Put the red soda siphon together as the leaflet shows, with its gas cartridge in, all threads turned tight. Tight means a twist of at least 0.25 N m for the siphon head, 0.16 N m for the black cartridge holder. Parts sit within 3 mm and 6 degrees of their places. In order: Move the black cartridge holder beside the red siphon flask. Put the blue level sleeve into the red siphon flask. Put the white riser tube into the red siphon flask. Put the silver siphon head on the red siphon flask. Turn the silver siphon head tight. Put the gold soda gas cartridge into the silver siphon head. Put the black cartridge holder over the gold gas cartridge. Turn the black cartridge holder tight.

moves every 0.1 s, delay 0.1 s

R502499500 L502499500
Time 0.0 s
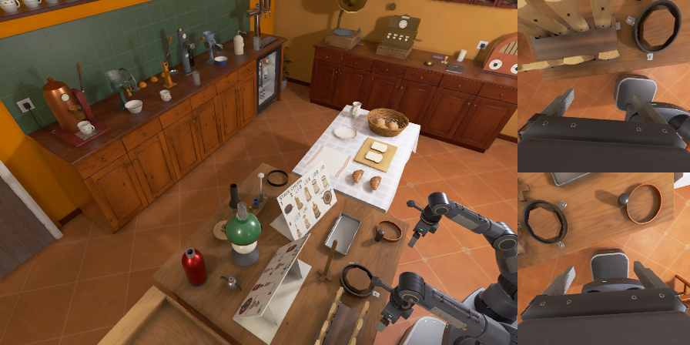C543 R675764430500600500572500569110e745738414 L615764347500600500572500569110e683730316

R505502505500498500500
R511507513501495501495
R520512524502489502500
R530515531502483503487
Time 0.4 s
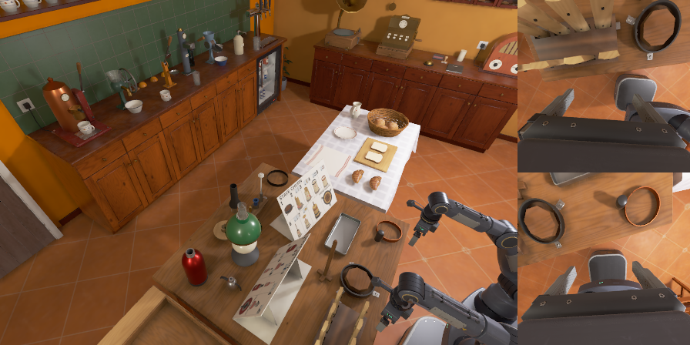C543 R678766433499600501569500573105e748736415 L615764347500600500572500569110e683730316

R533518537502477504500
R532519540503473506489 L501499500
R524522543503470506500
R513525543502469506488
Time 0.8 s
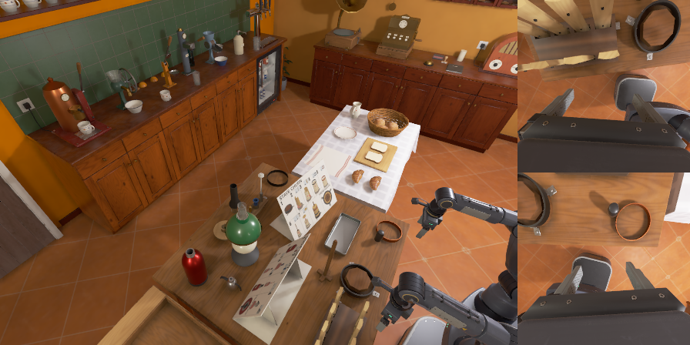C543 R690774449492600503540500592081e766730422 L615764347500600500572500569110e683730316

R497528540501469506500
R483530538501467507496
R470530532501468507500
R463530525500470507500
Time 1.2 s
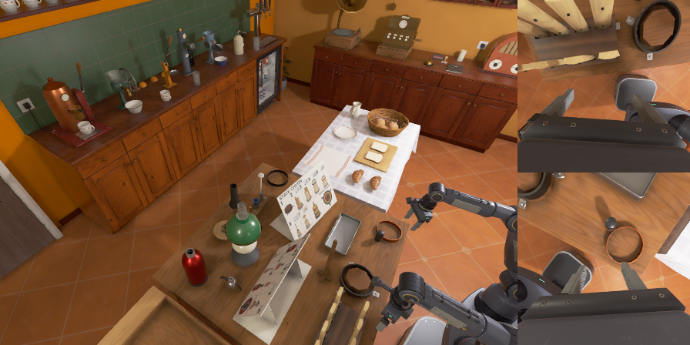C543 R687786466482598499495500600065e769733431 L615764347500600500572500570110e683730317

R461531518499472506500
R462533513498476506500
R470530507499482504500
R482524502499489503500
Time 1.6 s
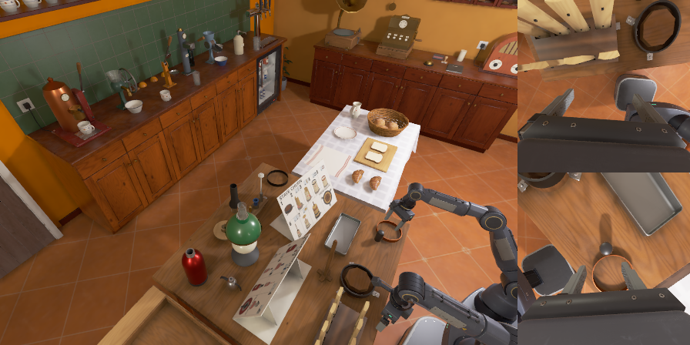C543 R671800473477597489458501591065e756745442 L615764347500600500572500569110e683730316

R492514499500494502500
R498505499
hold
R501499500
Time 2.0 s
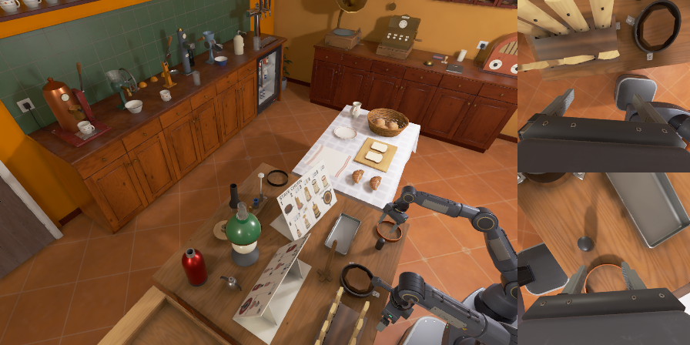C543 R668805473476596487451500587065e751750444 L615764347500600500572500569110e683730316

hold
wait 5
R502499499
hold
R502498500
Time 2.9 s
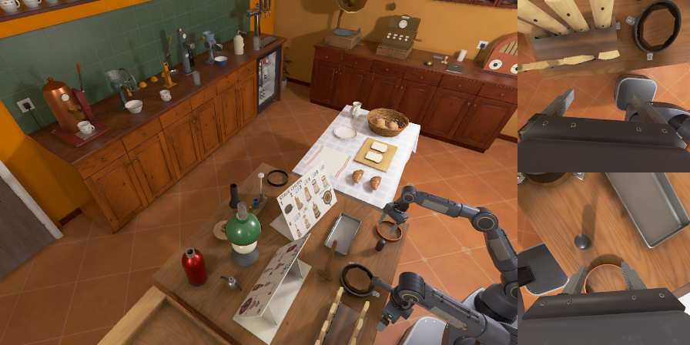C543 R668805473476596487452500587065e751750444 L615764347500600500572500569110e683730316

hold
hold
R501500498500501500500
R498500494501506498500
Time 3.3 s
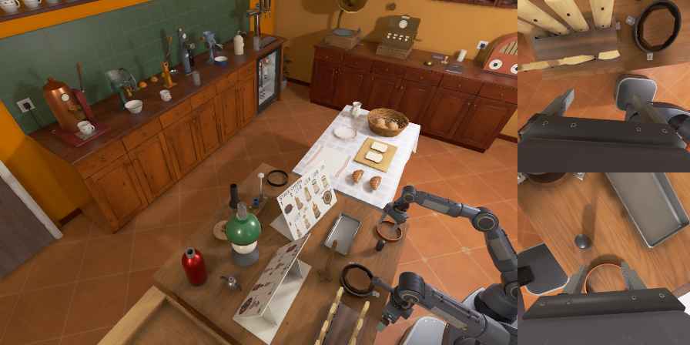C543 R668805473476596487452500587065e752750444 L615764347500600500572500569110e683730316

R496499489502512496500
R494499484502519494500
R493499483502524492500
R493499483502527490500
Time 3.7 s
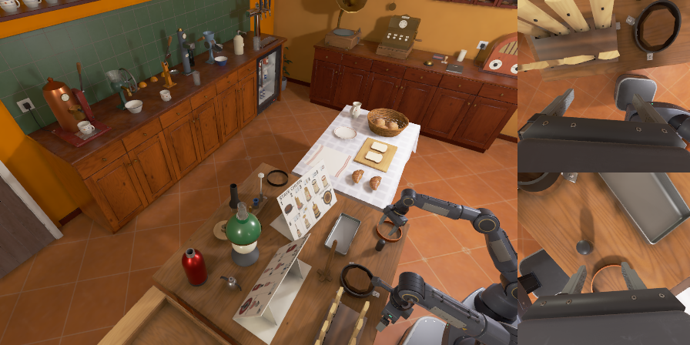C543 R666805469479598492467500594065e749748440 L615764347500600500572500569110e683730316

R494499482502528490500
R494499481501528490500
R495499482500526491500
R495499483499521493500
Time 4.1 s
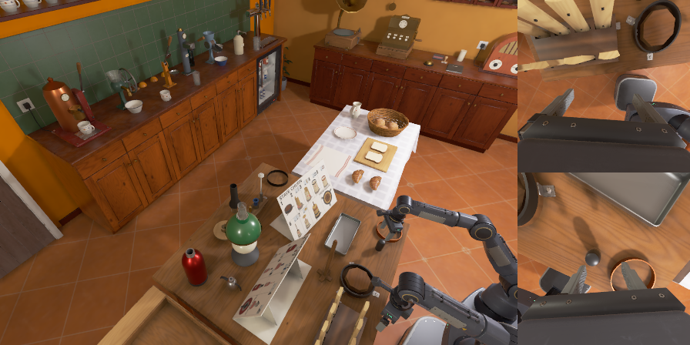C543 R663804462492600500505500600065e740750432 L615764347500600500572500569110e683730316

R496499486499514495500
R498499492499507497500
hold
hold
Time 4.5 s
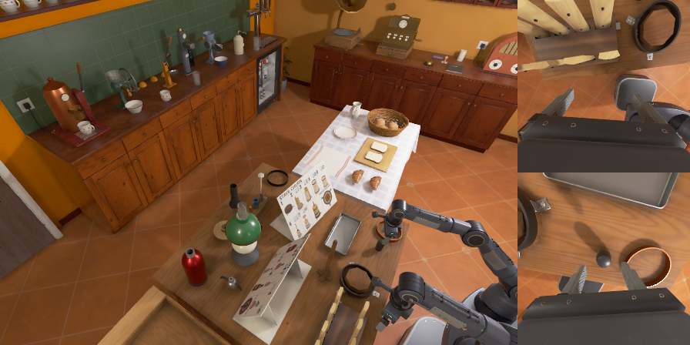C543 R660804456500600500528500596065e733755428 L615764347500600500572500569110e683730316

hold
hold
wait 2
R502508501500500501500
R502517501500500501497
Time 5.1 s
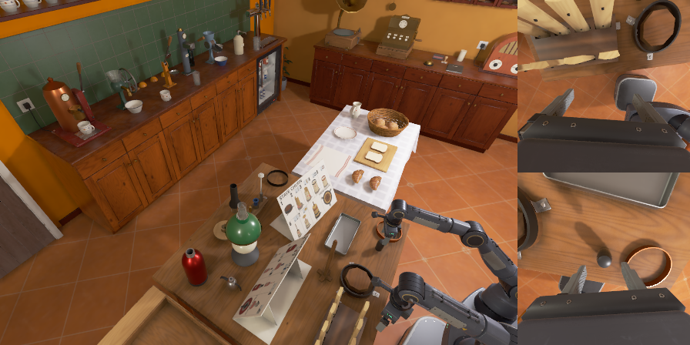C543 R660805456500600500528500596065e733755428 L615764347500600500572500569110e683730316

R502522501
R502523500
R502523500500500500495
R501523501500500500494
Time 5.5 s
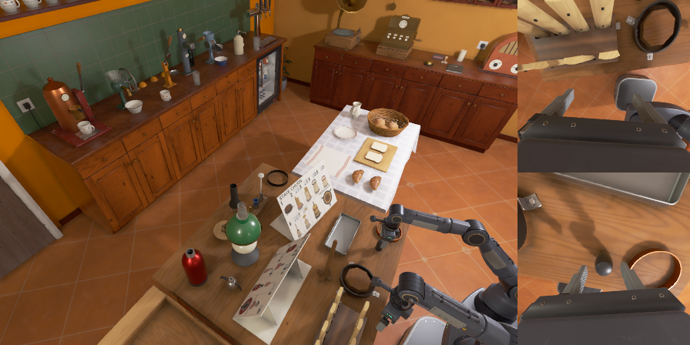C543 R661814456500600500527500596059e734754429 L615764347500600500572500569110e683730316

R501521501
R501519500
R501511499
hold
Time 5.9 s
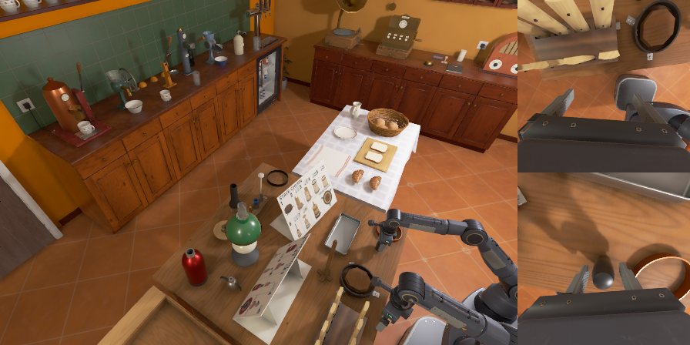C543 R660823457500600500528500596056e734755430 L615764347500600500572500569110e683730316

R501499500500500501500
R502499500500500501460
R502499500500500500460
R501499500500500500460
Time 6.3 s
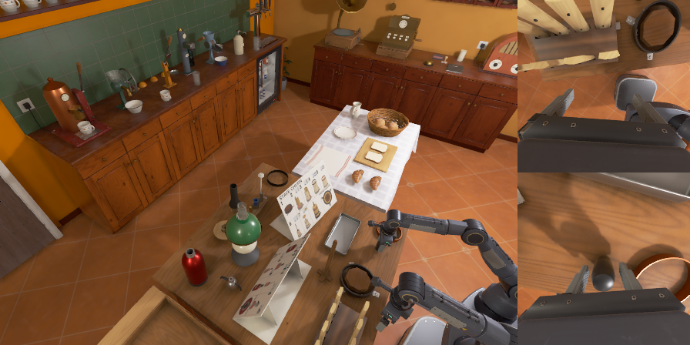C543 R661823457499600500528500596056e734755431 L615764347500600500572500569110e683730316

hold
R501499500500500500460
R502499500500500500464
hold
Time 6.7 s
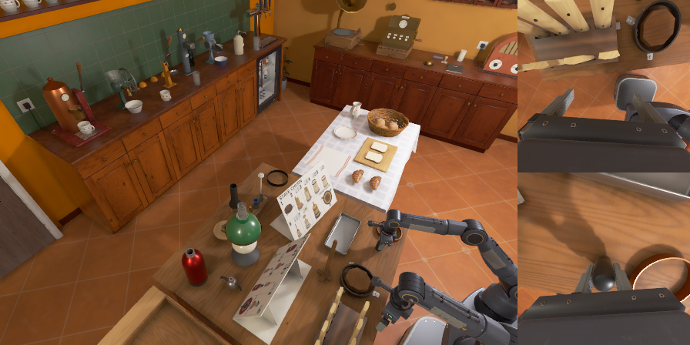C543 R660823457500600500528500596035e734755431 L615764347500600500572500569110e683730316

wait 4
R501498500 L502498500
R501495500e499496500 L502494500e499495501
R501489499e499491500 L501488500e499490501
R501483499e499485500 L501483500e499484501
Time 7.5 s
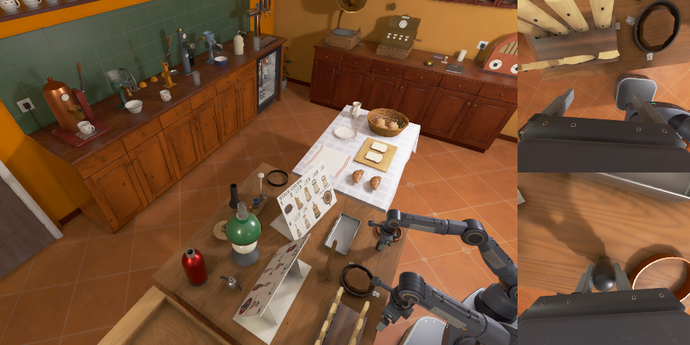C543 R660822457500600500528500596035e734754431 L615763347500600500572500570110e683729316

R501479500e499481500 L502479500e499481501
R501474500e499479500 L502475500e499478501
R502472500e500478500 L502472500e498479502
R501475500e500479500 L501475500e498479502
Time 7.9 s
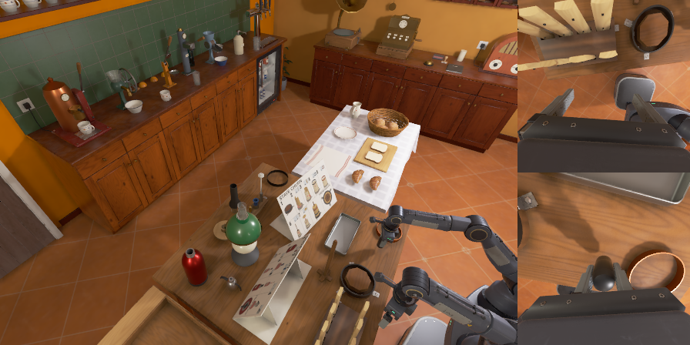C543 R660814457500600500528500596035e734746430 L615754347500600500572500570110e683721317

R501475500e499479500 L501475500e498478501
R501477500e499480500 L502477500e499478501
R502477500e499479500 L502477500e499479501
R502479500e499479501 L502478500e499479501
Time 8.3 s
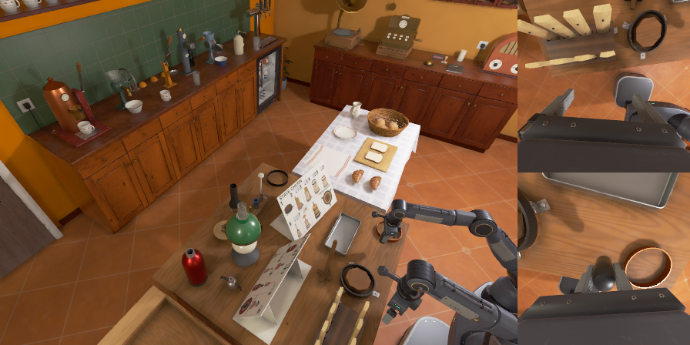C543 R660804457500600500528500596035e734737430 L615744347500600500572500569110e682712317

R502478500e499480501 L501478500e499479501
R501477500e499480501 L501477500e499479501
R501478500e499480500 L502478500e499478500
R502479500e499480500 L502478500e500479500
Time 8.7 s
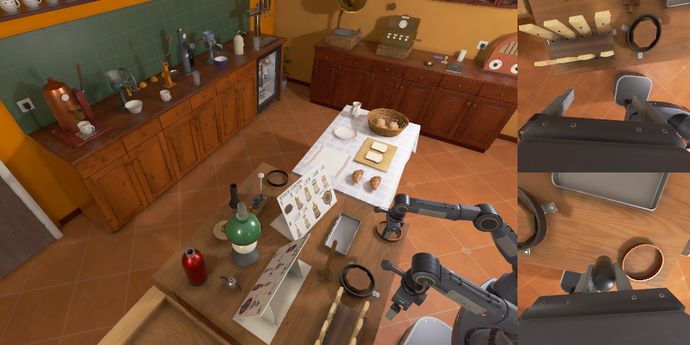C543 R660794457500600500528500596035e734728430 L615735347500600500572500569110e682703317

R502478500e499479500 L502478500e499479501
R501477500e499479500 L502477500e499479501
R501477500e499480501 L502477500e499479501
R502478500e499480501 L501478500e499479501
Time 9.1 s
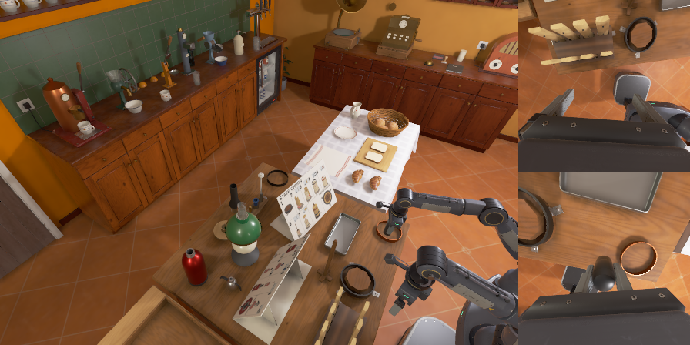C543 R660785457500600500528500596035e734719430 L615726347500600500572500569110e682694317

R502478500e499479500 L501478500e499479501
R502478499e499479500 L502478500e499479501
R501478499e499480500 L502477500e499479501
R501480500e499481501 L502480500e500479500
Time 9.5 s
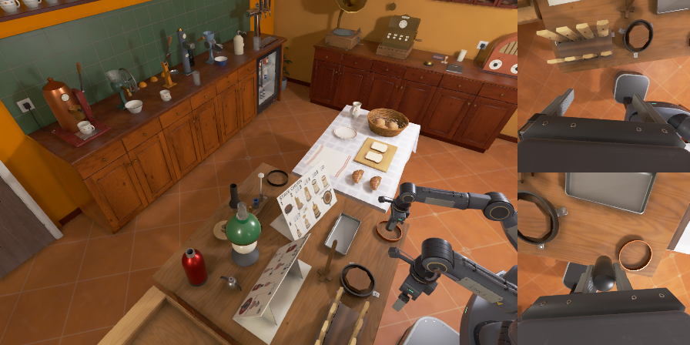C543 R660776457500600500528500596035e734709430 L615717347500600500572500569110e682685317

R501484501e499481501 L502484500e501478499
R502488500e499486501 L502488500e501483499
hold
hold
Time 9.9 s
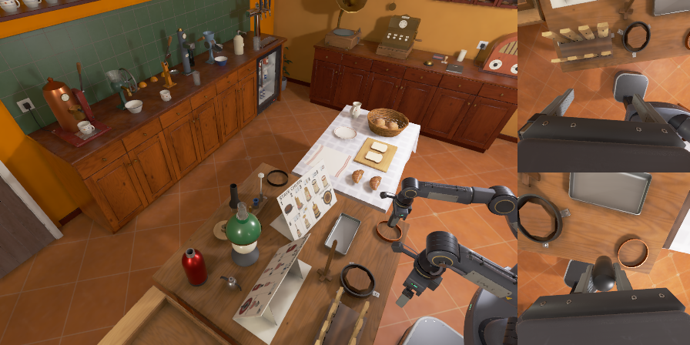C543 R660770457500600500528500596035e734701431 L615710347500600500572500569110e683676316

hold
hold
R509495492 L508502492500497500500
R519493483 L515506482500492500500
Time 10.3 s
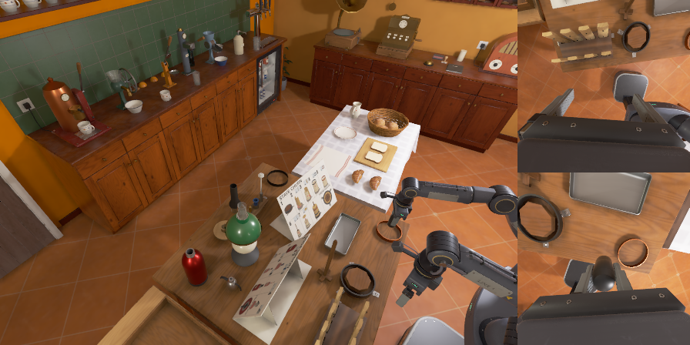C543 R660770457500600500528500596035e734701431 L615710347500600500572500570110e683676316

R530489473 L524511470500485501500
R537488467 L530515463500479501500
R540487462 L533518458500474500500
R541487461 L533518458500470500500
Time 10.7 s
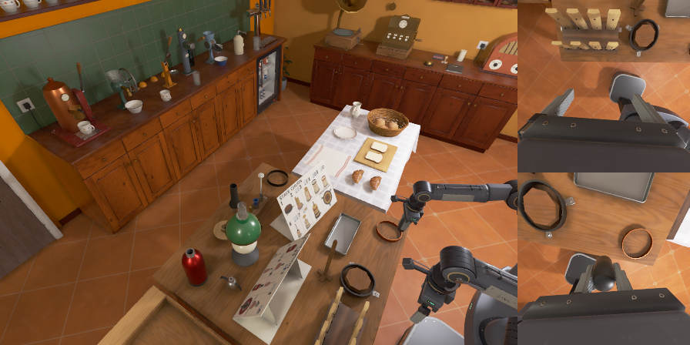C543 R670766447499600500528500596035e745689427 L623715336500600500557500582110e694673307

R541488461 L532518459500468500500
R542488461 L533518458500466500500
R541487462 L533518457500465500500
R537488465 L532518459500466500500
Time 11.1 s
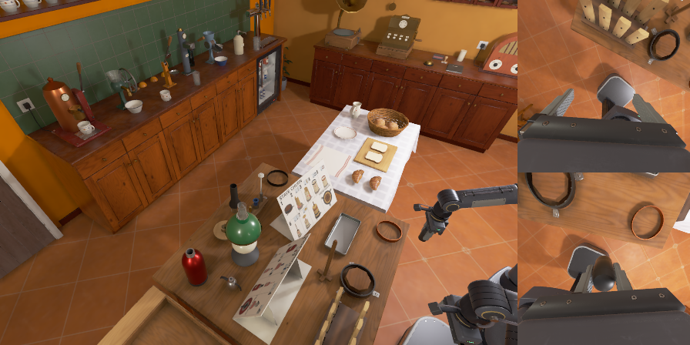C543 R687762430499600500528500596035e761677420 L636723318500600500515500599110e712672298

R530491472 L533519459500467500500
R521494481 L533518458500469500500
R511496491 L532517459500473500500
L529517462500477499500
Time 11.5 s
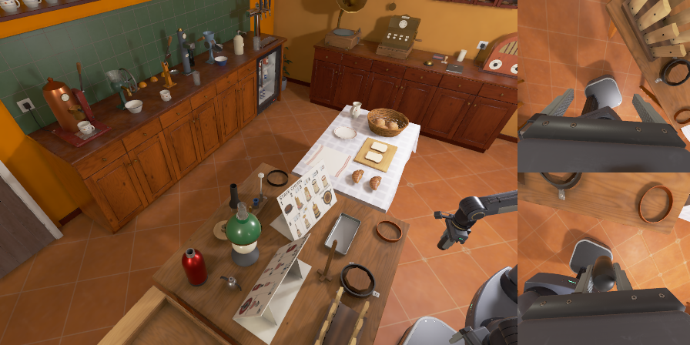C543 R699758418499600500528500596035e773672417 L649731301499600500468499595110e727673295

L522513472500485499500
L516509480499491500500
L509504489499496500500
hold
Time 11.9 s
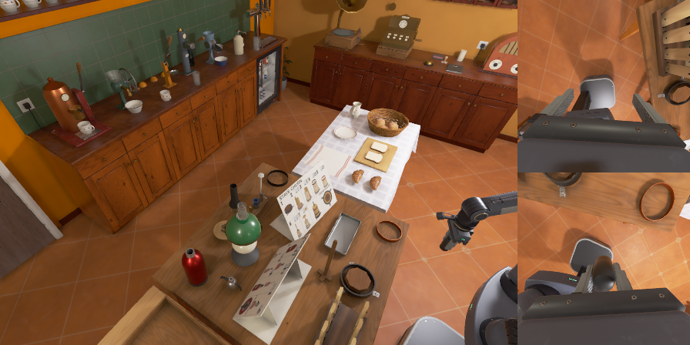C543 R700758417500600500528500596035e774672417 L658737288500600500445500584110e736674296

L501499500500500500500
hold
hold
B500498500
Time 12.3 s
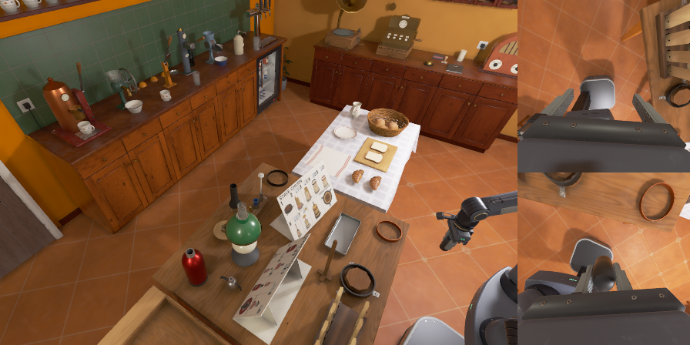C543 R700758417500600500528500596035e774672417 L659738287500600500444500583110e737674296

B501495501
B503491501
B504488501
B504484501
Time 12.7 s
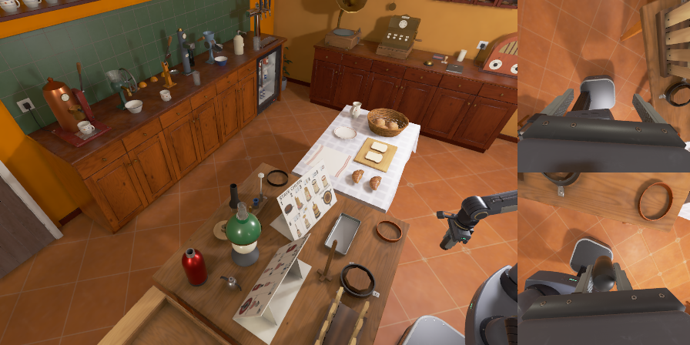C543 R701757419500600500527500596035e775672418 L660738289500600500444500583110e738674298

B505480502
B506476503
B507472503
B508469503
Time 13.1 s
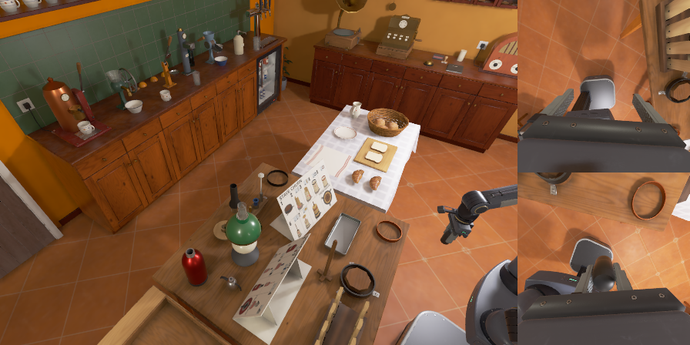C543 R705758427500600500527500596035e779672425 L665738296500600500444500583110e742674305

B509466504
B510463504
B511460504
B512456505
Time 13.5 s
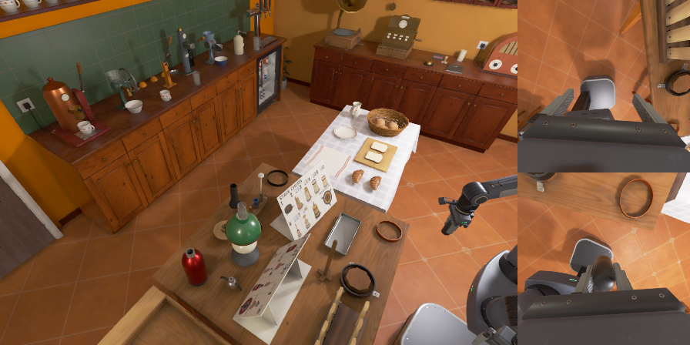C543 R712757439500600500526500597035e785672438 L674738308500600500443500582110e750674317

B512454505
B512450505
B513448506
B515444507
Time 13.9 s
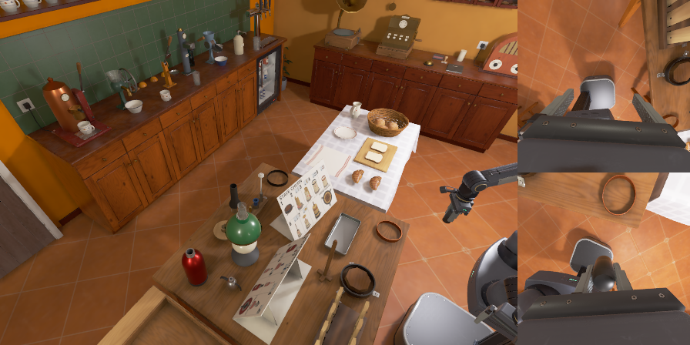C543 R722758456500600500524500597035e794672455 L685738324500600500442500581110e761674334

B516442507
B516439506
B516437506
B516436507
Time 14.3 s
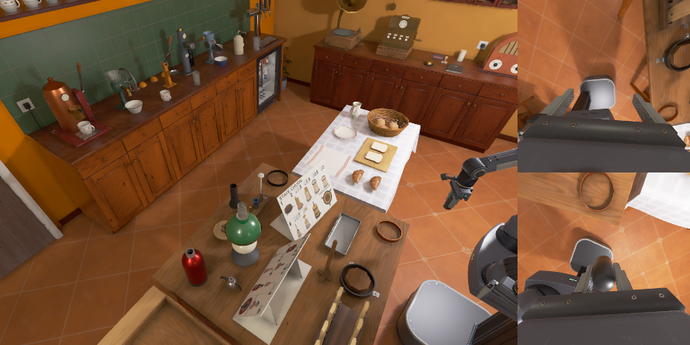C543 R733758477500600500522500597035e805672477 L699738345500600500440500580110e774674355

B518433508
B519431508
B519431507
B518430507
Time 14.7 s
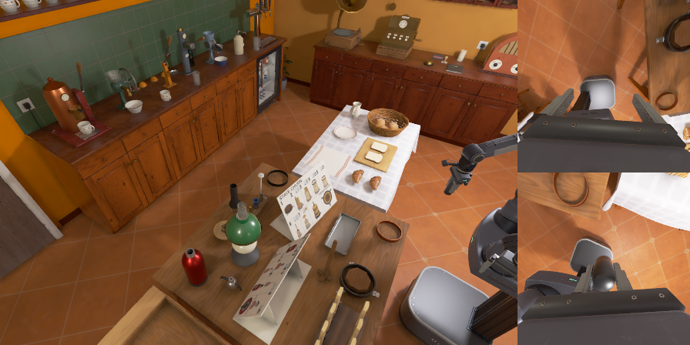C543 R745758501500600500520500598035e817672502 L714738368500600500438500579110e789674380

B518428508
B520425508
B520426508
R501500501 B520425508
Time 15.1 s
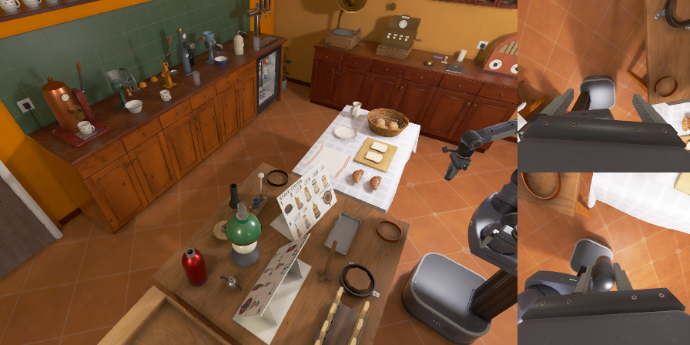C543 R758757527500600500518500598035e830672530 L730738394500600500436500577110e804674407

B520423509
B520424508
B520424508
B521423508
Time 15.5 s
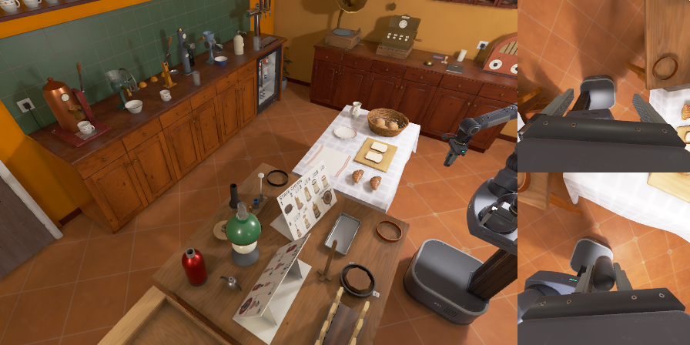C543 R771758555500600500516500599035e842672560 L746738421500600500435500576110e820674436

B521422509
B521422509
B519425508
B519427508
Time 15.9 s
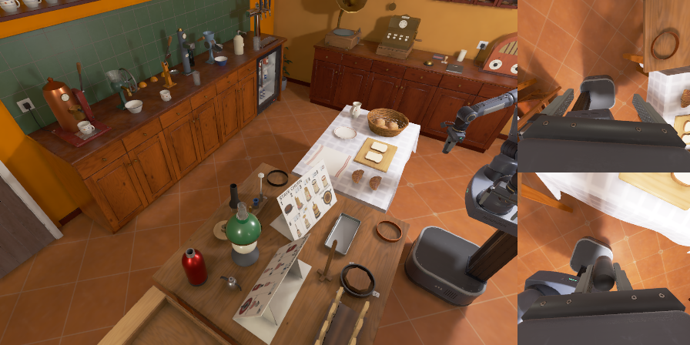C543 R783758585500600500513500599035e854672591 L761738450500600500433500574110e835674466

B520426508
B519428508
B519429507
B519430507
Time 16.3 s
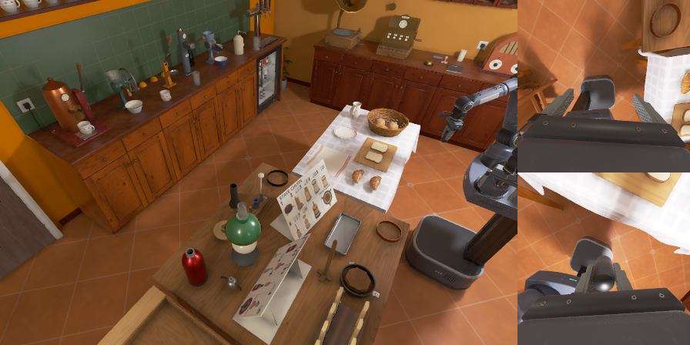C543 R794758612500600500511500599035e865672620 L775738477500600500431500572110e849674495

B518432507
B517433508
B517436507
B517437507
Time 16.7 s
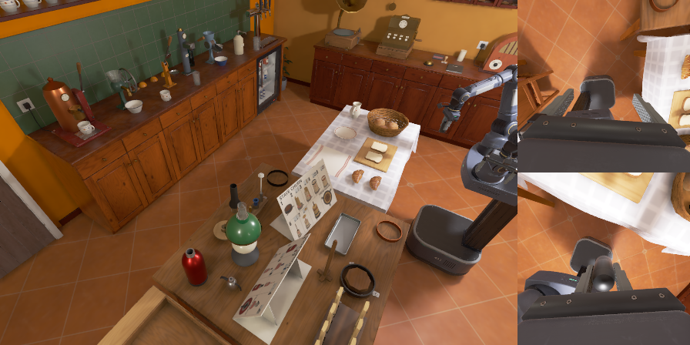C543 R803758638500600500509500600035e875672648 L788738502500600500429500571110e861674523

B516438507
B515441507
B515443506
B514446505
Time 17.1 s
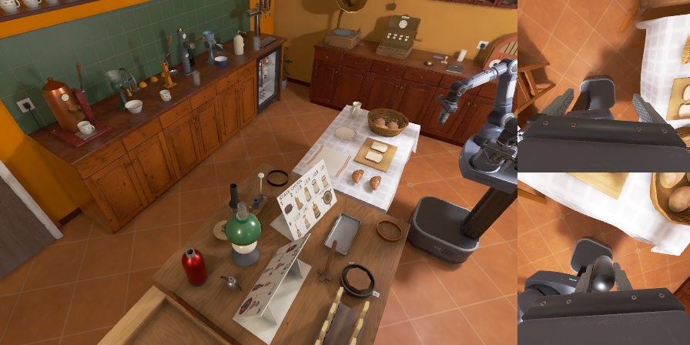C543 R811758661500600500507500600035e883672673 L798738525500600500428500569110e871674547

B513449505
B513452505
B512454505
B511458505
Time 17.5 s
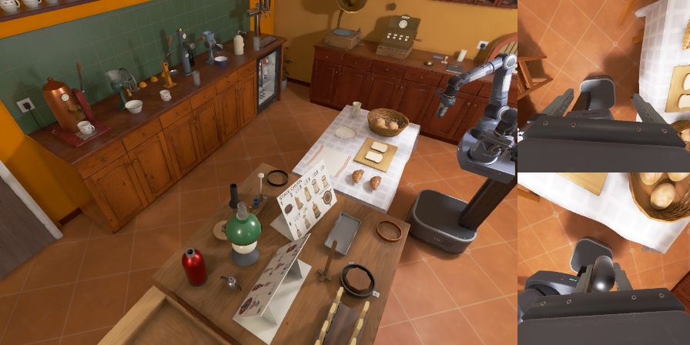C543 R818758680500600500505500600035e889672694 L807738544500600500427500568110e879674568

B510461505
B510465504
B509468503
B507471503
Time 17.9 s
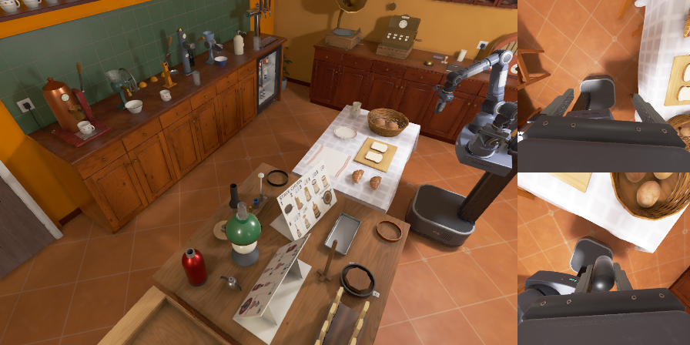C543 R822758695500600500504500600035e893672710 L813738559500600500426500567110e885674584

B506475503
B505479502
B505483502
B504486502
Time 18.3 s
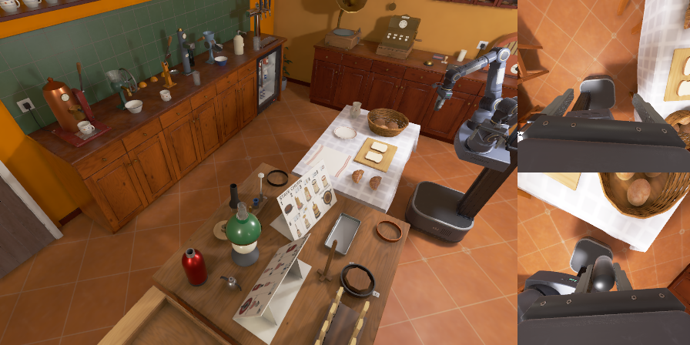C543 R825758704500600500503500600035e896672720 L817738568500600500426500567110e889674595

B503490501
B501493500
hold
B500498502
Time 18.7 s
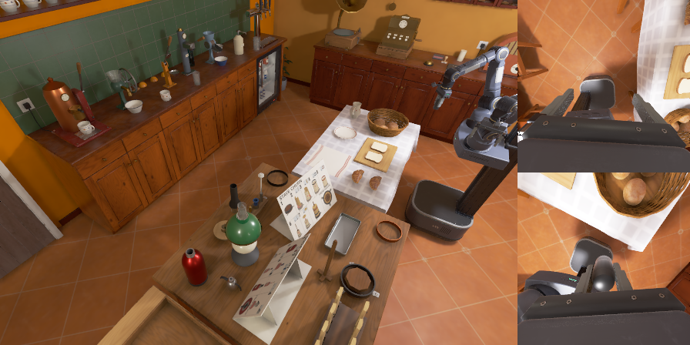C543 R826758708500600500503500600035e898672725 L818738572500600500426500567110e891674599

B501495504
B502490506
B502486509
B503481512
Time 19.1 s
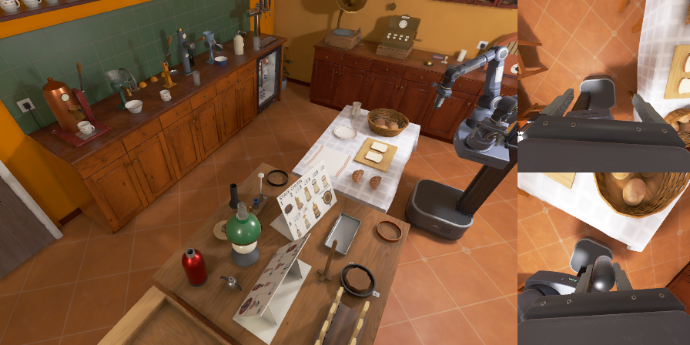C543 R826758709500600500502500600035e898672727 L820738573500600500425500566110e892674601

B504477515
B505473517
B505470520
B506465523
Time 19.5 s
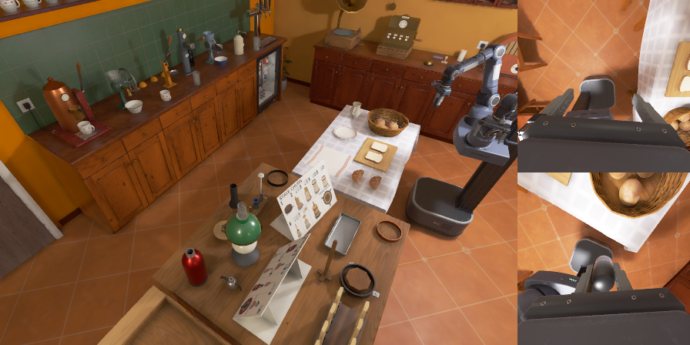C543 R828758715500600500497500600035e898672735 L828738578500600500422500562110e898674609

B507461526
B507457528
B508454530
B509451532
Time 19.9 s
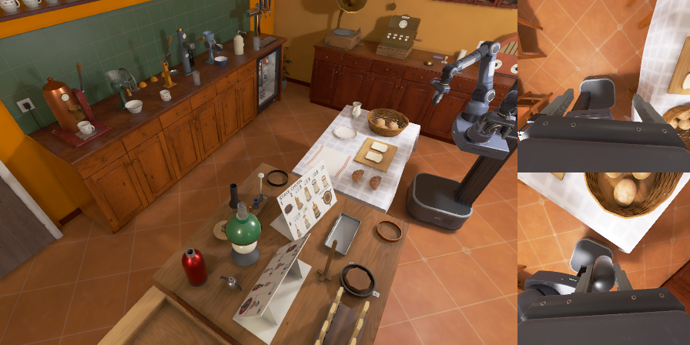C543 R830758725500600500490500599035e899672749 L840738588500600500417500556110e908674624

B510447535
B510444537
B511441539
L501499501 B512438541
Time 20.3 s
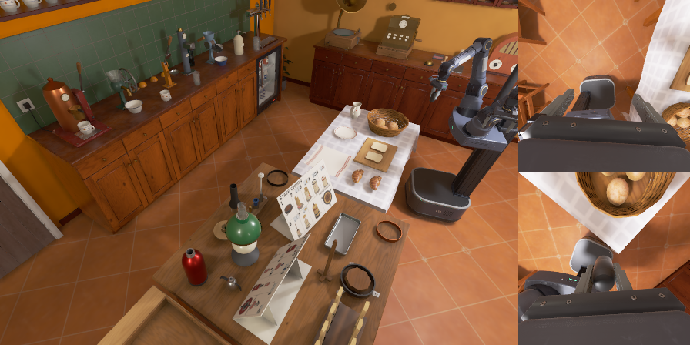C543 R831758737500600500479500598035e897672769 L856738603500600500412500547110e919674645

B512436543
B512433544
B513432545
B514430546
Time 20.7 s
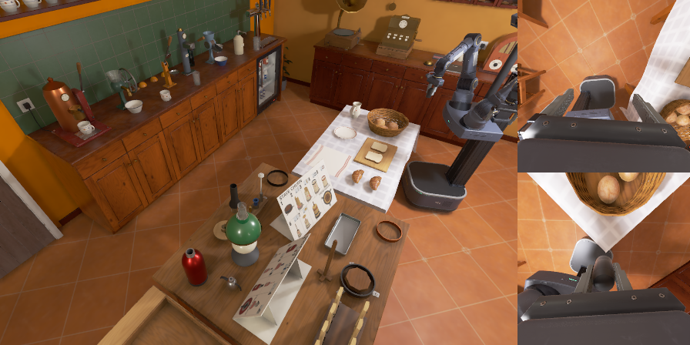C543 R831758754500600500467500595035e893672792 L872738623500600500407500536110e930674672

B514427549
B514428548
B514426549
B515424550
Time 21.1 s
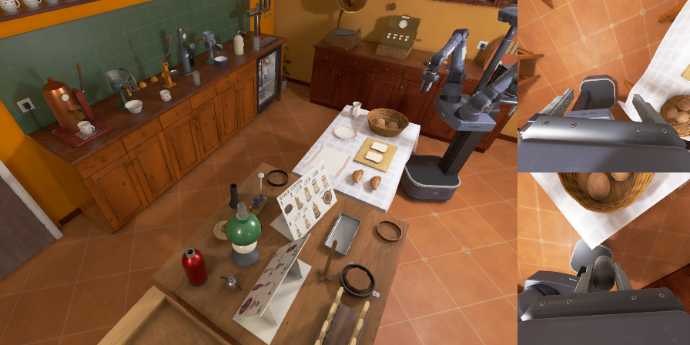C543 R829757771500600500454500589035e885672818 L888738648500600500403500522110e937674704

B515425549
B515423550
B515423551
B515423552
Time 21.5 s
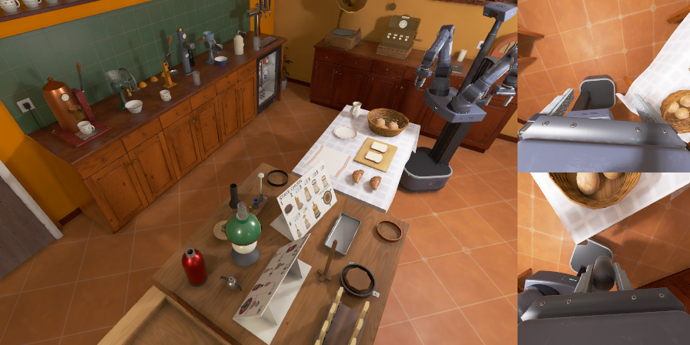C543 R823758789500600500442500581035e872672844 L900738676500600500400500508110e941674738

B515424550
B515424549
B515423551
B515424551
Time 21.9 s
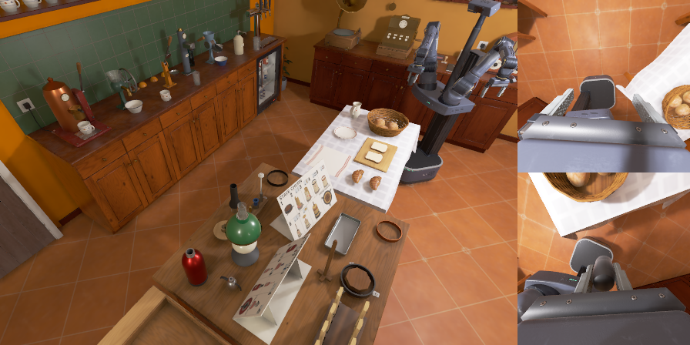C543 R816758807500600500430500572035e855672868 L908738706500600500400500493110e939674774

B514427548
B515427548
B514430547
B514430547
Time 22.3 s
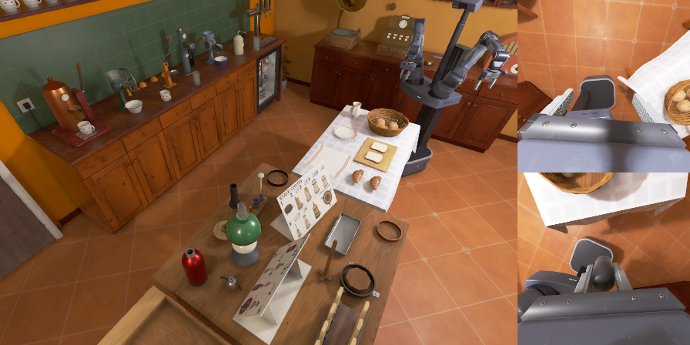C543 R806758822500600500421500561035e836672888 L911738736500600500402500479110e933674807

B513432545
B512435542
B511439540
B511441539
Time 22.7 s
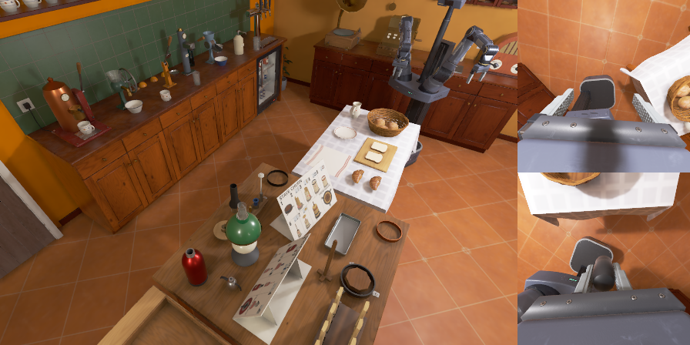C543 R795758835500600500414500550035e816672904 L911738763500600500406500467110e922674837

B510444537
B510446536
B509449534
B509452532
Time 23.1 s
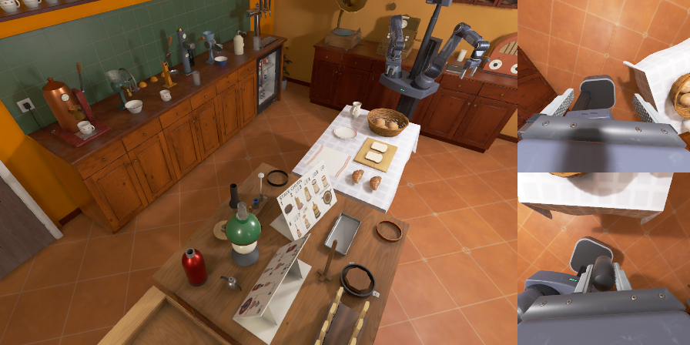C543 R785758844500600500409500541035e798672916 L908738785500600500410500457110e911674860

B508456528
B507460526
B506463524
B505467522
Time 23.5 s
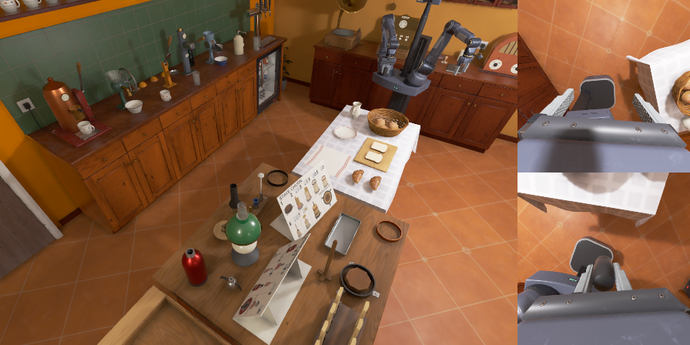C543 R776758850500600500406500533035e783672923 L904738801500600500414500449110e900674878

B505471519
B504476516
B503480513
B502484511
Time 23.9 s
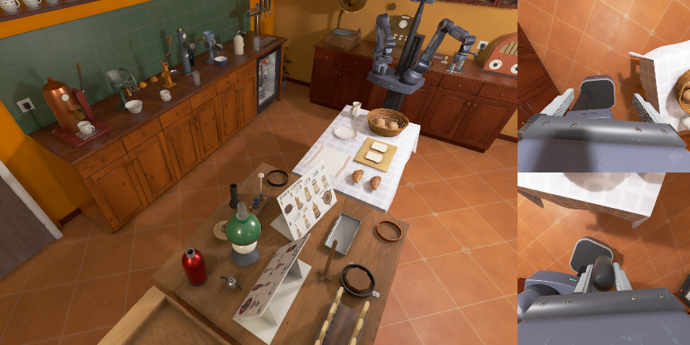C543 R770758854500600500404500528035e773672927 L900738812500600500417500445110e893674889

B502488508
B502493505
hold
B501498501
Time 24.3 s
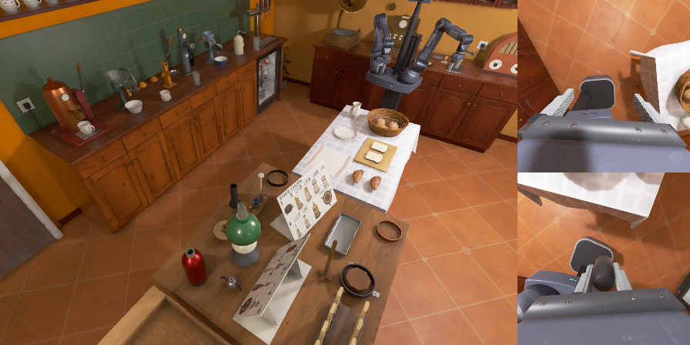C543 R768758855500600500404500526035e768672929 L899738816500600500418500443110e889674893

B502496502
B504492503
B506489505
B509486506
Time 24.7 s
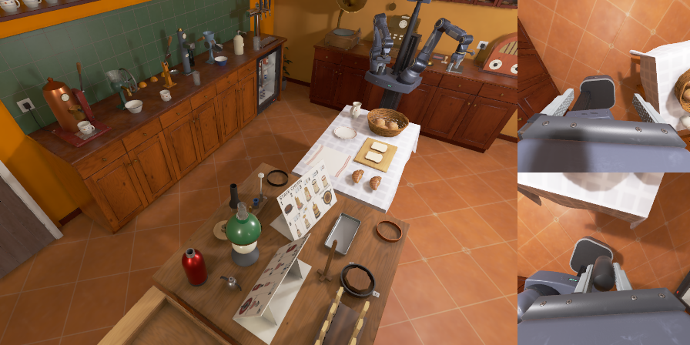C543 R767758855500600500403500526035e767672929 L898738817500600500418500443110e887674894

B511484508
B512481509
B513478510
B516475511
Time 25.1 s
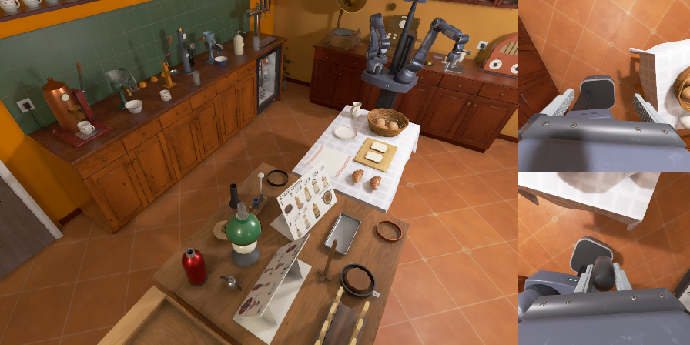C543 R760758855500600500403500523035e759672929 L892738820500600500419500441110e880674897

B518471513
B520469514
B521466516
B523463517
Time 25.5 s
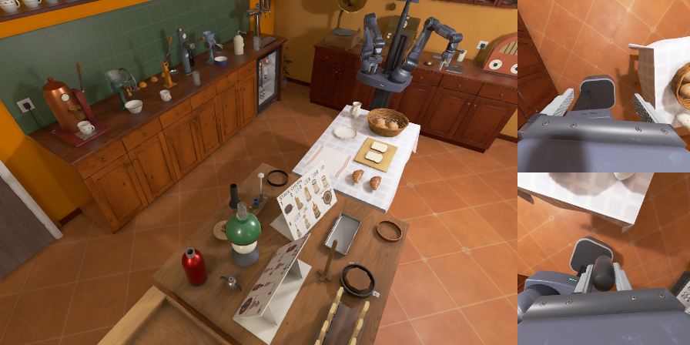C543 R749758856500600500402500520035e745672930 L882738825500600500422500438110e868674902

B525461518
B526460519
B528457520
B529453522
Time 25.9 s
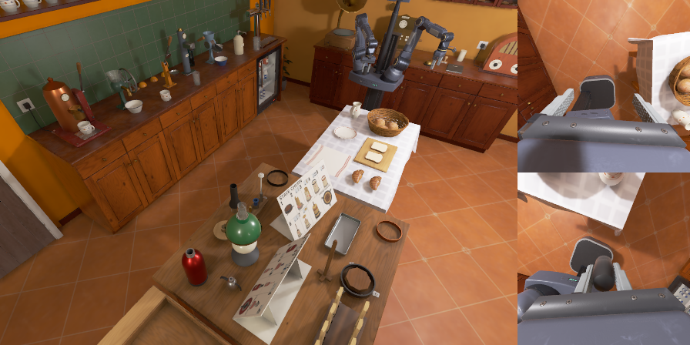C543 R733758855500600500401500514035e727672929 L868738832500600500425500434110e851674907

B530452522
B533449524
B534448524
B535446525
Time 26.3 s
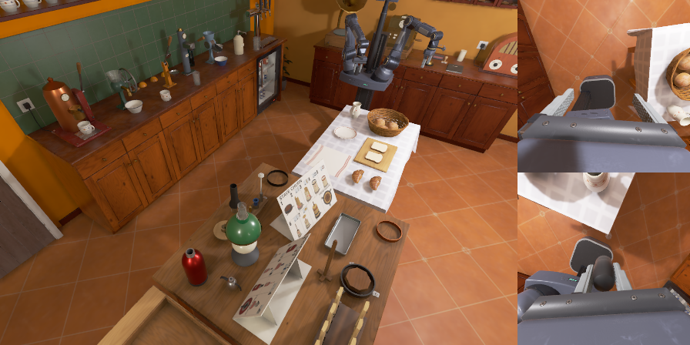C543 R714758854500600500400500508035e703672927 L850738840500600500430500429110e828674913

B536443526
B537443526
B538442527
B539441528
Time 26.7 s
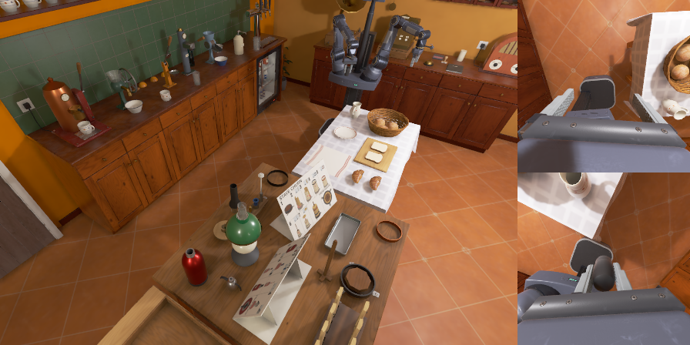C543 R692758851500600500400500500035e676672922 L828738846500600500435500424110e802674918

B540438529
B540437529
B541436529
B541437529
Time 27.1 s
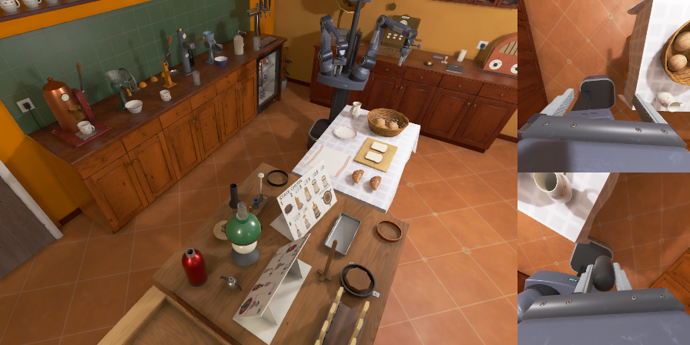C543 R668758845500600500400500492035e646672915 L804738852500600500442500419110e772674921

B543435531
B544433532
B543434531
B543433530
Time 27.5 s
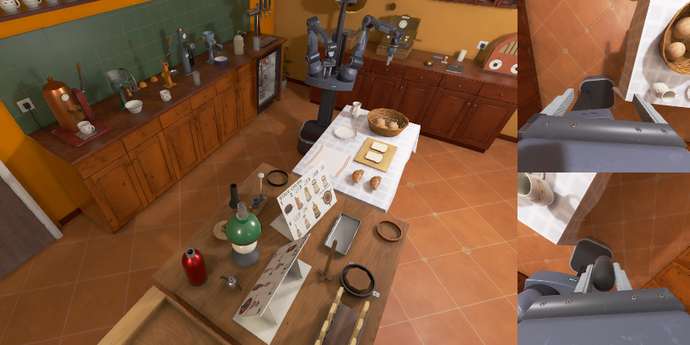C543 R644758836500600500401500483035e616672905 L779738856500600500450500414110e741674922

B543433531
B543433531
B543434531
B543435530
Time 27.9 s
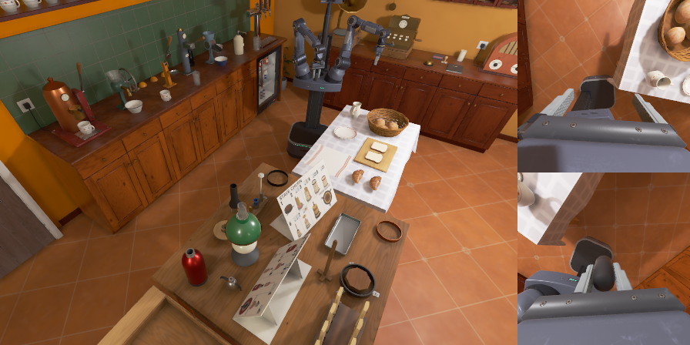C543 R619758826500600500403500474035e586672891 L752738858500600500458500409110e708674920

B543434531
B544433532
B542435530
B542436529
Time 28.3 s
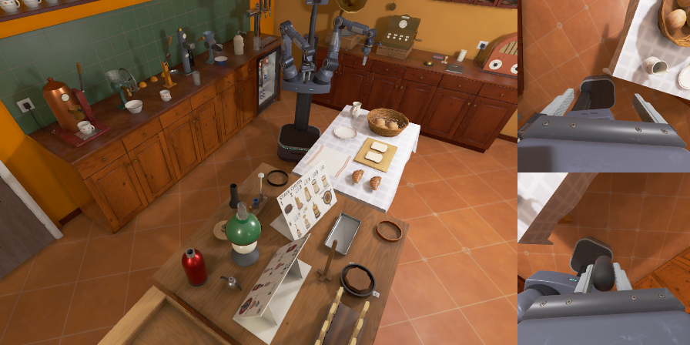C543 R597758813500600500406500465035e557672875 L726738857500600500466500406110e677674915

B541437529
B540438529
B540438529
B539440528
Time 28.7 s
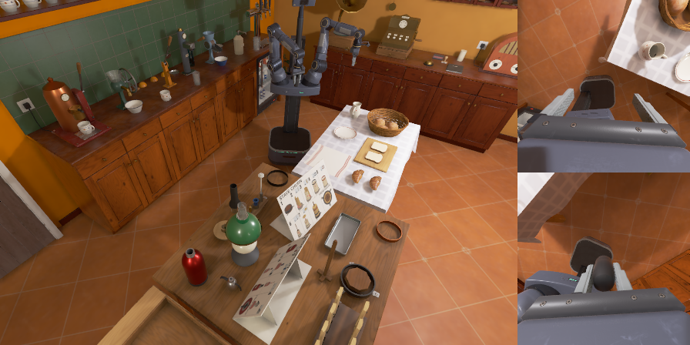C543 R576758799500600500409500458035e531672858 L701738854500600500474500403110e647674908

B537443527
B537443527
B535445526
B535446525
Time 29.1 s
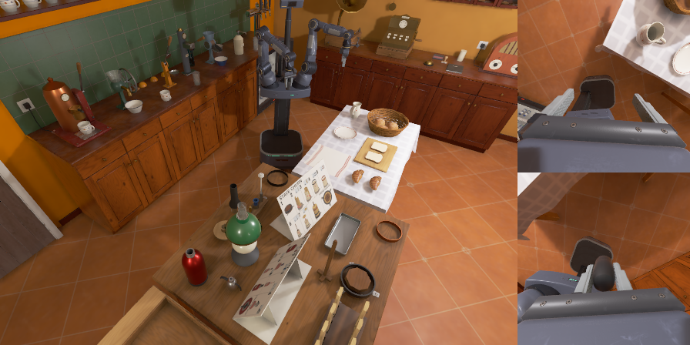C543 R558758785500600500413500451035e509672840 L679738849500600500482500402110e620674899

B533448524
B532450523
B530453521
B529455520
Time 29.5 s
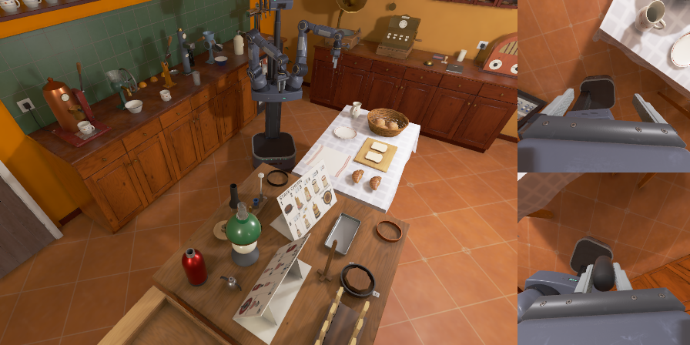C543 R543758771500600500417500445035e490672822 L659738844500600500489500401110e597674889

B527457520
B525460519
B524462518
B523464517
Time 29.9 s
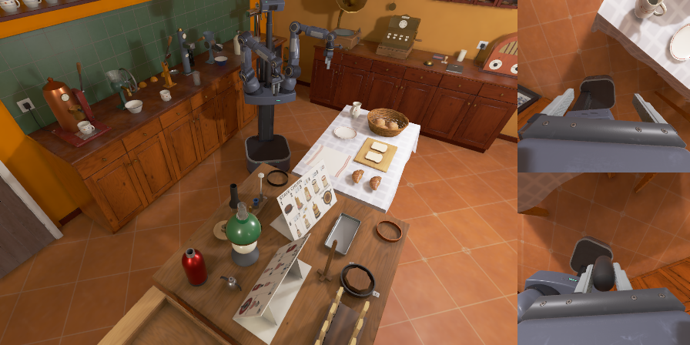C543 R532758760500600500420500440035e475672807 L643738838500600500494500400110e578674879

B521468515
B519470513
B517473512
B515475512
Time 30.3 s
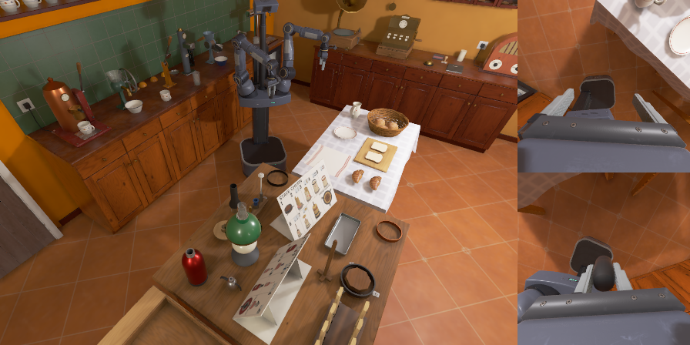C543 R524758750500600500423500437035e465672794 L632738833500600500498500400110e564674871

B514478510
B511482508
B510484507
B508488506
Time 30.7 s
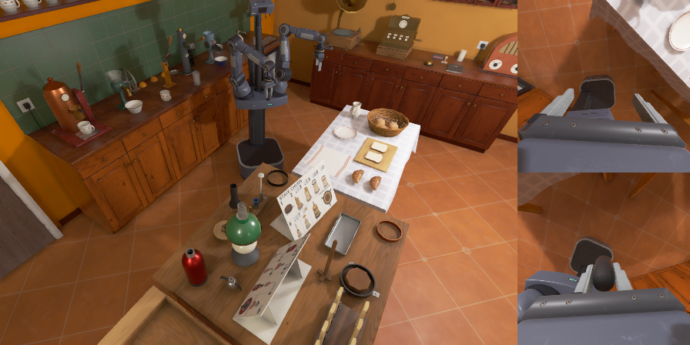C543 R519758743500600500424500435035e458672785 L624738830500600500501500400110e555674865

B506490505
B503494503
B502496501
hold
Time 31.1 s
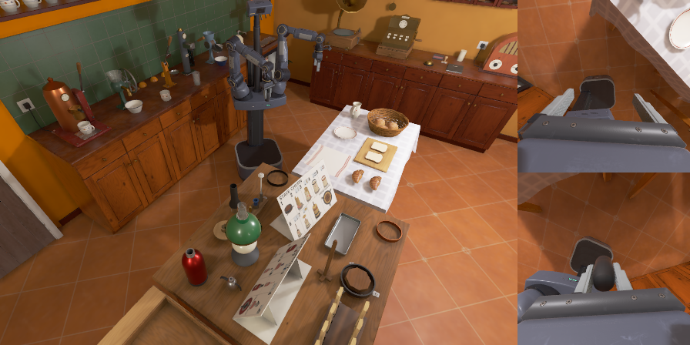C543 R517758741500600500425500434035e455672781 L621738829500600500503500400110e551674863

hold
hold
hold
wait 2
B502499500
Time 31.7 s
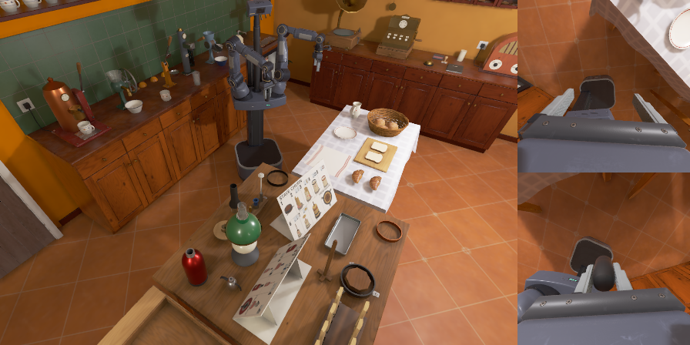C543 R517758741500600500425500434035e455672781 L621738828500600500502500400110e551674863

B504497500
B507494500
B510491500
B512489500
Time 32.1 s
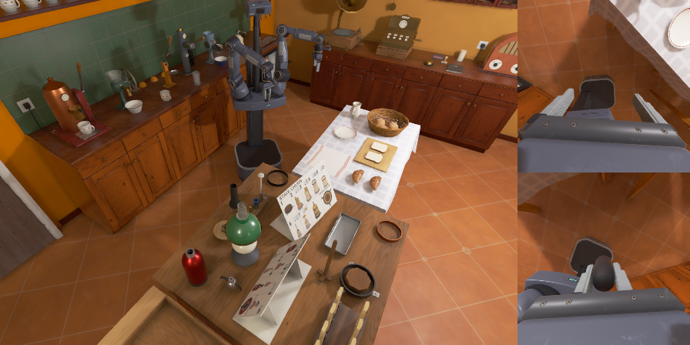C543 R515758739500600500425500434035e454672779 L620738826500600500502500400110e550674861

B515487500
B518486500
B521483500
B523481500
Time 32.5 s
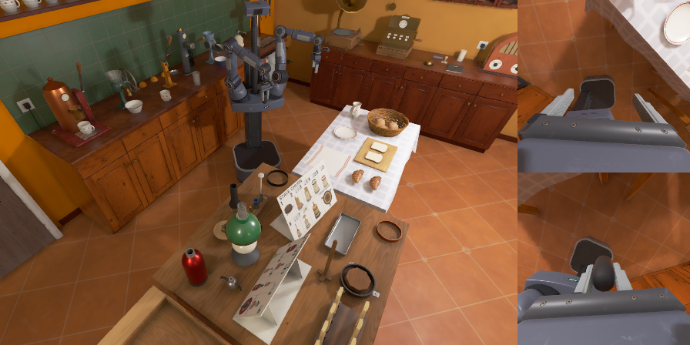C543 R511758731500600500425500434035e450672772 L616738819500600500502500400110e546674854

B526478500
B528477501
B530475501
B533472500
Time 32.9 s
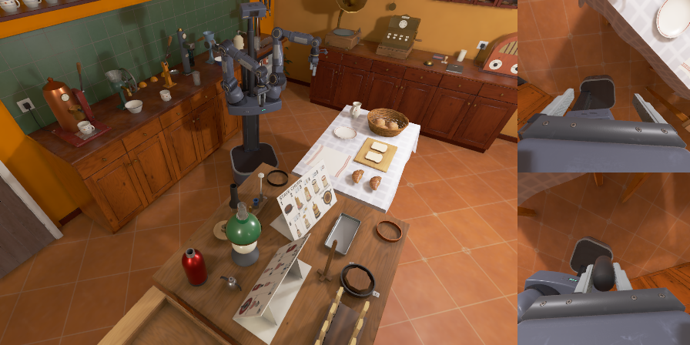C543 R505758718500600500425500434035e443672760 L609738806500600500503500400110e539674842

B536470500
B538468500
B541466500
B542465500
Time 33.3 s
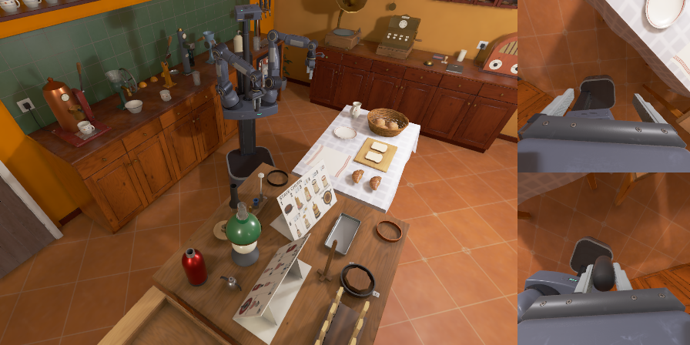C543 R495758701500600500425500434035e434672744 L600738789500600500503500400110e530674825

B544464501
B546462501
B547461500
B549459500
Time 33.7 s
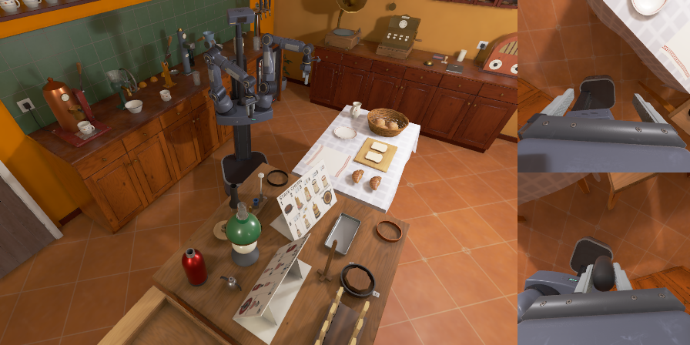C543 R484758680500600500425500433035e423672722 L588738768500600500503500400110e519674804

B550458500
B552456500
B555454500
B555454501
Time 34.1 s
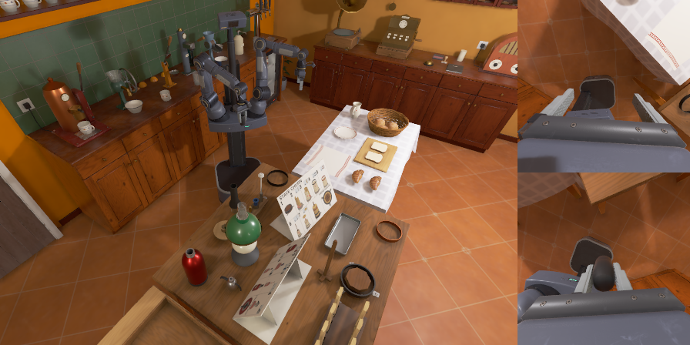C543 R471757655500600500425500433035e410672698 L575738743500600500503500400110e506674780

B556454501
B558452500
B559451500
B558451500
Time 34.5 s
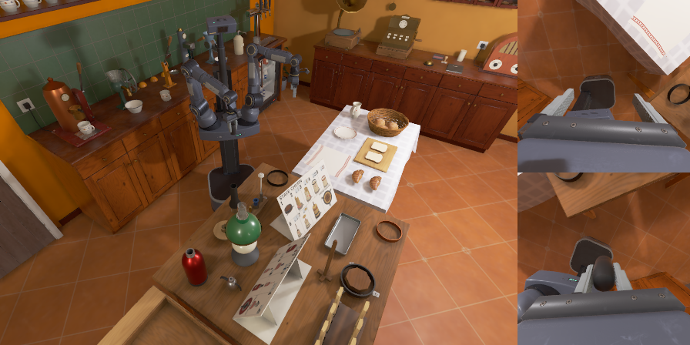C543 R456758627500600500425500433035e396672671 L561738716500600500503500400110e492674753

B560450501
B561450501
B561450500
B562448500
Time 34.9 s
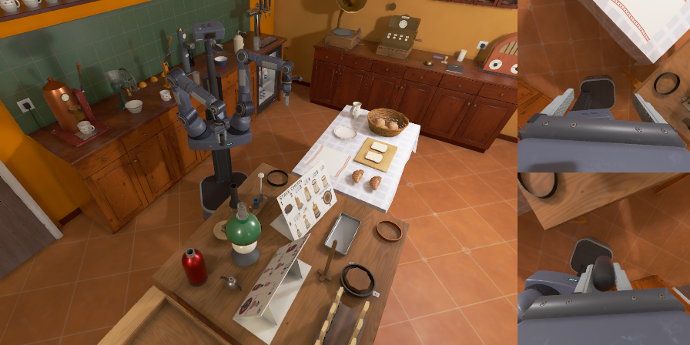C543 R441758599500600500426500433035e381672642 L545738687500600500503500400110e476674725

B560449500
B560449501
B561449500
B560450500
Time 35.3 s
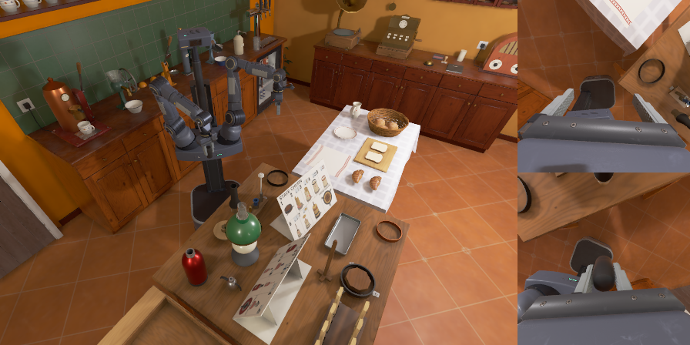C543 R425758569500600500426500433035e365672613 L529738658500600500503500400110e460674695

B560450500
B561450501
B561450501
B559451500
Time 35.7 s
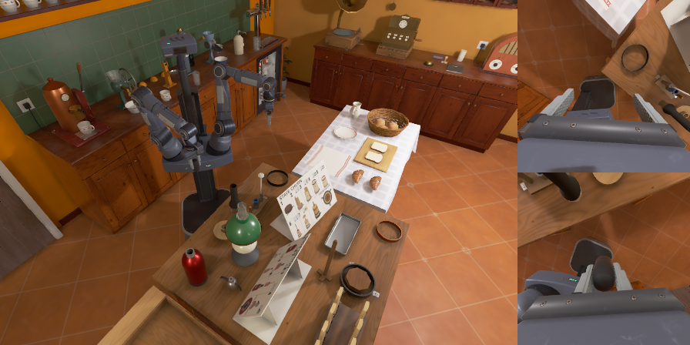C543 R410758540500600500426500433035e350672584 L514738629500600500503500400110e445674666

B557452500
B557453500
B556454501
B554455501
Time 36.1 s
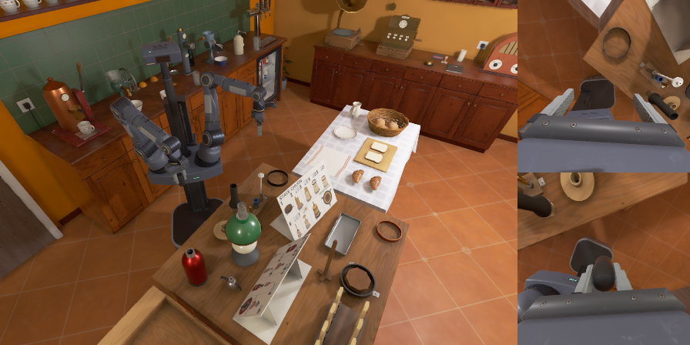C543 R395758512500600500426500433035e335672555 L499738601500600500503500400110e430674638

B552456500
B551457500
B550458500
B550459501
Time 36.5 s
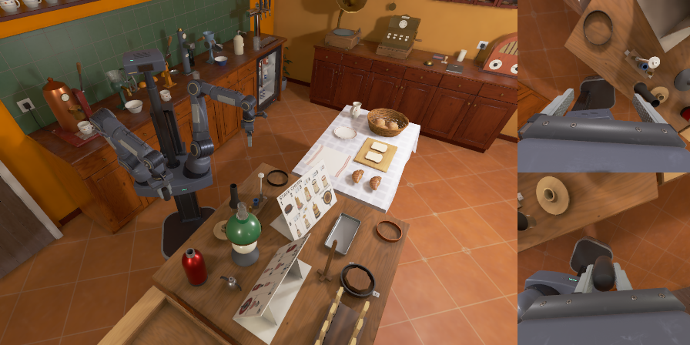C543 R382758487500600500426500433035e321672530 L486738576500600500503500400110e417674612

B546462500
B546462500
B543464500
B541466501
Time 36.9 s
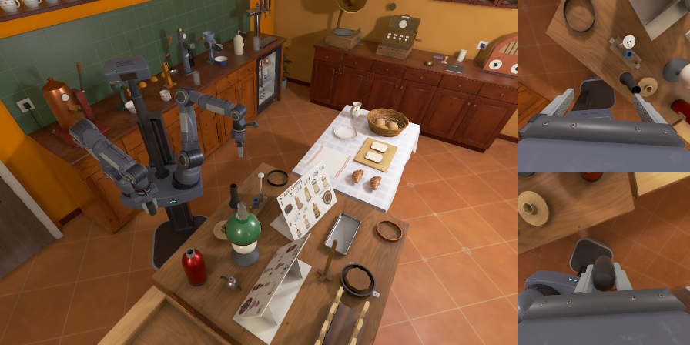C543 R370758464500600500426500433035e309672506 L474738553500600500503500400110e404674589

B538468500
B537469500
B534471500
B533473501
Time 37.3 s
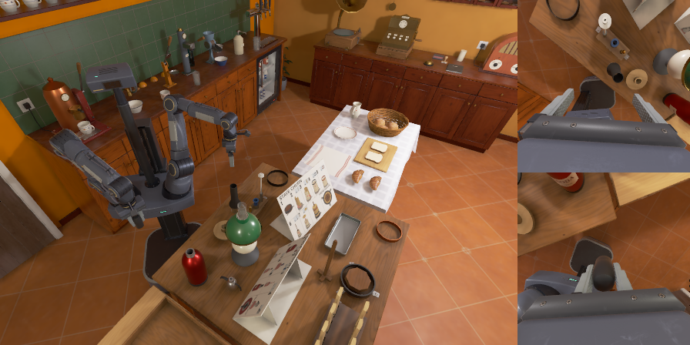C543 R361758446500600500426500433035e299672487 L464738534500600500504500400110e395674570

B531475500
B528477500
B524480500
B521482500
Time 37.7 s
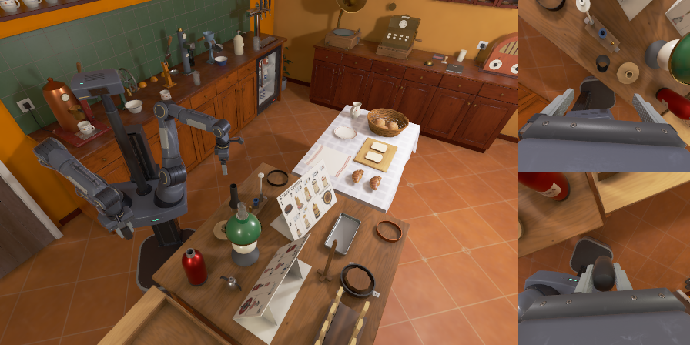C543 R353758431500600500426500433035e292672472 L457738520500600500504500400110e387674555

B519484500
B517486500
B515488500
B512490500
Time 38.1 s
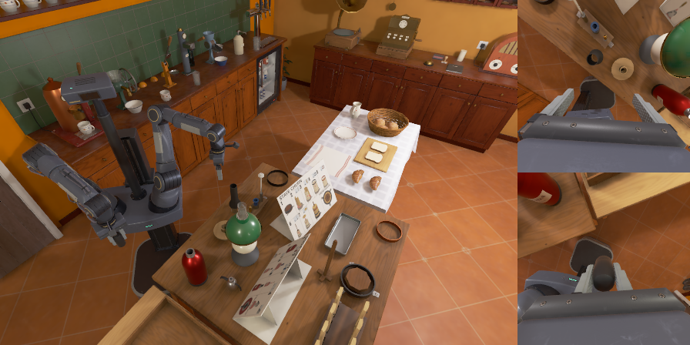C543 R349758422500600500426500433035e287672463 L452738511500600500504500400110e382674546

B508493501
B505496500
B503498500
hold
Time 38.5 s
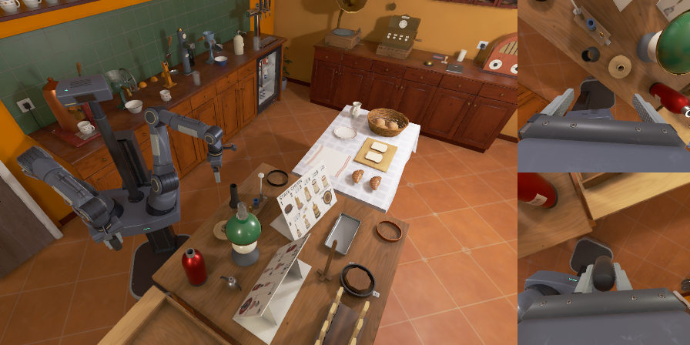C543 R347758419500600500426500433035e284672459 L450738508500600500504500400110e379674541

hold
hold
R508505505
R519511510
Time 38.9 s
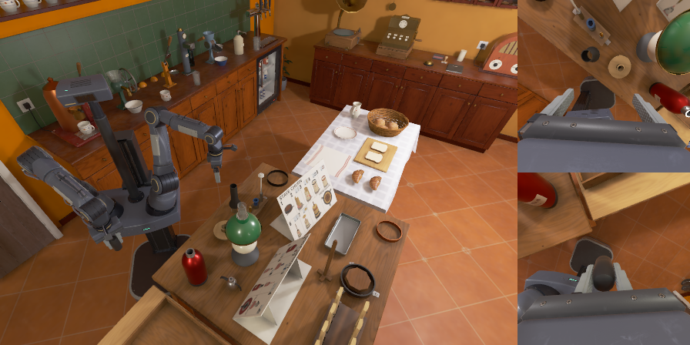C543 R347758419500600500426500433035e284672458 L450738508500600500504500400110e379674541

R532518516
R541522520
R545525522
R545526523500499499500
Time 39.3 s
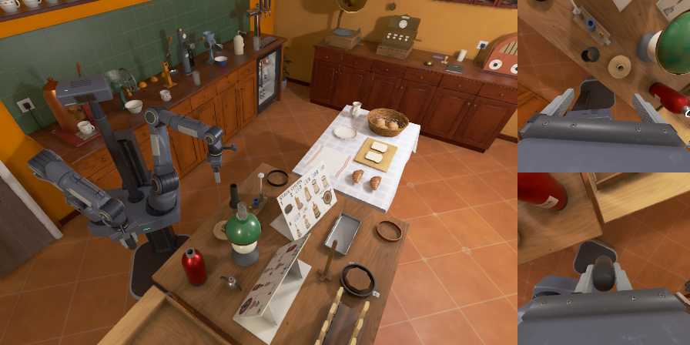C543 R361766425500600500426500433035e295674456 L450738508500600500504500400110e379674541

R546527524
R546526523
R545526522
R545527522500499500500
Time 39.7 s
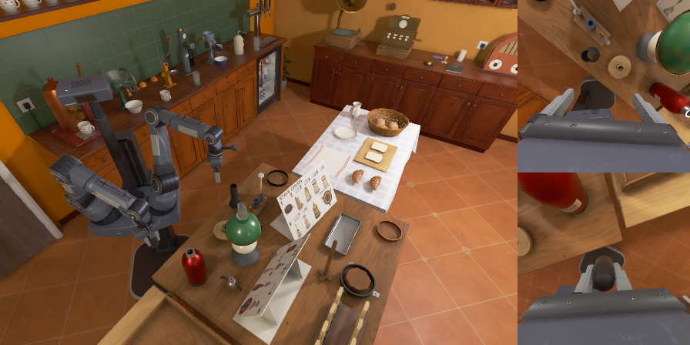C543 R381777434500600500427500432035e312680455 L450738508500600500504500400110e379674541

R545528523
R544527522
R544528522
R543528521499499499500
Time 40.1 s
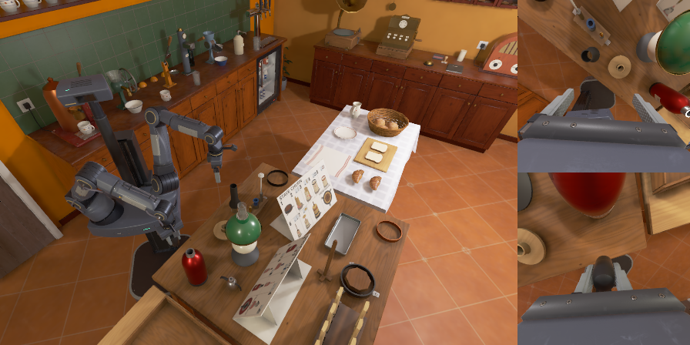C543 R400789443499600500427500431035e331691457 L450738508500600500504500400110e379674541

R544530522
R543530521
R539531519
R535533517
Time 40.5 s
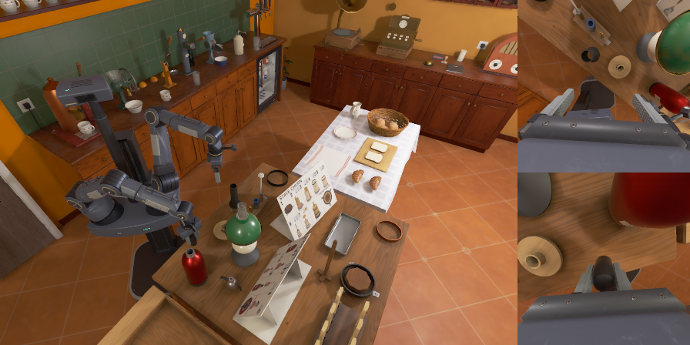C543 R419802452500600499428499431035e347706461 L450738508500600500504500400110e379674541

R523533512
R511531506
R503527501
R500522499
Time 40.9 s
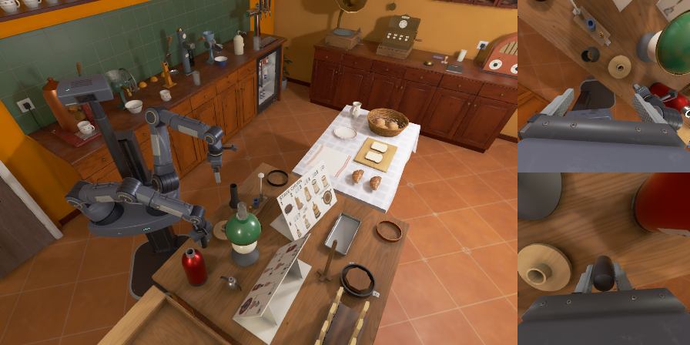C543 R428816457500600499428500431035e357722465 L450738508500600500504500400110e379674541

R499513499
hold
hold
hold
hold
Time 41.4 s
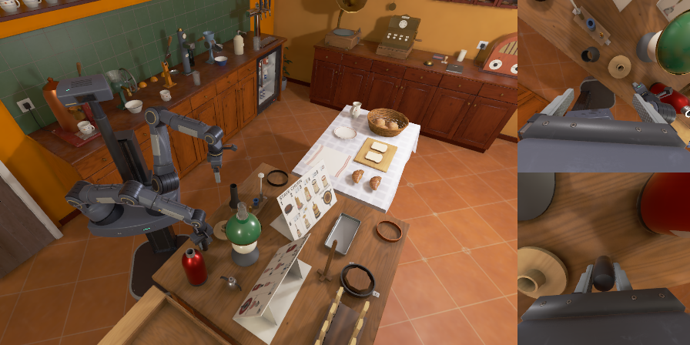C543 R428821456500600499428500431035e358726465 L450738508500600500504500400110e379674541

hold
hold
R499499500
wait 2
R499500500
R499501500501499500500
R499503500
R499504500
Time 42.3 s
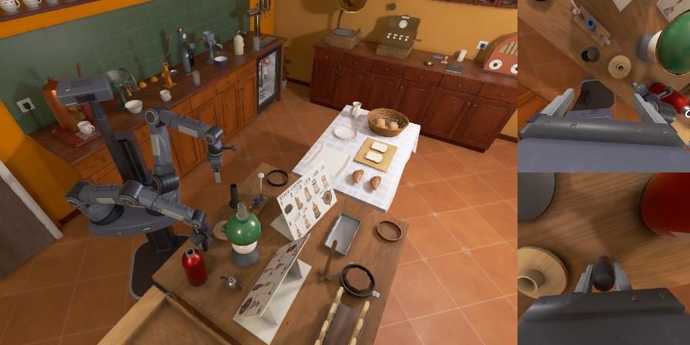C543 R428821456500600500428500430035e358727465 L450738508500600500504500400110e379674541

R499504501
R499503501
R499502501
hold
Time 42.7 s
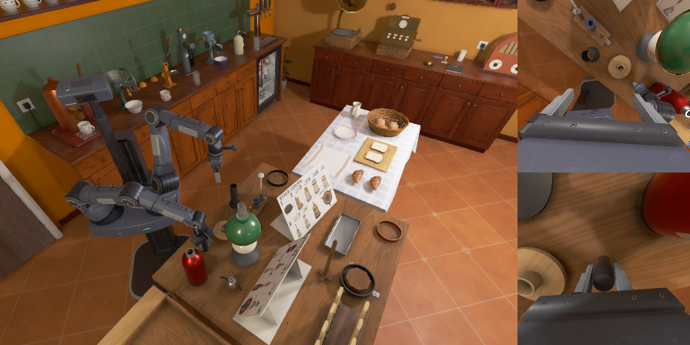C543 R428823456500600500428500430035e359728464 L450738508500600500504500400110e379674541

R499500500
hold
hold
R499500500500500500521
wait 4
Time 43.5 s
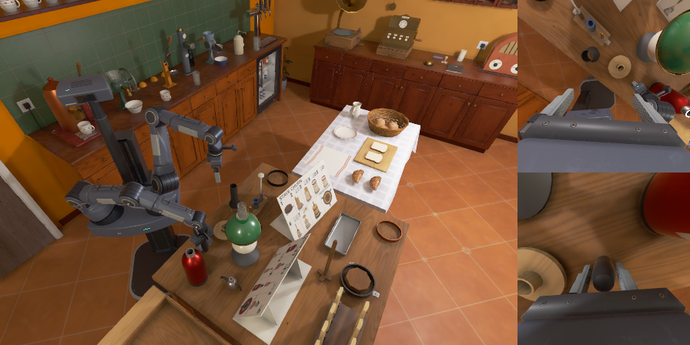C543 R428823456500600500428500430053e359728464 L450738508500600500504500400110e379674541

hold
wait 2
R499489500 L507507504500496499500
R499477500 L517516507500491498494
R499468501 L530522511501482497500
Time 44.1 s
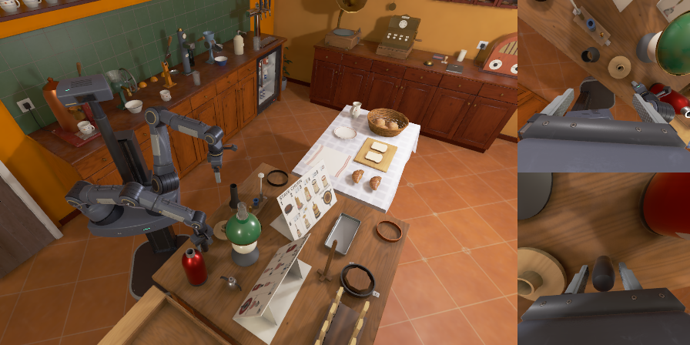C543 R428822456500600500428500430056e359727464 L452739508501600500506500400110e380674540

R498464500 L540525514501474495479
R496458496497498496500 L546527517502468494500
R493454492492495492510 L546529518503466493484
R487450487487491486500 L543533518504467493500
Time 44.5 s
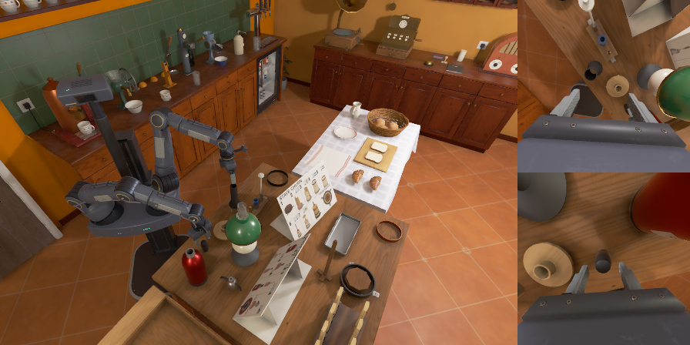C543 R428808455502600499429501430056e355717465 L467749513505600502538500408089e389671530

R482451483485489482524 L539538517504471494485
R478452478484487479500 L534543515503480496500
R476456476483486477538 L528547513501490498495
R473461473483486474500 L523551512500496499500
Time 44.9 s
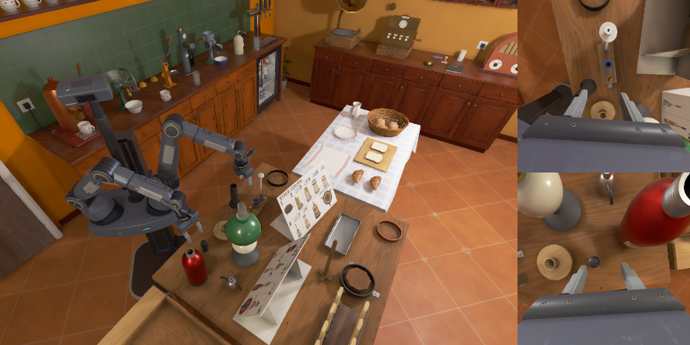C543 R421787448528594481441501420070e338692469 L484765520510599511571501430060e407672514

R471469473484486473522 L519552511
R470484474487487474500 L514549509
R472496476490487476503e497496516 L510545507
R474508476492487476500e512508493 L506538506500500499500
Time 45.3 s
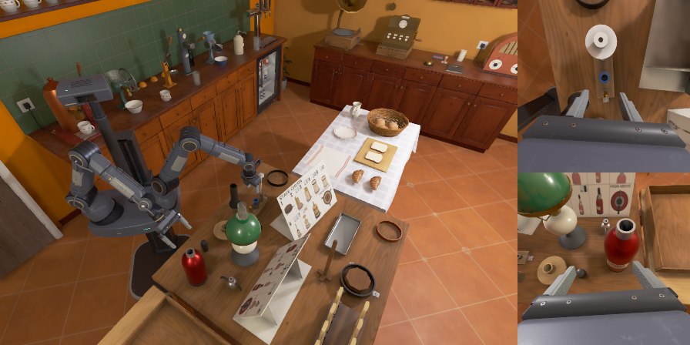C543 R410775437564571471458500409106e321678477 L493786524510599511574501433056e426681502

R477518474492488475500e523521462 L503528504
R481526475493489475500e529534440 L501518502
R487531476494490477500e533548433
R495531482496492481500
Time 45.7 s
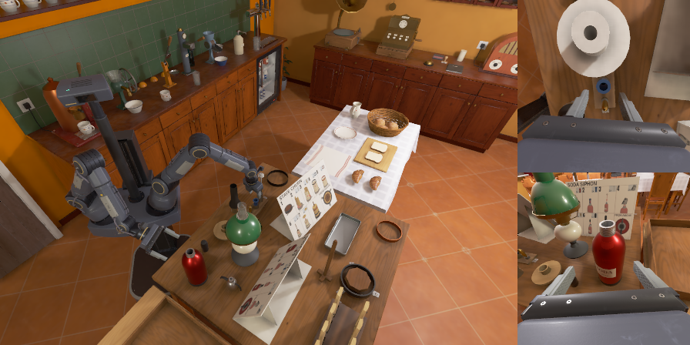C543 R400781427588541478475501403109e328686464 L495799526510599511574500433056e434688500

R504522489497494486500
R508513494499496491500 L499499501
R506504498
R501501500500500499500
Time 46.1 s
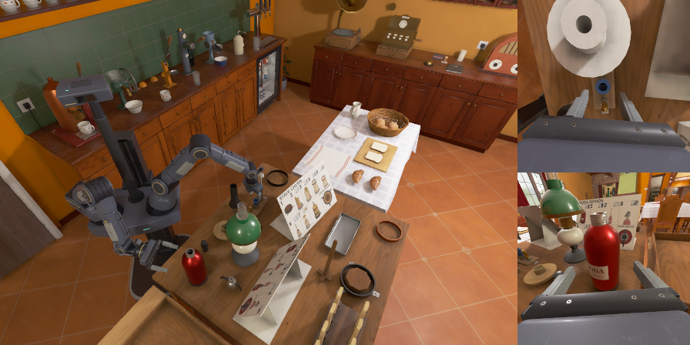C543 R401792420596522485484500401109e337703447 L495800526510599511574500433056e434688500

hold
hold
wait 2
L498498501
hold
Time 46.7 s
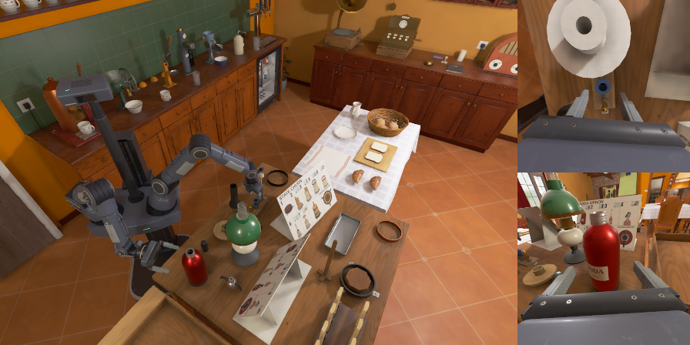C543 R401792420597521485484501401109e338704446 L495800526510599511574500433056e434688500

hold
hold
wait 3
R508500501 L499507501
R518501500 L499515502500500499494
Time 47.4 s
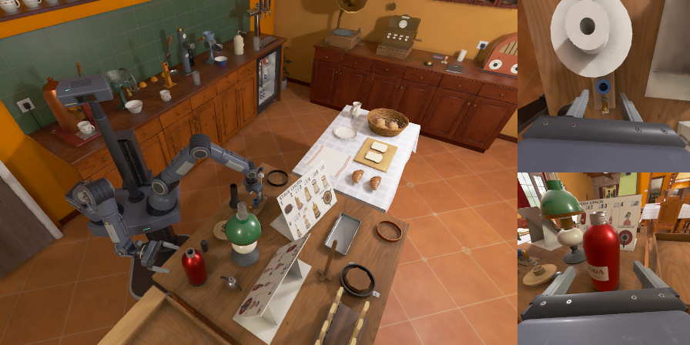C543 R401792420597521485484501401109e338704446 L495800526510599511574500433056e434688500

R527503500 L500520503
R530504499 L501520504500500500491
R530505498e512511507 L501518503
R528505497 L500516503
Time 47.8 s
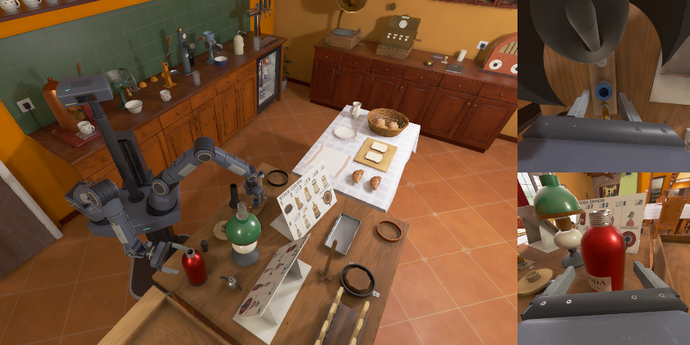C543 R413794420597521485484501401109e341707448 L495808527510599512574500433047e439692500

R528505497 L500509502
R526505497 L499502501500500500460
R523504497 L499499500500500500460
R519504497 L498499500500500500465
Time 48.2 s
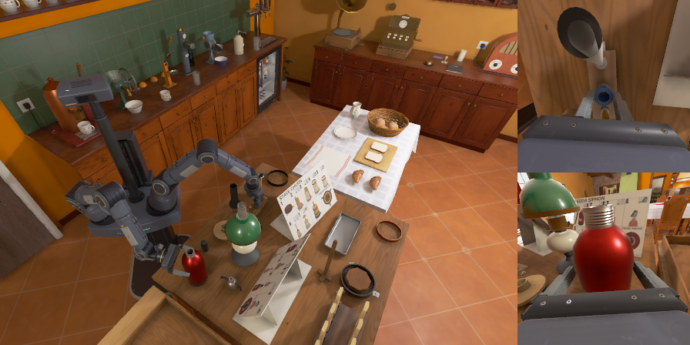C543 R425796418597521485485501401109e345712449 L496812527510599512574500433035e441695500

R512501499
R503500500 L499499501
hold
R498499501500500500460
R499499501500500500460
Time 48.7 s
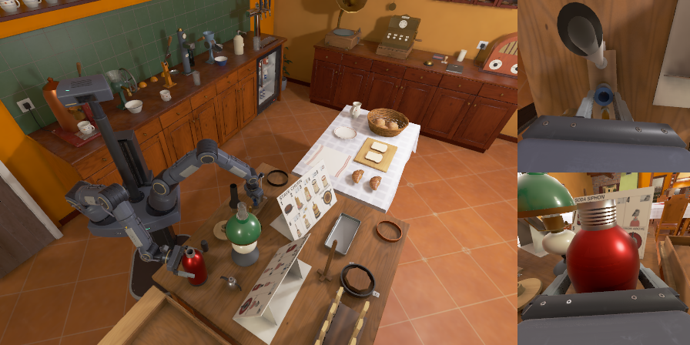C543 R430797417597521485484501401109e347715449 L496812527510599512574500433034e441695500

R499499501500500500460
R499499501500500500460
R499499501500500500490
R499499501499500500490
R499499502499500500490
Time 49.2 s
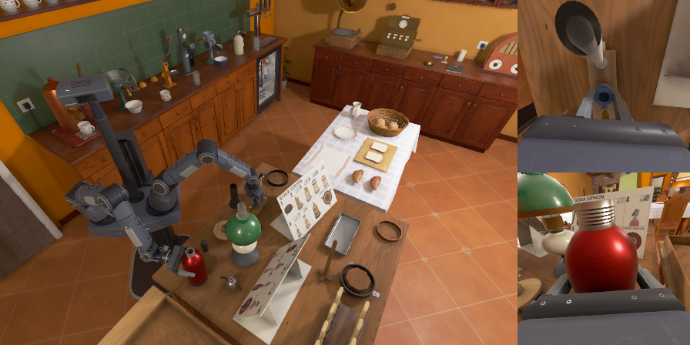C543 R430797417597521485484501401099e347715449 L496812527510599512574500433034e441695500

hold
hold
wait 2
L499489501
L499479501
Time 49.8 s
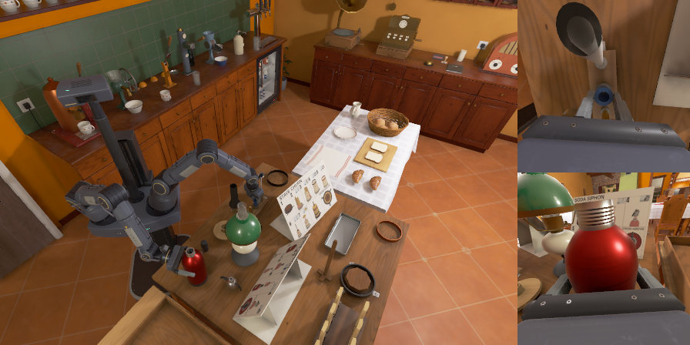C543 R430797417597521484484500401099e347714449 L496812527510599512574500433034e441695500

L499472500
L498470499
L495464495
L491459488499500501500
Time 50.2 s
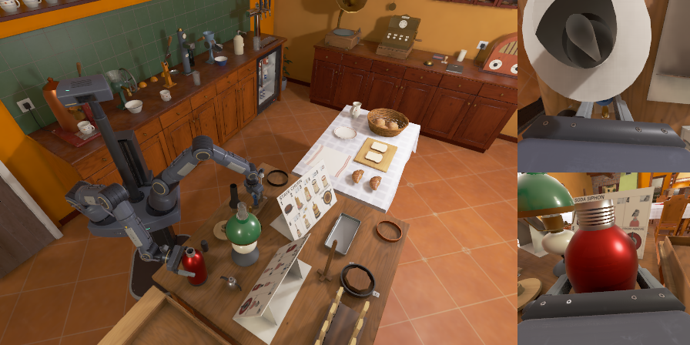C543 R430797417597521484484500401099e347714449 L495802527511599512574500433034e436690500

L485456480
L482454474498500501500
L479455470498500502500
L478455468497500503500
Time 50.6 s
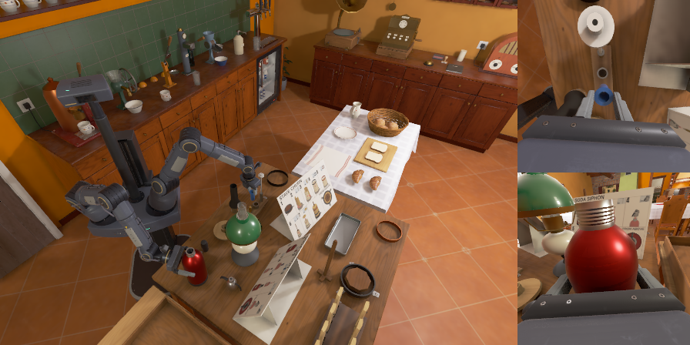C543 R430797417597521484484500401099e347715449 L490784519510599510574499433034e422679503

L477458467497500503500
L476459464497500502500
L475461463498500502500
L475463463498500503500
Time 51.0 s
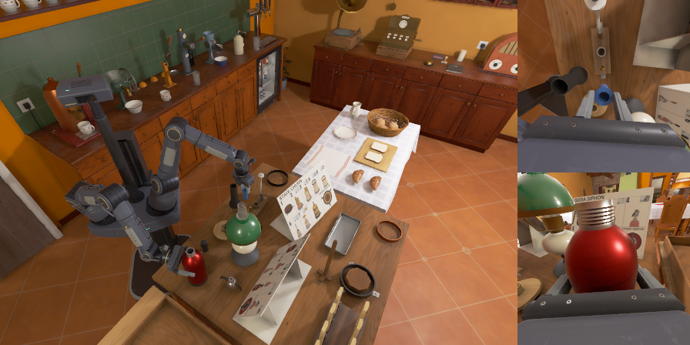C543 R430797417597521484484500401099e347715449 L481766505507600506574499433034e408673513

L474464460497500503500
L473467460
L472470459498500502500
L471472458498500502500
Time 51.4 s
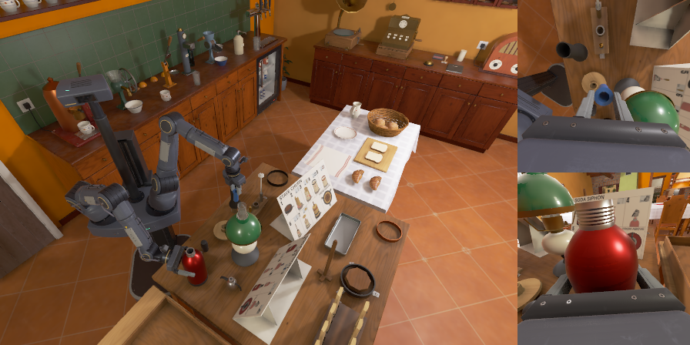C543 R430797417597521484484500401099e347715449 L470752489504600504574500433034e401672522

L470475455
L470479455
L470483453
L469487453499500501500
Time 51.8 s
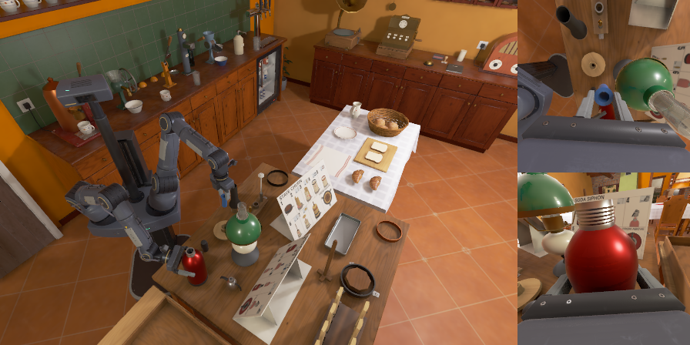C543 R430797417597521484484500401099e347715449 L458741470502600502574500433034e402672524

L469491453
L468496452
L468501452
L468506452
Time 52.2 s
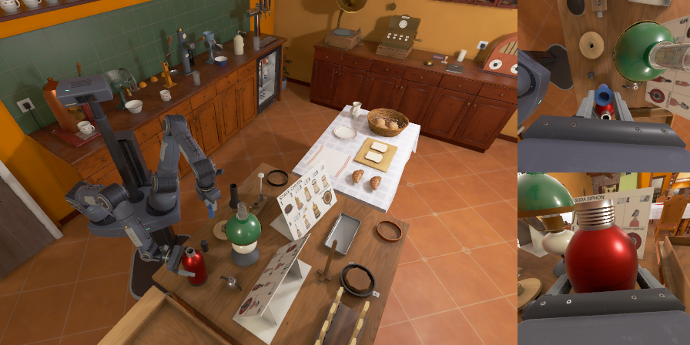C543 R430797417597521484484500401099e347715449 L446738450501600502574500433034e406672517

L469511454
L470516455
L472522458
L475526464
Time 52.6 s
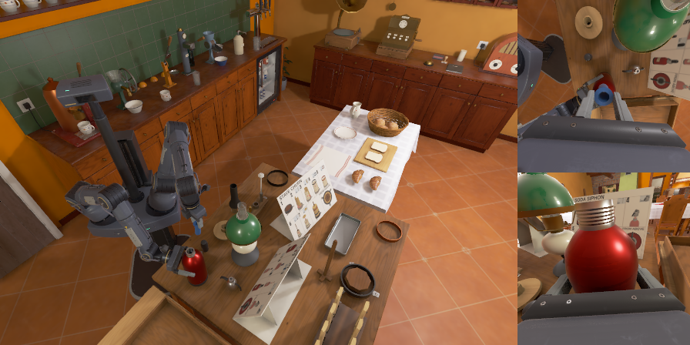C543 R430797417597521484484500401099e347714449 L433742431501600502574500433034e410673504

L482525476
R499499501 L490521488
L496512497
L498504500
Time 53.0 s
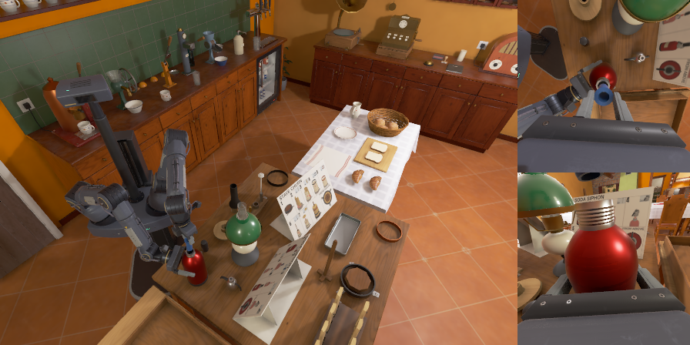C543 R430797417597521484484500401099e347714450 L426752419501600502574500433034e412675494

hold
hold
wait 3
L499500501
L499501503
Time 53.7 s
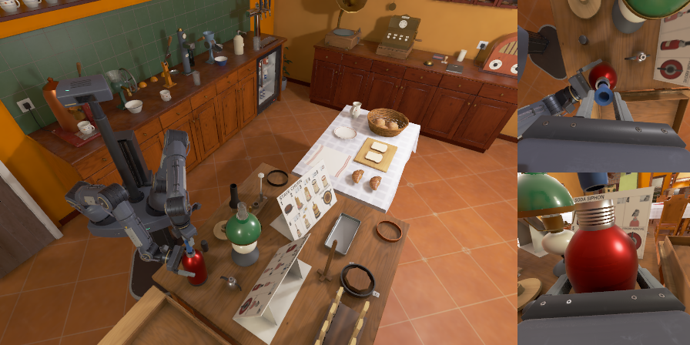C543 R430797417597521484484500401099e347714449 L425754419501600501574500433034e412675493

L499502503
L499503503
L499505502
L499505501
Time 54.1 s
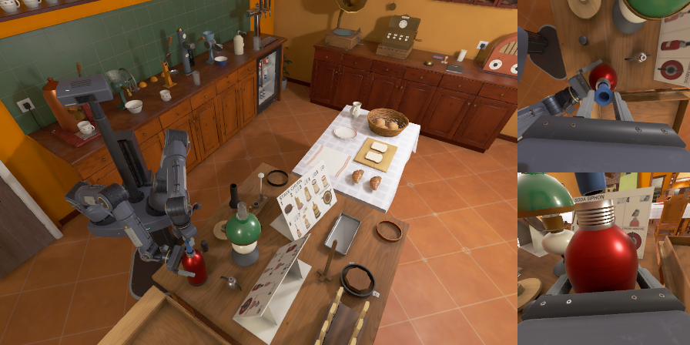C543 R430797417597521484484500401099e347714449 L426755420501600501574500433034e412675494

L498504500
L498504501
L499503501
L499501501
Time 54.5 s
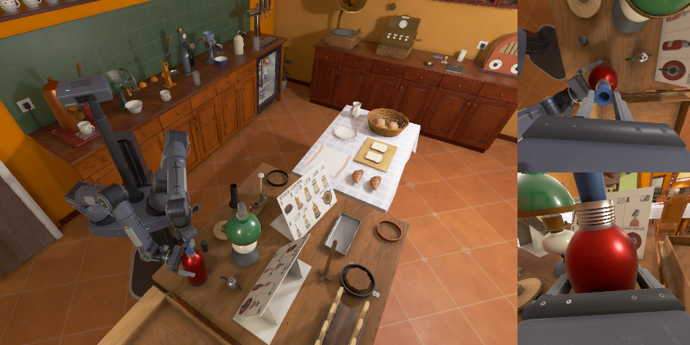C543 R430797417597521484484500401099e347714449 L425757420501600501574500433034e412675493

hold
hold
hold
L497501500503500497500
L496503499505500494500
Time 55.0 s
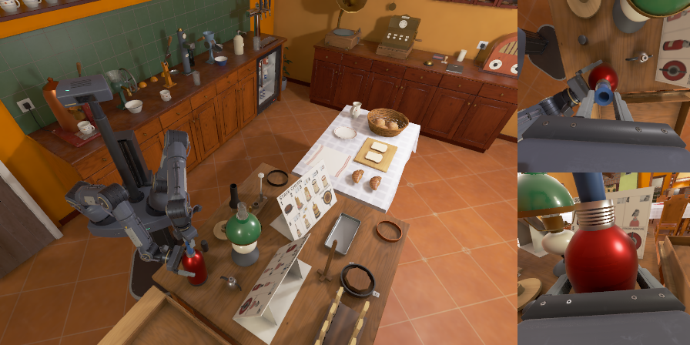C543 R430797417597521484484500401099e347714449 L426758420501600502574500433034e412676493

L496503497506500493500
L496504497505500494500
L497510499504500496500
L498516501
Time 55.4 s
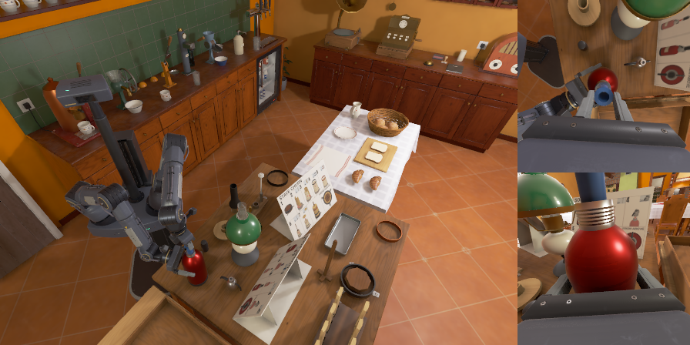C543 R430797417597521485484501401099e347714449 L424760418510599510574499433034e411676488

L499519501
L499518501e506504494
L499515501
L499512501
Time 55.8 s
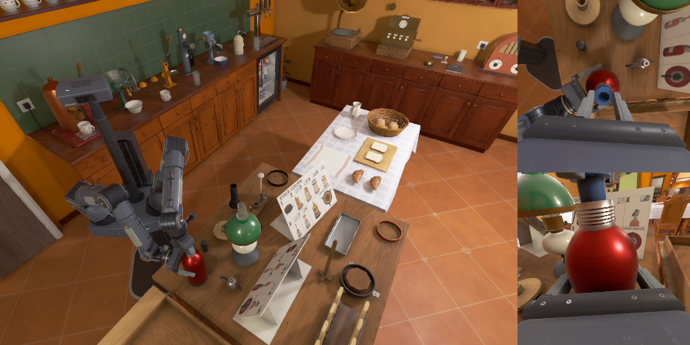C543 R430797417597521484484500401099e347714449 L424768418511599511574499433034e412678484

hold
L498501501500500500512
L499499501
hold
hold
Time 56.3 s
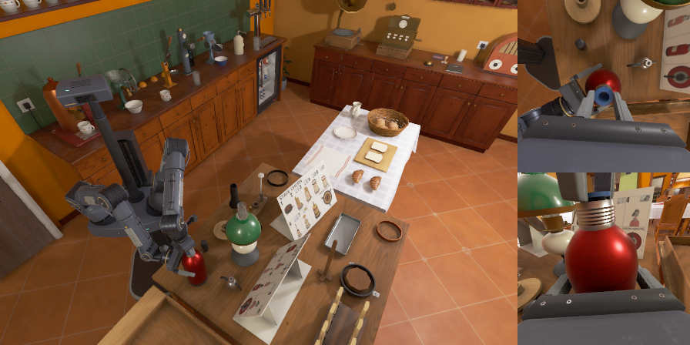C543 R430797417597521485484500401099e347714449 L424770418511599511574499433034e413678483

hold
hold
hold
hold
L497488500
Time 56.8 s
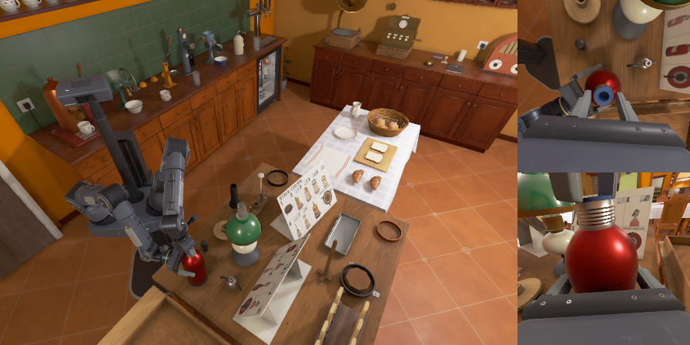C543 R430797417597521485484500401099e347714449 L424770418511599511574499433046e413678483

L497476500
L500467504
L506466513
L514466526500499500500
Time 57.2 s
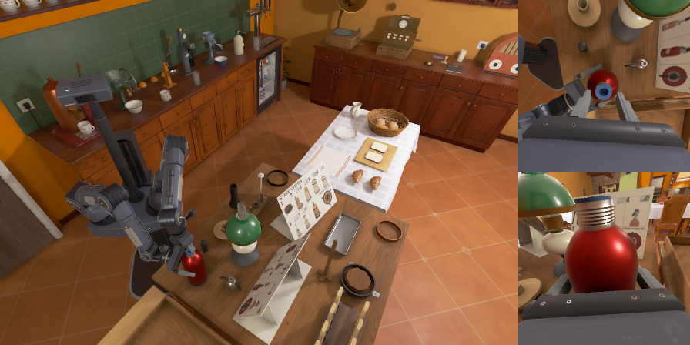C543 R430797417597521485484500401099e347714449 L425761419511599511574499433046e412677486

L522467538501498499500
L526473544
L528478546501498499503
L528481546501498499500
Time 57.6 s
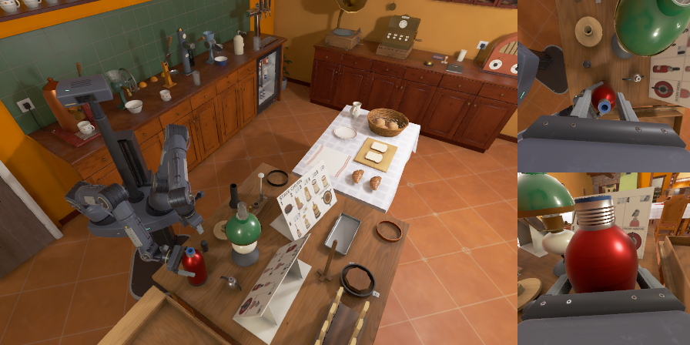C543 R430797417597521484484500401099e347714449 L434748435511599511575499434046e411674501

L529483548502498499505
L530485548502498499500
L530487548502497499507
L530488548502497499500
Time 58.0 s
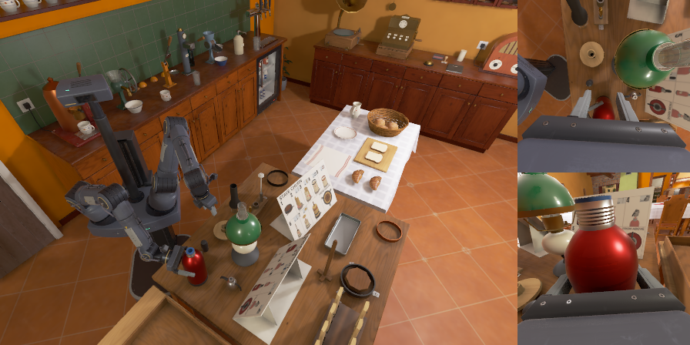C543 R430797417597521485484500401099e347715449 L448742454512598513577499437048e407672515

L531490549502497498500
L530492549
L530493550502498499504
L530494549502497499500
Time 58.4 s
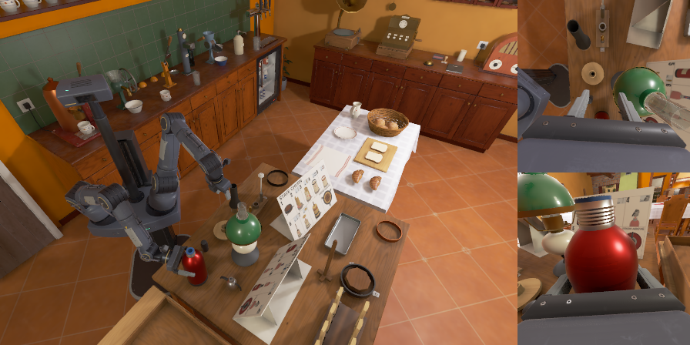C543 R430797417597521485484500401099e347715449 L461738474513598516580499439057e403672523

L531496549502497498500
L531498550501497498500
L531499550502498499503
L530502549502498499500
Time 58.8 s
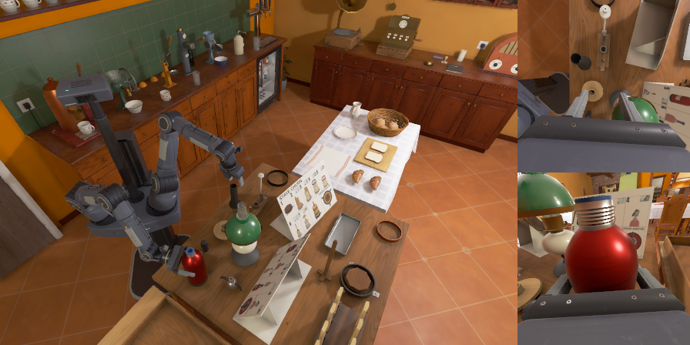C543 R430797417597521485484500401099e347715449 L475737495513597518582499443060e400672525

L530504548502498499500
L530507548501498498500
L530510548501498498500
L529515547501498499500
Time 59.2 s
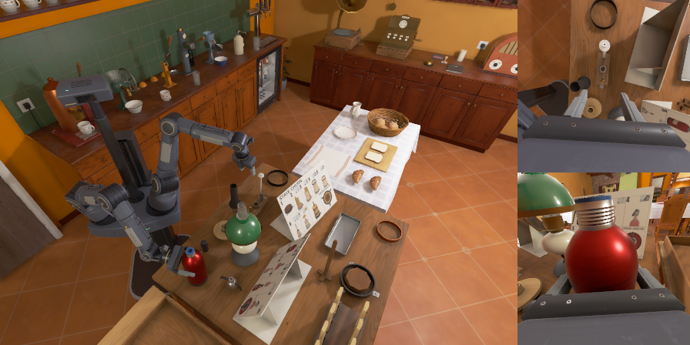C543 R430797417597521485484500401099e347714449 L488740515514597521584500445060e403672519

L527520544501498499500
L525528541501498499500
L520531534501499499500
L513529523501499499500
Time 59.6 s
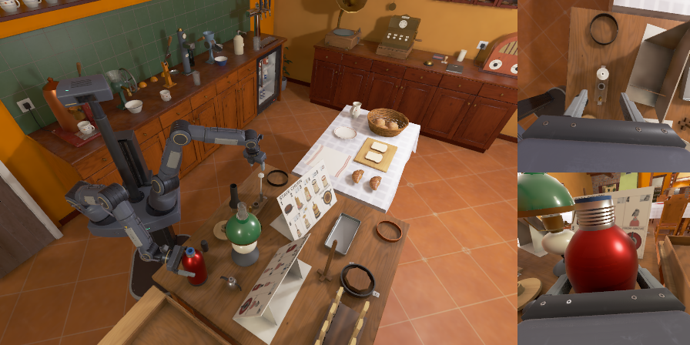C543 R429797417596521485484500401099e347714449 L500750532514596523585500448060e414675508

L507523513
L501512505
L499504502
hold
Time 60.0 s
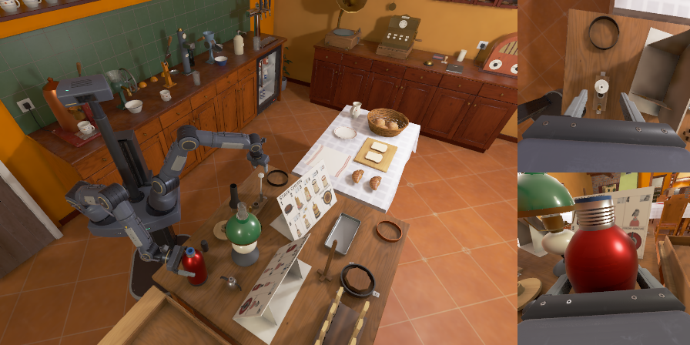C543 R430797417597521485484500401099e347714449 L503758537514596523585500448060e422679504

hold
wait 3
L498506502
L498513504500500500497
L498517505
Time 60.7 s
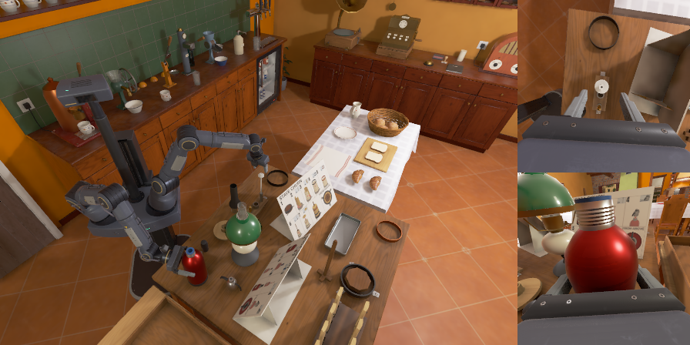C543 R429797417597521485484500401099e347714449 L503759537514596523585500448060e422679504

L499518506
L500518506500500500496
L502517506500500499493
L502516504
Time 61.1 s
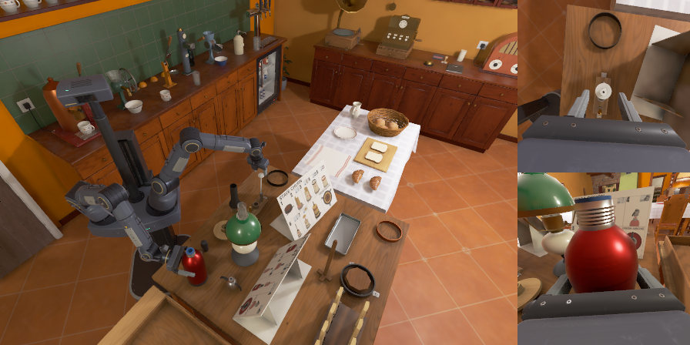C543 R430797417596521485484500401099e347714449 L503766540514596524586500448053e425681502

L501514504
L499508503
hold
L499499501
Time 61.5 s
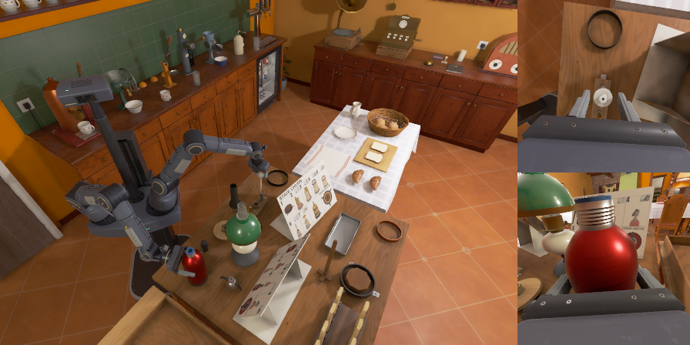C543 R430797417596521485484500401099e347714449 L504772541515596523585500448050e428683502

hold
L499499501500500500460
L498499501500500500460
L499499501500500500460
L499499501
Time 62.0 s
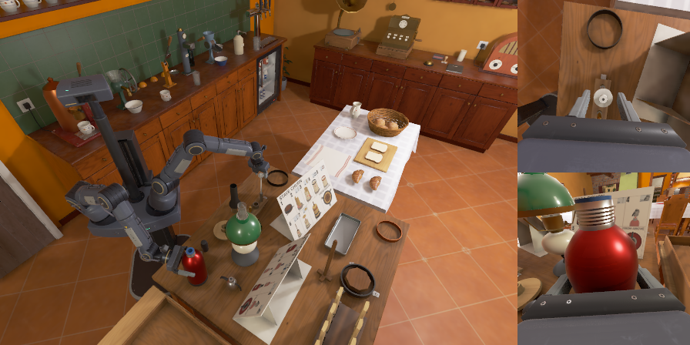C543 R430797417597521485484500401099e347714449 L504773541515596523585500448050e428684502

L499499501500500500460
L498499501500500500466
hold
hold
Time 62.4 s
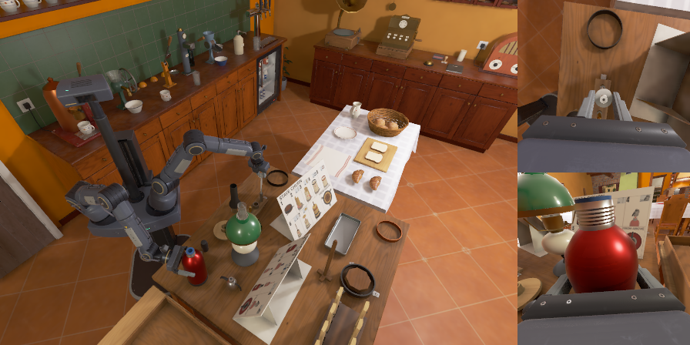C543 R430797417596521485484500401099e347714449 L504773541515596524585500448032e429684501

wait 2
L499488501
L499477501
L498466500
L498461500
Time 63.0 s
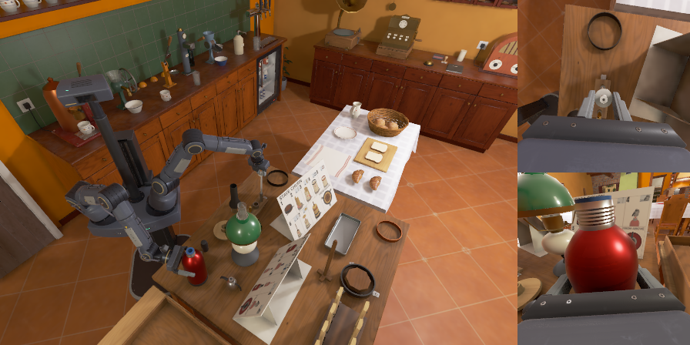C543 R429797417597521485484500401099e347714449 L504768541515596524585500448032e427682502

L498459500
L499458500
L496455496500503500500
L493451491500506500500
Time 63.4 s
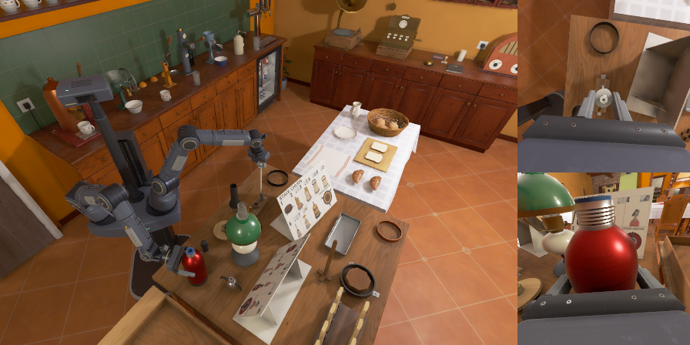C543 R430797417597521484484500401099e347714449 L504752541515596524585500448032e422679504

L486452481500509500500
L481457473500511500500
L477463467500513500500
L475467463500513500500
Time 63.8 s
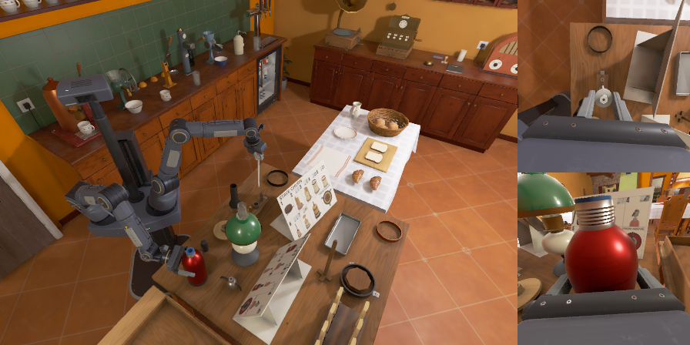C543 R430797417597521484484500401099e347715449 L499733533518596522579500438032e411674511

L474472460500514501500
L473475458500516501500
L472478458500517500500
L471479456499517500500
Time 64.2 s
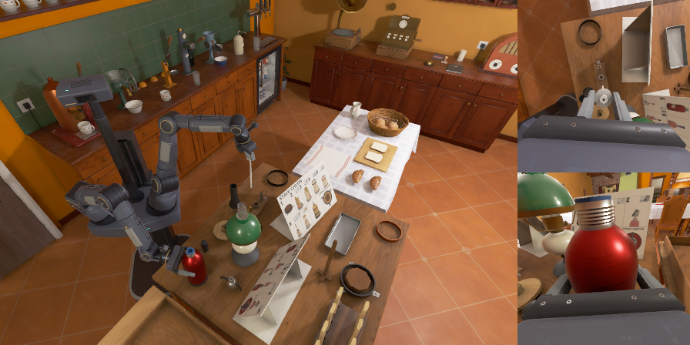C543 R430797417597521484484500401099e347715449 L489720517521596518564500423032e400671523

L471481455499517501500
L471483455500518501500
L470485454500519500500
L470486455500519500500
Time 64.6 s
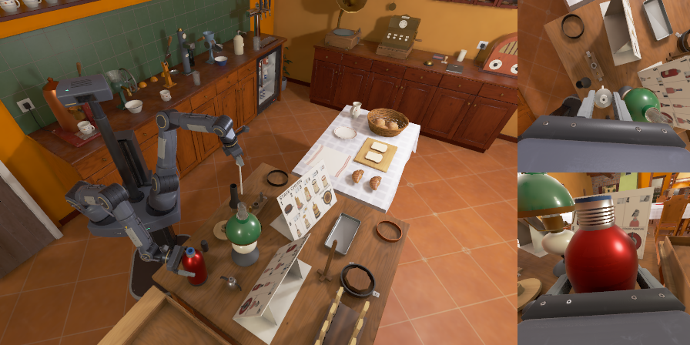C543 R430797417597521484484500401099e347715449 L477712498525596512543500410032e396672530

L469487454499519501500
L469488454499519501500
L470490455500519500500
L469491454500519500500
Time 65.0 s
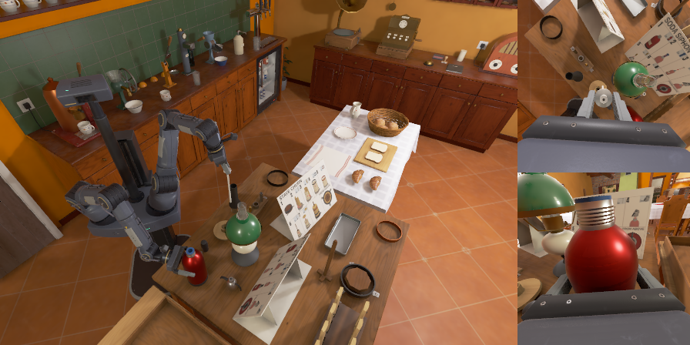C543 R430797417597521484484500401099e347715449 L465707479527596505516500401032e398673531

L469492453500518500500
L468493452499518500500
L468494453499517500500
L469495454500517501500
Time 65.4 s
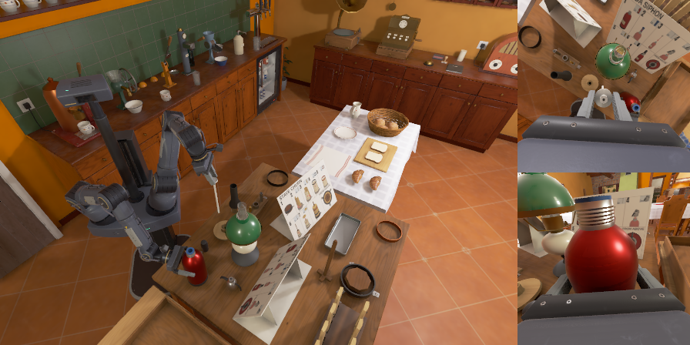C543 R430797417597521484484500401099e347715449 L452704459528596498490500401032e402673527

L469498454500516500500
L468500452500515500500
L468502454499514500500
L469505455499513500500
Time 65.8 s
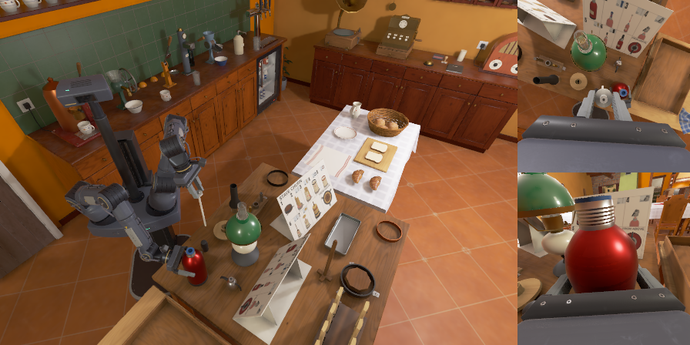C543 R430797417597521484484500401099e347715449 L439703439526596492467501406032e407672516

L470511457500512500500
L474516463500509500500
L482518476499507500500
L490517488499504500500
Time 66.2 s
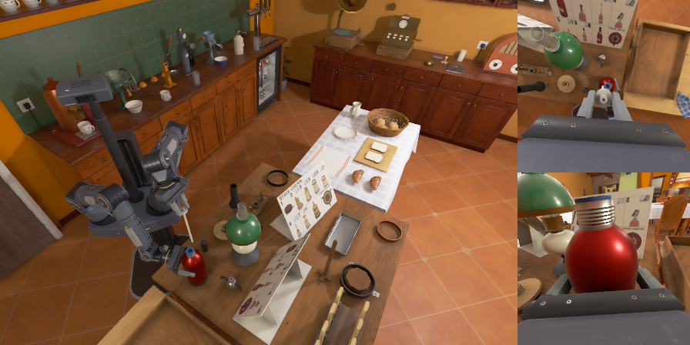C543 R430797417597521484484501401099e347715449 L427708421525596487452501412032e409673504

L495510497
hold
hold
L499499501500501500500
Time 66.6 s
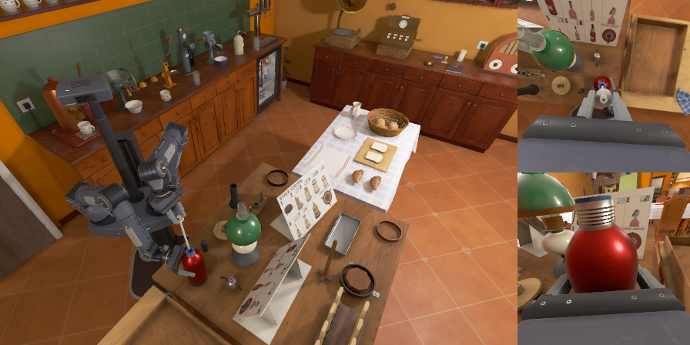C543 R430797417597521484484500401099e347714449 L425713417524596486449500414032e409673502

hold
L499499501500500500500
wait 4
L499504502
L499510503
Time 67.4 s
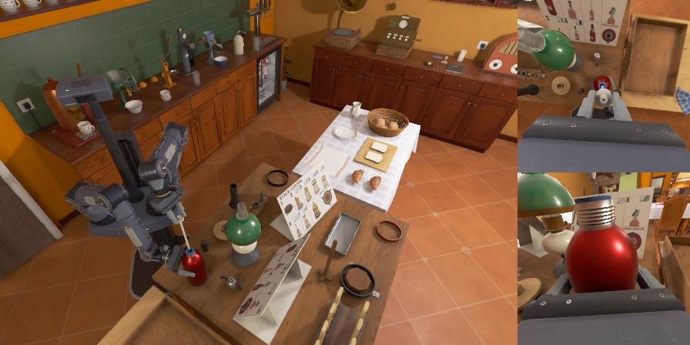C543 R430797417597521484484500401099e347715449 L425713417524596486448500414032e409673502

L499514503
L499516502
L499523502
L499531501
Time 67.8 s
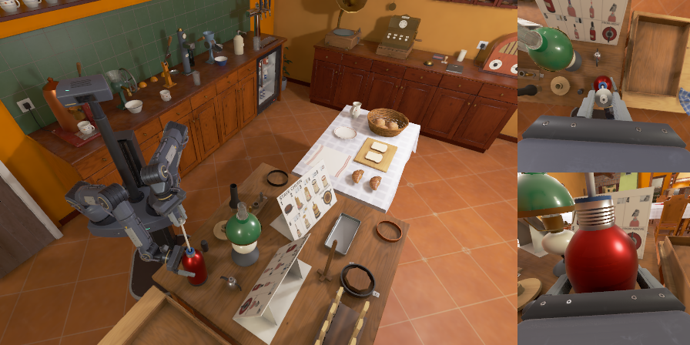C543 R430797417597521484484500401099e347715449 L425718418524596486448500415032e409673504

L499538501
L499542500
L499544501
L499544501
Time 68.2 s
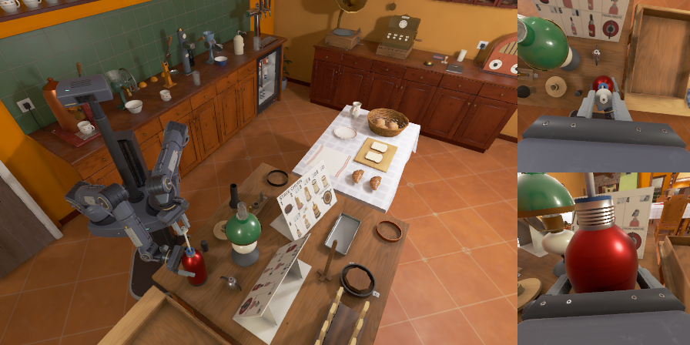C543 R430797417597521484484500401099e347714449 L425734418524596486448500414032e410673505

L498544501
L499542500
L499537501
L499529501
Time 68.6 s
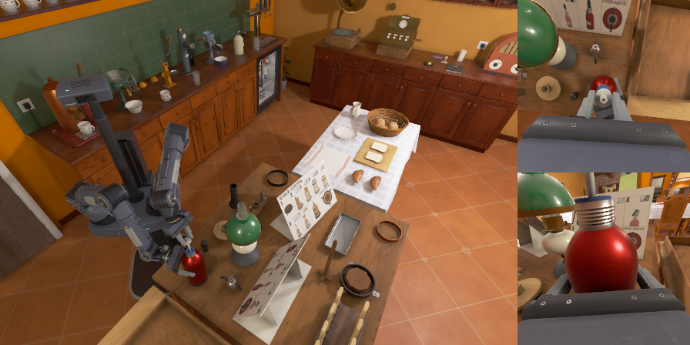C543 R430797417597521484484500401099e347714449 L425753418524596486448500414032e411674501

L499522501
L498516501
L498512501
L499512501
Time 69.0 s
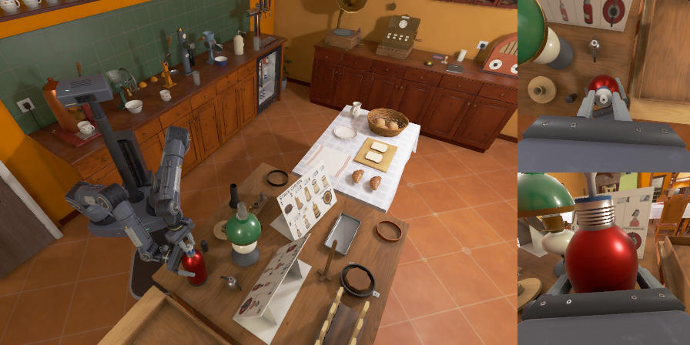C543 R430797417597521484484500401099e347714449 L425763418524596486448500414032e412675498

L499512501
L498511501
L498506501
L499502501500500500518
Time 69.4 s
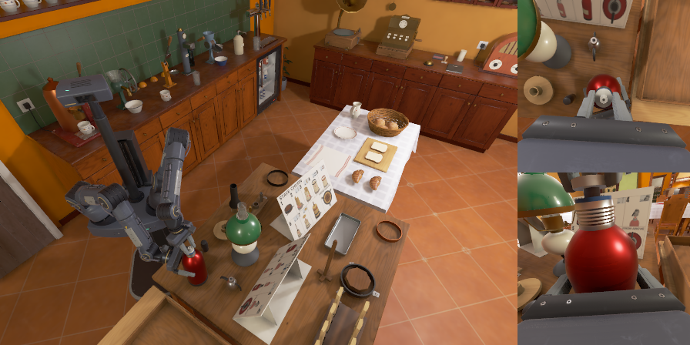C543 R430797417597521484484500401099e347714449 L425768418524596486448500414032e412675496

hold
hold
hold
hold
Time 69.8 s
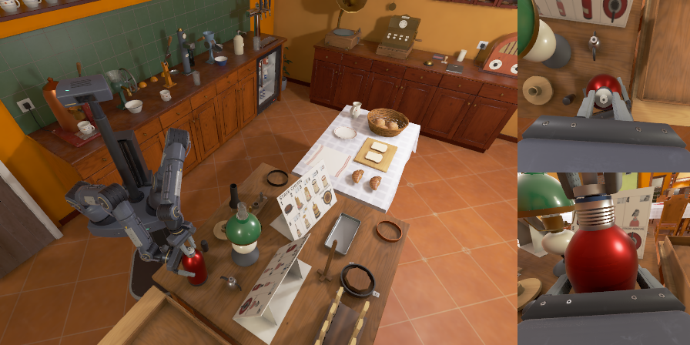C543 R430797417597521484484500401099e347714449 L425769418524596486448500414032e412675495

hold
hold
hold
L496489502
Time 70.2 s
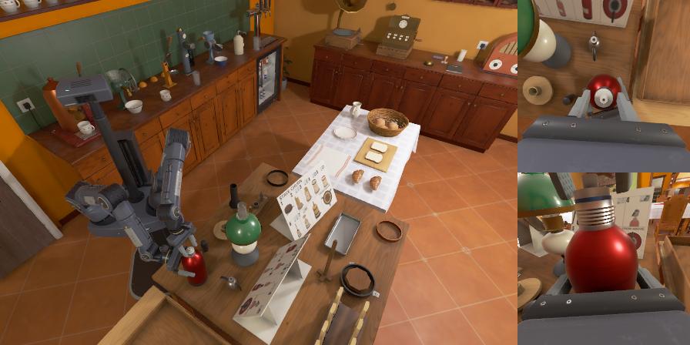C543 R430797417597521484484500401099e347714449 L425769418524596486448500414050e412675495

L494479503
L493472504
L496471504501499501500
L504479502501498503500
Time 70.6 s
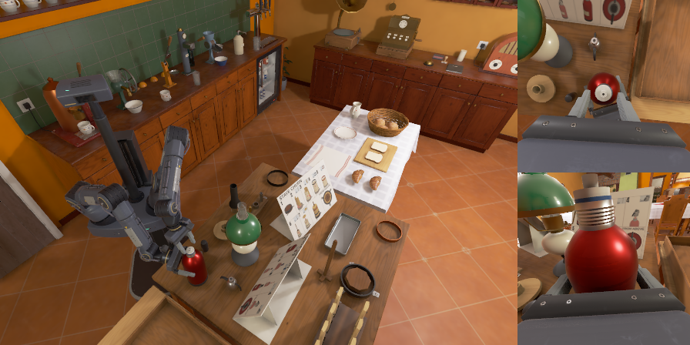C543 R430797417597521484484500401099e347714449 L424762419524596486448500414050e411674499

L513490498502497504506
L525506495503495505500
L532517492504493507515
L537526491505491510500
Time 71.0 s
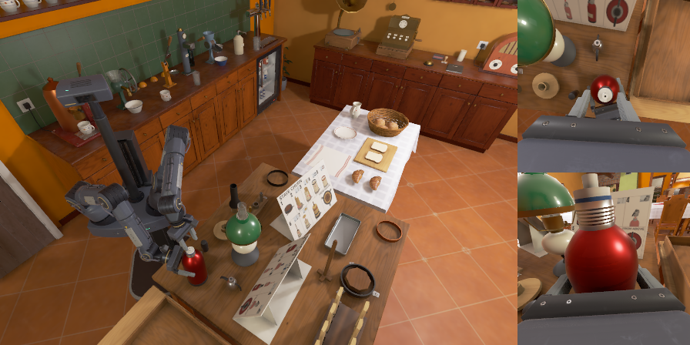C543 R429797417597521484484500401099e347715449 L429758418519598490452500412050e412675498

L537531490505491511519e525520466
L536534491504492510500
L535536491503493508509
L532536490501495505500
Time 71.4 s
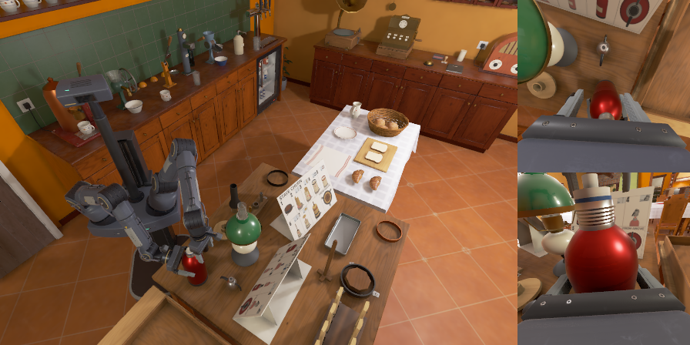C543 R430797417596521484484500401099e347714449 L445771413505600498463500407074e421682484

L532538490
L531540491
L529541491
L524541493
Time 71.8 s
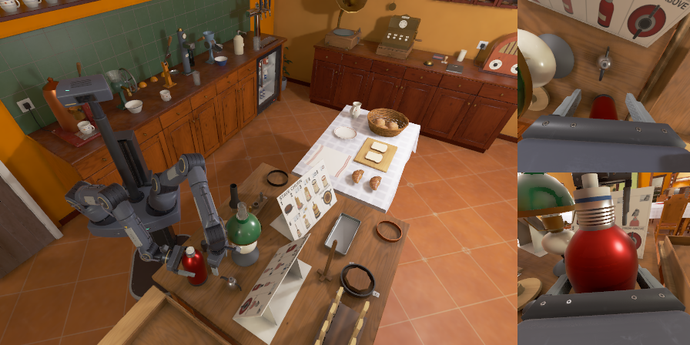C543 R429797417596521484484500401099e347714449 L459787409500600500467500405083e430694473

L519539495500500500503
L512533497
L505522498
L500511500
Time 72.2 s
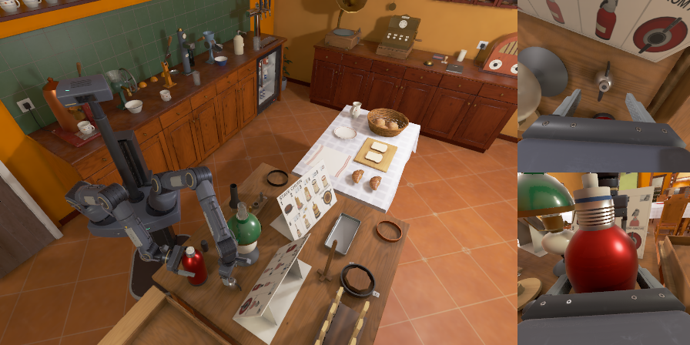C543 R430797417596521485484500401099e347714449 L468804406499600500467500405083e436705466

hold
hold
hold
hold
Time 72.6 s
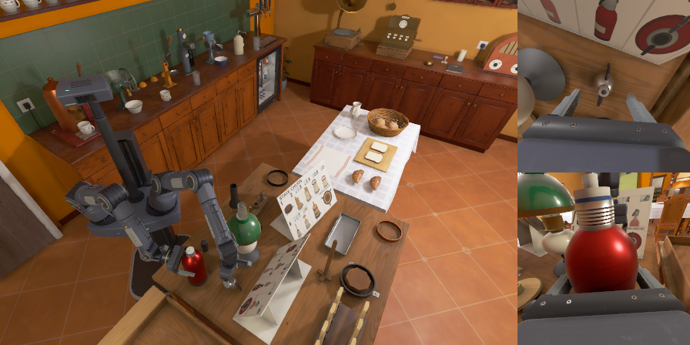C543 R430797417596521485484500401099e347714449 L468807406500600500467500405086e437707465

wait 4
L498506501
L497514501500500499496
L497520501
L498520501499500500493
L499521501
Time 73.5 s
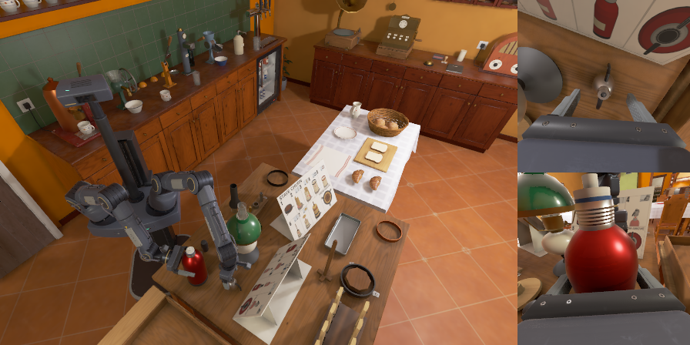C543 R429797417596521485484500401099e347714449 L467812406500600500467500405086e437709464

L499520501500500500497
L499520500
L499520501e506515496
L499519501
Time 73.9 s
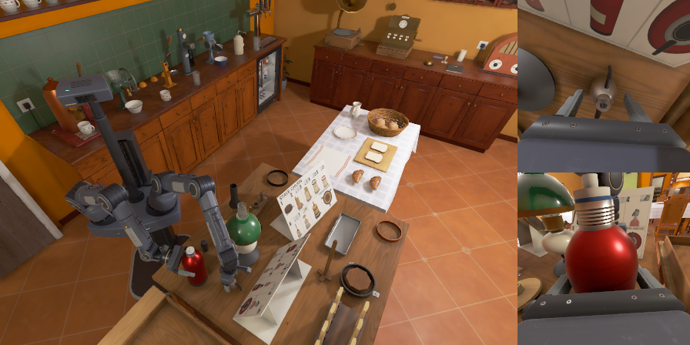C543 R429797417596521485484500401099e347714449 L467821406500600500467500405076e439714461

L499515501
L499509501
L499502501500500499497
L499499500
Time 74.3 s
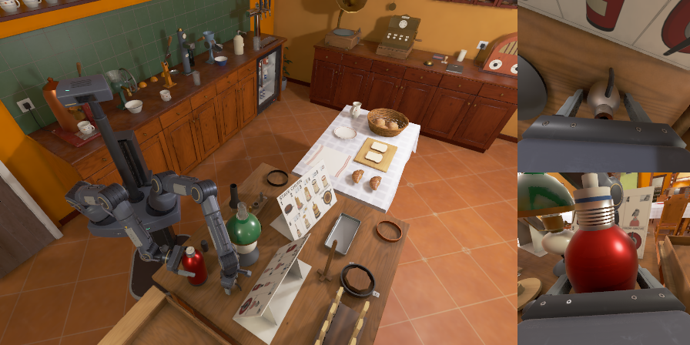C543 R430797417596521485484500401099e347714449 L467828406500600500467500405076e440718460

hold
hold
L499499501499500500460
L499499501499500500460
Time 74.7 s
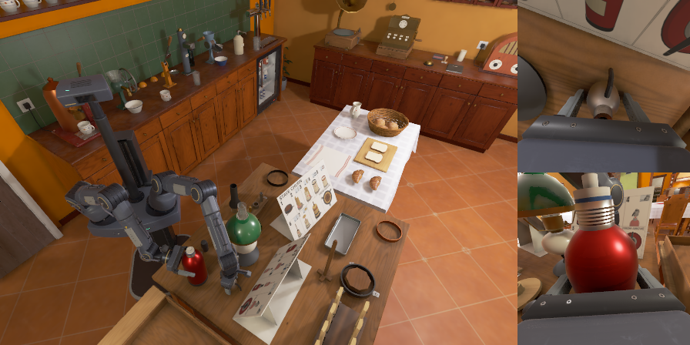C543 R429797417596521485484500401099e347714449 L467828406501600500467500406073e440718460

L499499501500500500460
L499498501500500500490
L499499501500500500490
L499499501500500500490
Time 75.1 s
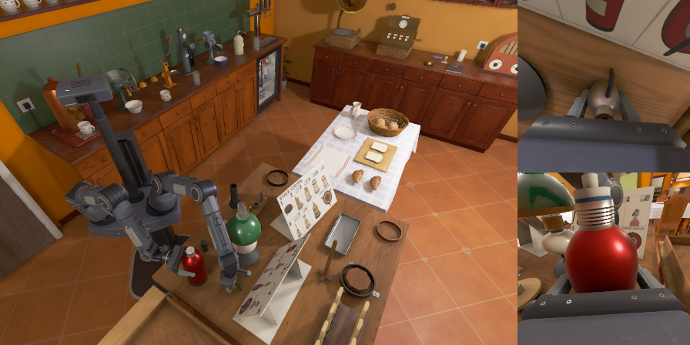C543 R430797417596521485484500401099e347714449 L467828406501600499467500405053e440718460

hold
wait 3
L499489501
L498480500
L497470498
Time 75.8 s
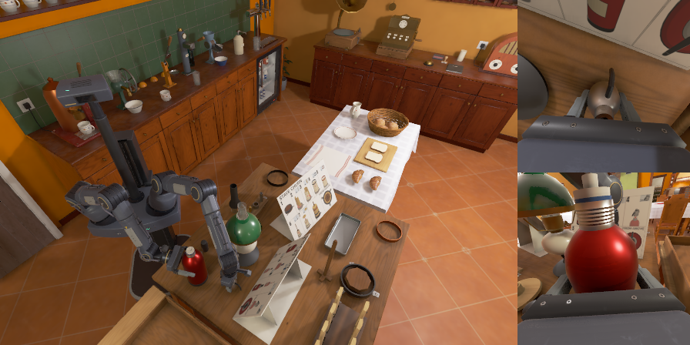C543 R430797417597521485484500401099e347714449 L467826406501600500467500406053e440717460

L493466496500501500500
L487458490500502500500
L480456484500502500500
L475454481500502500500
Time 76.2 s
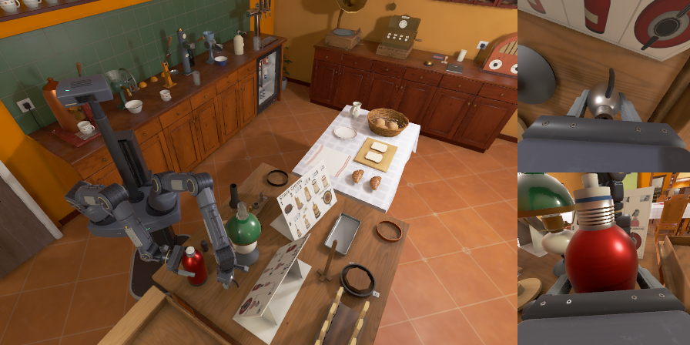C543 R430797417597521485484500401099e347714449 L464811403500600500466500406053e437709462

L473457481500503500500
L472457482500503500500
L470456484500503500500
L468455489500503500500
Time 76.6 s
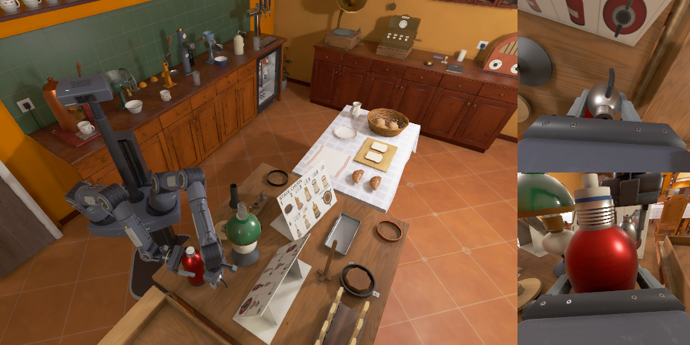C543 R430797417597521484484500401099e347714449 L453793395501600499462500407053e429701462

L467455494500503500500e487483507
L468455502
L469456509
L471459518
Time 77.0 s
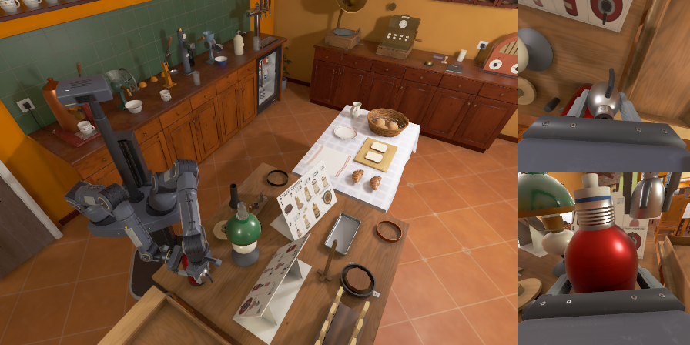C543 R430797417597521484484500401099e347714449 L440775394501600499459500409053e423693466

L472461527
L475466535
L478472540
L482483540
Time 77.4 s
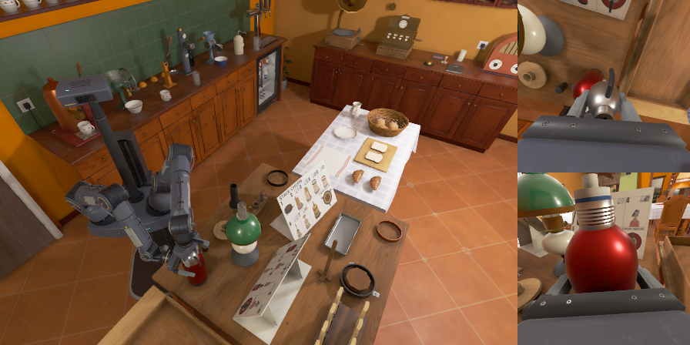C543 R430797417597521484484500401099e347715449 L429760405501600499459499409053e418682479

L486493535
L491504523
L494510514
L497508505
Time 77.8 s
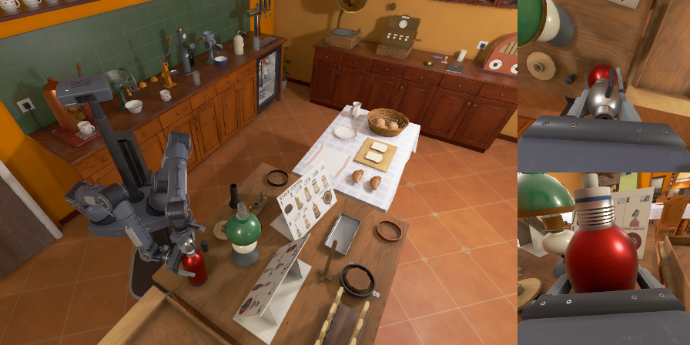C543 R430797417597521484484500401099e347715449 L425759417501600499459500409053e414677492

L499503502
hold
hold
hold
L498501501
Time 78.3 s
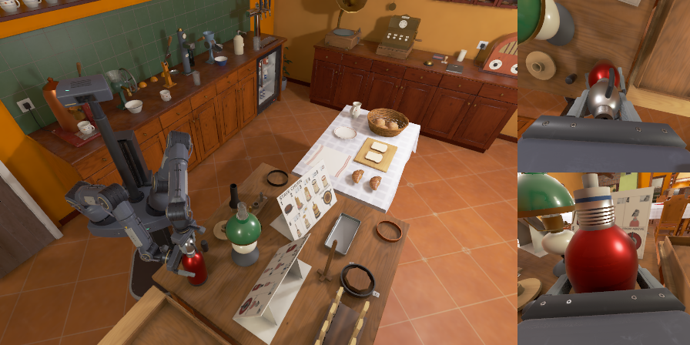C543 R430797417597521484484500401099e347714449 L425761418500600500459500409053e414677492

L498503501
L498505501
L499505501
L499505501
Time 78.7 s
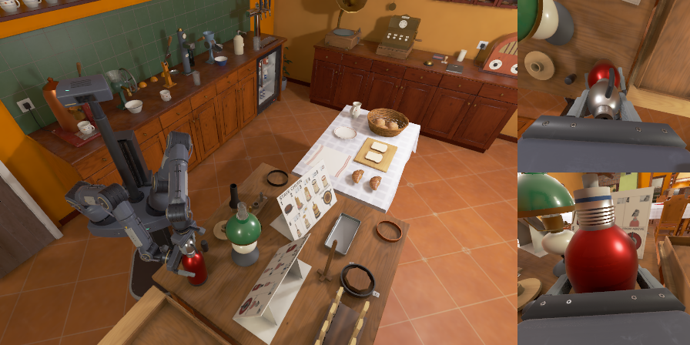C543 R430797417597521484484500401099e347715449 L424763418500600500459500409053e414677492

L498504501
L498504501
L498504501
L499504501
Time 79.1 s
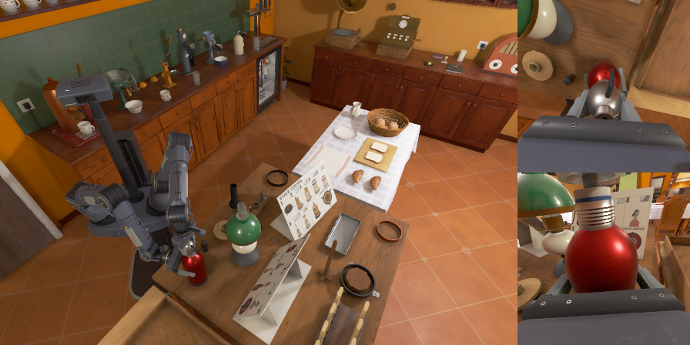C543 R430797417597521484484500401099e347714449 L424765418500600500459500409053e415677491

L499504501
L499504501
L499503501
L499503501
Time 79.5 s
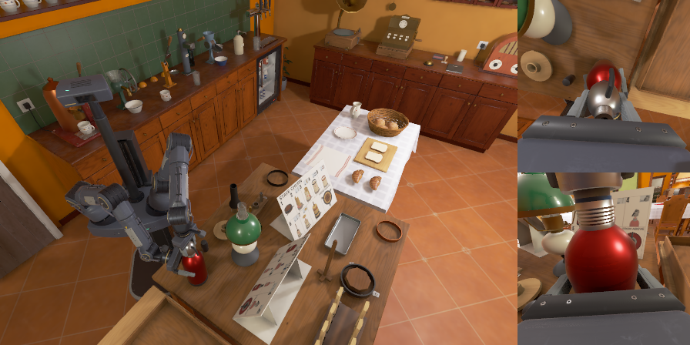C543 R430797417597521484484500401099e347714449 L424768418500600500459500409053e415677490

L499504500
L499504500
L498504501
L498503501
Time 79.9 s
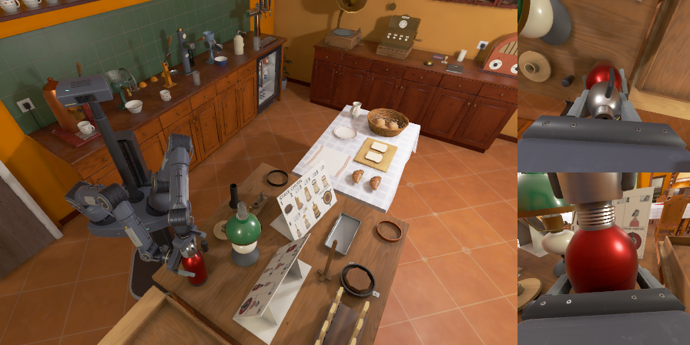C543 R430797417597521484484500401099e347714449 L424770418500600500459500409053e415678489

L499503501
L499504501
hold
hold
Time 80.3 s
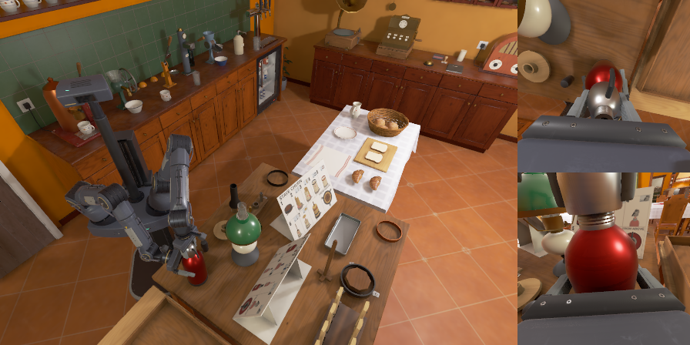C543 R430797417597521484484500401099e347714449 L424771418500600499459500409053e416678489

hold
L499501501500513500500
L499501501500527500500
L499501500500541500500
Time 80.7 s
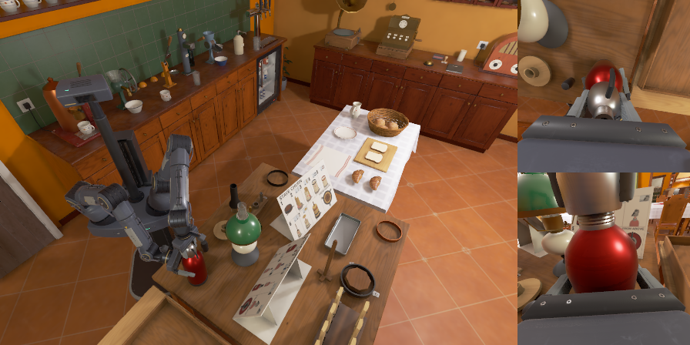C543 R429797417597521484484501401099e347715449 L424771418501600499448500414053e416678489

L499501500500551500500
L498501500500557500500
L498501501500558500500
L498501501500560500500e510506500
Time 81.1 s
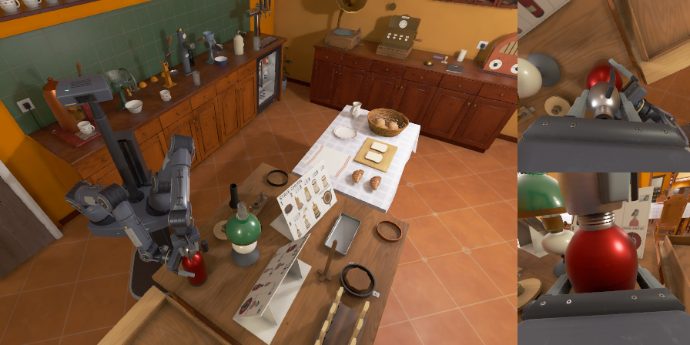C543 R429797417597521484484501401099e347715449 L424771418500600499405500470053e418679489

L498501501500559500500
L498501501500558500500
L498501501500558500500
L498501501500559500500
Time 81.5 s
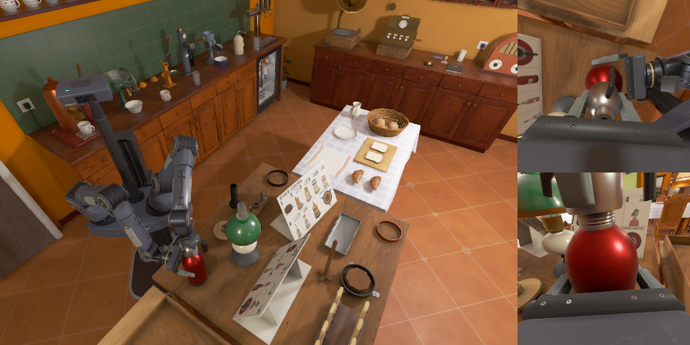C543 R429797417597521484484501401099e347715449 L424771418499600499414500551053e421681490

L497501502500558500500
L497501502500558499500
L497501502500558500500
L498502502501558500500
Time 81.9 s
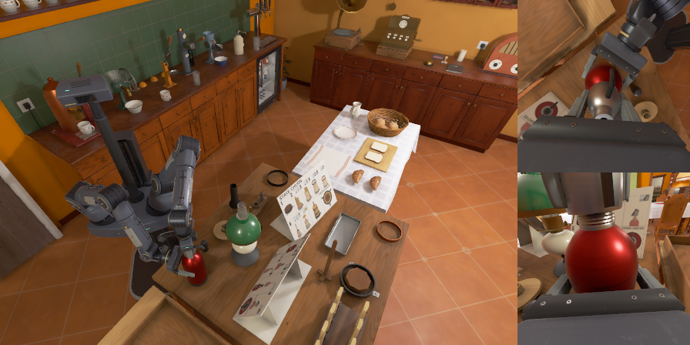C543 R429797417597521484484501401099e347714449 L424771418500600499481501598053e423682491

L498502502501558500500e512508500
L498502502500559500500
L498502502500558500500
L498502503500558500500
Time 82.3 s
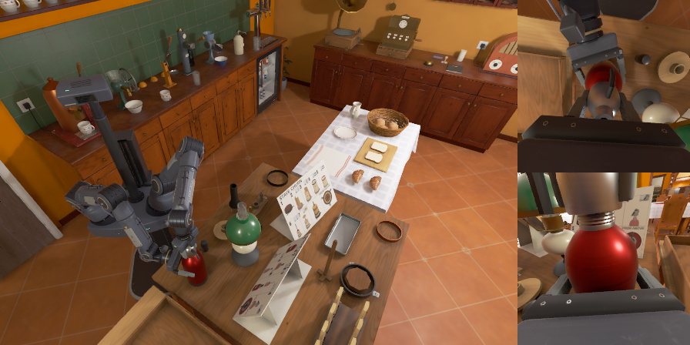C543 R429797417597521485484501401099e347714449 L424771418500600500559500580053e427684491

L498502503501556500500
L498502503501548500500
L498503502501537500513
L498503502501521500500
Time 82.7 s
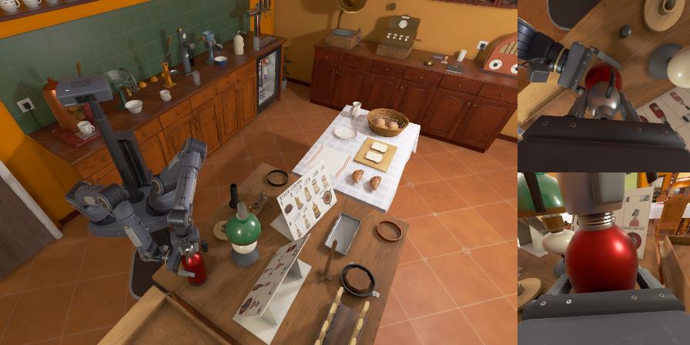C543 R429797417597521485484501401099e347714449 L424771418500600500598500521053e430686492

hold
hold
hold
hold
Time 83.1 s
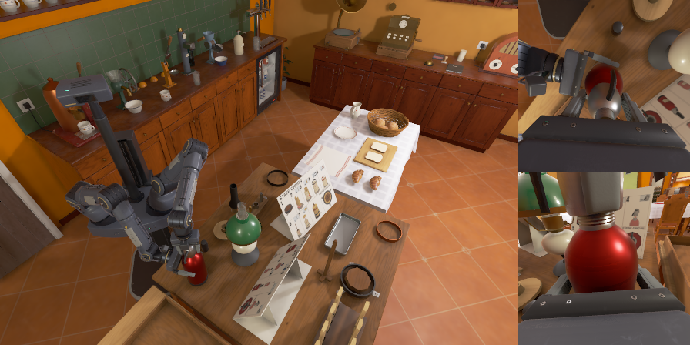C543 R429797417596521485484500401099e347714449 L424773418500600501600500509066e431687492

hold
hold
L500485500499493500500
L500471500499483500500
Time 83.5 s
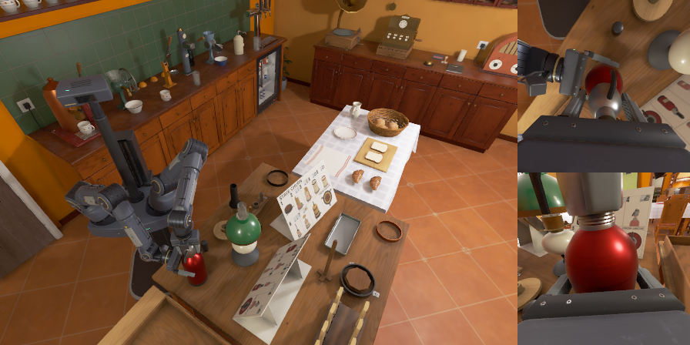C543 R429797417596521485484500401099e347714449 L424772419500600501600500510066e431687492

L499466500499468500500
L499469500500454500500
L499481501500446500500
L499492501500442500500
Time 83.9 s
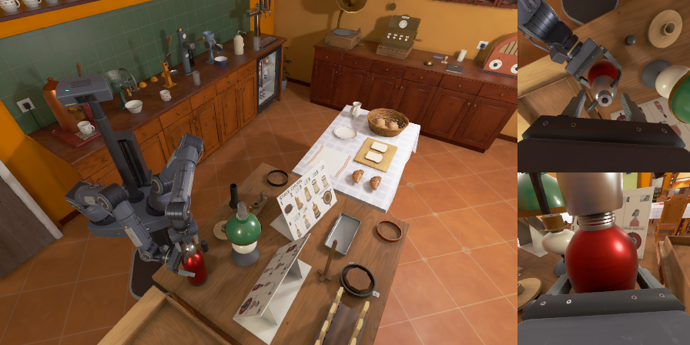C543 R429797417597521485484500401099e347714449 L424759418500600500582500557066e426683494

L499499501500440500500
R499499501 L498499501500440500500
L498499501500441500500e498499498
L499499501500441500500
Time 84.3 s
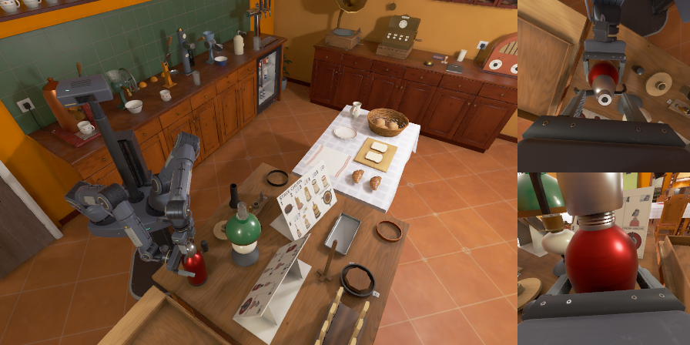C543 R429797417597521485484500401099e347714449 L424759418500600500511500599066e422680495

L499500501500440500500
L498499501500441500500
L499499501500440500500
L499499501500441500500
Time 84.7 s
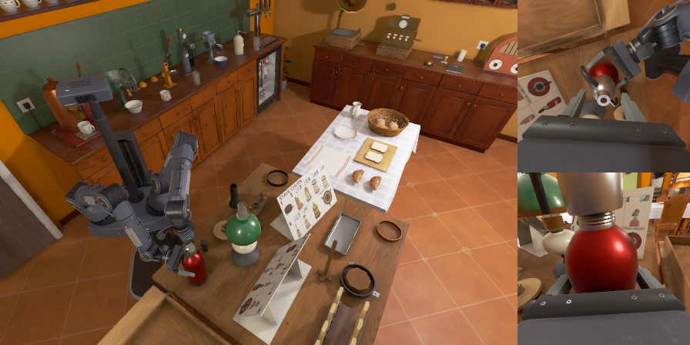C543 R429797417597521485484500401099e347714449 L424759418500600500431500573066e420679494

L499499501500442500500
L499499501500441500500
L499499501500441500500
L499499501500440500500
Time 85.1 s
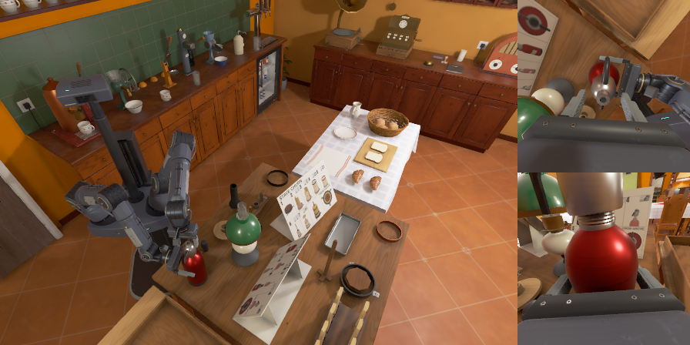C543 R429797417597521485484500401099e347714449 L424759418500600500400500496066e418678494

L499499501500441500500
L499499501500441500500
L498499501500442500500
L498499500500441500500
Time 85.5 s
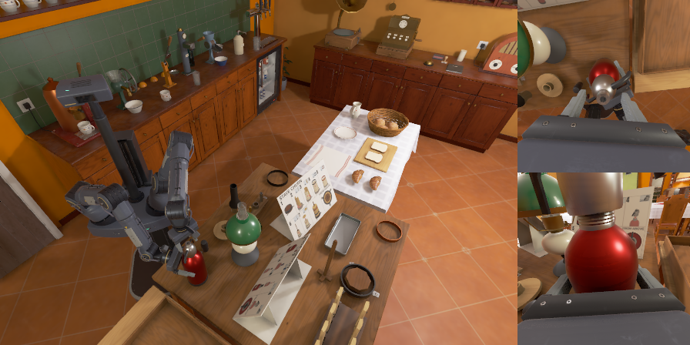C543 R429797417597521485484500401099e347714449 L424759418500600500437500422066e416677493

L499499500500441500500
L499500501500440500500
L499500501500440500500e499500499
L498499501500441500500
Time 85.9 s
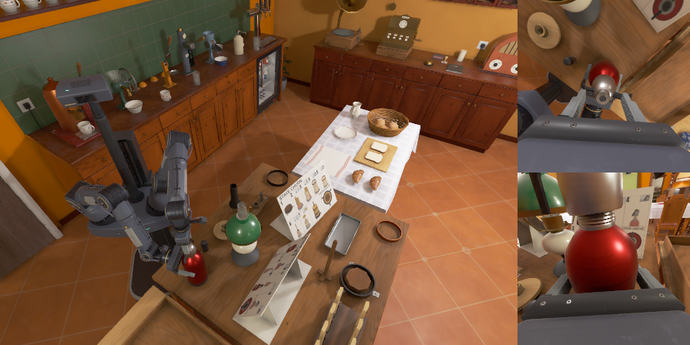C543 R429797417597521485484500401099e347714449 L424759418500600500517500402066e414676492

L499499501500440500500
L498501501500440500500
L499512501500444500500
L499523501500448500500
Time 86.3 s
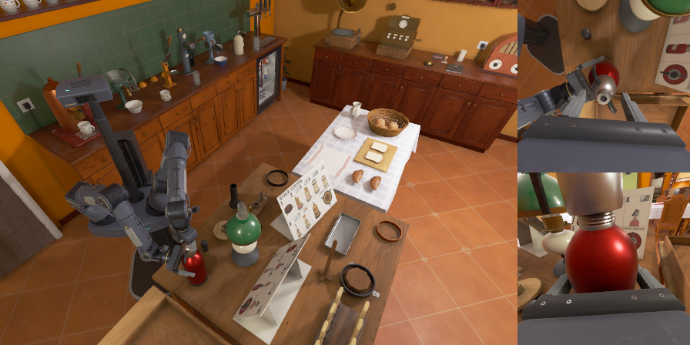C543 R429797417597521484484500401099e347715449 L424759418499600500586501448066e413676492

L499529501500460499500
L498528501500473499500
L498518501500487500500
L499505501499496500460
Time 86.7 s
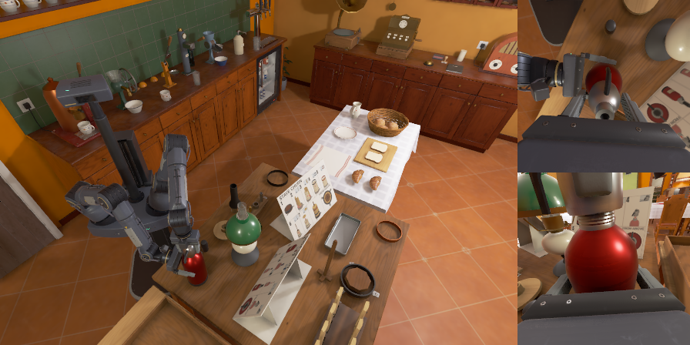C543 R429797417597521485484500401099e347714449 L424771418500600500600500497066e412677488

L499500501499500500460
L499499501500500500460
L499499501500500500460
L499498501500500500490
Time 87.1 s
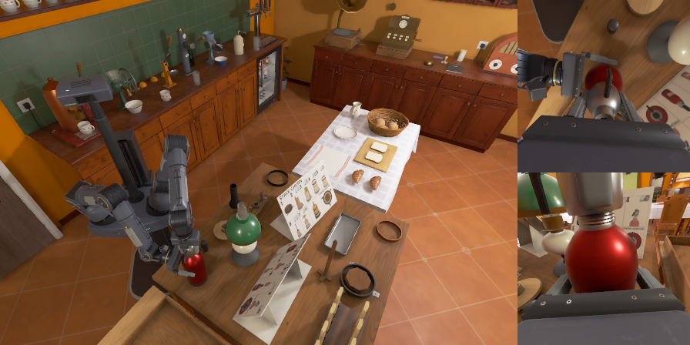C543 R429797417597521484484500401099e347715449 L424772418499600500600501499054e413677487

L498498501500501500490
L499499500500500499490
hold
L498499501500500500500
hold
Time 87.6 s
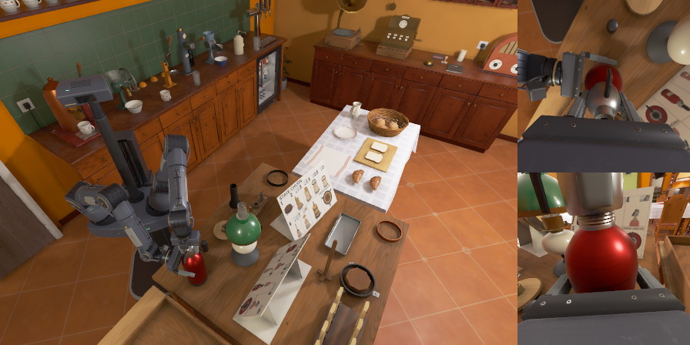C543 R429797417597521485484501401099e347714449 L424772418500600500600500499054e412677487

hold
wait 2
L499499501500512500500
L499499501500525500500
L499499501500539500500
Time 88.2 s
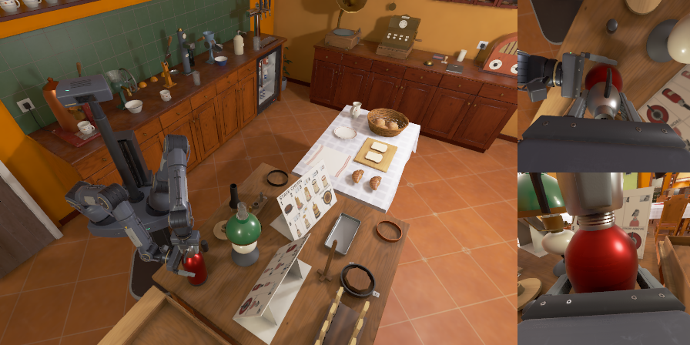C543 R429797417597521485484500401099e347714449 L424772418500600500600500492054e413677487

L499499501500549500500
L499499501499556500500e509503502
L499499501499558500500
L499499501500557500500
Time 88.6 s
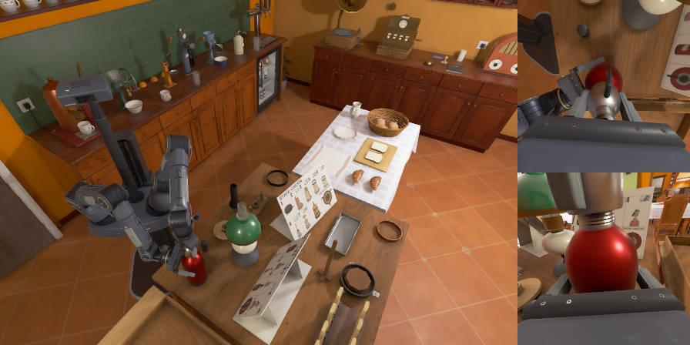C543 R429797417597521485484500401099e347714449 L424772418500600500574500433054e415678488

R499499501500500500500 L499499501500500500500
hold
hold
hold
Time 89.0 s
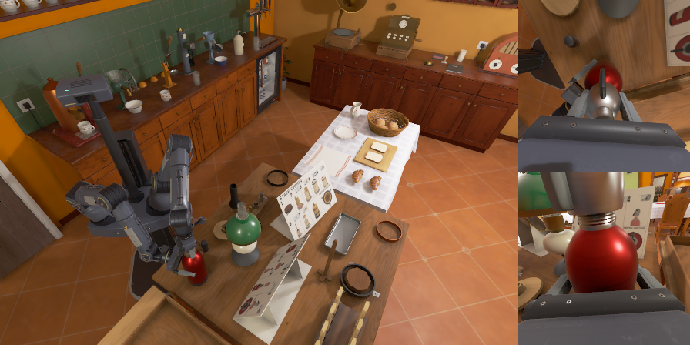C543 R429797417597521485484501401099e347714449 L424772418499600499558500419053e416678488

hold
hold
L498499500500503500500
L498499500500506500500
L499499501500507500500
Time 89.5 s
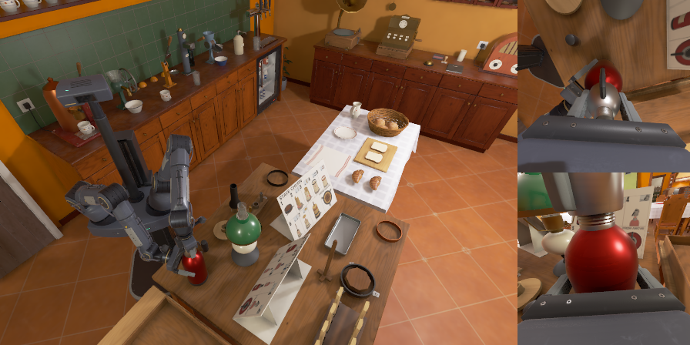C543 R429797417596521484484501401099e347714450 L424772418499600500558500419053e416678488

L499499501499507500500
L499499501499509500500
L499499500500512500500
L499499500500515500500
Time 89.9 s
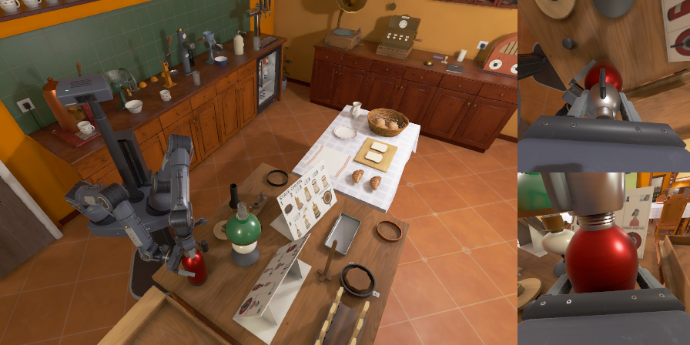C543 R429797417596521484484501401099e347714450 L424772418499600499548500412053e416678488

L499499500500518500500
L499499501500522499500
L498499501500527500500
L499499501500533500500
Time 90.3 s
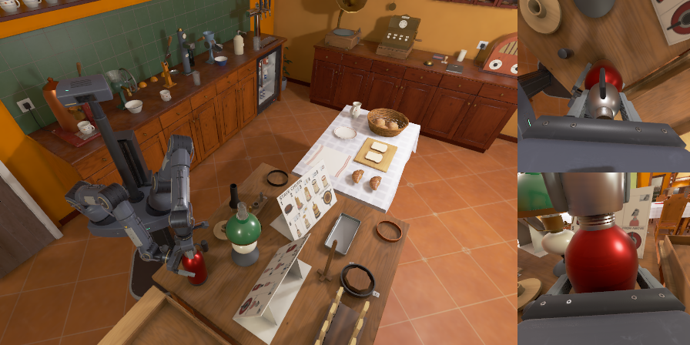C543 R429797417596521484484501401099e347714449 L424772418499600500524500403053e417679488

L499499500500540500500
L498499500500545500500
L498499500500550499500e508504500
L498499500500552499500
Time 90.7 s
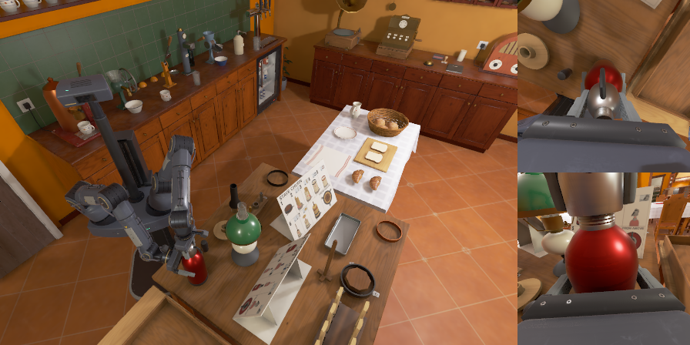C543 R429797417596521484484501401099e347714449 L424772418499600500469500405053e418679488

L499499500500554500500
L498499500500554500500
L498499500500554499500
L498499501500554499500
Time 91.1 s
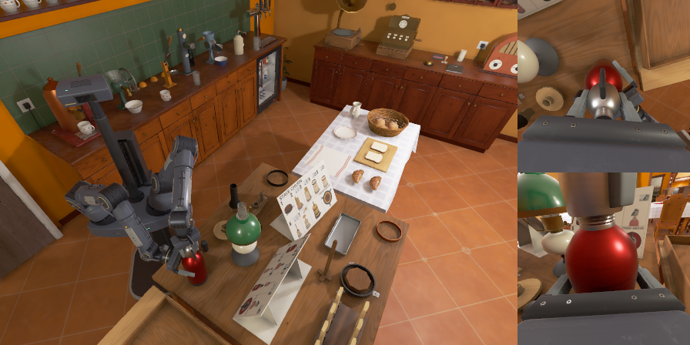C543 R429797417596521484483501401099e347714449 L424772418499600501412500452053e421681489

L498499501500553500500
L498499501500553499500
L498499501500554499500e509505502
L498499501500554499500
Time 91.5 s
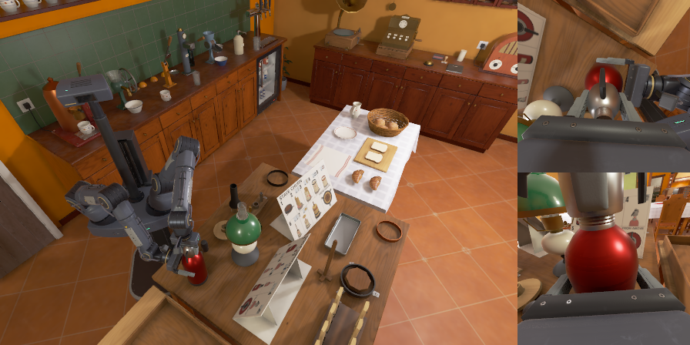C543 R429797417596521484483501401099e347714449 L424772418500600501404500526053e423682489

L499499501500553500500
L498499501500553500500
L498499501499554499500
L498499501499554499500
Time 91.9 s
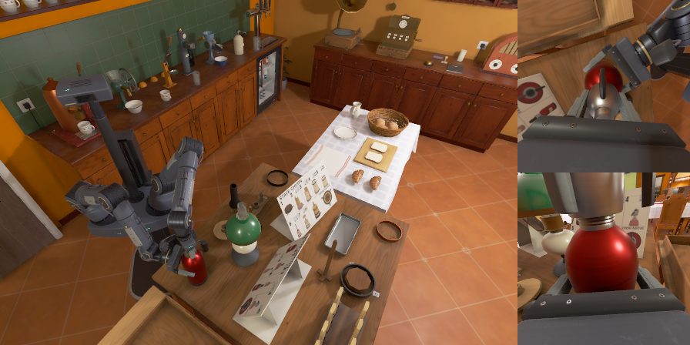C543 R429797417596521484483501401099e347714450 L424772418500600501449500586053e426684490

L499499501499554500500
L499499501500553500500
L499499501499554500500e510507504
L498499501499553500500
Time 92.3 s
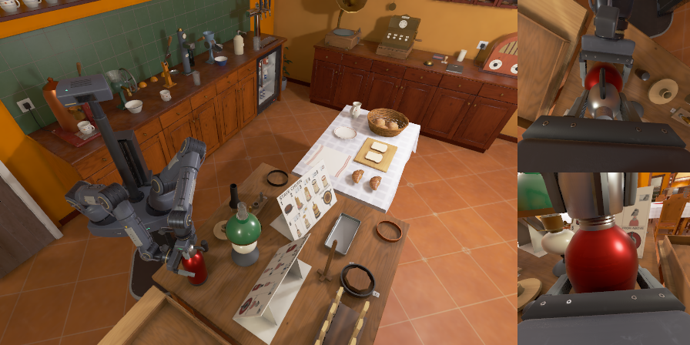C543 R429797417596521484483501401099e347714450 L424773418501600500524500597053e429685491

L499499501499554500500
L499499501499553500500
L499499501499552500500
L499499501500544500500
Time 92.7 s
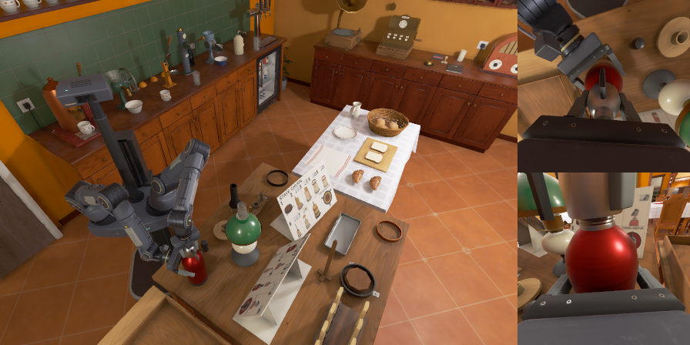C543 R429797417596521484483500401099e347714450 L424773418501600500585500553053e433688492

L499499501500533500513e509508502
L499499501499519500500
hold
hold
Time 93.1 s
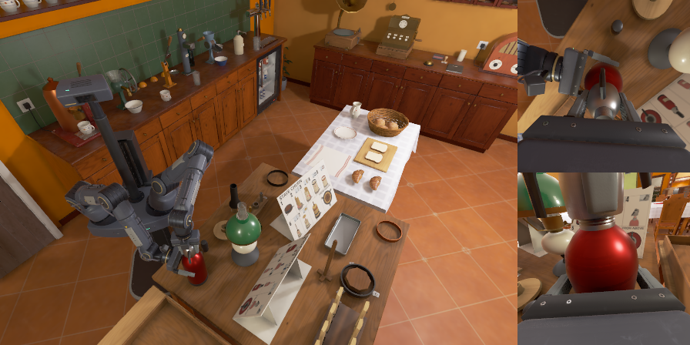C543 R429797417596521484483501401099e347714450 L424773418500600499600500507059e436691493

hold
hold
L498486500501492500500
L498473500501482500500
L498466500501467500500
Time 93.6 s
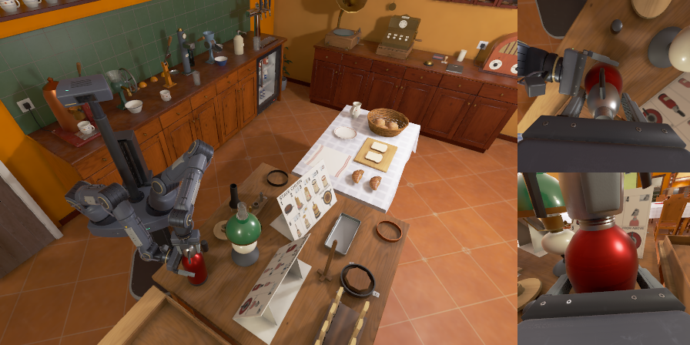C543 R429797417596521484484501401099e347714450 L424771418500600499600500510066e435690493

L499470501500454500500
L499481500500446500500
L499493501500444500500
L499499501500440500500
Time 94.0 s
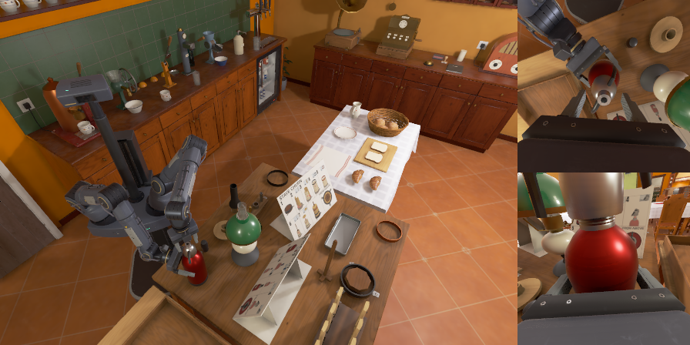C543 R429797417596521484484501401099e347714450 L424760418500600500577500564066e429685495

L499499501500441500500
L499499500500441500500e496497498
L499499500500442500500
L499500501500441500500
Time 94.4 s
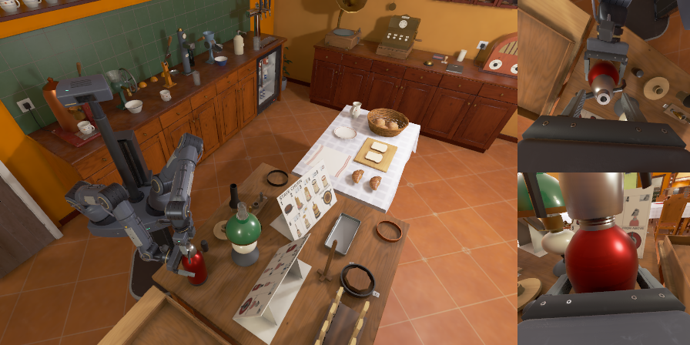C543 R429797417596521484484501401099e347714450 L424759418500600500502500600066e425682494

L498499501500440499500
L498499501500441500500
L499499501500440500500
L499499501500442500500
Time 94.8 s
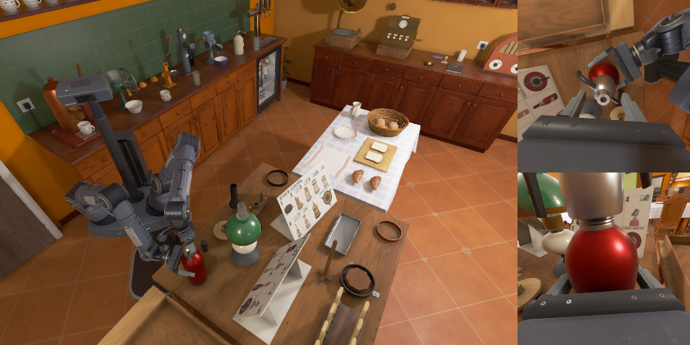C543 R429797417596521484484501401099e347714450 L424760418500600500426500567066e422680494

L498499501500442500500
L499499501500441500500
L499499501500440500500e498499499
L499499500500441500500
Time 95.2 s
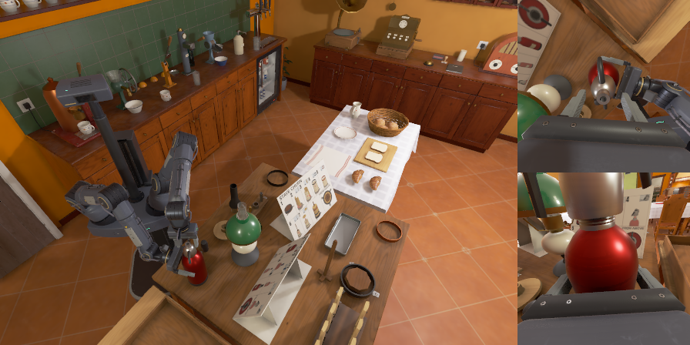C543 R429797417596521484484501401099e347714450 L424760418500600500401500489066e420679493

L499499501500440500500
L498499501500440500500
L498499501500441499500
L499499501500441499500
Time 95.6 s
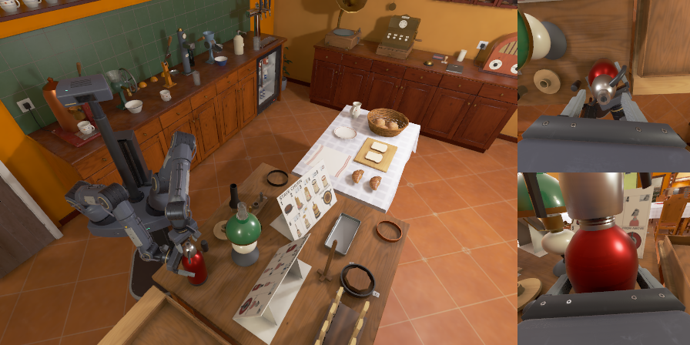C543 R429797417596521484484501401099e347714449 L424760418500600500443500418066e418678493

L499499501499441500500
L499499500499440500500
L498499500500440500500
L498499501500441500500
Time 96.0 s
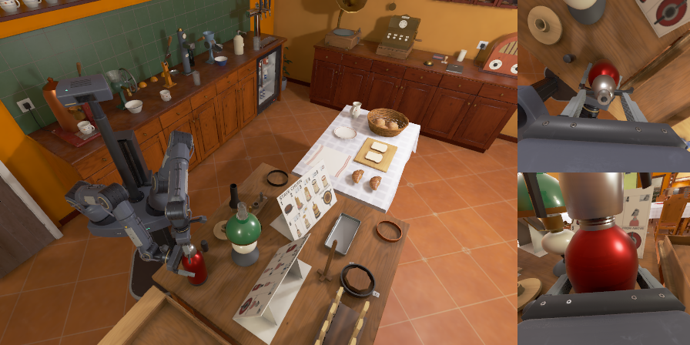C543 R429797417596521484484501401099e347714449 L424759418500600500525500403066e416677493

L499501501500442500500e499500499
L499512501500443500500
L499523501500448500500
L499529501500460500500
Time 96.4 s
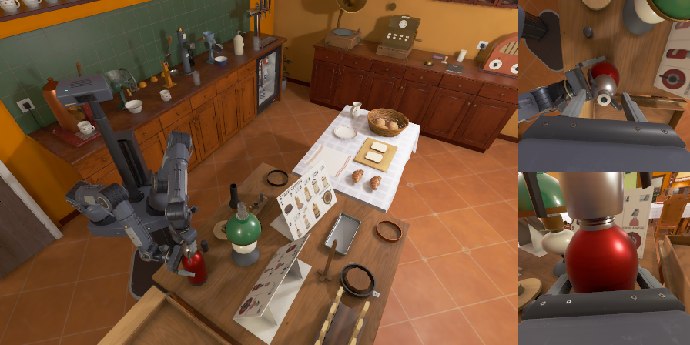C543 R429797417596521484484501401099e347714450 L424761418500600500589500454066e415677492

L498528501499474499500
L498518501499488499500
L499505501500496500460
L499499501500499500460
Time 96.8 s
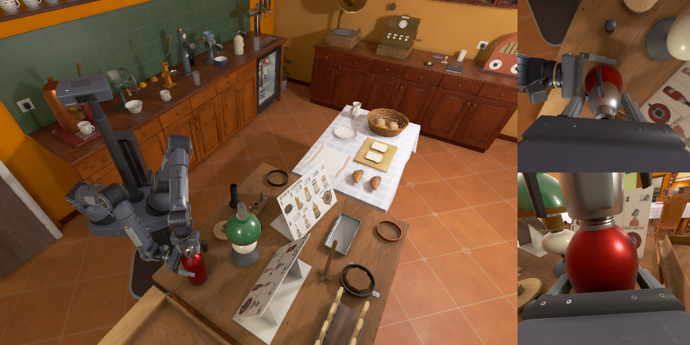C543 R429797417596521484484501401099e347714450 L424772418500600500600500494066e415678488

L499499500500500500460
hold
hold
L498499501500500500460
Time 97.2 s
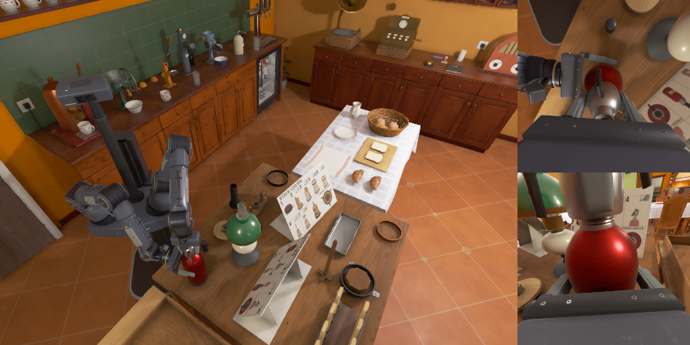C543 R429797417596521484484501401099e347714450 L424773418500600500600500495052e415678487

L498499501500500500490
L498499501500500500490
L498499501500500500490
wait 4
L499499501500512500500
L499499501500525500500
L499499501500540500500
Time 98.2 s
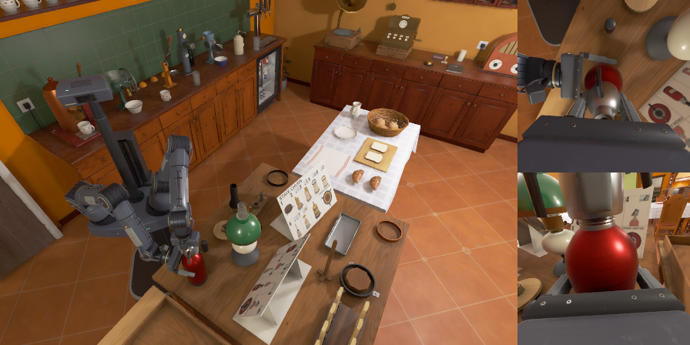C543 R429797417596521484483501401099e347714450 L424773418500600500599500489052e415678488

L499499501500550500500
L499499501500556500500
L499499501500557500500e509504502
L499499501500558500500
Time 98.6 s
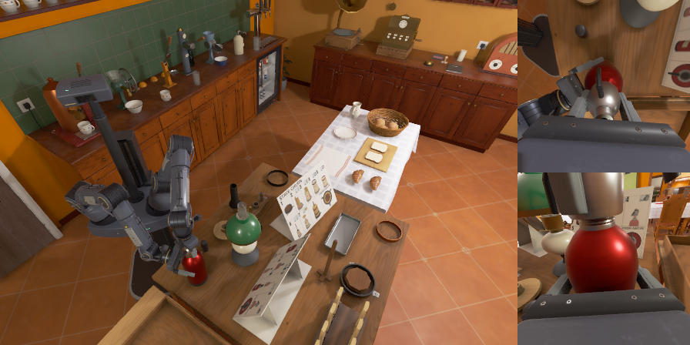C543 R429797417596521484483500401099e347714450 L424773418500600500572500430052e417679488

L499499501500557500500
L499499501500557500500
L499499501500557500500
L499499501500557500500
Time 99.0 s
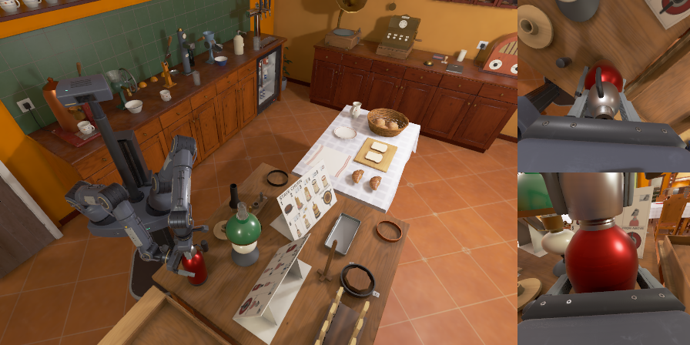C543 R429797417596521484484500401099e347714450 L424773418500600500497500400052e420680489

L499499501500557500500
L499499501500558500500e509506502
L498499501500558500500
L499499501500558500500
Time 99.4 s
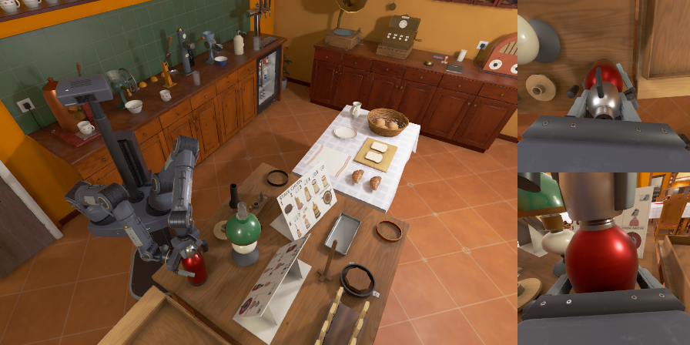C543 R429797417596521484484501401099e347714450 L424773418500600500425500434052e423682490

L499499501500558500500
L499499501500558500500
L498499501500558500500e510506501
L498499501500558500500
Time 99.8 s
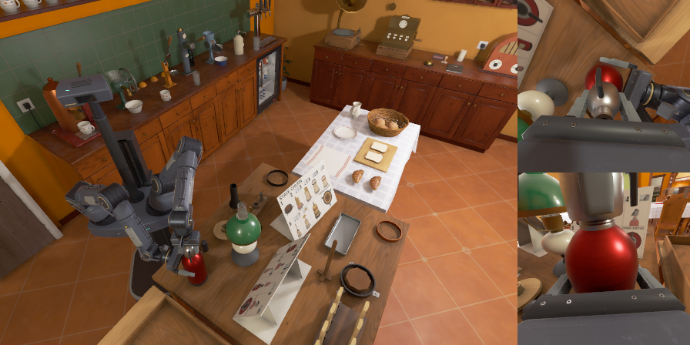C543 R429797417596521484484500401099e347714450 L424773418500600500401500511052e425683490

L498499501500558500500
L498499501500558500500
L498499501500558500500e511508501
L498499501500558500500
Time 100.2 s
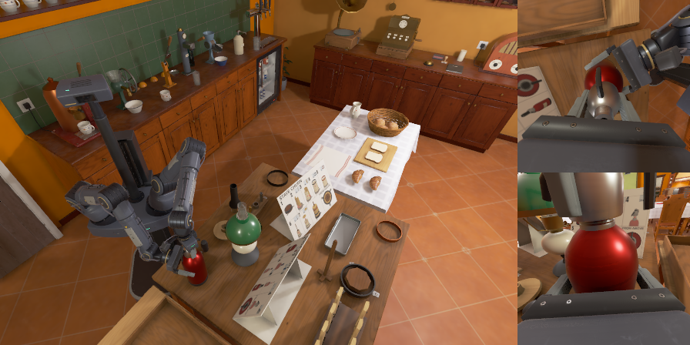C543 R429797417596521484483500401099e347714450 L424773418500600500440500580052e429686491

L498499501500558500500
L498499501500558500500
L498499501500558500500
L498499501500557500500e513512501
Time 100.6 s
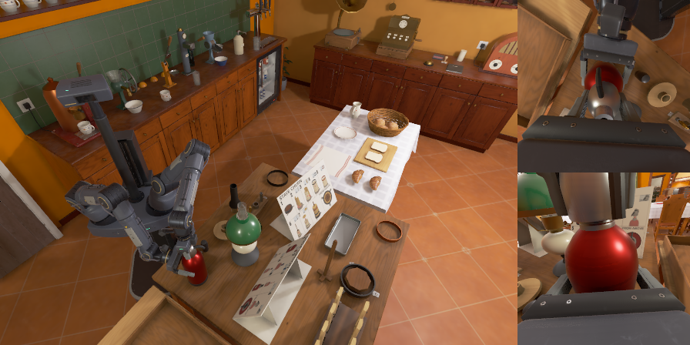C543 R429797417596521484483500401099e347714450 L424773418500600500519500598052e433689492

L499499501500557500500
L499499501500558500500
L498499501500556500500
L498499501500545500500
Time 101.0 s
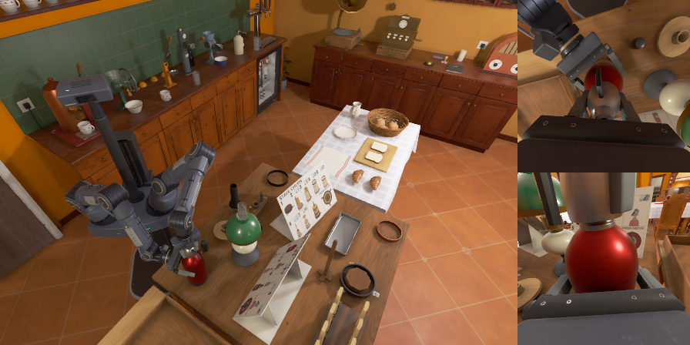C543 R429797417596521484484500401099e347714450 L424773418500600500585500552052e438693492

L498499501500533500514
L499499501500518500500e507507500
hold
L499499501500501500500
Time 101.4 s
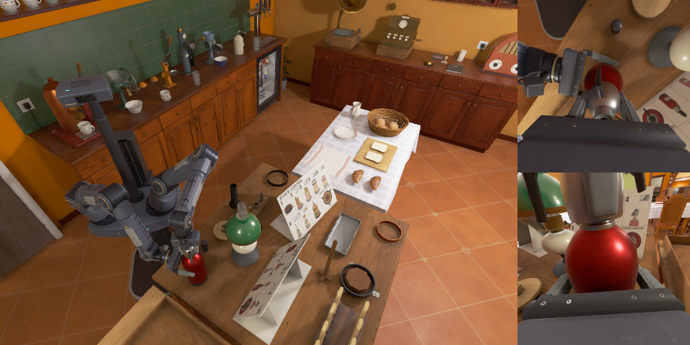C543 R429797417596521484483500401099e347714450 L424773418500600500600500505052e441696492

hold
hold
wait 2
L498486501500492500500
L498474501500482500500
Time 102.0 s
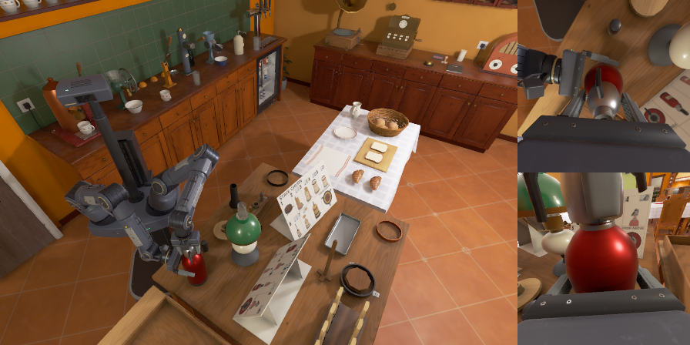C543 R429797417596521484484500401099e347714450 L424773418500600500600500504066e441696492

L499468501500468500500
L499470501500455500500
L499480501500446499500
L498492501500443499500
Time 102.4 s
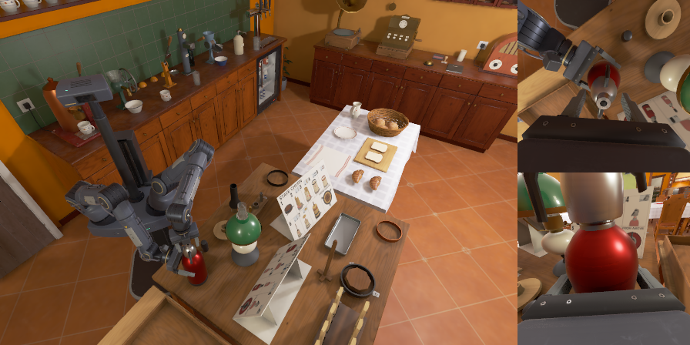C543 R429797417596521484484500401099e347714450 L424762418500600500589500546066e435690495

L499499501500440500500e491493499
L499500501500441500500
L499499501500441500500
L498498500500441500500
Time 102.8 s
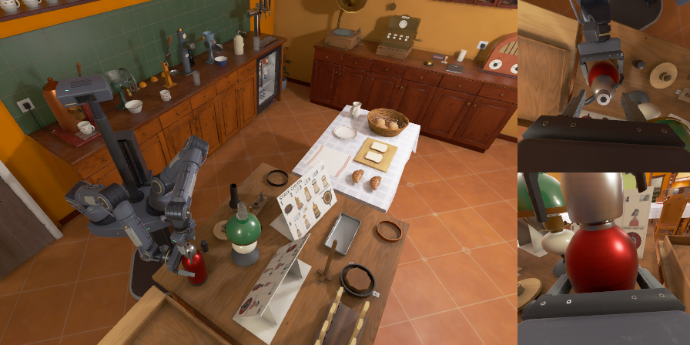C543 R429797417596521484484500401099e347714450 L424760418500600500526500597066e430686495

L499499501499441500500
L499500501500440500500
L499499501500441500500e495497498
L499501500500441500500
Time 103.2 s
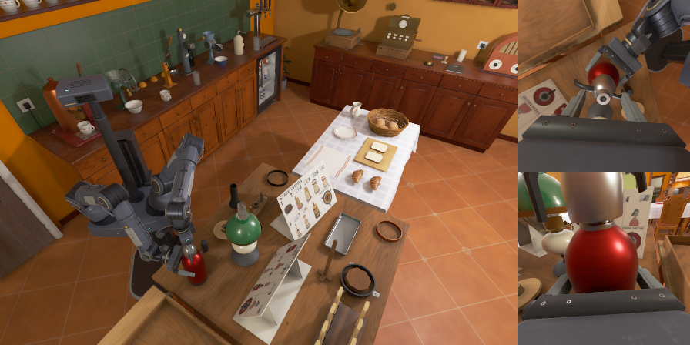C543 R429797417596521484484500401099e347714450 L424760418500600500445500583066e426683495

L499512501500442500500
L498523501500448500500
L498530501500460500500
L499528501500475500500
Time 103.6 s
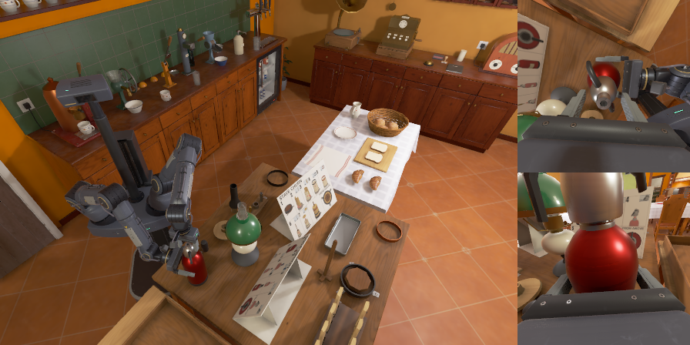C543 R429797417596521484484500401099e347714450 L424765418500600500401500516066e424682493

L499517501500487500500
L499505501500496500460
L499499501500499499460
L499499501500500499460
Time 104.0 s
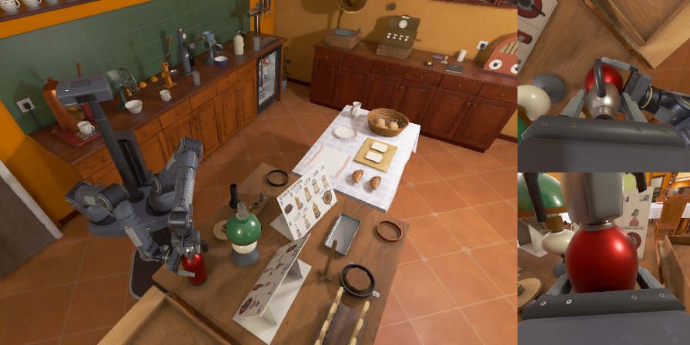C543 R429797417596521484484500401099e347714450 L424773418500600500400500492066e425683490

L499499501500500500460
L499499501500501500490
L498499501500501500490
L498499501500500500490
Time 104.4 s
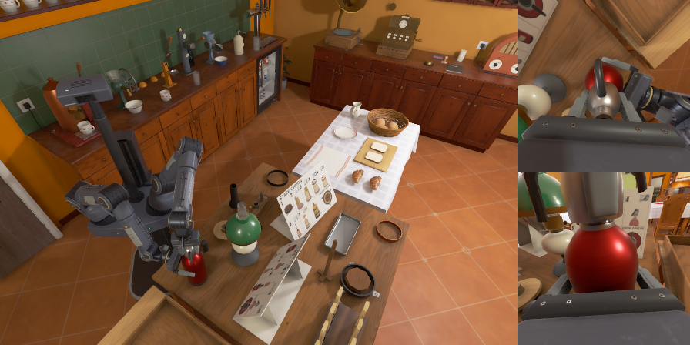C543 R429797417596521484484500401099e347714450 L424773418500600500400500492053e425683490

hold
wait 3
L499499501500512500500
L499499501500525500500e507504501
L499499501500540500500
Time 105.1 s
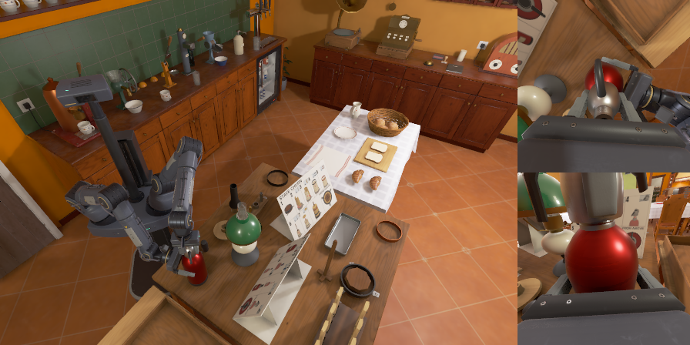C543 R429797417596521484484500401099e347714450 L424773418500600500400500498052e425683490

L499499501500550500500
L498499501500556500500
L498499501500557500500
L498499501500558500500e511509501
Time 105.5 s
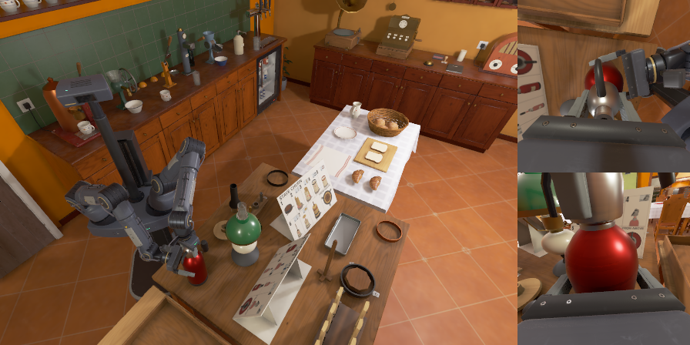C543 R429797417596521484484500401099e347714450 L424773418500600500420500560052e429685491

L498499501500557500500
L498499501500556500500
L498499501500556500500
L498499501500548500500
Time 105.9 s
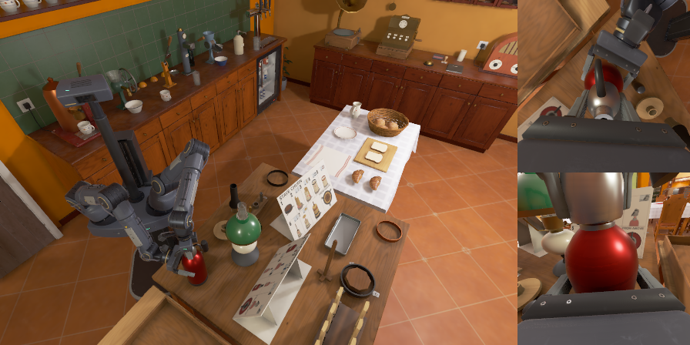C543 R429797417596521484484500401099e347714450 L424773418500600500490500600052e432688492

L498499501500539500500e510509500
L498499501500530500500
L499499501500525500500
L499499501500519500500
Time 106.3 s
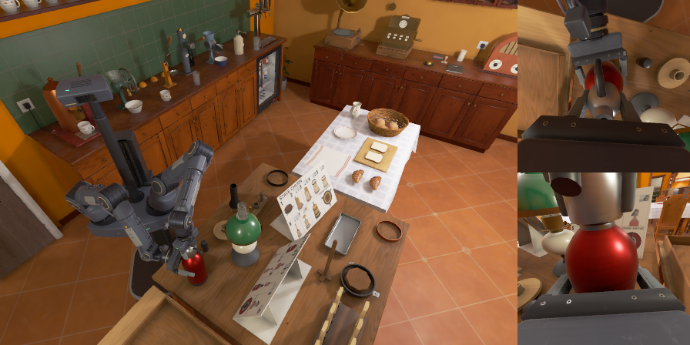C543 R429797417596521484484500401099e347714450 L424774418500600500548500588052e436691492

L498499501500515500500
L498499501500513500500
L498499501500511500500
L499499502500511500500
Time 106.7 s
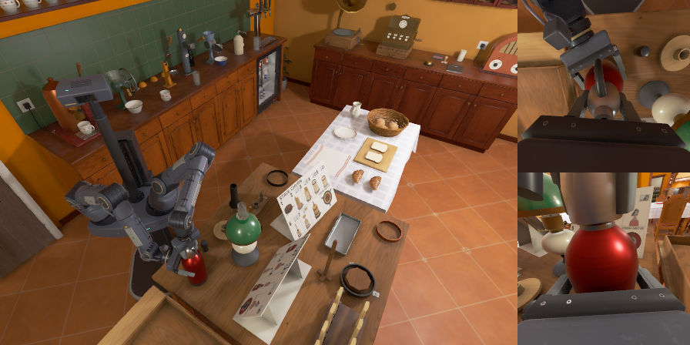C543 R429797417596521484483500401099e347714450 L424774418500600500567500574052e437692492

L499499502500511500500
L498499501500511500500
L498499501501510500500
L499499501500510500500
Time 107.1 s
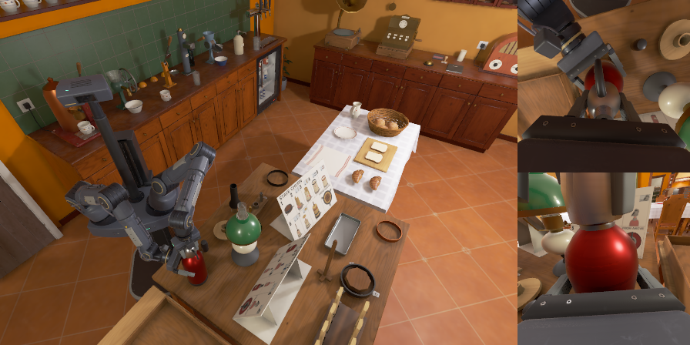C543 R429797417596521484484500401099e347714450 L424774418500600499578500562052e438693492

L499499502500511500500
L498499501500511499500
L498499501500511499500
L499499501500511500500
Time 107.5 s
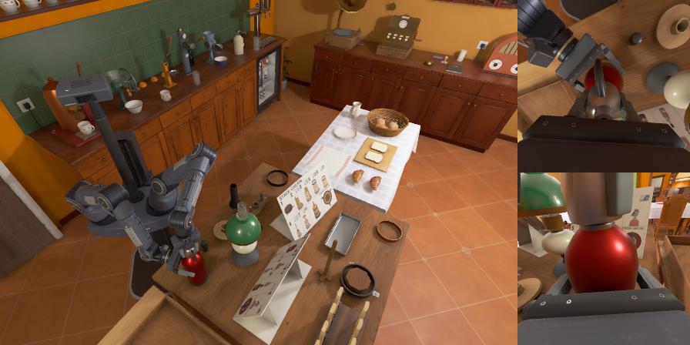C543 R429797417596521484484500401099e347714450 L424774418500600500587500549052e439694492

L499499501500511500500
L499499501500510500500e505506499
L499499501500510499500
L499499502500511499500
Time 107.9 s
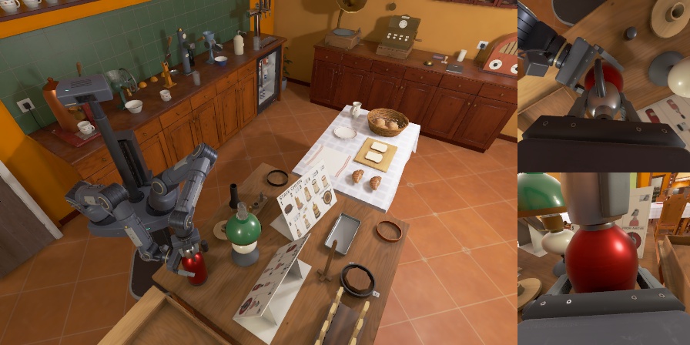C543 R429797417596521484484500401099e347714450 L424774418500600500594500535052e440695492

L499499502500511499500
L499499501500511500500
L499499501500511500500
L499499501500511499500
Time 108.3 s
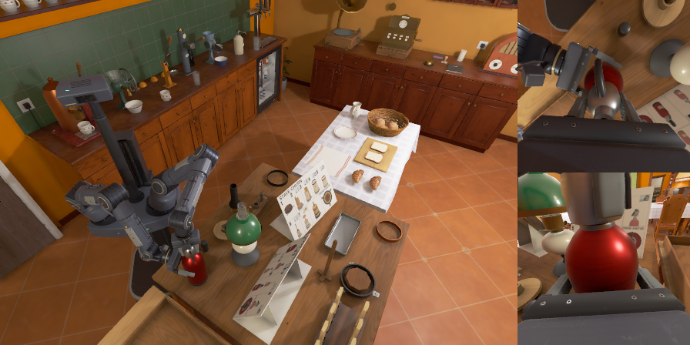C543 R429797417596521484484500401099e347714450 L424774418500600500598500520052e441696493

L498498502500511499500
L499498501500511499500
L499498501500510500500
hold
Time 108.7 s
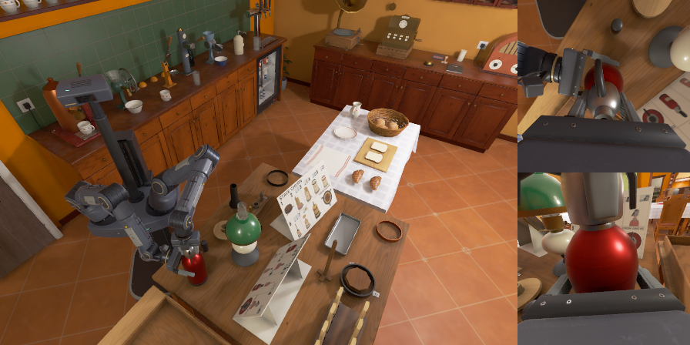C543 R429797417596521484484500401099e347714450 L424774418500600499600500504052e442697493

L498498501500502499500
hold
hold
L499498502500500500514
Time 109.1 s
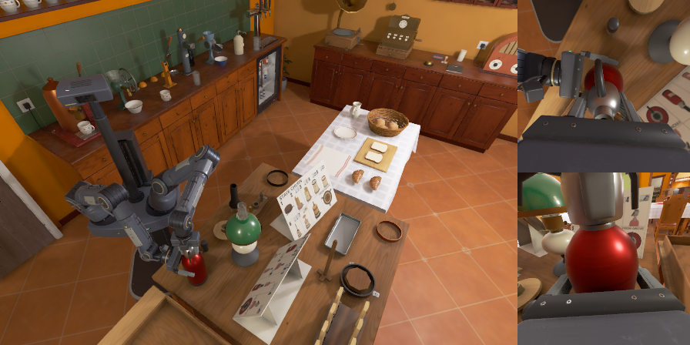C543 R429797417596521484484500401099e347714450 L424774418500600500600500499052e442698492

hold
hold
hold
hold
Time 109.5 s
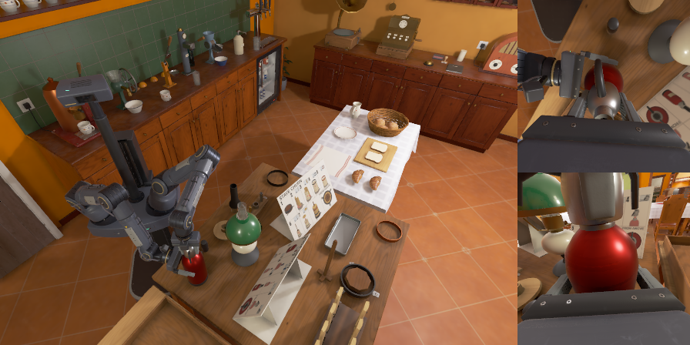C543 R429797417596521484483500401099e347714450 L424774418500600500600500499059e442698493

hold
L499498500500499500500
L499487500500492500500
L499475501500483500500
L499468501500468500500
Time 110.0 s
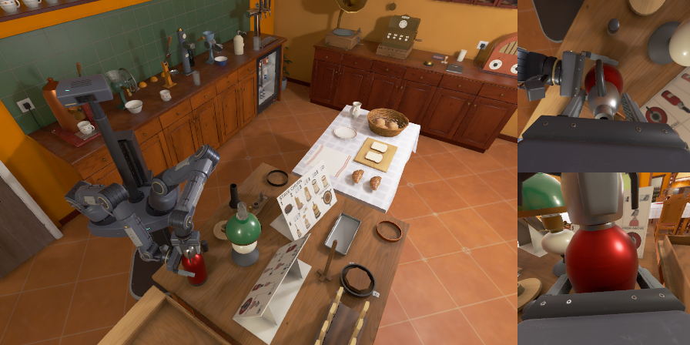C543 R429797417596521484484500401099e347714450 L424772418500600500600500503066e441697493

L499470501500455500500e485484503
L499480501500449500500e487487501
L499493501500450500500
L499499501500450500500
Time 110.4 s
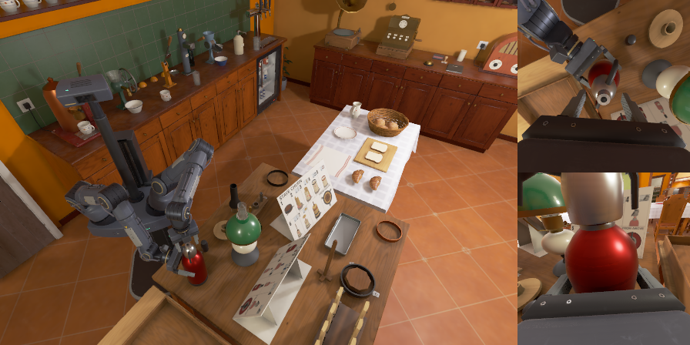C543 R429797417596521484484500401099e347714449 L424760418500600500582500557066e435690495

L498499501500450500500
L498499501500450500500
L499499501500449500500
L499499501500450500500
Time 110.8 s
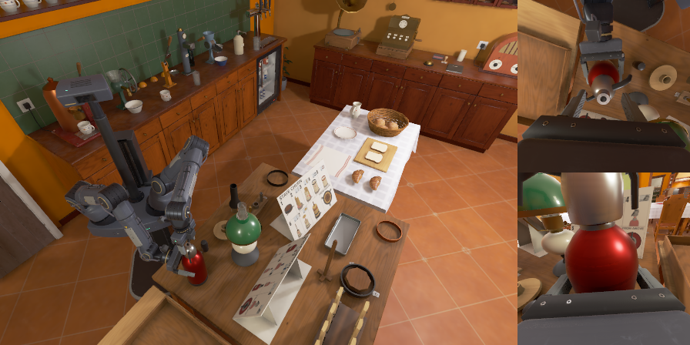C543 R429797417596521484484500401099e347714449 L424760418500600500524500597066e431686495

L499499501500451500500e495497498
L499499501500450500500
L499501501500450500500
L498511501500448500500
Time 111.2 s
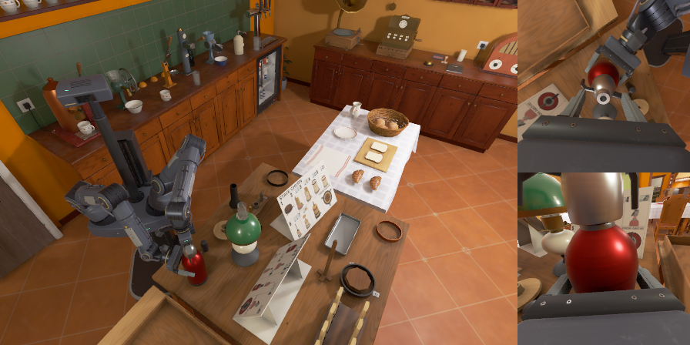C543 R429797417596521484484500401099e347714449 L424760418500600500454500589066e428684495

L498523501500450500500
L499530501500460500500
L499528501500474500500
L499518501500487500500
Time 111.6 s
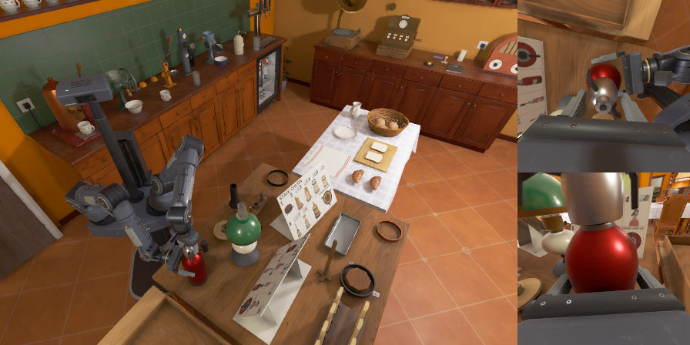C543 R429797417596521484484500401099e347714450 L424769418500600500408500540066e426683492

L499506501500496500460
L499499500500500500460
L498498500500501500460
L498499501500500500460
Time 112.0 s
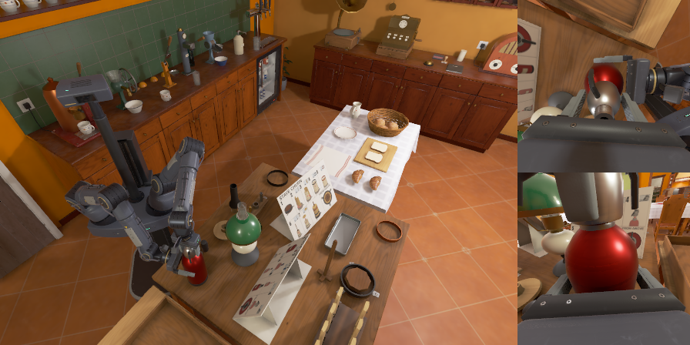C543 R429797417596521484484500401099e347714450 L424773418500600500404500530064e427684491

L499499501500500500490
L499499501500500500490
L499499501500500500490
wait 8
L499499501500504500500
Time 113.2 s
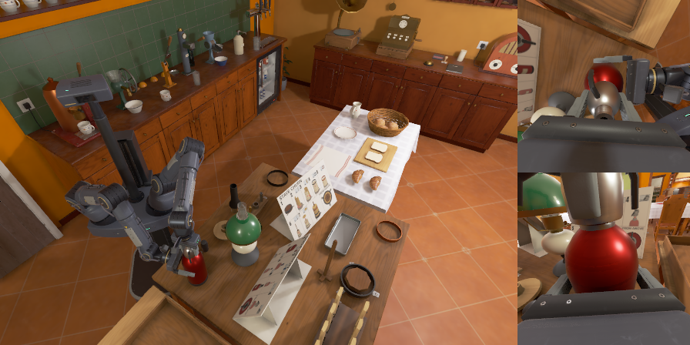C543 R429797417596521484484500401099e347714450 L424773418500600500404500530054e427684491

L499499501500509500500
L499499501500511500500e505503501
L498499501500511500500
L498499501500511500500
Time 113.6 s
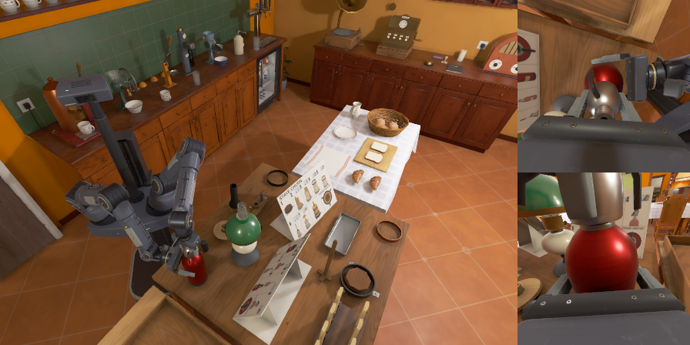C543 R429797417596521484484500401099e347714450 L424773418500600500409500541054e428685491

L498499501500511500500
L499499501500511500500
L499499501500511500500
L499499501500511500500
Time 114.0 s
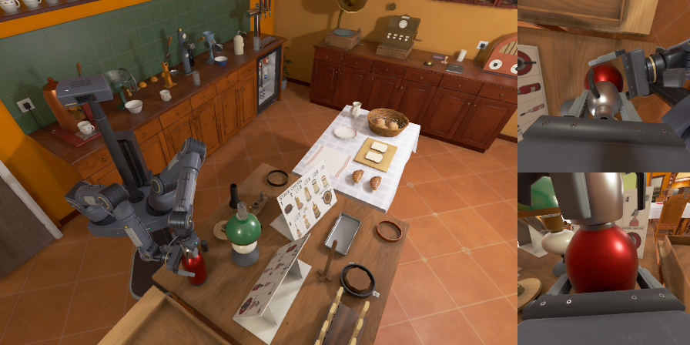C543 R429797417596521484483500401099e347714450 L424773418500600500416500555054e429686491

L499499501500511500500
L498499501500511500500
L498499501500511500500
L498499501500511500500
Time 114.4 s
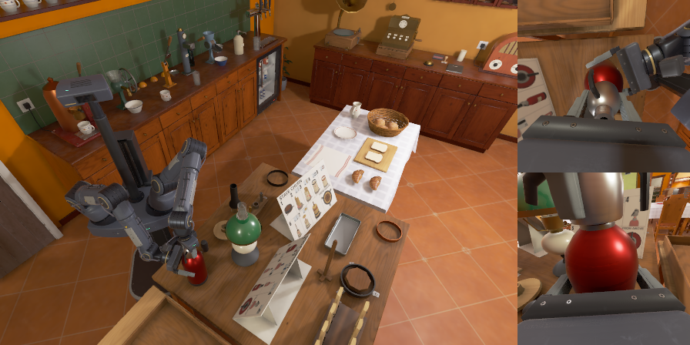C543 R429797417596521484483500401099e347714450 L424773418500600500426500567054e429686491

L498499501500511500500
L498499501500510500500
L499499501500511500500
L498499501500511500500
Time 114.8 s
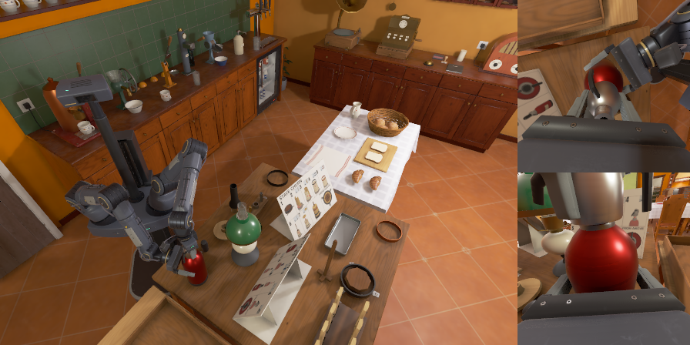C543 R429797417596521484483500401099e347714450 L424773418500600500437500578054e430686491

L498499501500511500500
L498499501500511500500
L498499501500511500500
L498499501500511500500
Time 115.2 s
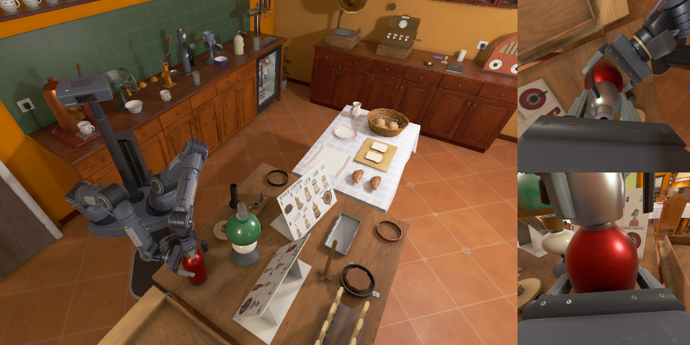C543 R429797417596521484483500401099e347714450 L424773418500600500450500587054e431687491

L498499501500510500500
L498499501500511500500e505504501
L498499501500511500500
L499499501500511500500
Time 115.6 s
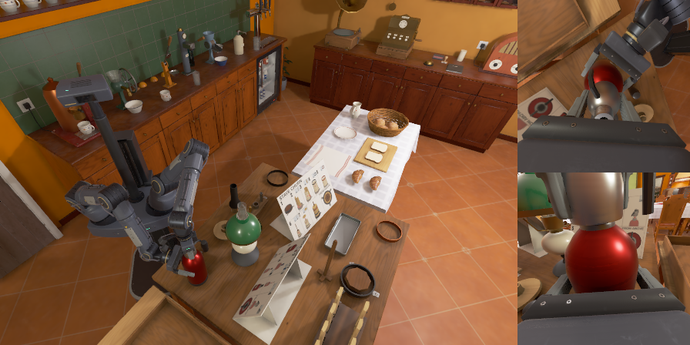C543 R429797417596521484483500401099e347714450 L424773418500600500465500594054e432688491

L499499501500511500500
L498499501500511500500
L498499501500510500500
L498499501500510500500
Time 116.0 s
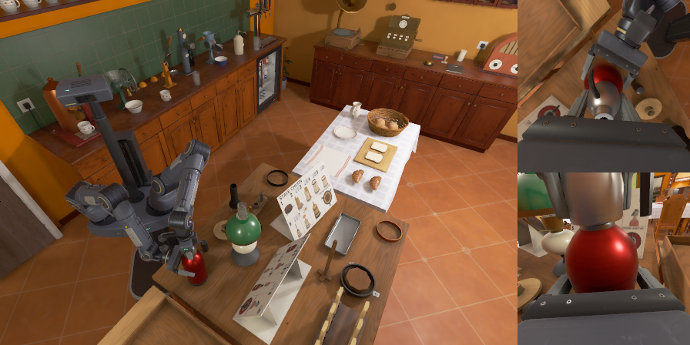C543 R429797417596521484483500401099e347714450 L424774418500600500480500598054e433688491

L498499501500511500500
L498499501500511500500
L498499501500511500500
L498499501500513500500
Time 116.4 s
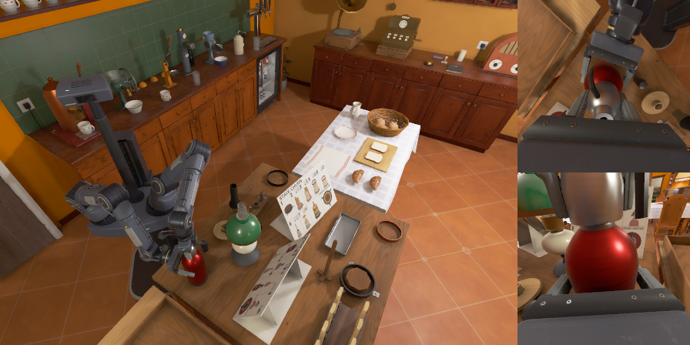C543 R429797417596521484483500401099e347714450 L424774418500600500495500600054e433689492

L498499501500516500500
L498499501500517500500
L498499501500517500500
L498499501500517500500
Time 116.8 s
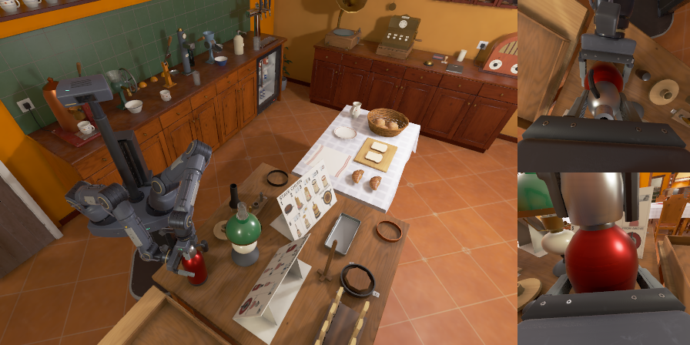C543 R429797417596521484483500401099e347714450 L424774418500600500517500599054e434690492

L498499501500517500500
L499499502500517500500e507506501
L499499502500517500500
L499499501500517500500
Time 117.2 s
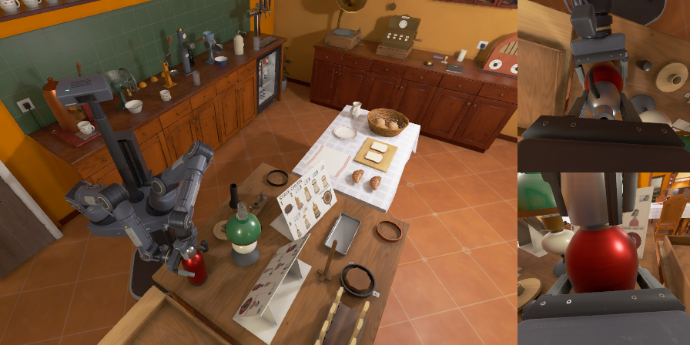C543 R429797417596521484484500401099e347714450 L424774418500600500541500591054e436691492

L498499501500517500500
L498499501500517500500
L498499502500517500500
L498499502500517500500
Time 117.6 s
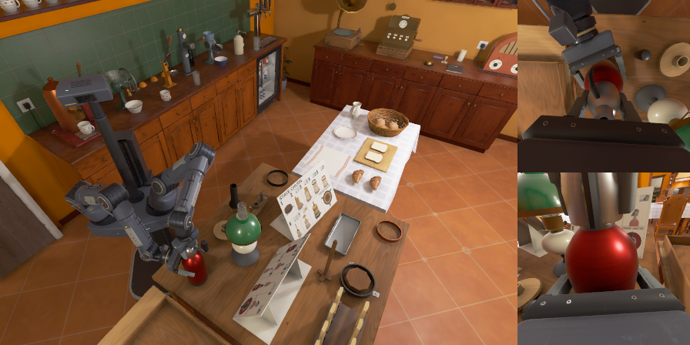C543 R429797417596521484484500401099e347714450 L424774418500600500561500579054e437692492

L499499501500517500500
L499499501500516500500
L499499501500517500500
L498499502500517500500
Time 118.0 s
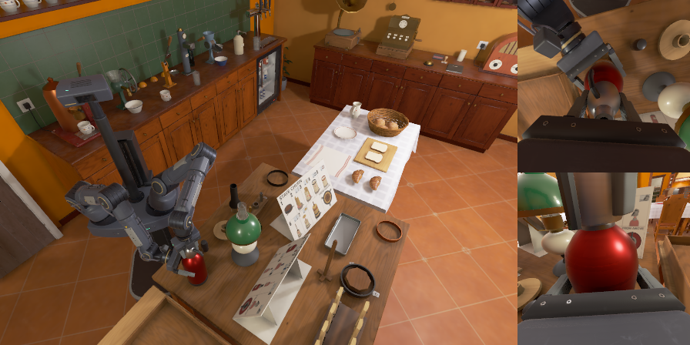C543 R429797417596521484484500401099e347714450 L424774418500600500578500562054e439694492

L498499502500517500500
L498499502500517500500
L499499501500517500500
L499499501500516500500
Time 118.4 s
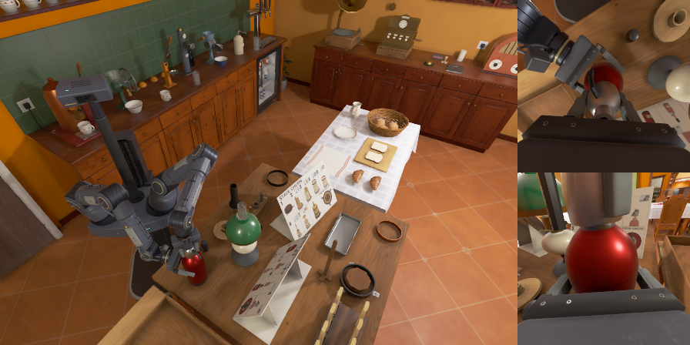C543 R429797417596521484484500401099e347714450 L424774418500600500591500541054e440695492

L499499501500517500500e507508499
L498499502500517500500
L499499502500517500500
L499499502500516500500
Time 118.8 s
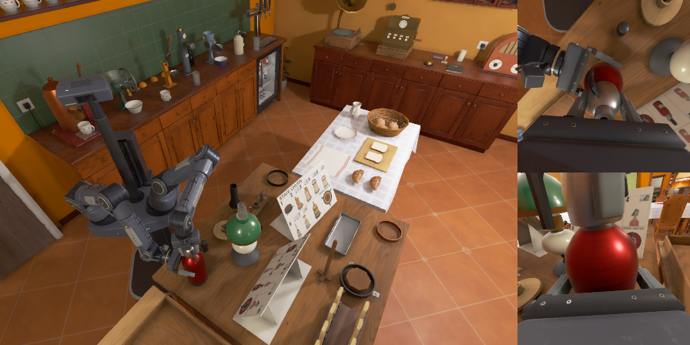C543 R429797417596521484484500401099e347714450 L424774418500600500599500517054e442697492

L499499501501515500500
L499499501501510500500
hold
L499499502
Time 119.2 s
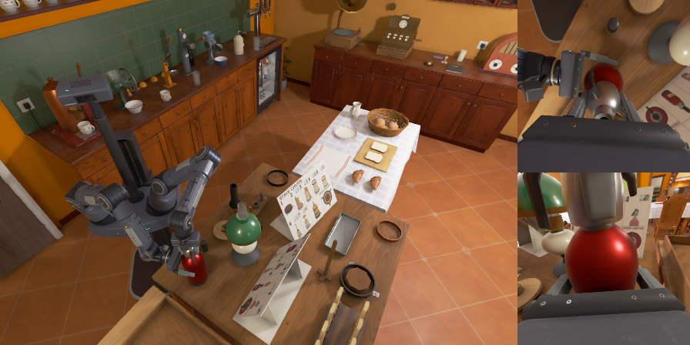C543 R429797417596521484484500401099e347714450 L424774418500600500600500500054e443699492

L499499502500500500500
hold
hold
L498499501500500500513
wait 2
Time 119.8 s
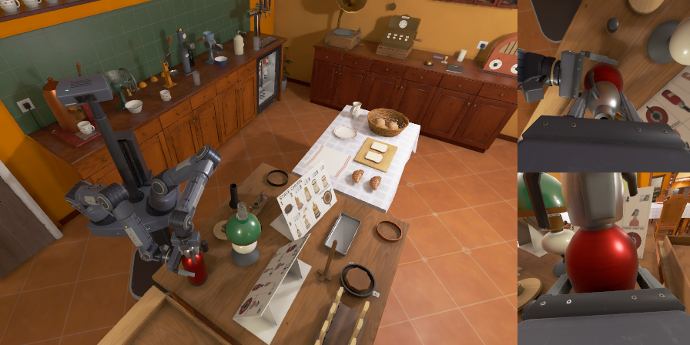C543 R429797417596521484484500401099e347714450 L424774418500600500600500499054e443699493

L499499502
L499499501
hold
L499497500500498500500
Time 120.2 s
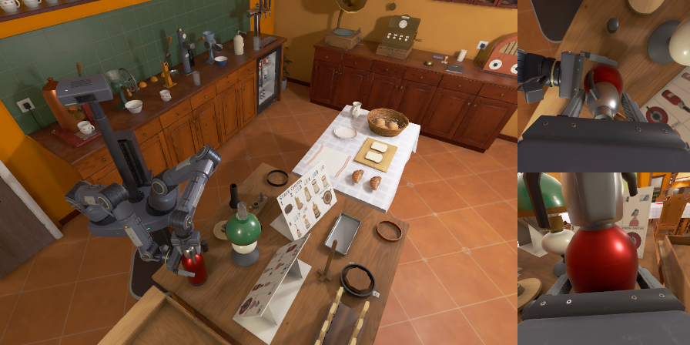C543 R429797417596521484484500401099e347714449 L424774418500600500600500499067e443699493

L499486501500492500500
L499474501500483500500
L498468501500468500500
L498469501501454500500
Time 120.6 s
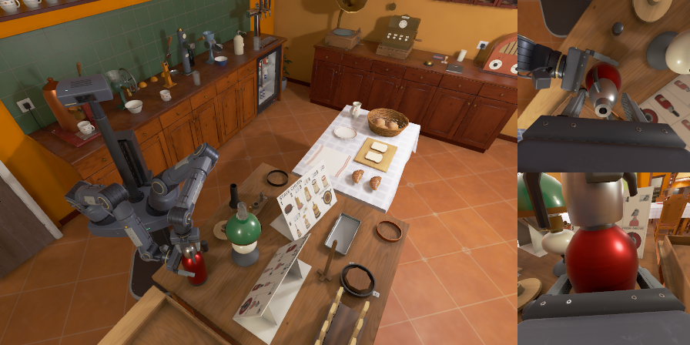C543 R429797417596521484484500401099e347714450 L424767418500600500599500516067e441696494

L499480501500446500500e485486501
L499492501500443500500
L499499501500441500500
L499499500500441499500
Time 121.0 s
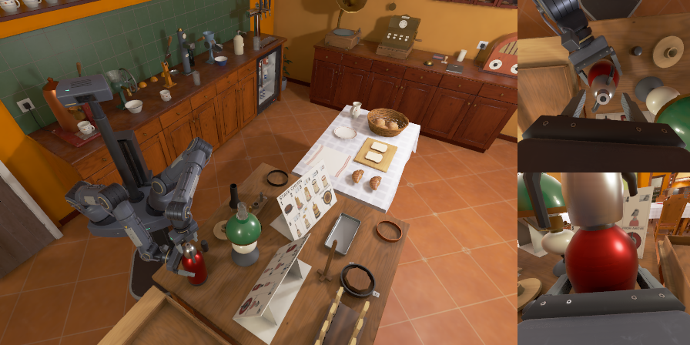C543 R429797417596521484484500401099e347714450 L424760418500600500559500581067e434689495

L498499500500442499500
L498499501500442500500
L499499501500441500500e494495499
L499499501500442500500
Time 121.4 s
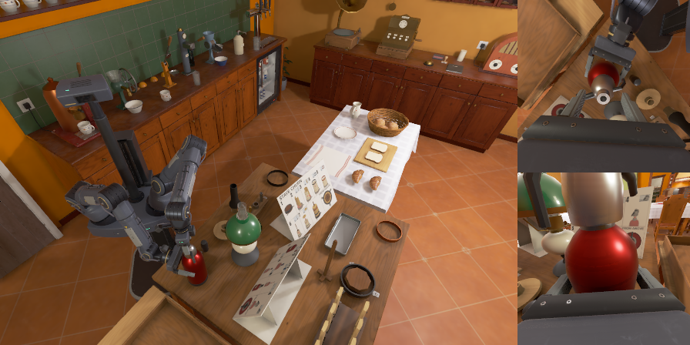C543 R429797417596521484484500401099e347714450 L424760418500600500479500598067e429685495

L499500501500441500500
L498501501500441500500
L499511501500443500500
L499523501500448500500
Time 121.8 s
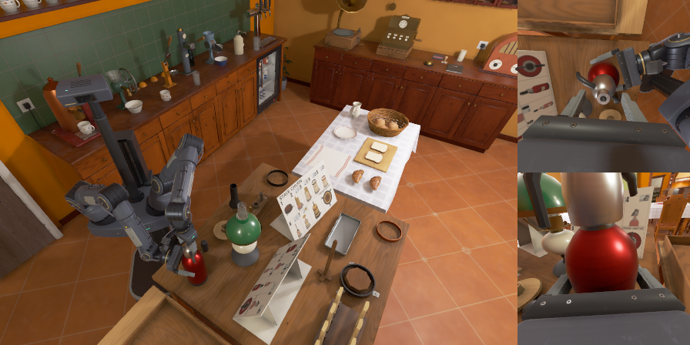C543 R429797417596521484484500401099e347714449 L424761418500600500413500549067e426683494

L499530501500460500500
L499528501500474500500e507507491
L498517501500487500500
L499506501500496500460
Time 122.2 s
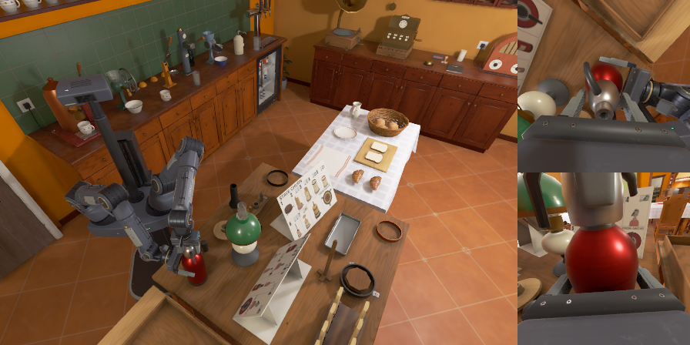C543 R429797417596521484484500401099e347714450 L424773418500600501400500500067e427684491

L499499501499500499460
L499499501499500499460
L498499500500500500500
L499499500500500500460
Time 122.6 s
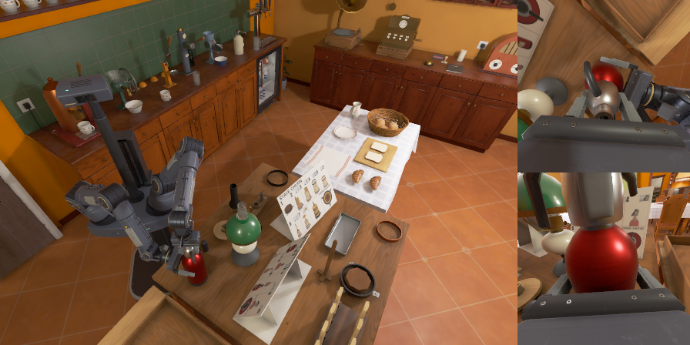C543 R429797417596521484484500401099e347714449 L424773418500600500400500499054e427684491

L499499501500500500490
L499499501500500500490
L499499500500500500490
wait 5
L498499501500505500500
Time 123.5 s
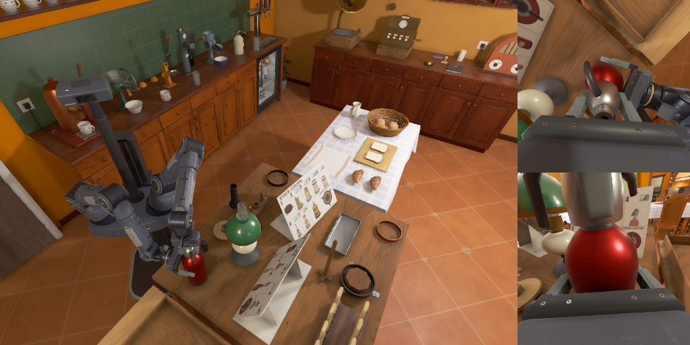C543 R429797417596521484484501401099e347714449 L424773418500600500400500499053e427684491

L498499501500509500500
L499499501500511500500
L499499500500511500500
L499499500500511500500
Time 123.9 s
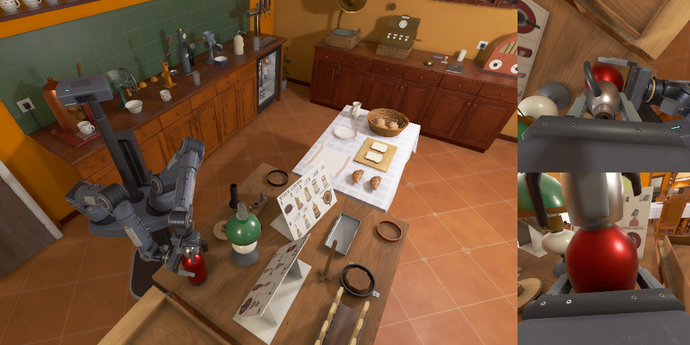C543 R429797417596521484483501401099e347714449 L424773418500600500401500511053e427684491

L498499501500511500500
L498499501500511500500
L498499501500511500500
L499499500500511500500
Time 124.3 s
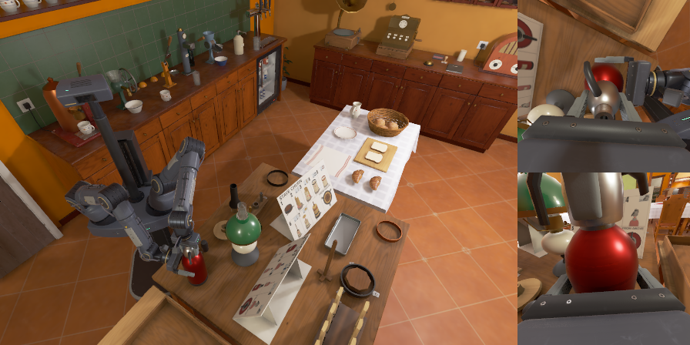C543 R429797417596521484483501401099e347714450 L424774418500600500404500527053e428685491

L498499500500510500500
L498499501500511500500
L498499501500511500500
L499499501500511500500
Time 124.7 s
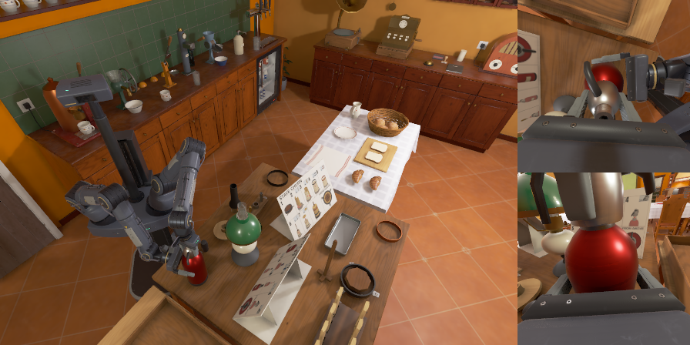C543 R429797417596521484483501401099e347714449 L424774418500600500409500541053e428685491

L498499501500511500500
L498499501500511500500
L498499500500510500500
L498499500500510500500
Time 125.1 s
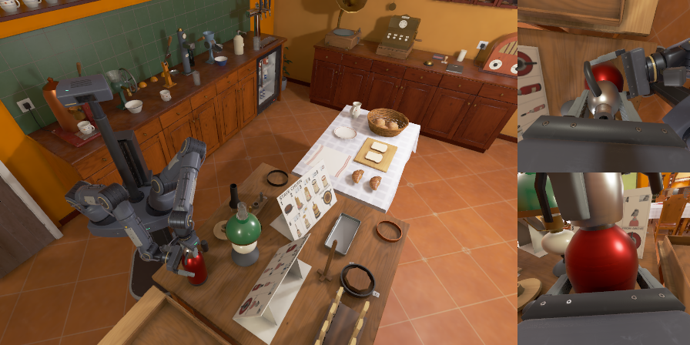C543 R429797417596521484483501401099e347714450 L424774418500600500416500555053e429685491

L498499501500511500500
L498499501500511500500
L498499501500511500500e506505500
L498499501500511500500
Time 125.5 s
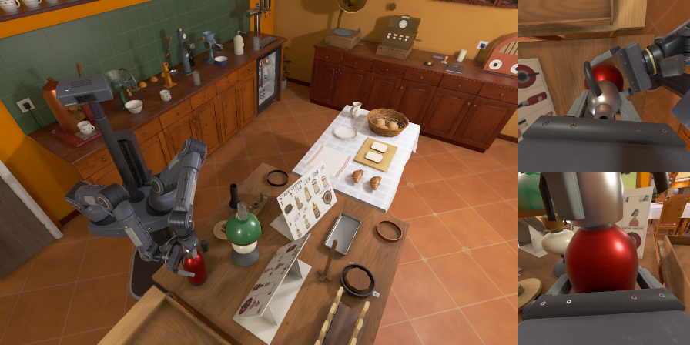C543 R429797417596521484483501401099e347714449 L424774418500600500426500567053e429686491

L499499501500511500500
L498499501500511500500
L498499501500511500500
L498499501500511500500
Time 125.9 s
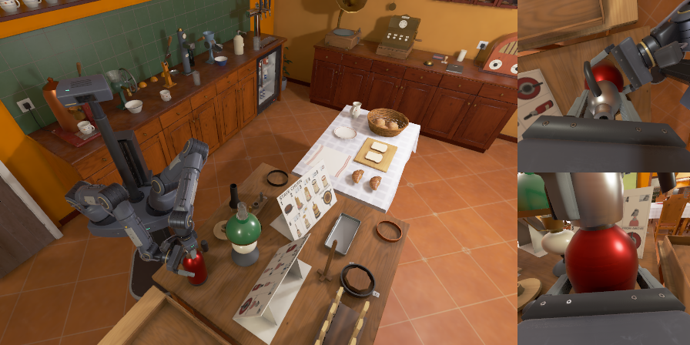C543 R429797417596521484483500401099e347714450 L424774418500600500437500578053e431687492

L498499501500511500500
L498499501500511500500
L498499501500511500500
L498499501500511500500
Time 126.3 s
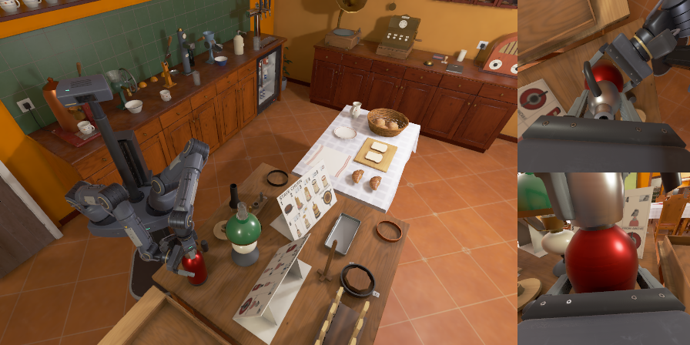C543 R429797417596521484483500401099e347714450 L424774418500600500450500587053e432688492

L498499501501511500500
L498499501501511500500
L498499501500511500500
L498499502500513500500
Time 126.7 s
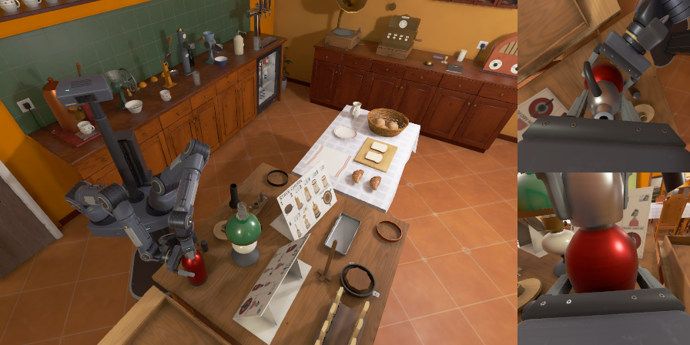C543 R429797417596521484483501401099e347714449 L424774418500600500465500594053e432688492

L498499501500516500500
L498499501501517500500
L498499501500517500500
L498499502500517500500
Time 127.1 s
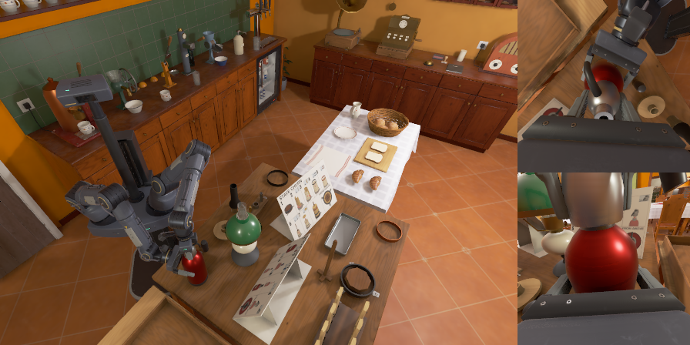C543 R429797417596521484483501401099e347714449 L424774418500600500486500599053e433689492

L498499502500517500500
L498499501501517500500
L498499501501517500500
R499499501500499500500 L499499501500497500500
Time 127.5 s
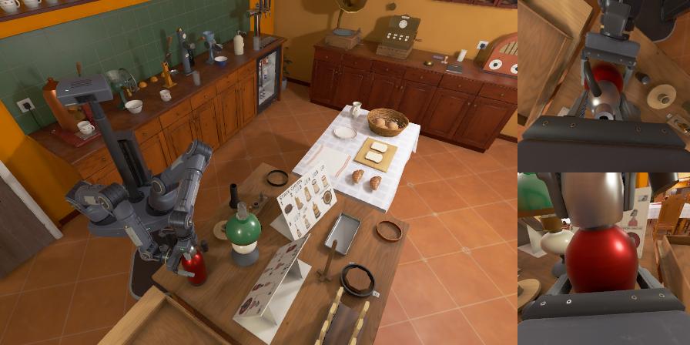C543 R429797417596521482482500402099e347714450 L424774418500600500508500600053e434690492

hold
hold
hold
hold
L498499501499500500500
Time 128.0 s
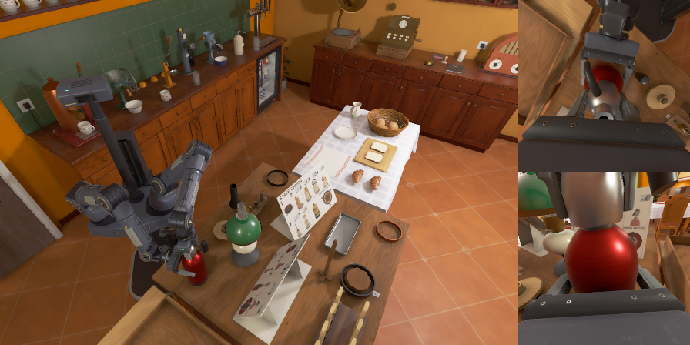C543 R429797417597521485485501401099e347714449 L424774418500600500505500600053e434690492

L498499501499503500500
L498499501500506500500
L499499501500507500500
hold
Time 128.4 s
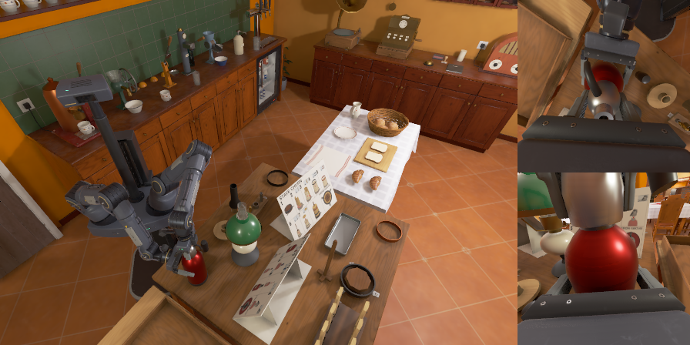C543 R429797417596521482481500402099e347714450 L424774418500600500509500600053e434690492

hold
L499499501500504500521
hold
hold
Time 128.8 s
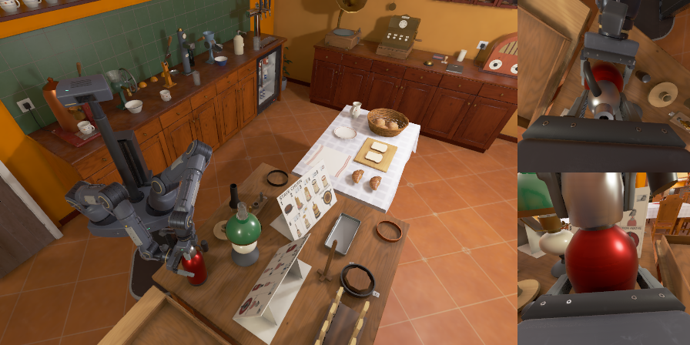C543 R429797417596521481481500402099e347714450 L424774418500600500510500599054e434690492

hold
hold
hold
hold
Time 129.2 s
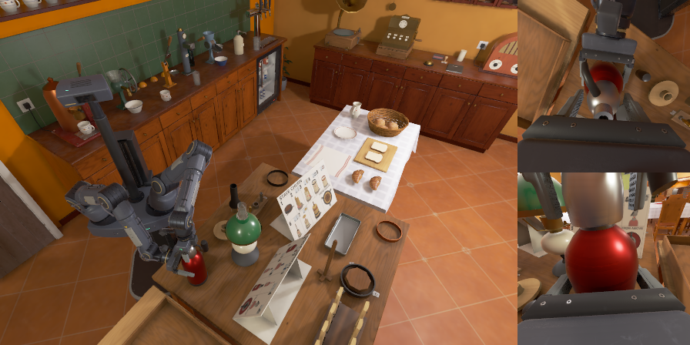C543 R429797417596521483483500401099e347714450 L424774418500600500513500599075e435690492

hold
L498488501
L498475501
L498462501
L499456502
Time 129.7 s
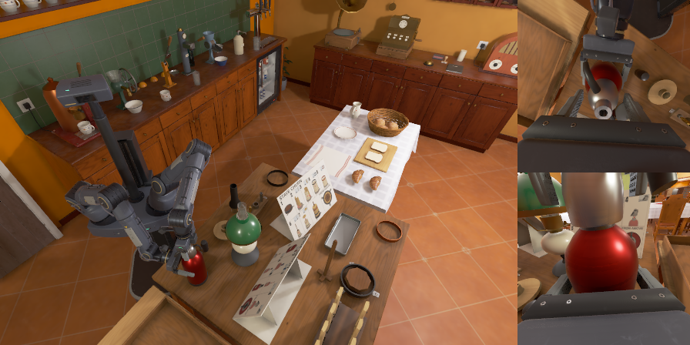C543 R429797417596521484483500401099e347714450 L424769418500600500513500599075e433688493

L502455506
L506459511
L515465523
L523470534500500500497
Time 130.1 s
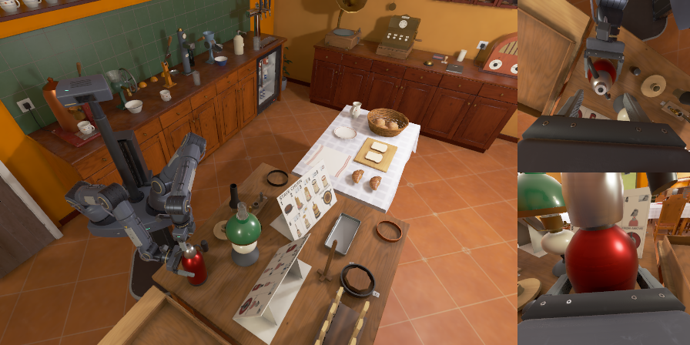C543 R429797417596521484483500401099e347714450 L425751420500600500513501599075e427683498

L529475542
L531482545
L532489546500500499496
L532495546500500499493
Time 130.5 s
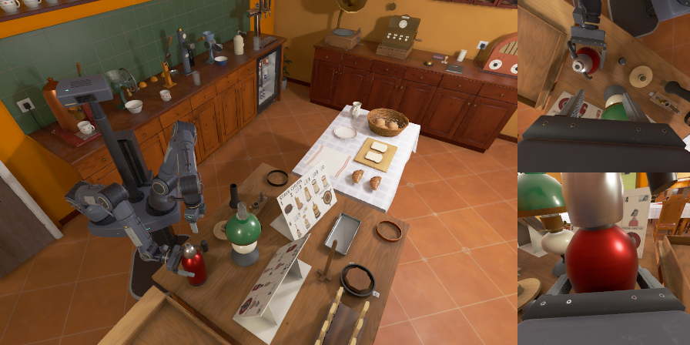C543 R429797417596521484483500401099e347714450 L437741436500600499513501599072e414675511

L532500546
L534504548501500500495
L532510547
L531515546501500500496
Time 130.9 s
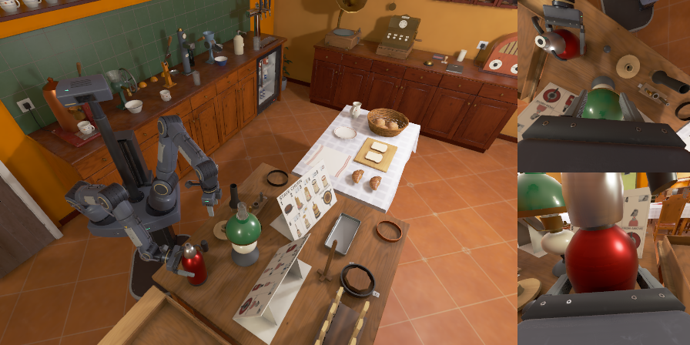C543 R429797417596521483483500401099e347714450 L452741455500600499513501599060e401671515

L530519545500498501500
L529522543500497502497
L527525542501496504500
L525528540501494505496
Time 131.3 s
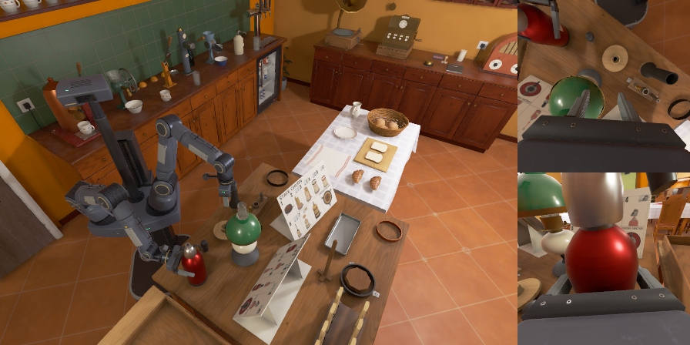C543 R429797417596521483483500401099e347714450 L465749473498600499511501599053e401671514

L525532540501492506500
L524535539500492507500
L523537537500492508500e539519509
L520537535500491508500e539522513
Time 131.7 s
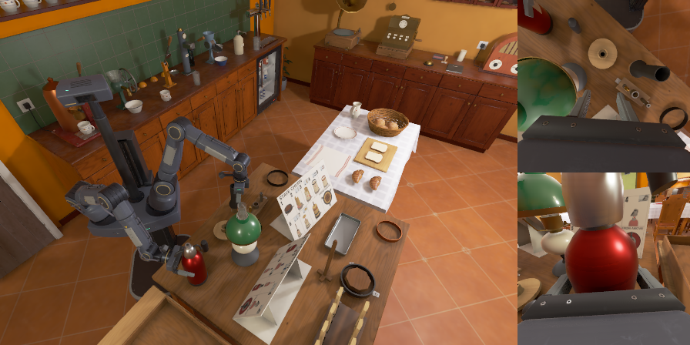C543 R429797417596521484483500401099e347714450 L476762489489599499501501600049e414675514

L519540535500490508500
L518541532499491507497
L517543530499492507500
L516544529499492507500
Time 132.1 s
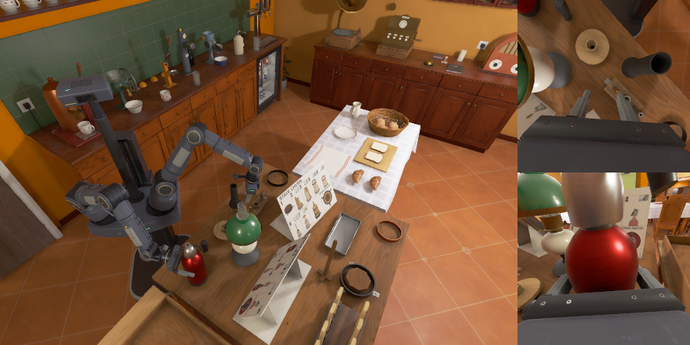C543 R429797417596521484483500401099e347714449 L485779503477597497488501599049e430685519

L513545526499493506500
L509543521499495504500
L504536515499496503500
L500524508
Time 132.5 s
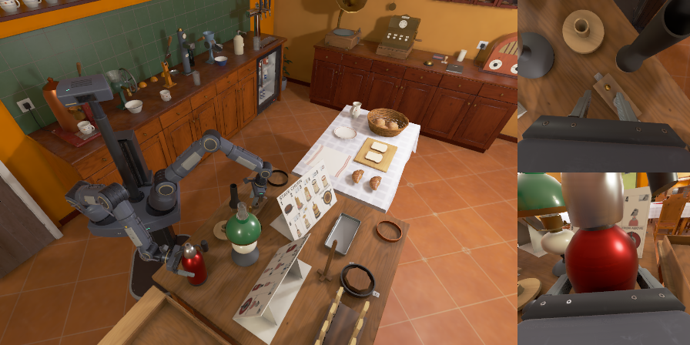C543 R429797417596522484483500401099e347714449 L491798514468595492478501598046e444700525

L498513503500499500500
hold
hold
hold
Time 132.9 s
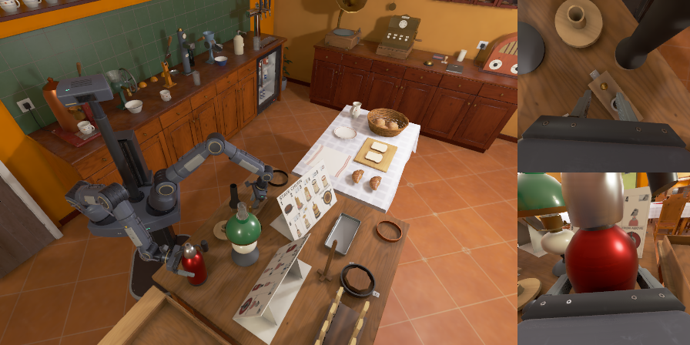C543 R429797417596521484483500401099e347714449 L491805516467594491476501597046e447704526

hold
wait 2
L495508500
L492517499500500501494
L490523499
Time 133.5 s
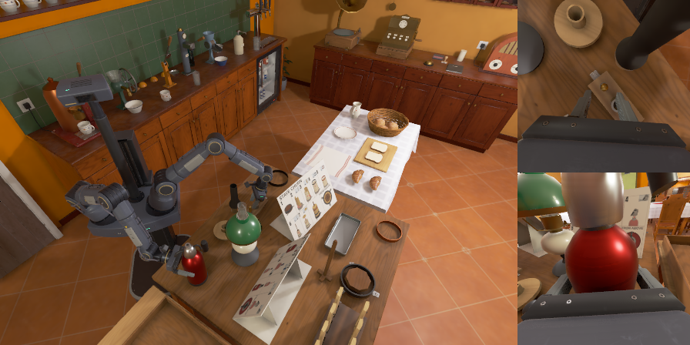C543 R429797417596521484483500401099e347714449 L490807515467594491476500597046e447704526

L491522499500500500491
L491522499
L492519499
L494511499
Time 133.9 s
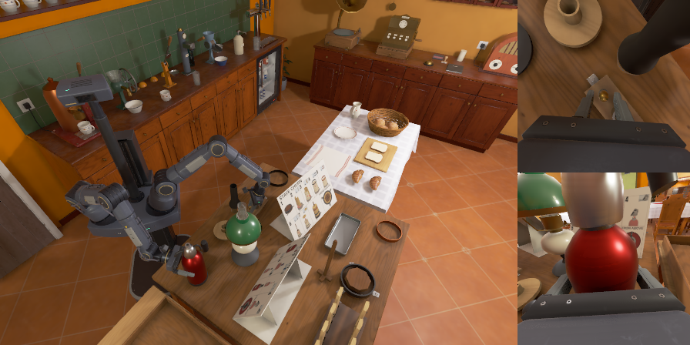C543 R429797417596521484483500401099e347714449 L487817515467594491476500597037e449708526

L497503500
hold
L500499501500500500464
hold
hold
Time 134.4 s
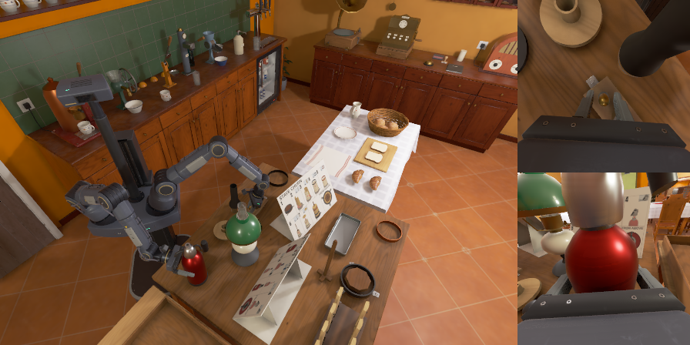C543 R429797417596521484483500401099e347714449 L486819514466594492476500597037e450709526

hold
hold
hold
hold
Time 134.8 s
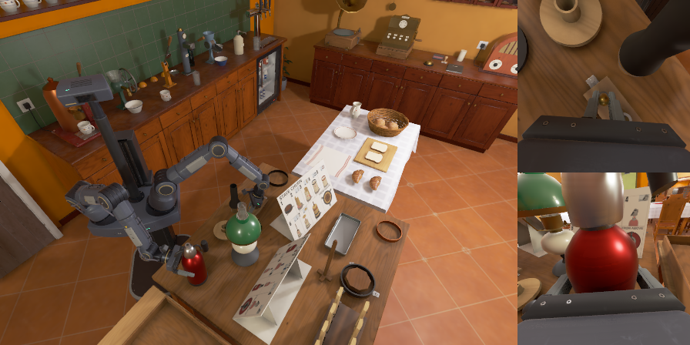C543 R429797417596521484483500401099e347714449 L486819514466594492476500597017e450709526

hold
L499490501
L498479501
L498469500500499499500
L498464499
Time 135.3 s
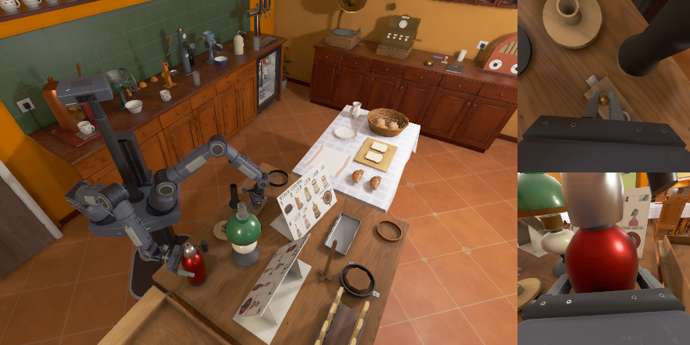C543 R429797417596521484483500401099e347714449 L486815515467594492476500597017e448707526

L496455496500498500500
L494449493500497501500
L491446488500496501500
L488447483500495500500
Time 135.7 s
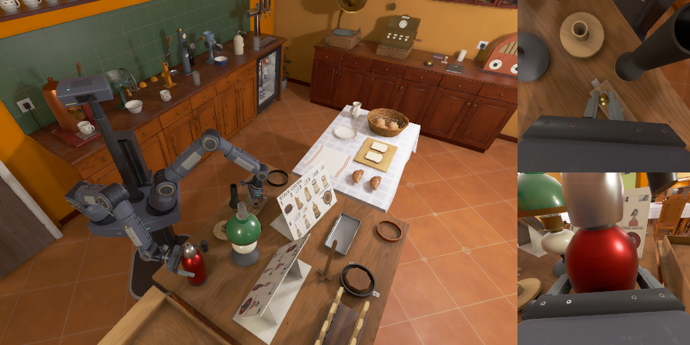C543 R429797417596521484483500401099e347714449 L485798513467594491473500596017e441696524

L485450479500495500500
L484452477499495500500
L481454473499495501500
L480458471500494501500
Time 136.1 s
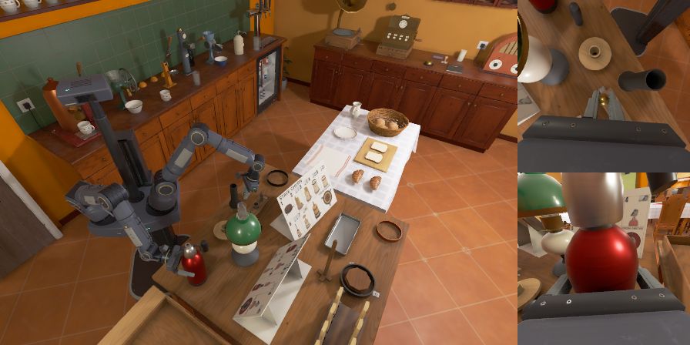C543 R429797417596521483483500401099e347714449 L480777504468594488466500594017e429685520

L478460468500494500500
L476462466500494500500
L475464463500494500500
L475468462499494501500
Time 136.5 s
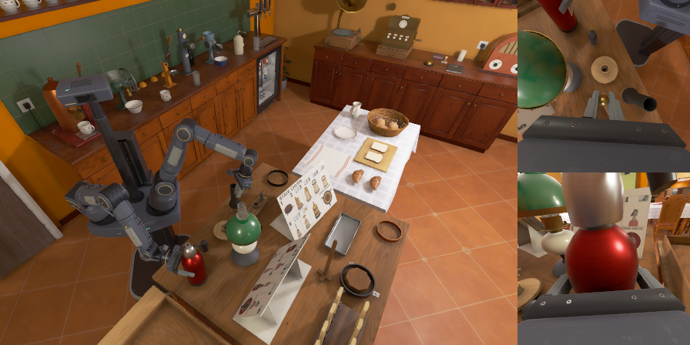C543 R429797417596521483483500401099e347714449 L471760491470594486458500591017e417677515

L474470461499494501500
L472472460500493500500
L472475458500493500500
L471477457499493500500
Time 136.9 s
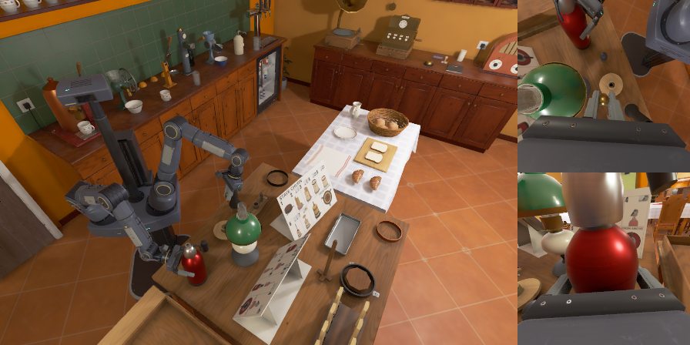C543 R429797417596521483483500401099e347714450 L460747474471594483450500587017e407672514

L471481458499494500500
L470482456500494500500
L470485455500494500500
L470488455499494500500
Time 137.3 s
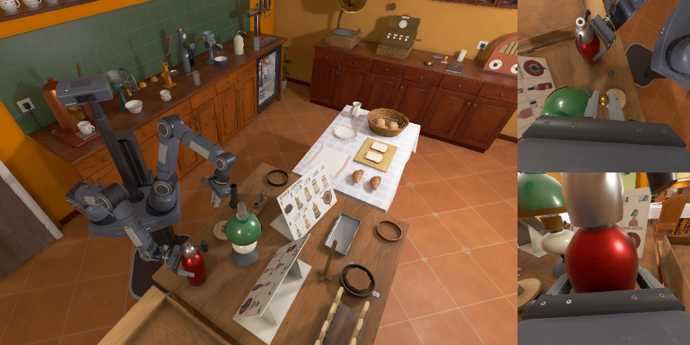C543 R429797417596521483483500401099e347714450 L448739456472594481442500582017e402671514

L470492455499495501500
L469495454499495500500
L470501455500495500500
L469507455500495500500e531512491
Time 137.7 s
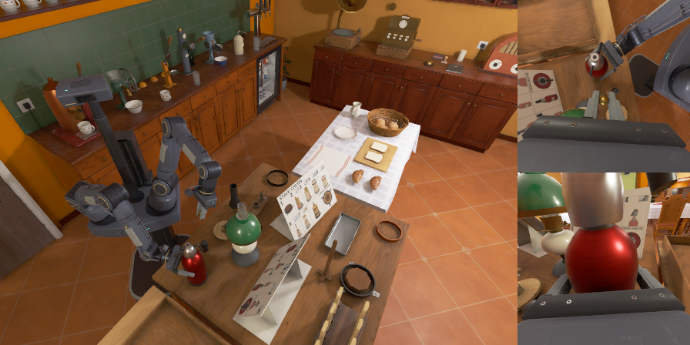C543 R429797417596521483483500401099e347714450 L436736437474594478436500577017e407672514

L473517460499496500500e534515488
L479524469499496500500e529514487
L486524482
L492521491500498500500
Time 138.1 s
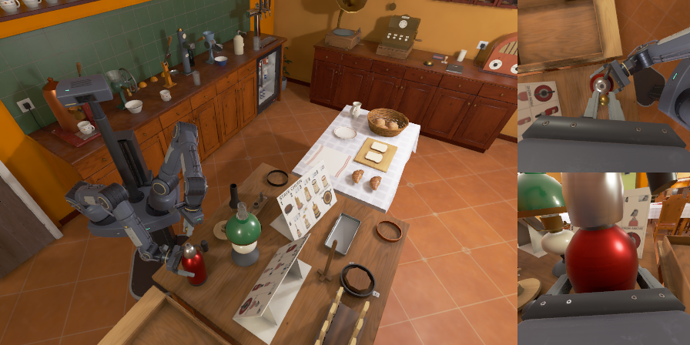C543 R429797417596521483483500401099e347714450 L425742420475594477432500573017e419678509

L497512498
L499504501
hold
hold
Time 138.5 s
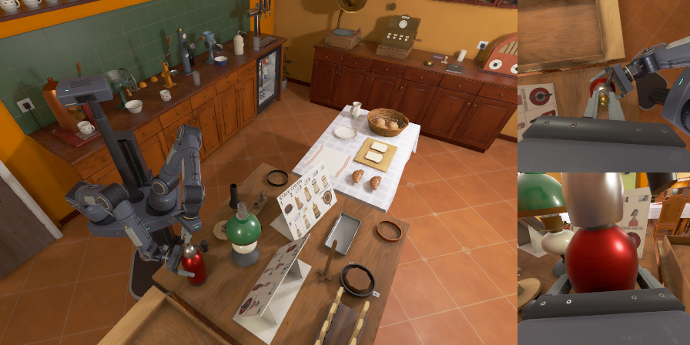C543 R429797417596521483483500401099e347714450 L423748417475594476430500572017e422679507

hold
hold
hold
L499499502
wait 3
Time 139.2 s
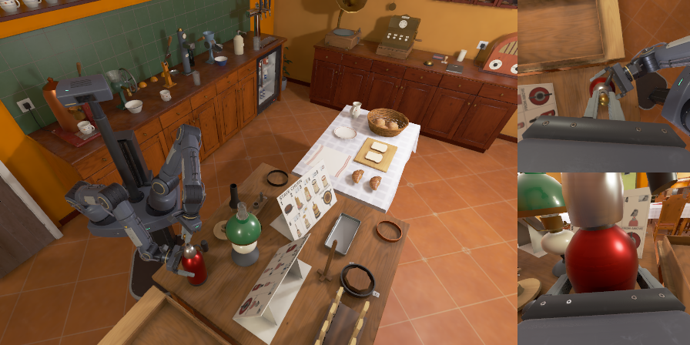C543 R429797417596521483483500401099e347714450 L423748418475594476430500572017e422679507

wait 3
L498499500
L498500499
L497501499
L498503500
L498504500
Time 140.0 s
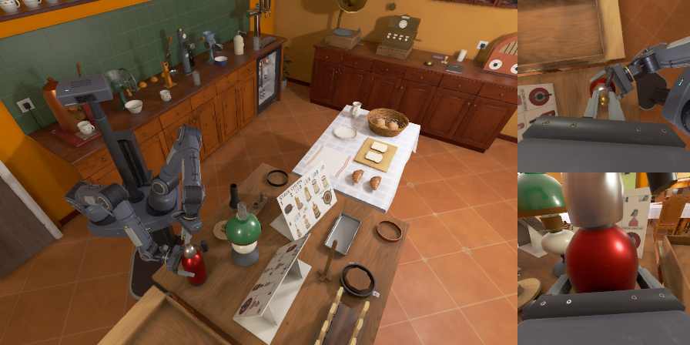C543 R429797417596521483483500401099e347714450 L423749417475594476430500572017e422679507

L499505501
L499504501
L499504501
L498505501
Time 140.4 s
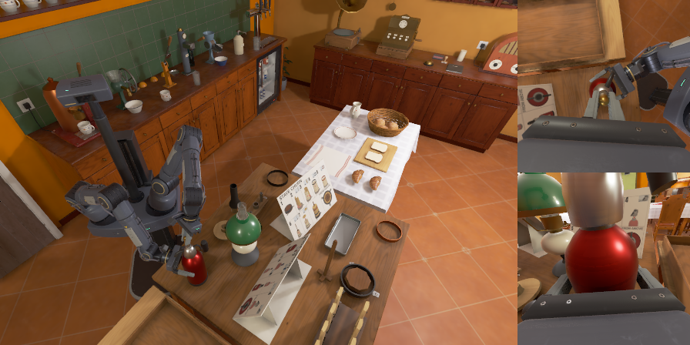C543 R429797417596521483483500401099e347714450 L423751417475594476430500572017e423680507

L498505501
L499503501
hold
hold
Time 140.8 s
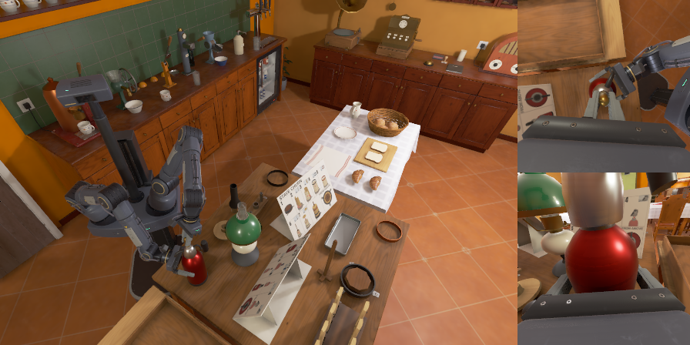C543 R429797417596521483483500401099e347714450 L423753417475594476430500572016e424680506

hold
L499499501500500500520
hold
hold
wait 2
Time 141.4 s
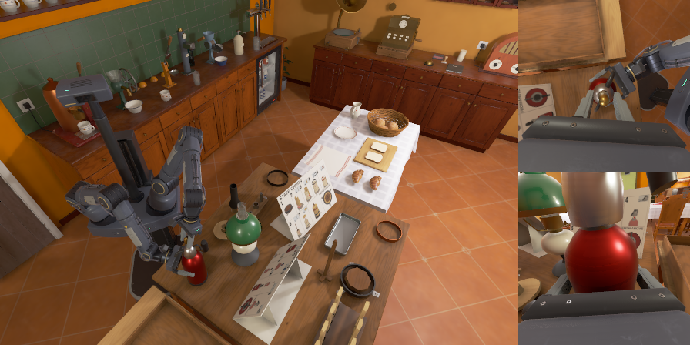C543 R429797417596521483483500401099e347714450 L423753417475594476430500572036e424680506

hold
hold
hold
L501489504
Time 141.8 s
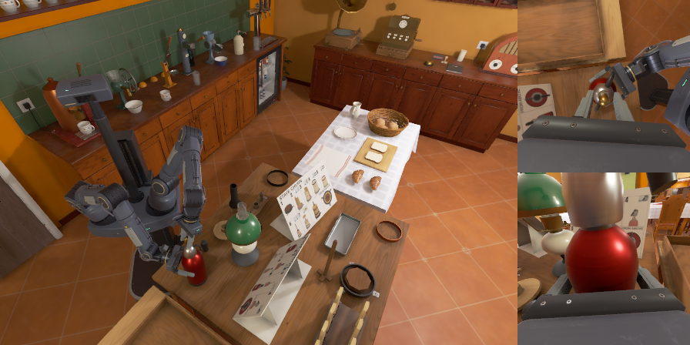C543 R429797417596521483483500401099e347714450 L423753417475594476430500572036e424680506

L504478507
L507468509
L508467511500498499500
L507475515501495498500
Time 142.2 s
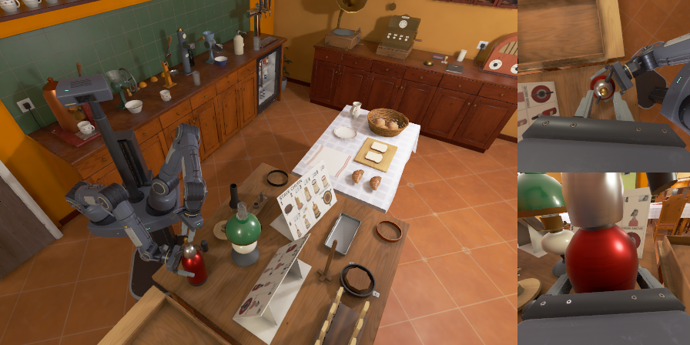C543 R429797417596521483483500401099e347714450 L426744419476594476430500572036e420678508

L506488520503490497503
L506507526506483496500
L505524532509477494510
L503536533511473494500
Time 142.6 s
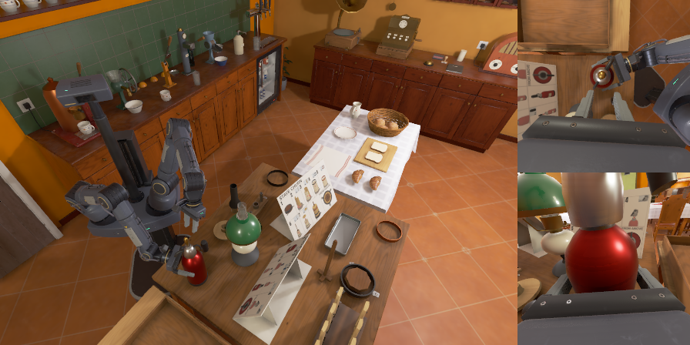C543 R429797417596521483483500401099e347714450 L429742428485596478418500558036e410673513

L501542532513469494518
L499545530513469496500
L498549530513471497508
L497551528509479498500
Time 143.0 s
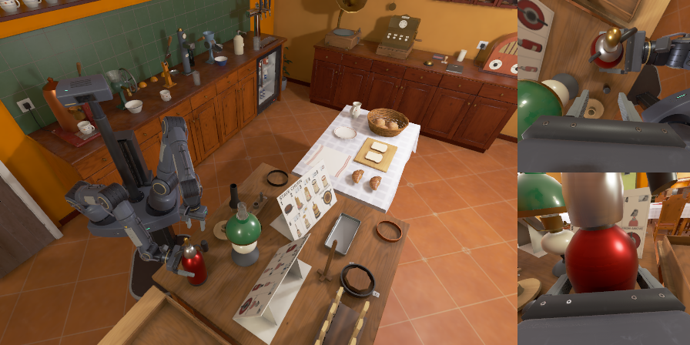C543 R429797417596521483483500401099e347714450 L430760441498600492402500518061e406672514

L496552525505487499503
L496552523
L496554521501498500500e531514494
L497551517
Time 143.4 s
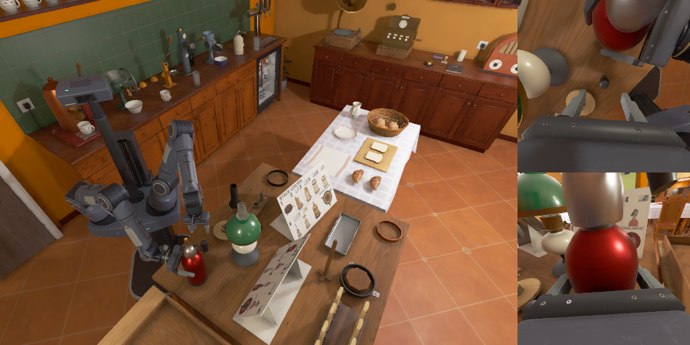C543 R429797417596521483483500401099e347714450 L429783451500600499400500502065e414675512

L497549514
L497539509
L497526504
L498513502
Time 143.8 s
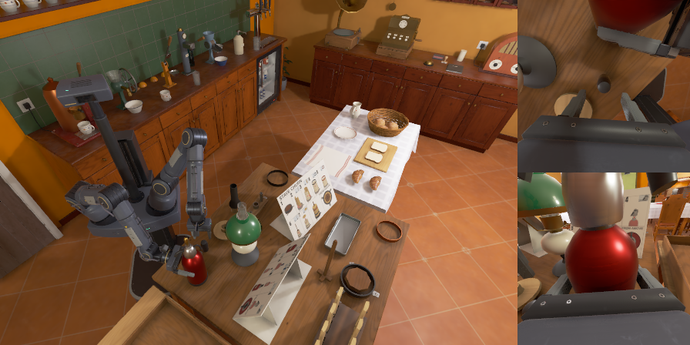C543 R429797417596521483483500401099e347714450 L428802456500600500400500501065e428683507

hold
hold
hold
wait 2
L500499500
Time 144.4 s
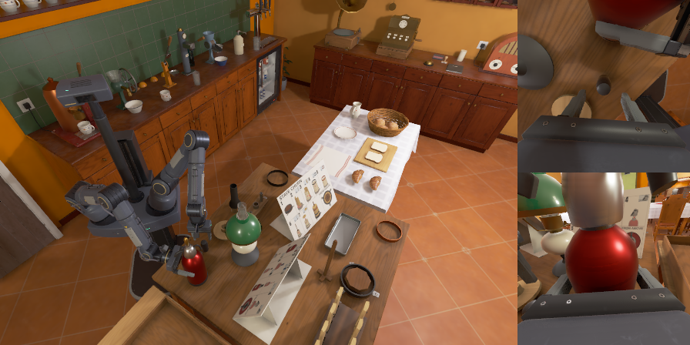C543 R429797417596521483483500401099e347714450 L428804456500600500400500501065e430684506

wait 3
L499499501
hold
hold
L498508502
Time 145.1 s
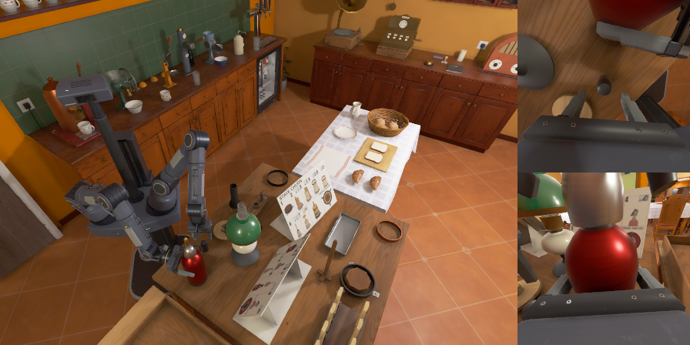C543 R429797417596521483483500401099e347714450 L428804456500600500400500501065e430685506

L498517503500500500496
L498522503
L499522502500500500493e518517489
L499523501e519519488
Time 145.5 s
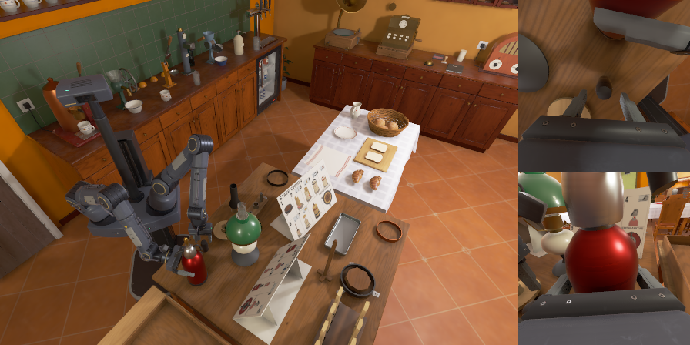C543 R429797417596521483483500401099e347714450 L428811457500600500400500502058e434688503

L499522500
L499521500
L499518501
L499510501
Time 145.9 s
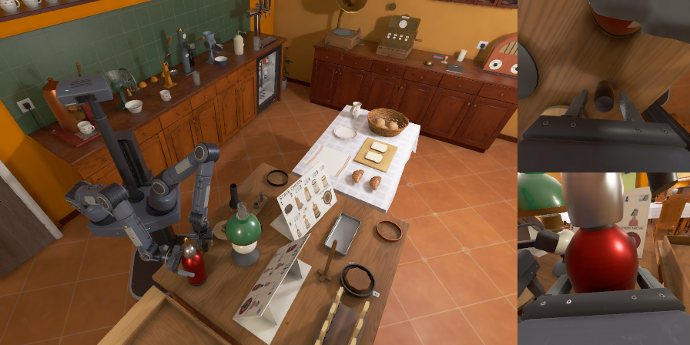C543 R429797417596521484483500401099e347714450 L428821456500600500400500502058e441695498

L499503501500500499497
hold
hold
hold
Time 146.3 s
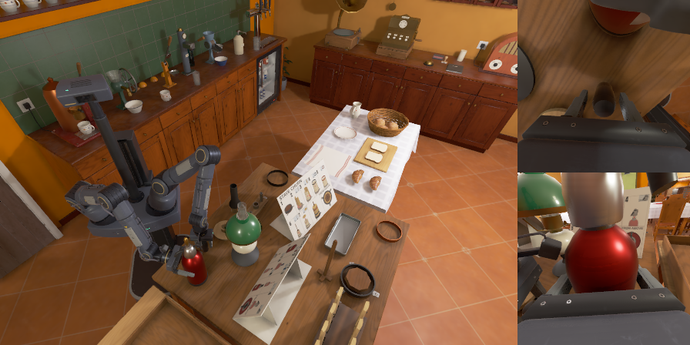C543 R429797417596521484483500401099e347714450 L428822456500600500400500502055e443697495

L499500501500500500460
L499500501500500500460
L499499501500500500460
hold
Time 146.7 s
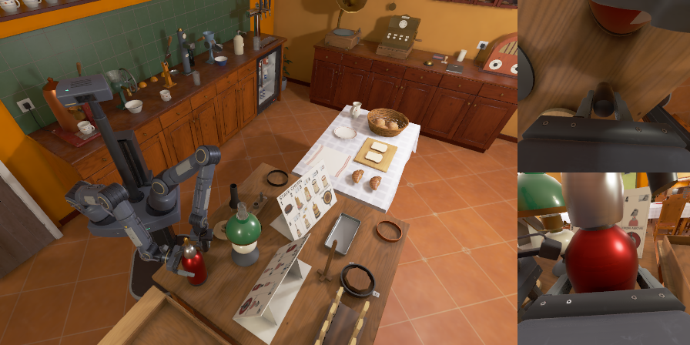C543 R429797417596521484483500401099e347714450 L428823457500600500400500502034e443697495

hold
hold
L499489500
L499479500
L498468499500496500500
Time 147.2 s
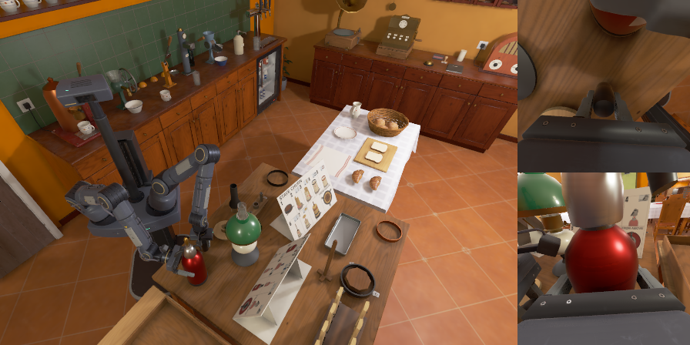C543 R429797417596521484483500401099e347714450 L428820456500600500400500502034e442696496

L498461497500490500500
L499453493500483500500
L499447488500476500500
L497444484500471500500
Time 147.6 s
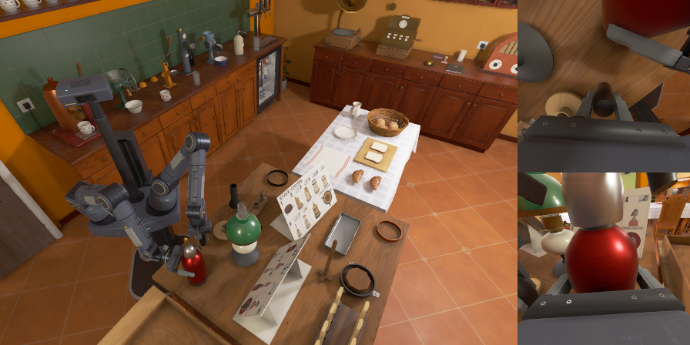C543 R429797417596521483483500401099e347714450 L428803454501600500401501484034e431685503

L496444482500468501500
L496446481500467501500
L497447480500465500500
L497450480500465500500
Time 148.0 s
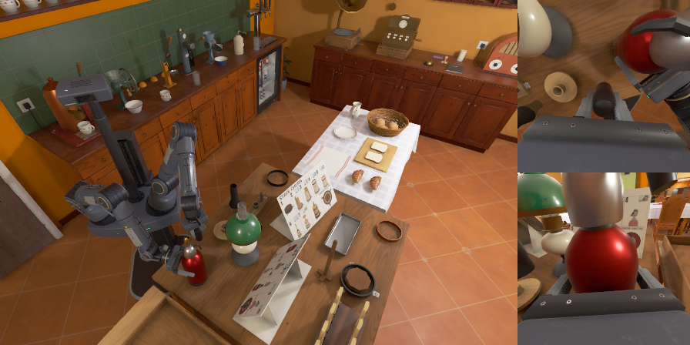C543 R429797417596521483483500401099e347714450 L427780446500600500419500441034e417676509

L497450479500464500500
L497450478500464500500
L496451478500465500500
L496450476500465500500e510505493
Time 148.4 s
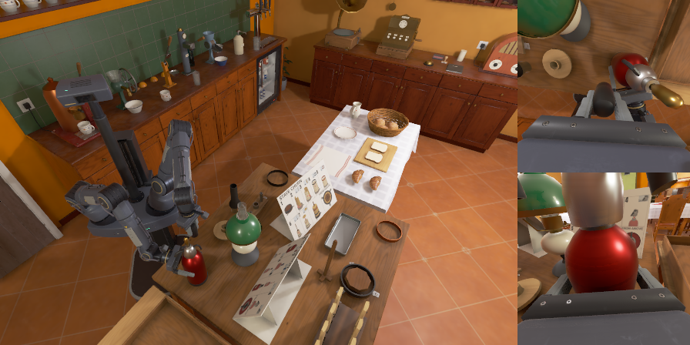C543 R429797417596521483483500401099e347714450 L426759437500600500459500409034e413674510

L496450475500466500500e515507488
L497451473500469500500
L496455472500474499500
L497468475500480499500
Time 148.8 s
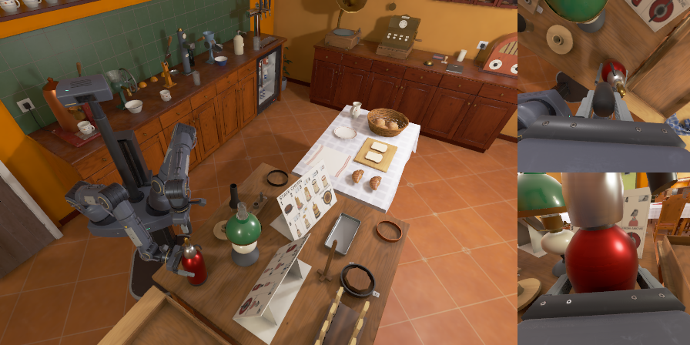C543 R429797417596521483483500401099e347714450 L424739426500600500504500400034e417676506

L497482479500486500500
L498499486500491500500
L498509492500494500500
L498509498
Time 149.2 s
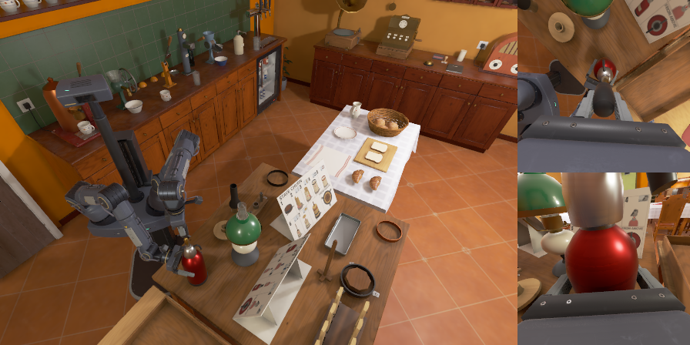C543 R429797417596521483483500401099e347714450 L423733418500600501523501403034e422680497

L499503500499499499500
hold
hold
hold
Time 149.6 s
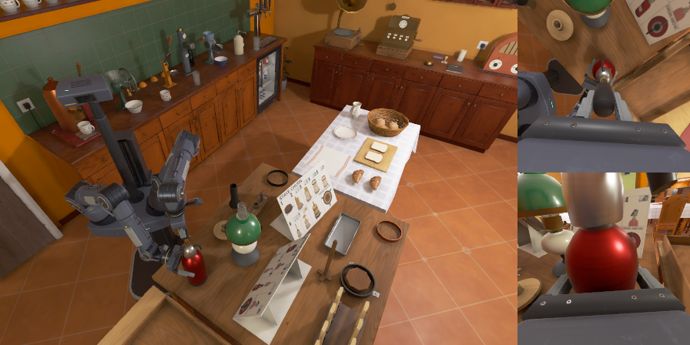C543 R429797417596521483483500401099e347714450 L423735418500600500524500403034e422680496

hold
L498500501
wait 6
L499507501
L499515501
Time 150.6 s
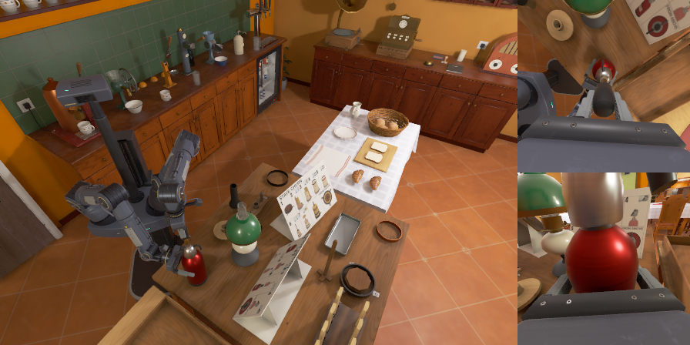C543 R429797417596521483483500401099e347714450 L423735418500600500524500403034e422680496

L499522501
L499525501
L499524501
L499519501e507505497
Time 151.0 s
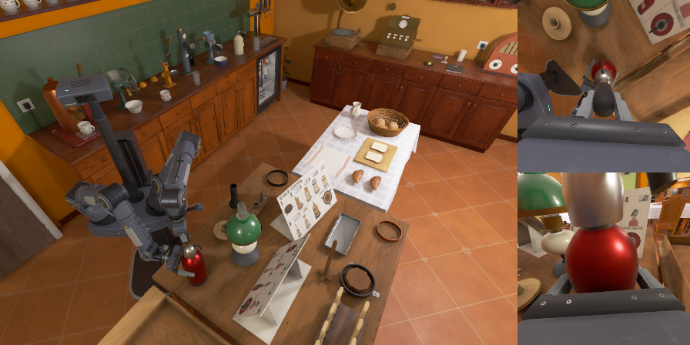C543 R429797417596521483483500401099e347714450 L423744418500600500524500403034e423680496

L499511501
hold
hold
hold
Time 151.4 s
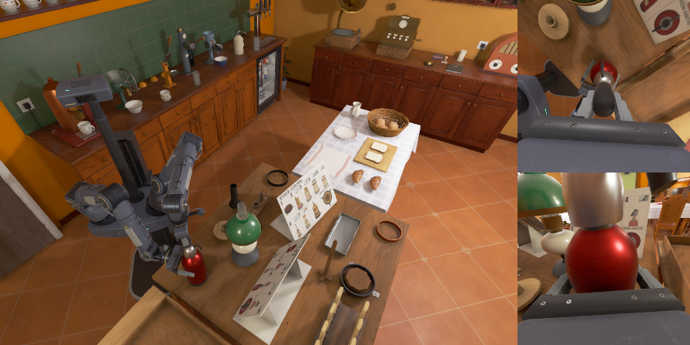C543 R429797417596521483483500401099e347714450 L424749418500600500524500403034e424681496

hold
L498499501
L498500501
L499502500
L499503500
L499504501
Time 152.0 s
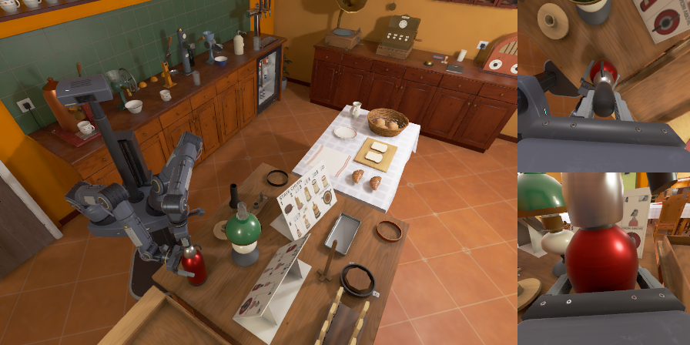C543 R429797417596521483483500401099e347714450 L424750418500600500524500403034e425682496

L498504502
L499504501
hold
L499500501
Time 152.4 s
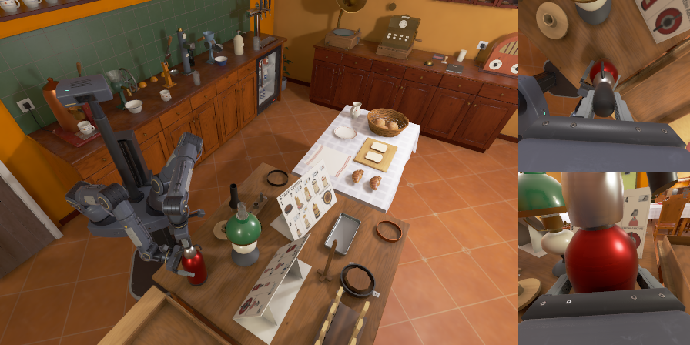C543 R429797417596521484483500401099e347714450 L424752418500600500524500403034e425682496

hold
L498499501500500500500
hold
hold
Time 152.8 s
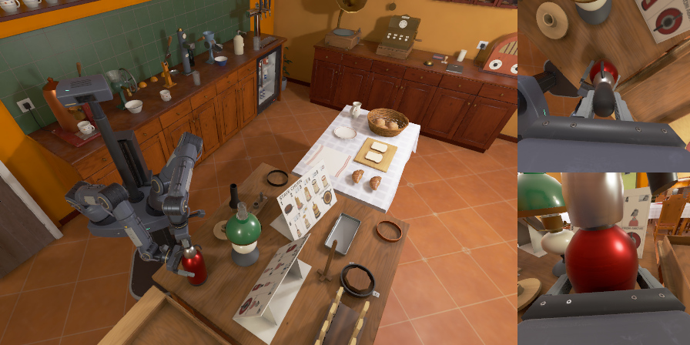C543 R429797417596521484483500401099e347714450 L424752418500600500524500403034e425682496

L498500501
L498501501
hold
hold
L499501501500514500500
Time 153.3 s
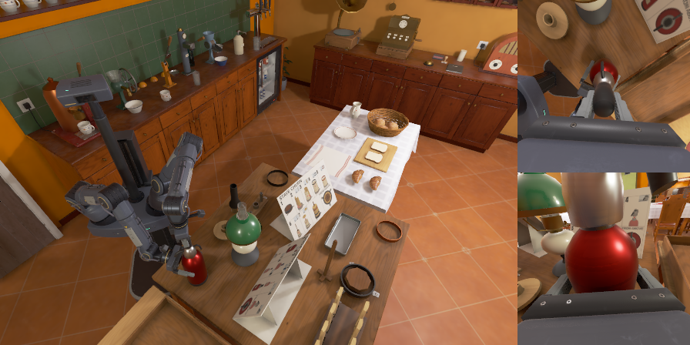C543 R429797417596521484483500401099e347714450 L423752418500600500524500403034e425682496

L499501501500529500500
L499501501500543500500
L498501501500552500500e510507499
L498501501500558500500
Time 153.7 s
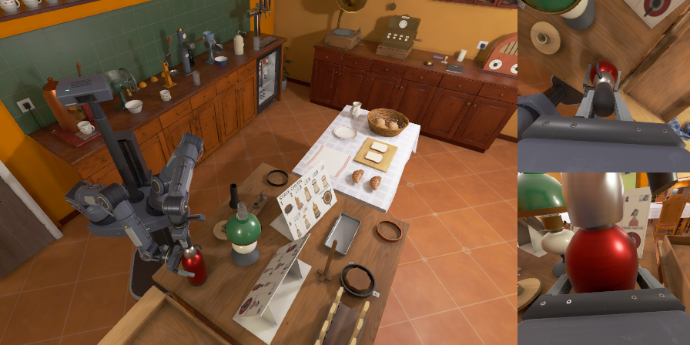C543 R429797417596521484483500401099e347714450 L424752418500600500489500401034e426682496

L498501500500560500500
L498501500500559500500
L498501500500560500500e513511498
L499501501500559501500
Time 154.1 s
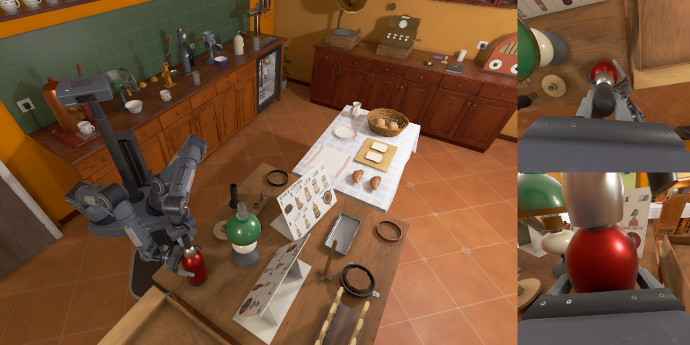C543 R429797417596521484483501401099e347714449 L423752418500600500419501441034e429685496

L499501501500558501500
L498501500500558500500e515512498
L498501500500559500500
L498501500500559500500
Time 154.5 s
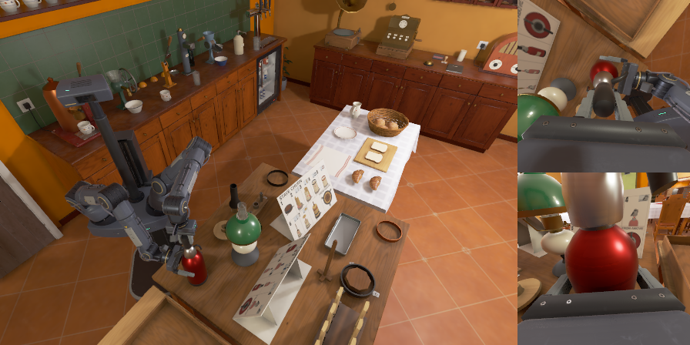C543 R429797417596521484483501401099e347714449 L424752418500600500402500520034e434689495

L498501501500559500500e516517496
L498501501500559500500
L498501501500558501500
L498501501500559500500e516520494
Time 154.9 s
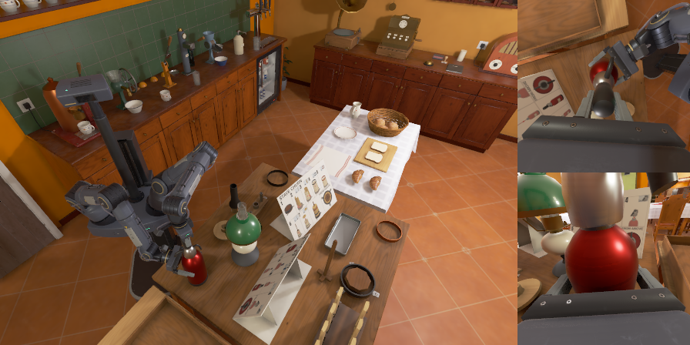C543 R429797417596521484483501401099e347714449 L424752418501600500449500586034e440695494

L498501501500559500500
L498501501500559500500
L498501501500559500500e513522492
L498501501500560500500e510517493
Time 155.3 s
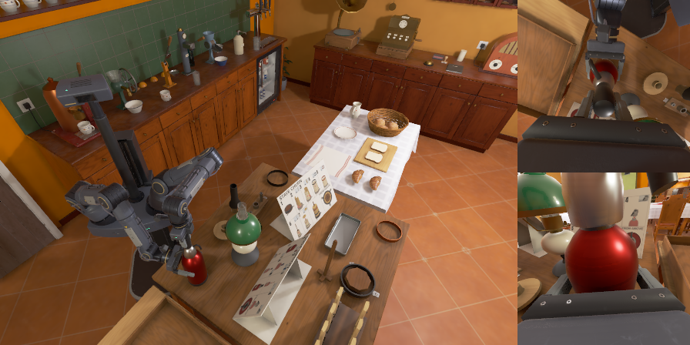C543 R429797417596521484483500401099e347714450 L424752418500600500529500596034e446702493

L498501501501558500500e506510496
L498501501500559500500
L498501501500557500500
L499501501500550500500
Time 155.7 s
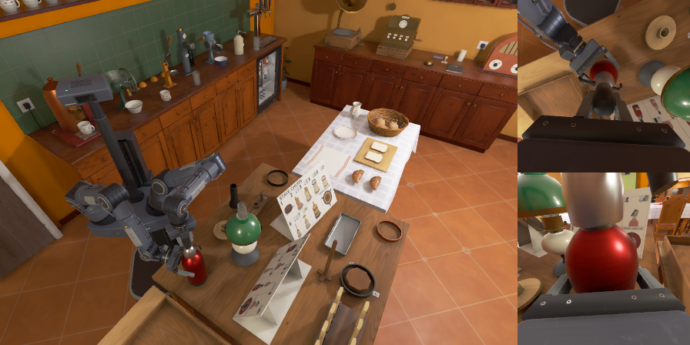C543 R429797417596521484483500401099e347714450 L423752418500600500590500543034e449707490

L499501501500539500514e507516493
L498501501500523500500
hold
hold
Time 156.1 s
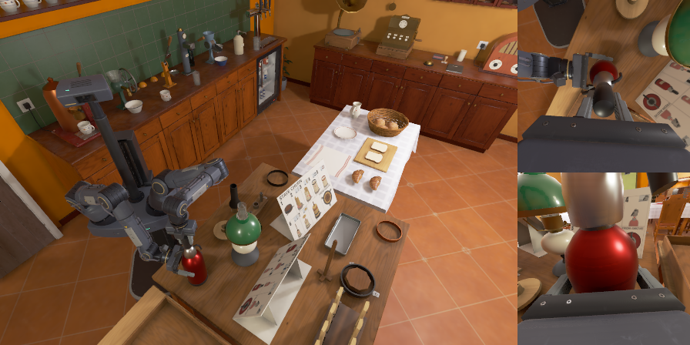C543 R429797417596521484483500401099e347714450 L424753418500600500599500488034e452713488

hold
hold
hold
hold
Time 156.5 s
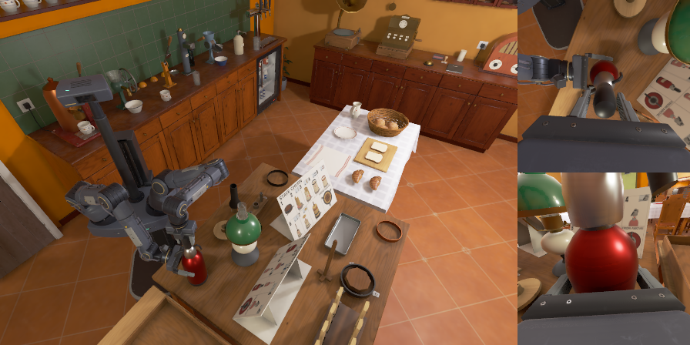C543 R429797417596521484483500401099e347714450 L423753418500600500599500487048e452713488

L499498501500487500500
L499497501500471500500
L499497501500455500500
L499498501500445500500e492484507
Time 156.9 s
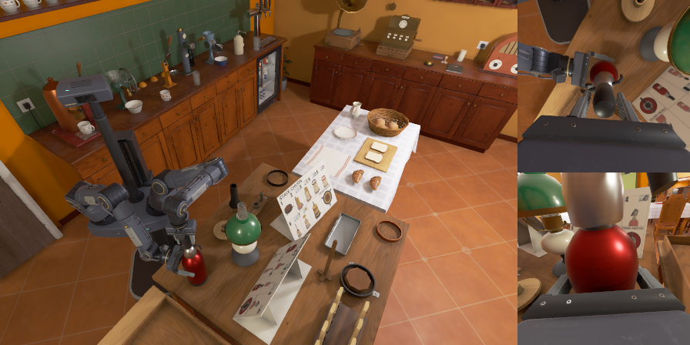C543 R429797417596521484483500401099e347714450 L423753418500600500600500506048e451711489

L499499501500440500500
L499499501500438500500
L499499501500437500500e487480506
L499499501500438500500
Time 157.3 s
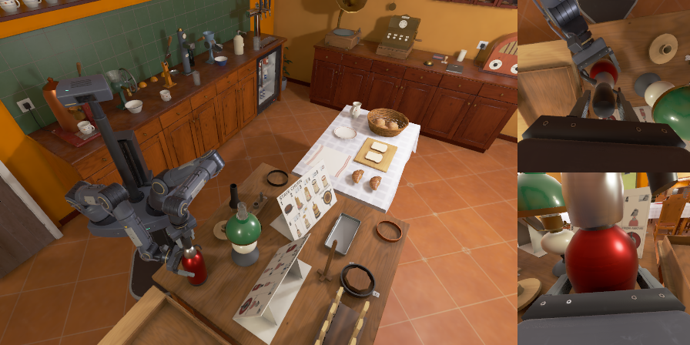C543 R429797417596521484483500401099e347714450 L424753418500600500563500578048e446703492

L499499501500438500500e487483504
L498498501500438499500
L498499501500439500500
L499499501500439500500e487487502
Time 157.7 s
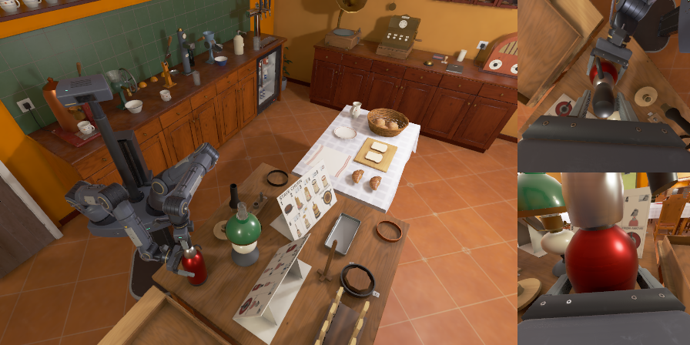C543 R429797417596521484483500401099e347714450 L424752418500600500478500598048e440695494

L499499501500439500500
L499499501500439500500
L498499501500439500500e488490500
L498499501500439500500
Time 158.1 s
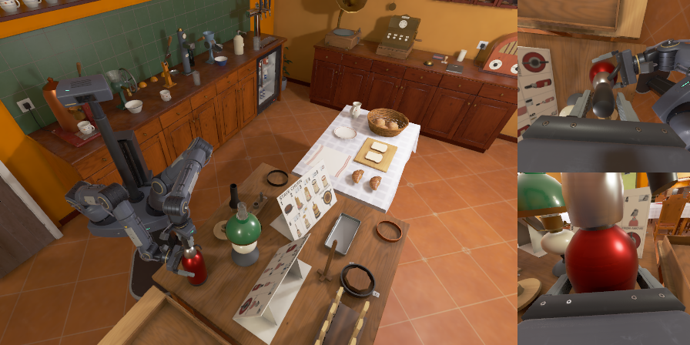C543 R429797417596521484483500401099e347714450 L424753418500600500411500545048e434689496

L499499501500439500500
L499499501500439500500
L499499501500438500500e493494498
L499499501500437500500
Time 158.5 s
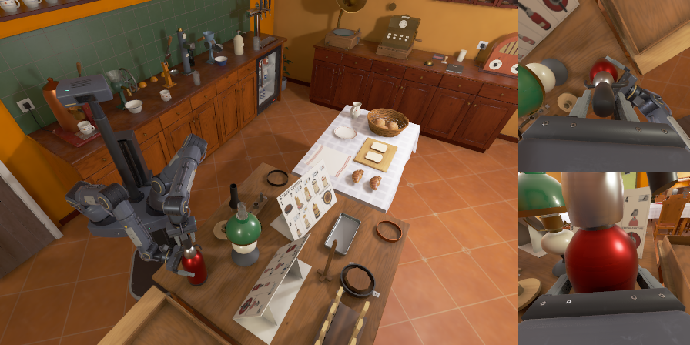C543 R429797417596521483483500401099e347714450 L424753418500600500408500460048e429684496

L499499501500437500500
L498499501500438500500
L498499501500439500500e495497498
L499499501500441500500
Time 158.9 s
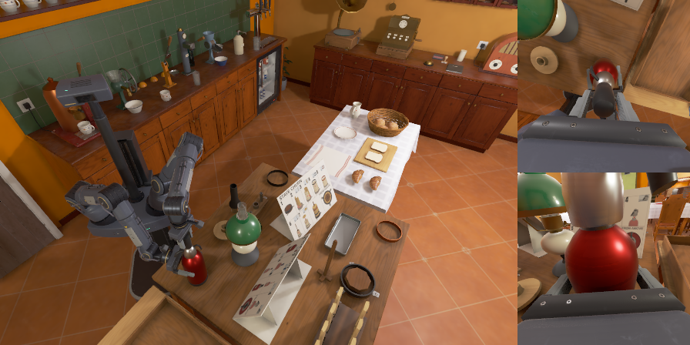C543 R429797417596521483483500401099e347714450 L424753418500600500475500403048e425682496

L499499501500450500500
L499499501500461500460
L499499501500479500460
L499499501500493500460
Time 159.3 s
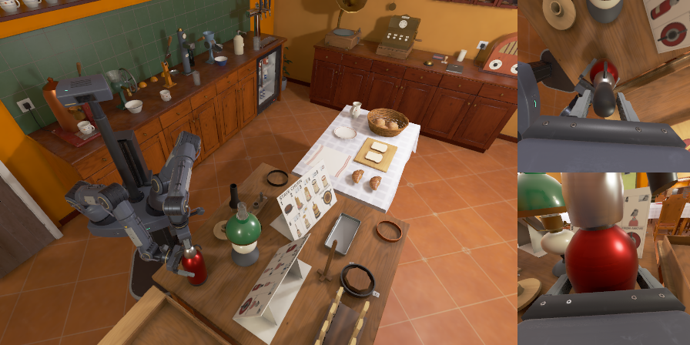C543 R429797417596521483483500401099e347714450 L424753418500600500545500411048e423680495

L498499501500499500460
L498499501
hold
hold
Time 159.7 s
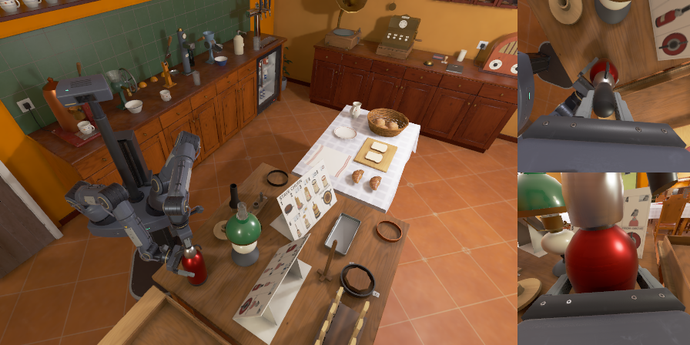C543 R429797417596521484483500401099e347714450 L424752418500600500551500414035e423680495

hold
L498499501500512500500
L498499501500525500500
L498499501500540500500
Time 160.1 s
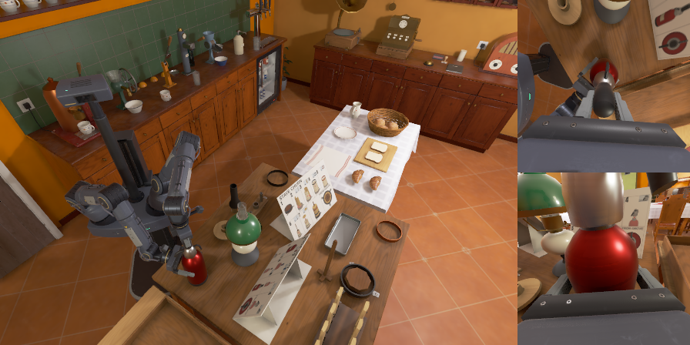C543 R429797417596521484483500401099e347714450 L424753418500600500546500411035e423680495

L498499501500550500500e509506500
L499499501500556500500
L499499501500557500500
L498499501500556500500
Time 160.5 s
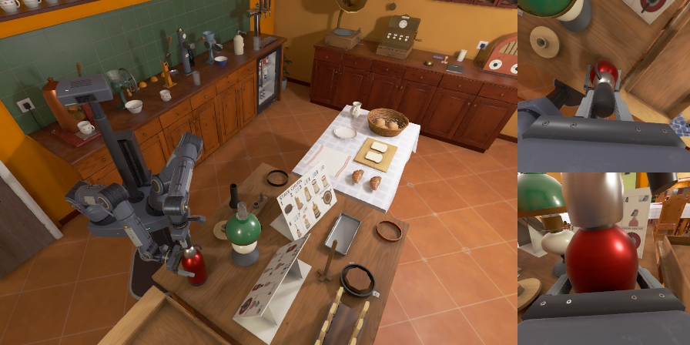C543 R429797417596521484483500401099e347714450 L424753418500600500481500402035e425682496

L498499501500558500500e510507500
L498499501500557500500
L499499501500557501500
L498499501500557501500e511509499
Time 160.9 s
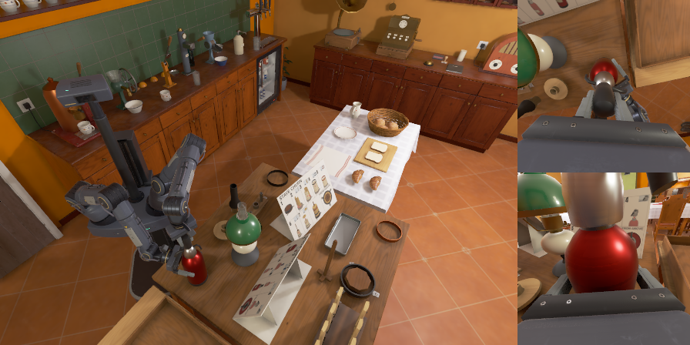C543 R429797417596521484483500401099e347714450 L424753418500600500416500446035e428684496

L498499501500557501500
L498499501500556501500
L498499501500556501500e514512499
L498499501500558501500
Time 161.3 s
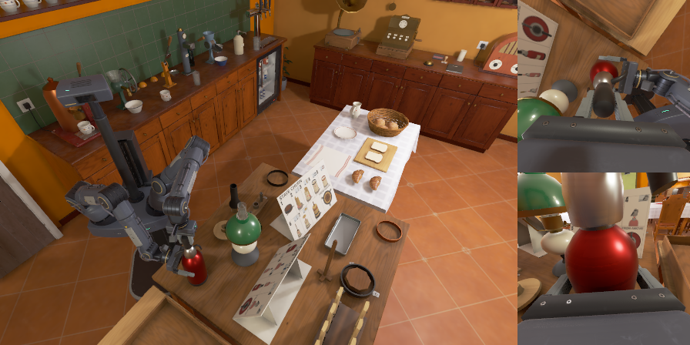C543 R429797417596521483483500401099e347714450 L424753418500600500403500524035e432687496

L498499501500556501500
L498499501500557501500e515515497
L498499501500558501500
L498499501500557501500e516518496
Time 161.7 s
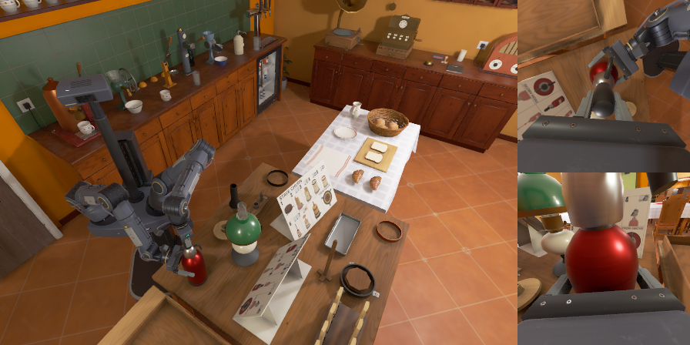C543 R429797417596521484483500401099e347714450 L424753418500600500452500588035e438692495

L498499501500557501500
L498499501500558501500e516520494
L498499501500556500500
L498499501500557500500
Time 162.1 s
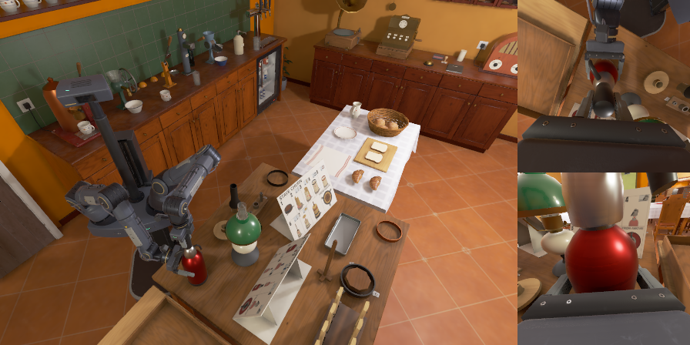C543 R429797417596521484483500401099e347714450 L424753418500600500531500595035e444699494

L498499501500557500500e513521492
L498499501500558500500
L498499501500555500500
L498499501500546500500e508517492
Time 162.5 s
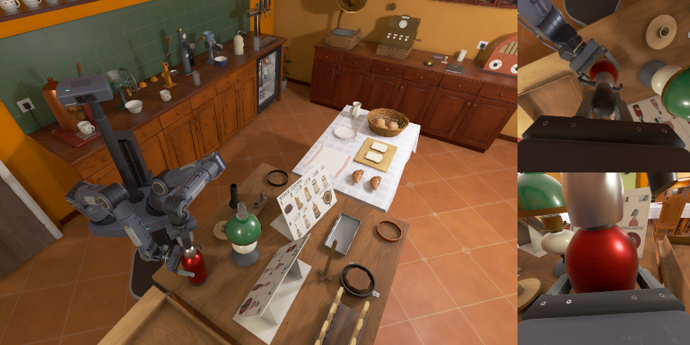C543 R429797417596521483483500401099e347714450 L424753418500600500591500542035e449707491

L498499501500533500513
L499499501500518500500
L498499501500507500500
hold
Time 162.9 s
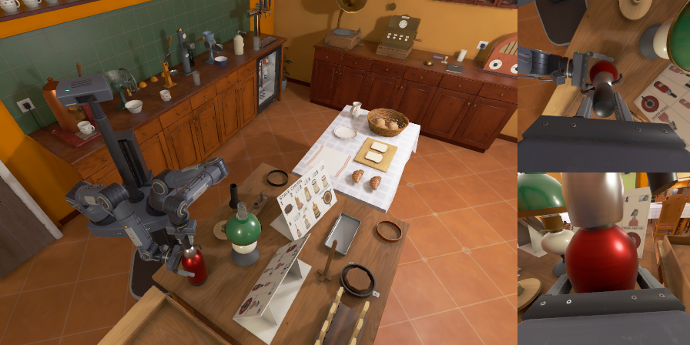C543 R429797417596521483483500401099e347714450 L424753418500600500600500493035e451712489

hold
L499499501
hold
hold
L499499501500488500500
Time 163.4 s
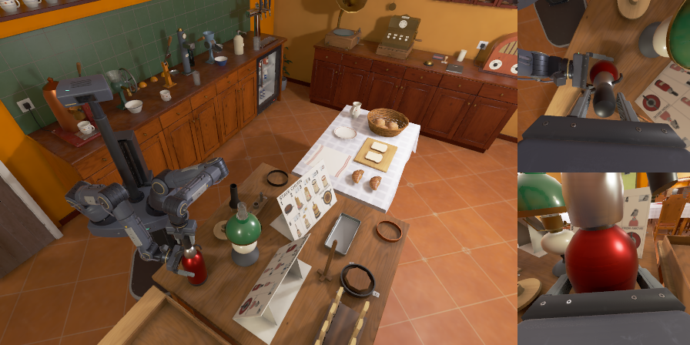C543 R429797417596521483483500401099e347714450 L423753418500600500600500492048e451712489

L499499500500473500500
L499499500500457500500e494487504
L499499501500446500500
L499499501500440500500e489482506
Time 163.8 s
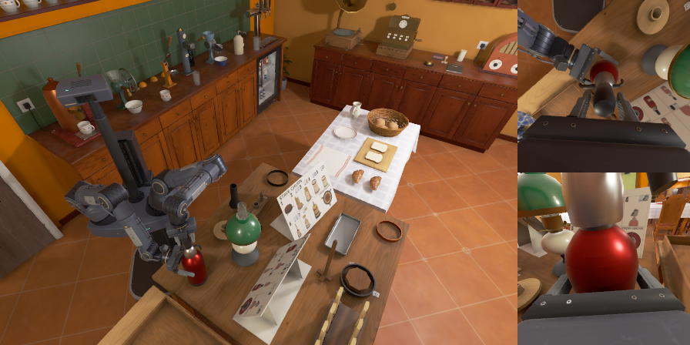C543 R429797417596521483483500401099e347714450 L423753418500600500593500537048e450709490

L499499501500439500500
L499499501500438500500
L499498501500438500500e487481504
L498499501500439500500
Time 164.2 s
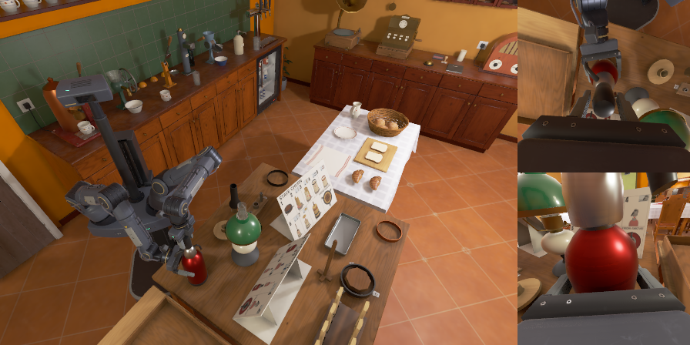C543 R429797417596521484483500401099e347714450 L424753418500600500531500595048e444700493

L498499501500438500500
L499499501500439500500e486485502
L499499501500439500500
L499499501500438500500
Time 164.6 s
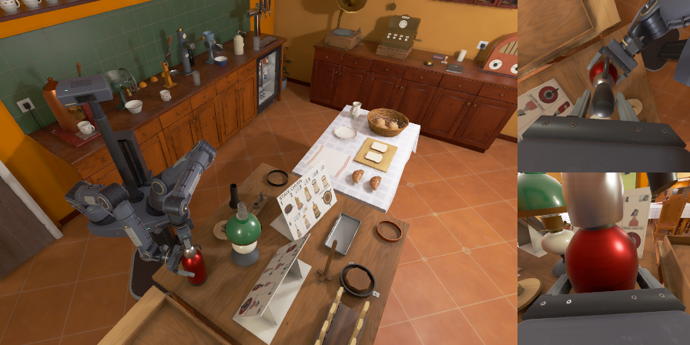C543 R429797417596521484483500401099e347714450 L424753418500600500445500584048e438693495

L498498501500439500500e488489500
L498499501500439500500
L499499501500438500500
L499499501500439500500
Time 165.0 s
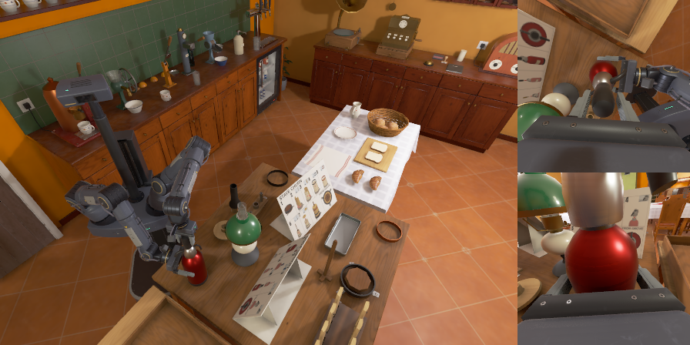C543 R429797417596521484483500401099e347714450 L424753418500600500401500510048e433687496

L499499501500438500500e492494498
L499499500500438500500
L499499501500438500500
L498499501500439500500
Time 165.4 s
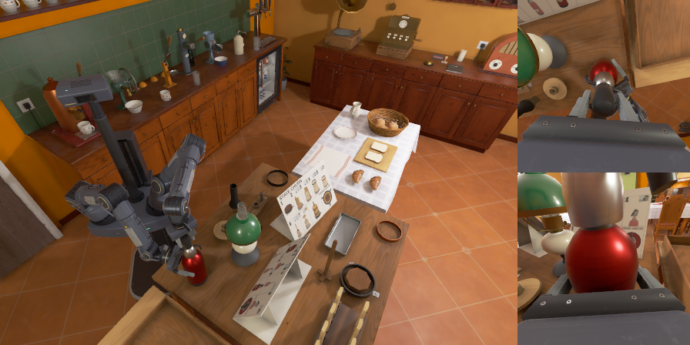C543 R429797417596521484483500401099e347714450 L424753418500600500429500429048e428684496

L498499501500438500500e494497498
L499499500500438500500
L499499501500440500500
L499499501500451500500
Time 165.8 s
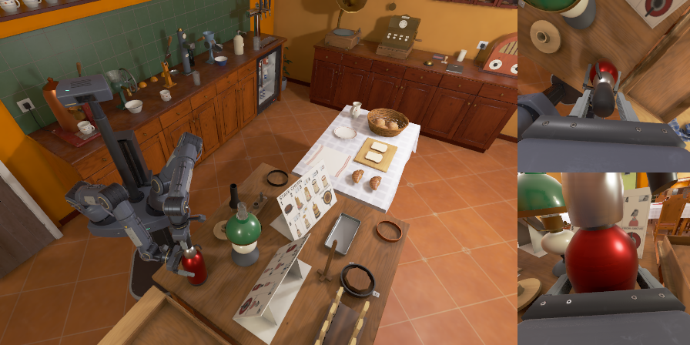C543 R429797417596521484483500401099e347714450 L424753418500600500510500401048e425682495

L498499501500465500460
L499499501500480500460
L499499501500493500460
hold
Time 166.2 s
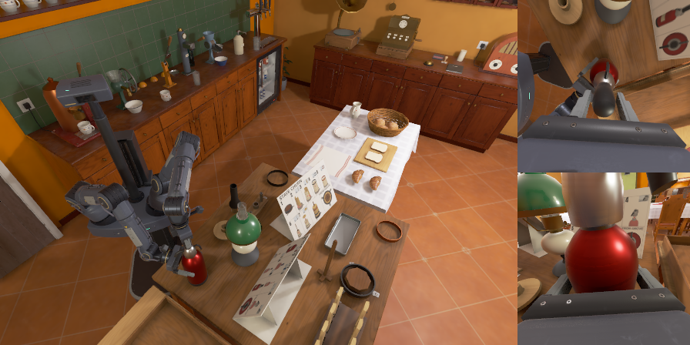C543 R429797417596521484483500401099e347714450 L424753418500600500552500414040e422680495

L498499501500500499464
hold
hold
hold
L499499501500512500500
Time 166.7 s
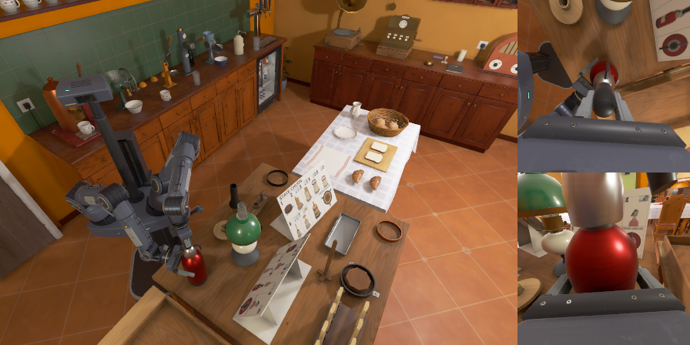C543 R429797417596521484483500401099e347714450 L424753418500600500552500415035e422680495

L498499501500525500500
L498499501500539500500e508504500
L498499501500550500500
L499499501500556500500
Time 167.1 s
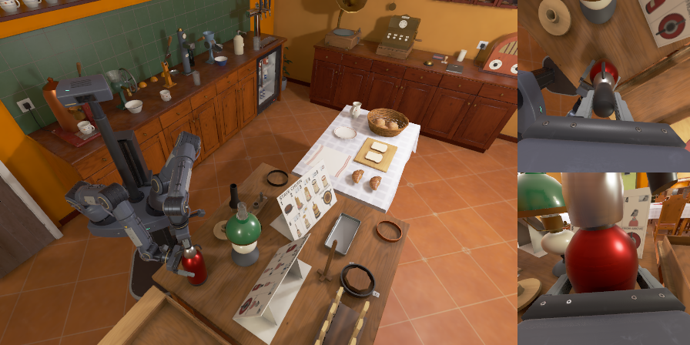C543 R429797417596521484483500401099e347714450 L424753418500600500522500402035e424681495

L498499501500556500500
L498499501500557500500e509507500
L498499501500557500500
L499499501500556501500
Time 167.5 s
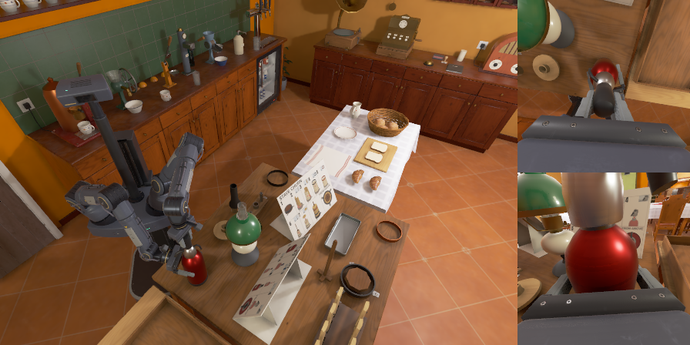C543 R429797417596521483483500401099e347714450 L424753418500600500444500417035e427683495

L498499501500557501500e511508500
L498499501500557500500
L498499501500558500500
L498499501500556501500e513511499
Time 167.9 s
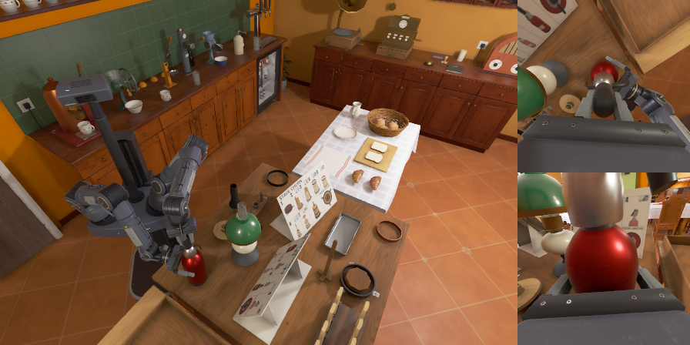C543 R429797417596521484483500401099e347714450 L424753418500600500401500484035e430686496

L498499501500556501500
L498499501500558501500
L498499501500557500500e514513497
L498499501500556500500
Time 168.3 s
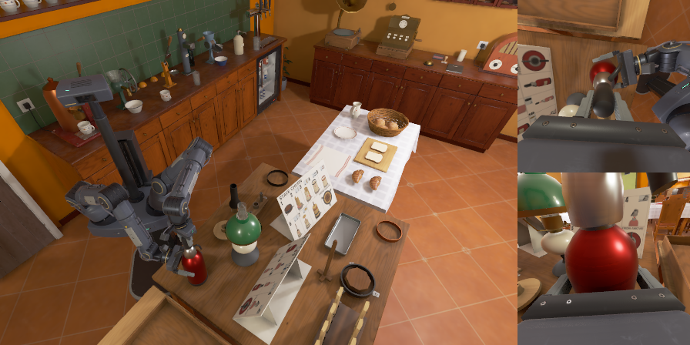C543 R429797417596521484483500401099e347714450 L424753418500600500421500561035e435690495

L499499501500557501500
L498499501500557500500e515518495
L498499501500557500500
L499499501500557500500
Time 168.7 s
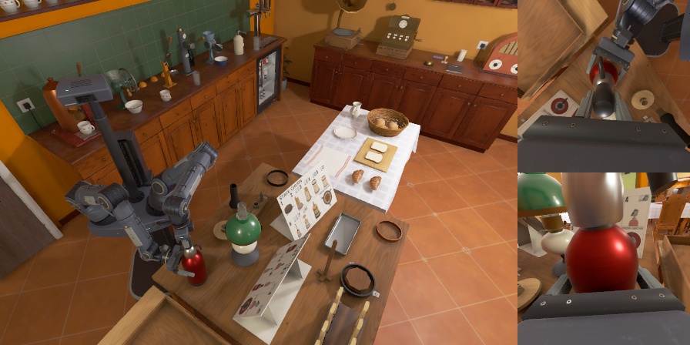C543 R429797417596521483483500401099e347714450 L424753418500600500490500600035e441696494

L499499501500557500500e515519493
L498499501500557500500
L499499501500558500500
L498499501500558500500e511520492
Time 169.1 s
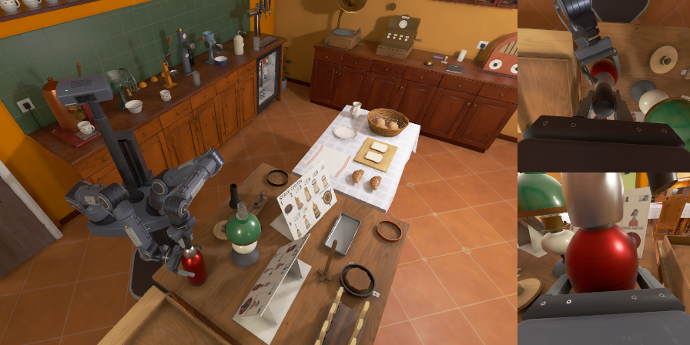C543 R429797417596521483483500401099e347714450 L424753418500600500566500575035e447703492

L498499501500554500500
L498499501500545500500
L499499501500533500513e506513494
L498499501500519500500
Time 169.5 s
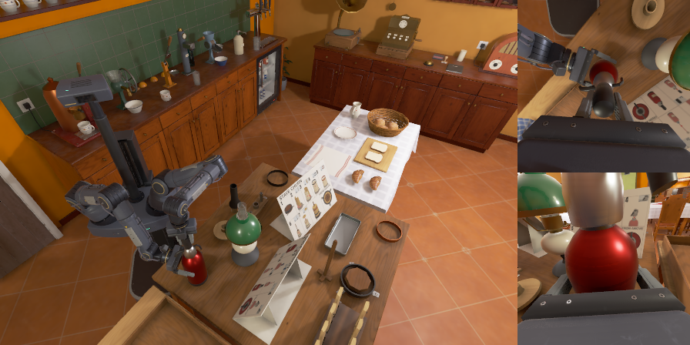C543 R429797417596521483483500401099e347714450 L424753418500600500600500509035e450710490

hold
hold
L499499500
hold
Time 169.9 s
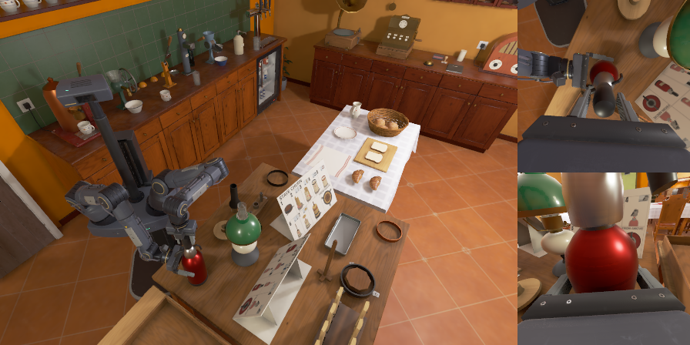C543 R429797417596521483483500401099e347714450 L424753418500600500600500492048e451712489

hold
hold
L499499501500488500500
L499499501500474500500
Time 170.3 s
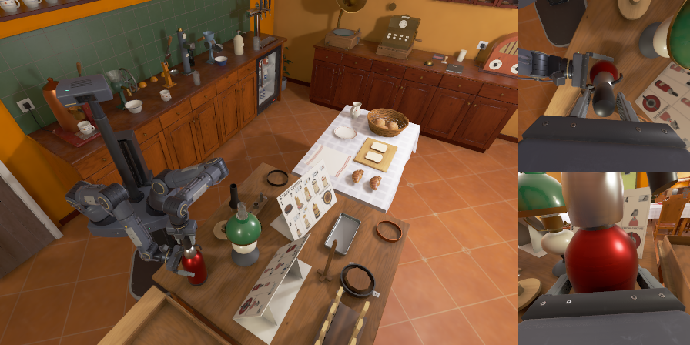C543 R429797417596521484483500401099e347714450 L424753418500600500600500494048e451712489

L499499501500458499500
L499499501500446499500e491484506
L498499501500440500500
L499499501500440500500
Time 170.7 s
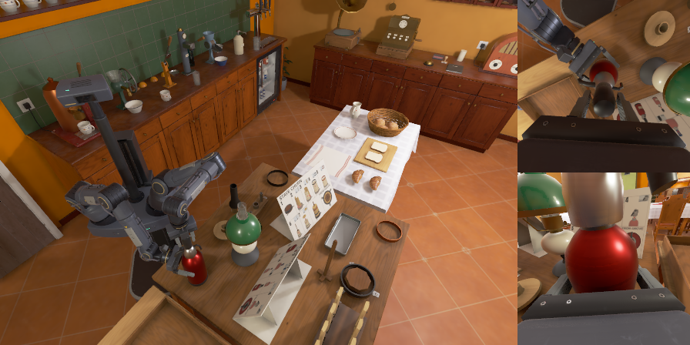C543 R429797417596521484483500401099e347714450 L424753418500600500583500556048e448706491

L499499501500440500500e488481506
L499499501500440500500
L499499501500439500500e487484504
L498499501500438499500
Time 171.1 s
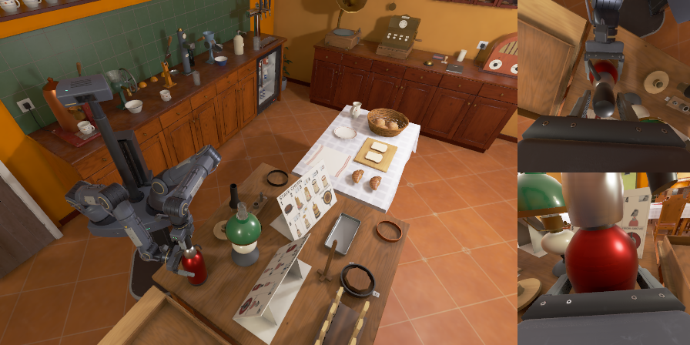C543 R429797417596521484483500401099e347714450 L424753418500600500511500599048e443699493

L499499501500439500500
L499498501499440500500e487486502
L499499501500440500500
L498499501500440500500
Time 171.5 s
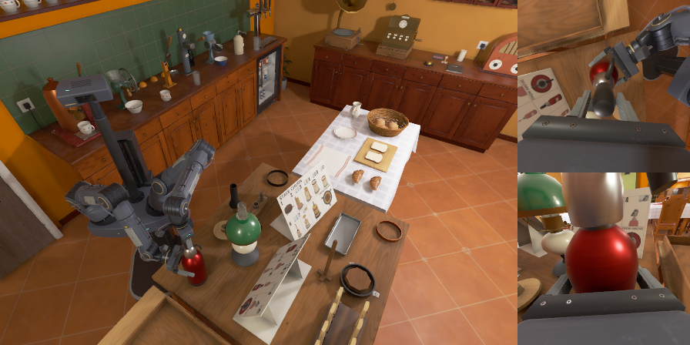C543 R429797417596521484483500401099e347714450 L424753418500600500430500572048e437691495

L498499500500439500500e488489500
L499499501500439500500
L499499501500440500500
L499499501500439500500e491493499
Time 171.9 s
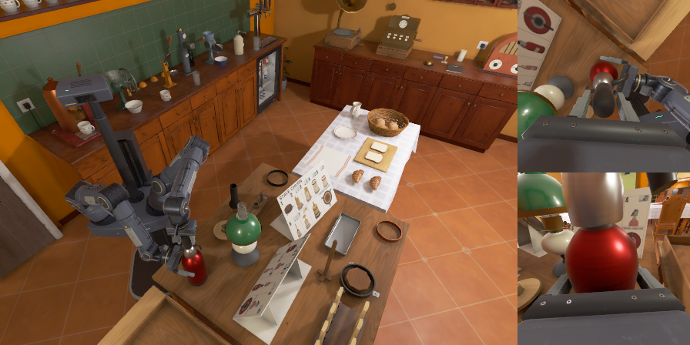C543 R429797417596521484483500401099e347714450 L424753418500600500400500492048e432687496

L498499501500440500500
L499499501500439500500
L498499501500439500500
L499499501500440500500e494497498
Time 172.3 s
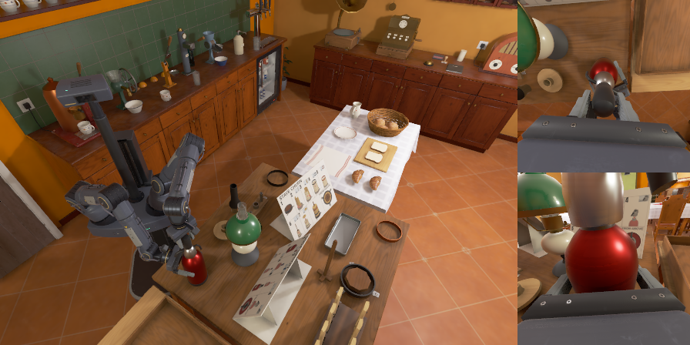C543 R429797417596521484483500401099e347714450 L424753418500600500442500418048e427683496

L499499501500440500500
L499499501500441499500
L498498500500452499500
L498499501500464500460
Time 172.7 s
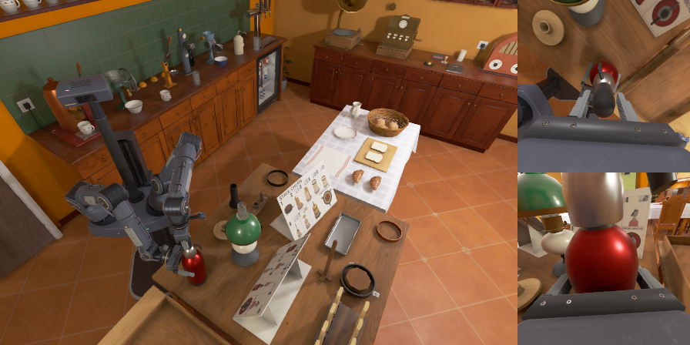C543 R429797417596521484483500401099e347714450 L424753418500600500523500403048e424681495

L499499501500481500460
L499499501500493500460
hold
L499499501500500500460
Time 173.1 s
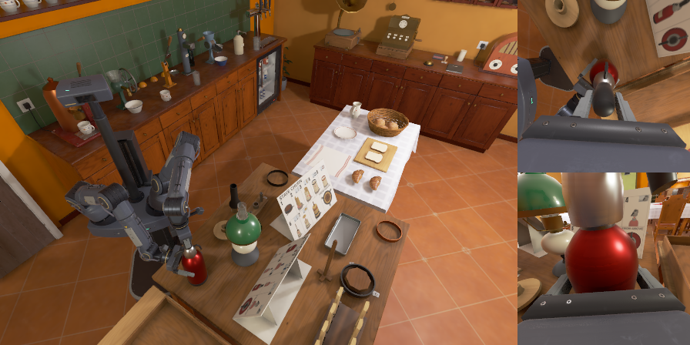C543 R429797417596521484483500401099e347714450 L424753418500600500546500411036e422680495

hold
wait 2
L499500501500511500500
R499499501 L499500501500524500500e506503500
L499500501500539500500
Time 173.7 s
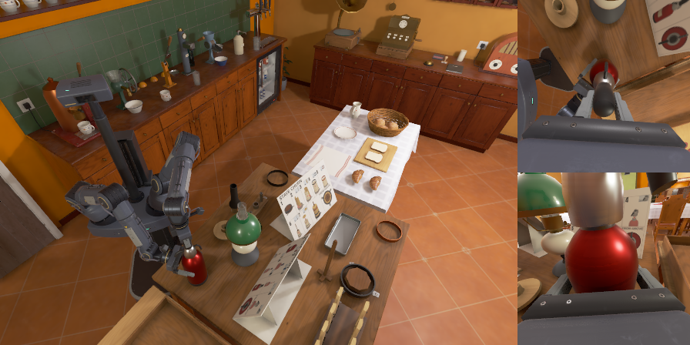C543 R429797417596521484483500401099e347714450 L424753418500600500541500409035e423681495

L499500501500550500500
L499500501500555500500
L498500501500556500500e509507500
L499500501500557500500
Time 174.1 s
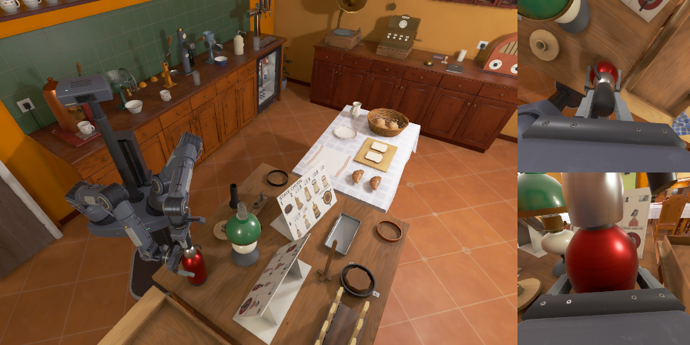C543 R429797417596521483483500401099e347714450 L424753418500600500477500403035e425682495

L499500500500556500500
L499500500500556500500e511507499
L498500501500556500500
L499500501500556500500
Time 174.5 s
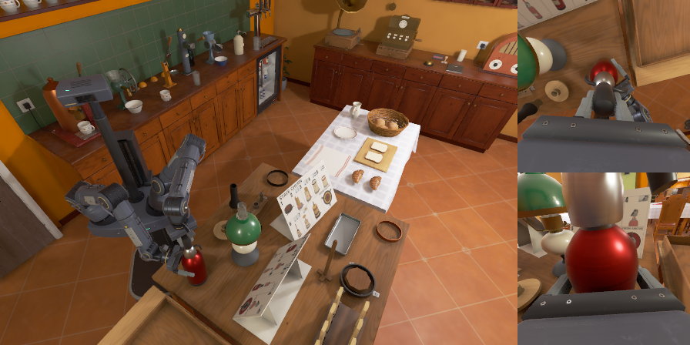C543 R429797417596521483483501401099e347714450 L424753418500600500414500450035e429684496

L498500501500556500500e512510499
L498500500500556500500
L498500500500557500500
L498500500500557500500e514513497
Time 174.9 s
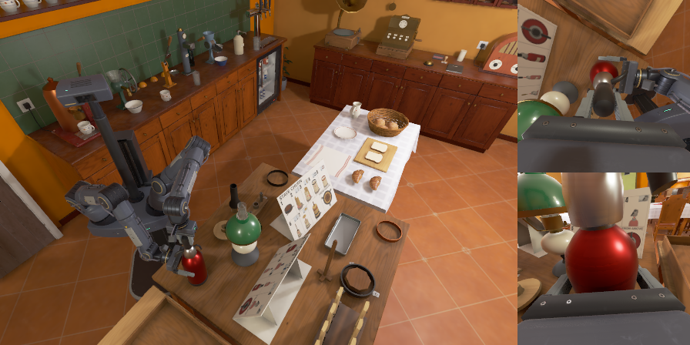C543 R429797417596521483483500401099e347714450 L424753418500600500404500527035e433688496

L498500501500557500500
L499500501500556500500
L498499501500556500500e515516496
L498499500500556500500
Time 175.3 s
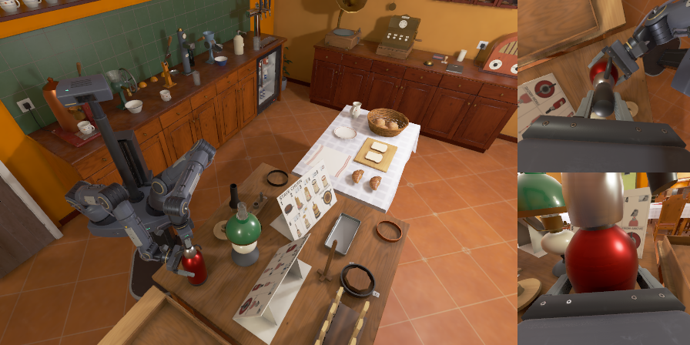C543 R429797417596521483483500401099e347714450 L424753418500600500455500589035e438692495

L498499501500557500500
L498499501500556500500e514518494
L498499501500557500500
L499499501500557500500
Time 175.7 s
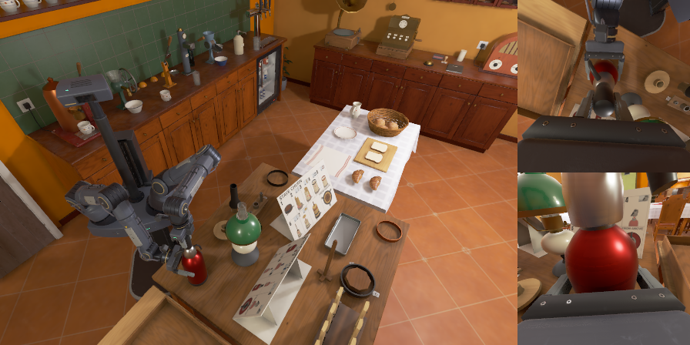C543 R429797417596521483483500401099e347714450 L424753418500600500532500595035e444699494

L498499501500557500500e512520492
L498499501500556500500
L498499501500554500500
L499499501500545500500e508517493
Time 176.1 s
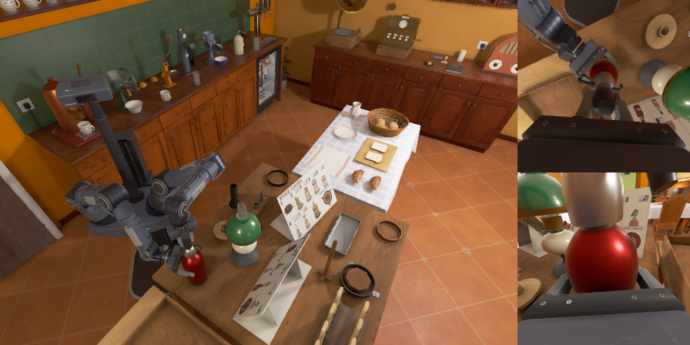C543 R429797417596521484483500401099e347714450 L424754418500600500591500541035e449707491

L499499501500533500513
L499499501500518500500
hold
hold
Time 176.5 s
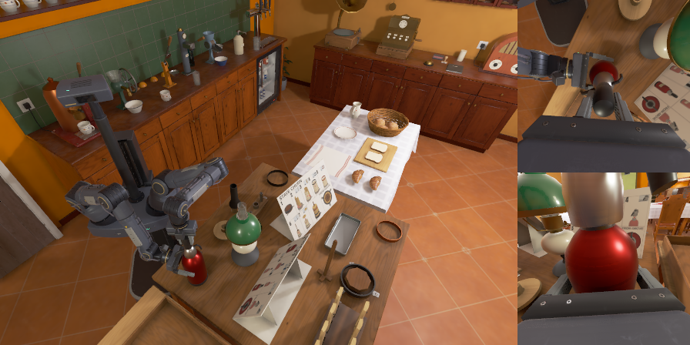C543 R429797417596521484483500401099e347714450 L424754418500600500600500493035e451712489

hold
hold
hold
hold
L498500500500485499500
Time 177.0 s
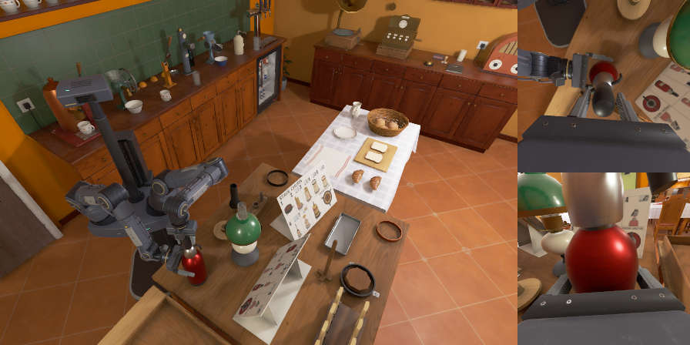C543 R429797417596521484483500401099e347714450 L424754418500600500600500492048e451712489

L498500500500469499500
L498499501500454500500e494486506
L499499501499445500500
L499499501499440500500e490482507
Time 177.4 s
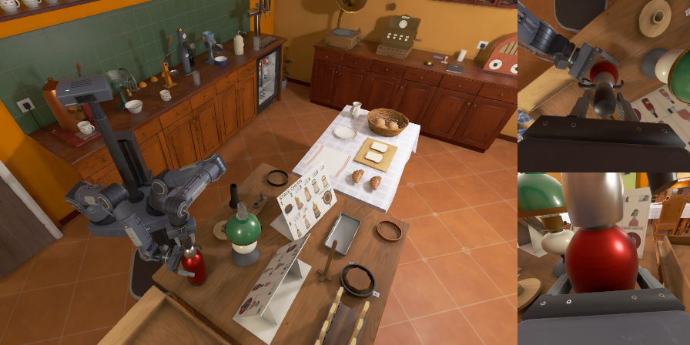C543 R429797417596521484483500401099e347714450 L424754418500600500592500540048e449708490

L499499501500438500500
L499499501500439500500
L499499501500439500500e486482504
L498499501500437500500
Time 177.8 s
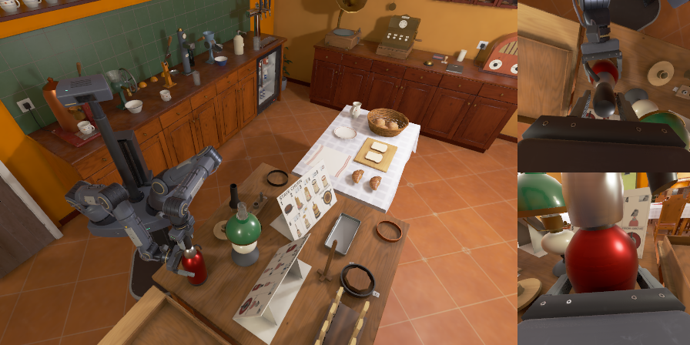C543 R429797417596521484483500401099e347714450 L424754418500600500526500597048e444700493

L498499501500439500500e487485502
L499498501500439500500
L499499501500439500500
L499499501500437500500e486487501
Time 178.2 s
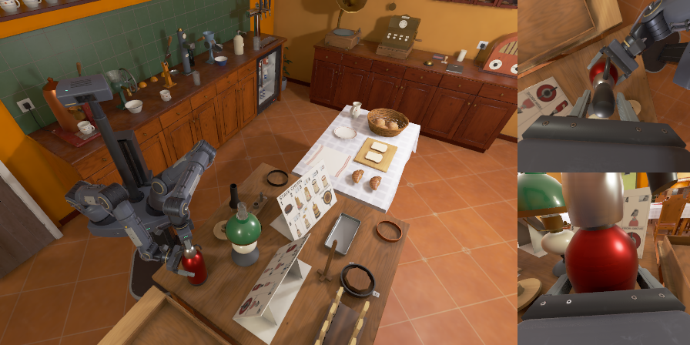C543 R429797417596521484483500401099e347714450 L424754418500600500442500581048e438693495

L498499501500438500500
L499499501500438500500e489491500
L499498500500438500500
L499499501500439500500
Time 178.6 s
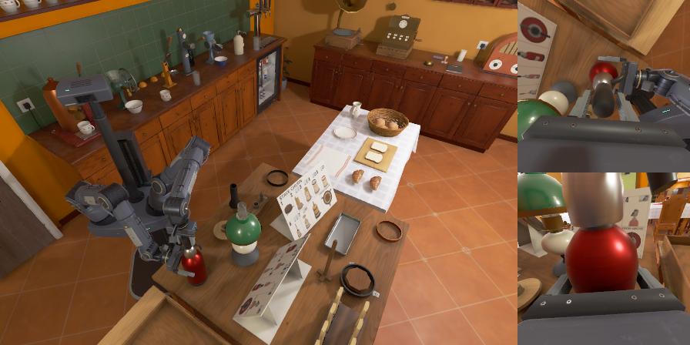C543 R429797417596521484483500401099e347714450 L424754418500600500400500505048e432687495

L498499501500438500500e491493499
L498499501500437500500
L499499501500438500500
L499499501500438500500
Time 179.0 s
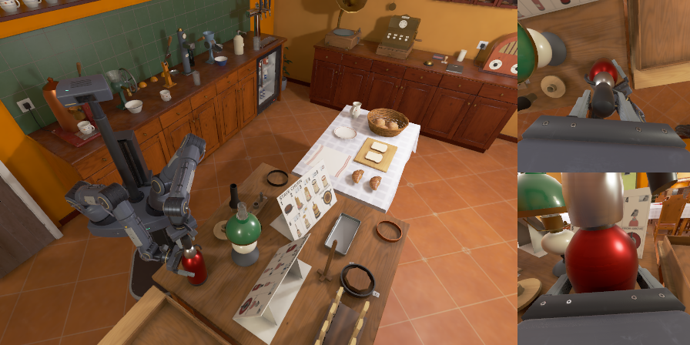C543 R429797417596521484483500401099e347714450 L424754418500600500433500426048e428684495

L499499501500440499500e494496499
L499499501500449500500
L499499501500460500460
L499499501500476500460
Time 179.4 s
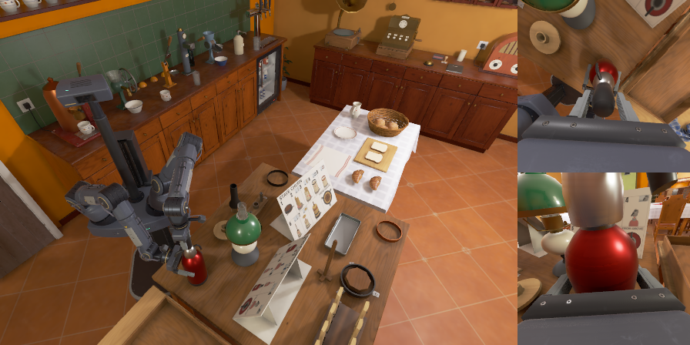C543 R429797417596521484483500401099e347714450 L424754418500600500506500400048e425682495

L498499500500491500460
hold
L499499501499501500465
hold
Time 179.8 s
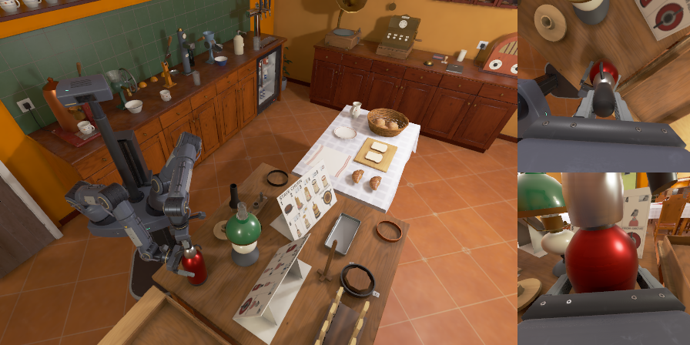C543 R429797417596521484483501401099e347714450 L424754418500600500520500402034e424681495

L498499500
hold
hold
hold
L499499501500513500500
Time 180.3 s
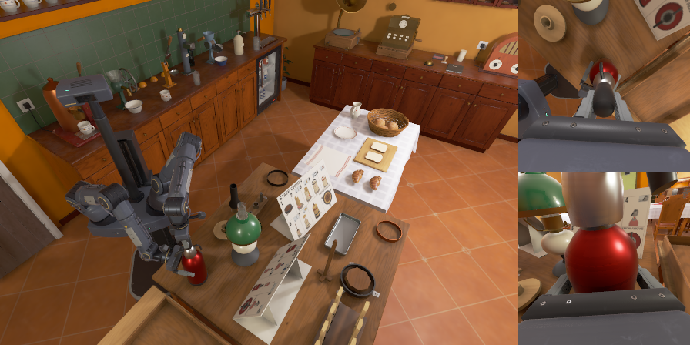C543 R429797417596521483483500401099e347714450 L424754418500600500519500402034e424681495

L499499500500528500500
L499499500499542500500
L498499501499551500500e509506501
L498499501499556500500
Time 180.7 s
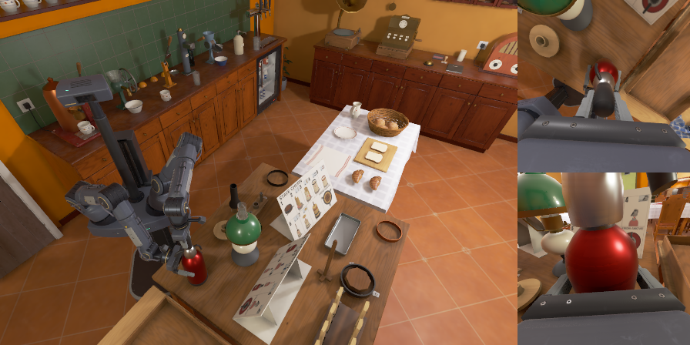C543 R429797417596521483483501401099e347714450 L424754418500600500484500401034e425682495

L499499500500558500500
L498499500500558500500
L498499500499559500500e511508500
L498499501499557500500
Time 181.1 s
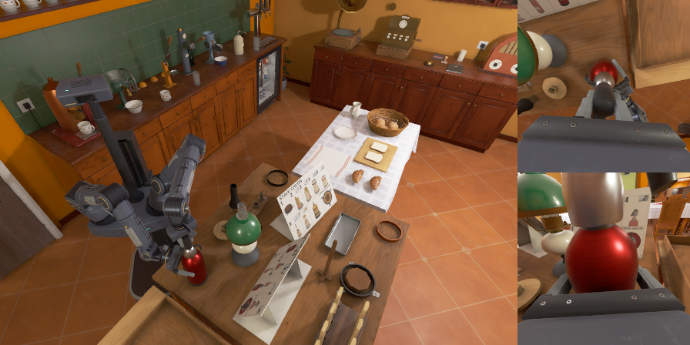C543 R429797417596521483483501401099e347714450 L424754418500600501417500445034e428684495

L499499501500559500500
L498499500500559500500e512510499
L498499500500558500500
L498499501500558500500e514513499
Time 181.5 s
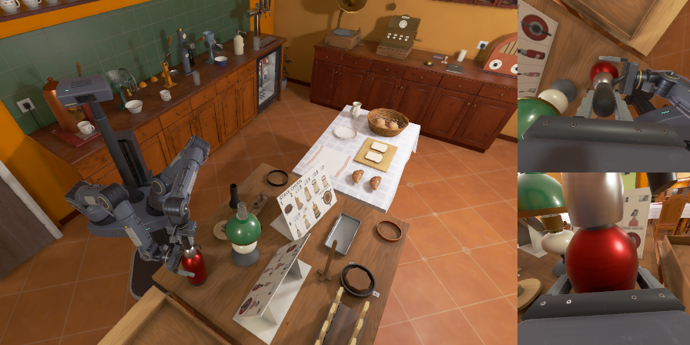C543 R429797417596521483483501401099e347714450 L424754418500600500403500524034e433688495

L498499501500558500500
L499499501500558500500
L499499501500559500500e516516497
L498499501500558500500
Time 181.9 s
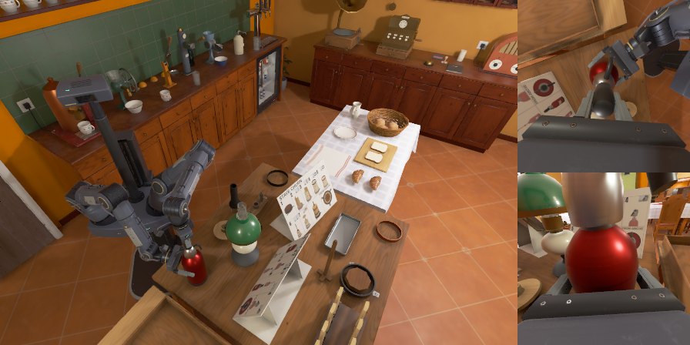C543 R429797417596521483483501401099e347714450 L424754418500600500453500588034e438692495

L498499501500555500500
L498499500500547500500e512516495
L498499500500539500500
L499499501500531500500
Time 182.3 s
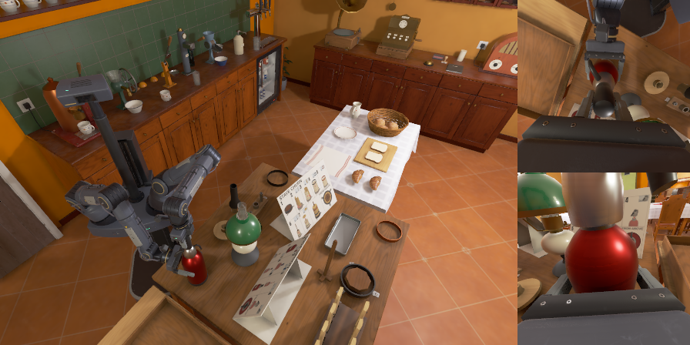C543 R429797417596521483483501401099e347714450 L424754418500600500528500596034e444699494

L498499501500524500500
L498499501500519500500
L498499501500516500500
L498499501500514500500
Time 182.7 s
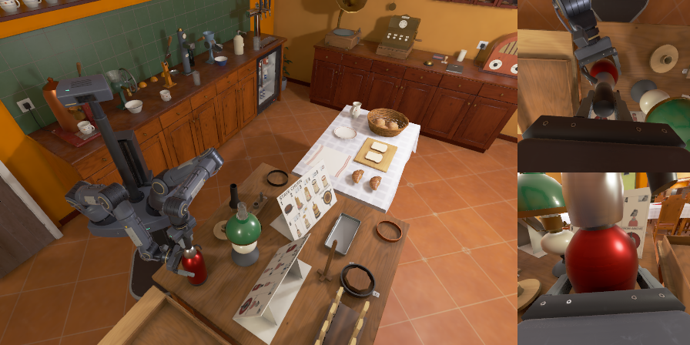C543 R429797417596521483482501402099e347714450 L424754418500600500561500579034e446702493

L498499501500512500500
L498499501500509500500
L499499501500506500500
L499499501500505500500e503506497
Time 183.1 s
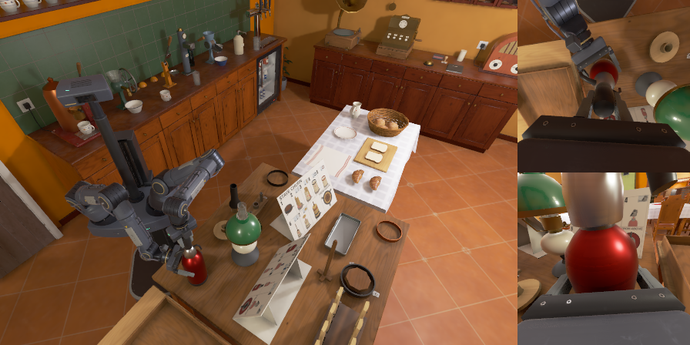C543 R429797417596521483482500402099e347714450 L424754418500600500573500568034e447703492

L498499501500505500500
L498499501500504500500
L498499501500505500500
R499499501500500500500 L499499501500500500500
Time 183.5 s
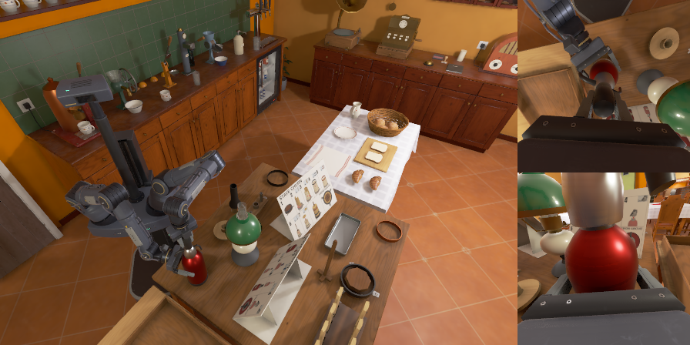C543 R429797417596521482482500402099e347714450 L424754418500600500576500565034e447705492

hold
L498499501500498500500
hold
hold
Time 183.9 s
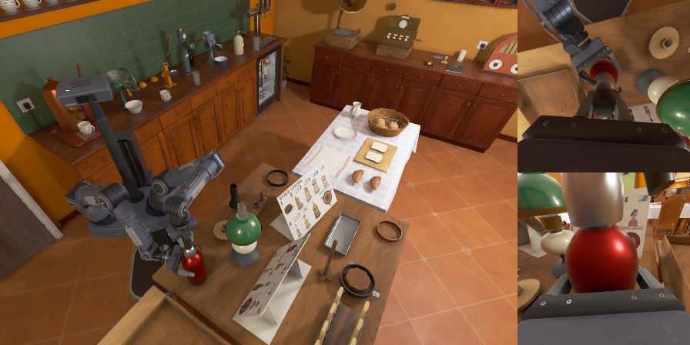C543 R429797417596521483482500402099e347714450 L424754418500600500576500564034e447705492

L499499501500501500500
L499499501500503500500
L499499501500504500500
L498499501500505500500
hold
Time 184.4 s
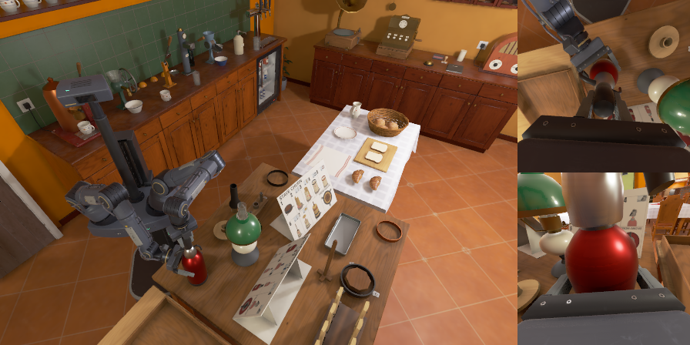C543 R429797417596521481481500402099e347714450 L424754418500600500578500563034e447705492

hold
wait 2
R499499501500498500510 L498499501500502500536
hold
hold
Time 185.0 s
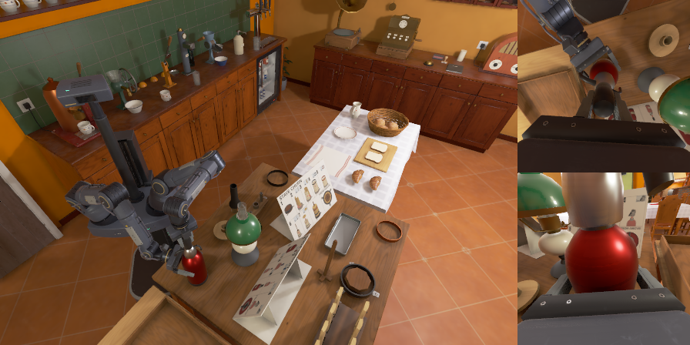C543 R429797417596521481480500402099e347714451 L424754418500600500579500562034e447705492

hold
hold
hold
R493498502 L499493501
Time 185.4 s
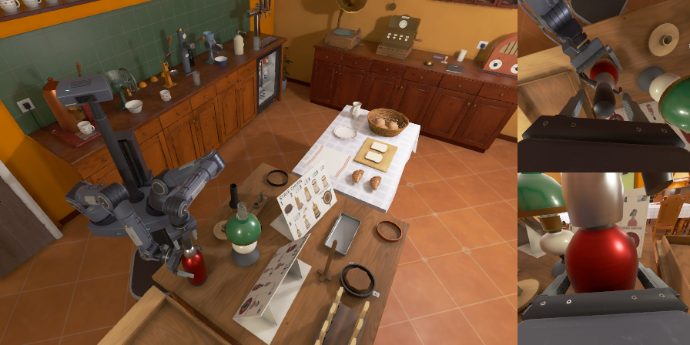C543 R429797417596521482482500402109e347714450 L424754418500600500580500560070e448705492

R484496503 L499482501
R474493505 L499470501
R468492506 L499462501e483477502
R466492507 L497459503e476470505
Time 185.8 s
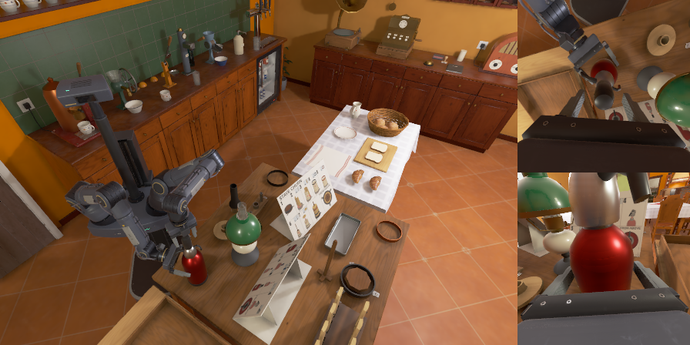C543 R424796418596521482482500402109e345711450 L424748418500600500580500560070e446703492

R465492507 L494459508e476472508
R464492506 L491463516e475473515
R465492506 L487470525e476474524
R469492507 L485478528
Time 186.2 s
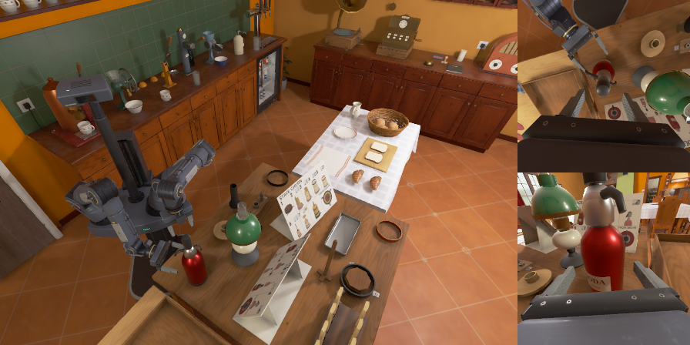C543 R409793421596521482482500402109e340705449 L422731421500600500580500560070e436690496

R473493506 L486484525
R481496503 L490490517
R490498501 L494495509
L498499503
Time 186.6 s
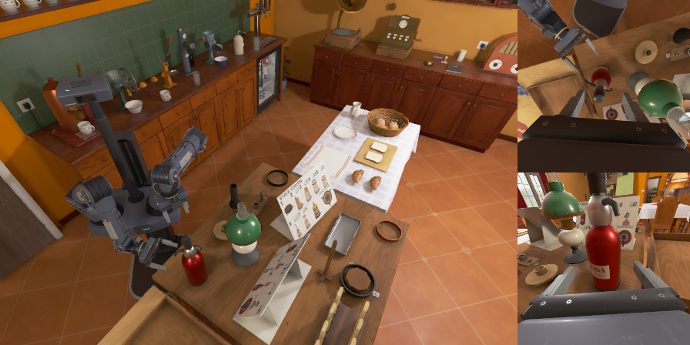C543 R398790423596521482482500402109e336701447 L417724431500600499580500560070e428683507

hold
hold
hold
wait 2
R499500502
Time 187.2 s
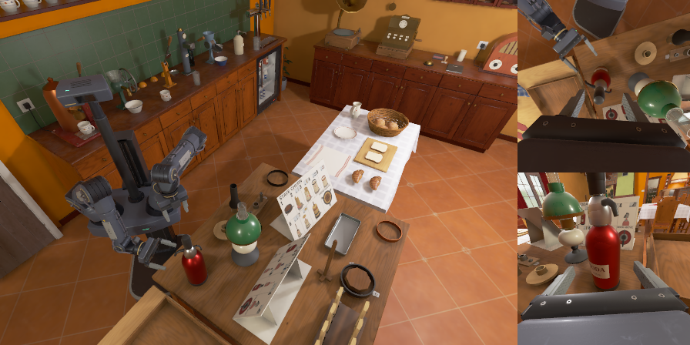C543 R398790423596521482482500402109e336701447 L417724431500600500580500560070e427683507

hold
hold
R499499500
hold
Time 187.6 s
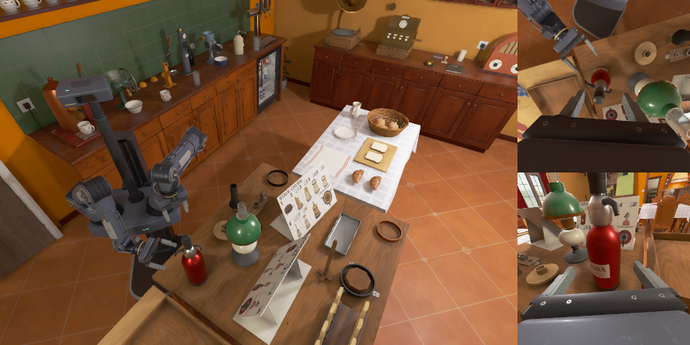C543 R398791423596521482482500402109e336701447 L417724431500600500580500560070e427683507

hold
hold
hold
hold
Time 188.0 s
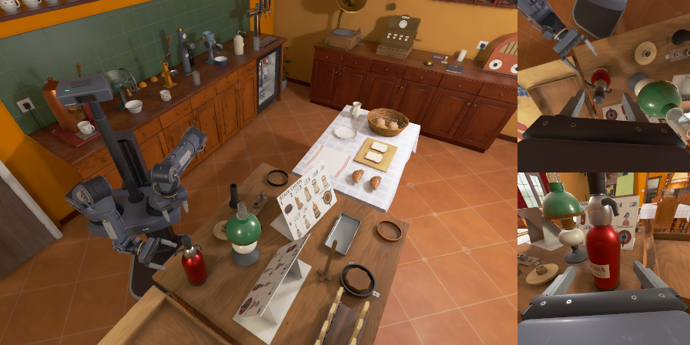C543 R398791423596521482482500402109e336701447 L417724431500600500580500560070e427683507

hold
hold
hold
hold
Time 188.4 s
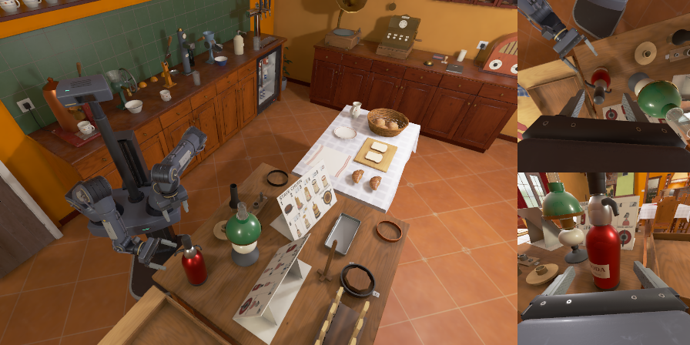C543 R398791423596521482482500402109e336701447 L417724431500600500580500560070e427683507

done
